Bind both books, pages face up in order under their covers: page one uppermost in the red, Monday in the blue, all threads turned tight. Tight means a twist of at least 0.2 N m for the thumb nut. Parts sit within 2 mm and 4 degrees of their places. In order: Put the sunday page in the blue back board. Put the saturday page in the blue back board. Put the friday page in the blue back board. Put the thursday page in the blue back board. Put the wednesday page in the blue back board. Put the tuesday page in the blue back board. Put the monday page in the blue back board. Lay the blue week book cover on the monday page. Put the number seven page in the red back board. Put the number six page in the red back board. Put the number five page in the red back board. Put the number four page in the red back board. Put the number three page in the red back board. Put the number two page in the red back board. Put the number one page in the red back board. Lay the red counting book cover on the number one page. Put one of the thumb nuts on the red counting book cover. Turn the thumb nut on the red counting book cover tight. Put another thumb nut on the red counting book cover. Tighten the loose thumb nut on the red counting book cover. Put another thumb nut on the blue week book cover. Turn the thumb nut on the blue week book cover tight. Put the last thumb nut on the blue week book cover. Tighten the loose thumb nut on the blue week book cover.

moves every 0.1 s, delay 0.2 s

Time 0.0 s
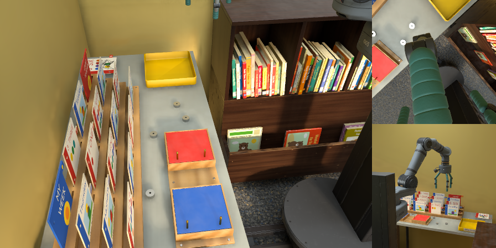C541 R518595488500600500486500599128e572506470

hold
R500500499
R501500498 B501500498
R501500496500499500500 B502500496
R501500495 B504500495
R502500493500498500500 B505500493
R503500492500498500500 B506500491
R504500490500498500500 B506500490
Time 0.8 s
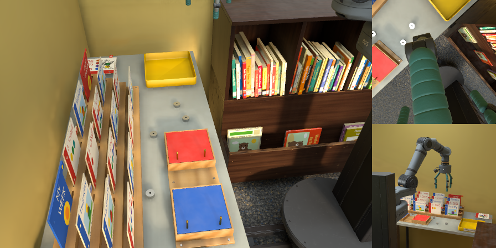C541 R518595488500600500486500599128e572505470

R505500489500498500500 B507500489
R505500488500497500500 B509500487
R506500487500497499500 B510501485
R505500486500497499500 B511501483
R506500484500496500500 B511500482
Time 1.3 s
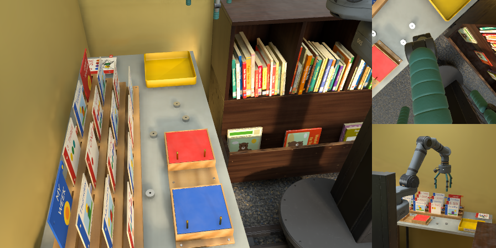C541 R518595487500600500486500599128e572503470

R507500484500496500500 B512501482
R508500484499496500500 B513501481
R508500481500496500500 B514501479
R508501482500496499500 B514502478
R508500482500496499500 B514502478
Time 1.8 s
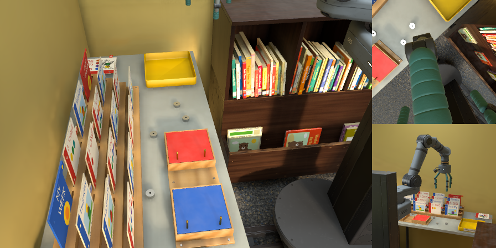C541 R518595487499600500485500599128e570500470

R509499482499495500500 B515502477
R509500482499495500500 B515502477
R509500482500495500500 B516503476
R509500481500495499500 B516504476
R509500480500495499500 B516504476
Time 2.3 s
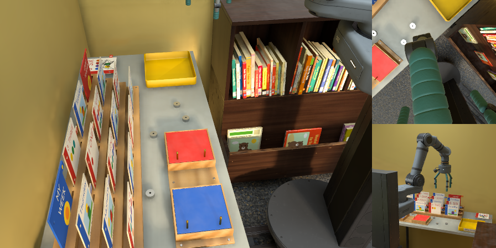C541 R518595487499600500485500599128e569498469

R509500481500495499500 B516503476
R510500483500495500500 B515504476
R509501484499496500500 B515505476
R509500482499496500500 B515504476
R508500484500495499500 B515504477
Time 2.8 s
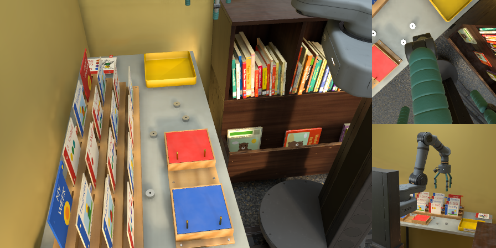C541 R518595487500600501485499599128e568496469

R508500486500495499500 B514505477
R508500485500496499500 B514506478
R509500485500496500500 B513505479
R507500487499496500500 B512504480
R507500489499496500500 B511505481
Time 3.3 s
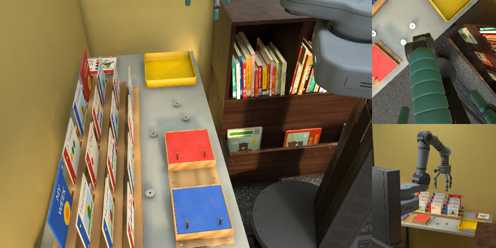C541 R518595487500600501485499599128e567495468

R507500489500496499500 B511505482
R506500488500497499500 B511504483
R505500491500497500500 B509504484
R505500493499497500500 B508505486
R505499492500497500500 B507504488
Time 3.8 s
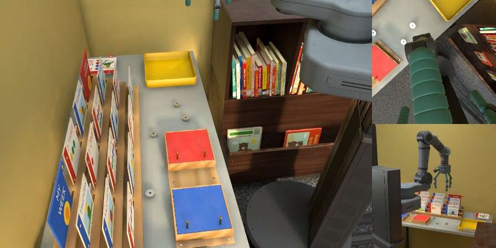C541 R518595487500600501485499599128e567495468

R503500492500498500500 B507503489
R500501494 B504502490
R498500496500499499500 B502501492
R499499496500498499500 B500500494
R499500497 B500500496
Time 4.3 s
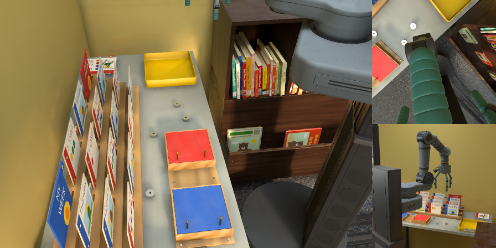C541 R517595487500600500486500599128e567495468

hold
hold
R500500500
hold
hold
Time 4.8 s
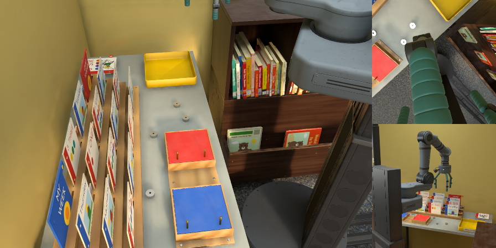C541 R517595487501600500485500599128e566495468

hold
R500501500
R500506500e500506500
R500513500e500514500
R500519500e501520500
R499518500e501519500
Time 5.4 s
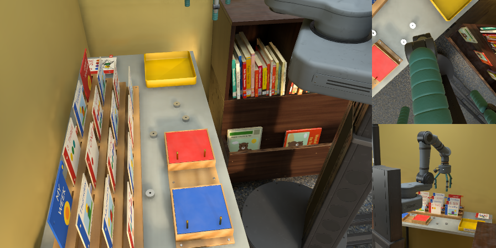C541 R517597487500600500485500599128e566497468

R500513500e500514500
hold
hold
hold
hold
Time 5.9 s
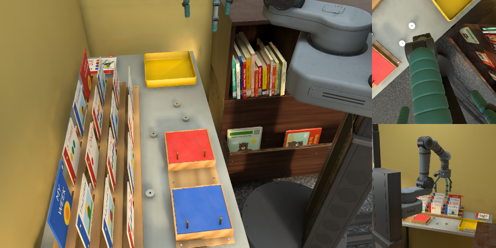C541 R517604487501600500485500599128e566503468

R493503500499499500460
R484506501498499500460
R470511503496497501460
R457516503493495502460
R448520504489493503460
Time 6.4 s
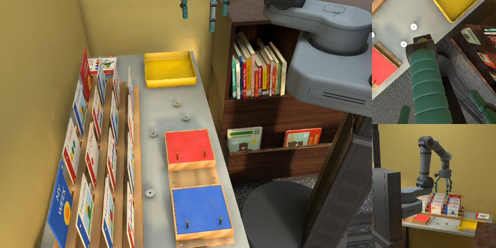C541 R512606487501600498484502599119e558504472

R443523505487492504460
R443525505486491505460
R445527504486491505460
R446530504486491506460
R447532504486491506461
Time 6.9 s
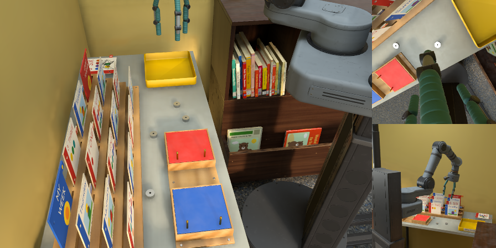C541 R487616488500598479471520594079e534513485

R452531503487492505500
R458530503490494504500
R464529502492495504500
R469529499494497504500
R478525499496498503500
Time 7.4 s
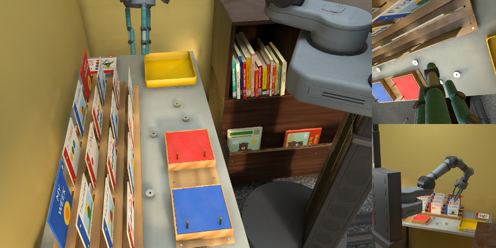C541 R459634490501589454455541579031e507550501

R488517498
R495509499
hold
hold
hold
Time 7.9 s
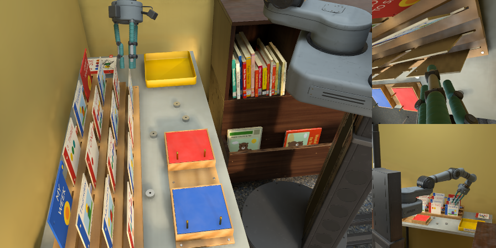C541 R451644488500586450451544575031e503564502

hold
R501505498500499500500
R502510495500498500500
R502517491500497501500
R502521489501497501500
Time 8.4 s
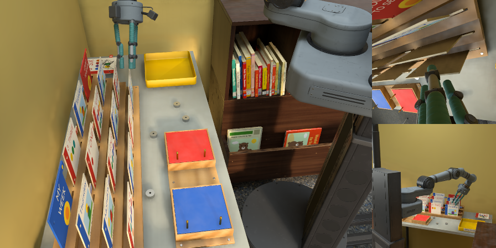C541 R451645488500586450451544575031e503564502

R501518490501498500500
R499512493500499500469
R498506497
hold
hold
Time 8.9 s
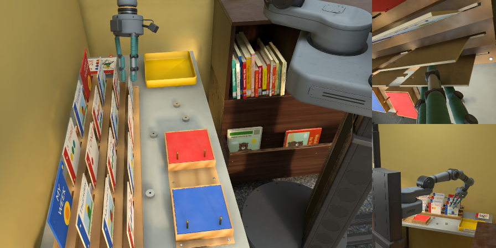C541 R452654483501587450448543573026e501567499

hold
hold
hold
hold
R498500501
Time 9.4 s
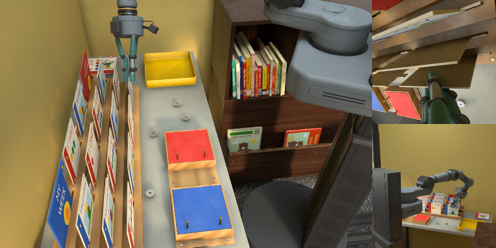C541 R453654483502586450447544573009e501567499

R497497501
R497492501
R497484501
R500477501
R510467502
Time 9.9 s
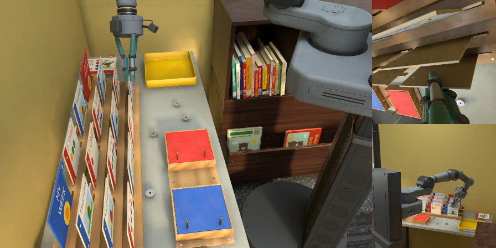C541 R453653483503587450447544573009e501566499

R523462502
R539471494
R547484482
R540493464
R529497447500498498500
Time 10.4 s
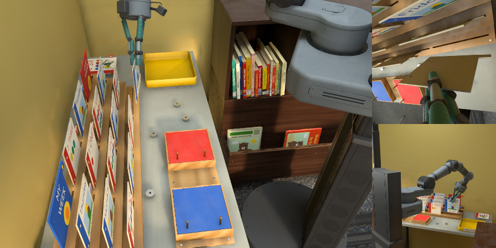C541 R462637483500587450448542574007e509544499

R523499439500497498500
R522499438500497499500
R522499440499497499500
R522499439499497499500
R521499438e506489464
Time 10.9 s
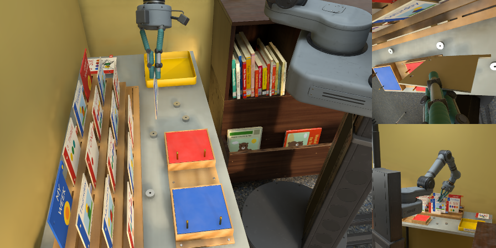C541 R480635453502587451446542573007e516525480

R521498439500498500500
R522498440499497500500
R522498440499497500500
R521499439
R521499439500498499500
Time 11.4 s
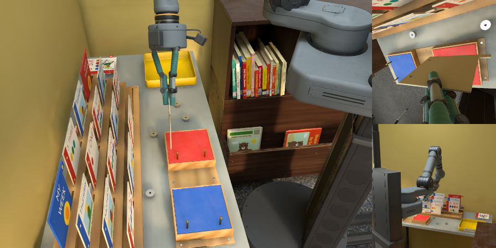C541 R491635424504587451443542570007e519520464

R521499440
R521499440499498500500
R521501440
R521504442
R515515456
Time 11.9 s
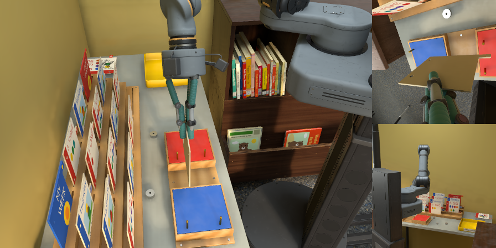C541 R504635388506587451441543568007e524519436

R508525473
R502522489
R499512498
hold
R500501500
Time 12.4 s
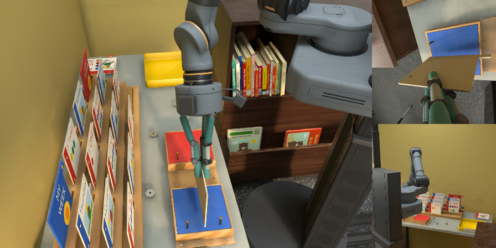C541 R510644371507587451441543568007e523526424

hold
hold
R499503500
R499506499499499500500
R500505499
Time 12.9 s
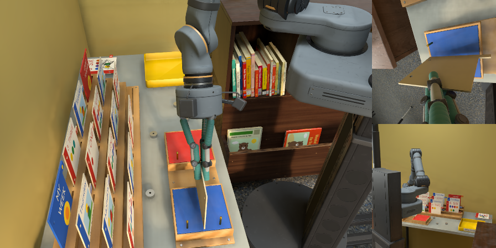C541 R510645371506587450441543568007e523526424

R500503500499500500518
R500501501
hold
hold
hold
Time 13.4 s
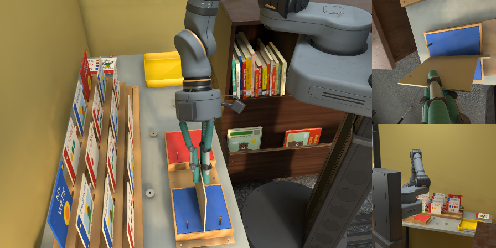C541 R510647371507586449440544567015e522528424

hold
hold
R500501504495500499500
R500503509489500498500
R499506515481500498500
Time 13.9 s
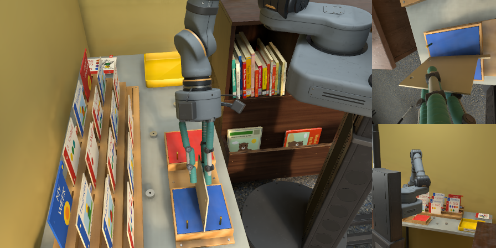C541 R510647371507586449440545566025e522528424

R498508518473500497500
R497512518469500497500
R496514516468500496500
R497518512469500496500
R498520510470500497500
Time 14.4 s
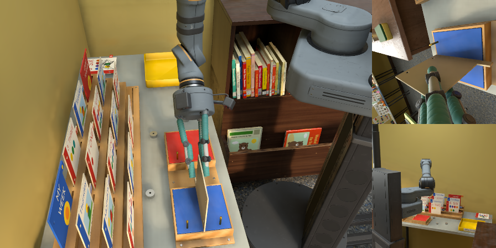C541 R509652379512552415444574537025e508556446

R499517508477500497500
R500512505485500498475
R500506502492501499500
hold
hold
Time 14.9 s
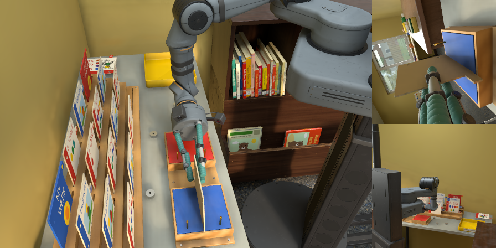C541 R509660382514517402448585508019e504588457

hold
hold
hold
hold
R500499500
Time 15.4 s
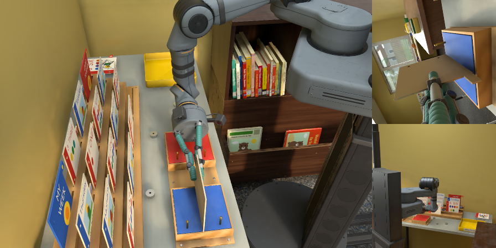C541 R509660382513517402448585508007e505588457

R500494500
R500489500501500498500
R501484502502500490500
R500481503503501481500
R499483505505502475500
R498488507505502472500
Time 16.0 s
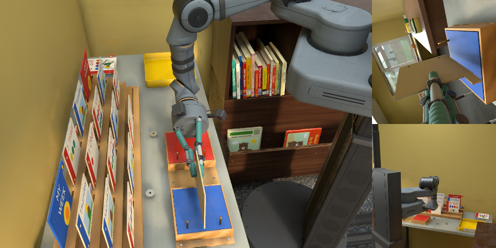C541 R509655383514518403454588510007e504583457

R499494509505502471500
R498498511505502471500
R498502512506503471500
R498506512506503471500
R498508511506503471500
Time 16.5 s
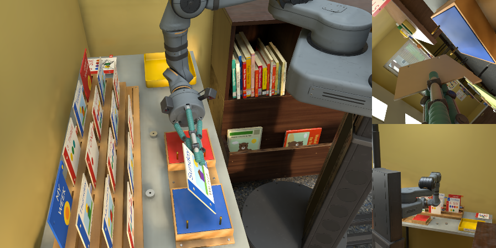C541 R508650387520521404503598522007e500576460

R498510511506502471500
R498512510506502471500
R498513508506503472500
R499513506506503473500
R499512504506503475500
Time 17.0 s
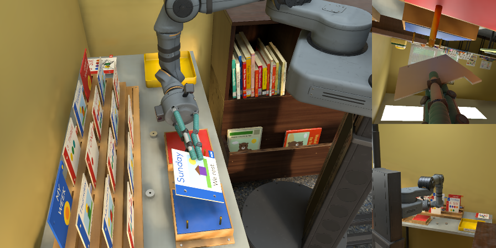C541 R507655394527519406559574532007e496584465

R499509502504502482500
R499506501503501489500
hold
hold
R500500500500501500500
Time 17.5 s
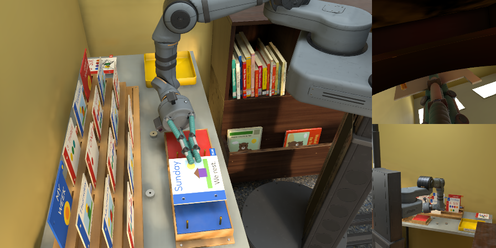C541 R506660395531517406581547535007e496589466

hold
hold
R502501489
R503502478500500499500
R505502473
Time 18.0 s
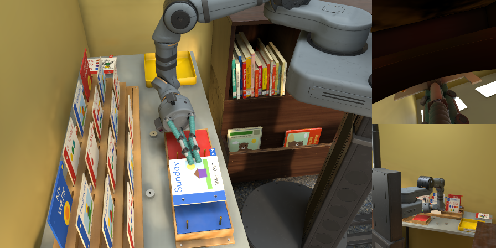C541 R506660395530518406581547535007e496589466

R504502475
R503502483
R502503491
R501503496
R500504499
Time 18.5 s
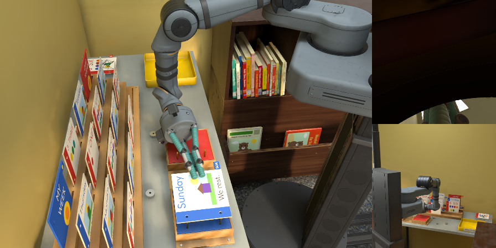C541 R508661384530517406582546535007e495590455

R499504500
R500503500
R500503500501500500500
R500504500503500501500
R500504499506500501500
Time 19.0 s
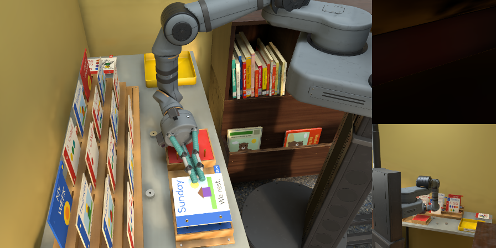C541 R508663383530517406582546535007e496592454

R501503498509500501500
R500502498507500501500
hold
R500500500
hold
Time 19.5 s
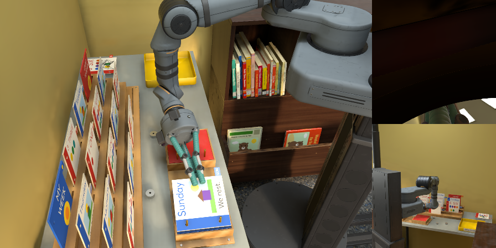C541 R509665382530528409581544539007e495586452

R500500500500500500537
hold
hold
hold
hold
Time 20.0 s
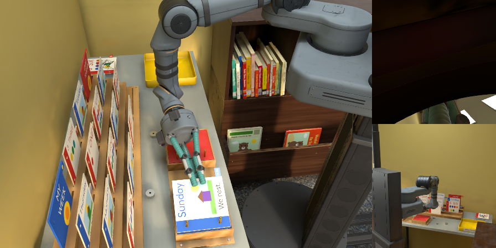C541 R509665382530528409581544540016e495586452

hold
hold
hold
hold
R500500503
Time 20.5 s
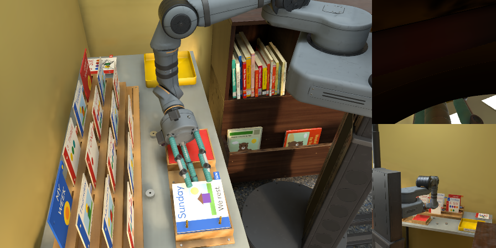C541 R509665382530528409581544540044e495586452

R499500507
R498500514
R497498520500499501487
R496486525500497505500
R493474528501495510500
R484471531502493516500
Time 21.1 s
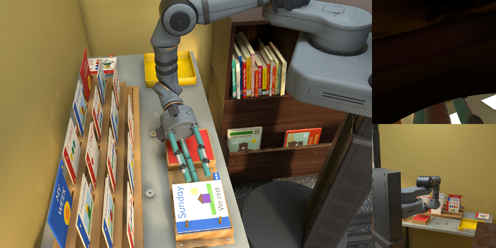C541 R507664389530528409580545540040e494583459

R473474532502491520500
R466480532502489523500
R465485531502488524500
R466487530502488525500
R467488530502488525500
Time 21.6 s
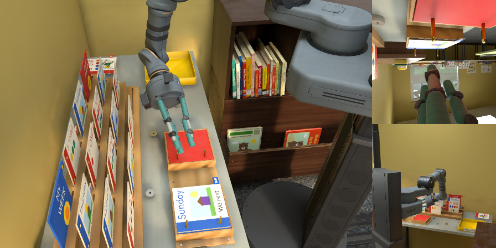C541 R494651406531542415553567552031e496565471

R468489529502489525500
R467490529502489525500
R467490530502489525500
R467489530502489525500
R466488530502489525500
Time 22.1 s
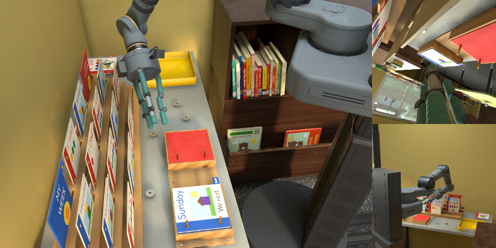C541 R476645422525558423504579561031e498559478

R465488532502489525500
R462489534502490523500
R461490534502491521500
R465495528501494516500
R471501521501496511500
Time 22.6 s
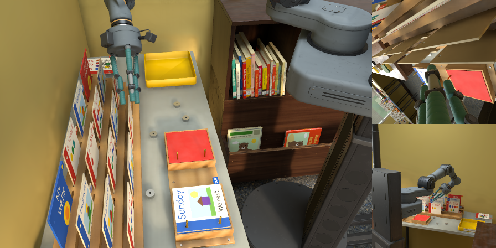C541 R459639437513568428461570559031e499558484

R482506510
R492508501
hold
hold
hold
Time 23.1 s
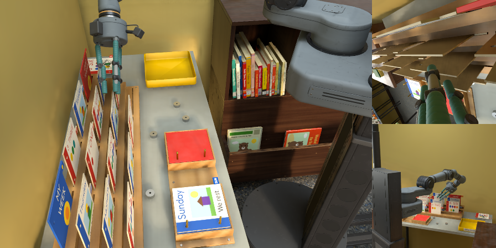C541 R446640446506571430445561557031e496569486

R500505497500499500500
R500510493
R501516487500499500500
R501519484
R501516486
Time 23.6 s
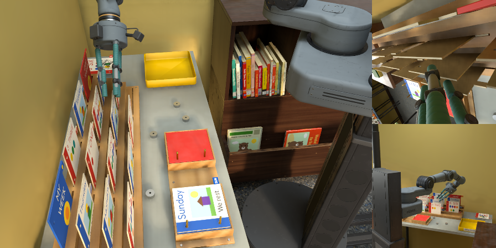C541 R446643444507571430445561556031e495571484

R499511490500500500469
R499505495
hold
hold
hold
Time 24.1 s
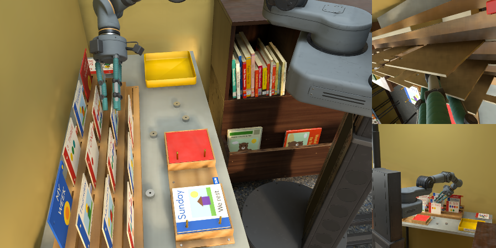C541 R446649439507571430444562556027e494574482

hold
hold
hold
hold
R499497500
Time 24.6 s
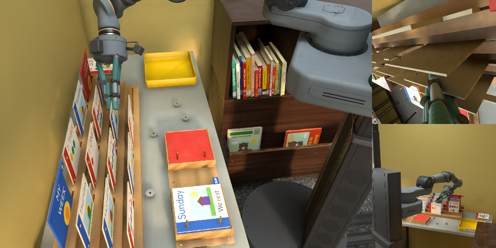C541 R447649439508571430444562556008e494574481

R499492500
R499484500
R499476500
R503462501
R509450501
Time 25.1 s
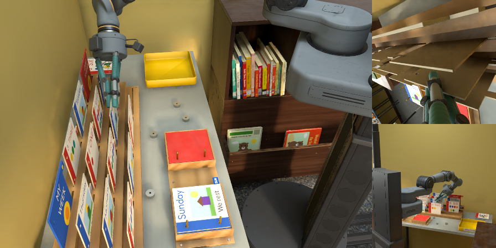C541 R447646439508571430444561556007e495571481

R517443498
R524446491
R532468475e526458492
R539492459e526469485
R542507451499498499500e523475479
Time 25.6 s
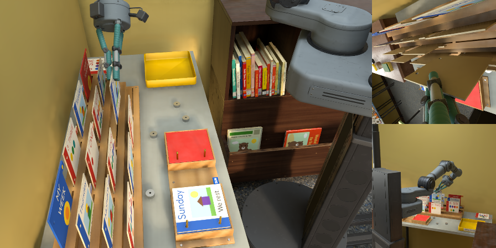C541 R452620438506571430444561557007e503547482

R542512451e520480477
R541513451
R541513451500498500500
R541513451
R541513450
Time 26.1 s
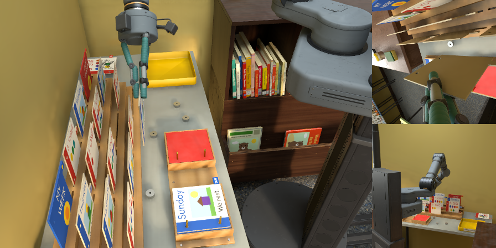C541 R477622411507571429444561555007e517532469

R541513452500499499500
R541514451500498499500
R540516451
R538520455
R527527468
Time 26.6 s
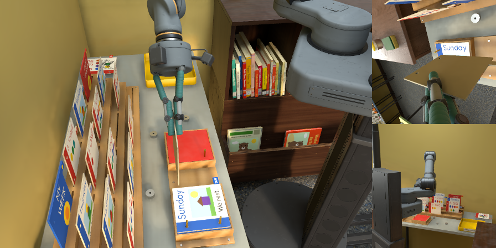C541 R497629387509571430443561554007e524531455

R516531481
R506523492
R501513498
hold
hold
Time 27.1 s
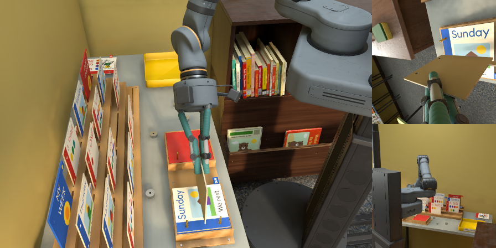C541 R510643372510571430442561554007e527540442

hold
hold
R500505500
R500509500
R500508500500500501500
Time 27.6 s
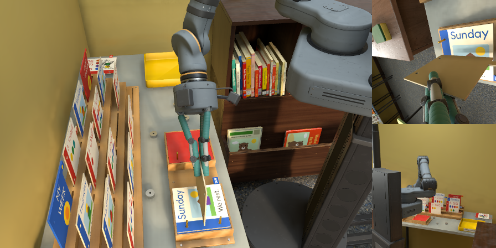C541 R510644372510571430442561554007e527540443

R500503500500500501518
R500501500
hold
hold
hold
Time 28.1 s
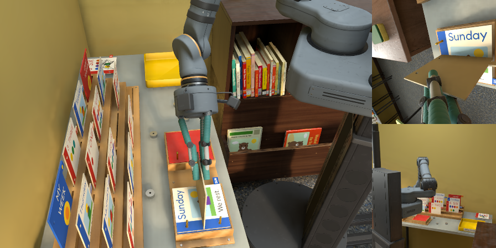C541 R510646372509571430442561554017e526543442

hold
R500500501
R500501504497500499500
R500502508493500499500
R499505514487500498500
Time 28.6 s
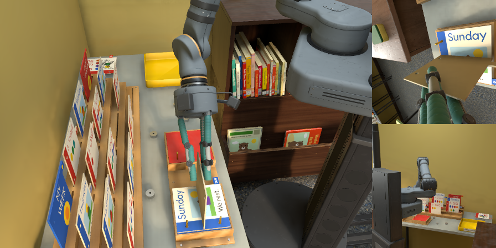C541 R510646372509570430442561554025e526543442

R498507518481500498500
R498512518477500498500
R498516516476500497500
R497519513477500497500
R497520510479500498500
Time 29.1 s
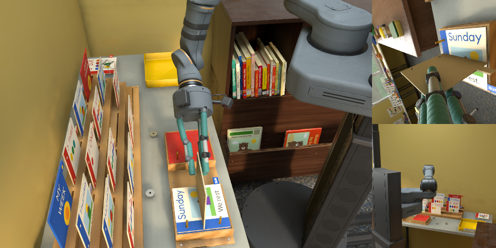C541 R510652381512541410445579529025e519566456

R499516506484500498500
R500511503490500499475
R500506501
hold
hold
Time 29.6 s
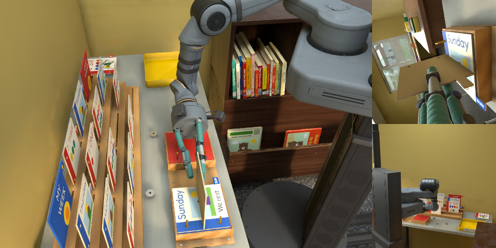C541 R509659384514517402448585508023e516589462

hold
hold
hold
hold
R500499500
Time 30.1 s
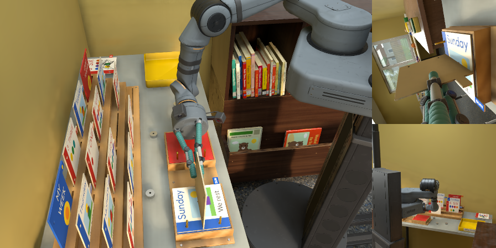C541 R509659384513518402448585508007e516590462

R500494500
R500489500500500498500
R500484501502501489500
R500481502503501480500
R499483504505502475500
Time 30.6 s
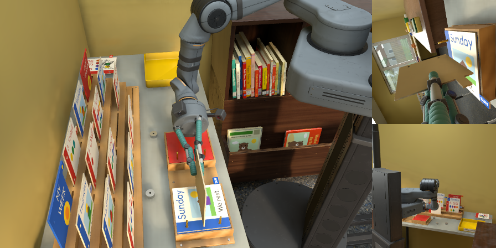C541 R509655384514518403454588510007e516585462

R499489505505502472500
R500496506505502471500
R499500506505502471500
R499504507506502471500
R499507507506502471500
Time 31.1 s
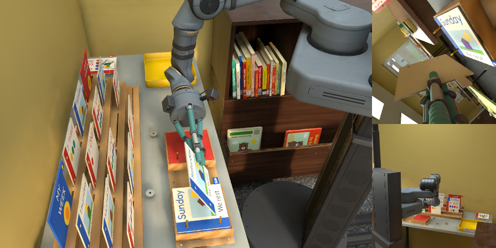C541 R508650387519520404498598520007e512578463

R499510507506503471500
R498512507506503472500
R499514507506503472500
R499514506506502472500
R499513504506502473500
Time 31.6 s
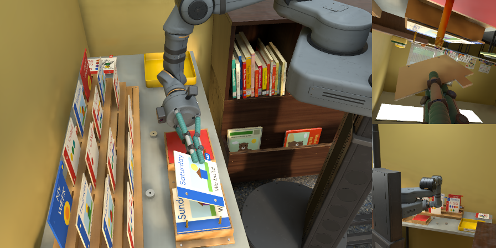C541 R508655391526520405550581531007e505582464

R499513502506502475500
R499510501505502482500
R500506501503502489500
R500502500501501495500
hold
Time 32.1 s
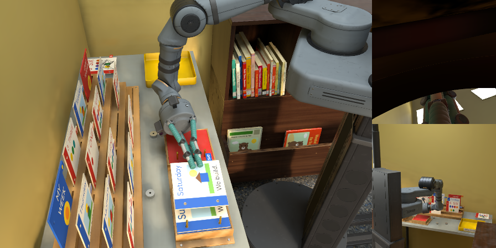C541 R507661392530517406580548535007e501592465

R500500500
hold
R500500499
R501500492501500500500
R502499484
R502500480
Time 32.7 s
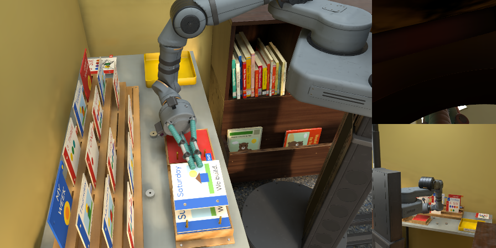C541 R507661392530517406581547535007e501592463

R501500482
R502501487
R501502493
R500503497
R500504500
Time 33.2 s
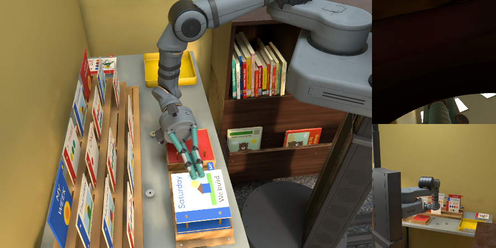C541 R508661383531518407581547536007e501591457

R500504500
R500503500
R500504500501501500500
R500504499503501500500
R501504498506500500500
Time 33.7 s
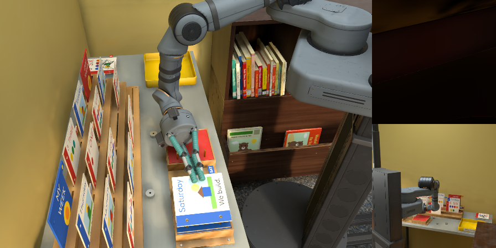C541 R508663383530518406581547535007e501593456

R501504497510500501500
R500502498508500501500
R500500500
R500500500
hold
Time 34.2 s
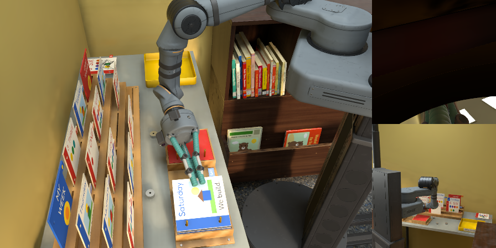C541 R509665382529528409581544540007e500587454

hold
hold
R500500500499500500531
hold
hold
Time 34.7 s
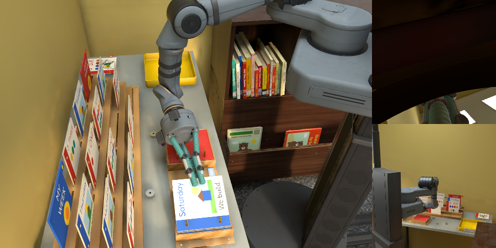C541 R509665382530528409581544540007e500587454

hold
hold
hold
hold
hold
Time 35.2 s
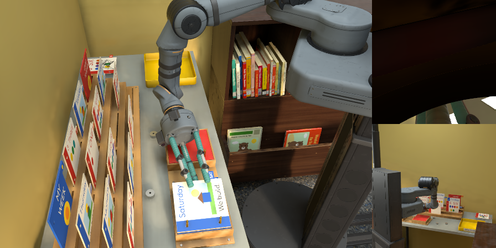C541 R508665382530527409581544539038e500588454

R500500502
R499500505501500500500
R498500512
R498500519
R496491525502497502493
R493475529505493504500
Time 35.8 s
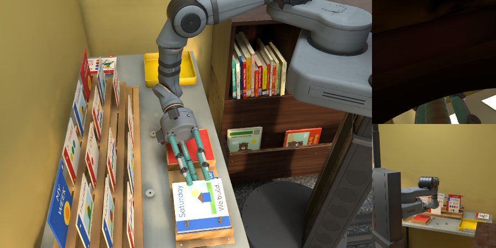C541 R508665385530528409581543540038e500587458

R485467532509488507500
R475472536512483509500
R467479537514481510500
R464484537515480511500
R465486536515479512500
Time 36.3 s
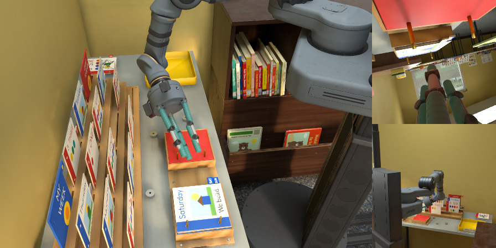C541 R501654401540542419568545557031e499570465

R466488535516478512500
R467489534517478513500
R467489533517478513500
R468489533517478513500
R469489533517478513500
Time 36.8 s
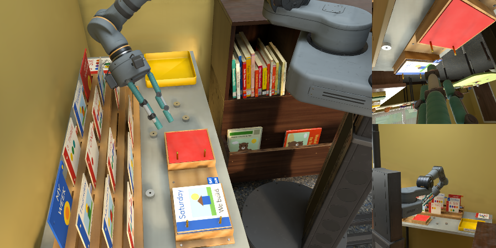C541 R482646420552572453530536588031e494563461

R469489533517477513500
R468489533517477513500
R467488534517478513500
R466487536517478513500
R466488537517478512500
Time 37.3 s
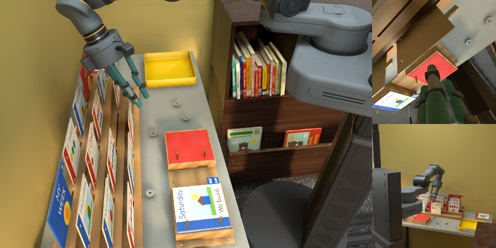C541 R463639440539592501482506598031e491560447

R464487537517478512500e505493492
R462487539516479512500e506495500
R460487542515481512500
R462491541513484511500
R467498535510487508500
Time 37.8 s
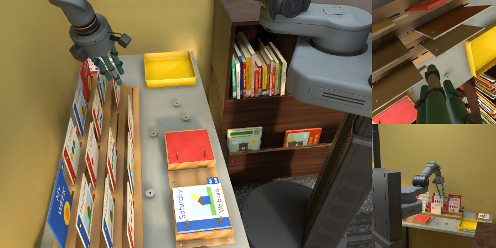C541 R445633458513593536451475583031e493557444

R476504525506492505500
R487507514
R495506504
R498503500500499501500
hold
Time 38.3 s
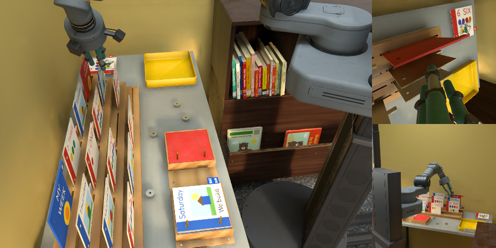C541 R431633475494587550441457568031e493560448

R500500500
hold
R500502501
R499506504
R499513508
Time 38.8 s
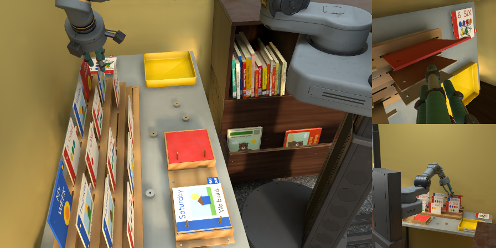C541 R430634475493587549440457568031e493560449

R498519511
R498519512
R498514509
R498508505500500500469
hold
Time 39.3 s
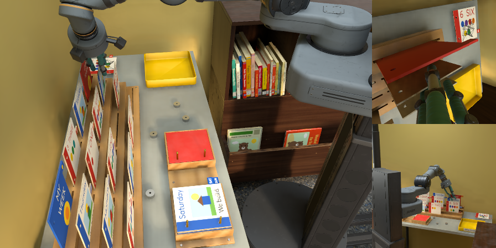C541 R430641479493587549440457568031e492565451

hold
hold
hold
hold
hold
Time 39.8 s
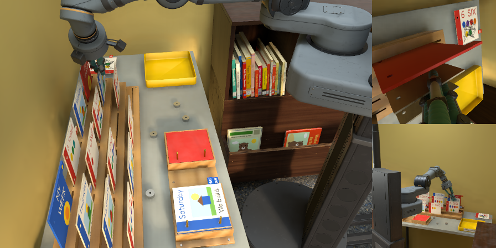C541 R429643480493587549440457568009e491566452

hold
R499498500
R499495500
R500489500
R500481500
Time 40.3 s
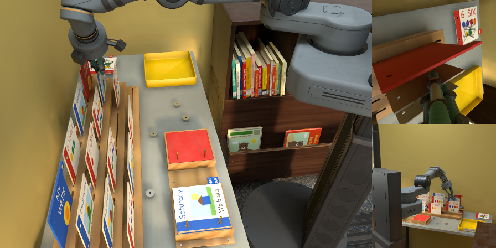C541 R429643480493587549440457568007e491566452

R502469500
R506455501e508472503
R513446498
R519443494
R525456481
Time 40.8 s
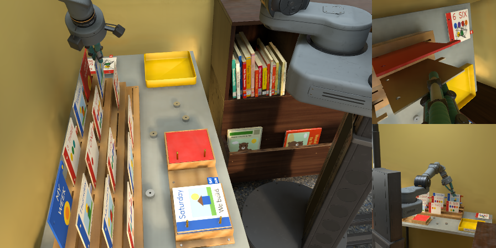C541 R430629480492587549440456567007e493557452

R532481462
R537502449
R538510446
R537512445e520495476
R537512446
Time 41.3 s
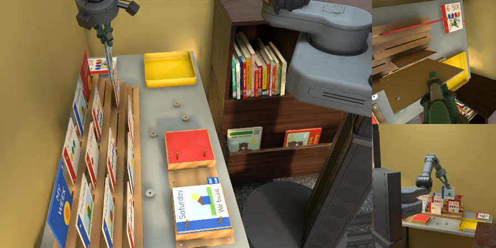C541 R444612466492586550441456567007e506538448

R537513446
R537512445
R536512445
R536512446
R536512447
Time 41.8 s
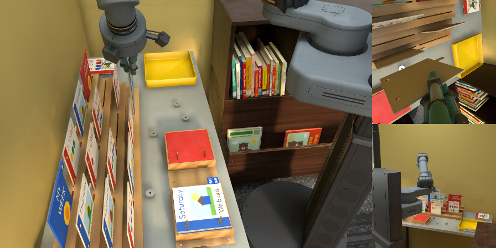C541 R467619434492586550441456567007e518536430

R536511446e514509466
R537512445e514512464
R536512446e515512465
R536512446
R535511447
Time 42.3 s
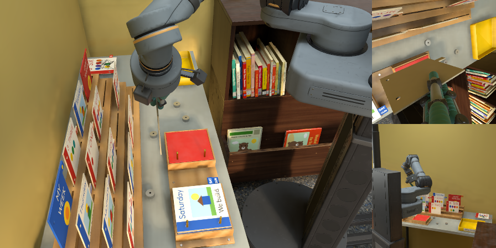C541 R487625405493586550441456567007e526541411

R535512448
R535516448
R528522457
R518529471
R509528486
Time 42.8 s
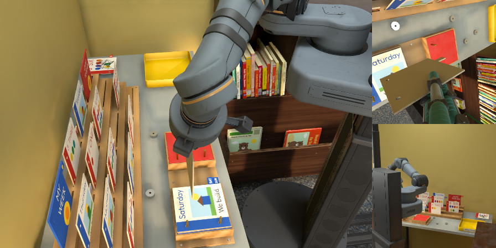C541 R505631380493586550441456568007e533547393

R503519496
R499509500
hold
hold
R500500500
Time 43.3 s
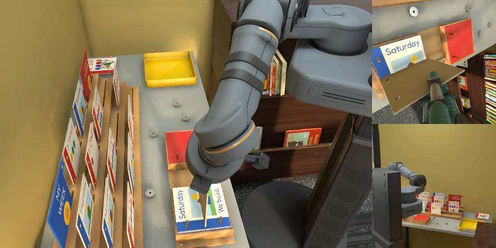C541 R511643371493587550441456568007e535556385

hold
R500502500
R500505500
R500506499
R499504499
R499502500500500500518
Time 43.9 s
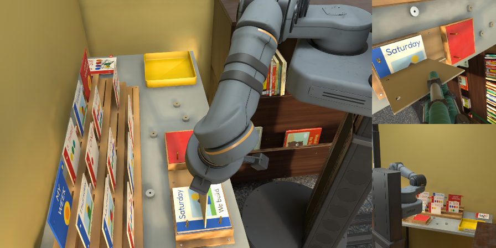C541 R511644371493587550441457568007e535557385

hold
hold
hold
hold
hold
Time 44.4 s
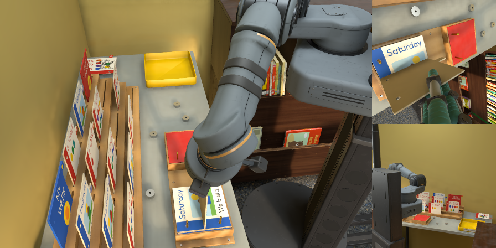C541 R510645371493587550441457568019e535557385

R500500501498500500500
R500500502493500499500
R500501505486499498500e501490537
R499502509479500497500
R500502511473500496500
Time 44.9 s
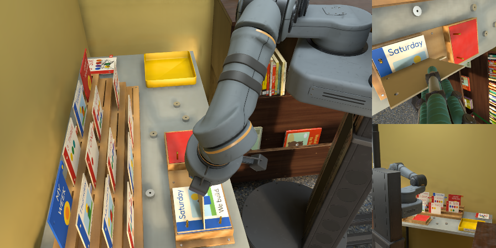C541 R510645371494589546440460569025e535556388

R500502510470500496500
R501503508470500496500
R500503507470500495500
R499504506469500495500
R499505507469501496500
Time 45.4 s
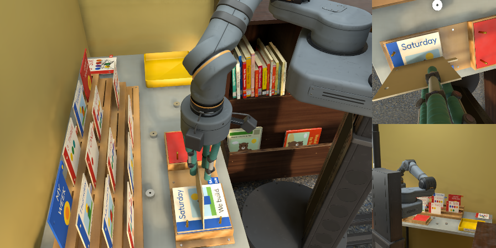C541 R510647377500600501438499579025e538548421

R498505507470501496500
R498506506470500496500
R498508505469500496500
R497508505469500496500
R497508504469500497500
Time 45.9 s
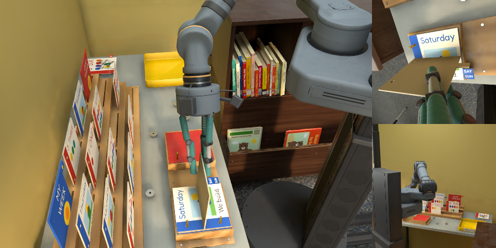C541 R510651380508583444441549564025e542555451

R497509504469500497500
R497510504469500497500
R497509503470500497500
R499508503474501497500
R499507502481501498500
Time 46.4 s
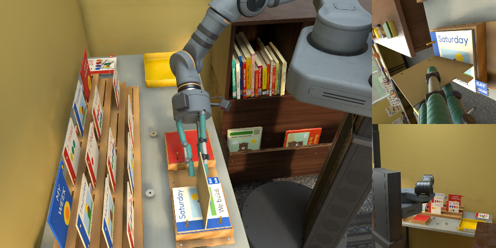C541 R509655382513545412445577532025e538579462

R500504501489501499475
hold
hold
hold
hold
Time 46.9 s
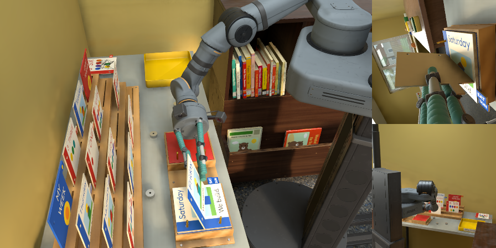C541 R509658383513518402448585508017e536600467

R499500500
hold
hold
R500497500
R500492500500500499500
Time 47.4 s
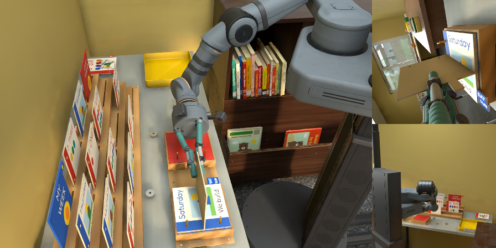C541 R509658383513518402448585508007e536600467

R500487501501500494500
R501485501503501484500
R500486503505502476500
R499490505505502473500
R499494506505502472500
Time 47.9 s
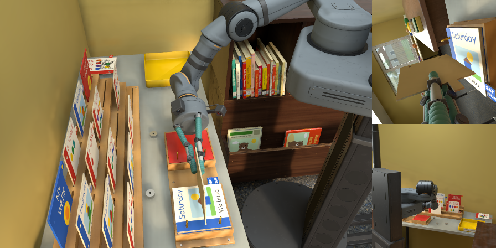C541 R509653383514519403458590511007e535594467

R499499507505502471500
R499503508506502471500
R498506509506502472500
R498509509506502472500
R499511508506503471500
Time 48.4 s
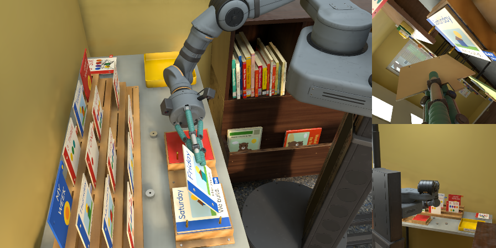C541 R508651387520521404510597523007e528589468

R499513507506503472500
R499513506506502472500
R498513505506502473500
R498513504506503474500
R499510502505502479500
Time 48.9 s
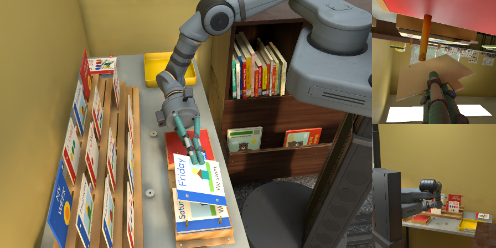C541 R508657391527519406559574532007e519593469

R500506501503502486500e497510500
R500503500502501492500
R500501500
R500500500
hold
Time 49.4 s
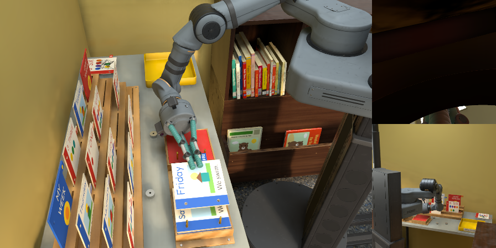C541 R507661392530517406581547535007e515598469

hold
R501500491
R501500482
R502501478501500500500
R501501481
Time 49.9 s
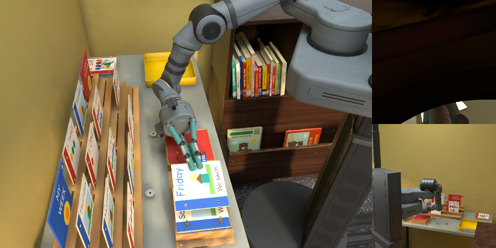C541 R507661388531517406581547535007e514598466

R501501488
R500501493
R500503496
R500504499
R500504501
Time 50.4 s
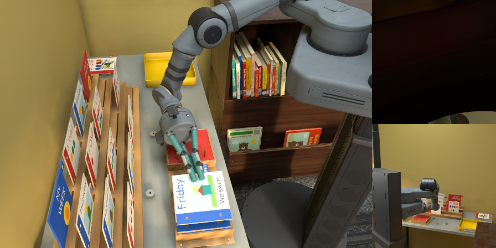C541 R508662382531518406581547535007e514598461

R500503501
R500504500501500500500
R500504499502500500500
R500503498506500500500
R500501497509500501500
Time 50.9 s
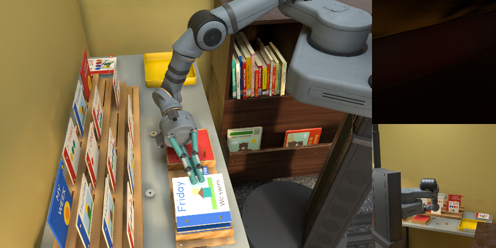C541 R508664382530518407581546536007e514600461

R501500498507500501500
hold
R500500500
hold
R500500500500500500531
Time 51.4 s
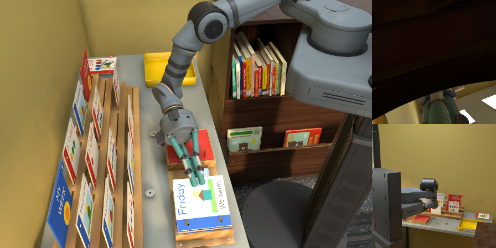C541 R508665381530528409581543540007e514593459

hold
hold
hold
hold
hold
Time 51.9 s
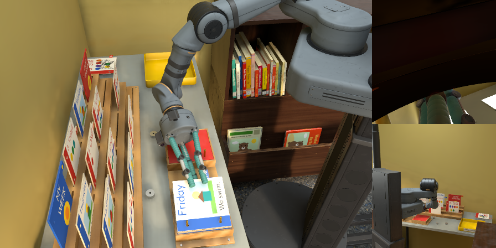C541 R508665381530528409581543540032e514593459

hold
R499500503
R499500508
R498500516
R497497522500499501493
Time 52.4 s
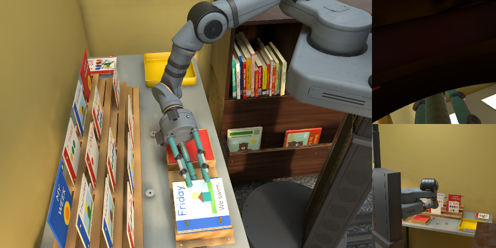C541 R508665382530528409581543540038e514593460

R493483523501496507500
R488469518501493515500
R478466503501490521500
R467471488502488524500
R462479480502487526500
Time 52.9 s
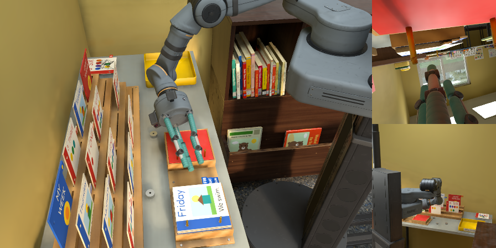C541 R502654392531535412567558547031e513582467

R461482479502487527500
R463484480502487527500
R464484481502488528500e491493483
R464485481501488528500
R463485481501488528500
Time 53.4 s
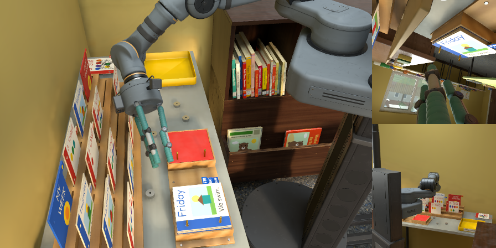C541 R482644381530553421518578560031e507575456

R462485480502488527500
R461485479502488527500
R458484478502489527500
R456484477501490526500
R460490476501492520500
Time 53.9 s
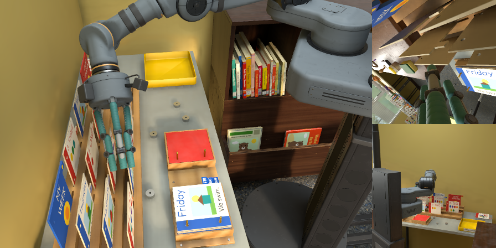C541 R463637371519566428469574559031e502573447

R466498478501494514500
R479504484500497508500
R491506491
R497504498
R499501500
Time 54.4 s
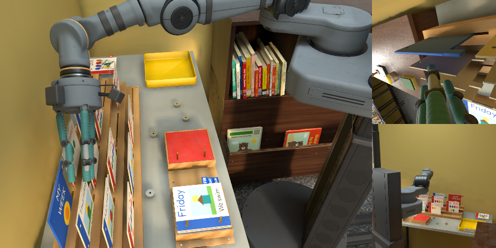C541 R446634360509571430443561554031e494575433

hold
hold
R500504497
R501509493500499500500
R502516487
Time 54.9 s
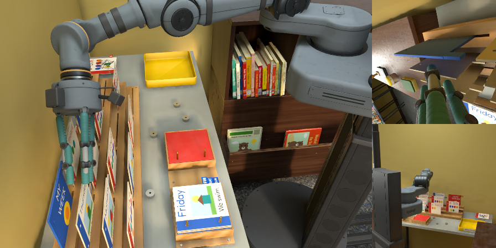C541 R446635360509571430443561555031e494575433

R502520483
R501517485
R499511490500500500469
hold
R500502498
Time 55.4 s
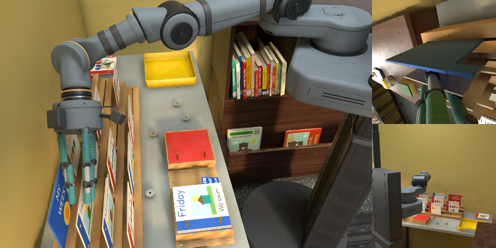C541 R447643353510571430442561554031e494581427

R500500500
hold
hold
hold
hold
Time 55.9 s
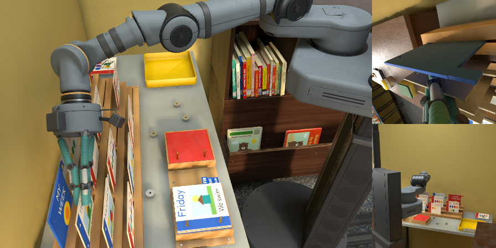C541 R447644352510571430442561554008e494582426

hold
R500497500
R500493500
R500486500
R500478500
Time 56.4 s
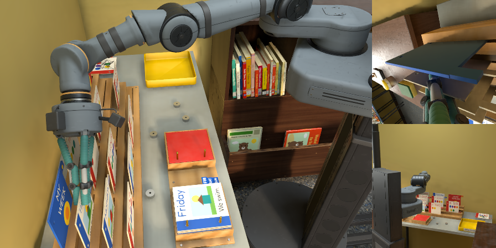C541 R447643352510571430442561554007e494581426

R503466500
R506455501e505472506
R510446502e507468507
R514444502
R525460505e518461514
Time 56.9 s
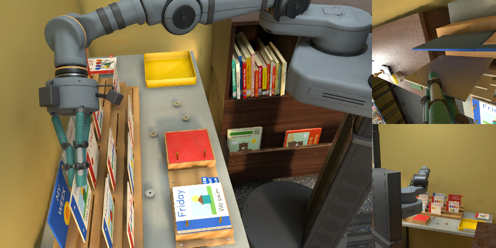C541 R449622352509571430442561554007e496568429

R536478510
R545496514e534470525
R551511516
R555522516
R556525517
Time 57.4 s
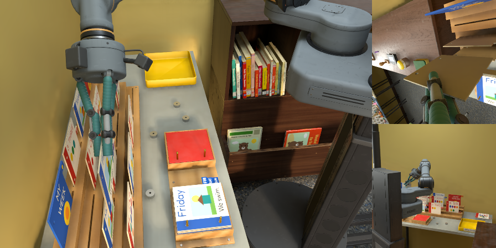C541 R466611357508570430442561554007e507553437

R555525518
R555524517
R554527516
R551531515
R539533512
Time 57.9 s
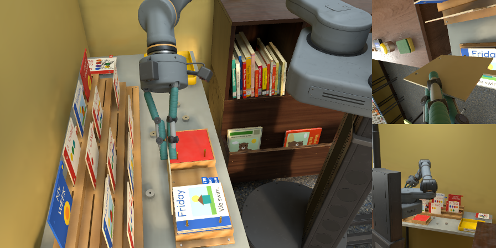C541 R498626368508570429442561554007e535547450

R523534507
R510528503
R503517501
R501506501
hold
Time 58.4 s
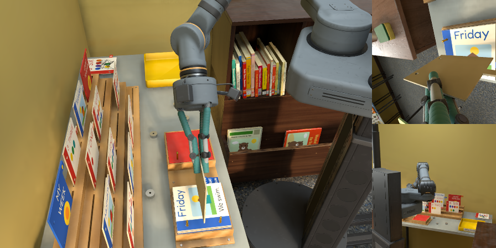C541 R510641372510570430442562554007e541551450

R500500500
hold
hold
R500503500
R500509500
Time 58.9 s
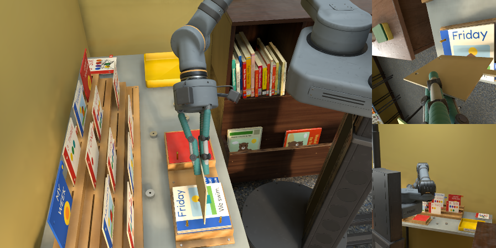C541 R510642372510571430442561554007e541552450

R500510500501500501500
R500506500501500501518
hold
hold
hold
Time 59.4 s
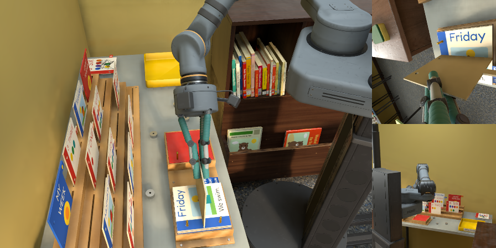C541 R510645372509571430442561554016e541554449

hold
R500501503497500499500
R500502508492500499500
R499505516485500498500
R498508521477500497500
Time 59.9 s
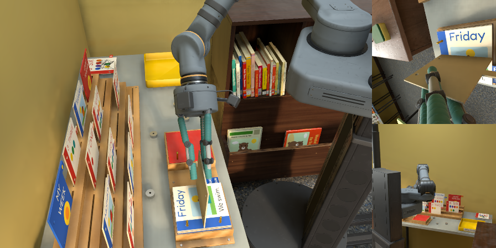C541 R510645372510569428442563552025e540555450

R496512522472500497500
R496516519470500497500
R497516513474500497500
R498514507481500498475
R499508503489501499500
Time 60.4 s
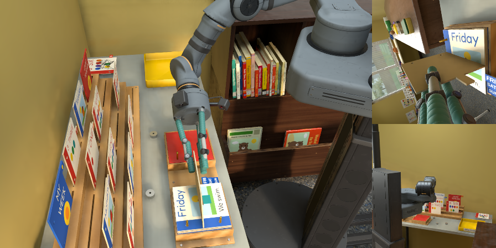C541 R509652382513531406447582520025e536579464

hold
hold
R500500499500500500500
hold
hold
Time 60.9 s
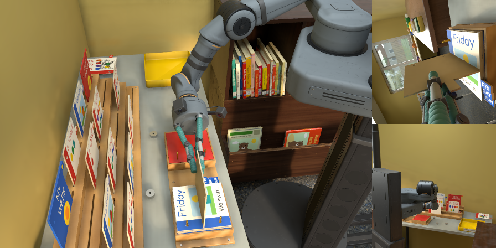C541 R509654384513518402448585508008e534595467

hold
hold
R500497500
R500492500
R500486501501500493500
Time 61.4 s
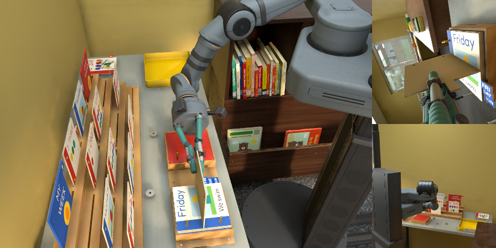C541 R509654383513517402448585508007e534595467

R500482502503501483500
R498484503505502476500
R497490504506502473500e489485501
R497497506506502472500e487493502
R497502507505502471500e485500503
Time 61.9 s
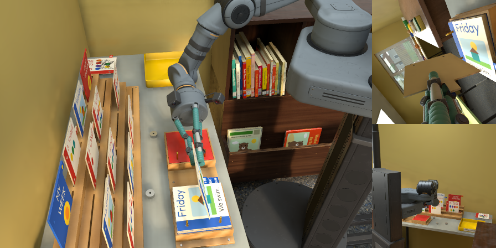C541 R508647384515520403473595515007e532586467

R497506507505503471500e486503503
R496510507506503471500
R496514507506503471500
R496515507506503472500
R496517507506502472500
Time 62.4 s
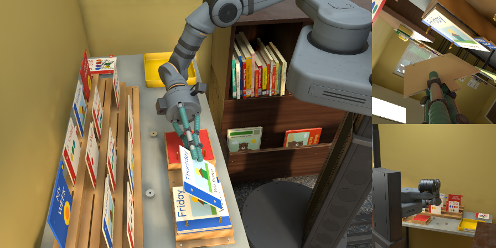C541 R506650389523520405532591527007e522587469

R496517506506502471500
R497516504506503473500
R498515503506503474500
R499512502505502479500
R499508500504502486500
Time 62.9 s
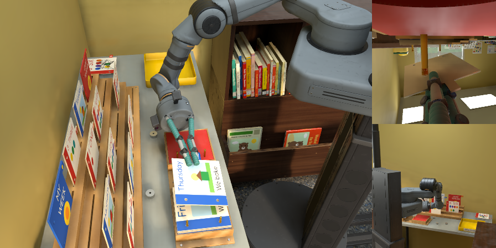C541 R504659392529518406573559534007e513596468

R499504500502501493500
hold
hold
R500500498
R501500491
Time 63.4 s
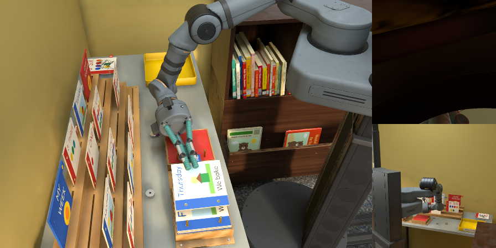C541 R504661392530517406581547535007e512598468

R502499484501501500500
R502499481
R501500482
R500501487
R500502492
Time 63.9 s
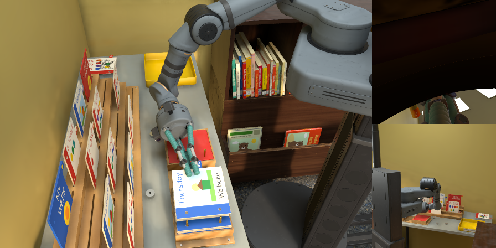C541 R505661385530518406581546535007e512597464

R501503497
R501504499
R500504500
R500503500
R500503500501500500500
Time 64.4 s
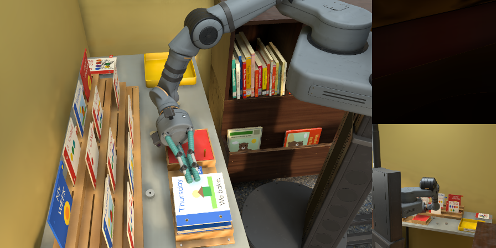C541 R505663382530518406581547535007e512598461

R500504500502500500500
R500504499504500500500
R500502499506500500500
hold
hold
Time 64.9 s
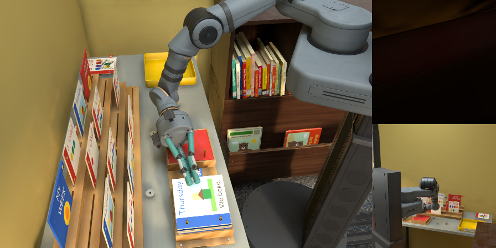C541 R505665382530522407581545537007e511598460

hold
hold
R500500500500500500522
hold
hold
hold
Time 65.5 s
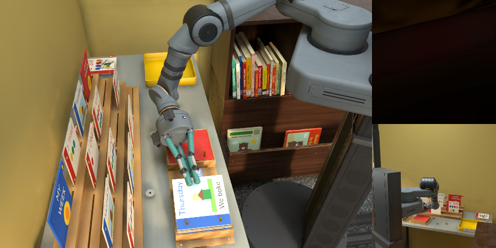C541 R505665382530524408581544538009e511596460

hold
hold
R500500501
R500500504
R499500510e504502509
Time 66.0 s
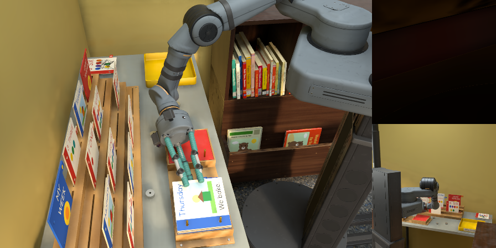C541 R505665382530524408581544538029e511596460

R497500517e503503514
R497495523500498504500
R497485525501495511500
R494477521502492518500
R487475515502489523500
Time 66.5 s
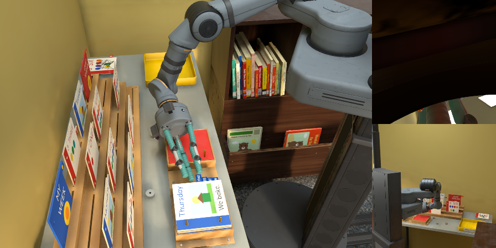C541 R504663390530526408579548539029e512595465

R481478510502487526500
R477484508502486527500
R476487508502487527500
R476490508502488527500
R476491508502488527500
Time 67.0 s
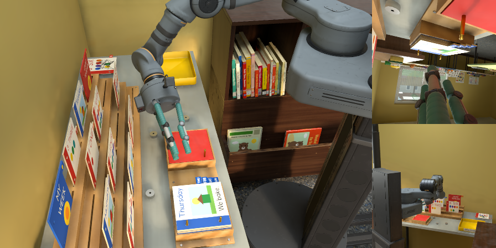C541 R493651397532545417535576555029e512578469

R476491508502487527500
R475491508503487527500
R474492508503488527500
R473491508502488527500
R470491509502488527500
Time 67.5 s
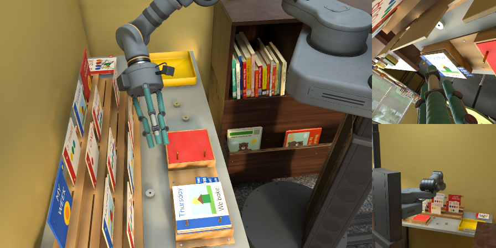C541 R480647402523563426479578560029e512570468

R468494509502490523500
R469498507501493518500e494507502
R476503503501495511500
R487506500500498505500
R496506498
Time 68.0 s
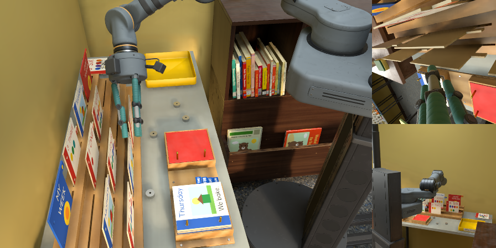C541 R464644405511571430443562554029e510571469

hold
hold
hold
hold
R500504497
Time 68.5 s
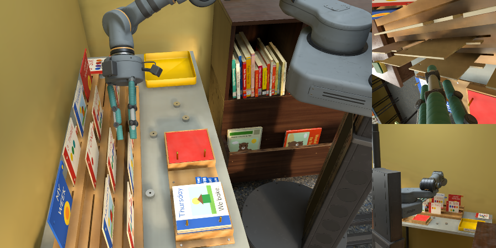C541 R463646405510571430442561554029e510572469

R501509494
R501515488
R501518484
R501516486
R499510491500501501471
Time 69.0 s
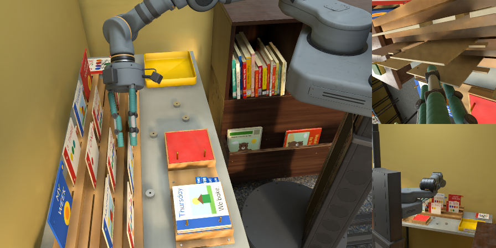C541 R464651401510570430442562553029e509574467

R499504496
hold
hold
hold
hold
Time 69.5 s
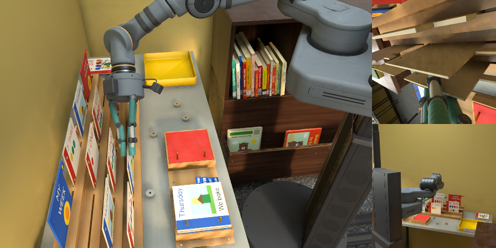C541 R464654398509571430442561554009e509578464

R500500500
hold
R500499500500500500500
R500496500
R499492500
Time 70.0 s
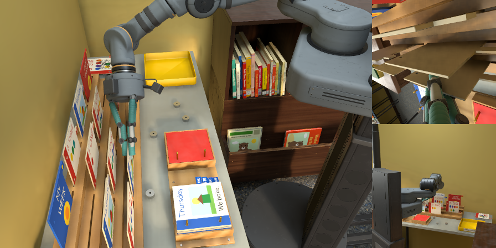C541 R464654398509571430442561554007e509578464

R500485500
R502477500
R515467502
R531462502
R547470495
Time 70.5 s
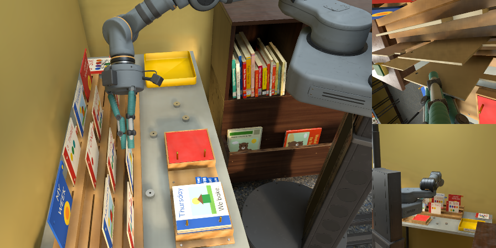C541 R465646398509571430442561554007e510573464

R556483483
R556490468e541482484
R552491459
R550493454
R547498456
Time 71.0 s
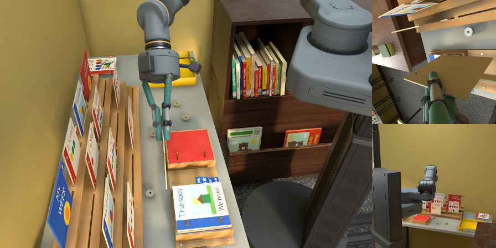C541 R493634387509571430442561554007e535555460

R537511466e516494478
R523523479e502502484
R510522490e496503491
R502513498
hold
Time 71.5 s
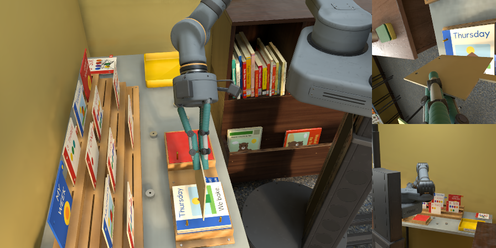C541 R510640371509571430442561554007e543553450

hold
R500500500
hold
R500501500
R500504500501500500500
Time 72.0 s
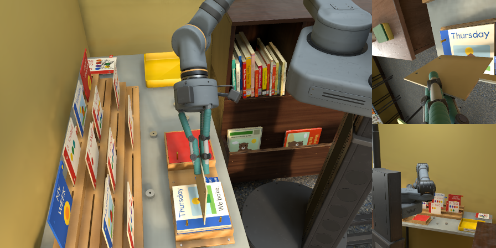C541 R510641372509571430442561554007e542553450

R500508500
R500507500
R500504500500500500518
hold
hold
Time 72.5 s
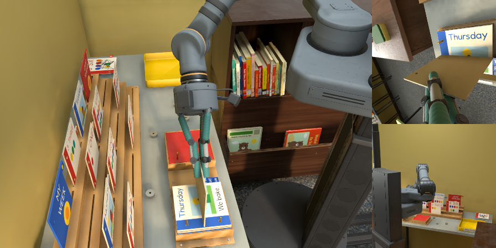C541 R510644372509571430442561554009e542555450

hold
hold
hold
R500500500499500500500
R500501504496500499500
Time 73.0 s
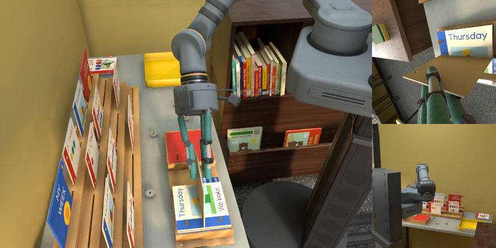C541 R510644372509571431442561555025e542555449

R500503509492500499500
R498507515486500498500
R498511519480500498500
R497517519476500497500
R497521516476500497500
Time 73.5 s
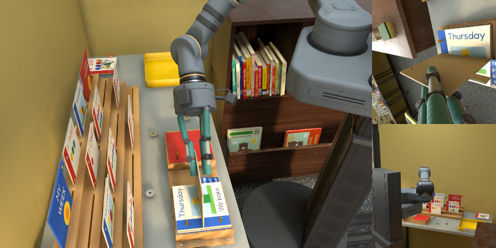C541 R510646376511560420444570544025e541561454

R497525511478500498500
R498526508480500498500
R499521505485501498500
R499514503491501499475
R500506501496501500500
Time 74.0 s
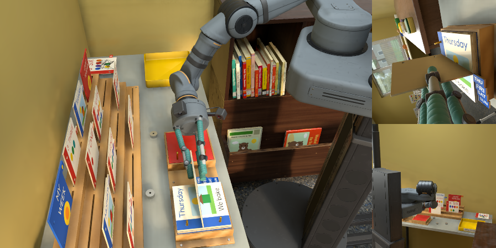C541 R509658383514523404448584513025e535593466

hold
hold
hold
hold
hold
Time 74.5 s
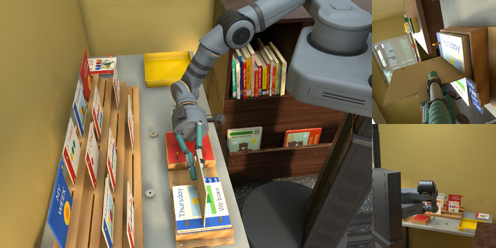C541 R509661383513517402448585508008e534602467

hold
R500500500
R500495500500500499500
R500490500501500497500
R501486501503500489500
R502486502504501480500
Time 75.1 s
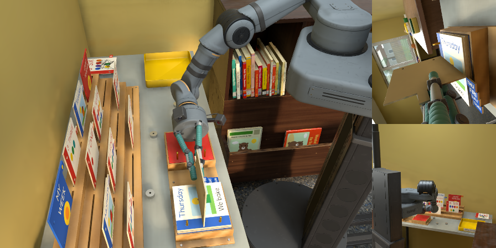C541 R509660383513517402449585509007e534601467

R501489504505502474500
R501492506505502472500
R502496507505502471500
R502499508506502471500
R503502508506502471500
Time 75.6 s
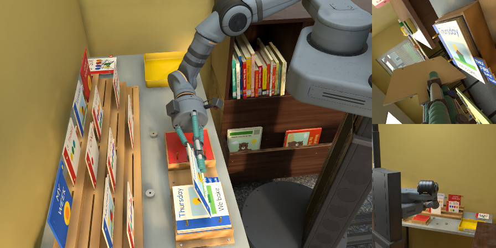C541 R509654385517520404483597518007e530591467

R503504508506503472500
R502506508505503472500e490504504
R502508508506502472500
R501509507506502472500
R501510506506503472500
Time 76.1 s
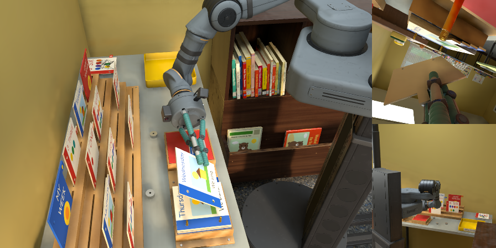C541 R511655390524521405541586529007e522591469

R501510505505503473500
R501509503505502476500
R500507501504502482500
R500505500503501489500
hold
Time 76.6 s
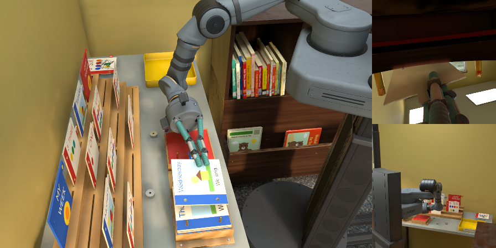C541 R511660393530518406578553535007e516596469

hold
R501500491500500500500
R502500482
R502500478501500500500
R501500480
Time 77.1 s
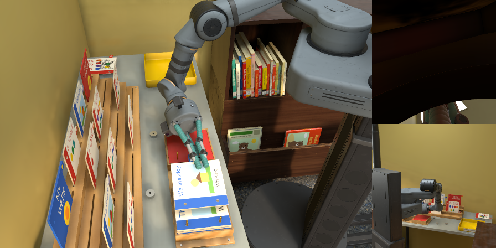C541 R511661390531517406581547535007e515596466

R501501486500501500500
R501502493e504505496
R501503497
R500503499
R500504500
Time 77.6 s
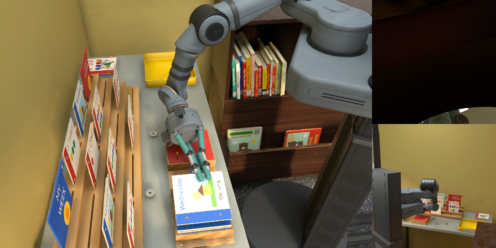C541 R512662383530518406581546535007e516596461

R499504500
R500503499504500500500
R501502498507500501500
R501501499505500501500
R500501500502500500500
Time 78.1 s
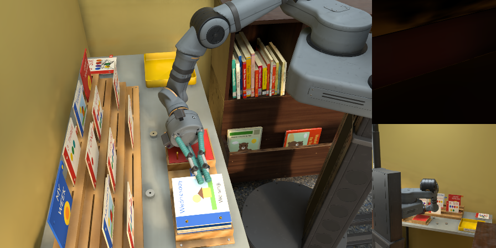C541 R512664382530520407582546536007e516597461

hold
hold
R500500500500500500522
hold
R500500500
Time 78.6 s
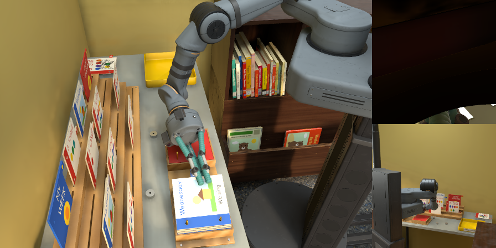C541 R512664382530525408581544538007e516594460

hold
hold
hold
hold
R500500503
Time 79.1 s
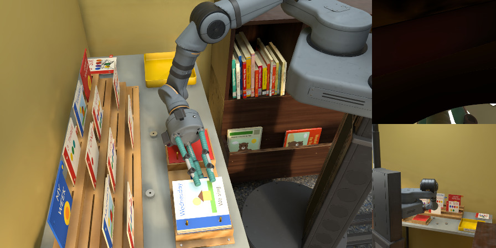C541 R512664382530525408581544538029e516594460

R499500508
R498500516
R497497522501499501500
R493483526503496505500
R488468528506491510500
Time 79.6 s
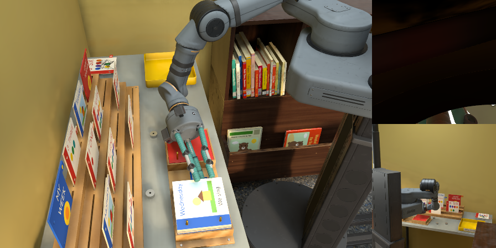C541 R512664387530525408581544538029e516594463

R475466526509487514500
R463472524511485516500
R457478521512483518500
R456482520513482519500
R458484520513482520500
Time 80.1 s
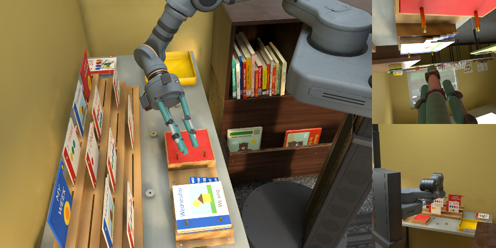C541 R496649402539548422556555562029e510573469

R459485519513482521500
R460485519513482521500
R460485518514482521500
R460486518514482521500
R460486519514482521500
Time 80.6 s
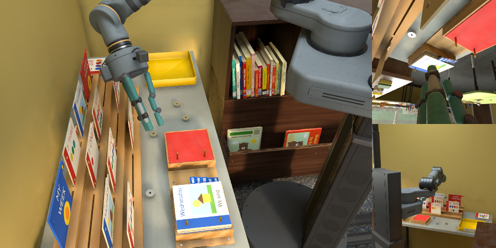C541 R476641412537576447515552584029e503564463

R459485520514482521500
R458484520513482521500e497491485
R456484520513482521500
R454484522514482521500
R451484523513483520500
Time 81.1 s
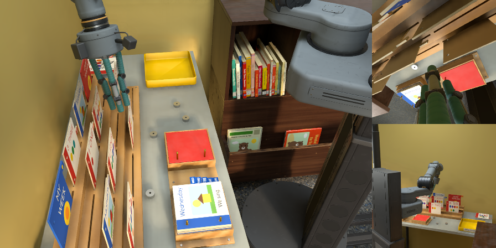C541 R451632423513597479465524590029e499556453

R450484523512485519500
R453490522510488515500
R461499517507491511500
R474506510504495506500
R487507503
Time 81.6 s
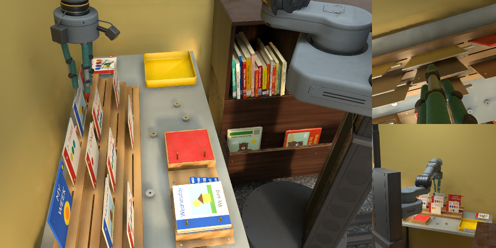C541 R429626434488599496442496581029e496555449

R496504500
hold
R500501500500500501500
hold
hold
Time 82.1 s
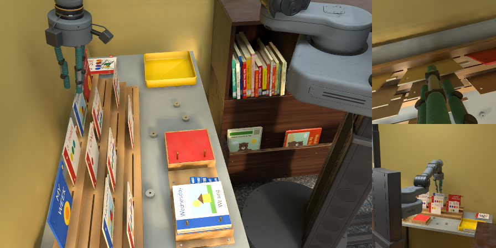C541 R424628436485599498440492579029e493558448

hold
hold
R500504501
R500509501
R500516501
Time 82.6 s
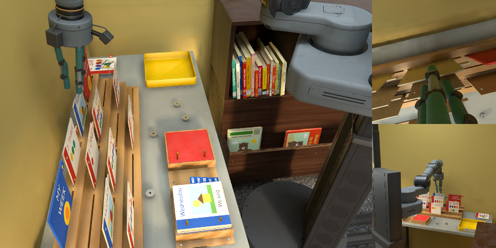C541 R424628436484599498440492579029e493558448

R499520501e500514503
R499518500e500514502
R499511500500500500471
R500505499
hold
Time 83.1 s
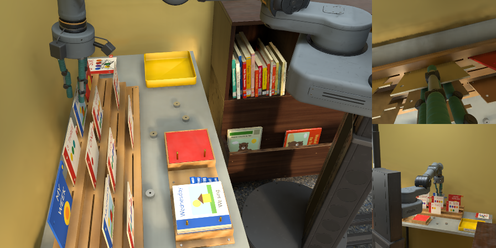C541 R424637436485599498440492579027e493564449

hold
hold
hold
R496499500
R492495500500500503500
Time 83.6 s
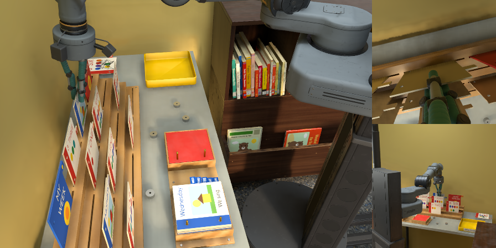C541 R425637436486599498440493579011e493564449

R487490499500500506500
R487481500
R490472500
R498459501500500505500
R513450502499500501500
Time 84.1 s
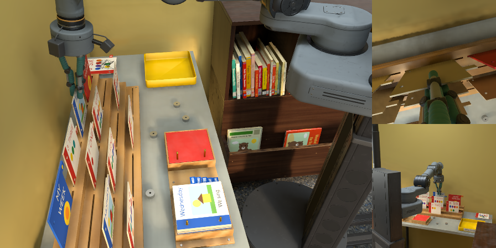C541 R423631436484599498439491579008e492561448

R526445501499500499500
R534449495500500498500
R542469481
R549493468
R550509460501500497500
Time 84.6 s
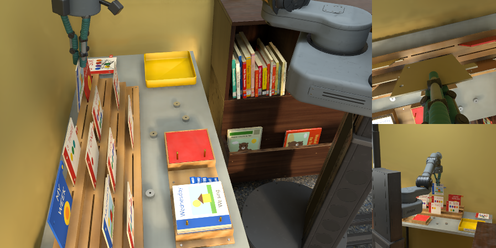C541 R434607434483599498440491579007e501544451

R550515458500500496500
R549517457500500495500
R548516458500500495500
R548516458500500495500
R548517458500500495500
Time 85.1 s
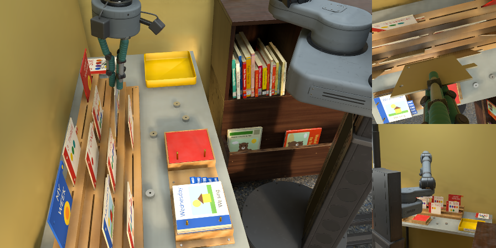C541 R461613413488599499439493579007e519535446

R548517458500500495500
R547517458500499495500
R548517458500499495500
R547517458500500496500
R546519459500500497500
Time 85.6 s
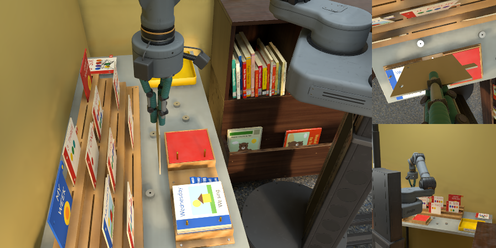C541 R488622391496600500439498579007e529535434

R543522462500500498500
R532529472e512519480
R519532484
R507524494
R501512499
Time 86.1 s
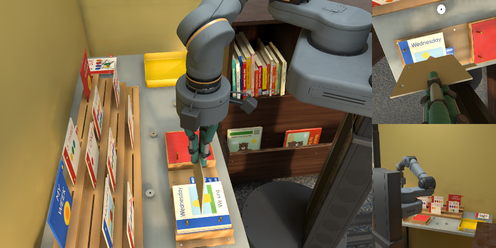C541 R510637372500600501439499579007e538543419

R499504500
hold
R500500500
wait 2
R500503500
R500506500
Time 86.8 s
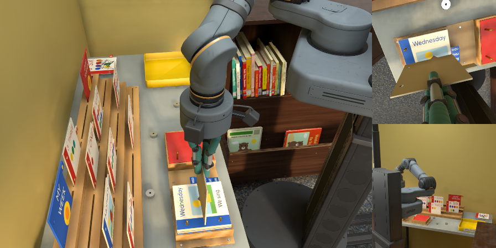C541 R510640371500600500439500579007e538545419

R500505500
R500502500500500500518
R500501500
hold
hold
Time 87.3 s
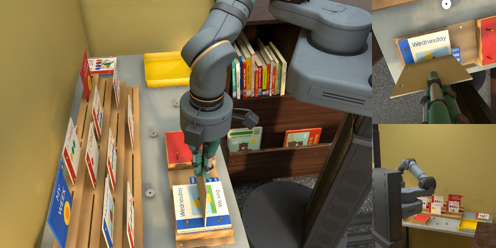C541 R511642371500600500439500579009e538546419

hold
hold
R500500500499500500500
R500500502494500499500
R500502506488500498500
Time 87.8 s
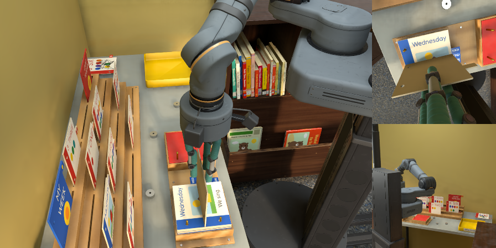C541 R510643371500600500439500579025e538546419

R500503511480500497500
R501504513472500496500
R500506514468500496500
R498507514467500496500
R497509511467500496500
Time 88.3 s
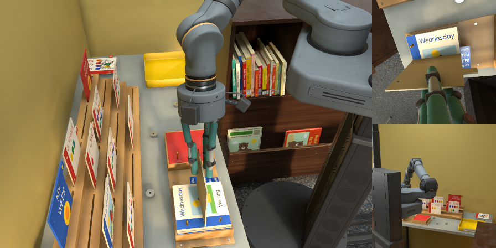C541 R511645376506592462440534572025e542546440

R496510509466500496500
R496511508466500497500
R496512508466501497500
R497514506466501496500
R497515505468501496500
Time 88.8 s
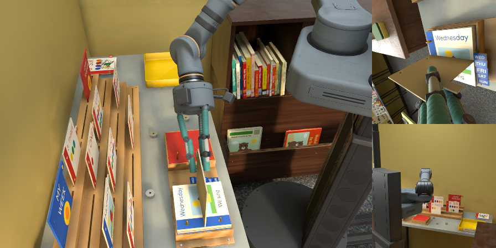C541 R510650381512559420443570544025e541563457

R497512504475501498500
R498508503483501499475
R500504501491501499500
hold
hold
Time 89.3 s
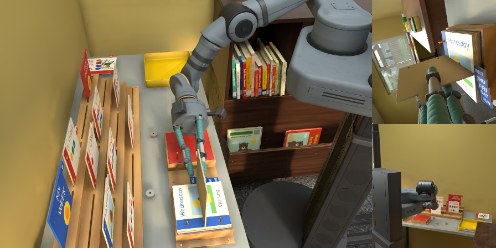C541 R509656383514519403448585509021e535596467

hold
hold
R500499500
R500495500
R500491500501500497500
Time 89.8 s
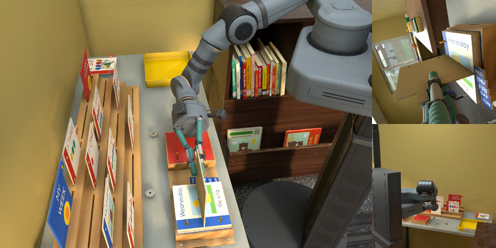C541 R509656383513517402449585508007e536598467

R501488501502500488500
R500487502504501480500
R499490504505502474500
R500495506506502472500
R499499507506502472500
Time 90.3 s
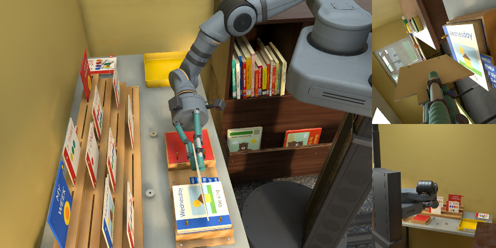C541 R509651384515519403468594514007e534592467

R500503508506502472500
R499506508505503471500
R499509508505503471500
R499511508506502472500
R499512508506502472500
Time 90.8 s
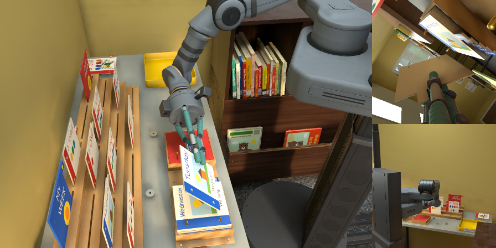C541 R508652388522520405527593526007e525589469

R500513507506503472500
R499512506506503472500
R499512504506502474500
R499511503505502476500
R500508501504502482500
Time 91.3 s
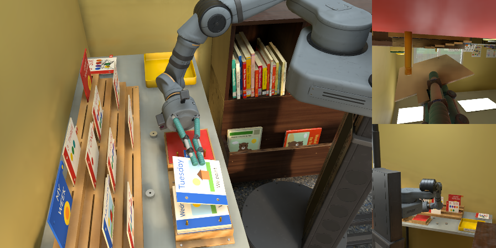C541 R508658392528519406567566533007e518593469

R500504500503501489500
hold
hold
R500500500500500500500
hold
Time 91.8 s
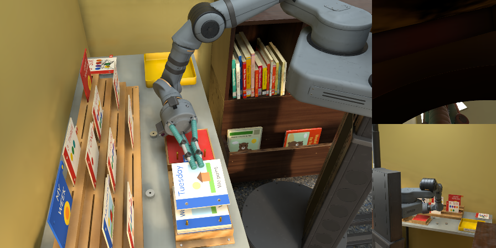C541 R508661392531517406581547535007e514597468

R500500499
R501500491500501500500e505500495
R502500483
R501500479
R500501480
R500501486
R500502493500501500500
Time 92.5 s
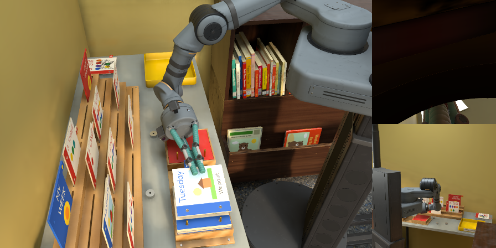C541 R508661385530517406581546535007e515598463

R501503497
R500504499
R500503500
R500503500501500500500
R500502499504500500500
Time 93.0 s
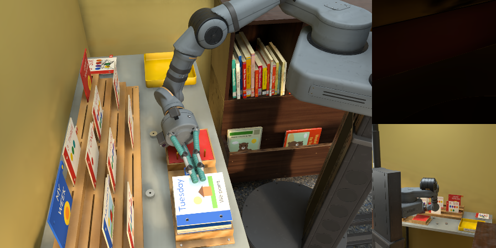C541 R509663382529517406582546534007e515599461

R501500498507500501500
hold
R500499500502500500500
hold
hold
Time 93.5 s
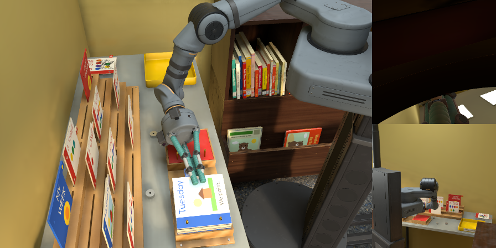C541 R509663381529524407581545537007e515594460

R500500500500500500522
hold
hold
hold
hold
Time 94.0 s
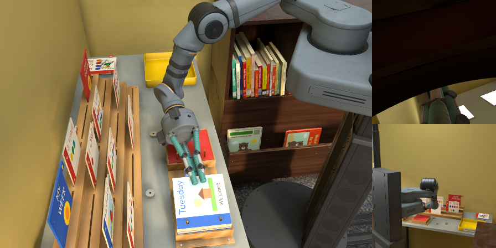C541 R509663382529525408582544537016e515594460

hold
R500500501
R500500503
R499500508
R498500515
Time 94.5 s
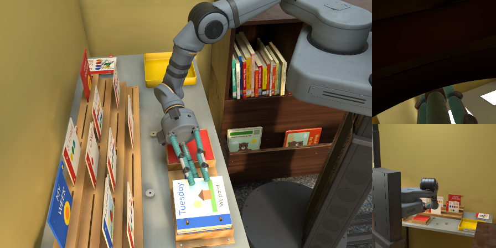C541 R509663382529525408581544537029e515594460

R497498521500500501500
R495486523500497507500
R492473520501493515500
R483470505502490521500
R474474489503488525500
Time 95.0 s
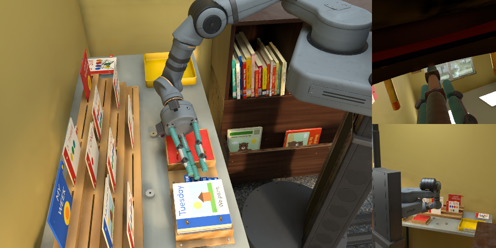C541 R507661390529526408579548538029e514591466

R469481481503486527500
R468485480502487527500
R469487481502487527500
R470488482502488527500
R470488481502488528500e498493485
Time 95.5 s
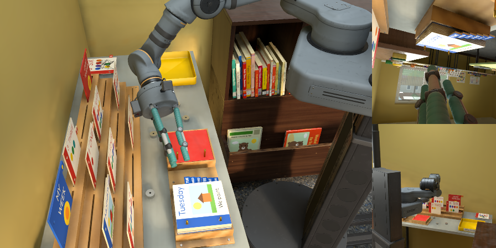C541 R494648386533543416540574554029e511577462

R471489482502488528500
R469489482502488528500
R467489480502489527500
R465488478502489527500
R463489477502489526500
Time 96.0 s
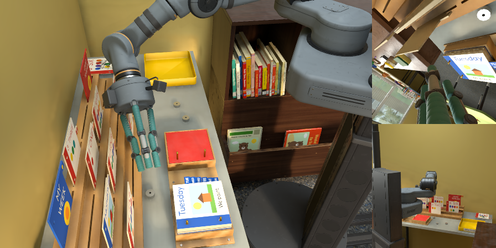C541 R477642376525561425484579559029e508573452

R466495477502491521500
R471501478501495514500
R482505484501498508500
R493507492500500503500
R499504498
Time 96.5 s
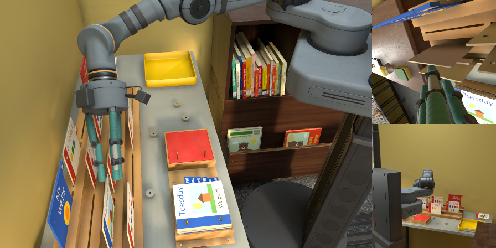C541 R458638362511571430443562554029e502573439

hold
hold
hold
R500505497
R501510494
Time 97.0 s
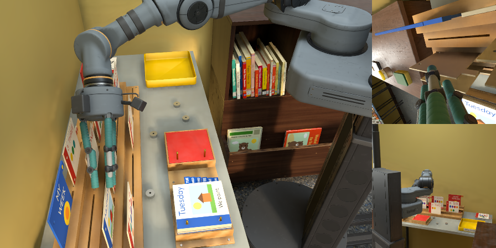C541 R458640361510571430442561554029e502574439

R501516488
R501519484
R501517485
R499511490500500500471
R499505495
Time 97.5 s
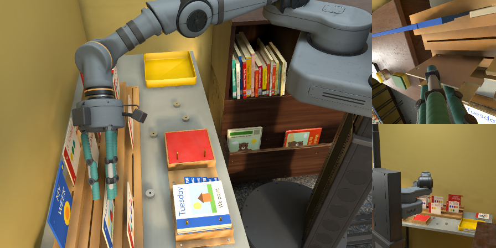C541 R458646357510571430442562554029e501578435

hold
hold
hold
hold
hold
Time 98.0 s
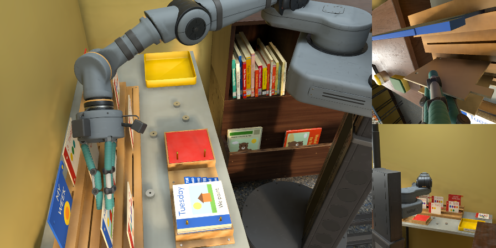C541 R458649354510571430442562554009e501581433

hold
R500499500
R500497500
R500493500
R500486501
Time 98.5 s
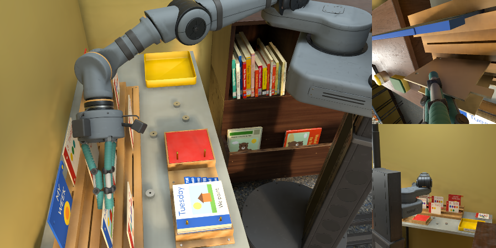C541 R458649354510571430442562554007e501581433

R501478501
R503466500
R507454500
R513447502e512466507
R520446504e517467510
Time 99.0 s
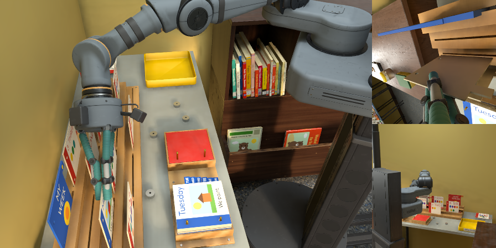C541 R459636354509571430442561554007e503570434

R533462510e528469517
R546482515e539476523
R555499519
R559506520500499499500
R560511520
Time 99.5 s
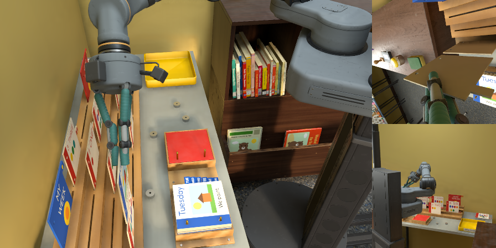C541 R473617358508571430442561554007e516557442

R559513519
R552523518
R544534515e526493504
R528539509e507499499
R511537504e494508496
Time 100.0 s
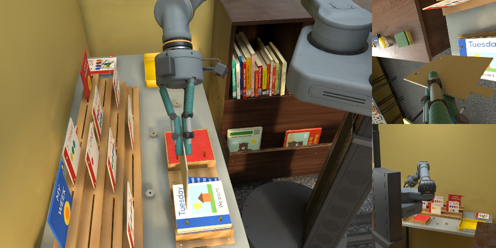C541 R505626370508570430442561554007e545549452

R502526502e490510496
R500514501
R500505501
hold
hold
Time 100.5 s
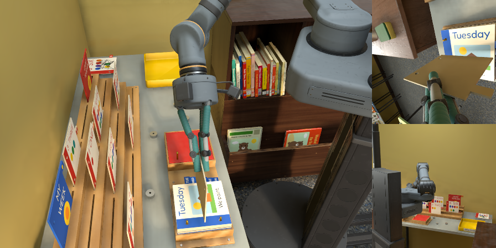C541 R510640372510571430442561554007e542553450

R500505500
R500510500
R500508500
R500504500500500500518
hold
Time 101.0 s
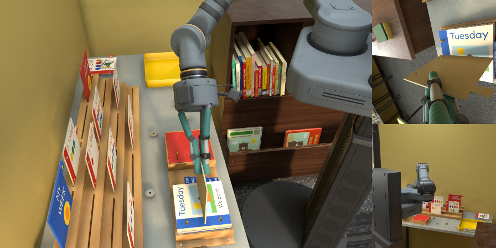C541 R510642372510571430442561554007e542555450

hold
hold
hold
hold
R500500501499500500500
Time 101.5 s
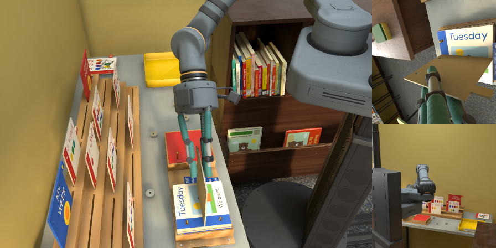C541 R510643371510571430442561554025e542555450

R500501504497500500500
R500502507493500499500
R500504513487500498500e493518516
R499508518481500498500e490528523
R497512519477500498500e489544526
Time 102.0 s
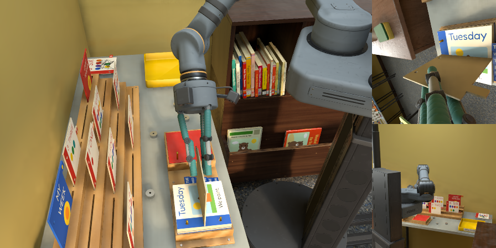C541 R510643373510567427443564551025e542557452

R497516516476500497500
R497518512477500497500
R498520509479500497500
R498516506485501498500
R499511503491501499475
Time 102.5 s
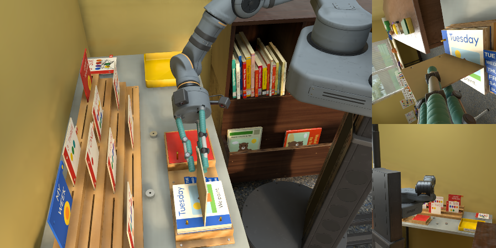C541 R509650381513533407446582522025e536581464

R501505500495500500500
hold
hold
hold
hold
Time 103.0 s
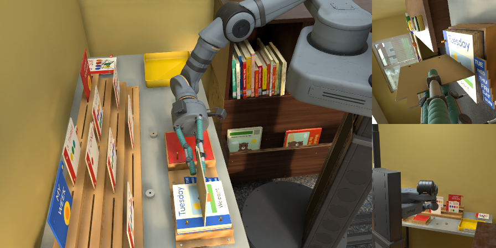C541 R509655383514517402448585507009e534596467

hold
hold
R500500500
R500495500501500499500
R500490501501501497500
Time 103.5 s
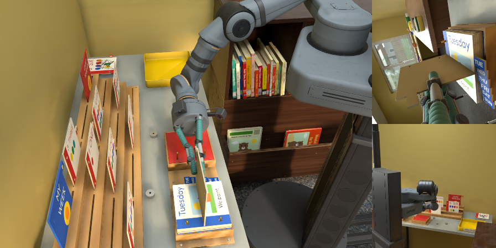C541 R509655383513517402448585508007e534596467

R500487502502501489500
R500488503504501479500
R499491504505502474500
R499495505505502472500
R499500506505502472500
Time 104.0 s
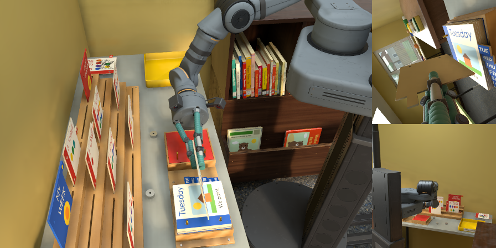C541 R509650384515519403468594514007e532590467

R499504507506502471500
R499507508506502472500
R499510508506502472500
R499512508506503472500
R498513507506503471500
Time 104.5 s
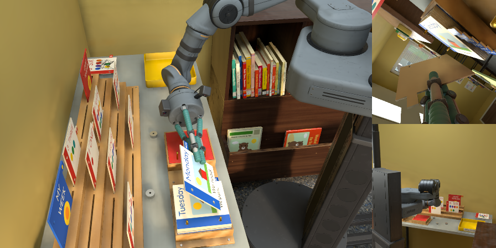C541 R508651388522521405521594525007e525587468

R499513507506503472500
R499513506506502472500e489514501
R499512504506502474500
R499511503505502476500
R499508501504502482500
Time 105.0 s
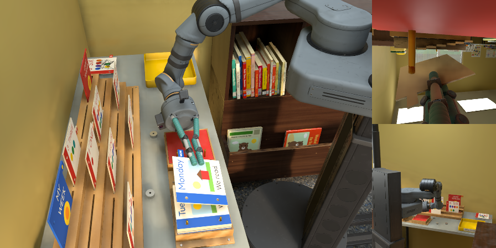C541 R507659392529518406570563534007e515594469

R499505500503502489500
R500502500502501495500
hold
hold
hold
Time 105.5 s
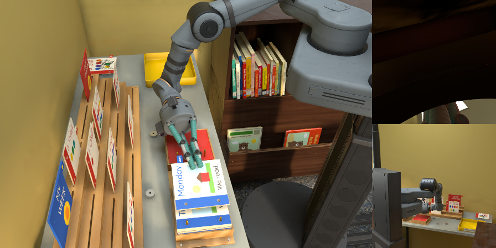C541 R507661392530517406582546535007e513597468

R501500491
R502499483501501500500
R502500478
R502501481
R501501486
R500502492
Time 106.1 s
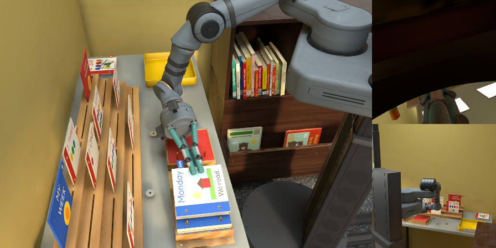C541 R508661385530518406582546535007e513596462

R500503497
R500504499
R500504500
R500503500
R500501500503501500500
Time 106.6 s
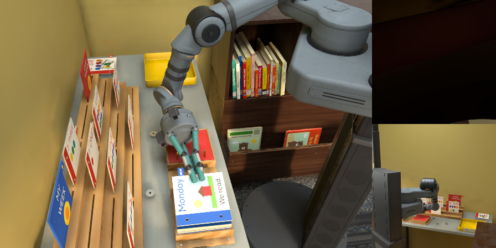C541 R508662382529518406582546535007e513597461

R500500500505501501500
R501500500504500501500
hold
hold
hold
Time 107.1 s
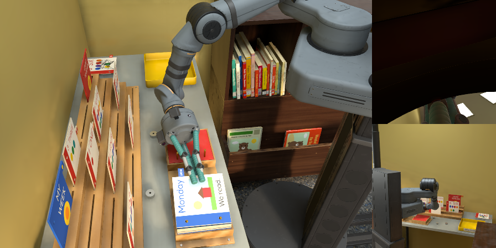C541 R508663382528523407582545536007e513594460

R501501500501499500515
hold
hold
R499499500
hold
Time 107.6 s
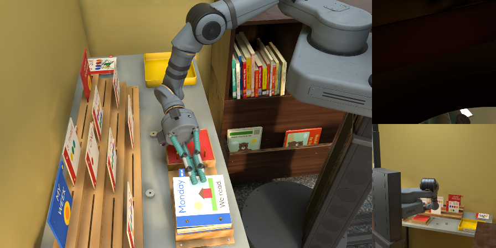C541 R509664382529523407581545537014e513594460

hold
hold
R499500503500501500500
R499500507499501500500
R498500513
R497498520500500501512
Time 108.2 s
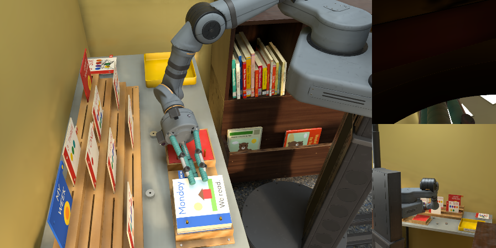C541 R508663383528523407582545536022e513594461

R495486524501498505500
R492473522502496510500
R480468507503495516500e502465506
R467470490504493520500
R459475481505491522500
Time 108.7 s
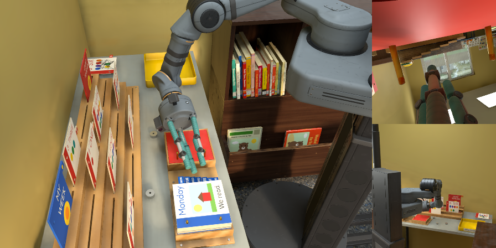C541 R504656393528528408575553539034e514583468

R457479479505491523500
R459482480505492524500
R460483481505493526500
R460484481506493526500
R460484481506492526500
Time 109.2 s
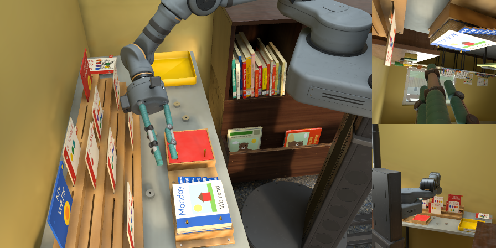C541 R485644384527545415544573553034e509574461

R460484481505492526500
R459484481505493526500
R458483480505493526500
R456483479505493525500
R453484478505493523500
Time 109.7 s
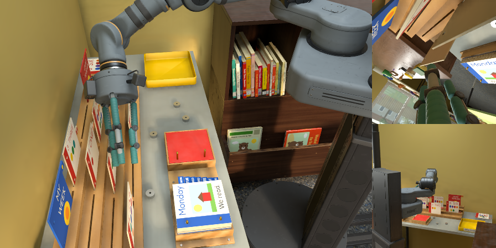C541 R463636374513563423497578563034e505568451

R452485477505494521500
R459492478503496517500
R468499480502497512500
R481504487
R492506493
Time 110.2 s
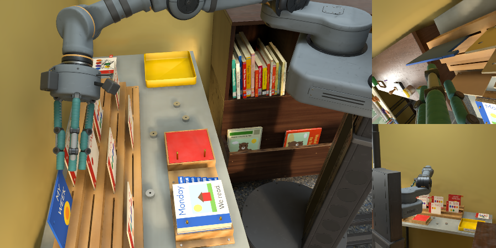C541 R440627361497570429460564565034e497568437

R497505498
hold
hold
hold
hold
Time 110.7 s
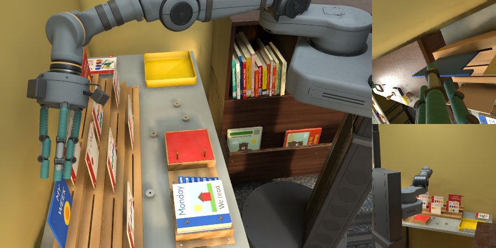C541 R435629358494571429456562565034e494571431

R501504498
R501509495500499500500
R502515489
R502518485500499501500
R501515486
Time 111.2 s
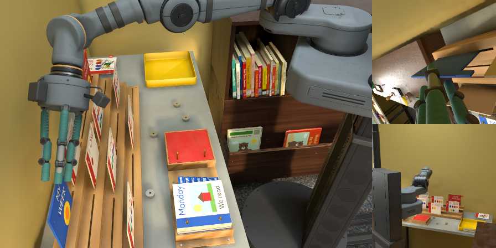C541 R435631357494571429456562565034e494573430

R499510491500500500466
R498505496
hold
hold
hold
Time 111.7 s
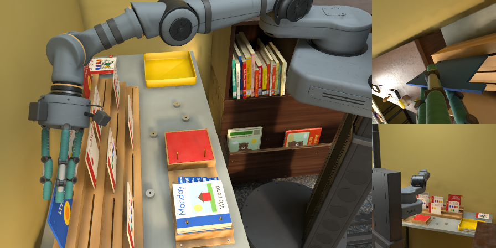C541 R435638351495571429455561565025e493578425

hold
hold
R497500501
R496499501
R495496501
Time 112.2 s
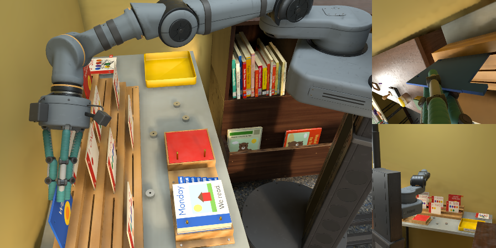C541 R437638351497570429454562563016e493578425

R494491501
R494482501
R496472501
R504459502
R515448504
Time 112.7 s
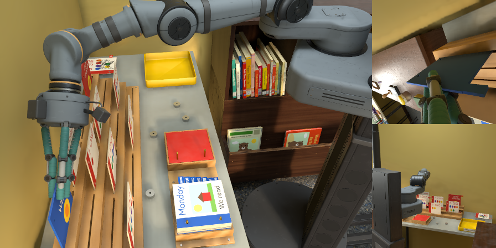C541 R437633351498571430453562564014e493574425

R531456506e525454520
R542471507e533451522
R552488510500498499500e538460524
R559505515500495499500e537475524
R563516517500493499500e537487523
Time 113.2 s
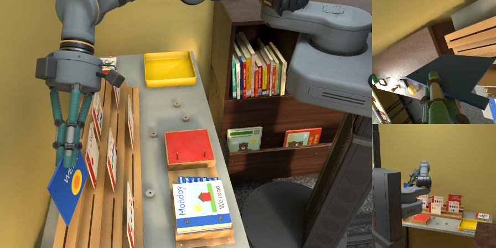C541 R450613354493570429455561565009e508550437

R565519518500491499500e536491521
R565519517501490498500
R565519517501489498500
R564520517500490499500
R563522517500492499500
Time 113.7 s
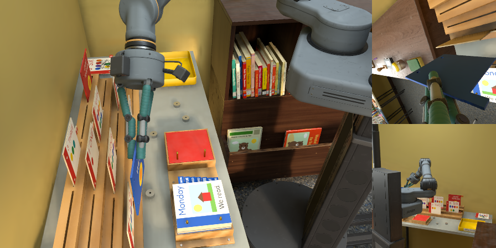C541 R480620363501570429448561560009e525545446

R552528513
R534535508
R517532504500498499500
R506519502
R502508501
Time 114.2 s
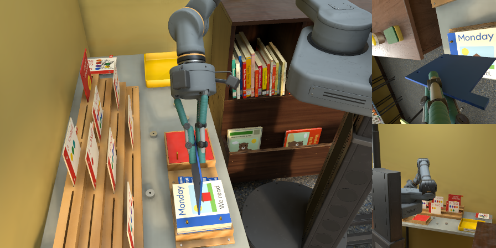C541 R509634371508571430442561555008e540545450

hold
R500500500
hold
hold
R500503500499500499500
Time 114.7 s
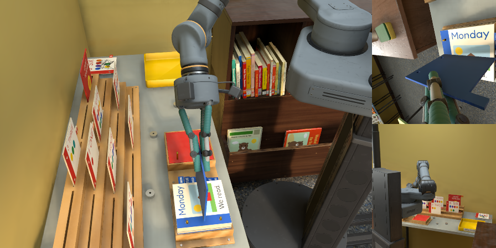C541 R511639372509571430442561554008e540548450

R500507499497500499500
R500507499496500500500
R500505500498500500516
hold
hold
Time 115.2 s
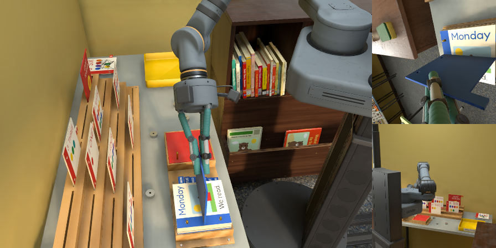C541 R511641371510568427443564551008e539552450

hold
hold
hold
hold
R500501504497500500500
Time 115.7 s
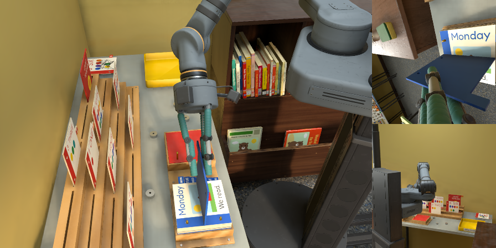C541 R510641371510568427443564552025e539552450

R500503509493500499500
R499508516486500498500
R498513520478499497500
R497519521473500497500
R496523518472501497500
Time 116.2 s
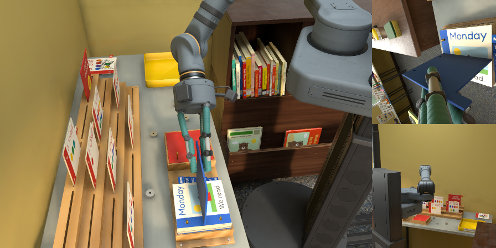C541 R510644376512556418444572541025e538557455

R497522512476501498500
R499518506483500498475
R500511502491500499500
R500505501
hold
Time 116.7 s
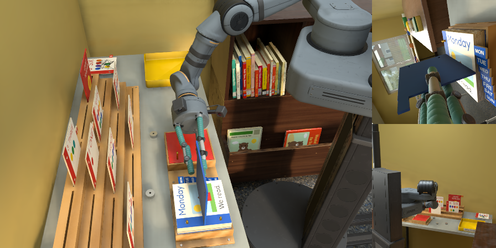C541 R509654383514519403448585509022e532591466

hold
hold
hold
R500497500
R500492501500500499500
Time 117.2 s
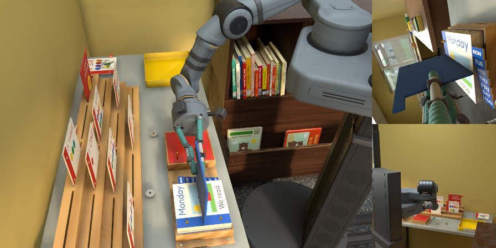C541 R509655383513518402448585508009e531594466

R500488501501501492500
R500487502503501482500
R500489503505501476500
R499494505506502473500
R499499506506502472500
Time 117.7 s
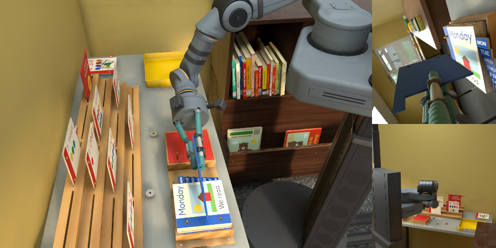C541 R509650384515519403465593512009e530589466

R499503507505502471500
R499506508505503471500
R499509508506503472500
R499511508506502472500
R498512508506502472500e488512502
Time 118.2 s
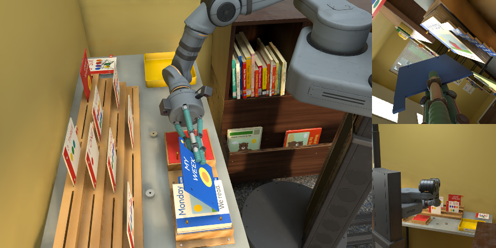C541 R508651388521521404517595524009e523585467

R498513507506503472500
R499514506506503472500
R499513505506503473500
R498512503506502475500
R499509502504502480500
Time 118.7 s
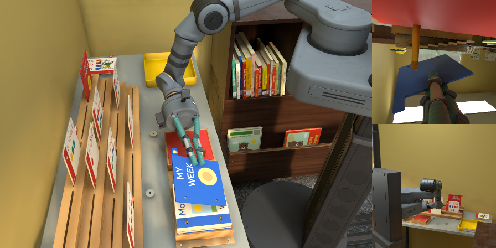C541 R508658392528519406564569533009e516591468

R500506501503502486500
R500503500502501493500
R500501500
R500500500500500499500
hold
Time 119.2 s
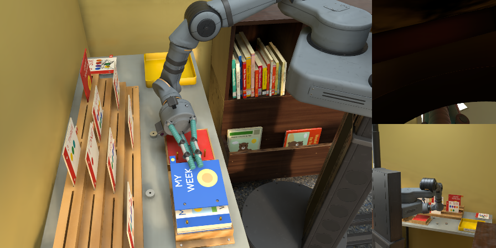C541 R507661392530517406581547535009e511596468

hold
R501500494
R502500486
R503500481
R502499480
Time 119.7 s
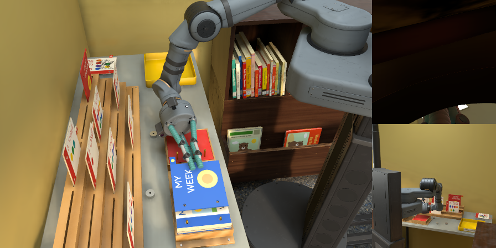C541 R507661391530517406581546535009e511596467

R502500484
R502502490
R501502496
R500503499
R499503500
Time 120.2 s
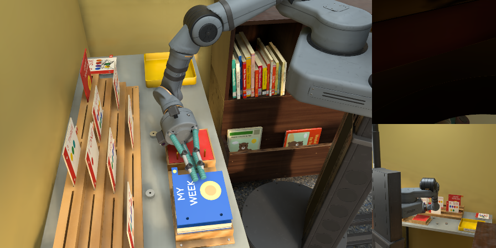C541 R509662383531517406581546535009e511596460

R499503500
R500501499502500501500
R501499499505500501500
R501498499505500501500
hold
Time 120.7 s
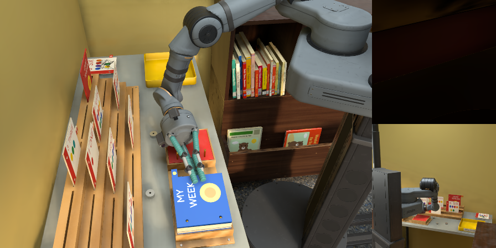C541 R509663382530520407581546536009e511595460

hold
R500500500500500500515
hold
hold
hold
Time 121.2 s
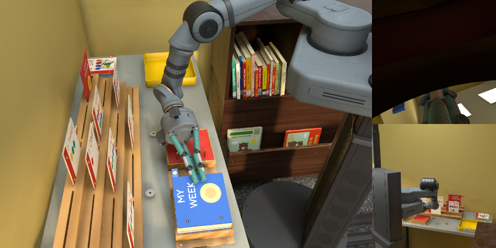C541 R509663382530523407581545537011e511593459

R499500500
R499500502
R499500505
R499500512
R498500518500500500510
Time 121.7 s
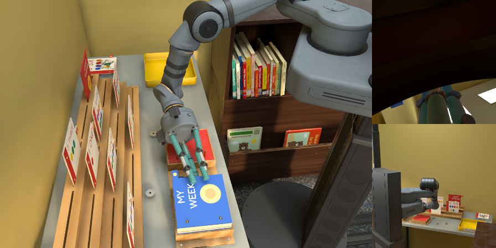C541 R509663383530523407581546537024e511593460

R496491524500499503500
R494476528502497508500
R485469531503495514500e504464523
R472471531504494518500
R461477531505493521500
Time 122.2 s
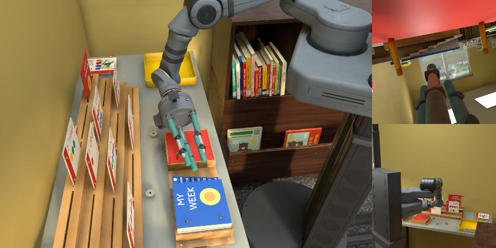C541 R505654396530528409574554541034e512583470

R458482531505492523500
R460486530505491524500
R460487529505492525500
R461487528505492526500
R461488529506492526500
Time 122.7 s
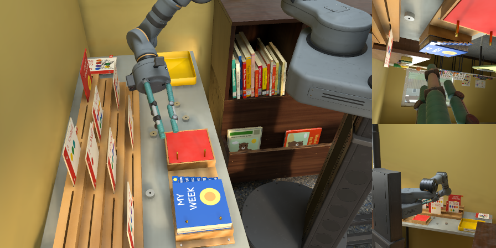C541 R485645411527546415542573553034e510573477

R461487528506492525500
R461487529505492525500
R460488530505493525500
R458488531506493525500e498498510
R456486531505493524500e494503510
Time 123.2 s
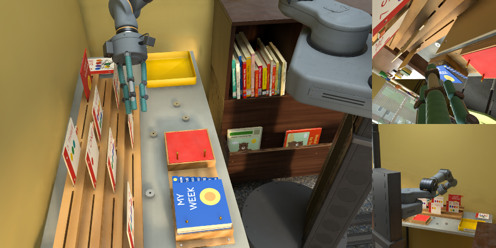C541 R461638428510564424492577564034e508566484

R455487532504494522500e489505510
R457492529504495518500e485511507
R463499523503497512500
R474504513502499507500
R487508503501500503500
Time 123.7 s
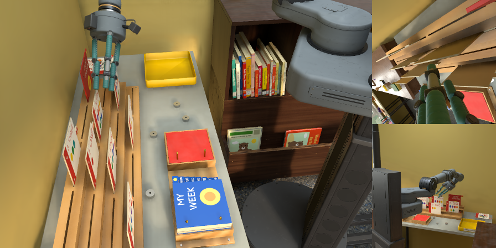C541 R438632444494570429459563566034e500571488

R495505498
hold
R499501500
hold
hold
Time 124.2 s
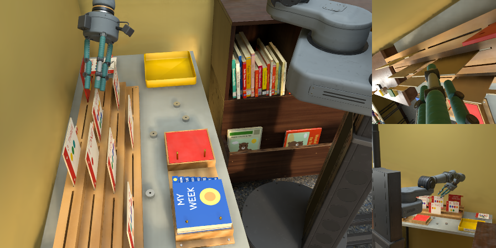C541 R435635445492571430457561566034e498574487

R500502498
R501506496500499500500
R502512491
R501517485500499500500
R501517485
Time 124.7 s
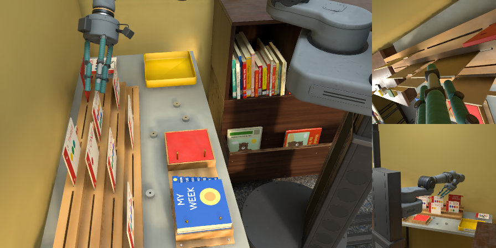C541 R435637443493571430456561566034e498574486

R499512488500500500466
R499507494
hold
hold
hold
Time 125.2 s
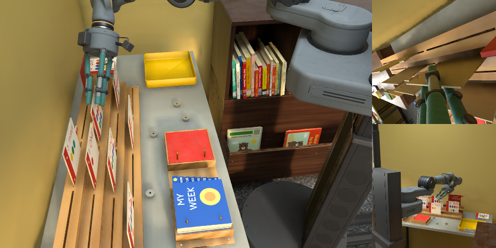C541 R435643437494571430456561566025e497578483

hold
hold
R497498501
R496495501
R495487502
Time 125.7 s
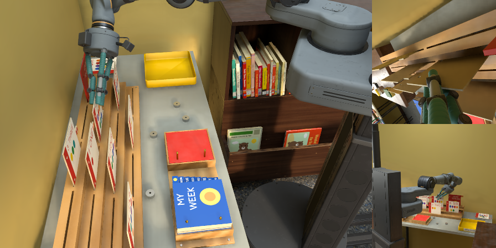C541 R436643437496570429455562564015e497578482

R495477503
R501465504
R509452504
R524445504e528460512
R533445502499500500500
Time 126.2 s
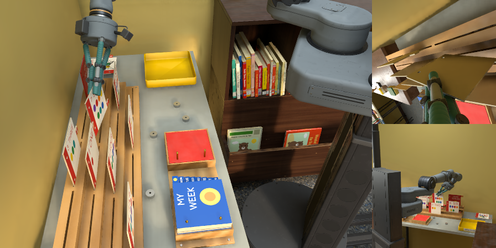C541 R437629438493571430456561566007e501567485

R544464497e540457508
R555490491499497499500e545465504
R562512487499494499500e542478500
R562522486499491499500
R561528485500489498500
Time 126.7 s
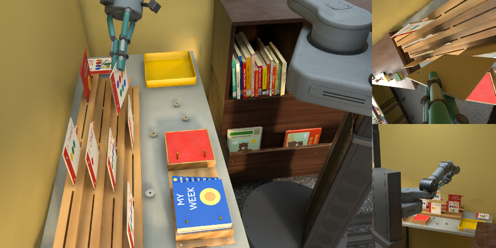C541 R459615437493571430454561565007e519550488

R560528485500488499500
R560529485500489499500e524501491
R559531486500491499500e525505490
R548535489500494499500e517508492
R530538493e506514494
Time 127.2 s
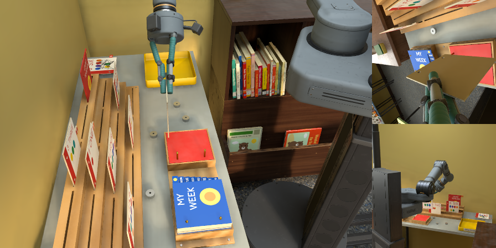C541 R491630430506571429444561556007e536546486

R514531497
R504518499
R502510499
hold
hold
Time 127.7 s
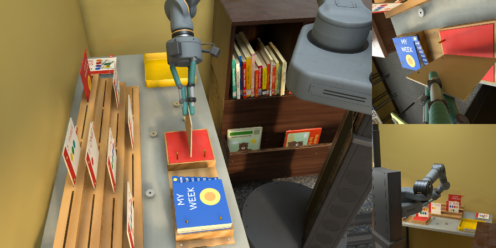C541 R503644427509570429442562554007e540553483

hold
R500502500498500500500
R500505500496500500500
R500505500496500499500
R500503500499500499518
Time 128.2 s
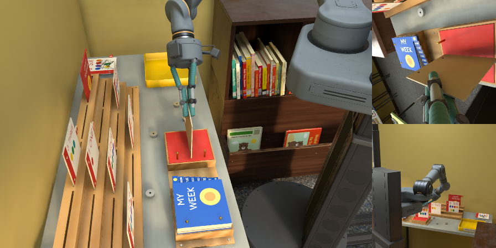C541 R503645427509569428442562553007e539554483

hold
hold
hold
hold
hold
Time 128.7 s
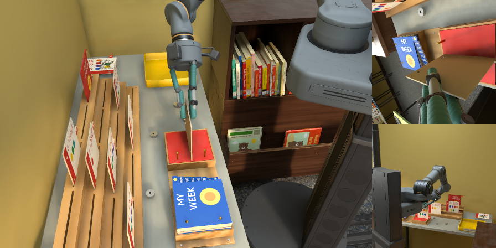C541 R503647427510568427443564551025e538556484

R500500501499500500500
R500501505495500500500
R499504512490500499500
R498510519483500498500
R498515523476499497500
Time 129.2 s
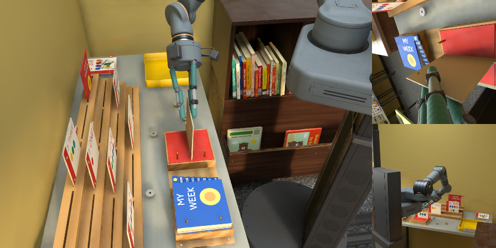C541 R503647429510562422443568547025e537560487

R497521521473500497500
R497524516474501497500
R498521508480501498500
R499515503487501499475
R500508500494500500500
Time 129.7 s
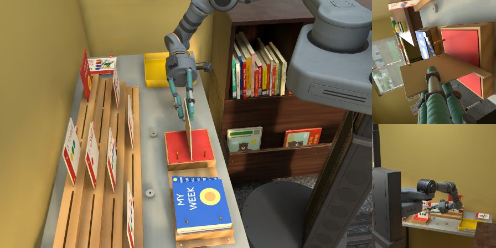C541 R501658439514523404448584513025e528595503

R500503500498500500500
hold
hold
hold
hold
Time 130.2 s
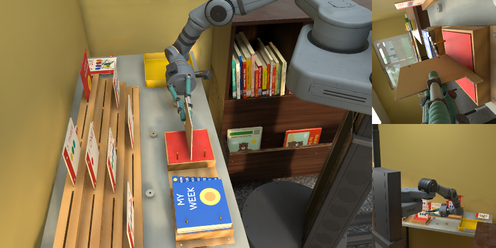C541 R501659439514517402448585507008e527601503

hold
hold
R500495500
R500489500501500498500
R500483501502501490500
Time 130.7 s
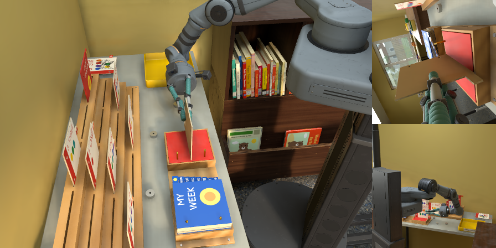C541 R501659439513517402448585508007e527600503

R500480503504502481500
R499483505505502474500
R499488507505501472500
R498494508505502471500
R498498509505502471500e493500503
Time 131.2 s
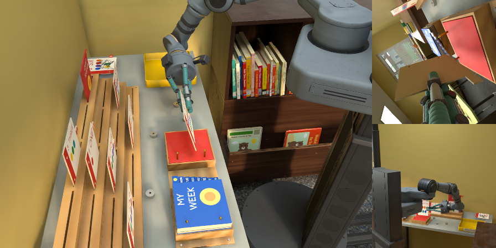C541 R501651441516520403477596516007e526591504

R498502511506502471500
R498505511506503471500
R498508510506503471500
R498511510506502472500
R498512509506502472500
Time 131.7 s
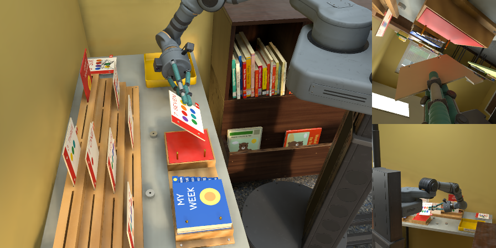C541 R500651446523521405531591527007e521591506

R498513507506503472500
R499513505506503473500
R499513503505502475500
R499509502504502482500
R499506500503501489500
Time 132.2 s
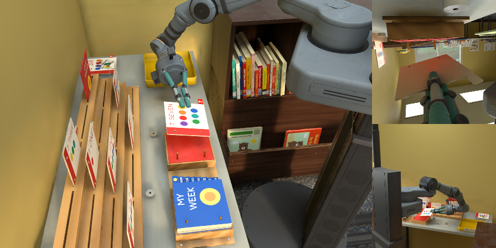C541 R499658451529518406573559534007e516600506

R500503501502500495500
R500501500
hold
hold
R502501489500501500500
R503502477
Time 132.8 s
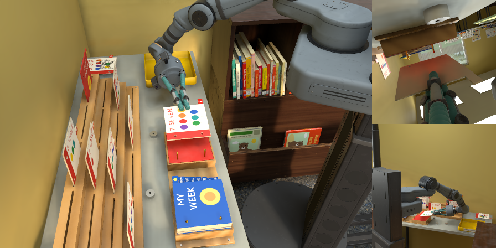C541 R499660451531517406581546535007e515605504

R504502473
R503502476
R502503483
R500503490
R500503495
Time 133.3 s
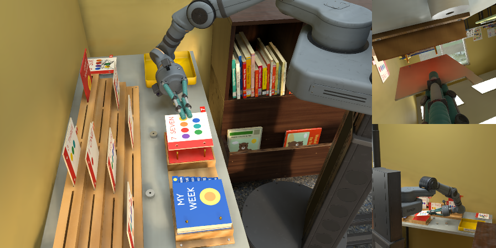C541 R500661440530517406581546535007e513602500

R500503498
R500503500
R500504501
R500504500501500500500
R500505499502500500500
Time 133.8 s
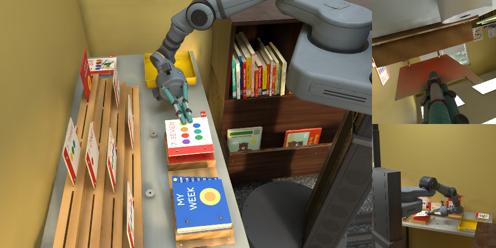C541 R501663438530517406581546535007e513602498

R500507499504500501500
R500509499506501501500
R500506500
R500502500502500500500
hold
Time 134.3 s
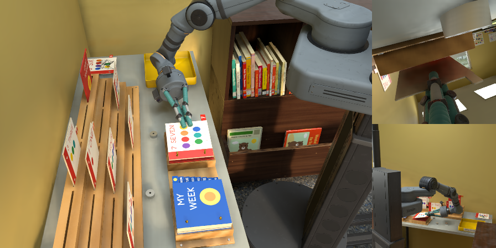C541 R501667437529524407581545537007e512601498

hold
R500500500500500500524
hold
hold
hold
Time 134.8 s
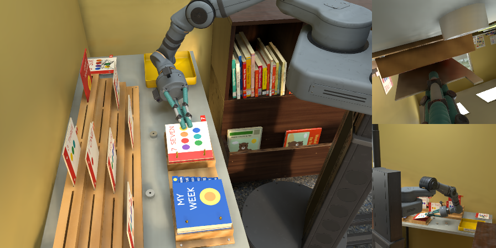C541 R501667437529525408581545538008e512600498

hold
hold
hold
R500500503
R500500508
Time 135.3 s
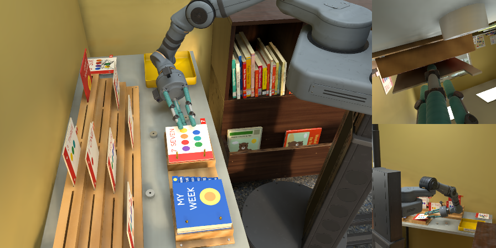C541 R501667437529525408581545538031e512600498

R498500515
R497498521500499501500
R496486525503494506500
R493472525507489511500
R483468523510485515500
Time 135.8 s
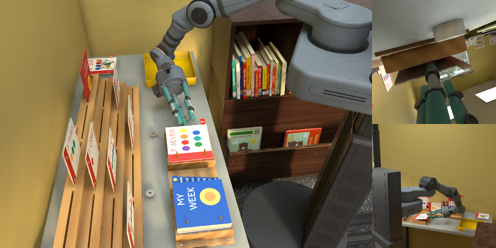C541 R500666445530526408580546539031e513602501

R474473520511482517500
R469479518512480519500
R469484517513479519500
R470486517513479520500
R470487516512479520500
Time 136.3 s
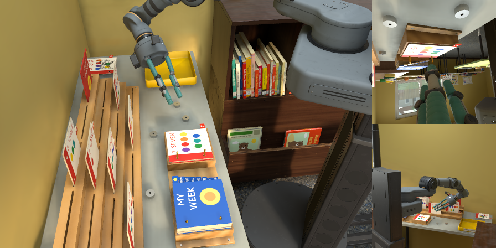C541 R486651458544557430542555572031e504581497

R470487516512479520500
R470487516513479520500e493480480
R470487516513479520500
R470488516513480520500
R469487517513480520500
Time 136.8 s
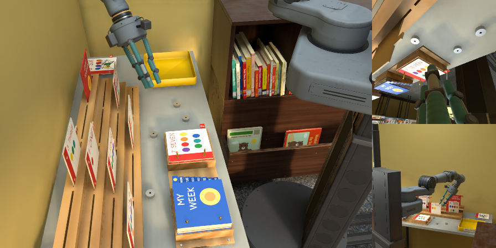C541 R471645466539583459496545589031e499572488

R467486519513480520500
R464486521512481520500
R462487522512482519500
R464493521510485515500e502502496
R468499518507489511500
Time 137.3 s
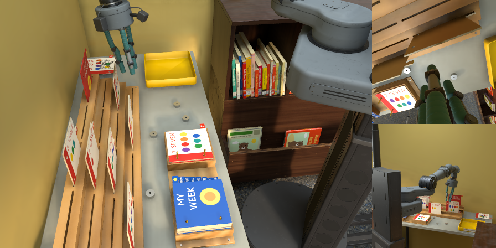C541 R453638476513599491451515586031e501562481

R479506511503495506500
R491508505501499502500
R498505501
hold
hold
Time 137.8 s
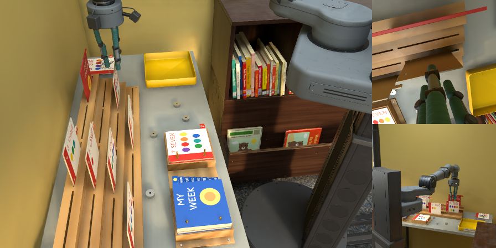C541 R441638482500600500439500579031e500564480

R500505500
R500510500
R500517500
R499522500
R499519500
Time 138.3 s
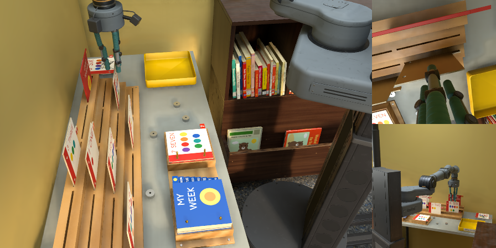C541 R441642482500600500439500579031e500567480

R498512500500500500469
R499506500
hold
hold
hold
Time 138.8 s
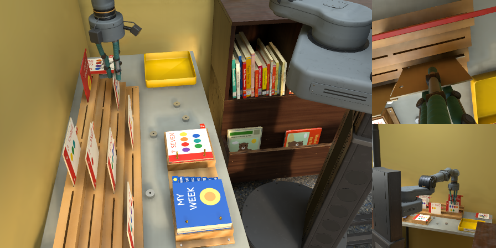C541 R441649482501600500439500579019e499570480

hold
hold
hold
R500499500
R500497500
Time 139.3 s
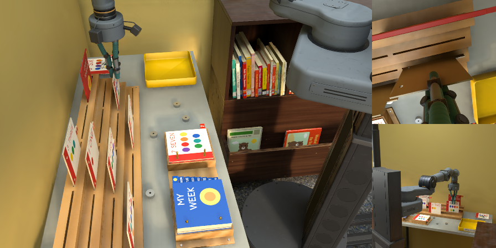C541 R441649482500600500439500579007e499570480

R500493500
R500486500
R502479500
R511472502e513482505
R524467502500500500500
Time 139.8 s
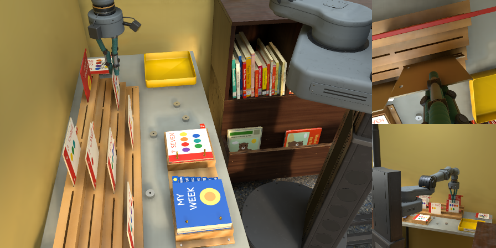C541 R441644482500600500439500579007e499568480

R538472502e536465510
R547482499e543461509
R548491484e544470499
R544497466
R541502454
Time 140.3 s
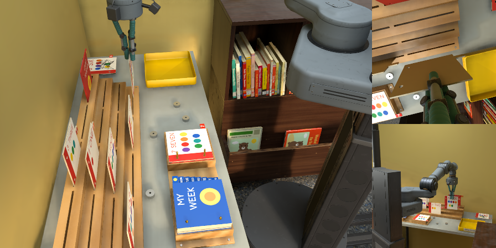C541 R458631482499600501439499579007e515553484

R538501449
R538503449
R538502450e528494474
R537502450e527495474
R537502450e526494474
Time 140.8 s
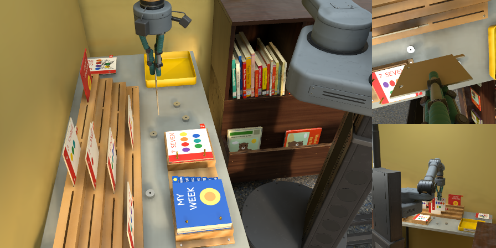C541 R480632457499600501439499579007e534544473

R537505450e524492474
R535509452e516487475
R527517463e506490480
R516525478e497498486
R507523490e494502493
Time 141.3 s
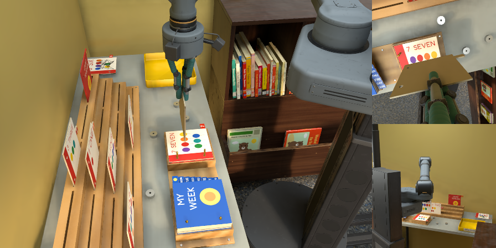C541 R500635431499600500439499579007e548540459

R502515497e495503497
R500506500e498501500
hold
hold
hold
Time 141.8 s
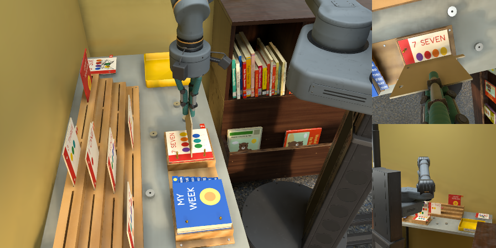C541 R503644427500600500439500579007e546540455

R500504500
R500508500
R500506500e496499499
R500503500500500500518e497495500
Re498496500
R500500500500500500500
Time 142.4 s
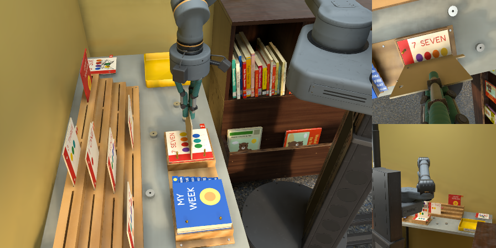C541 R503646427500600500439500579007e545540454

hold
hold
hold
R500500501499500500500
R500501503494500499500
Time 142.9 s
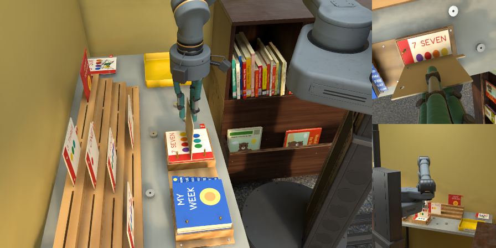C541 R503646427500600500439500579025e544540454

R500502506488500498500
R500503510480500497500
R500504513473500497500
R499506514468500497500
R498507513467500496500e490532550
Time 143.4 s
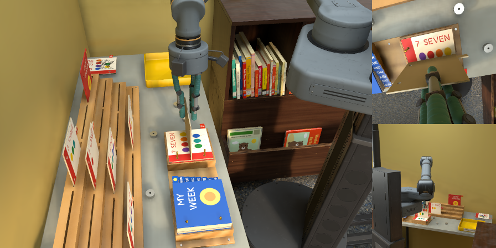C541 R503647429503599483439515578025e544540462

R497508511466500496500e487545549
R497509509466500497500e485553546
R498510508466501497500
R499513507467501497500
R497514506467501497500
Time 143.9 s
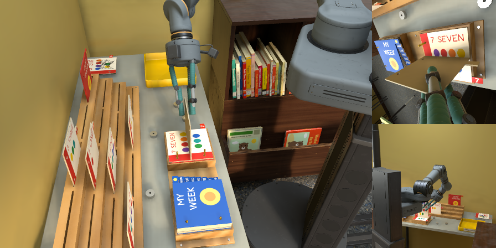C541 R502651436511572431442560555025e538558487

R497514504469501497500
R499512502476501498500
R500508500484501498475
R500504499492501499500
hold
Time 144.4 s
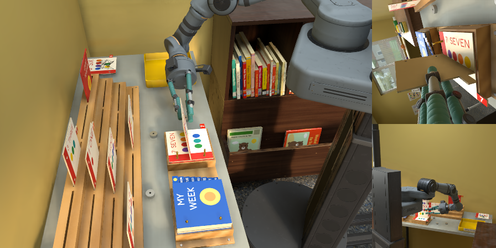C541 R501658439513521403448585511025e528598503

R500500500
hold
hold
hold
hold
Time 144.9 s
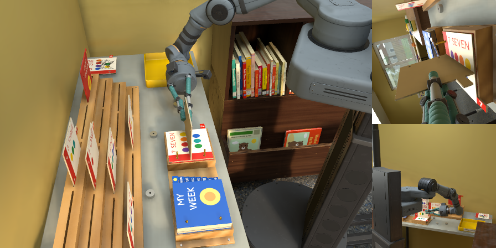C541 R501659439513517402448585508008e528600503

R501499500
R500495501
R500489501500499498500
R500483501502500490500
R500481502504501481500
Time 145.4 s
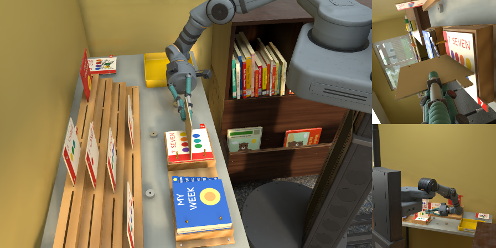C541 R501658439513517402449585508007e528599503

R499484504505502475500
R499490505505502472500
R499495506505502471500
R499499507506502471500e492499502
R499504508506503471500
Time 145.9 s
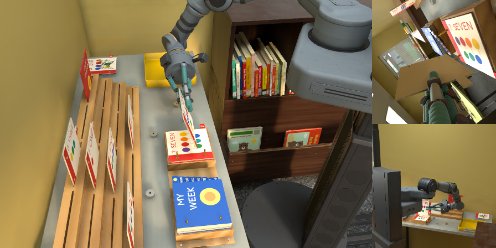C541 R501650440517520403482597517007e525589504

R499507508506503471500
R499510508506502471500
R499513507506502471500
R498514507506503472500
R498514506506503472500
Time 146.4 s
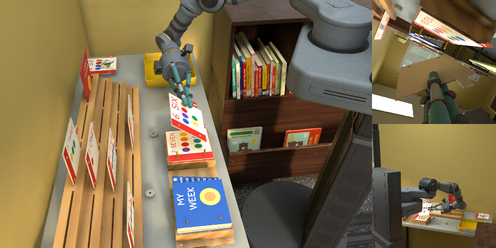C541 R500652445524521405536589528007e519592505

R499514504506503473500
R499513502505502476500
R499510501504501482500
R500506500503501489500
R500503500502501495500
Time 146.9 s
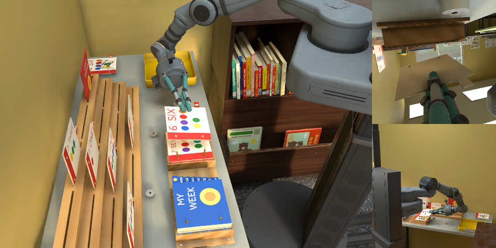C541 R500659448529517406575556534007e515603504

hold
hold
hold
R501499492
R502499483
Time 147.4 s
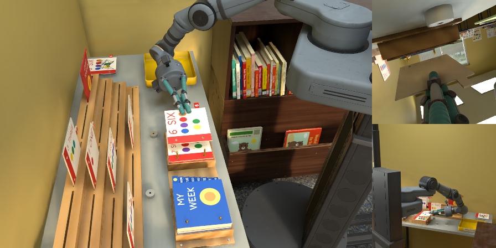C541 R499661448530517406581547535007e515605503

R502500480
R501501482
R500501487
R500502492
R500503497
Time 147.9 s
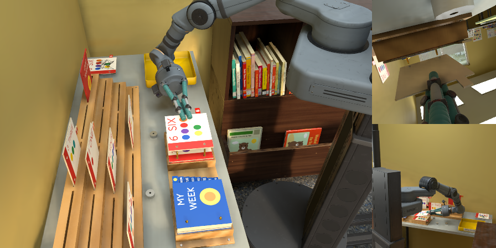C541 R500661440530517406581547535007e513602500

R500503499
R500503500
R500504500
R500504500501501500500
R500504500502501500500
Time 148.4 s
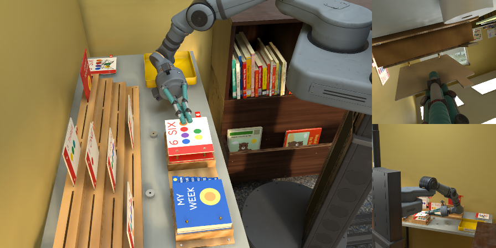C541 R500663438530517406581547535007e513603498

R500506499504500500500
R500508499506500501500
R500506499505500501500
R500502500
hold
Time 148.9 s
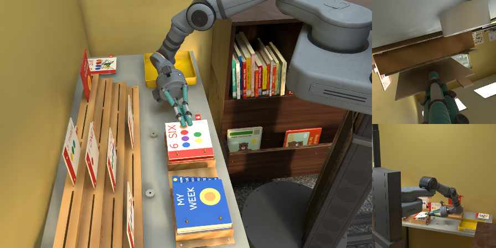C541 R500666437530522407581545537007e513602498

hold
R500500500500500500522
hold
hold
hold
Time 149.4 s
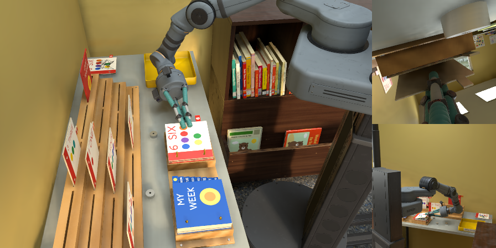C541 R500666437530524408581545538008e512601498

hold
hold
hold
R500500503
R500500508
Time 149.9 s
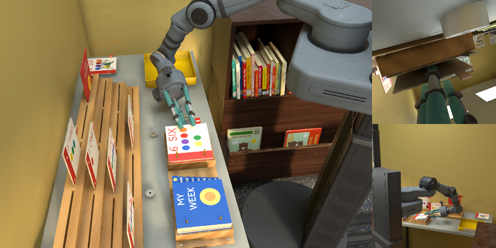C541 R500666437530524408581545538029e512601498

R498500515
R497498520500500501500
R496484520500497506500
R493469512501494512500
R488469487502492517500
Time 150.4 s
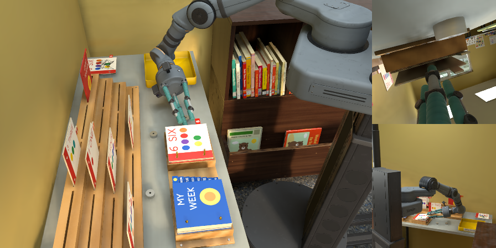C541 R499665444529524408580546538029e513602501

R484477462502490520500
R482484449502489522500e492474462
R481489450502489524500e495478462
R483490453501489525500
R483490454501489525500
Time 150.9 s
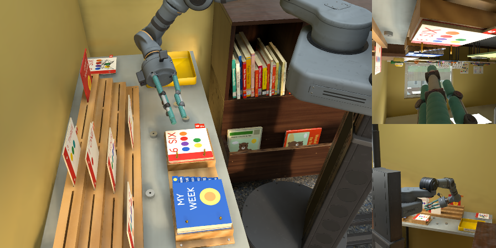C541 R492653430533539414551569551029e510584492

R483492454502489526500
R482492454502489526500
R482491455502489526500
R482491454502489526500e507488468
R482491452502490525500e507492468
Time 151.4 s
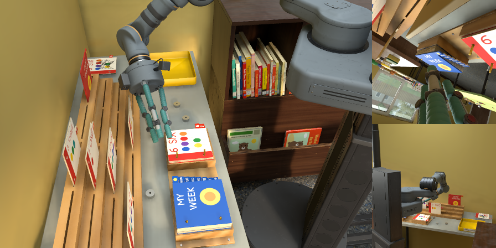C541 R483648405529556422502581559029e509573473

R481491451502490525500
R480491448501491524500
R480494447501491522500
R482499453501493517500
R486505462501496511500
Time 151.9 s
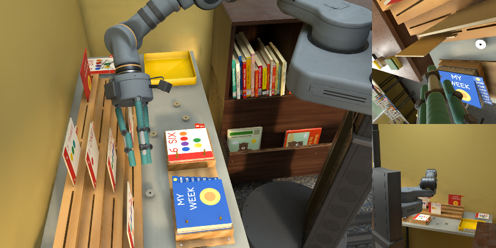C541 R473642374515569429451567555029e511568450

R491508477500499506500
R496508490
R498505499
hold
hold
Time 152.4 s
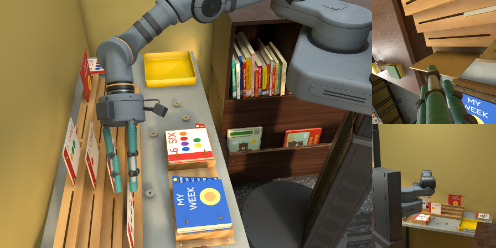C541 R469645363510570430442562553029e509571442

R500501500
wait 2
R500504497
R501509493
R502516488
R502520484
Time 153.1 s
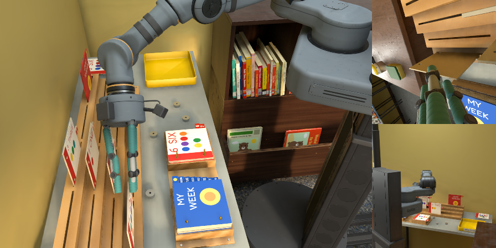C541 R469646362510570429442562553029e509573441

R501516486
R499510490501501500471
R499505495
R500501498500500501500
hold
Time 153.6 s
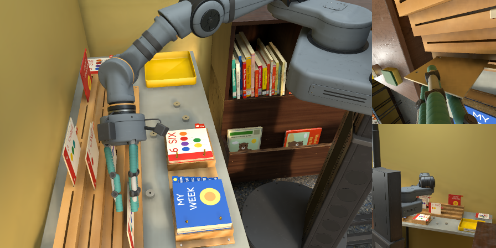C541 R470654355510571430443562554027e508578436

hold
hold
hold
hold
hold
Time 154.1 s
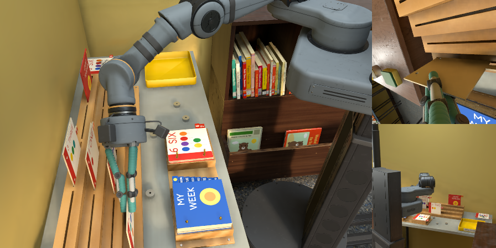C541 R470654355509571430442561554008e508578436

R500496500
R500492500
R500484500
R502477500
R515467502
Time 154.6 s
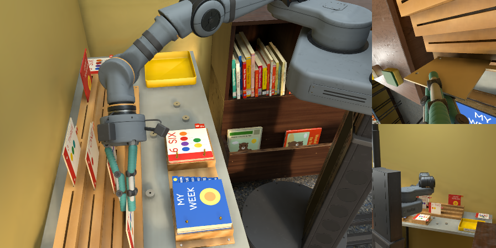C541 R470653355509571430442561554007e508577436

R530463507
R541471521e536471522
R543484536
R534493551
R523496561
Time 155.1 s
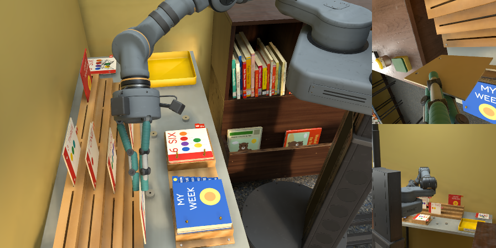C541 R480637359508571430442560555007e520563442

R518497565
R518497565
R519497565
R519497566
R518499565e515492535
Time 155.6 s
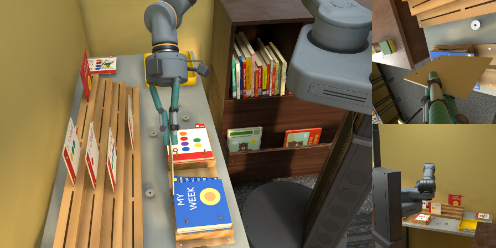C541 R494634394508571430442561554007e537551467

R517503563
R514515548
R509527532
R504524515
R500514506
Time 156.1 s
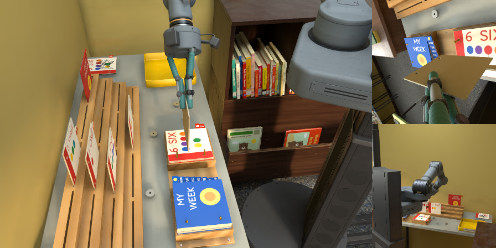C541 R502635423508571430442561554007e543549480

R500506501
hold
hold
hold
R500504500
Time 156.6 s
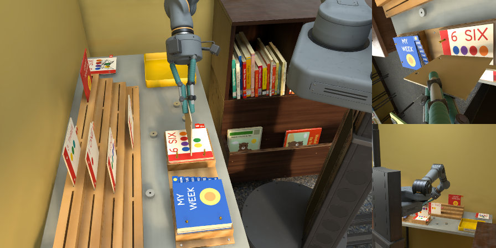C541 R503643427509571430442561554007e541553483

R500508500
R500507500
R499504500500500500518
hold
hold
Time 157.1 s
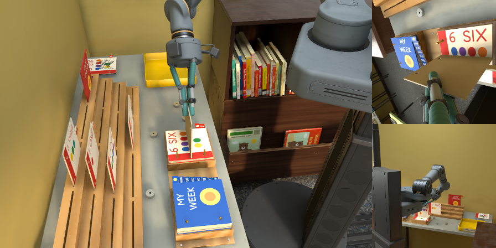C541 R503645427510571430442561554009e540555483

hold
hold
hold
R500500501499500500500
R500501504497500499500
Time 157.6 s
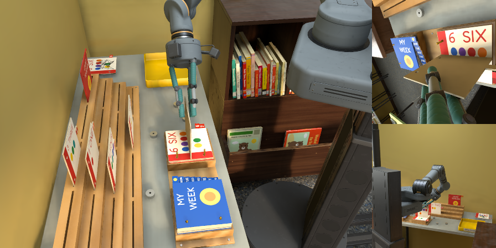C541 R503645427510571430442561554025e540555483

R500503508493500499500
R499505513487500499500
R499508518481500498500
R498512518477500497500
R497516516476501497500
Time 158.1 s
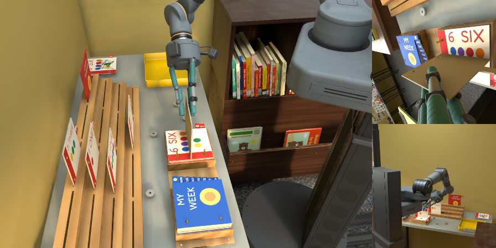C541 R502647432511560421443569544025e538561488

R497519512477501498500
R498520508480500498500
R499517504486500498500
R499512501491501499475
hold
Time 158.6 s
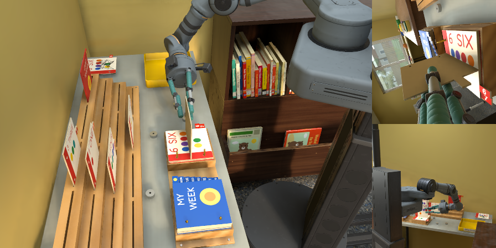C541 R501656439514523404448585512025e529592502

hold
hold
R500501501500500500500
hold
R500500500
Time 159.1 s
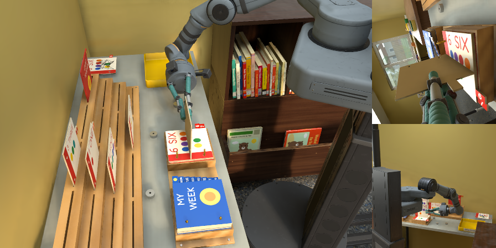C541 R501658439513517402448585508008e528600503

R500495500
R500489500501500498500
R500484501502501490500
R500481502504501480500
R500484504505502474500
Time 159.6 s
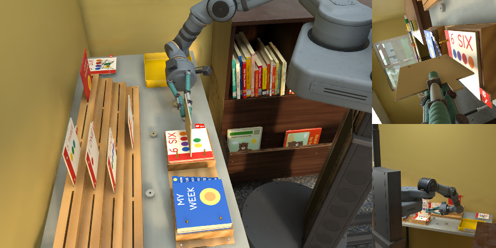C541 R501654439513518403454588510007e528595503

R500490505505502472500e492491502
R500496506505502472500e492497502
R498500507505502471500e490499502
R498504507506503471500e490503502
R499508507506503471500
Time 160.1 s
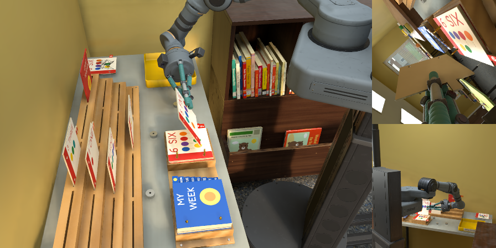C541 R501649442519521404498598521007e525589504

R499511508506502472500
R499513508506502472500
R498514506506503472500
R499514505506503472500
R499514504506502473500
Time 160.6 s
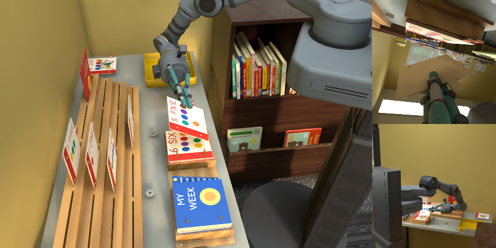C541 R500655446526520406555578531007e518596505

R499513503506502475500
R499510501504502482500
R500506500502501489500
R500503500501501495500
hold
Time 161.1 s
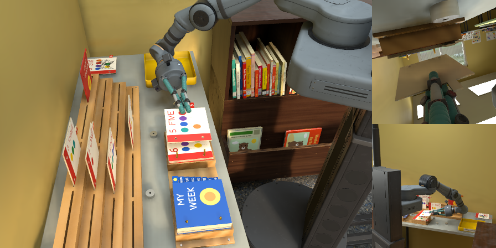C541 R499661448530517406580549535007e515605503

R500500500500500500500
hold
hold
R501500491
R502499483501499500500
R502500480
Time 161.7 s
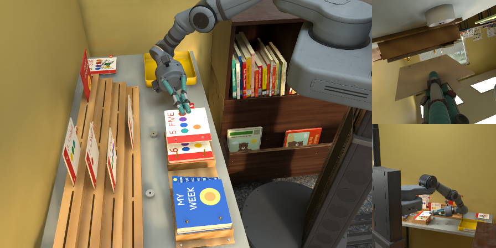C541 R499661447530517406581547534007e515606502

R501500482
R500501487
R500502493
R500503497
R500504499
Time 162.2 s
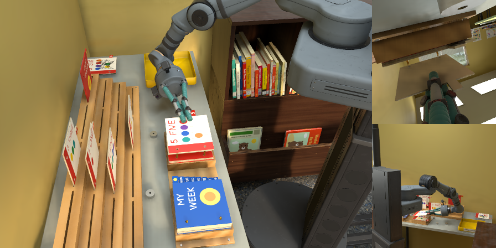C541 R500662438531518407581546536007e513602498

R500504500
R500503500
R500503500501500500500
R500504500502500500500
R501505499504501501500
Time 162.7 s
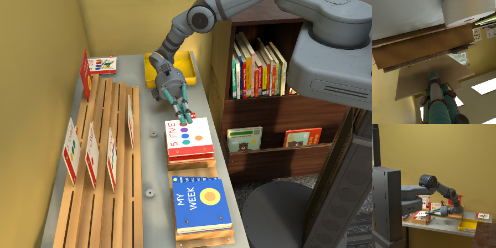C541 R500663438531518407581546536007e513604497

R501505498506501501500
R500503499
hold
hold
hold
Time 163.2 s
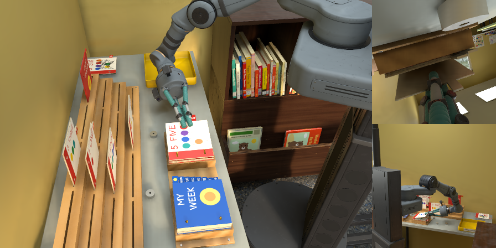C541 R501665437530524408581545538007e513600497

R500500500500500500522
R500500500
hold
hold
hold
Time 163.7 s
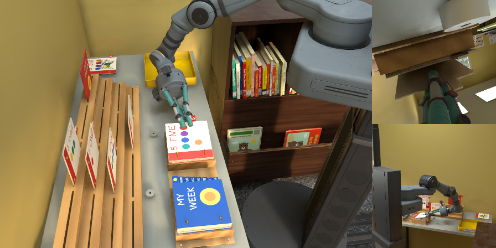C541 R500665437530524408581545538015e513600497

hold
hold
R500500503
R500500508
R498500516
R497497521500499501500
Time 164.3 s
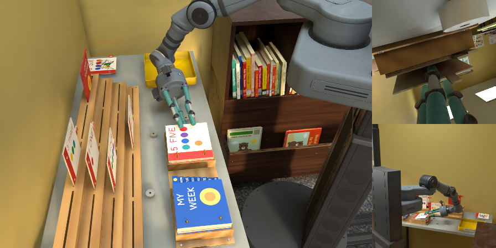C541 R501666438530524408581545538029e513601498

R495484521501497508500
R491470516501493515500
R482468500501490521500
R473474481502488524500
R469481472502487526500e489474473
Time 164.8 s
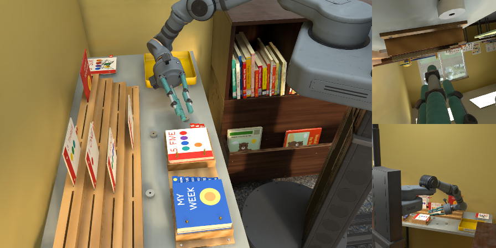C541 R498659447531529409573553542029e513594503

R470484471502487527500e492480474
R472487474502488527500
R472487474501488527500
R470487473501488528500
R471489473502488528500
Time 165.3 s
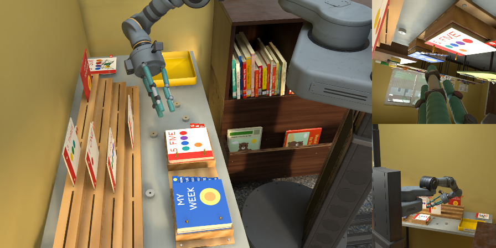C541 R483649434533548419529577557029e507581490

R470488473502489528500
R469487473502489527500
R467487470502489527500
R466488468502489525500
R468494469501491520500
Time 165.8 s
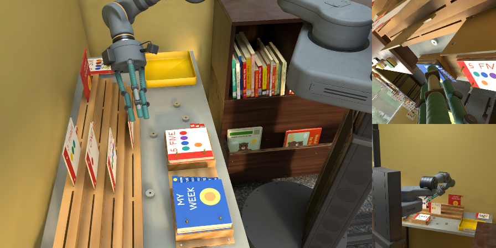C541 R465641418520565427468575558029e505572475

R473501473501495515500
R484506482500498508500
R493506491
R498504498500501500500
hold
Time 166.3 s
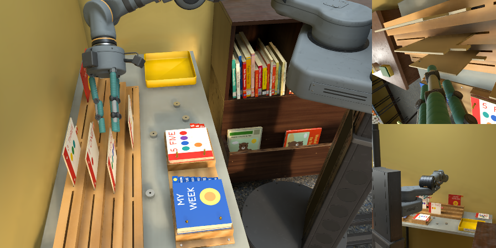C541 R452640403510571430442561553029e501574465

hold
R501505498
R501509494
R501515488
R501518485
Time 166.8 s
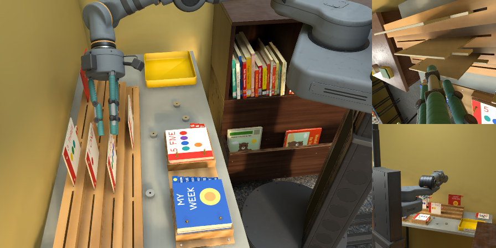C541 R452641403510571430442561554029e501574465

R500515487
R499509491500500501471
R499505496
R500502499500501500500
R500500500
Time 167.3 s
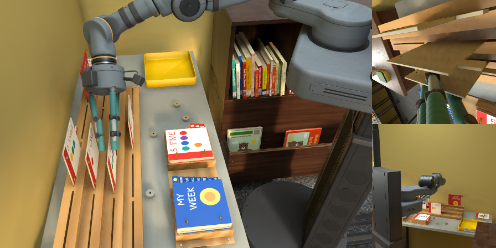C541 R452648397510571430442561554029e500579461

R500499500500500500500
hold
R500500500
hold
hold
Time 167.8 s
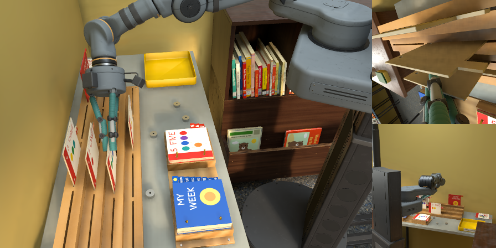C541 R452649396510571430442561554008e500579461

R500497500
R500493500
R500486500
R501479501
R509470501
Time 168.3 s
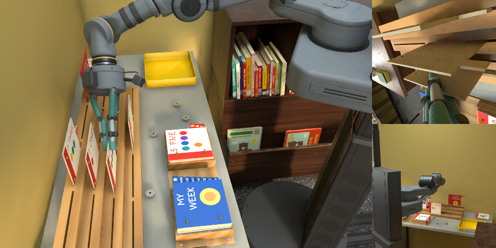C541 R452647396509571430442561554007e501577461

R520465503
R537471508
R551482514
R555493524
R552499533
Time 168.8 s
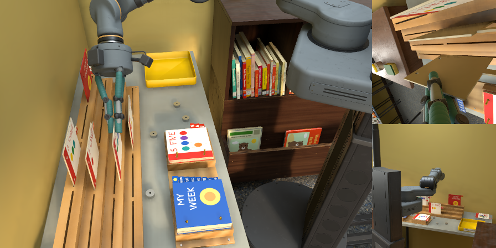C541 R461633398508571430442560555007e510566465

R550501537
R550502538
R550506538e532477519
R546512536
R532521526
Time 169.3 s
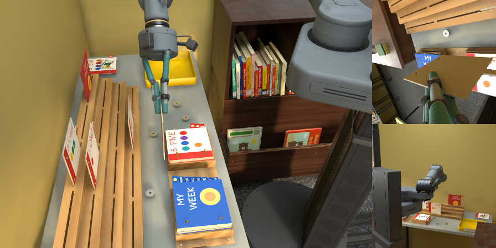C541 R488631415508571430442560555007e535555477

R518527514
R507522506
R502512502
R501504501
hold
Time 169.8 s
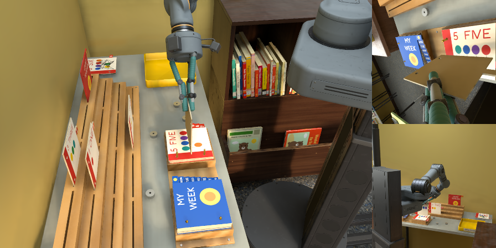C541 R503641427510570430442561554007e543553482

hold
hold
R500505500
R500509500
R500507500
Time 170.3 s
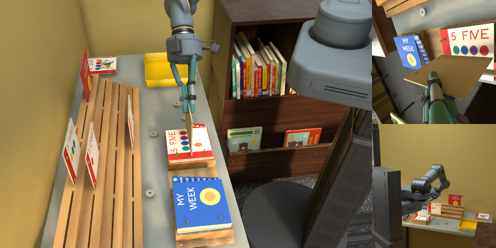C541 R503642427510571430442561554007e543554482

R500503500501500500518
hold
R500500500500500500500
R500500500
hold
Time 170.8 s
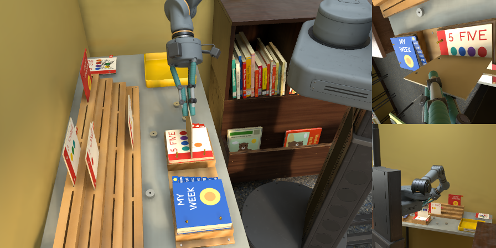C541 R503645427510571430442561554013e542555482

hold
R500500501499500500500
R500501505495500500500
R499503511490500499500
R498507517482500498500
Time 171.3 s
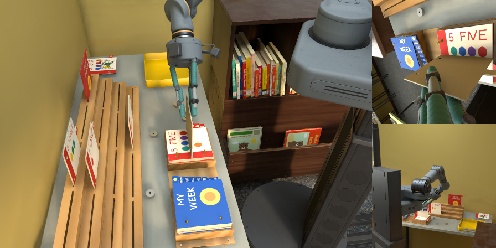C541 R503645427510571430442561554025e542556482

R498511521475500497500
R497516521471500496500
R497518516471500497500
R498516508478501498500
R499512503485501498475
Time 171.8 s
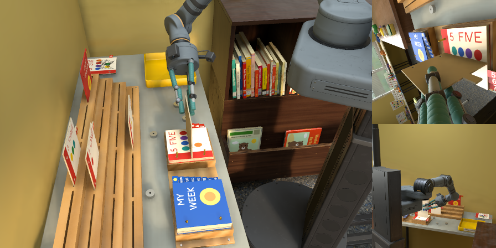C541 R502650437514536408446581524025e532586501

R500506500
R500503500498501500500
hold
hold
hold
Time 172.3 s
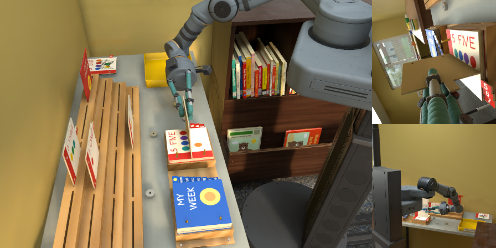C541 R501655438513517402449585508010e530598503

hold
hold
R501499500
R501495500
R500489500500500498500
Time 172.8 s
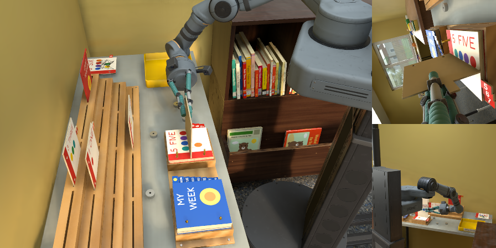C541 R501655438513517402448585508007e530597503

R499484501502500490500
R499482503504501481500
R499486504505502474500e495485501
R498492505505502472500
R496499506505502471500
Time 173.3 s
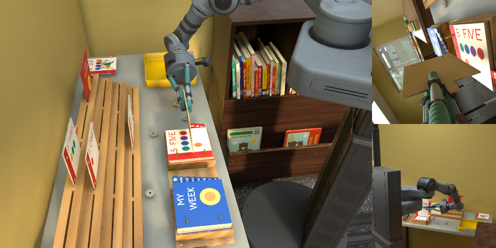C541 R501648439515520403466593514007e529589503

R495504507506503471500
R496508507506503471500
R496511508506502471500
R496513508506502472500
R495515507506503472500
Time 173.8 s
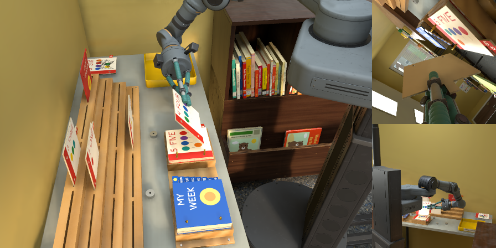C541 R499648443521521404515596524007e523589504

R496517506506503472500
R497517505506503472500
R497516504506503473500
R498515503506502475500
R499511501504501482500
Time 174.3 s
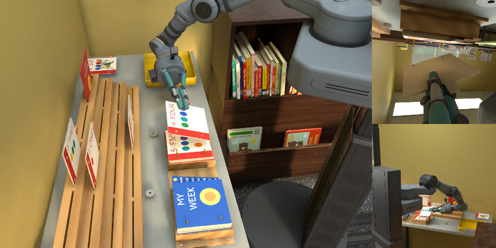C541 R497657447528519406567567533007e515603503

R499506500502501489500e499513496
R499503500501501495500e500505500
hold
R500499500500500500500
hold
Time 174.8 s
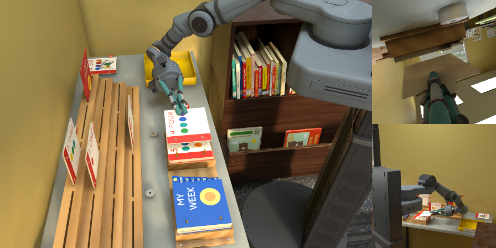C541 R497661447530517406581547535007e514609500

R500500498
R501500491
R502500483
R502500480501500500500
R502501481e500492493
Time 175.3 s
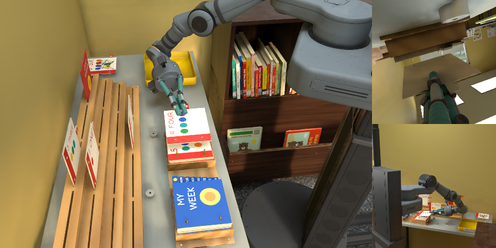C541 R497661446530517406581547535007e514608500

R502502487
R501502492
R500503497
R500504499
R500504500
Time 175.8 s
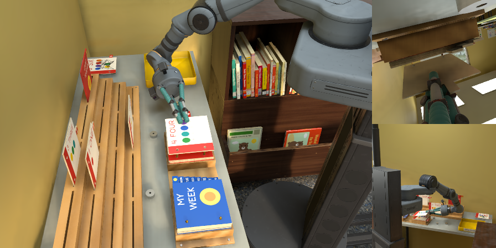C541 R498662437530518406581547535007e514605497

R500503500
R500503500501500500500
R500504500502500500500
R500504499504500500500
R501503498506500501500
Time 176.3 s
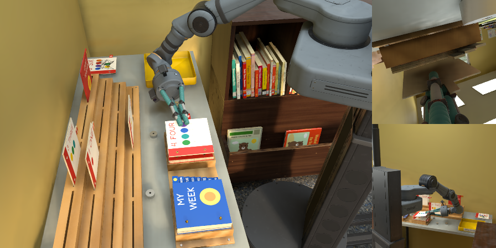C541 R498664437530519407581546536007e514606496

hold
hold
hold
R500500500500500500522
hold
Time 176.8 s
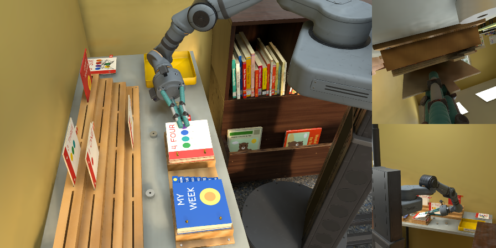C541 R498665436530524408581545538007e513602496

hold
hold
hold
hold
hold
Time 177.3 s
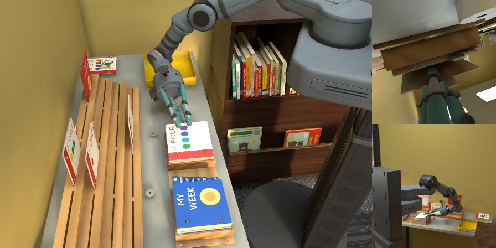C541 R498665436530524408581545538029e513602496

R499500503
R499500507
R498500514
R498498520500500501505
R495485523501499505500
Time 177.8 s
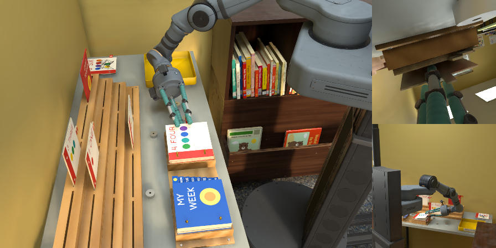C541 R498665439530524408581545538029e514603498

R491472520502496510500
R480467504503494516500e494465500
R468468485504493519500e491467485
R462474473504492522500
R460479472504492524500
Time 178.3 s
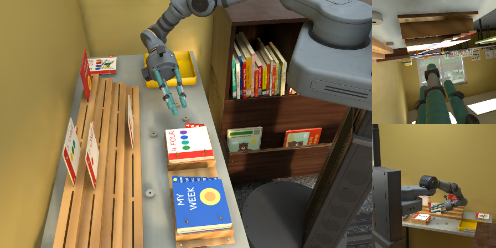C541 R491654445530533410569558544034e513593502

R461483473505492524500
R461482474505492525500
R462483474505492526500
R462483475504492526500e495488479
R462483475504492525500e496492479
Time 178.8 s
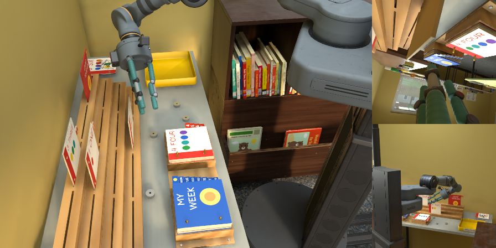C541 R470643430524553419529576558034e506580488

R462484475505492525500
R460483473505493525500
R458481472504493525500
R456483471504493523500
R455484471504494521500
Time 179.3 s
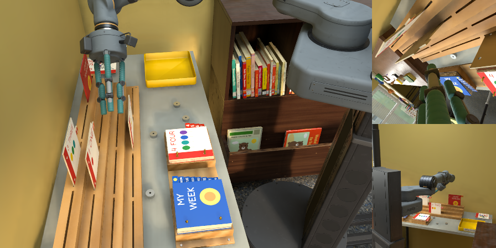C541 R449633416508567426483574565034e502574476

R461492472503496516500
R470499477502498511500
R482504485501499506500
R491507493
hold
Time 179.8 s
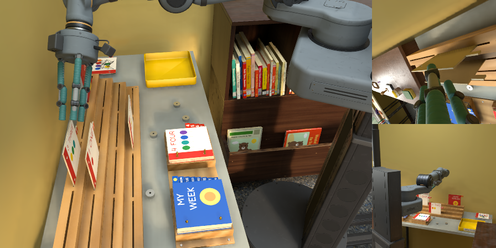C541 R430628400495571430456562565034e492573459

R499502501
hold
hold
R500505497
R501509495
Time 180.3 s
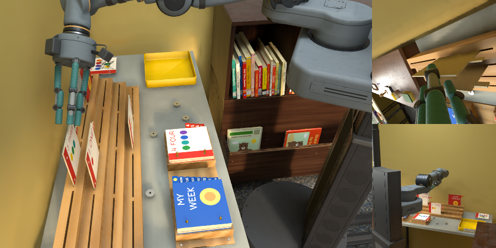C541 R429629400494571430456561565034e492574458

R502515489500499500500
R502518486
R500516486
R498510491500500500466
R499505496
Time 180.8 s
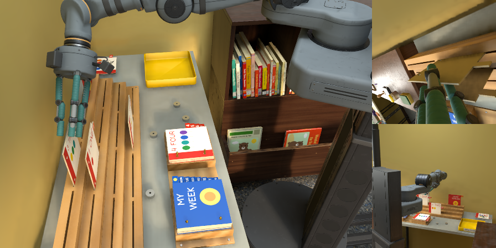C541 R430636395495571430455561565034e492577456

hold
hold
hold
hold
R497500501
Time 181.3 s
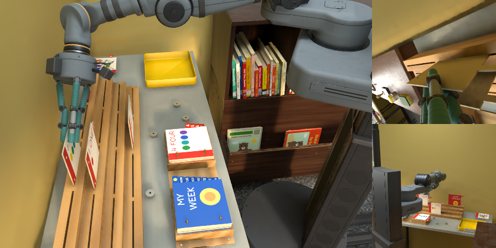C541 R430638393496570429455562564016e491579453

hold
hold
R495497502
R494492502
R494483502
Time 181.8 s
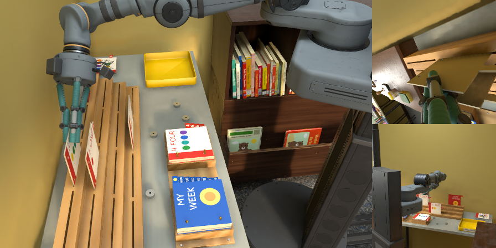C541 R431638393498570429454563563013e491579453

R496473502
R500460502500503502500
R506446502
R514439501e513468509
R519441501e516467509
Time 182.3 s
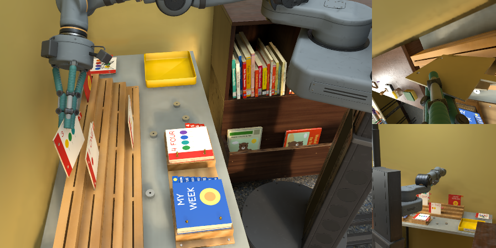C541 R431624394495571430454561565007e492572454

R530455507e525466516
R542470514
R550493522499498499500
R555513525499496499500
R556525525499494498500
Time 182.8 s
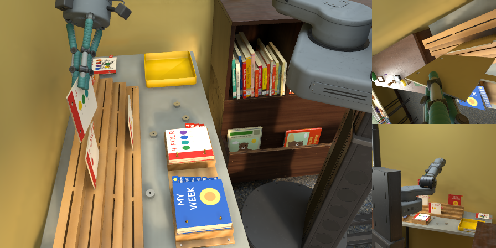C541 R446600398493571430454560565007e506555463

R556526525500492498500
R557526526501491498500
R558526527501491498500
R557526527500491498500
R556527526500491499500
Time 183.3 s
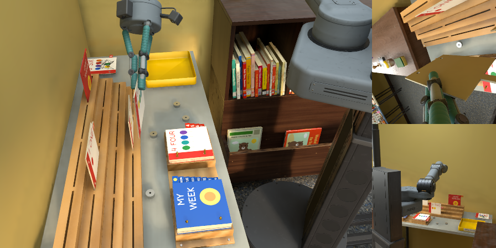C541 R479614415501571429447561560007e535554477

R551534524500493499500e527497508
R543541520500495498500e515495508
R528544513500496498500e501502506
R512541506501498499500e489508503
R503529502
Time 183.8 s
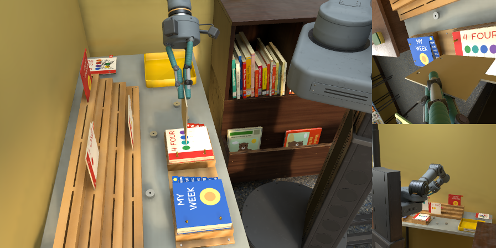C541 R502631426508570429443561554007e548552481

R501516500
R500505501
hold
R500500500
hold
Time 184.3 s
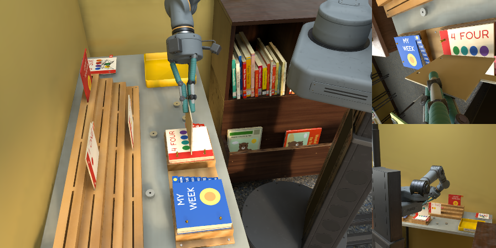C541 R503642427509571430442561554007e545556482

hold
R500503500499500500500
R500506500498500499500
R499506500
R500503500499500500518
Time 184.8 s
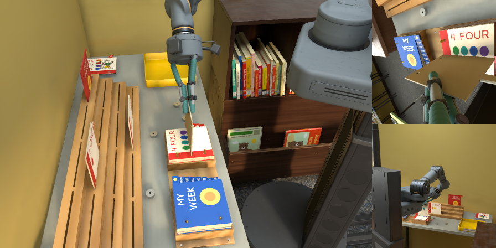C541 R503643427509570429442562554007e544556482

R500501500
hold
hold
hold
hold
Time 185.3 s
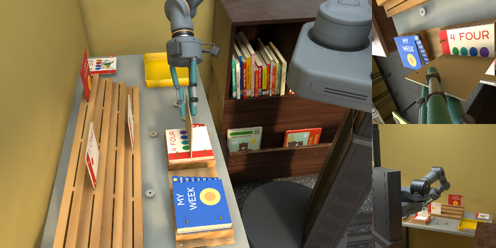C541 R503644427510569428443563553025e544558482

hold
R500501504497500500500
R500503508493500499500
R499507515487500498500
R498511519481500498500
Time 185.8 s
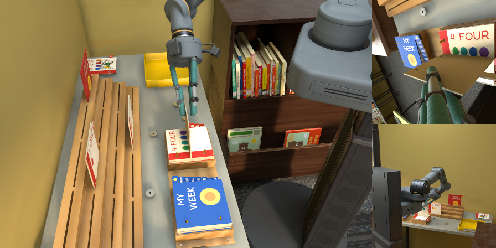C541 R503644428510567426443564551025e543559483

R497517520478500498500
R498522517477500498500
R498525512479500498500
R498526508481500498500
R499522504486501498500
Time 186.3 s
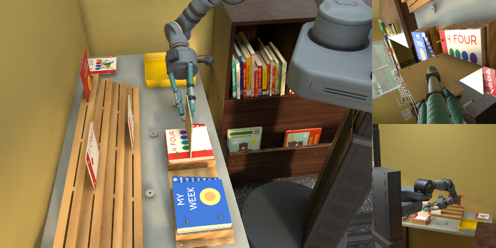C541 R502654438513532406447582521025e533589500

R499515502492501499475
R500507500496501500500
hold
R500501500
hold
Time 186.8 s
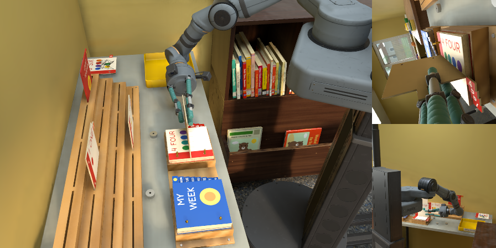C541 R501660439514517402449585507019e530604503

hold
hold
hold
hold
R500496501501500499500
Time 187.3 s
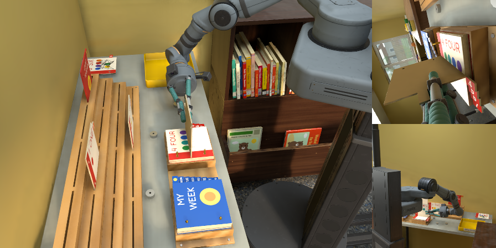C541 R501660439513517402448585508007e530604503

R500491501501500498500
R501486501502500490500
R501485502503501480500
R501488503505502474500
R501492505505502472500e493489502
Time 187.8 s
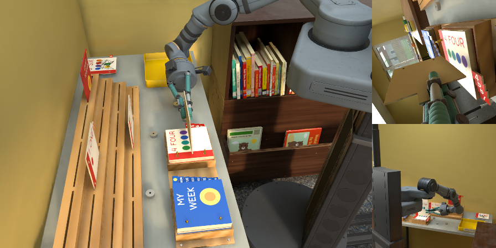C541 R501656439514519403458590511007e530600503

R502496507505502472500e493494503
R503499508506502472500e494497503
R502502508506502472500e491498503
R502504508506503471500e489502504
R502506507506503471500e491507503
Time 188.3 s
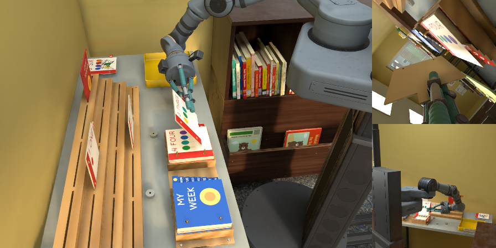C541 R502653443520521404509597523007e526594504

R502507508506502472500
R502509507506502472500
R502511506506503472500
R501510504505503473500
R501509503505502476500
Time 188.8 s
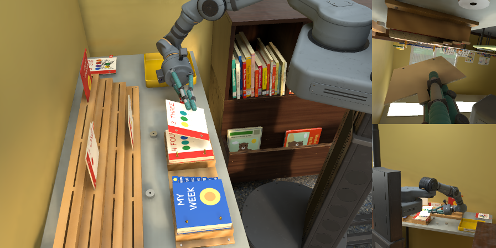C541 R503657447527520406559574532007e521598506

R500507501504501482500
R500504500503501488500
R500502500
hold
R500500500500500500500
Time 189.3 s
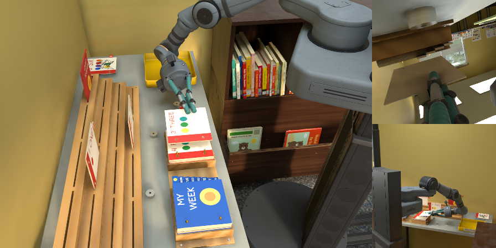C541 R504661448530517406581547535007e518604505

R500500500
R500500499
R500500492
R501500484
R502500480501500500500
R501500480
R501501486
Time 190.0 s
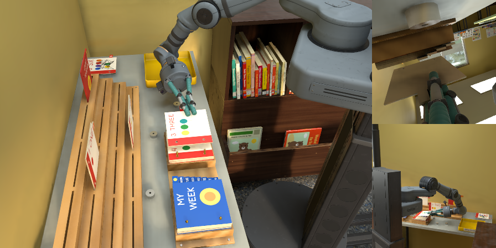C541 R504661445530517406581546535007e517603503

R500502492
R500503497
R500503499
R500504500
R500504500
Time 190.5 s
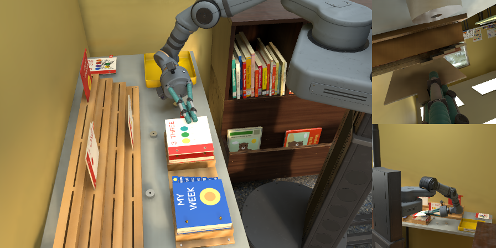C541 R504662438530518406581546535007e516601499

R500503499503500501500
R500502498507500501500
hold
R501501500502500500500
R500501500
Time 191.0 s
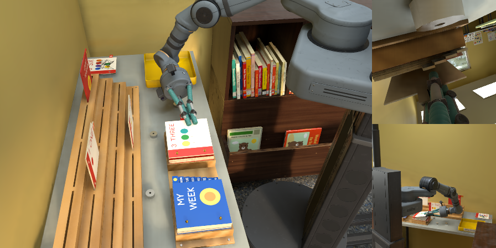C541 R504664437530524408581545538007e516598499

hold
R500500500500500500522
hold
hold
hold
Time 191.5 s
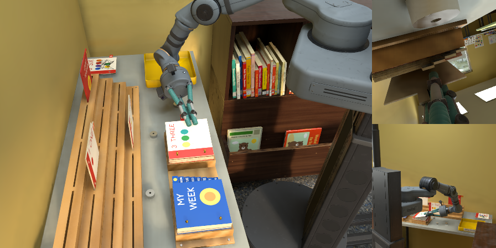C541 R505664437530524408581544538008e516598499

hold
hold
hold
R500500503
R499500507
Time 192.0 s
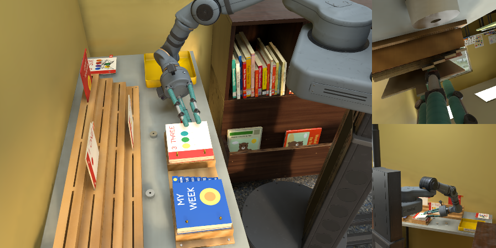C541 R505664437530524408581544538029e516598499

R498500513
R498499519500499501500
R497490523501497507500
R496479524501494514500
R489475517502490520500
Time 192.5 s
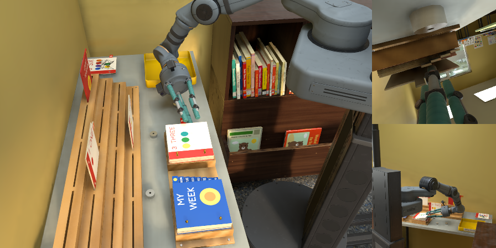C541 R504664444531525408580546539029e516599502

R480476508502488524500
R474481501502487526500
R473486500502487527500
R473489500501488527500e494488491
R472490500501488527500e498489491
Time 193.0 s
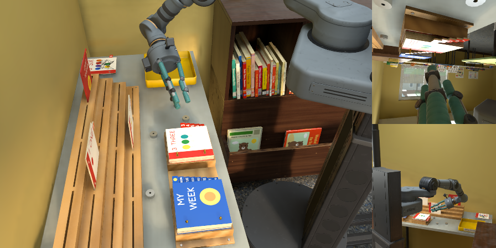C541 R494652450534542415545572553029e514585503

R473491500502488527500e496490492
R472492500502488527500
R472493500502488527500
R470491501502488527500
R468492500502489527500
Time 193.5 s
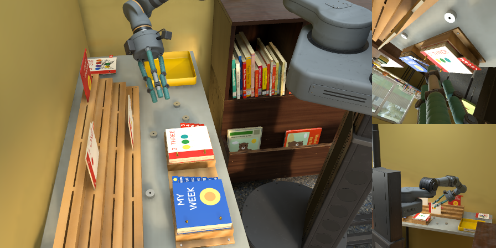C541 R479647450526559424491580559029e512578498

R465493500502489526500
R466496498502491521500
R469501496501494515500
R479505495500497509500
R491507496
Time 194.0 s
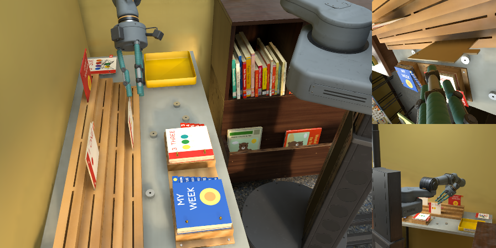C541 R460644449511570430444563554029e508576493

hold
R500502500
hold
hold
R500504497
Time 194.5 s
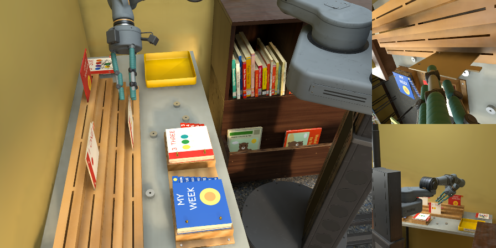C541 R457646448510571430442561554029e507578492

R501509494
R501515488
R501518484
R501515485e501513492
R500510491501500500471
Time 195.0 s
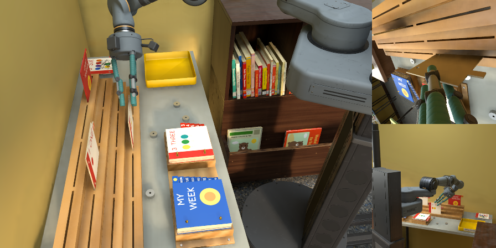C541 R458651444510570430442562554029e507580491

R500505496
hold
hold
hold
hold
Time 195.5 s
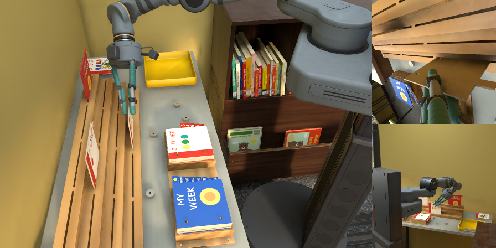C541 R458654440510571430442561554009e507584488

hold
hold
hold
R500497500
R500493500
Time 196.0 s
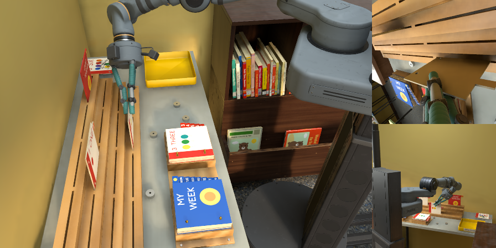C541 R458654440510571430442561554007e507583488

R500486500
R501479500
R509470502
R521464502499500500500
R539469501
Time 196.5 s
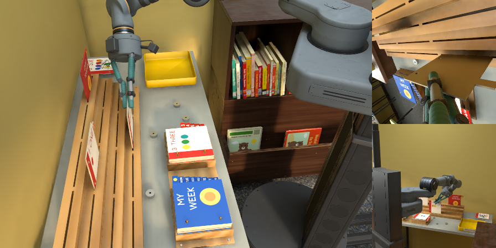C541 R458647440510571430442561554007e507580488

R553479497e545466503
R558486487
R557489477
R555493471
R552497471
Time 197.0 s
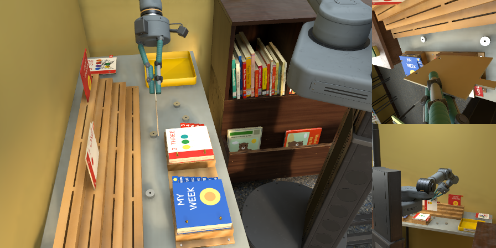C541 R482634438508571430442560555007e529562490

R539510479
R522521488
R509520495
R503513499e496502500
hold
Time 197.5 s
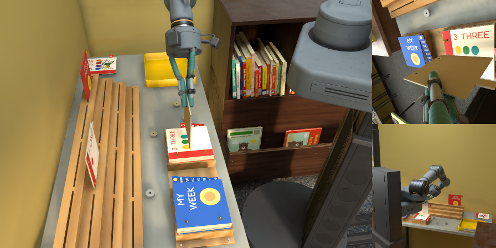C541 R502638427509571430442561554007e546555482

hold
hold
hold
R500505500
R500509500
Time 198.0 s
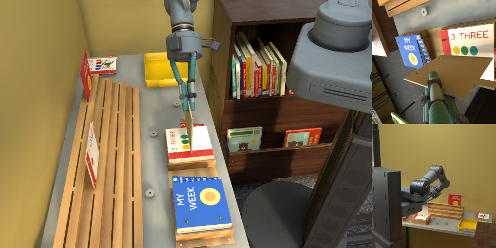C541 R503640427510571430442561554007e545556482

R500508500
R499503500500500500518
hold
R500500500
hold
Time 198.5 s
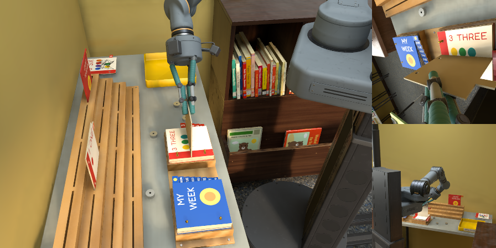C541 R503643427510571430442561554012e544558482

hold
hold
hold
R500501503497500500500
R500502508493500499500
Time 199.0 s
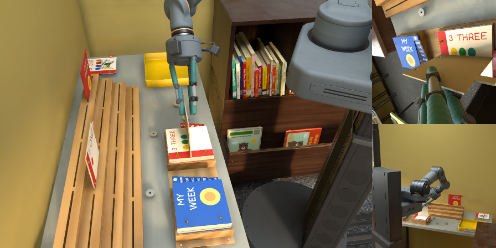C541 R503643427510571430442561554025e544558482

R499505515486500498500
R498508518481500498500
R498513519478500498500
R498516516477501497500
R498520512477501497500
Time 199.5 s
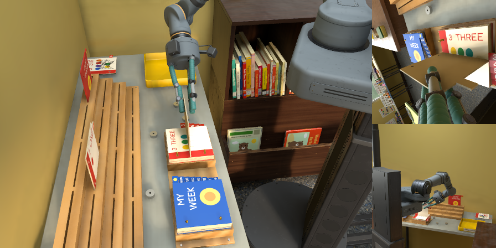C541 R502646433512553416444574538025e540567491

R498521508480500498500
R498517504485500499500
R499511502491501499475
R500506500
hold
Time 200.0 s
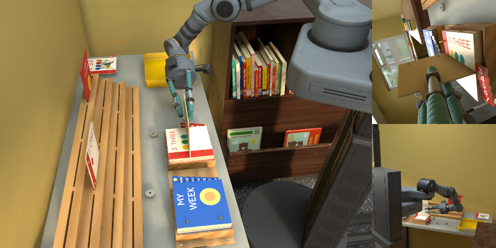C541 R501656439514518403449585508025e531600503

R500500500500500500500
hold
hold
hold
hold
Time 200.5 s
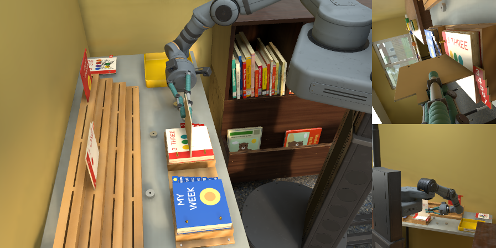C541 R501656439513517402449585508008e531600503

hold
R500495500
R501490500501500497500
R501487501503501488500
R500487503504502480500
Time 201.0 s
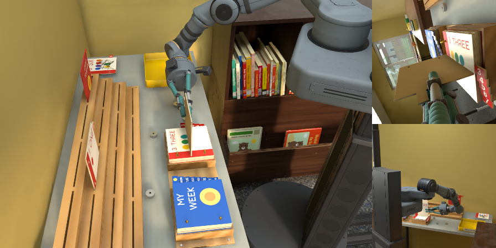C541 R501654439513518403450586509007e531598503

R499491505505502475500
R499495506505502472500e493494502
R499499506505502471500
R499503507506503471500
R499507507506503471500
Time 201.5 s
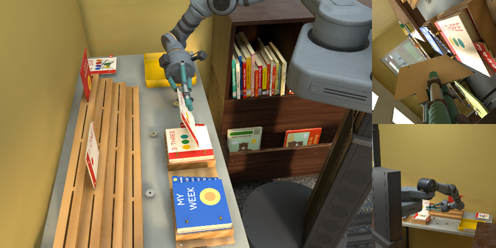C541 R501650441518520404494598520007e527592504

R499508508506502472500
R499510508506502472500
R499512507506503472500
R499513507506503472500
R499513506506503472500
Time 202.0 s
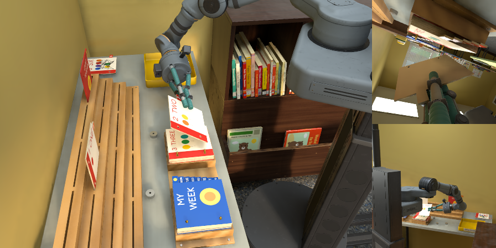C541 R500654445524521405541586529007e522595505

R499512504506502473500
R500510502505502476500
R500508501504502482500
R499504500502501489500
R500502500501500495500
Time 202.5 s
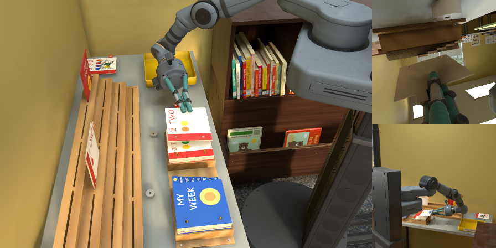C541 R500660448530517406578552534007e517604504

hold
hold
hold
R500500491
R501500482
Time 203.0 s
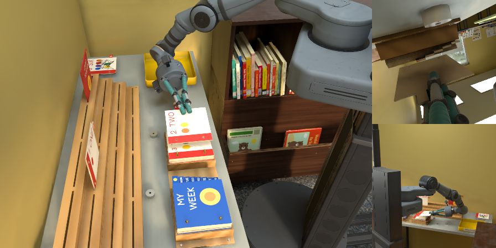C541 R500661448531517406581546535007e516606503

R501500479501500500500
R501500482
R501501487
R500502492
R500503497
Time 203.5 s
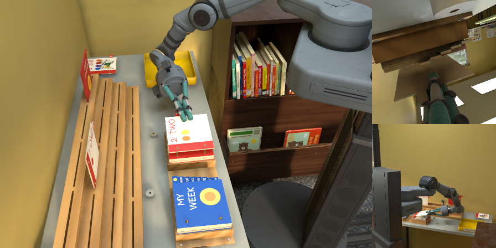C541 R501661439531518407581546536007e514603499

R500504499
R500503500
R500503500
R500502500504500501500
R500500499507500501500
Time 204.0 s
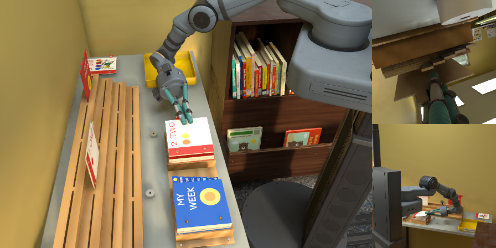C541 R501663437531518406581546535007e514604498

R501499499
hold
hold
R499500500500500500500
hold
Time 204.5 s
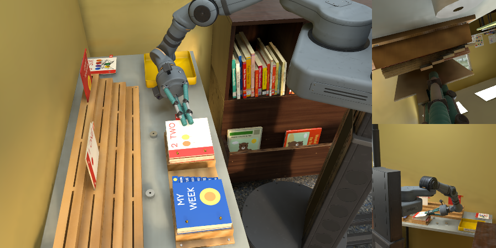C541 R501663437530524408581545538007e514599498

R500500500500500500522
hold
R500500500
hold
hold
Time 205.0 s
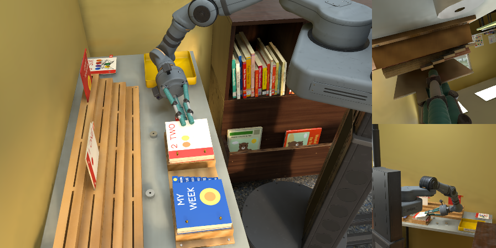C541 R501663437530524408581545538018e514599498

hold
hold
R500500503
R499500507
R498500514
R498498519500499501500
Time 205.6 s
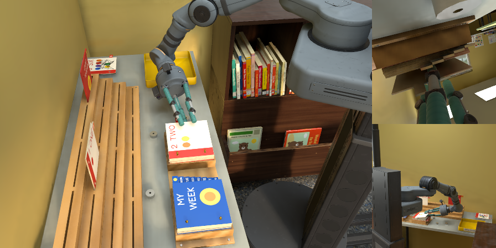C541 R501663438530524408581545538029e514599499

R497487523500498505500
R494475521501495510500
R483470504502492516500
R471471485502490521500
R465477474502489523500
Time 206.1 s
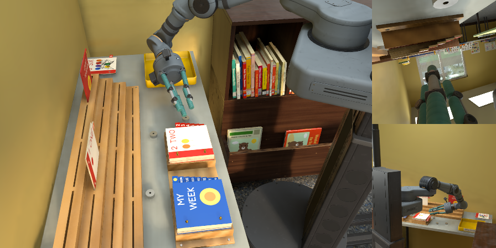C541 R496654447532530410571556544029e513591503

R465483473502489524500e487486474
R466486474502489525500
R468486475502490525500
R468487475501490525500
R467488476501489526500
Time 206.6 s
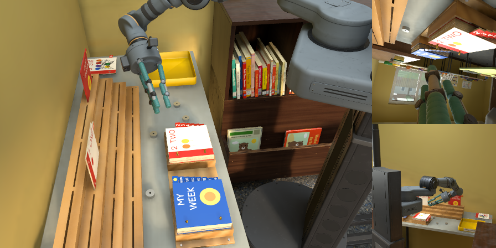C541 R478644433532548419529577557029e506581489

R466487476502489526500
R466487475503490526500
R466487474502490526500
R464486474502490525500
R461486472502491524500
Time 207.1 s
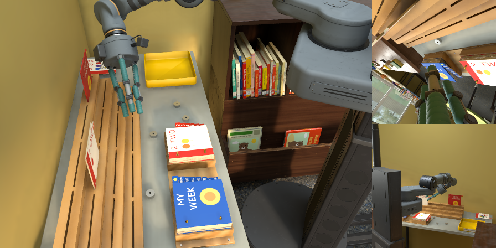C541 R462638421523562425483578560029e502576479

R460489470502491522500
R465494471501493517500
R473501475501496511500
R484506485
R493507494500501502500
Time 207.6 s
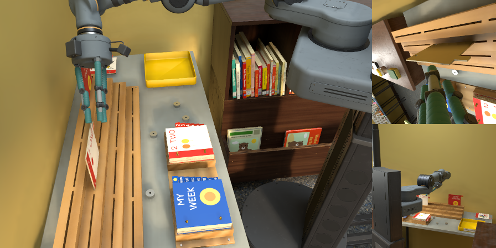C541 R442633404510571430444562555029e493575461

hold
hold
R500500499
hold
hold
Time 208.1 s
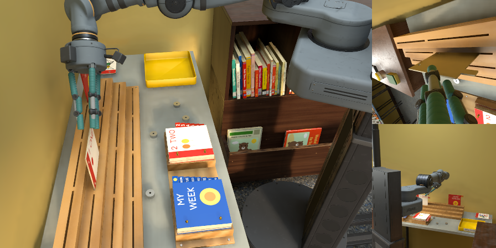C541 R440635402508571430443561555029e493576460

hold
R500500502
hold
hold
hold
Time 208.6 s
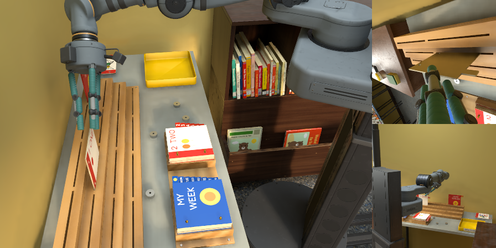C541 R440635402508571430443561555029e493576460

R500504498
R501509495500499500500
R501514489
R501518484500499500500
R501516486500499500500
R499510490500499500471
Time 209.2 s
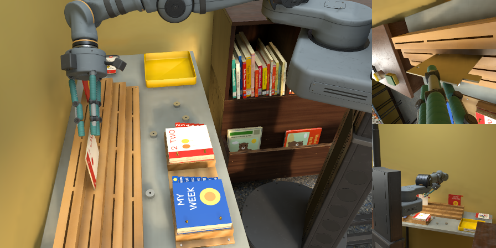C541 R441640398509571430443561554029e492580457

R499504496
hold
R500500500
hold
hold
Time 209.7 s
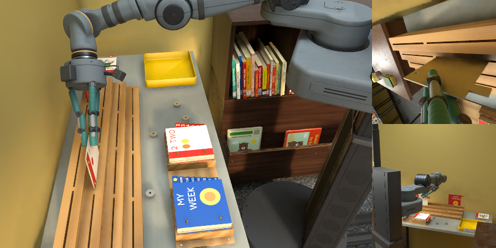C541 R441643395510571430442562554010e491581454

hold
hold
hold
R500496500e502503501
R500492500e503499502
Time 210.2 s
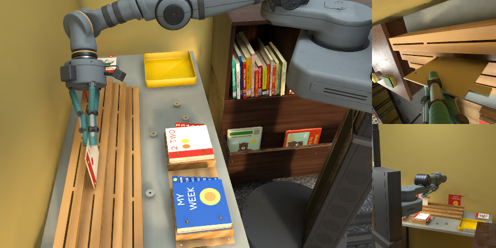C541 R441643395510571430442561554007e491581454

R500484501
R502477500500500500500
R511472502e511473511
R521469503
R530471507
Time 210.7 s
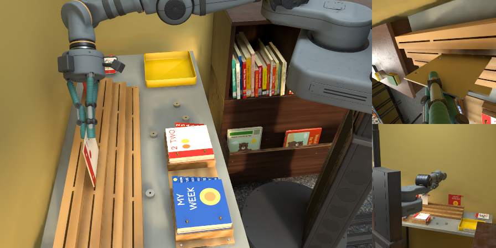C541 R443634395509571430442561554007e494575457

R541483511e534464520
R549494515e539460521
R554500523e542467523
R556503531e544476525
R558504536e545479526
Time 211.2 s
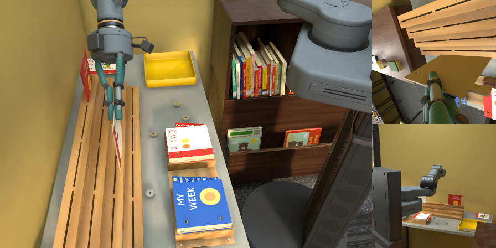C541 R462626401508571430442561555007e509560466

R558504536e546480523
R557507535e543485520
R556510534e538485518
R544519527e525495513
R530530519
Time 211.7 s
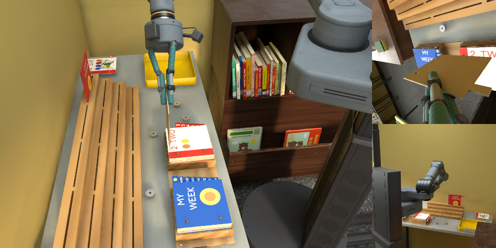C541 R492628420508571430442560555007e535548479

R514527509
R505517503
R501507501
hold
hold
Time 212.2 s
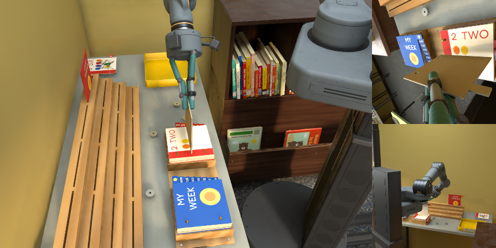C541 R503639427510571430442561554007e541550483

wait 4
R500500499
hold
hold
hold
R500504500
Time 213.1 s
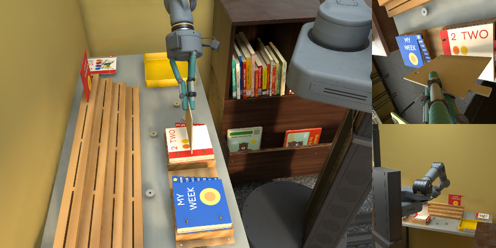C541 R503639427510571430442561554007e541550483

R500507500499500500500
R500506500
R500504500500500500518
hold
hold
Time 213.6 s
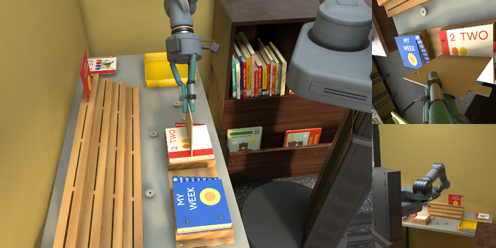C541 R503642427510570429442562553007e541552483

hold
hold
hold
R500500501499500500500
R500501504496500500500
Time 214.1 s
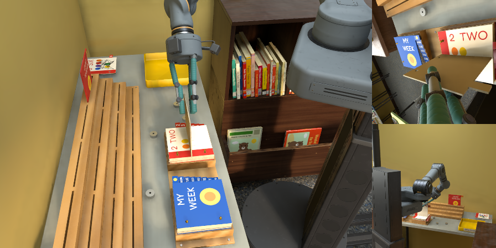C541 R503642427510570430442562554025e541552483

R499503508493500499500
R499506513487500498500
R498508516481500498500
R498512517478501498500
R498516515477501498500
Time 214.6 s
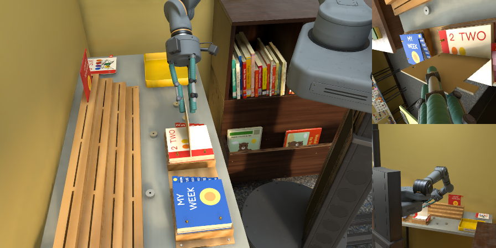C541 R502644432512556418444572541025e536562491

R499520511478500497500
R498521508480500497500
R498517504485501499500
R499511502491501500475
R500505500496500500500
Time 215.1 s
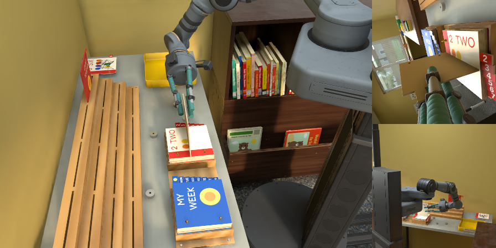C541 R501653438514523404448585513025e529588502

hold
hold
hold
hold
hold
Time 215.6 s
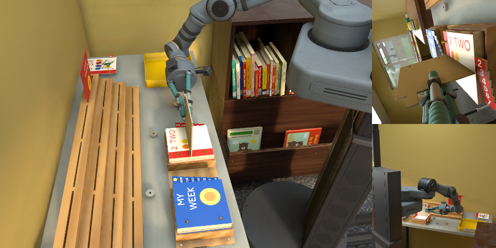C541 R501655438514517402448585508008e528597503

hold
R500499501
R500495501501500499500
R501490500501501497500
R501487501502501488500
R500487503504502479500
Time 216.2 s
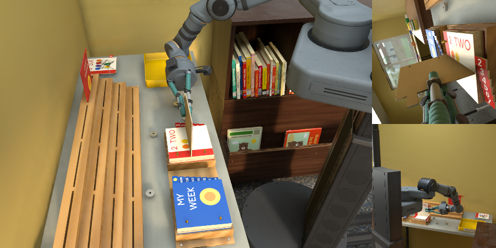C541 R501653438513518403449586509007e528594503

R498491504505502474500
R499496505505502472500e491497502
R499501507505502472500e492501502
R499503508505502472500e490503503
R498507509506502472500e488507503
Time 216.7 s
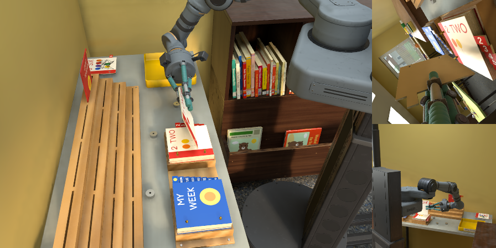C541 R501649440518520404489598519007e525589504

R499511508506503471500e489511503
R499511508506503472500e491511502
R499512508506502472500e492515500
R499513507506502472500
R498514506506503472500
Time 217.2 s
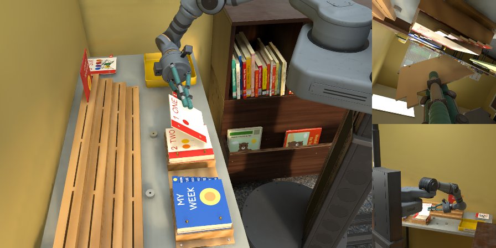C541 R500653444524520405537589528007e520593505

R499513504506503473500
R499511503506502476500
R499508501504501483500
R499505500502501489500
R500502500501501495500
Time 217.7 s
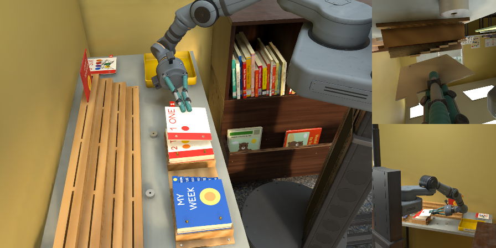C541 R500660448530518406576556534007e516603504

hold
hold
hold
R500500491
R501499482
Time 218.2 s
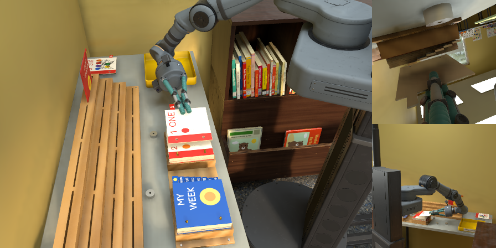C541 R500661448530517406581547535007e515606503

R502500479
R501501481501500500500
R500502487
R500502493
R500503497
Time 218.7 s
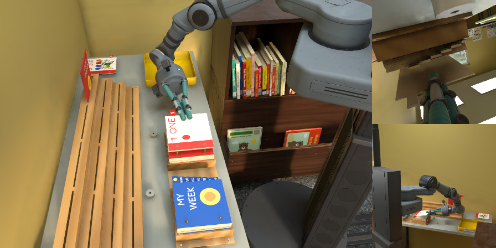C541 R500661439531517406581547535007e513602499

R500503499
R500503500
R500503500
R500502499503500500500
R500501499505500501500
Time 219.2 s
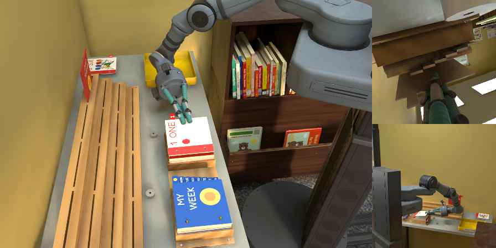C541 R500663437531518406581547535007e513604497

R501500499504500501500
hold
hold
hold
R500500500500500500515
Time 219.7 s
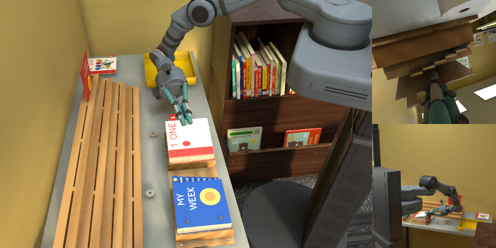C541 R501663437530523407581545538007e513599498

hold
hold
hold
hold
hold
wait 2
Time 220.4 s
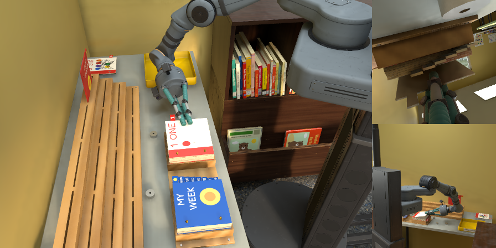C541 R500663437530523407581545538012e513599498

hold
hold
R500500502
R499500505
R498500511
R498501518
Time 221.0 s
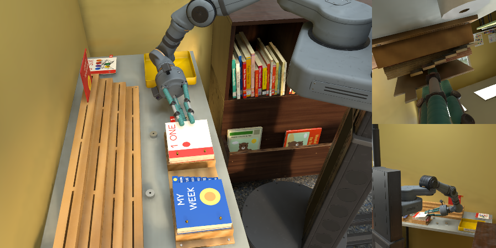C541 R500663437530523407581545538022e513599498

R497492523502497502509
R496477524506492504500
R492464521510486507500
R487457513513482509500
R483456507515479510500
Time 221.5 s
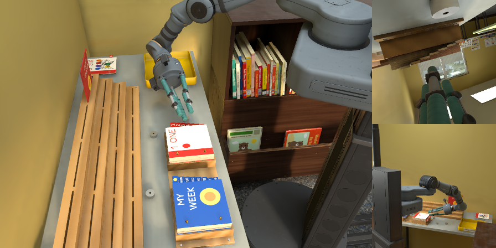C541 R499659447534527410577546543029e512596502

R481458504516478511500
R480462503516477511500
R480464503516477511500
R479467504516477511500
R477471505517477511500
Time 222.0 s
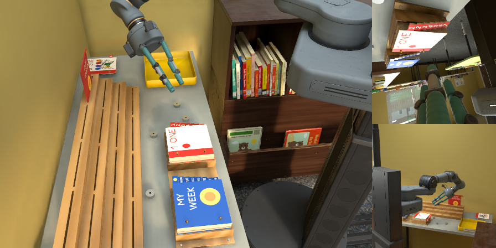C541 R488635453554561442541540582031e501565486

R474476506517477511500
R470481506517476511500
R467487507518476511500
R466492508518477511500
R465497509518477511500
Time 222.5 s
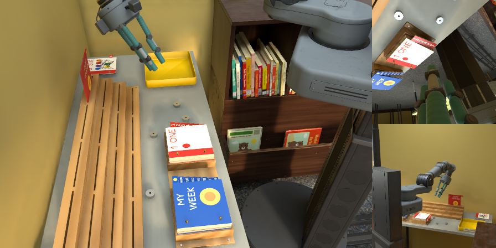C541 R475622456554583483501520598031e494554468

R463501510518476512500
R461503510518476512500e502510471
R459504511517477512500e503512477
R457504511517477513500e505512482
R456504511517477513500e506514486
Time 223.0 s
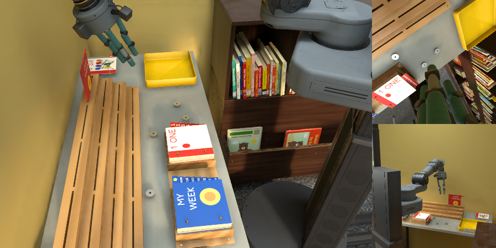C541 R454621461528590534456481588031e491557444

R453505511517477512500e507521488
R450507513516478512500
R452510513513481511500
R459513513510485508500
R471513510506490505500
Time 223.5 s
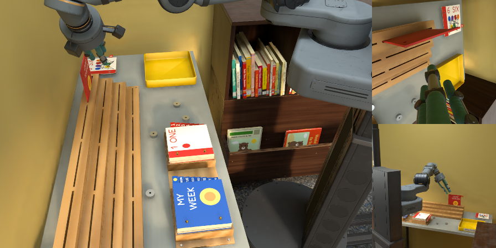C541 R432623467493579562436449558031e493566439

R484511506503495503500
R493507503
hold
hold
hold
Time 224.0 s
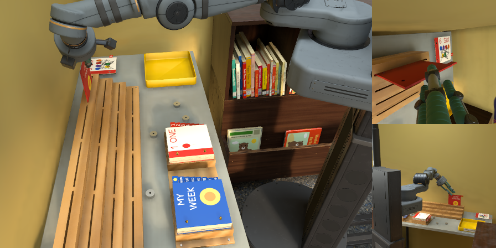C541 R419629472478571567433439542031e492574439

hold
R500501499
hold
hold
hold
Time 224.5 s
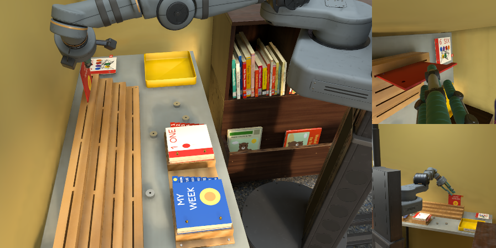C541 R419629471477571567433439542031e492574439

R499504503
R499509506
R498514512
R497517516
R497515514
R497510508500500500469e500502504
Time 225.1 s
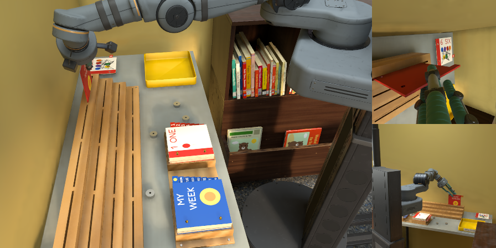C541 R419634475478571567433439542031e492576440

R498504504
hold
R499499500
hold
hold
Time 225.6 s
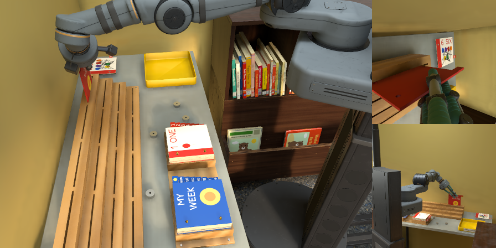C541 R418637479478571567433439542016e491578442

hold
hold
R497501498499497501500
hold
hold
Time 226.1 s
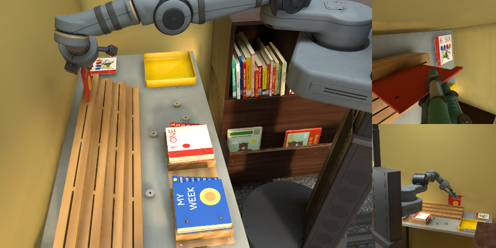C541 R419637479480570569434439543014e491578441

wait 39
R495500498
R495498498
R494493498
R494485498
R497476498
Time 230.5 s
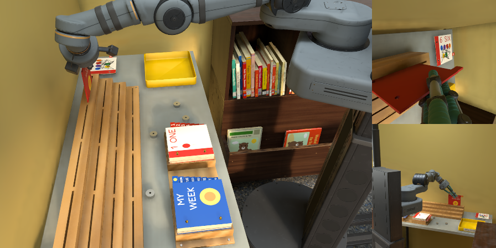C541 R419637479480570569434439543014e491578442

R506467499
R518462501e522457519
R536473504e529447519
R548485500499501500500e536449515
R552495487
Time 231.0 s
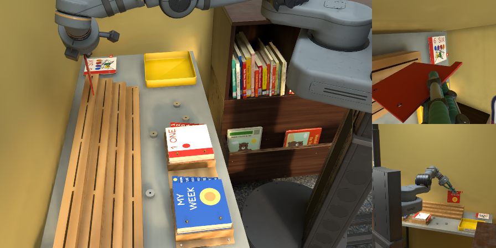C541 R422624478477570568433438541009e495566446

R552501473500503499500
R552506464500506498500
R550507461500507498500
R549507461500507499500e519496477
R550507462500507499500e519500477
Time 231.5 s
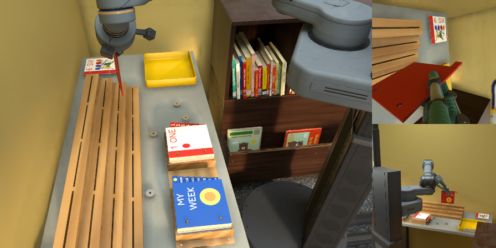C541 R449621469478571567435438544009e513549446

R551507461500507499500
R550508461500506499500
R549508460500506499500
R549507460500506499500
R548509461e520506475
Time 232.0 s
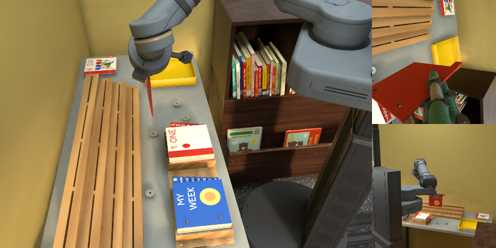C541 R476625448485571569439438550009e525547433

R548514462500503499500
R537521472
R521528483
R509525492
R503515498
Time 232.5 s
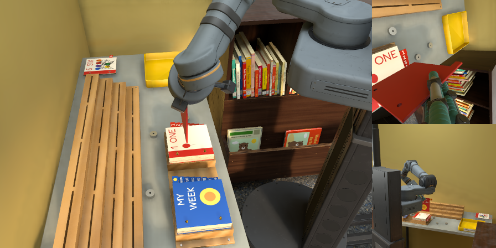C541 R502633428490570571442438553008e536553418

R501506500
hold
hold
hold
hold
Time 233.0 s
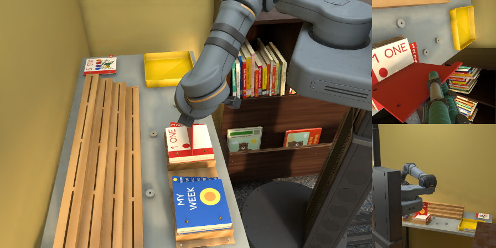C541 R503639427491571570442439554008e536555418

hold
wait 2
R500503501501500501500
R500505501502500501500
R500504500
R500503499500500500516
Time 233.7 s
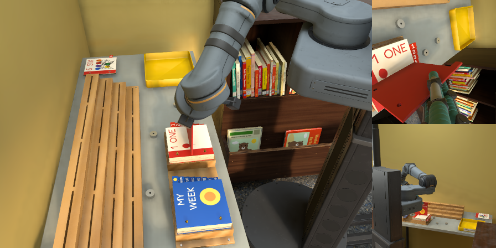C541 R503640427490570571442438553008e536557417

hold
R500500500
hold
hold
hold
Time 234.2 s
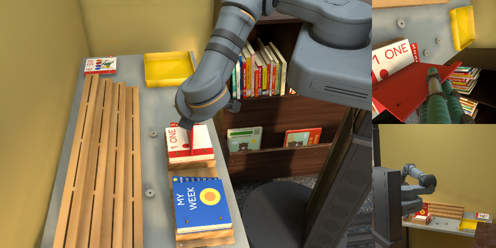C541 R503641427490570571443438553025e536557417

R500500501
R500500502496500499500
R500501503490500499500
R500502506481500498500
R500502508474500497500
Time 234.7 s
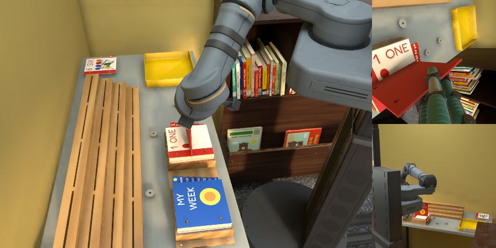C541 R503641427491573568442440555025e536556418

R500501508471500496500
R500502507470500496500
R500503506469500496500e511471552
R500503506469500496500e506473550
R499504507469501496500
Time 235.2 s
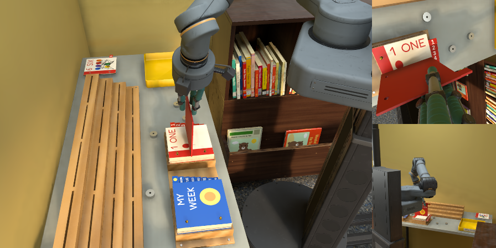C541 R503643431497598521438482577025e544540448

R498504507469501496500
R498505506469500496500
R498506506469500496500
R498507506468500496500
R498507505468500497500e489538544
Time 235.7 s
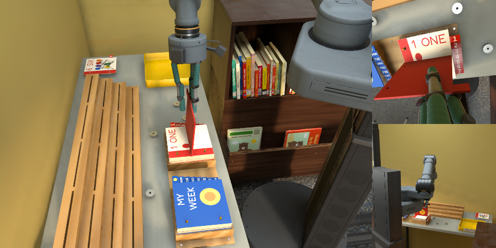C541 R503645434504596471439525575025e544536467

R499507504468500497500e488546541
R499507503468500497500
R498507503468500497500
R499510503469501496500
R498509502469501496500
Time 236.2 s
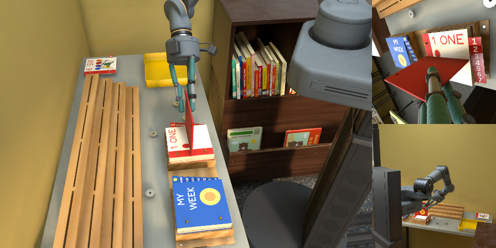C541 R502649437511565425443566548025e537556489

R499509501471501497500
R499508500478501498500
R500505500486501499475
R500502500493500499500
hold
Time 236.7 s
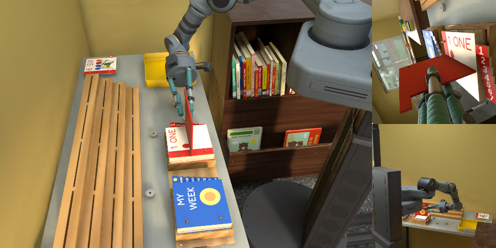C541 R501653438513519403448585510025e527593502

hold
hold
hold
hold
hold
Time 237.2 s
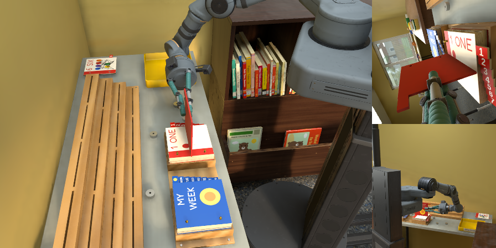C541 R501653438514517402449585508009e527594503

hold
R501495500
R501490500501500497500
R500487501503501489500
R499488503504502480500
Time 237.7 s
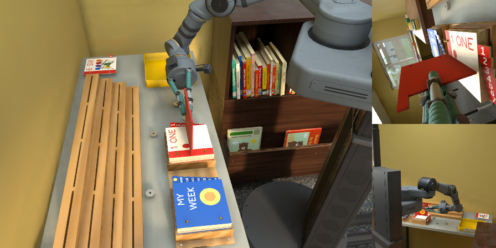C541 R501651438513518403450586509009e527592503

R499492505504502474500
R499496506505502472500
R499501507506502472500
R499505508506502472500e493506502
R499509509505503471500
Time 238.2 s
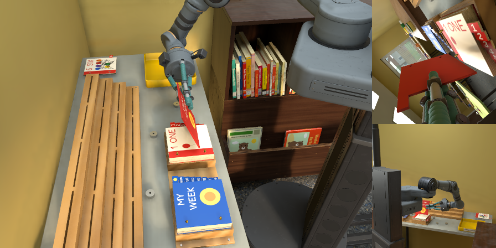C541 R501648440518520404489598519009e524586503

R498511509506503471500
R498513508506503472500
R498514508506503472500
R499515508506503472500
R499514506506502472500
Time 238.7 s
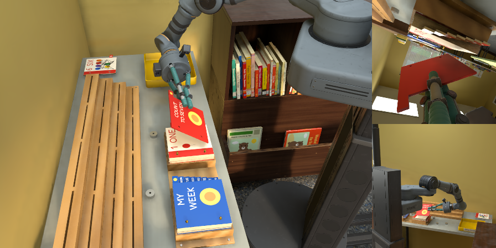C541 R500654445525520405546583530009e518594505

R499513504506502474500
R499512503506502476500
R499508502504502482500
R499504500502501489500
R500502500501500495500
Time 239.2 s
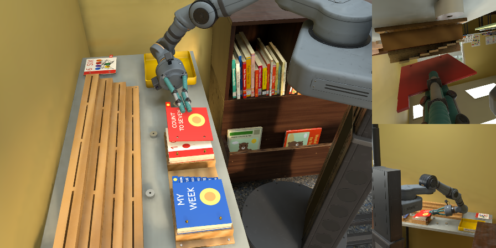C541 R500660448530517406579551535009e515605503

hold
hold
hold
R500499491501501500500
R500498482502501500500
R501499479
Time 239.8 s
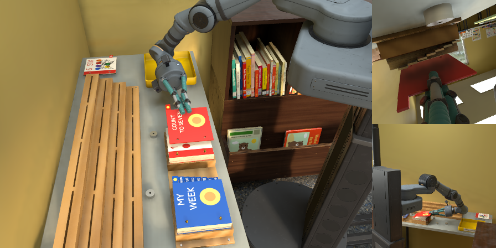C541 R500661448531517406581547535009e515606502

R500500481
R499501486
R499502492
R500503496
R500503499
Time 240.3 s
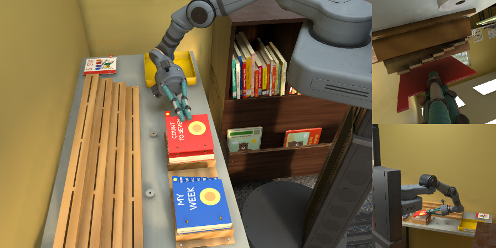C541 R500661438530519406582546535009e512600498

R500503501
R500503501
R500501499503500500500
R500499499506500500500
hold
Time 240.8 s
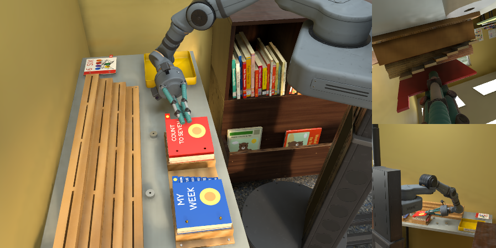C541 R500662437530518406581546535009e513602497

R500499500
hold
hold
R501500500500500500515
hold
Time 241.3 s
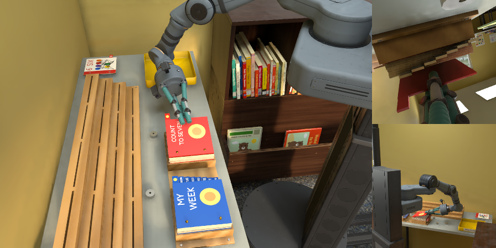C541 R500662437530523407581544537009e512597497

hold
hold
hold
hold
R499500502
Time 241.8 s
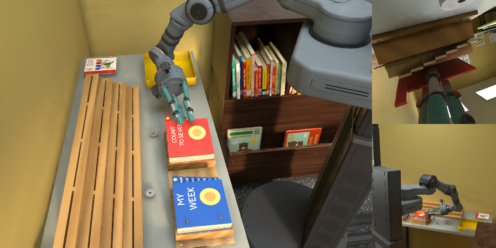C541 R500662437530524407581544537024e512597498

R499500505
R499500511
R498500518
R497495523504499505520
R496485525510497512500
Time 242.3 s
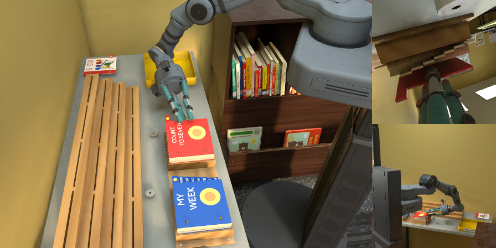C541 R499662440530524407581544537024e512598499

R497479527515495519500
R498483529519492523500
R496491531522489524500
R494498531522487523500
R495503531522486522500e521461490
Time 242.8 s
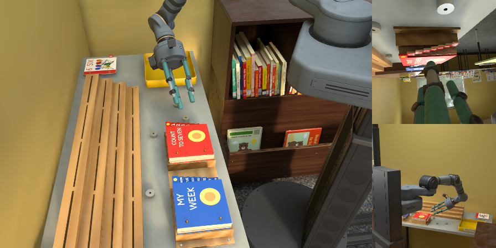C541 R497655455525554420561555556044e516575505

R495505531523484521500e522465486
R496506531524483518500e519471483
R494509531525482517500
R495517530525481515500
R496522528526481513500
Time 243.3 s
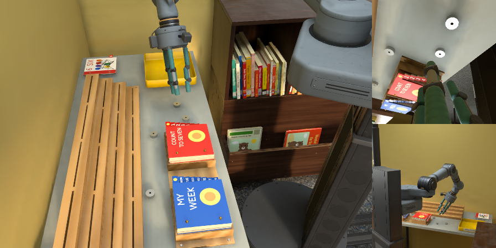C541 R494657472514589457519540589044e526553499

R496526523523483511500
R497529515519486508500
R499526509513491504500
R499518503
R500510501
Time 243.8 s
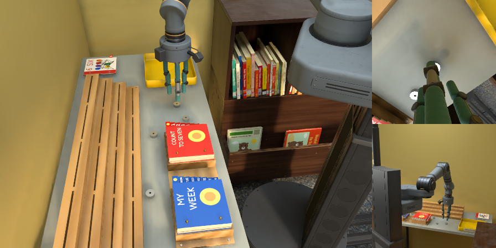C541 R492670484500600497485503599044e530550488

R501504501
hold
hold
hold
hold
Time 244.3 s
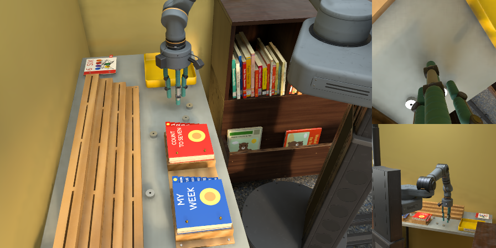C541 R491673485500600500483500599044e529554486

hold
R501500499500499500500
R507500498500495500500
R514499497500489500500
R525498495500477500500
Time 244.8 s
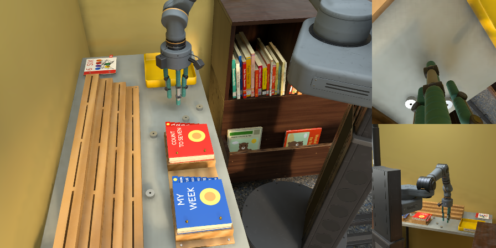C541 R492673484500600500481500598044e529554486

R533497493500466500500
R535498493500467500500e519488494
R533500493500474500500e517492494
R523503495500485499500e510496496
R513505498500495499500
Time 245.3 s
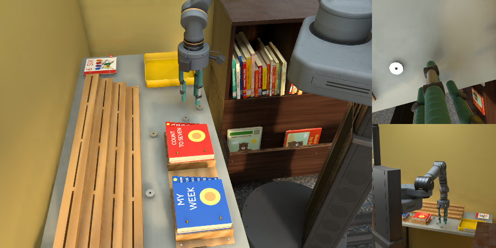C541 R509672481499600500435499576044e538547483

R504502499
hold
hold
hold
R499503500
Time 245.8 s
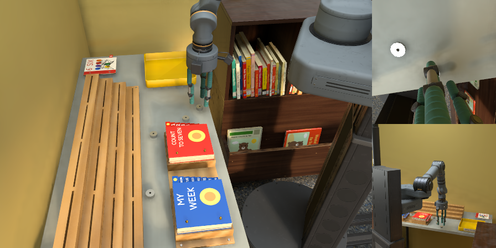C541 R512674481500600500431500573044e539547483

R500507500
R500512500
R499515500
R499513500
R500508500500500500476
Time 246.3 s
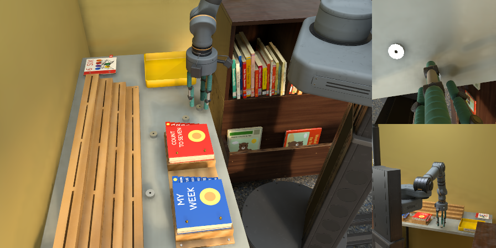C541 R512677481500600500431500573044e538550483

R500503500
R500501500
hold
hold
hold
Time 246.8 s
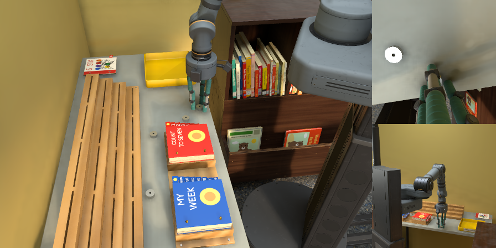C541 R512681481500600500431500573029e537553483

R500499500
R500496500
R500491498500499500496
R500476488500493500500
R500463475500487500500
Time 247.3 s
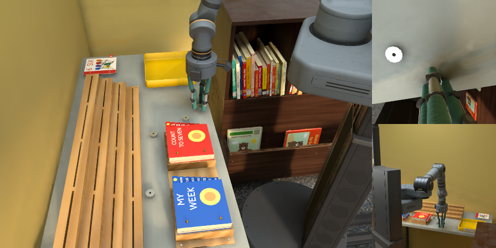C541 R512679480500600500431500572023e537551482

R499465458500480500500
R500476445500474499500e504481464
R500484438500469499500e502490460
R499488436500467499500e500493460
R500489436500467499500
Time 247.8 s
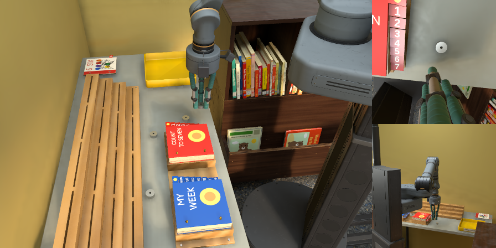C541 R512664460500600500411500545023e541540471

R499489437499468500500
R499491436499470500500
R500493437500473500500
R500499445500480500500
R500506456499487500500
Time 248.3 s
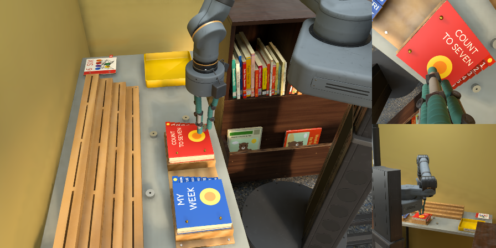C541 R513658422500600501402500482023e540537445

R499508473498494500500
R499507488499498500500e501510494
R500504497e502506500
R501502500
hold
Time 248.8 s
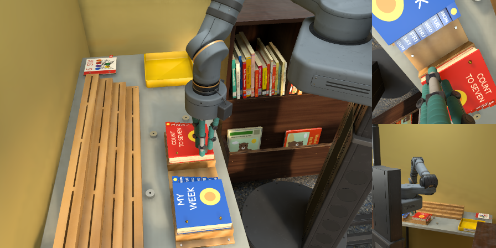C541 R513661409501600501405501469023e539542437

hold
R500500501500493500500
R500501502500483500500
R501501503500470500500
R501501504500459500500
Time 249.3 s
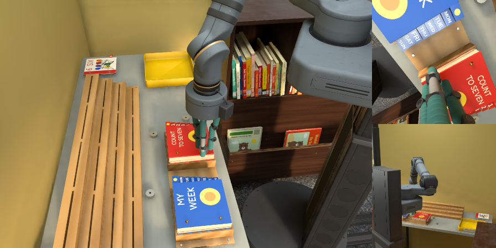C541 R513662409500600500409500458023e538542437

R501501505500454500500
R501502505500452500500
R501502504500451500500e499498500
R501501505500451500500
R502502505500453501500
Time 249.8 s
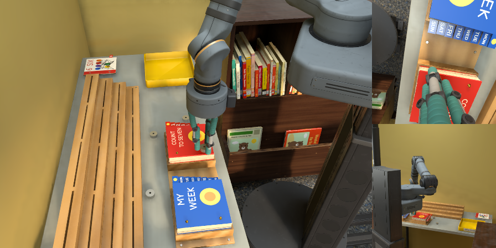C541 R513662412500600500463500407023e537540437

R502503504500456501500
R500502502500468500500
R500503501500483500500
R500503501500493500500
R500503501
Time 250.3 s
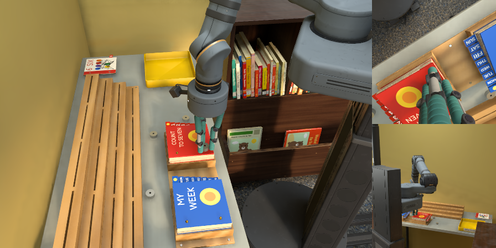C541 R514663413500600500536500407023e535539436

R500503500
R500503500500504500500
R500502500500525500500
R500501500500547500500e505505504
R500501500500557500500
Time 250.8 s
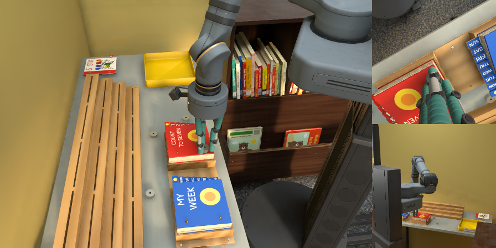C541 R514665414500600500532500405023e535540436

R500501500500560500500
R500501500500560500500e505505504
R500501500500560500500
R500501500499559500500
R500501500499560500500e506505504
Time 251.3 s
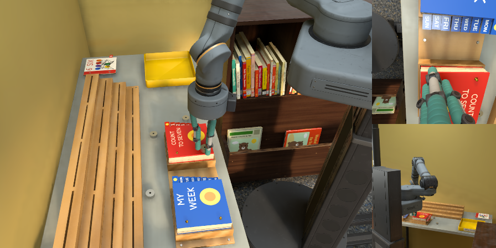C541 R514665414500600500432500426023e537542438

R500501500500560500500
R500501500499559500500
R500501500499559500500
R500501500499559499500
R500501500499560500500
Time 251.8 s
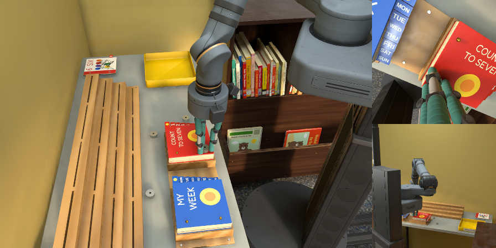C541 R514665414500600500408500539023e540545440

R500501500500560500500e499500499
R500501500500560500500
R500501499500559500500e500499499
R500501500499559500500
R500501500499560500500
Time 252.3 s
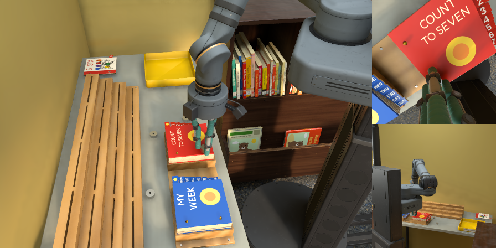C541 R514665414500600500484500599023e541546440

R500501500500560500500e499501499
R500501500500559500500
R500501500500560500500e499499499
R500501500500560500500
R499501500500559500500
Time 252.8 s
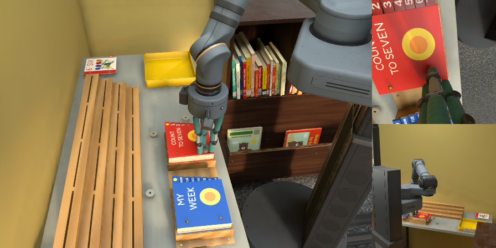C541 R514665414500600500588500547023e541546440

R499501500500559500500
R499501500500559500500
R499501500500555500500e500501500
R499501500500535500500
hold
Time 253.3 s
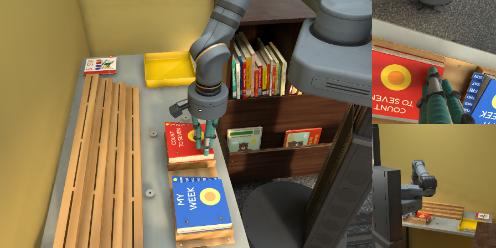C541 R514665414500600500582500443023e542547441

R499501500500502500500
hold
hold
R500500500500474500510
R500500500500449500508
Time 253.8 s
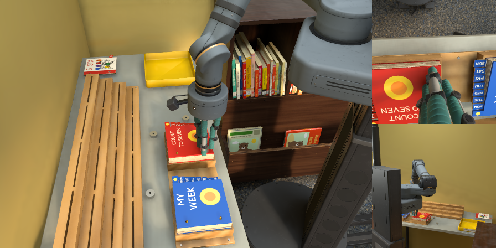C541 R514665414500600500575500434023e542547441

R500500500500441500500
R500499499500441500500
R500499500500440500500
R500500500500440500500
R500500500500440500500e497497498
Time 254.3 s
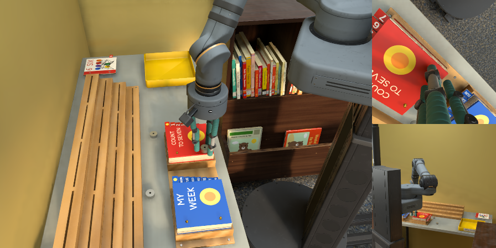C541 R514665413500600500598500521031e540545439

R500500500500441500500
R500500500500441500500
R499500500500440500500
R500500500500440500500
R500500500500441500500
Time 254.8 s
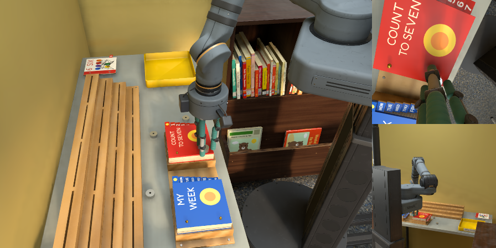C541 R514665413500600500512500599031e536542437

R500500500500441500500
R500500500500440500500e497498498
R500500500500440500500
R500500500501441500500
R500500500501441500500
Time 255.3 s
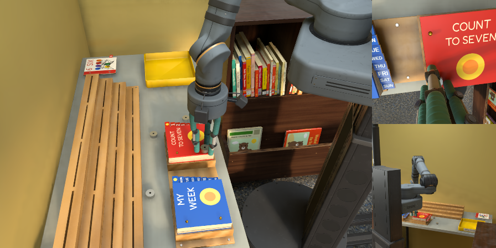C541 R514665413500600499422500562031e534540436

R500500500500441500500
R500500500500441500500
R500500500500441500500e498499498
R500500500500440500500
R500500500500441500500
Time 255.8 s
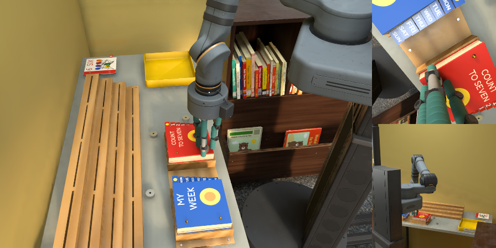C541 R514665413500600500415500447031e532538433

R500500500500441501500
R500501500500449500488
R500500500500490500500
R500500500501535500500
R500500500501556500500e506503504
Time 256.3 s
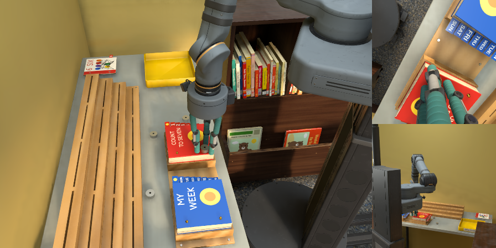C541 R514665413500600499485499401029e530537432

R500500500500559500500
R499500500499560500500
R499500500500560500495
R499500500500560500500
R499500500500560500500e506503505
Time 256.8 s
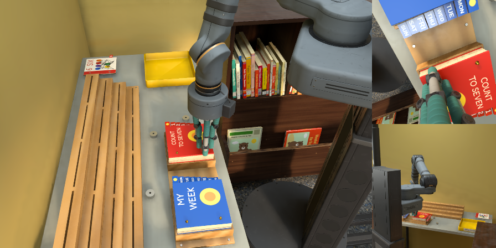C541 R514665414500600500407500462023e532538433

R499500500500559500500
R500500500500560501500
R500500500500560501500
R500500500499559500500
R500500500499559500500
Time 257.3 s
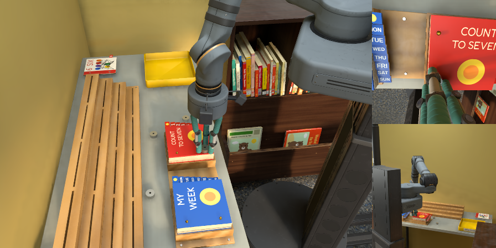C541 R514665413500600501426500567023e534540435

R500500500500559500500e507505505
R500500500500560500500
R500500500500560500500
R500500500500559500500
R500500500500559500500
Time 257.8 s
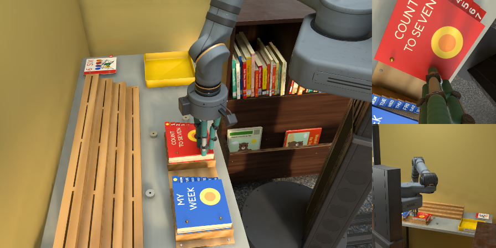C541 R514665413500600500539500592023e537543437

R500500500500559501500
R500500500500560500500e508506505
R500500500500560500500
R500500500500559500500
R500500500500559500500
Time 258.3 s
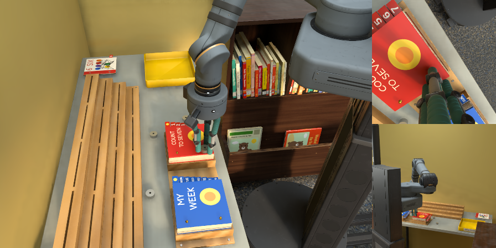C541 R514665414500600500599500516023e539545439

R500500500500555500500
R500500500500534500500
R500500499500512500500
hold
hold
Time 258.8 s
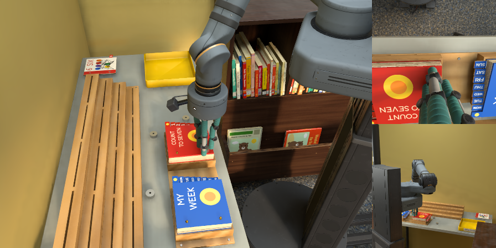C541 R514665414500600500576500435023e542547440

R500500500
hold
R500500500500487500510
R500500500500463500508
R500500500500446500500
R500500500500441500500
R500500500500440500500
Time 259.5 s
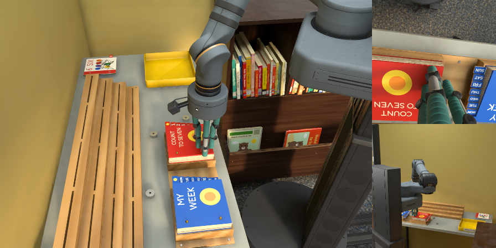C541 R514665413500600500594500466031e540545439

R500500500500440500500
R500499500500440500500
R500500500500441500500e497497498
R500500500500441500500
R500500500500441500500
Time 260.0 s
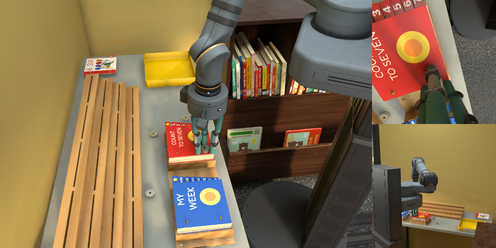C541 R514665413500600500571500571031e537543437

R500500500500441500500
R500500500500441500500
R500500500500441500500
R500500500500441500500
R500500500500441500500e497498497
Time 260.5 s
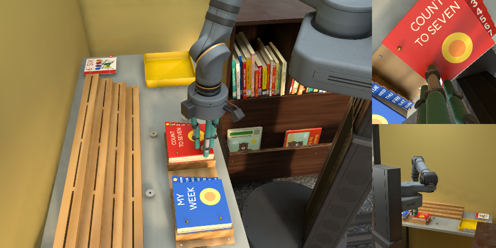C541 R514665413500600500478500598031e535541436

R500500500500441500500
R500500500500441500500
R500501500500440500500
R499500499500441501500
R501500500500440501500
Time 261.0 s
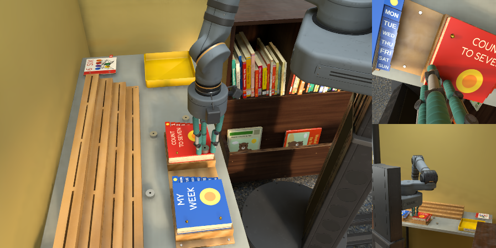C541 R514665414500600500403500522031e532539434

R501499501501440500500e498498497
R500500500501440500500
R499500500500440500500
R500500500500441500500
R500500501500468500488
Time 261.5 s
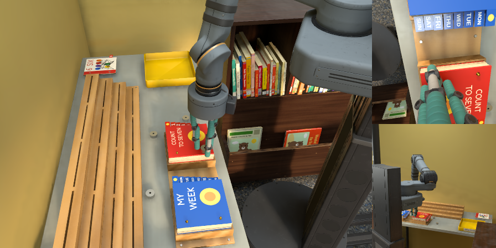C541 R514665414500600500438500422031e530538432

R500500500500515500500
R500500500500548500500e505503504
R500500500500559500500
R500500500500560500500
R500500500500560500500
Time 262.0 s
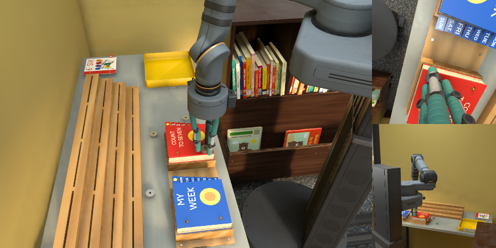C541 R514665413500600500452500412024e530537431

R500500500500560500495e505504505
R500500500500560500500
R500500500500559500500
R499500499499560500500
R500500500499560500500
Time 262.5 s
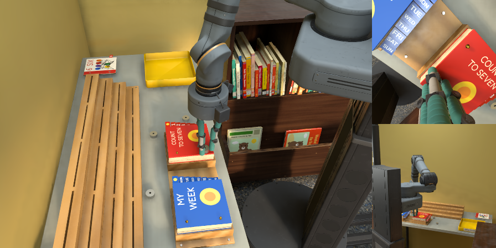C541 R514665414500600500401500517023e533539433

R499500500499559500500e506505505
R499500500500560500500
R499501500499559500500
R499501500499559501500
R499500500500559500500
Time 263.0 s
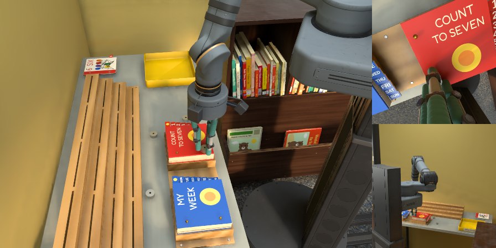C541 R514665413500600501473500596023e535541436

R499500500500560500500e507506505
R499500500500560500500
R499500500500560501500
R500500500500559501500
R500500501500559500500
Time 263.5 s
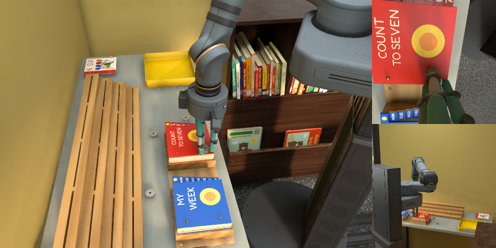C541 R514665413501600500567500574023e537543437

R500500501500559500500
R500500500500560500500
R500500500500560500500e508507505
R500500500500546500500
R500500500500522500500
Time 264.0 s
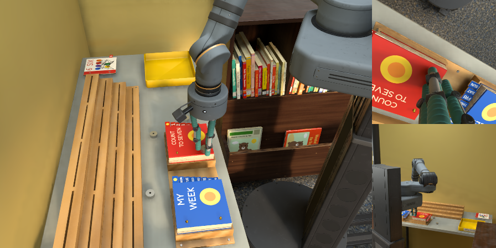C541 R514665413500600500596500472023e540545439

hold
hold
R500500500500500500500
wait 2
R500500500500475500510
R500500500500450500508
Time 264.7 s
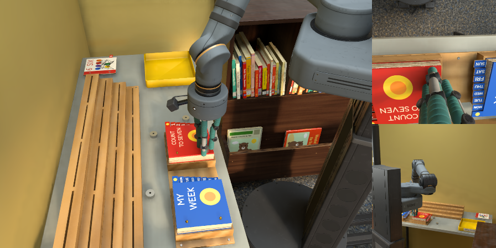C541 R514665413500600500576500435023e542547440

R500500500500441500500
R500500500500441500500
R500500500500440500500
R500500500500440500500
R500500500500441500500e497497498
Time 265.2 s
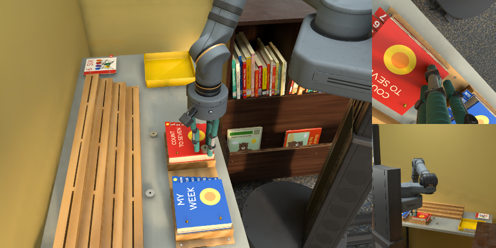C541 R514665413500600500598500522031e539544439

R500500500500441500500
R500500501500440500500
R500501500500441500500
R500500500500440500500
R500500500500441500500
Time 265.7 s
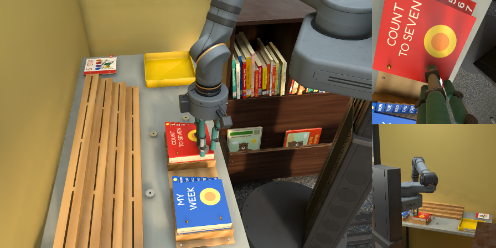C541 R514666413500600500512500599031e536542436

R500500500500440500500
R500500500500441500500e497498497
R500500500500441500500
R500500500500441500500
R500501500500440500500
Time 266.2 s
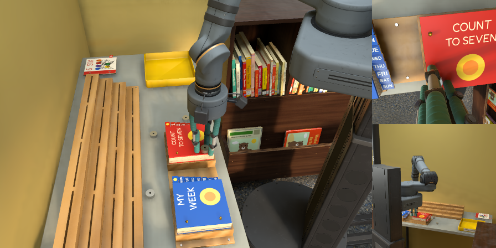C541 R514665413500600500422500563031e534540435

R499500499500440501500
R500500500500441501500e498498497
R501499500501441500500
R501500501501441500500
R500501500500441500500e497498497
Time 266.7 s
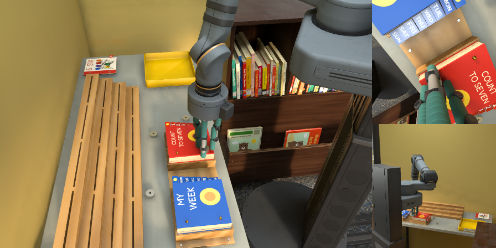C541 R514665413500600499410499457031e531538433

R499500500500440500500
R500500500500448500488
R500500500500490500500
R500500500500535500500
R500500500500556500500e506503505
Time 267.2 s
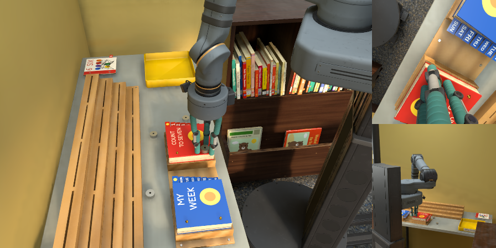C541 R514666413500600500481500402027e529537430

R500500500500560500500
R500500500500560500500
R500500500500559500495
R500500500500560500500
R500500500500561500500
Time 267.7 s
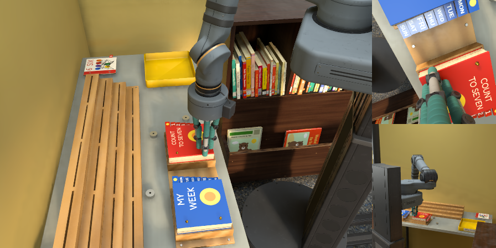C541 R514666414500600500408500461023e531538432

R500500500500559500500e506504506
R500500500500559500500
R500500500499559500500
R500500500499560500500
R500500500500560500500
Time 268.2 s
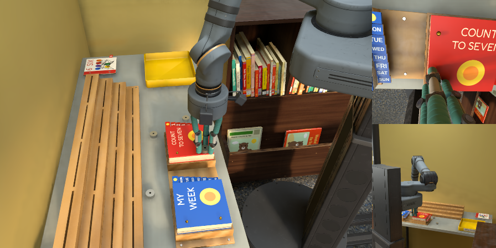C541 R514666414500600500433500575023e534540435

R500500500500559500500
R500500500500559500500e507505506
R500500500500559500500
R500500500500560500500
R499500499500559500500
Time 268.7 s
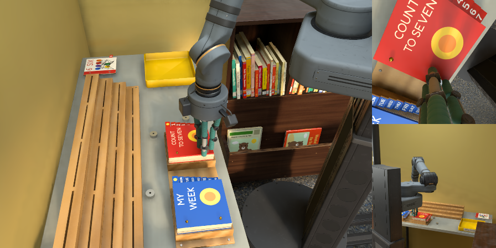C541 R514666414500600500528500596023e536542436

R499500500500559501500
R499500500500559501500
R499500500500560500500
R499500500500560500500e508506505
R499500500500559500500
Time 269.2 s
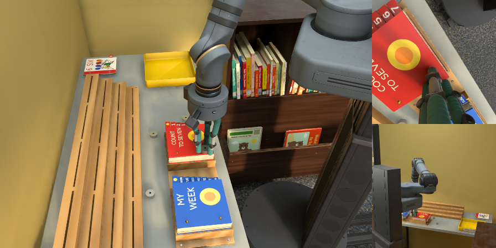C541 R514666413500600500600500505023e539545438

R500500500500555501500
R500500500500535501500
hold
hold
hold
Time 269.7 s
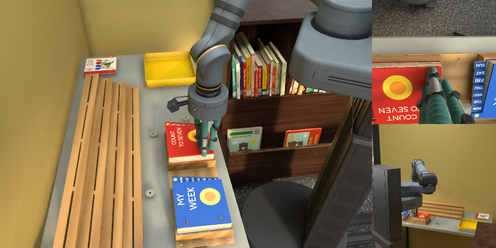C541 R514666413500600500576500435023e542547440

R499499501500475500510
R499499501500450500508
R499499500500442500500
R500500499500441500500
R501500500500440500500
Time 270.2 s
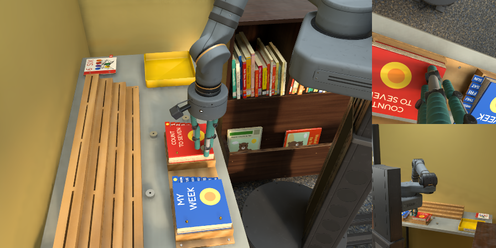C541 R514666414500600500597500477031e540545439

R501500500500440500500
R500500500500440500500e496497497
R500500500500441500500
R500500500500441500500
R500500500500440500500
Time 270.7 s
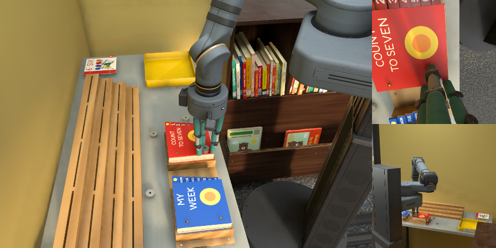C541 R514665413500600500553500585031e537542437

R499500500500440500500
R500500501500441500500
R501500500500441500500e498498498
R500500500500441500500
R500500500500440500500
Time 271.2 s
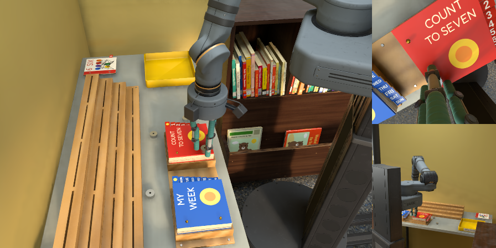C541 R514665414500600500447500585031e534540435

R500500500500441500500
R500500500500440501500
R500500500500441501500
R500500500501441500500
R500500500501440500500e497499496
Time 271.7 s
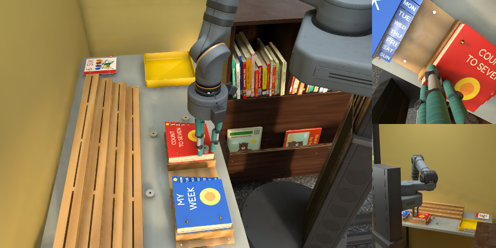C541 R514665413500600499401500489031e531538433

R500500499500441500500
R500500500500441500500
R500500501500441500500
R500500500500449500469
R500500500500490500500
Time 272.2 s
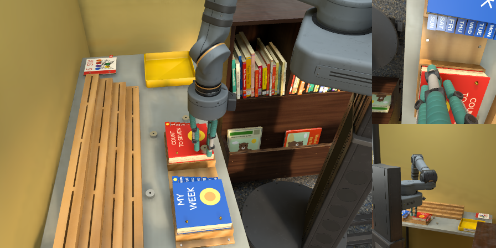C541 R514665414500600500467500406031e529537431

R500500500500535501500e505502503
R500500500500556500500
R499500499500560500500
R499500499500560500500
R499500499500559500500e505503505
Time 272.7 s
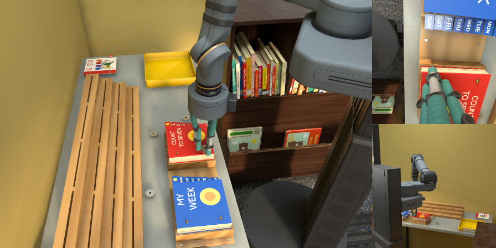C541 R514666414500600500426500433023e530538431

R499500500500560500500
R499500500500559500500
R499500500500559500500
R499500500500559500500
R499500500500560500500e506504506
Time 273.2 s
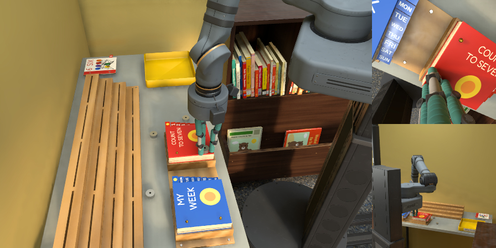C541 R514666413500600500407500537023e532539433

R499500501500559500500
R500500501499559500500
R500500500500559500500
R500500500500560500500
R500500500500560500500e508505505
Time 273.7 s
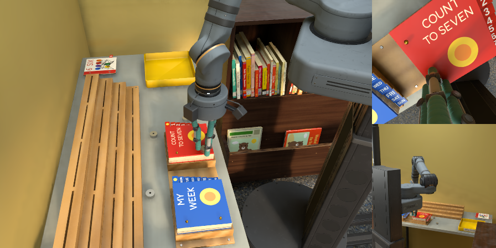C541 R514666413500600500482500598023e534541435

R500500501500559500500
R500500501500560501500
R500500500500559501500
R500500500500559500500
R500500500500559500500
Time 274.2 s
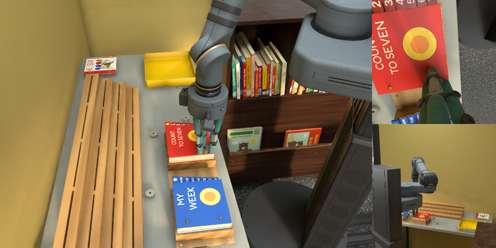C541 R514666413500600500587500549023e538543438

R500500500500560500500
R500500500500560500500e508507505
R500500500500556500500
R500500500500536500500
R500500500500514500500
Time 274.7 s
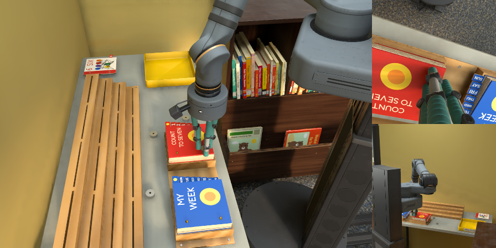C541 R514666414500600500584500446023e541546440

R500500500500504500500
hold
R500500500500501500515
hold
hold
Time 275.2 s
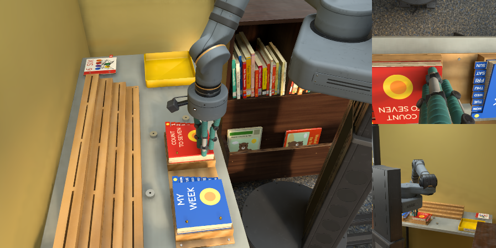C541 R514666414500600500578500437023e541547440

hold
hold
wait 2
R500497500
R500492501500497500506
R498484507500489500500
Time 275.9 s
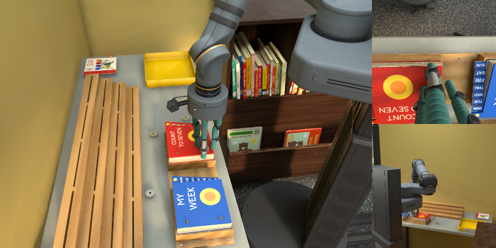C541 R514666414500600500577500436038e541547440

R496478515500479500500
R493480528500468500500
R490486539500459500500
R488494545500455500500
R489500545501455499500
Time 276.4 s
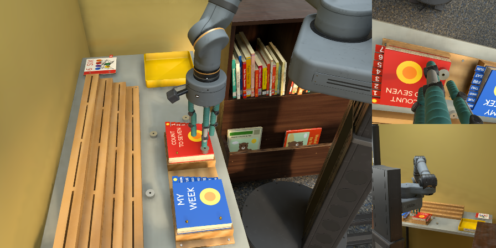C541 R512657420500600500593500463044e541538445

R489503545501454500500
R488503544500454500500
R489505545500455500500
R489509544501455500500e491506527
R490518541501454500500
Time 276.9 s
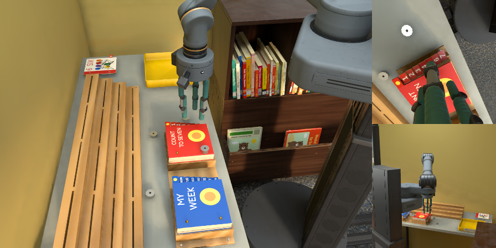C541 R505657444500600499589500546044e535534460

R492525534501455500500
R493528522500463501500
R497528511500473501500
R499520504501485501500
R499512501
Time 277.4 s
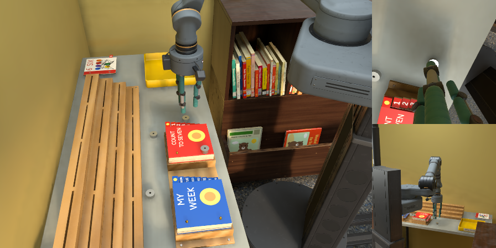C541 R500669464500600499524501597044e526544472

R500505500
hold
R500500500500500500500
hold
hold
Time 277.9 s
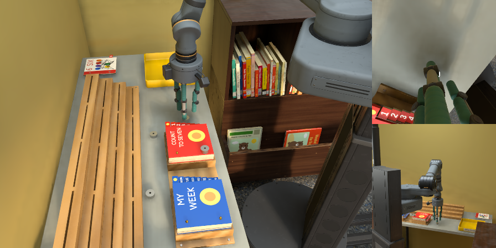C541 R500673465500600500516500599044e525546471

R500503500
R500507500
R500512500
R500515500
R500513500
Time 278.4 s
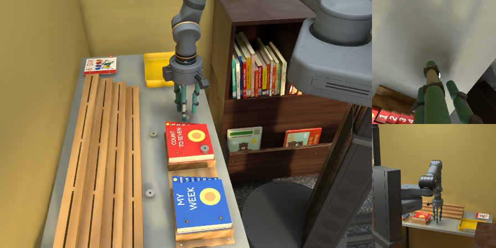C541 R500676465500600500516500599044e524549471

R500509500500500500476
R500504500
hold
hold
hold
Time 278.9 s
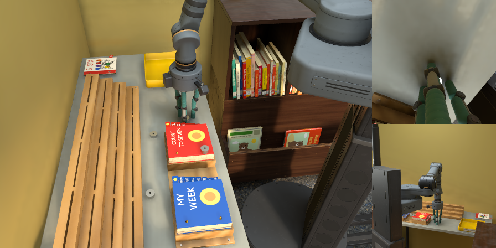C541 R500680465500600500516500599030e523553471

hold
hold
R500497500500500500496
R500491500500498500500
R500478499500487500500
R500466496500473500500
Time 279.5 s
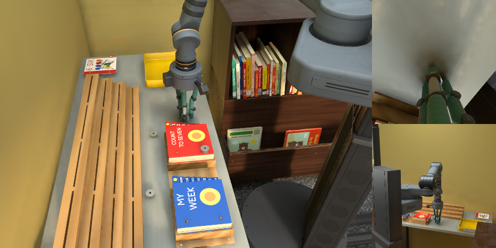C541 R500679465500600500516500599023e523552471

R498460486500463500500
R497461474501458499500
R495471463501456499500
R494482454500455499500
R494491449500455499500
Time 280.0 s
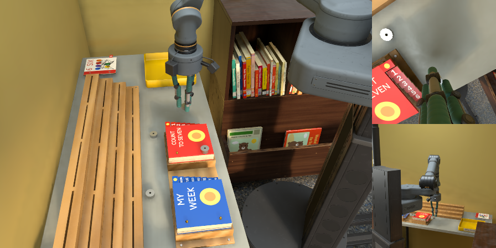C541 R499661457499600500458500591023e527537468

R494496448500456499500e496503466
R494497449500456500500
R494498450500456500500
R494499449499456500500
R493503450499457500500
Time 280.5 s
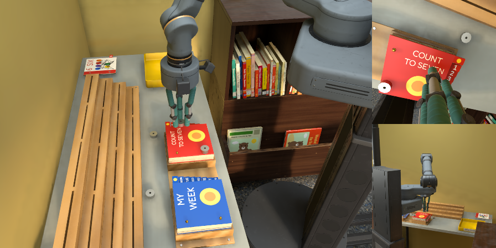C541 R496657427500600501402500520023e525536447

R494507457499464501500
R496510468499474501500
R498509480499485501500
R499507491
R499504497
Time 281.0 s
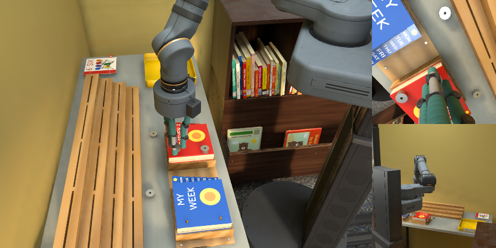C541 R494660407500600500407500464023e522540434

R500501499
hold
hold
R500500501500491500500
R500501503500479500500
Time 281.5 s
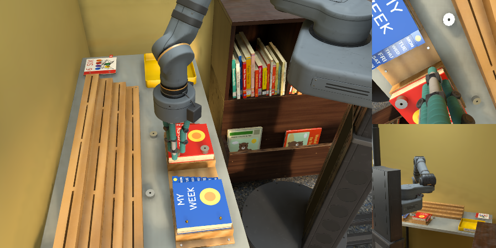C541 R494661406500600500407500462023e521542432

R501501504500465500500
R501501505500453500500
R501502506501447500500
R501502507501446500500e500501503
R501502506500446500500
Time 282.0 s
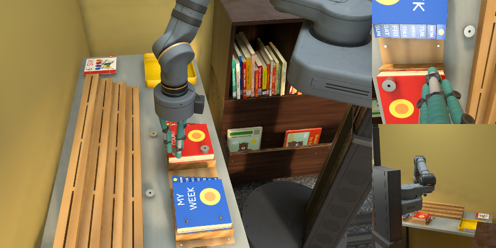C541 R494662408500600500454500411023e520541432

R501503506500449500500
R500504504500462501500
R500503502500477500500
R500503501500490500500
R500503500
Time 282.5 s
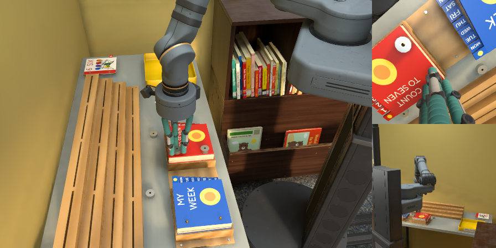C541 R494663411500600500527500404023e520541433

R500503500
R500502500500504500500
R500502500500525500500
R500501500500547500500
R500501500500557500500
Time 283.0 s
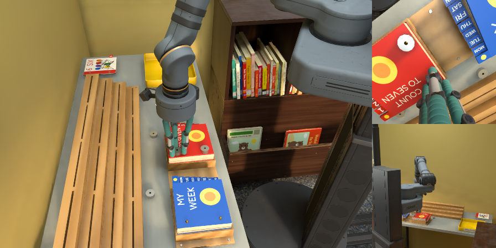C541 R494665411500600500525500403023e520542433

R500501500500559500500e503504504
R500501500500559500500
R500501501499559500500
R500501500500559500500
R500501500500560500500
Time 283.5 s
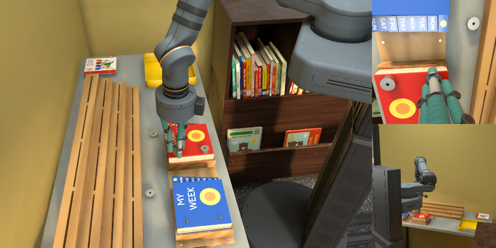C541 R494665411500600500420500440023e521544434

R500501501500560500500
R500501501499559500500
R500501501499559500500e504505505
R500501501500560500500
R501501501500559500500
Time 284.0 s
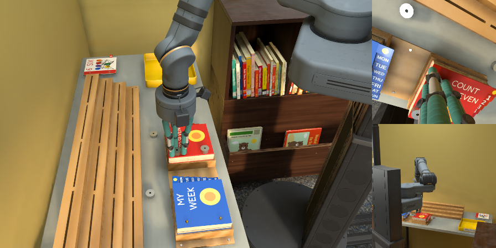C541 R494665411500600500407500536023e522544434

R501501500499559500500
R501501500500559500500
R501501500500560500500
R500501500500559500500e504505504
R500501500499559500500
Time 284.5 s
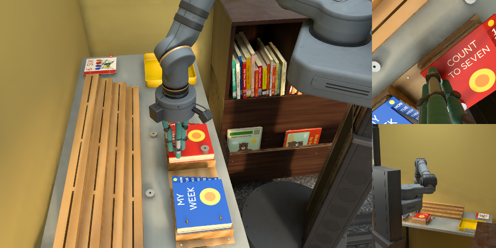C541 R494665411500600500504500600023e523546436

R500501500499559500500
R500501500500560500500
R500501500500559500500
R500501500500559500500e506506503
R500501499500559500500
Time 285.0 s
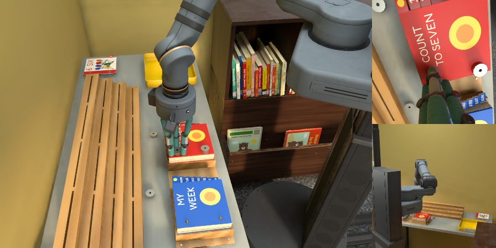C541 R494665411500600500586500550023e525548437

R500501499500559500500
R500501499500559500500
R500501499500556500500
R500501499500535500500
hold
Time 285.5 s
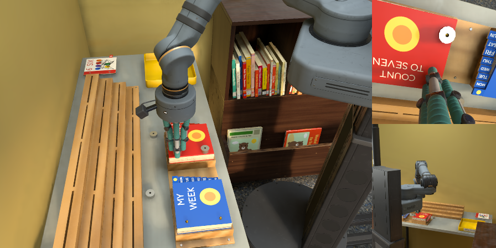C541 R494665411500600500578500437023e527551439

hold
hold
R500500499500475500510
R500500499500450500508
R500500499499440500500
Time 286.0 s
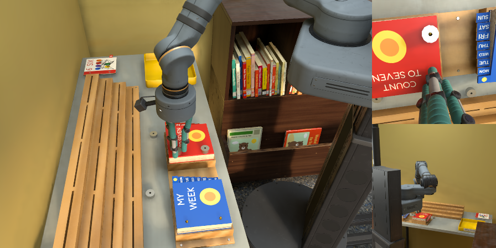C541 R494665411500600500573500432023e527551439

R500499499499440500500
R500499500500440500500e499497499
R500500500500440500500
R500500500500441500500
R500500500500441500500
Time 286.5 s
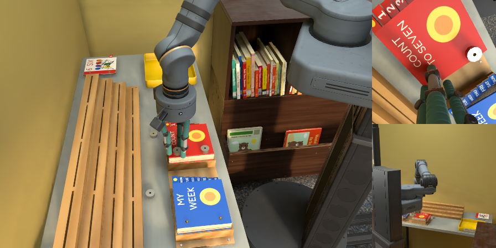C541 R494665411500600500589500546031e525548437

R500500500500441500500
R500500500500441500500
R500500500500441500500
R500500500500440500500
R500500500500440500500e499499499
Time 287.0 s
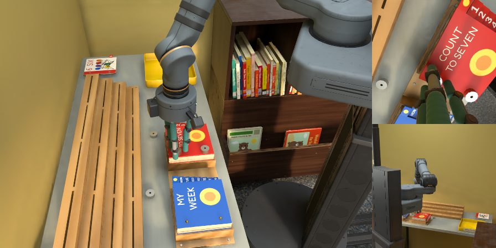C541 R494665411500600500508500600031e524546436

R500500500500440500500
R500500500500441500500
R500500500500441500500
R500500500501440500500
R500500500501441500500
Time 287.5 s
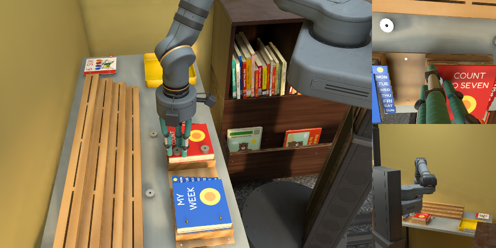C541 R494665411500600499409500540031e522545435

R500500500500441500500
R500500500500441500500
R500500500500441500500e499500499
R500500500500441500500
R500500501500440500500
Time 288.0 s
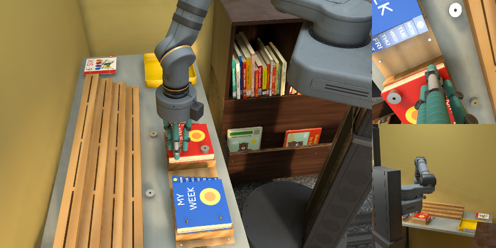C541 R494665410500600500424500435031e521543434

R500500500500448500488
R500500500501490500500
R500500500501535500500
R500500500500556500500
R500500500500560500500
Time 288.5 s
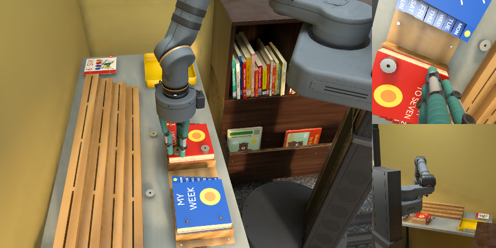C541 R494665411500600500465500406024e520543433

R500500500500560500500e504504505
R500500500500560500495
R500500500500560500500
R500500499500560500500
R500500499500560500500
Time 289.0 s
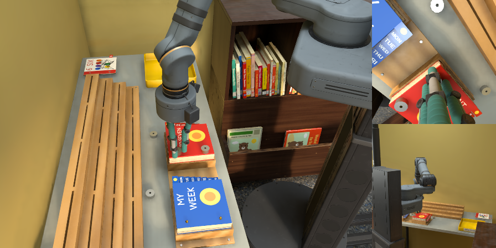C541 R494665411500600500400500491023e521544434

R500500500500559500500e504504504
R500500500500560500500
R500500500500560500500
R500500499500559500500
R500500499500559500500
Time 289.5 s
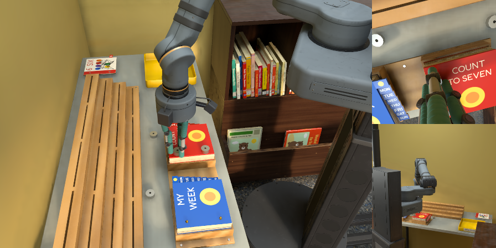C541 R494665411500600500459500591023e523546435

R500500500500560501500
R500500500500559501500
R500500500500559500500
R499500500500559500500
R499500500500560500500
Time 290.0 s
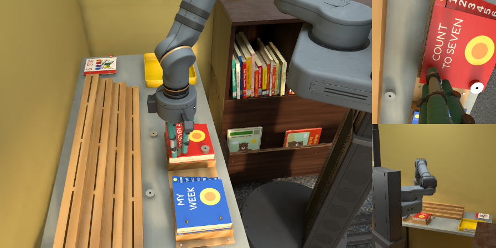C541 R495665411500600500555500583023e524546436

R500500500500560500500e509509506
R500500500500560500500
R500500500500560501500
R500501500500559500500
R500500500500555500500
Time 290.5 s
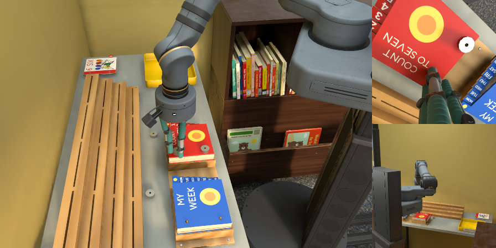C541 R494665411500600500599500485023e526550438

R500500500500535500500
hold
hold
R501500500500500500500
hold
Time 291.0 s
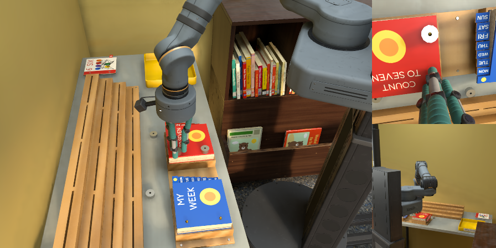C541 R494665411500600500571500429023e527551439

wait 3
R500500500500475500510
R500500500500450500508
R500500500500441500500
R500500500500440500500
R500500500500441500500
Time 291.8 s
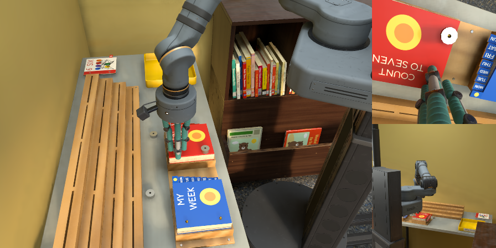C541 R495665411500600500598500480031e526549438

R499500500500441500500
R500500500500440500500
R500500500500440500500e498499498
R500500500500440500500
R500500500500441500500
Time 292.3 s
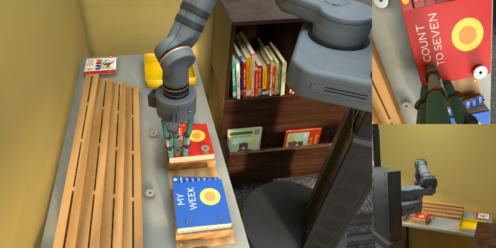C541 R495665411500600500569500573031e524547436

R500500500500441500500
R500500500500441500500
R500500500500440500500
R500500500500441500500e498500500
R500500500500440500500
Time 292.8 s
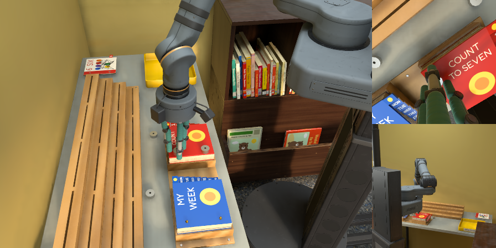C541 R495665411500600500454500589031e523545435

R500500500501441500500
R500500500501441500500
R500500500500440500500
R500500500500441500500
R500500500500441500500
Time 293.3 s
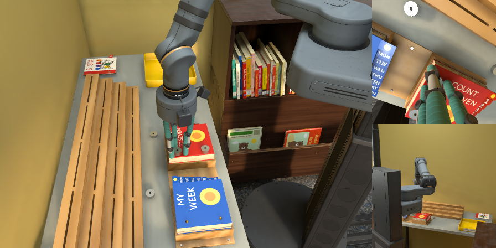C541 R494665411500600500400500508031e522544434

R500500500501440500500e500499499
R500500500501440500500
R500500500500441500500
R500500500500449500488
R499500500500490500500
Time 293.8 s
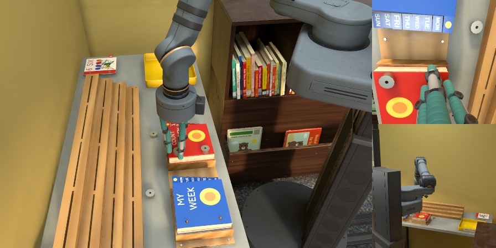C541 R495665411500600500459500409031e520543433

R500500500500535500500
R500500500500556500500
R500500500500560500500e503503503
R500500500500560500500
R500500500500560500495
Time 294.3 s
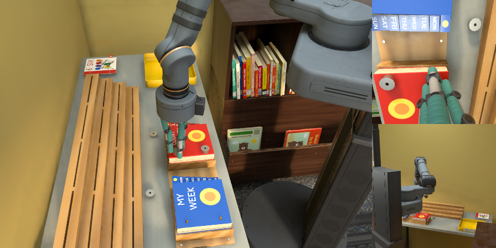C541 R494665411500600500428500431023e520543433

R500500500500560500500
R500500500500560500500e503504504
R500500500500559500500
R500500500500559500500
R500500500500559500500
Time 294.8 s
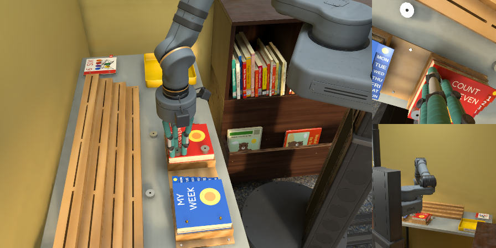C541 R494665411500600500407500536023e522545434

R501500500500560500500
R501500500500560500500
R500500500500559500500
R500500500500559500500
R500500500500559500500
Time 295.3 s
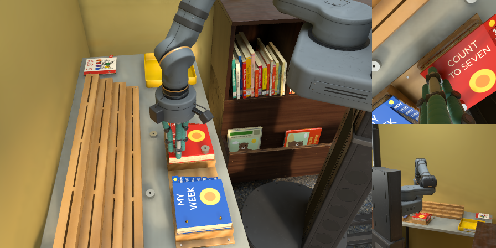C541 R494665411500600500492500600023e523546435

R500500500500560500500e507506504
R501500500500560500500
R501500500500560501500
R500500500500559500500
R500500500500560500500
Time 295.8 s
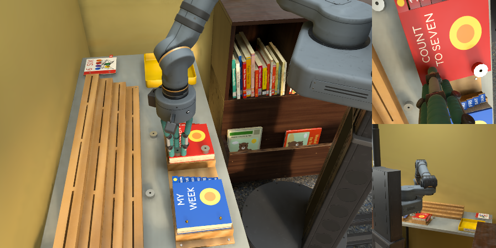C541 R494665411500600500591500541023e525548437

R500500500500560500500
R500500500500559500500
R500500500500555500500
R500500499500535500500
hold
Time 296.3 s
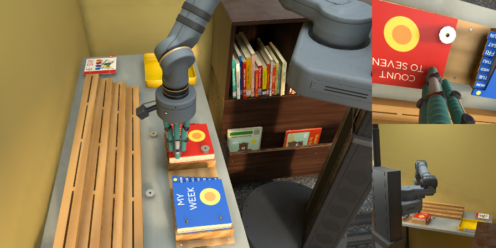C541 R494665411500600500584500445023e526550438

R500500499500502500500
hold
hold
R500499499500475500510e502501501
R500499499500450500508
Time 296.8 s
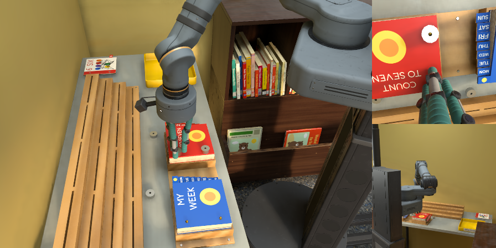C541 R494665411500600500570500429023e526550438

R500499500500441500500
R500500501500440500500
R500500501500440500500
R500500500500440500500
R500500500500441500500
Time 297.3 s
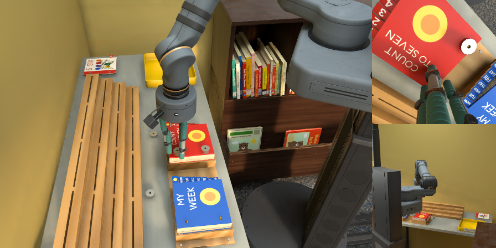C541 R494665411500600500599500514031e526549438

R500500500500440500500
R500500500500441500500
R500500500500440500500
R500500500500441500500e500498499
R500500500500441500500
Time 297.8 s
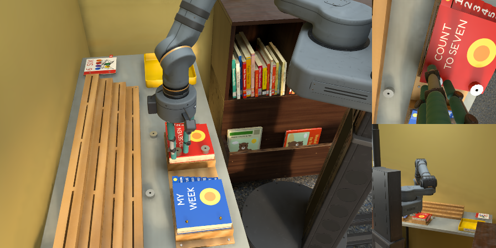C541 R494665411500600500530500595031e524547436

R500500501500441500500
R500500500500440500500
R500500500501440500500
R500500500501440500500
R500500500500441500500
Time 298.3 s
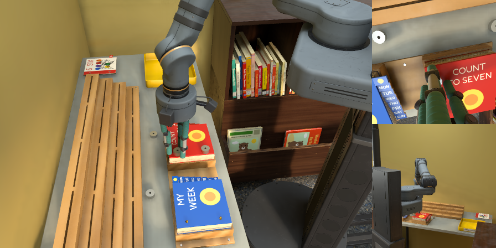C541 R494665411500600500420500560031e522545435

R500500500500441500500e499501500
R500500500500441500500
R500500500500441500500
R500500500500441500500
R499500500500441500500
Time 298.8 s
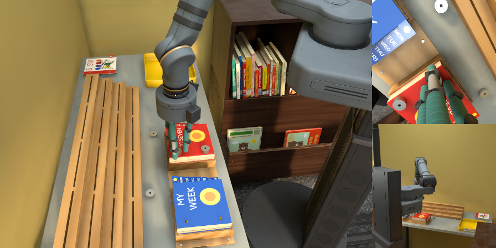C541 R495665411500600500411500454031e521544434

R500500500500440500500
R501500500500448500488
R500500499500490500500
R500500500501535500500
R500500500501556500500
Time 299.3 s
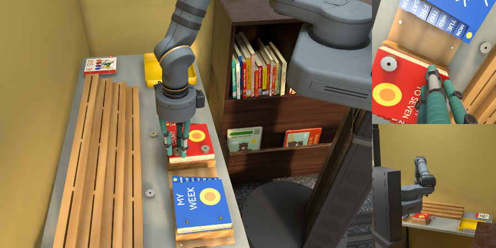C541 R494665411500600500478500402028e520543433

R500500500500560500500
R500500500500560500495
R500500500500560500500
R500500500500559500500
R500500500500560500500
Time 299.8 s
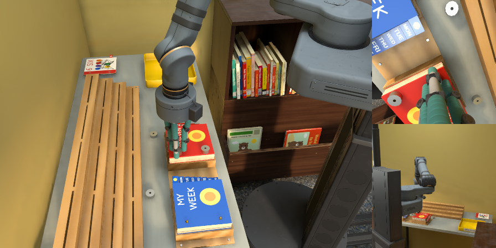C541 R494665411500600500402500480023e520543433

R500500500500559500500
R500500499500559500500
R500500499500559500500
R500500499500560500500
R500500499500559500500
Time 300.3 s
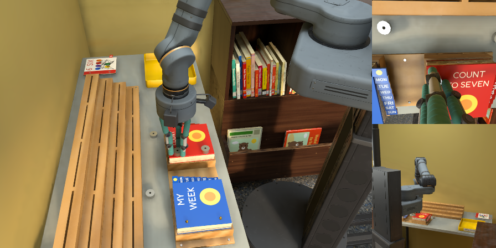C541 R494665411500600500431500572023e521544434

R500500499500559500500
R499500500500559500500
R499500500500560500500
R500501500500559500500
R500501500500559500500
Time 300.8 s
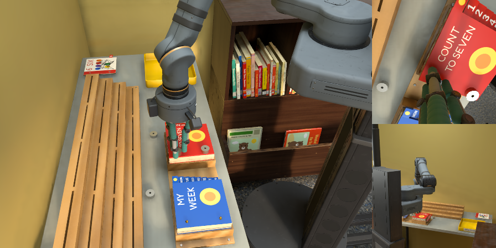C541 R494665411500600500546500589023e521545434

R500501500500560500500
R500501500500560500500
R500501500500559500500
R500501500500559500500
R500501500500560500500
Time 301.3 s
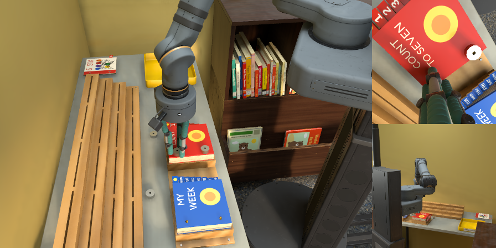C541 R494665411500600500600500498023e522545435

R500501500500556500500
R500501500500535500500
R501501500500512500500
hold
hold
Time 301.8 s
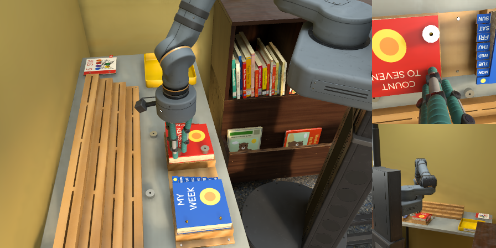C541 R494665411500600500571500430023e523546436

R501500500500475500510
R501500500500450500508
R500500501501441500500
R499500500500441500500
R500500500500440500500
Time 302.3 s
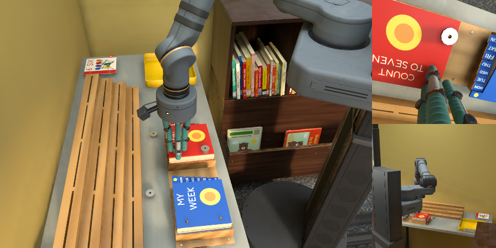C541 R495665411500600500598500481031e522545435

R500500500500440500500
R500500500500441500500
R500500500500440500500
R500500500500441500500
R500500500500441500500
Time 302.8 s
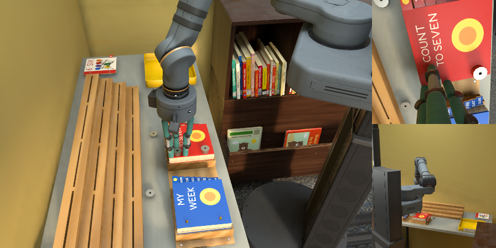C541 R495665411500600500568500573031e521544434

R499500500500441500500e499500500
R500500500500440500500
R501500500500440500500
R500500500500440500500
R500500500501441500500
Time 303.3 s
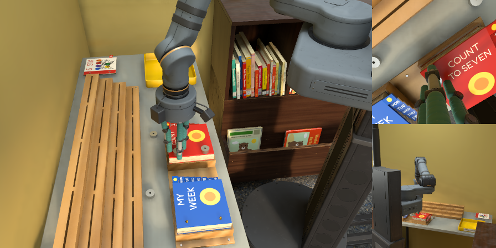C541 R494665411500600500463500593031e520543433

R500500500500441500500
R500500500500441500500
R500500500500441500500
R500500500500441500500
R500500500500441500500
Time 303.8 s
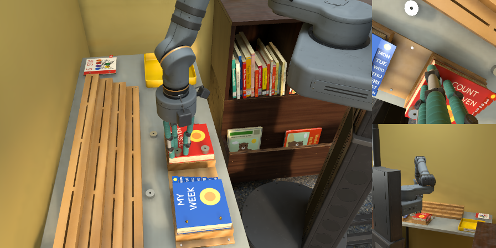C541 R495665411500600500400500496031e519542432

R500500500500441500500e501500501
R500500500500440500500
R500500500500440500500
R499500500500449501469
R500500500500490501500
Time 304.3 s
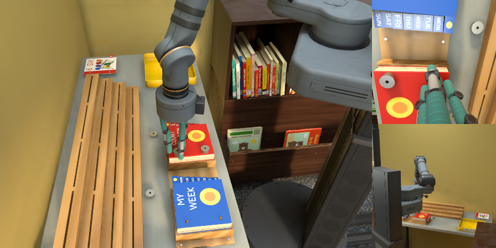C541 R494665411500600500461500408031e518541431

R500500500501535500500
R500500500500556499500
R500500500500559500500
R500500500500559500500
R500500500500560500500e503503503
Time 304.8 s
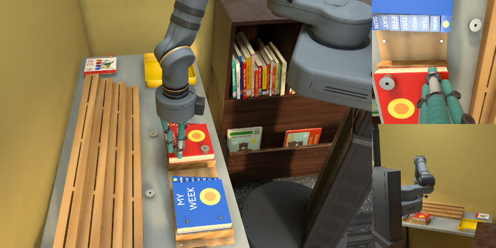C541 R494665411500600500429500430023e518541431

R500500500500559500500
R501500500500559500500
R501500500500560500500
R500500500500559500500
R500500500500559500500
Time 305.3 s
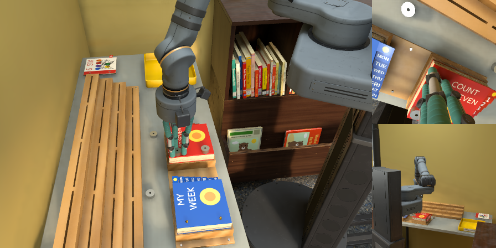C541 R494665411500600500406500533023e519542432

R500500500500559500500
R500500500500559500500
R500500500500559500500e504504505
R500500500500559500500
R501501500500559500500
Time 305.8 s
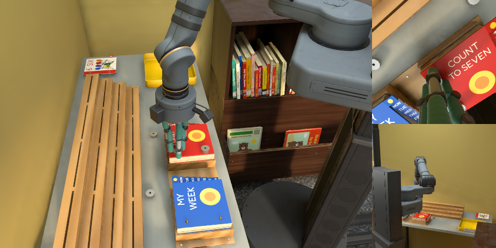C541 R494665411500600500500500600023e520543433

R501501500500559500500
R500501500500560500500
R500501500500559500500
R500501499500559500500
R500501499500559500500
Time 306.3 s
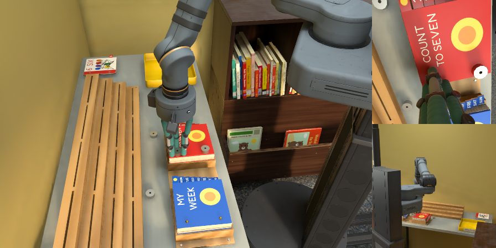C541 R494665411500600500590500544022e521544434

R500501499500560500500
R500501499500560500500
R500501499500556500500
R500501499500536500500e503504503
R499501500500515500500
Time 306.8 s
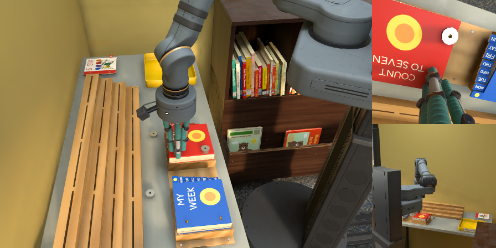C541 R495665411500600500582500442023e522545435

hold
hold
R500501500500501500515
hold
hold
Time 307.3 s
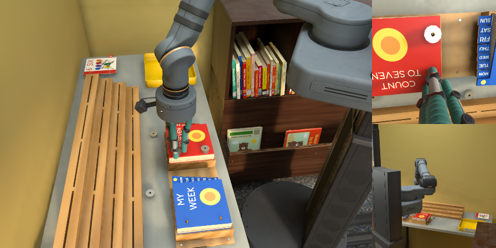C541 R494665411500600500574500433023e523546435

hold
hold
hold
R500499500
R500496500500499500500
R500492501500497500506
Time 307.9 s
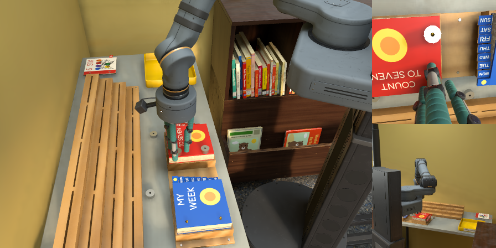C541 R494666411500600500573500432038e523546435

R498481504500489500500
R495470508500479500500
R490464516500468500500
R486462523500460500500
R483463528501456499500
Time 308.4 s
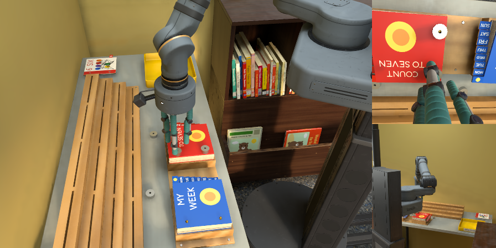C541 R494658412500600500584500446044e524540438

R481466531501455500500
R480472535500456500500
R479481538500456499500
R479502536501455499500
R481524530501455500500
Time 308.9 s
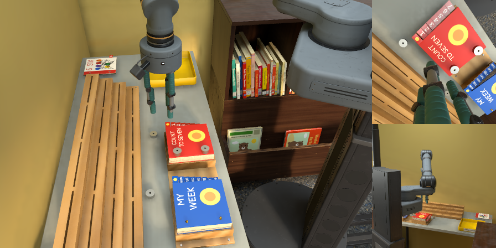C541 R483637430500600499595501530044e523527454

R486539521500455501500
R491546515500455501500
R494549511500455501500
R495549507500457501500e486536501
R497543503500464501500
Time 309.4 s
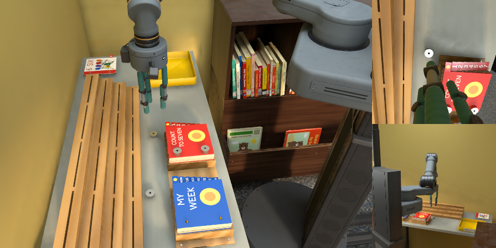C541 R475651442501600500548500588044e515536457

R499534502500473501500
R499522501500486501500
R500512500500496501500
R500505500
hold
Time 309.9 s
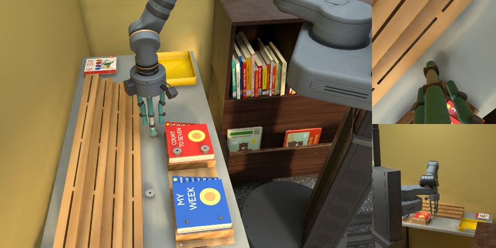C541 R474672444501600500492500600044e508553457

hold
hold
R500503500
R500507500
R500512500
R500516500
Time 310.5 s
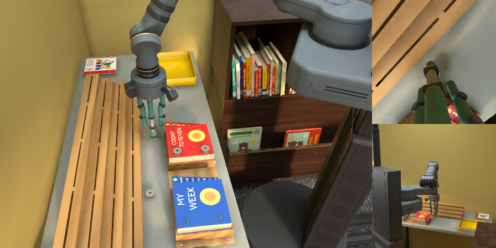C541 R474674444500600500492500600044e508553457

R499514500
R499509500500500500476
R500504500
hold
hold
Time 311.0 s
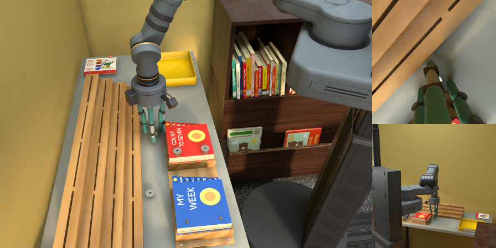C541 R473680444500600500492500600041e506559456

hold
hold
hold
R500497500500500500496
R500491499500498500500
R502476494500490500500
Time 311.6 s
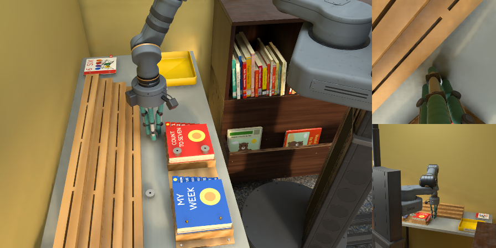C541 R474680444500600500492500600023e506559456

R504463487500480500500
R507459475500472500500
R511462462500468499500
R514469451501466499500
R515478447501466499500
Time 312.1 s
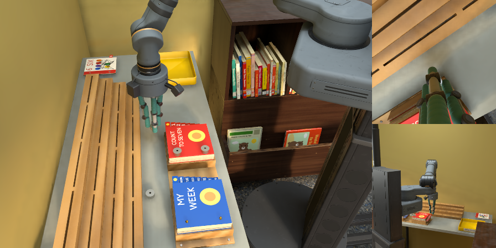C541 R476664437499600499460500592023e512544451

R516486444500466499500
R517491443500466499500
R517496442500466500500
R516500442500466500500
R516501442500466500500
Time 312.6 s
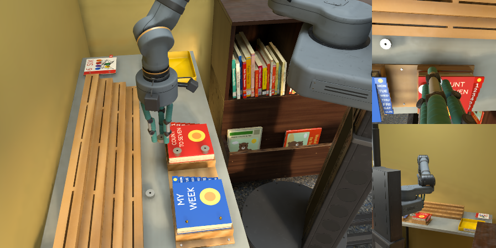C541 R485655408500600500413500549023e518539431

R516501442499466500500
R517501443499467500500
R517502443499467500500e509513463
R516503443499467500500
R516505445499467500500
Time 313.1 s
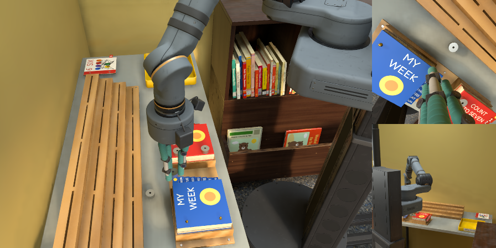C541 R494655379500600500400500493023e521542413

R513509454499473501500
R509512465499480501500
R505511480499490500500
R502508491499497500500
hold
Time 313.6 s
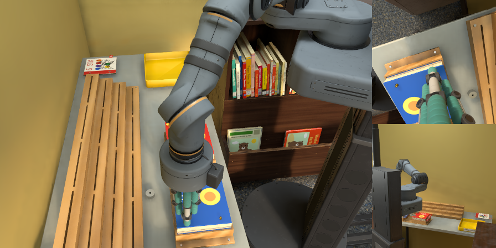C541 R502659353500600500418500443023e526551394

hold
hold
R500500500
R500500500501499500500
R500500501500491500500
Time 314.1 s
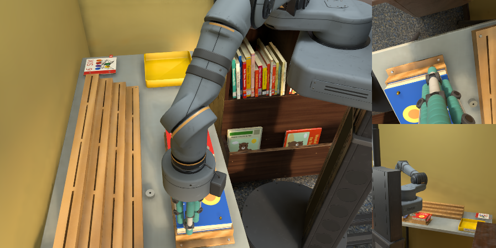C541 R502661351500600499419500441023e526553393

R499501502500480500500
R499501505500465500500
R499502506500453500500
R499502506500448500500
R499502506500447500500
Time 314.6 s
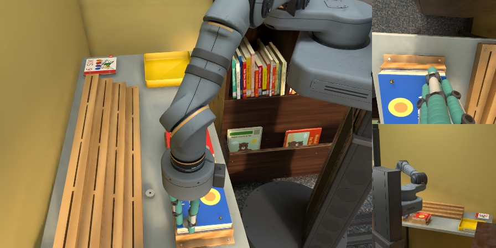C541 R502662352500600500457500410023e525552393

R500502505500447501500
R500503505500449501500
R500503504501463500500
R499503502501478500500
R500504500500490500500e500506501
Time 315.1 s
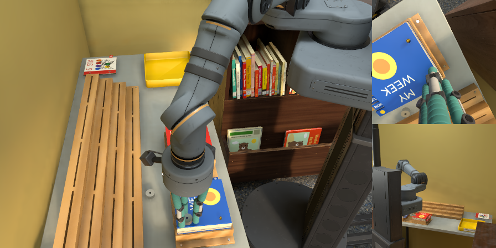C541 R502663355500600500545500411023e525551394

R500503501
R500503501
R499503499499504500500
R500502500499524500500
R499501500500547500500
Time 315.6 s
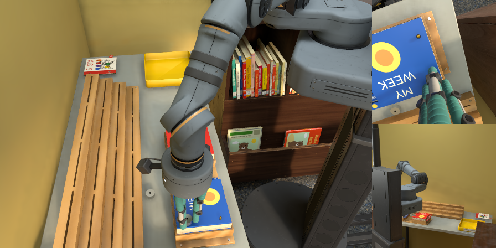C541 R502665355500600500552500415023e525553394

R499501500500558500500
R499501500500559500500
R499501500500560500500
R499501500500560500500
R500501500500559500500e501504502
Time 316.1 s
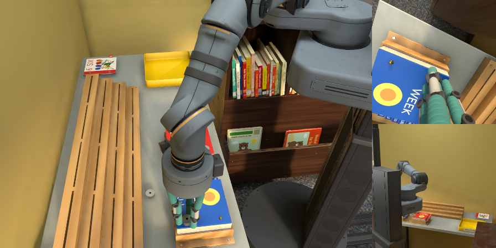C541 R502665355500600500454500411023e525553394

R500501500500559500500
R500501500500559500500
R500501500500559500500
R500501500500559500500
R500501500499560500500e501504504
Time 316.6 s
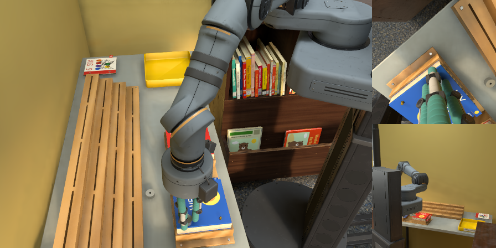C541 R502665355500600500400500491023e525554395

R500501500499559500500
R500501500500560500500
R500501500500560500500
R500501500499559500500
R500501499499559500500e501507504
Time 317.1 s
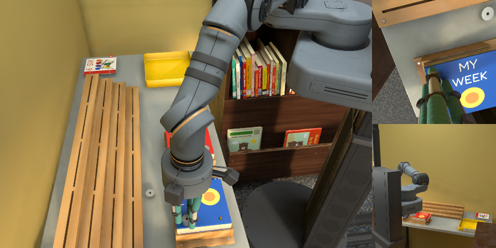C541 R502665355500600500459499591023e525556396

R500501499500559500500
R500501499500559500500
R500501499499560500500
R500501499499560500500
R500501499500559500500
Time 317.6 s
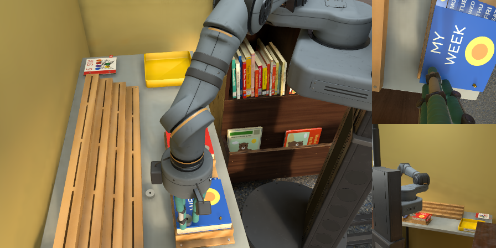C541 R502665356500600500555500583023e526558397

R500501499500559500500
R500501499500559500500
R499501499500560500500
R499501499500556500500e501508504
R499501499500534500500
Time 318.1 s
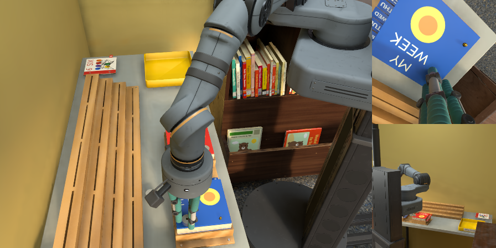C541 R502665355500600500597500475023e526559398

R499501500500512500500
hold
hold
R500501499500474500510
R500500499500449500508
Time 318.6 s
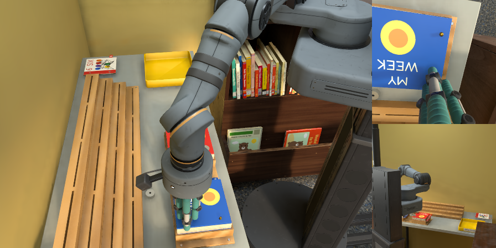C541 R502665355500600500585500447023e526561399

R500500499500441500500
R500500500500440500500
R500500500500440500500
R500500500500441500500
R500500500499440500500
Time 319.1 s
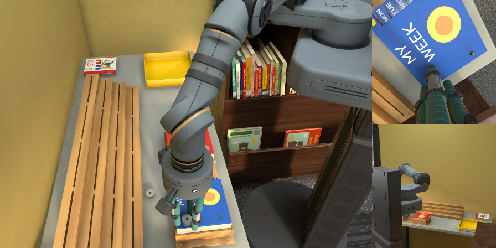C541 R502665355500600501593500536031e526559398

R500500501500440500500
R499499500500441500500
R500500500500441500500
R500500500500441500500e500499500
R500500500500440500500
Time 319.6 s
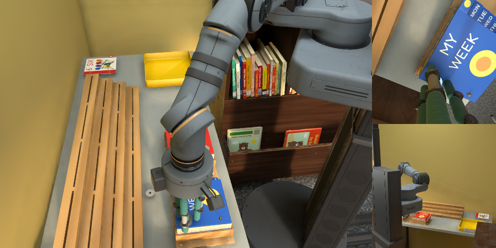C541 R502665355500600500508500600031e526556397

R500500500500440500500
R500500500501441500500
R500500500501441500500
R500500499500440500500
R500500500500440500500
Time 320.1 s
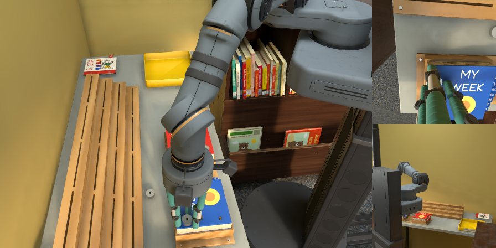C541 R502665355500600500408500540031e525555395

R500500501500441500500
R500500500500441500500e500500501
R500500500501441500500
R500500500501440500500
R500500499500440500500
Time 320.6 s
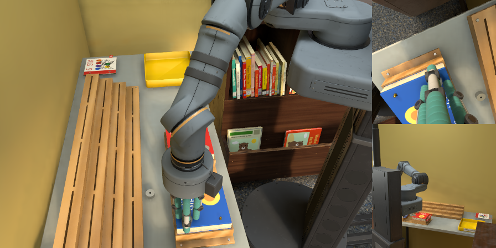C541 R502665355500600500417500444031e525554395

R500500500500440500500
R501500501500449500488
R500500500500490500500
R499500500500535500500
R500500500500556500500e501505503
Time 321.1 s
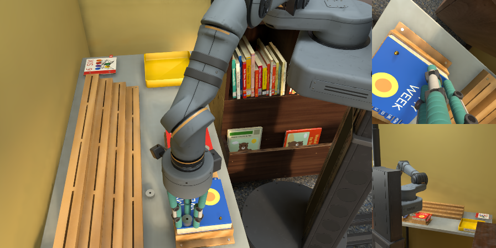C541 R502665355500600500501500400028e525553394

R500500500500560500500
R500500500500559500500
R500500499500559500495
R500500499500559500500
R500500500500559500500
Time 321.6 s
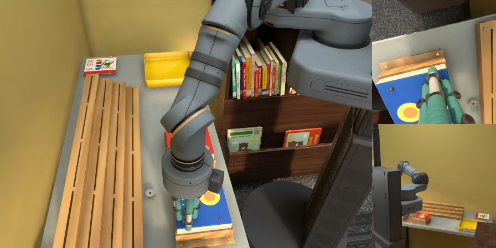C541 R502665355500600500415500447023e525554395

R500500500500559500500
R500500500500559500500
R500500500500559500500
R500500500500559500500e501506504
R500500500500559500500
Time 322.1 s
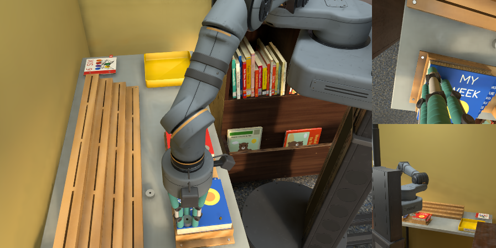C541 R502665355500600500415500553023e525555395

R500500500499559500500
R500501500500559501500
R500501500500559500500
R500500500500559500500
R500501500500559500500
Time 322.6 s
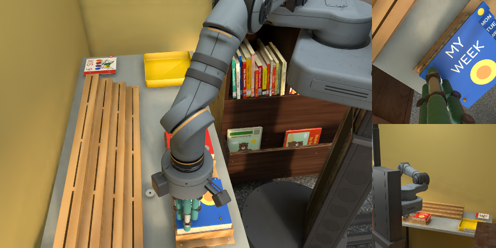C541 R502665355500600500521500598023e526557397

R500501500500559500500
R500501500500559500500
R500501500500559500500e502507505
R501501500500559500500
R501501500500559500500
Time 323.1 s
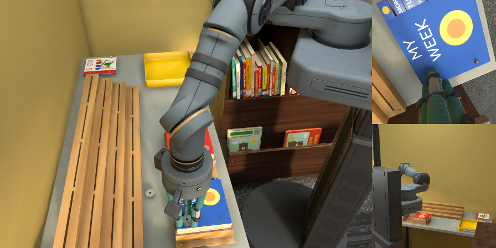C541 R502665355500600500594500534023e526558397

R501501500500555500500
R500501500500535500500
R500501500500512500500
hold
hold
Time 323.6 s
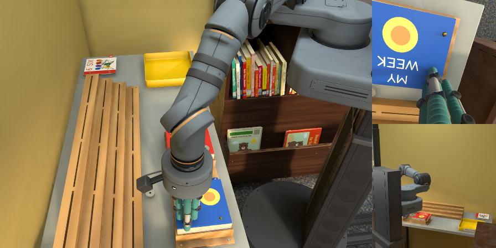C541 R502665355500600500587500450023e527560399

R500500500500475500510
R500499500500450500508
R500499500500440500500
R500499500500441500500
R500500500500441500500
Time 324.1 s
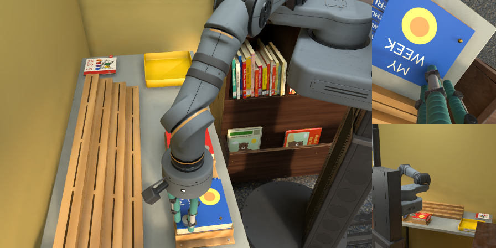C541 R502665355500600500600500496031e526559399

R500500500500441500500
R500500500500440500500
R500500499500441500500e500500499
R500500500500441500500
R500500500500441500500
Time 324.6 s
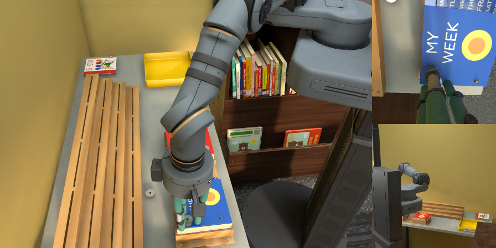C541 R502665355500600500546500589031e526557397

R499500500500440500500
R500500500500441500500
R500500500500441500500
R500500500500440500500
R500500500500440500500
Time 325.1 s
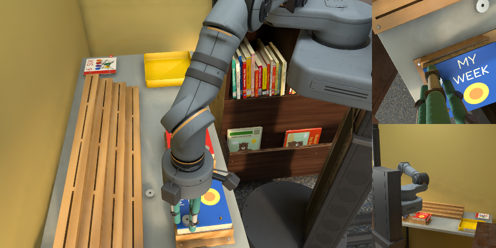C541 R502665355500600500441500580031e526556396

R500500500500441500500
R500500501501441500500
R500500500501440500500e500501498
R500500499500440500500
R500500500500441500500
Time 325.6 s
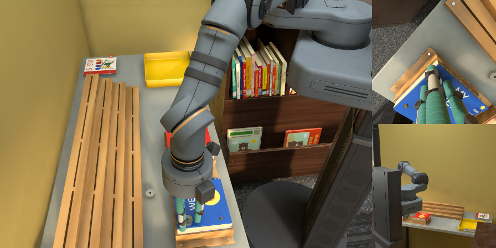C541 R502665355500600500402500481031e525554395

R500500500500441500500
R500500500500440500500
R500500500500440500500
R500500500500449500488
R500500500500490500500
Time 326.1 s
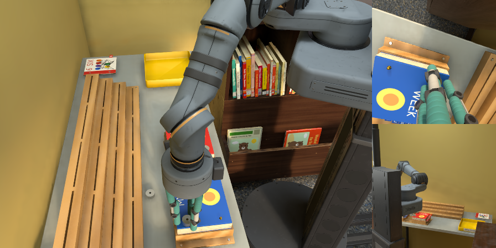C541 R502665355500600500474500403031e525553394

R500500500500535500500
R500500500500556500500e501505503
R500500500500560500500
R500500500500560500500
R500500500500559500495
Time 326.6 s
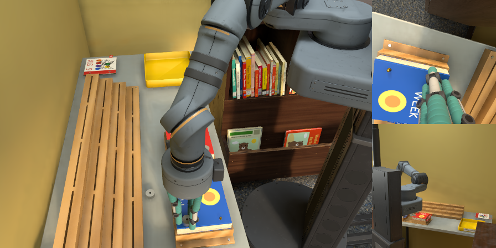C541 R502665355500600500439500420023e525554395

R500500500500560500500
R500500500500560500500
R500500500500560500500
R501500500500559500500
R501500500500559500500e502506504
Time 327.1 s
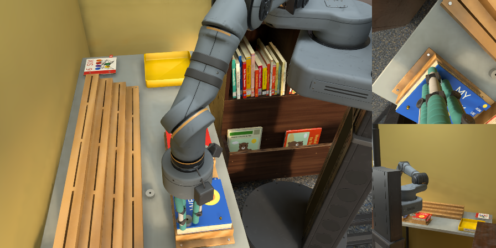C541 R502665355500600500400500509023e525554395

R500500500500560500500
R500500500499559500500
R500500500499559500500
R500500500500559500500
R500500500500560500500
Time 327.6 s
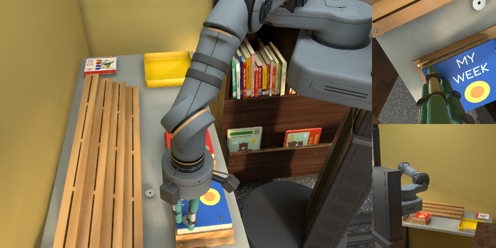C541 R502665355500600500465500593023e526556396

R500500500499560500500
R500500499499560500500
R500500499500560500500
R500500499500559500500
R500500499500559500500e502506505
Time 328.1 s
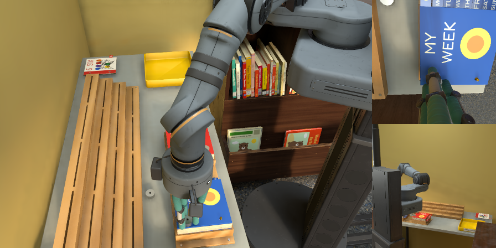C541 R502665355500600500569500572023e526557397

R500500499500560500500
R499500499500560500500
R499500499500555500500
R499500500500534500500
R499500500500511500500
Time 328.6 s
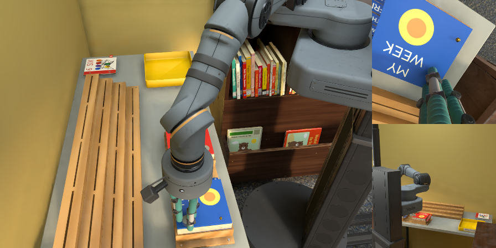C541 R502665355500600500592500460023e526560399

R499500500500502500500
hold
hold
R500500500500475500510
R500500500500450500508
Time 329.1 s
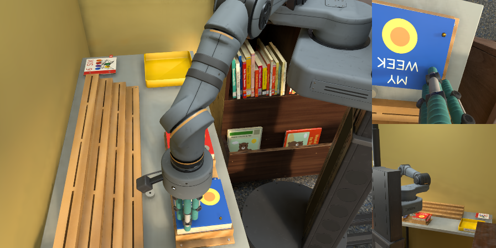C541 R502665355500600500587500451023e526560399

R500500500500441500500
R500500499500440500500
R500500500500440500500
R500500500500441500500
R501500501500441500500
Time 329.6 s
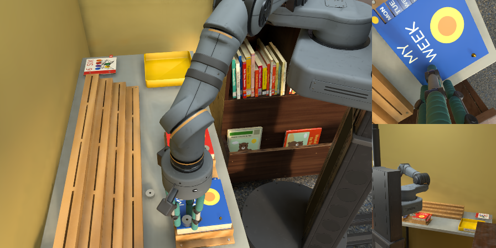C541 R502665355500600500586500551031e526558397

R500500500500441500500
R500500500500440500500e500500500
R500500500500441500500
R500500500500441500500
R500500499500441499500
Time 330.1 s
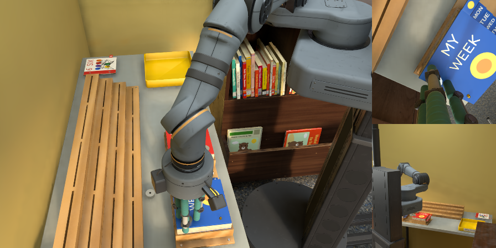C541 R502665355500600500503500600031e526557397

R500501500500440499500
R500500501500440500500
R501500501500440500500
R500500500500441500500
R499500500500441500500
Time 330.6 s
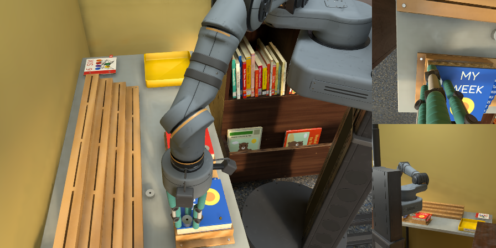C541 R502665355500600500411500546031e525555396

R500500499500440500500
R500500500500441500500e500501500
R500500500500441500500
R500500500500441500500
R500500500500440501500
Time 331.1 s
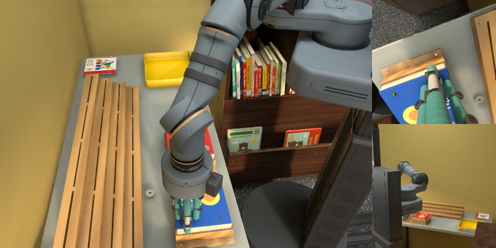C541 R502665355500600500420500440031e525554395

R500500500500440501500
R500499500500448500488
R500500500500491500500
R500501500500535500500
R501500500500556500500
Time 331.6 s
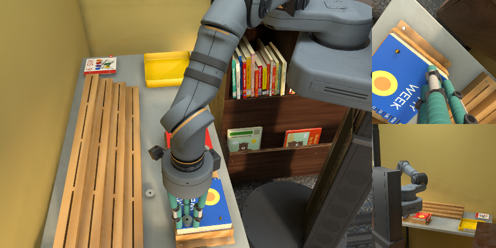C541 R502665355500600500506500400026e525553394

R501500500500560500500e501506502
R500500500500560499495
R500500500500559499500
R500500500500559500500
R500500499500560500500
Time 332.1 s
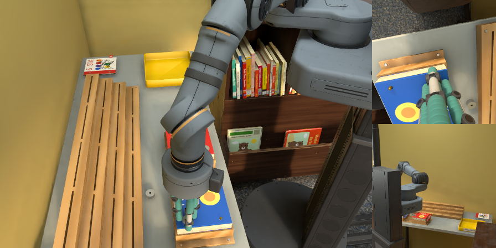C541 R502665355500600500411500454023e525555395

R500500499500560500500
R500500499500559500500
R500500499499559500500
R500500500499559500500
R500500500500560500500e501506504
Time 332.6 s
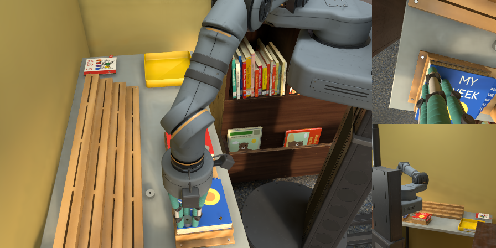C541 R502665355500600501414500551023e525555395

R500500500500560500500
R500501500500560500500
R499501500500560500500
R500501500500560501500
R500501500500559501500
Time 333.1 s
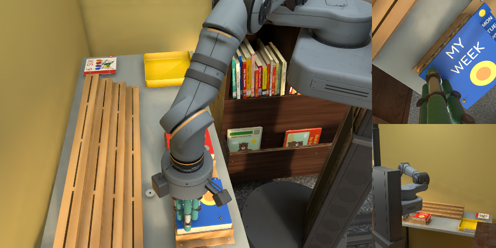C541 R502665355500600500520500598023e525557397

R500501500500559500500
R500501500500560500500
R500501500500560500500
R500501500500559500500
R500501500500560500500e502506504
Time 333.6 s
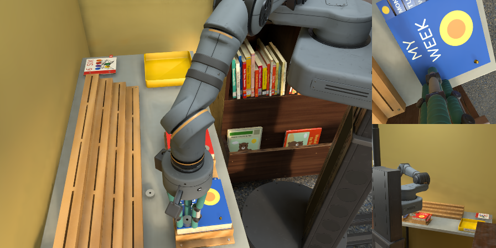C541 R502665355500600500597500525023e526559398

R500501500500556500500
R500501501500535500500
R500501500500512500500
hold
hold
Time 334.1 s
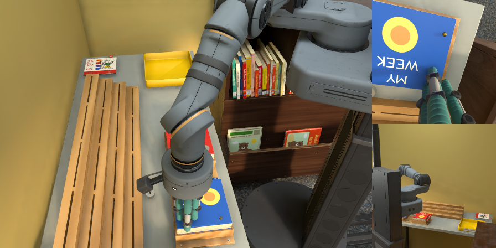C541 R502666355500600500587500451023e526560399

R500500500500475500510
R500500500500450500508
R500500500500440500500
R500499500500440500500
R500499500500441500500
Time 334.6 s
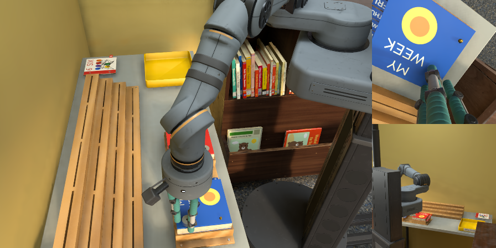C541 R502666355500600500600500497031e526560398

R500500500500441500500
R500500500500441500500
R500500500500440500500
R500500500500440500500
R499500500500441500500e499499499
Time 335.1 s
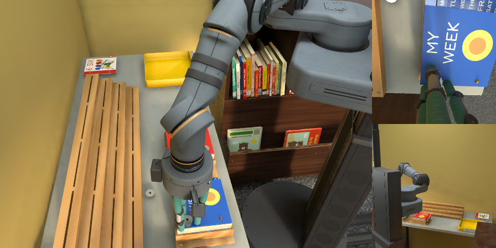C541 R502665355500600500536500593031e526557396

R500500500500440500500
R501500500500440500500
R500500500500440500500
R500500500500441500500
R500500500501442500500
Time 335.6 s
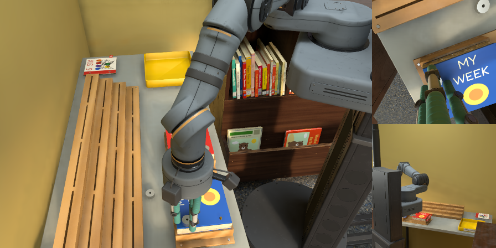C541 R502665355500600500439500580031e525556396

R500500500501441500500e500500498
R500500500500440500500
R500500500500440500500
R500500500500441500500
R500500500500440500500
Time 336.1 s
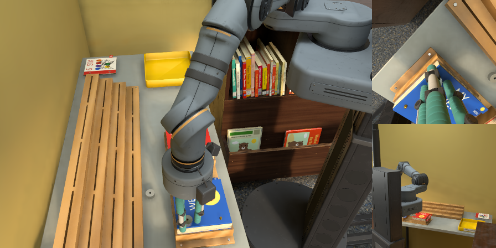C541 R502665355500600500402500481031e525555395

R499500500500441500500
R500500500501441500500
R500500500501441500500e500501498
R500500500500449500469
R500500500500490500500
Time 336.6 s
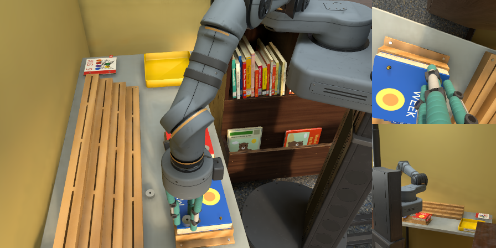C541 R502665355500600500486500401031e525554394

R500500500500535500500
R500500500500556500500
R500500500500560500500
R500500500500560500500
R500500500500560500500e501503503
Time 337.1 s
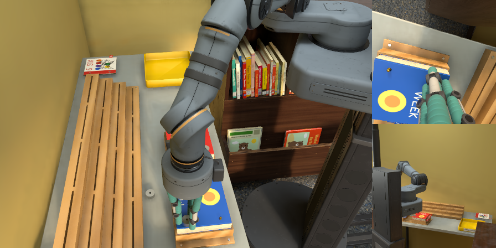C541 R502665355500600500440500420023e525554394

R500500500500560500500
R500500500500559500500
R500500500500559500500
R500500500500559500500
R500500500500560500500e501505503
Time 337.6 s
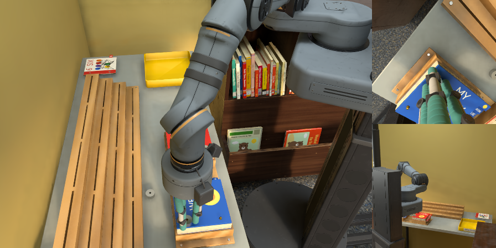C541 R502665355500600500400500508022e525555395

R501500500500560500500
R501500500500560500500
R500500500500560500500
R500500500500559500500
R500500500500559500500
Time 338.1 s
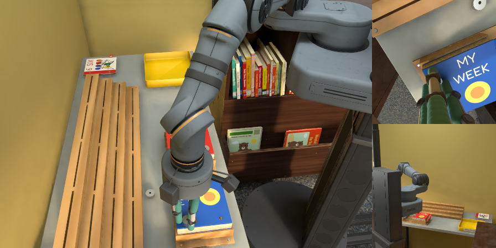C541 R502666355500600500476500597022e525556396

R500501500500559500500
R500501499500560500500
R500501499500560500500
R500501499500559500500e502507505
R500501499500560500500
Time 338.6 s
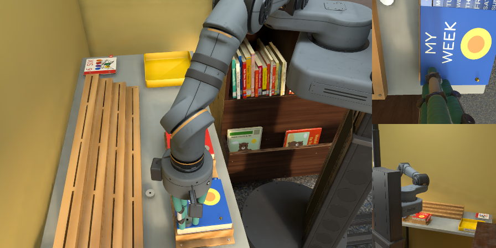C541 R502666355500600500576500564022e526557397

R500501499500561500500
R500501499500560500500
R500501499500557500500
R499501499500537501500
R499501499500515500500
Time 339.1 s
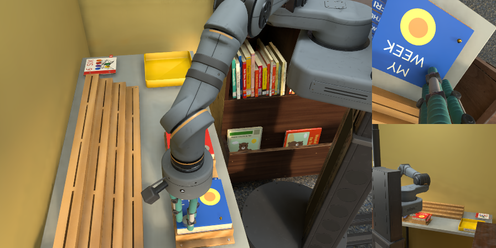C541 R502666355500600500596500472023e526560398

hold
hold
R500500500500503500500
R500500500500506500500
R500500500500508500500
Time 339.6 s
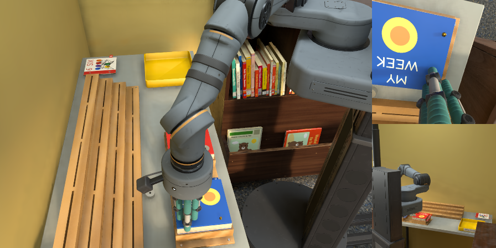C541 R502666355500600500587500450023e526560398

R500500500500507500500
R500500500500505500500
hold
hold
R500500500500501500515
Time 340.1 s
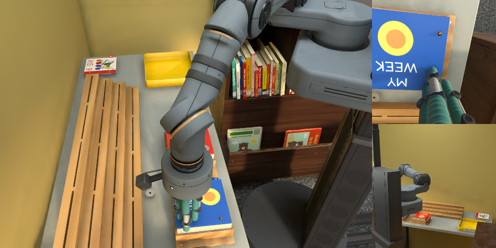C541 R502666355500600500582500443023e526560398

hold
hold
R500500500
hold
hold
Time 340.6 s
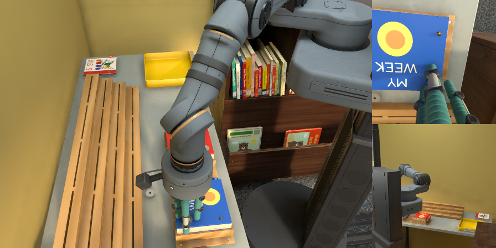C541 R502666355500600500582500442038e526560398

hold
R500497500
R499492501500498500500
R496484505500489500503
R492479511500478500500
R484481521500467500500
R477487530500458499500
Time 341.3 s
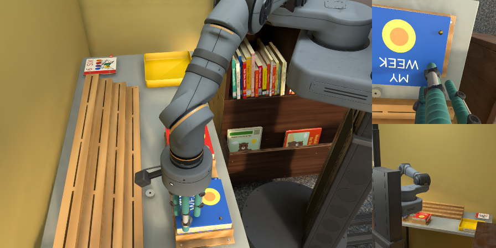C541 R500661357500600500588500452041e526555401

R473494533500454499500
R473501533500453500500
R474506533500452500500
R475510533501453500500
R477519529500453500500e485513516
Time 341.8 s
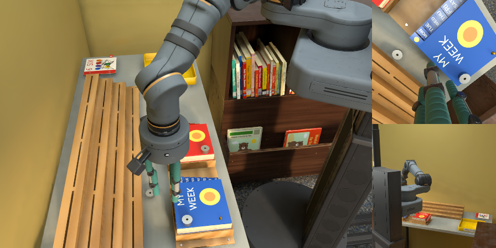C541 R489656371500600500597500522041e520551410

R481527523500454500500e487519512
R488529515500462501500
R494526507500472501500
R497519503500485500500
R499511501500495500500
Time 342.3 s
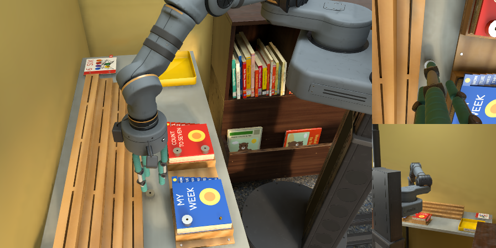C541 R478667384500600500549500587041e512558417

R500505500
hold
hold
R500503500
R500507501
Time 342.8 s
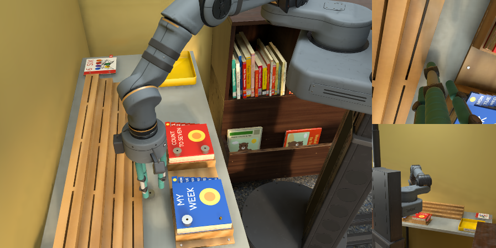C541 R477673385500600500536500593041e510562416

R500512500
R500515500
R500514500
R500509500500500501479
R499504500
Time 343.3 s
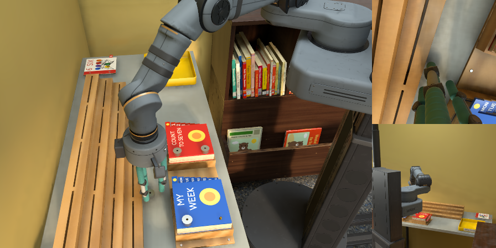C541 R477678385500600500536500593041e510565415

R500501501500500500500
R500500500
hold
hold
hold
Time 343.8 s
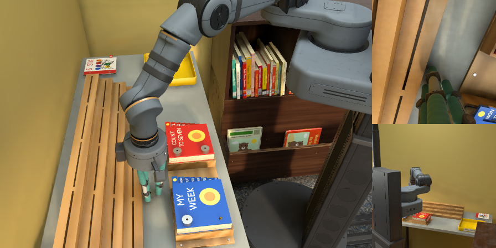C541 R477680385500600500536500593024e510567415

R500496500500500500496
R500491500500497500500
R501478500500483500500
R503466498500467500500
R510460493500456499500
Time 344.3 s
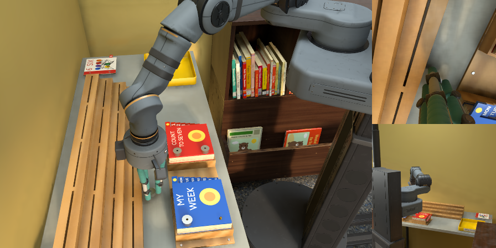C541 R477678385500600500532500595023e510566415

R519462487501451499500
R527471480501449500500
R533482475501449500500
R537490472501448499500
R538495471501448499500e522495483
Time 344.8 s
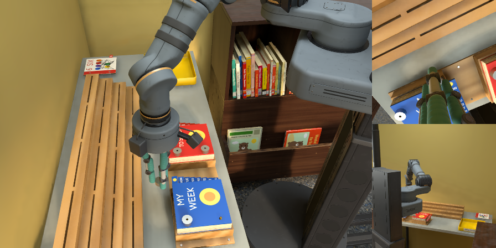C541 R486659379499600500449500586023e517550415

R538498472500449499500e520497482
R538498473500449499500e520497482
R538499472500449500500e520497478
R537502472500450500500e520497478
R532506475500457499500e516502481
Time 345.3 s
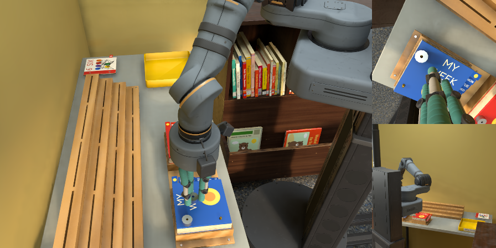C541 R507657364500600500400500505023e528546405

R526509480500466499500
R516509487500481500500
R509508494500494500500
R504505498
hold
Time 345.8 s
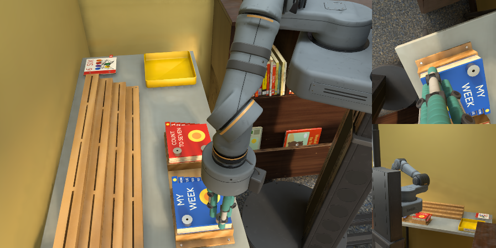C541 R522661353500600501415500447023e537548394

hold
hold
R499500501500492500500
R499500502500482500500
R500501503500468500500
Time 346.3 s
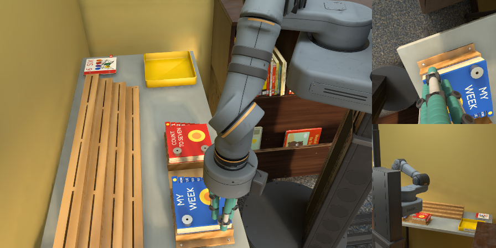C541 R522661353500600500418500443023e537548394

R500501504500457500500
R499501504500451500500
R499501505500449500500
R500501505500449500500
R500501506500449500500
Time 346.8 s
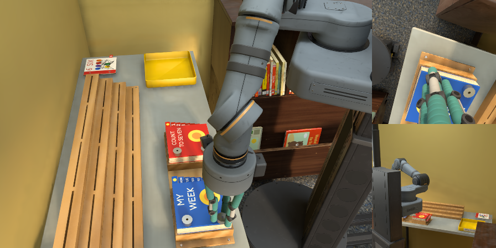C541 R522662355500600500473500404023e537547395

R499502505500450500500
R500502504500453500500
R500503502500465501500
R500503501500480501500
R500503501500492500500
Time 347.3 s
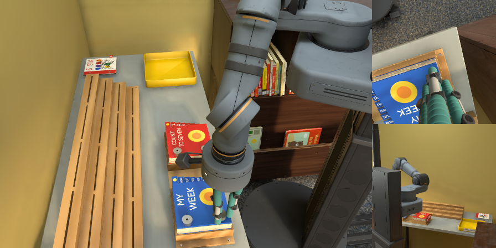C541 R521663358500600500562500422023e536545395

R500503500500498500500
R500503500
R500503500500504500500
R500502500500525500500e501505504
R500501500500547500500
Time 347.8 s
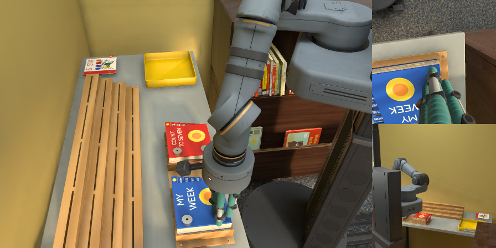C541 R521665358500600500567500425023e536546394

R500501500500557500500
R500501500500560499500
R500501500500560499500
R500501500499559500500
R500501500500560500500
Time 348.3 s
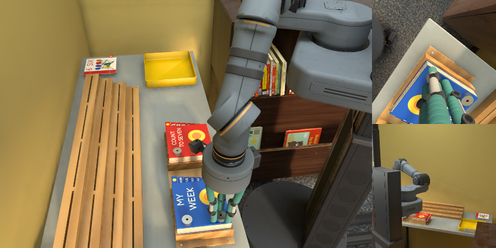C541 R521665358500600500472500404023e536548396

R500501500500559500500
R500501500500560500500
R500501500499559500500e501505505
R500501499499559500500
R499501499499560500500
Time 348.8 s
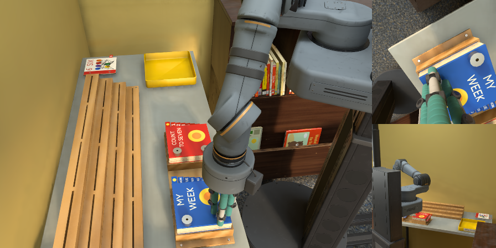C541 R521665358499600500404500472023e537549396

R499501499499560500500
R499501499499559500500
R499501499499560500500
R499501499499559500500
R499501500499559500500
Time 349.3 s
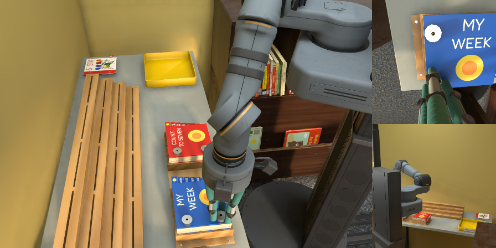C541 R522665358500600500442500582023e537551398

R499501500499560500500
R499501500500559500500
R499501500500559500500
R499501500500559500500
R499501500500560500500
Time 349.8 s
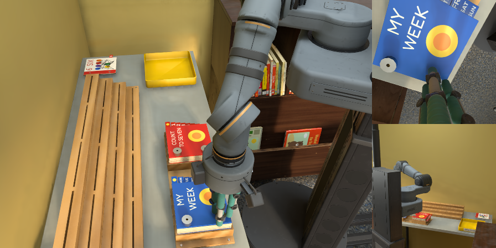C541 R522665358500600500548500588023e538552400

R499501500500560500500
R499501500500559500500
R499501500500559500500e505513508
R499501501500555500500
R499501501500535500500
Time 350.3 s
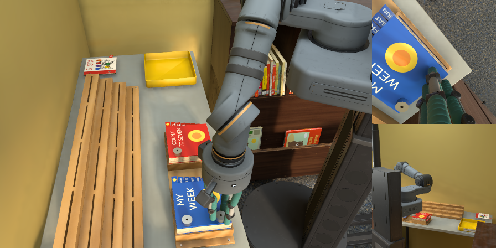C541 R522665358500600500600500506023e538553401

hold
hold
R500501500500500501500
hold
hold
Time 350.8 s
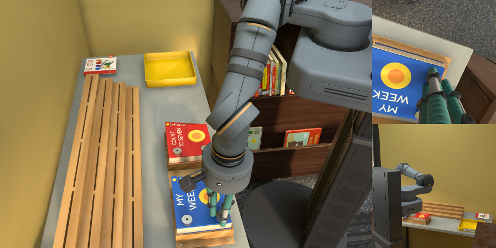C541 R521665358500600500593500464023e539557403

R500501500500475500510
R500501500500450500508
R500501500500440500500
R500500500500440500500
R500500500500440500500
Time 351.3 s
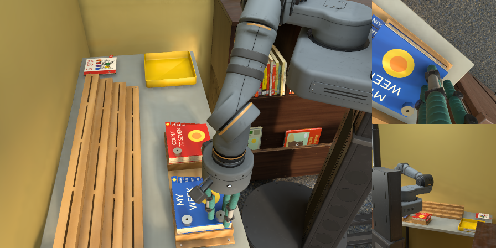C541 R521665358500600500599500511031e539556402

R500500500500441500500
R500500499500441500500
R500500500500441500500
R500500500500440500500e500498498
R500500501500440500500
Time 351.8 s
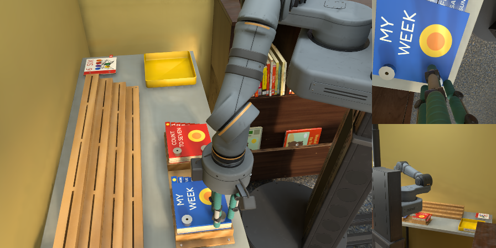C541 R521665358500600500533500595031e538553400

R500499500500441500500
R500499500500441500500
R500500500500441500500
R500501500500441500500
R500500500500440501500
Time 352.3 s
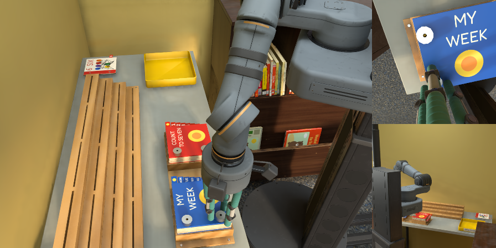C541 R521665358500600500429500570031e537551399

R500500500500441501500
R500500500501441500500e500499499
R500500500501441500500
R500500500500441500500
R500500500500440500500
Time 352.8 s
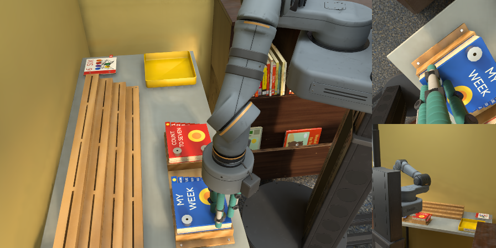C541 R521665358500600500406500466031e537549397

R500500500500440500500
R500500500501441500500
R500500499500441500500
R500500500500449500488
R500500500500490500500
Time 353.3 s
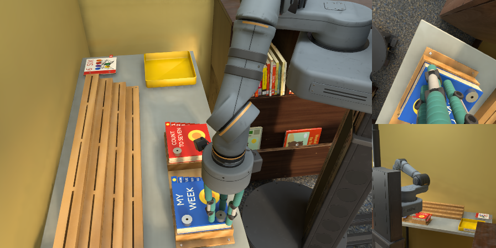C541 R521665358500600500501500400031e536548395

R500500500500535500500
R500500500500555501500e503505505
R499500500500559500500
R499500500500559500495
R499500500500560500500
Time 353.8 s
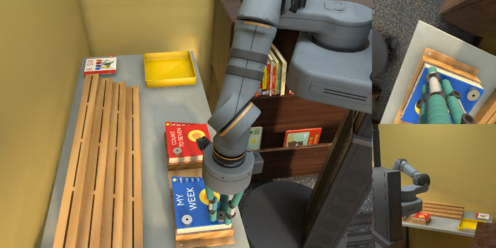C541 R522665358500600500463500407023e536548396

R499500500500560500500
R499500500500559500500
R499500500500559500500
R499500500499559500500
R499500501500560500500
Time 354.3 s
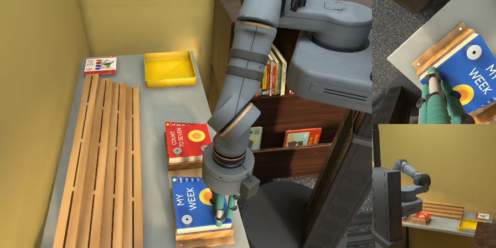C541 R522665358500600500400500493023e537550397

R499500501500559500500
R500500500500560500500
R500500500500560500500
R500500500500559500500
R500500500500559500500
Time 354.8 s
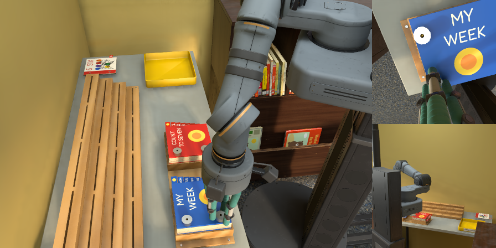C541 R521665358500600500450500587023e537551398

R500500500500559500500
R500500500500559500500
R500501500500559500500
R500501500500559500500
R500501500500559500500
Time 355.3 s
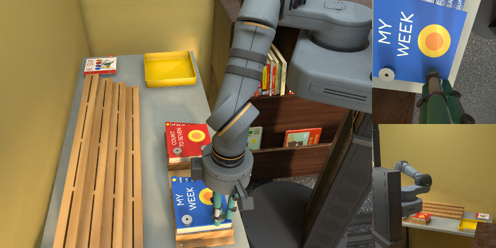C541 R521665358500600500556500583023e537552399

R500501500500560500500
R500501500500559500500
R500501499500555500500
R500501499500534500500
R500501499500512500500e505512507
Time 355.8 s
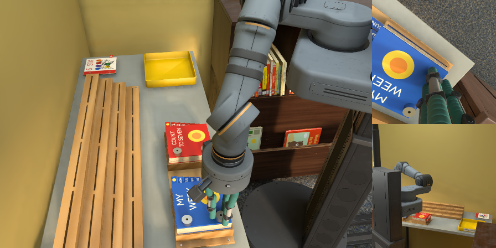C541 R521665358500600500597500477023e538554401

hold
hold
R500501500500500500500
hold
hold
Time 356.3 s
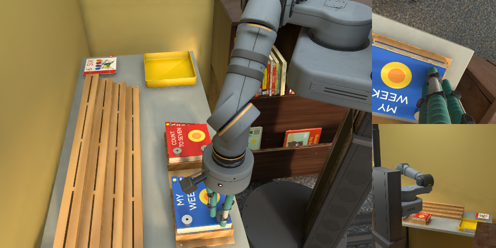C541 R521665358500600500594500467023e539557403

R500500500500475500510
R500499500500450500508
R500499500500441500500
R500499500500440500500
R500500500500440500500
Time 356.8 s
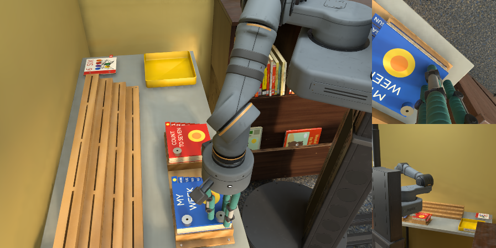C541 R521665358500600500599500513031e539556402

R500500500500440500500
R500500499500441500500
R500499500500441500500
R500500500500441500500e499498499
R500500500500440500500
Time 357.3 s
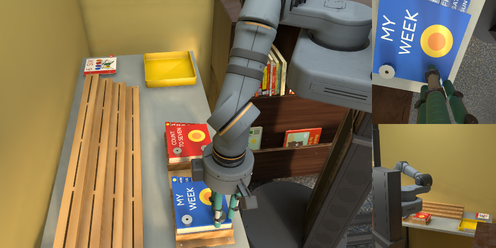C541 R522665358500600500530500595031e538553400

R500500500500440500500
R500500500500440500500
R499500500500441500500
R500500500501441500500
R500500500500441500500
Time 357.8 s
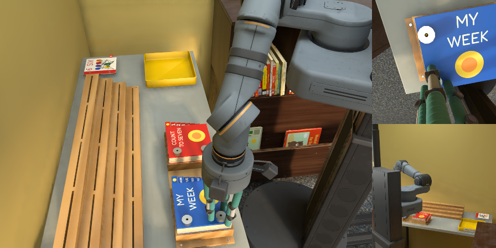C541 R522665358500600500420500560031e537550398

R501500500500440500500
R500500501500440500500
R500500500500440500500e499500498
R499500500500441501500
R500500500500441501500
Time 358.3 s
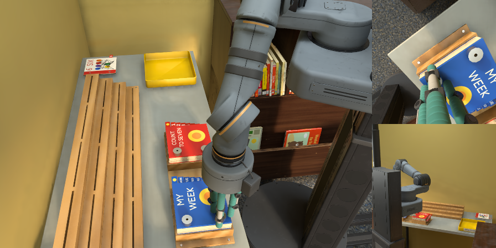C541 R522665358500600500411500454031e536549397

R500500500501441500500
R500500500501441500500
R500500500500441500500
R500500500500448500488
R500500500500490500500
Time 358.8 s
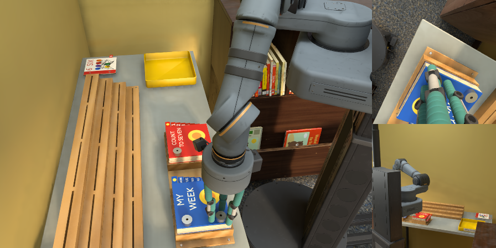C541 R521665358500600500492500400031e536548395

R500500500500535500500e501504504
R500500500500556500500
R500500500500560500500
R500500500500560500500
R500500500500560500495
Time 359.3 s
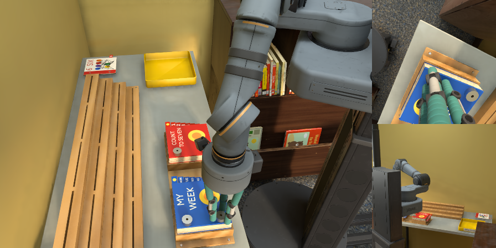C541 R521665358500600500455500411023e536548396

R500500500500560500500
R500500500500560500500
R500500500500560500500
R500500500500559500500e501506505
R500500500500560500500
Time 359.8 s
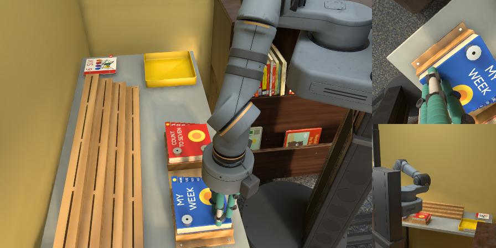C541 R521665358500600500400500491023e537549397

R500500500499560500500
R500500500499559500500
R500500500500559500500
R500500500500560500500
R500500500500559500500
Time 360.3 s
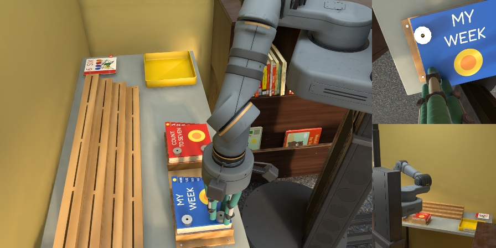C541 R522665358500600500459500591023e537551399

R500500500500559500500
R499500500500560500500
R499500500500560500500e503506505
R499500500500560500500
R499500500500560500500
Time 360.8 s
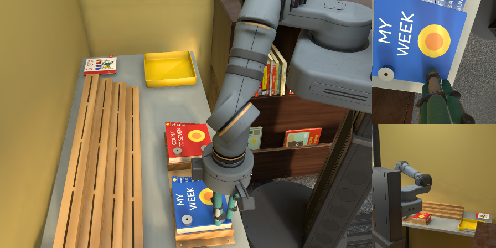C541 R522665358500600500555500583023e538553400

R499501500500559500500
R499500500500559501500
R499500500500555500500
R499500500500535500500
hold
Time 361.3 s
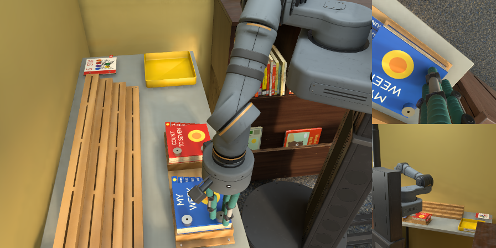C541 R522665358500600500599500487023e539555402

hold
R499500500500500500500
R499500500500496500510
R499500500500475500508
R499501501500452500500
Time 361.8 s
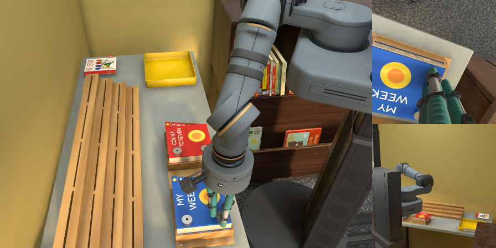C541 R522665358500600500594500467023e539556402

R501501501500442500500e500497499
R501500500500440501500
R501499499500440501500
R500500500500441500500
R499500500500441500500
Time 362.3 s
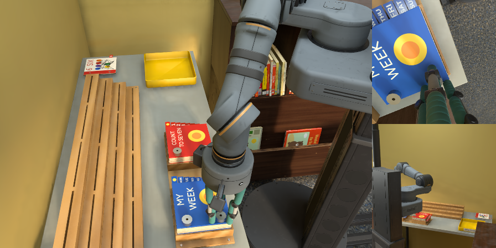C541 R522665358499600500576500565031e538554401

R500500500500440500500
R501500500500440500500
R500500500501441500500
R500500500501441500500e499499498
R500500500500441500500
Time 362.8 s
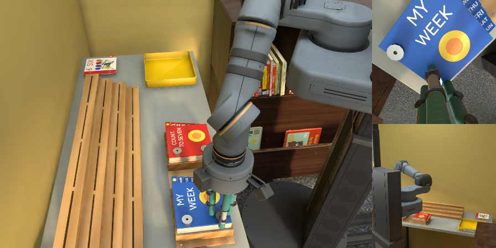C541 R522665358500600500486500599031e537552399

R500500500500441500500
R500500500500441500500
R500500500500440500500
R500500500500440500500
R500500500500441500500
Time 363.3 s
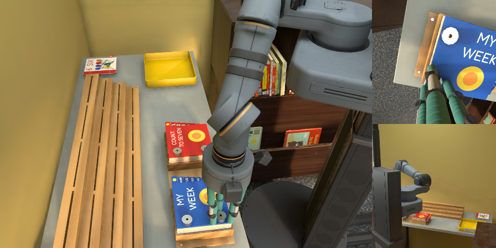C541 R521665358500600500402500519031e537550398

R500500500501441500500
R500500500501440500500
R500500500500440500500
R500500500500441500500e500501500
R499500500500440501500
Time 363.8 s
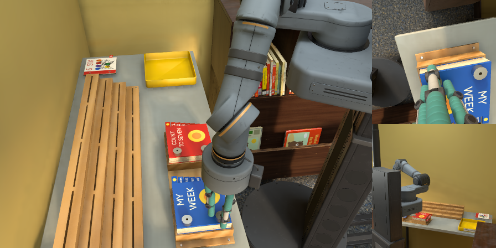C541 R522665358500600500440500420031e536548396

R500500500500440501500
R501500500500449500488
R500500500500491500500
R500500500500535500500
R500500500500556500500
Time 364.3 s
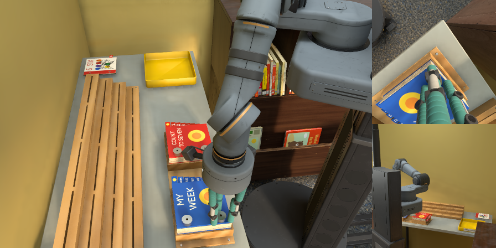C541 R521665358500600500517500401026e536548395

R499500500500560500500
R499500500500560500500
R499500500500560500495e501504505
R499500500500559500500
R499500500500559500500
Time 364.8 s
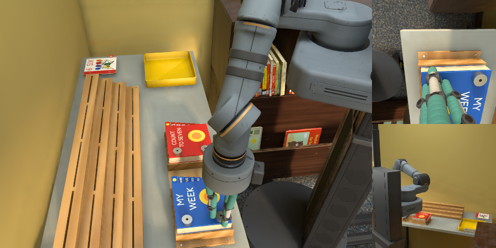C541 R522665358500600500428500431023e536548396

R499500500500560500500
R499500500500560500500
R499500500499560500500
R500500500499560500500
R500500500500560500500e501505506
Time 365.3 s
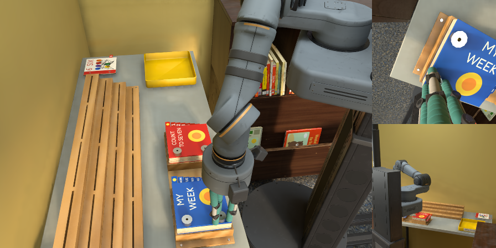C541 R522666358500600500406500535023e537550397

R500500500500559500500
R500500501500560500500
R500500501500560500500
R500500500500559500500
R500500500500559500500
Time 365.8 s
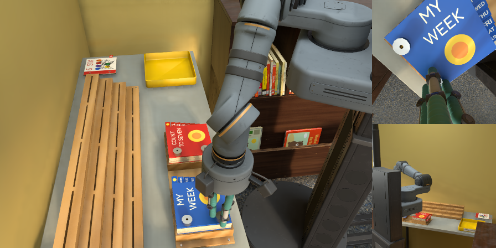C541 R521666358500600500492500600023e537552399

R500500500500560500500
R500500500500560500500
R500500500500560500500e503506505
R500500500500560500500
R500500500500559500500
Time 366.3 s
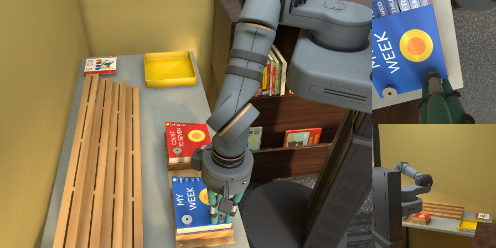C541 R521666358500600500586500551023e538554400

R500500500500555500500
R500500500500535500500
R500500500500512500500
hold
hold
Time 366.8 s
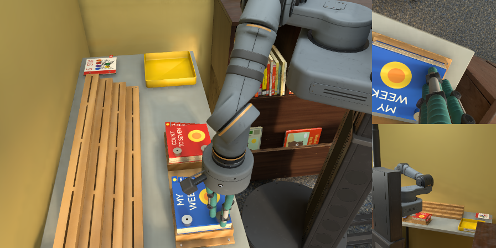C541 R521666358500600500594500467023e539556402

R500500500500475500510
R500499500500450500508
R500499499500441500500
R500500500500440500500
R500500500500440500500
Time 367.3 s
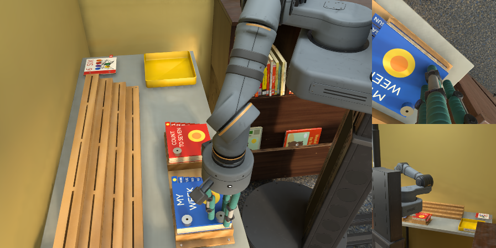C541 R522665358500600500599500514031e538555402

R500500500500441500500
R500500500500440500500e501499499
R500500500500441500500
R500500501500441500500
R500500500500441500500
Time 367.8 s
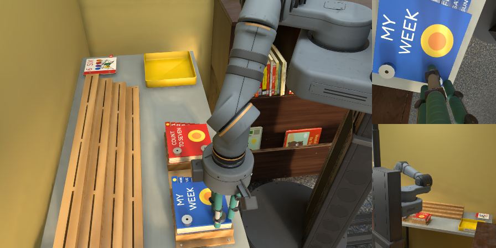C541 R521665358500600500519500598031e538553400

R500500499500441500500
R500500500500440500500
R499500500500440500500
R500500500500441500500
R500500500500441500500
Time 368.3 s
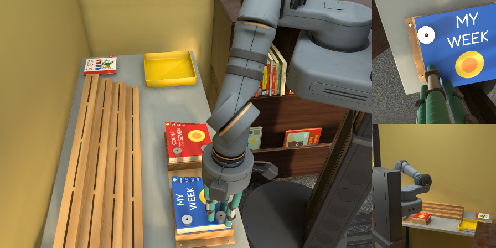C541 R521665358500600500420500559031e537551398

R501500500501440500500
R500500500500441501500
R500500500500440500500e500499500
R500500501501441500500
R500500500501441500500
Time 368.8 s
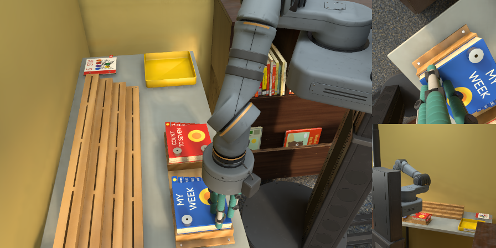C541 R522665358500600499407500464031e537549397

R500500499500441500500
R500500500500440500500
R499500501500440500500
R500500500500448500469
R500500499500491500500
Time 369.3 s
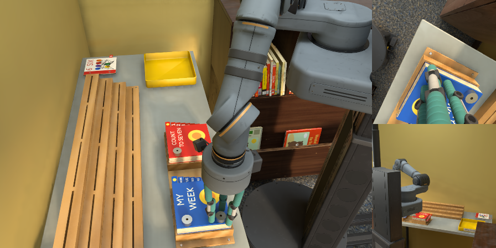C541 R521665358500600500492500400031e536548395

R500500500500535500500
R500500501500556500500
R500500500500560500500
R500500500500560500500
R500500500500559500500
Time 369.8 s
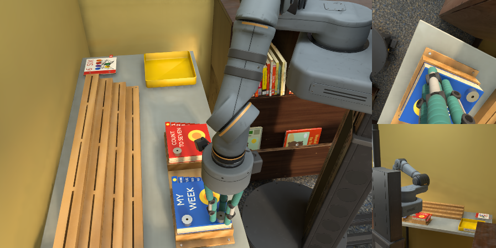C541 R521665358500600500465500406023e536548395

R500500500500560500500e502506506
R500500500500560500500
R500500500500559500500
R500500500500560500500
R500500500500560500500
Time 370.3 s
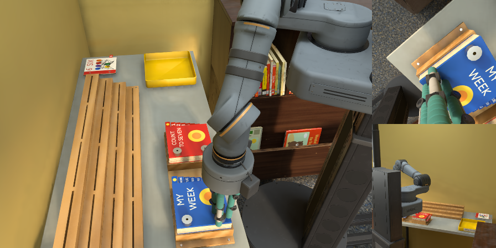C541 R521665358500600500400500491023e537550397

R500500500500560500500
R500500500500560500500
R499500500499560500500
R499500500499559500500
R499500500500559500500
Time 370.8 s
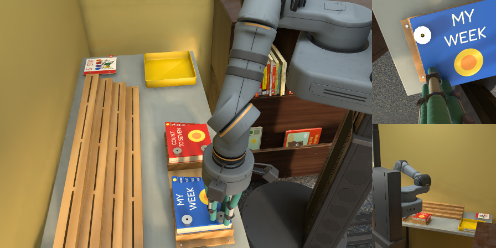C541 R522666358500600500449500586023e537551398

R499500500500559500500
R499501500500559500500
R499501500500559500500
R499501500500560500500
R499501501500560500500
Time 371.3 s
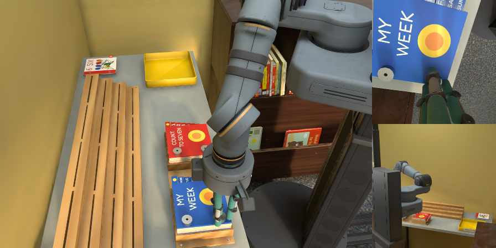C541 R522666358500600500555500583023e537552399

R499501501500560500500
R499501501500560500500
R499501501500557500500
R500501501501537500500
R500501501501515500500
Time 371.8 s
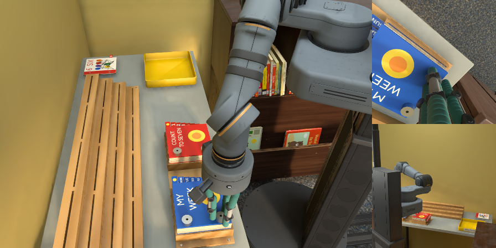C541 R521666358500600499599500489023e538554400

Re504510508
Re504511507
hold
hold
R500501500500503500500
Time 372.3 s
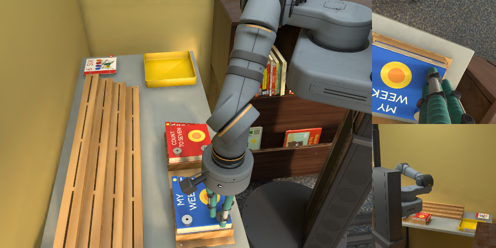C541 R521666358500600500594500467023e539557402

R500500500500506500500
R500500500500508500500
R500501500500508500500
hold
hold
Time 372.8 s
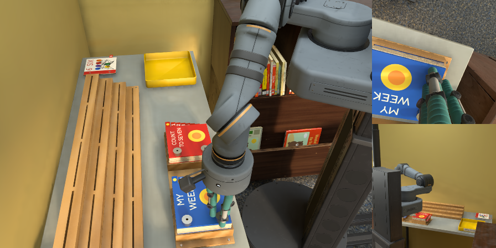C541 R521666358500600500592500460023e539557402

R500500500500502500515
hold
hold
hold
hold
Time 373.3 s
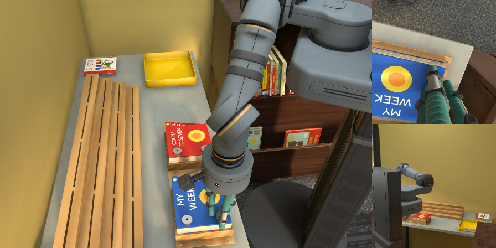C541 R521666358500600500590500457034e539557403

R500497500500499500500
R500491500500498500540
R500478500500499500540
R500465500500500500540
R501454500500500500540
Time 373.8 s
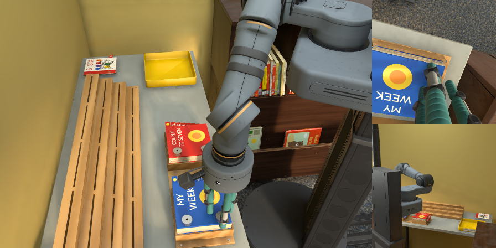C541 R521661358500600500591500458045e539554404

R501448500500499500540
R500449500501499500539
R500456500
R500468500
R500480500
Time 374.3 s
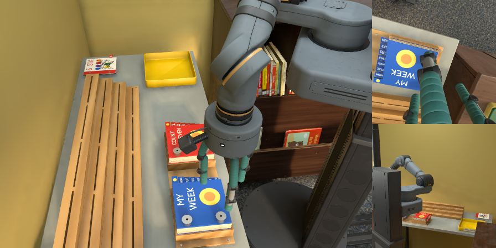C541 R522637358500600500591500459084e541540408

R500491500
hold
hold
hold
hold
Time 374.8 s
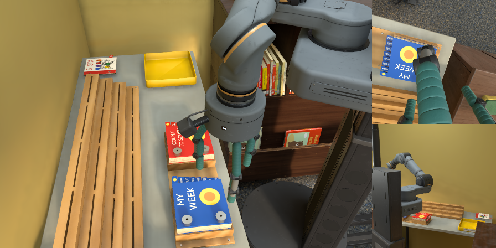C541 R521630358500600500591500459100e542534409

hold
hold
hold
hold
hold
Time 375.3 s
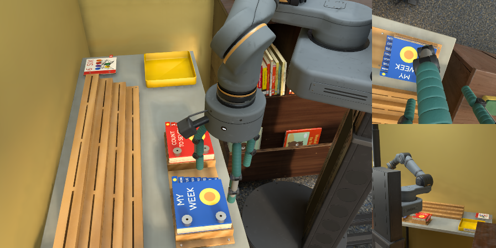C541 R521630358500600500591500459100e542534409

hold
hold
hold
hold
hold
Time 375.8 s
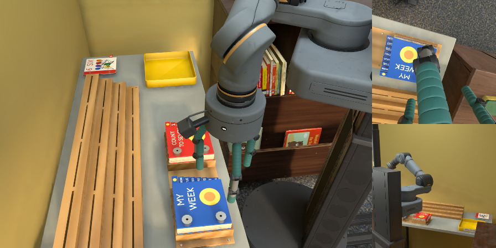C541 R521630358500600500591500459100e542534409

done
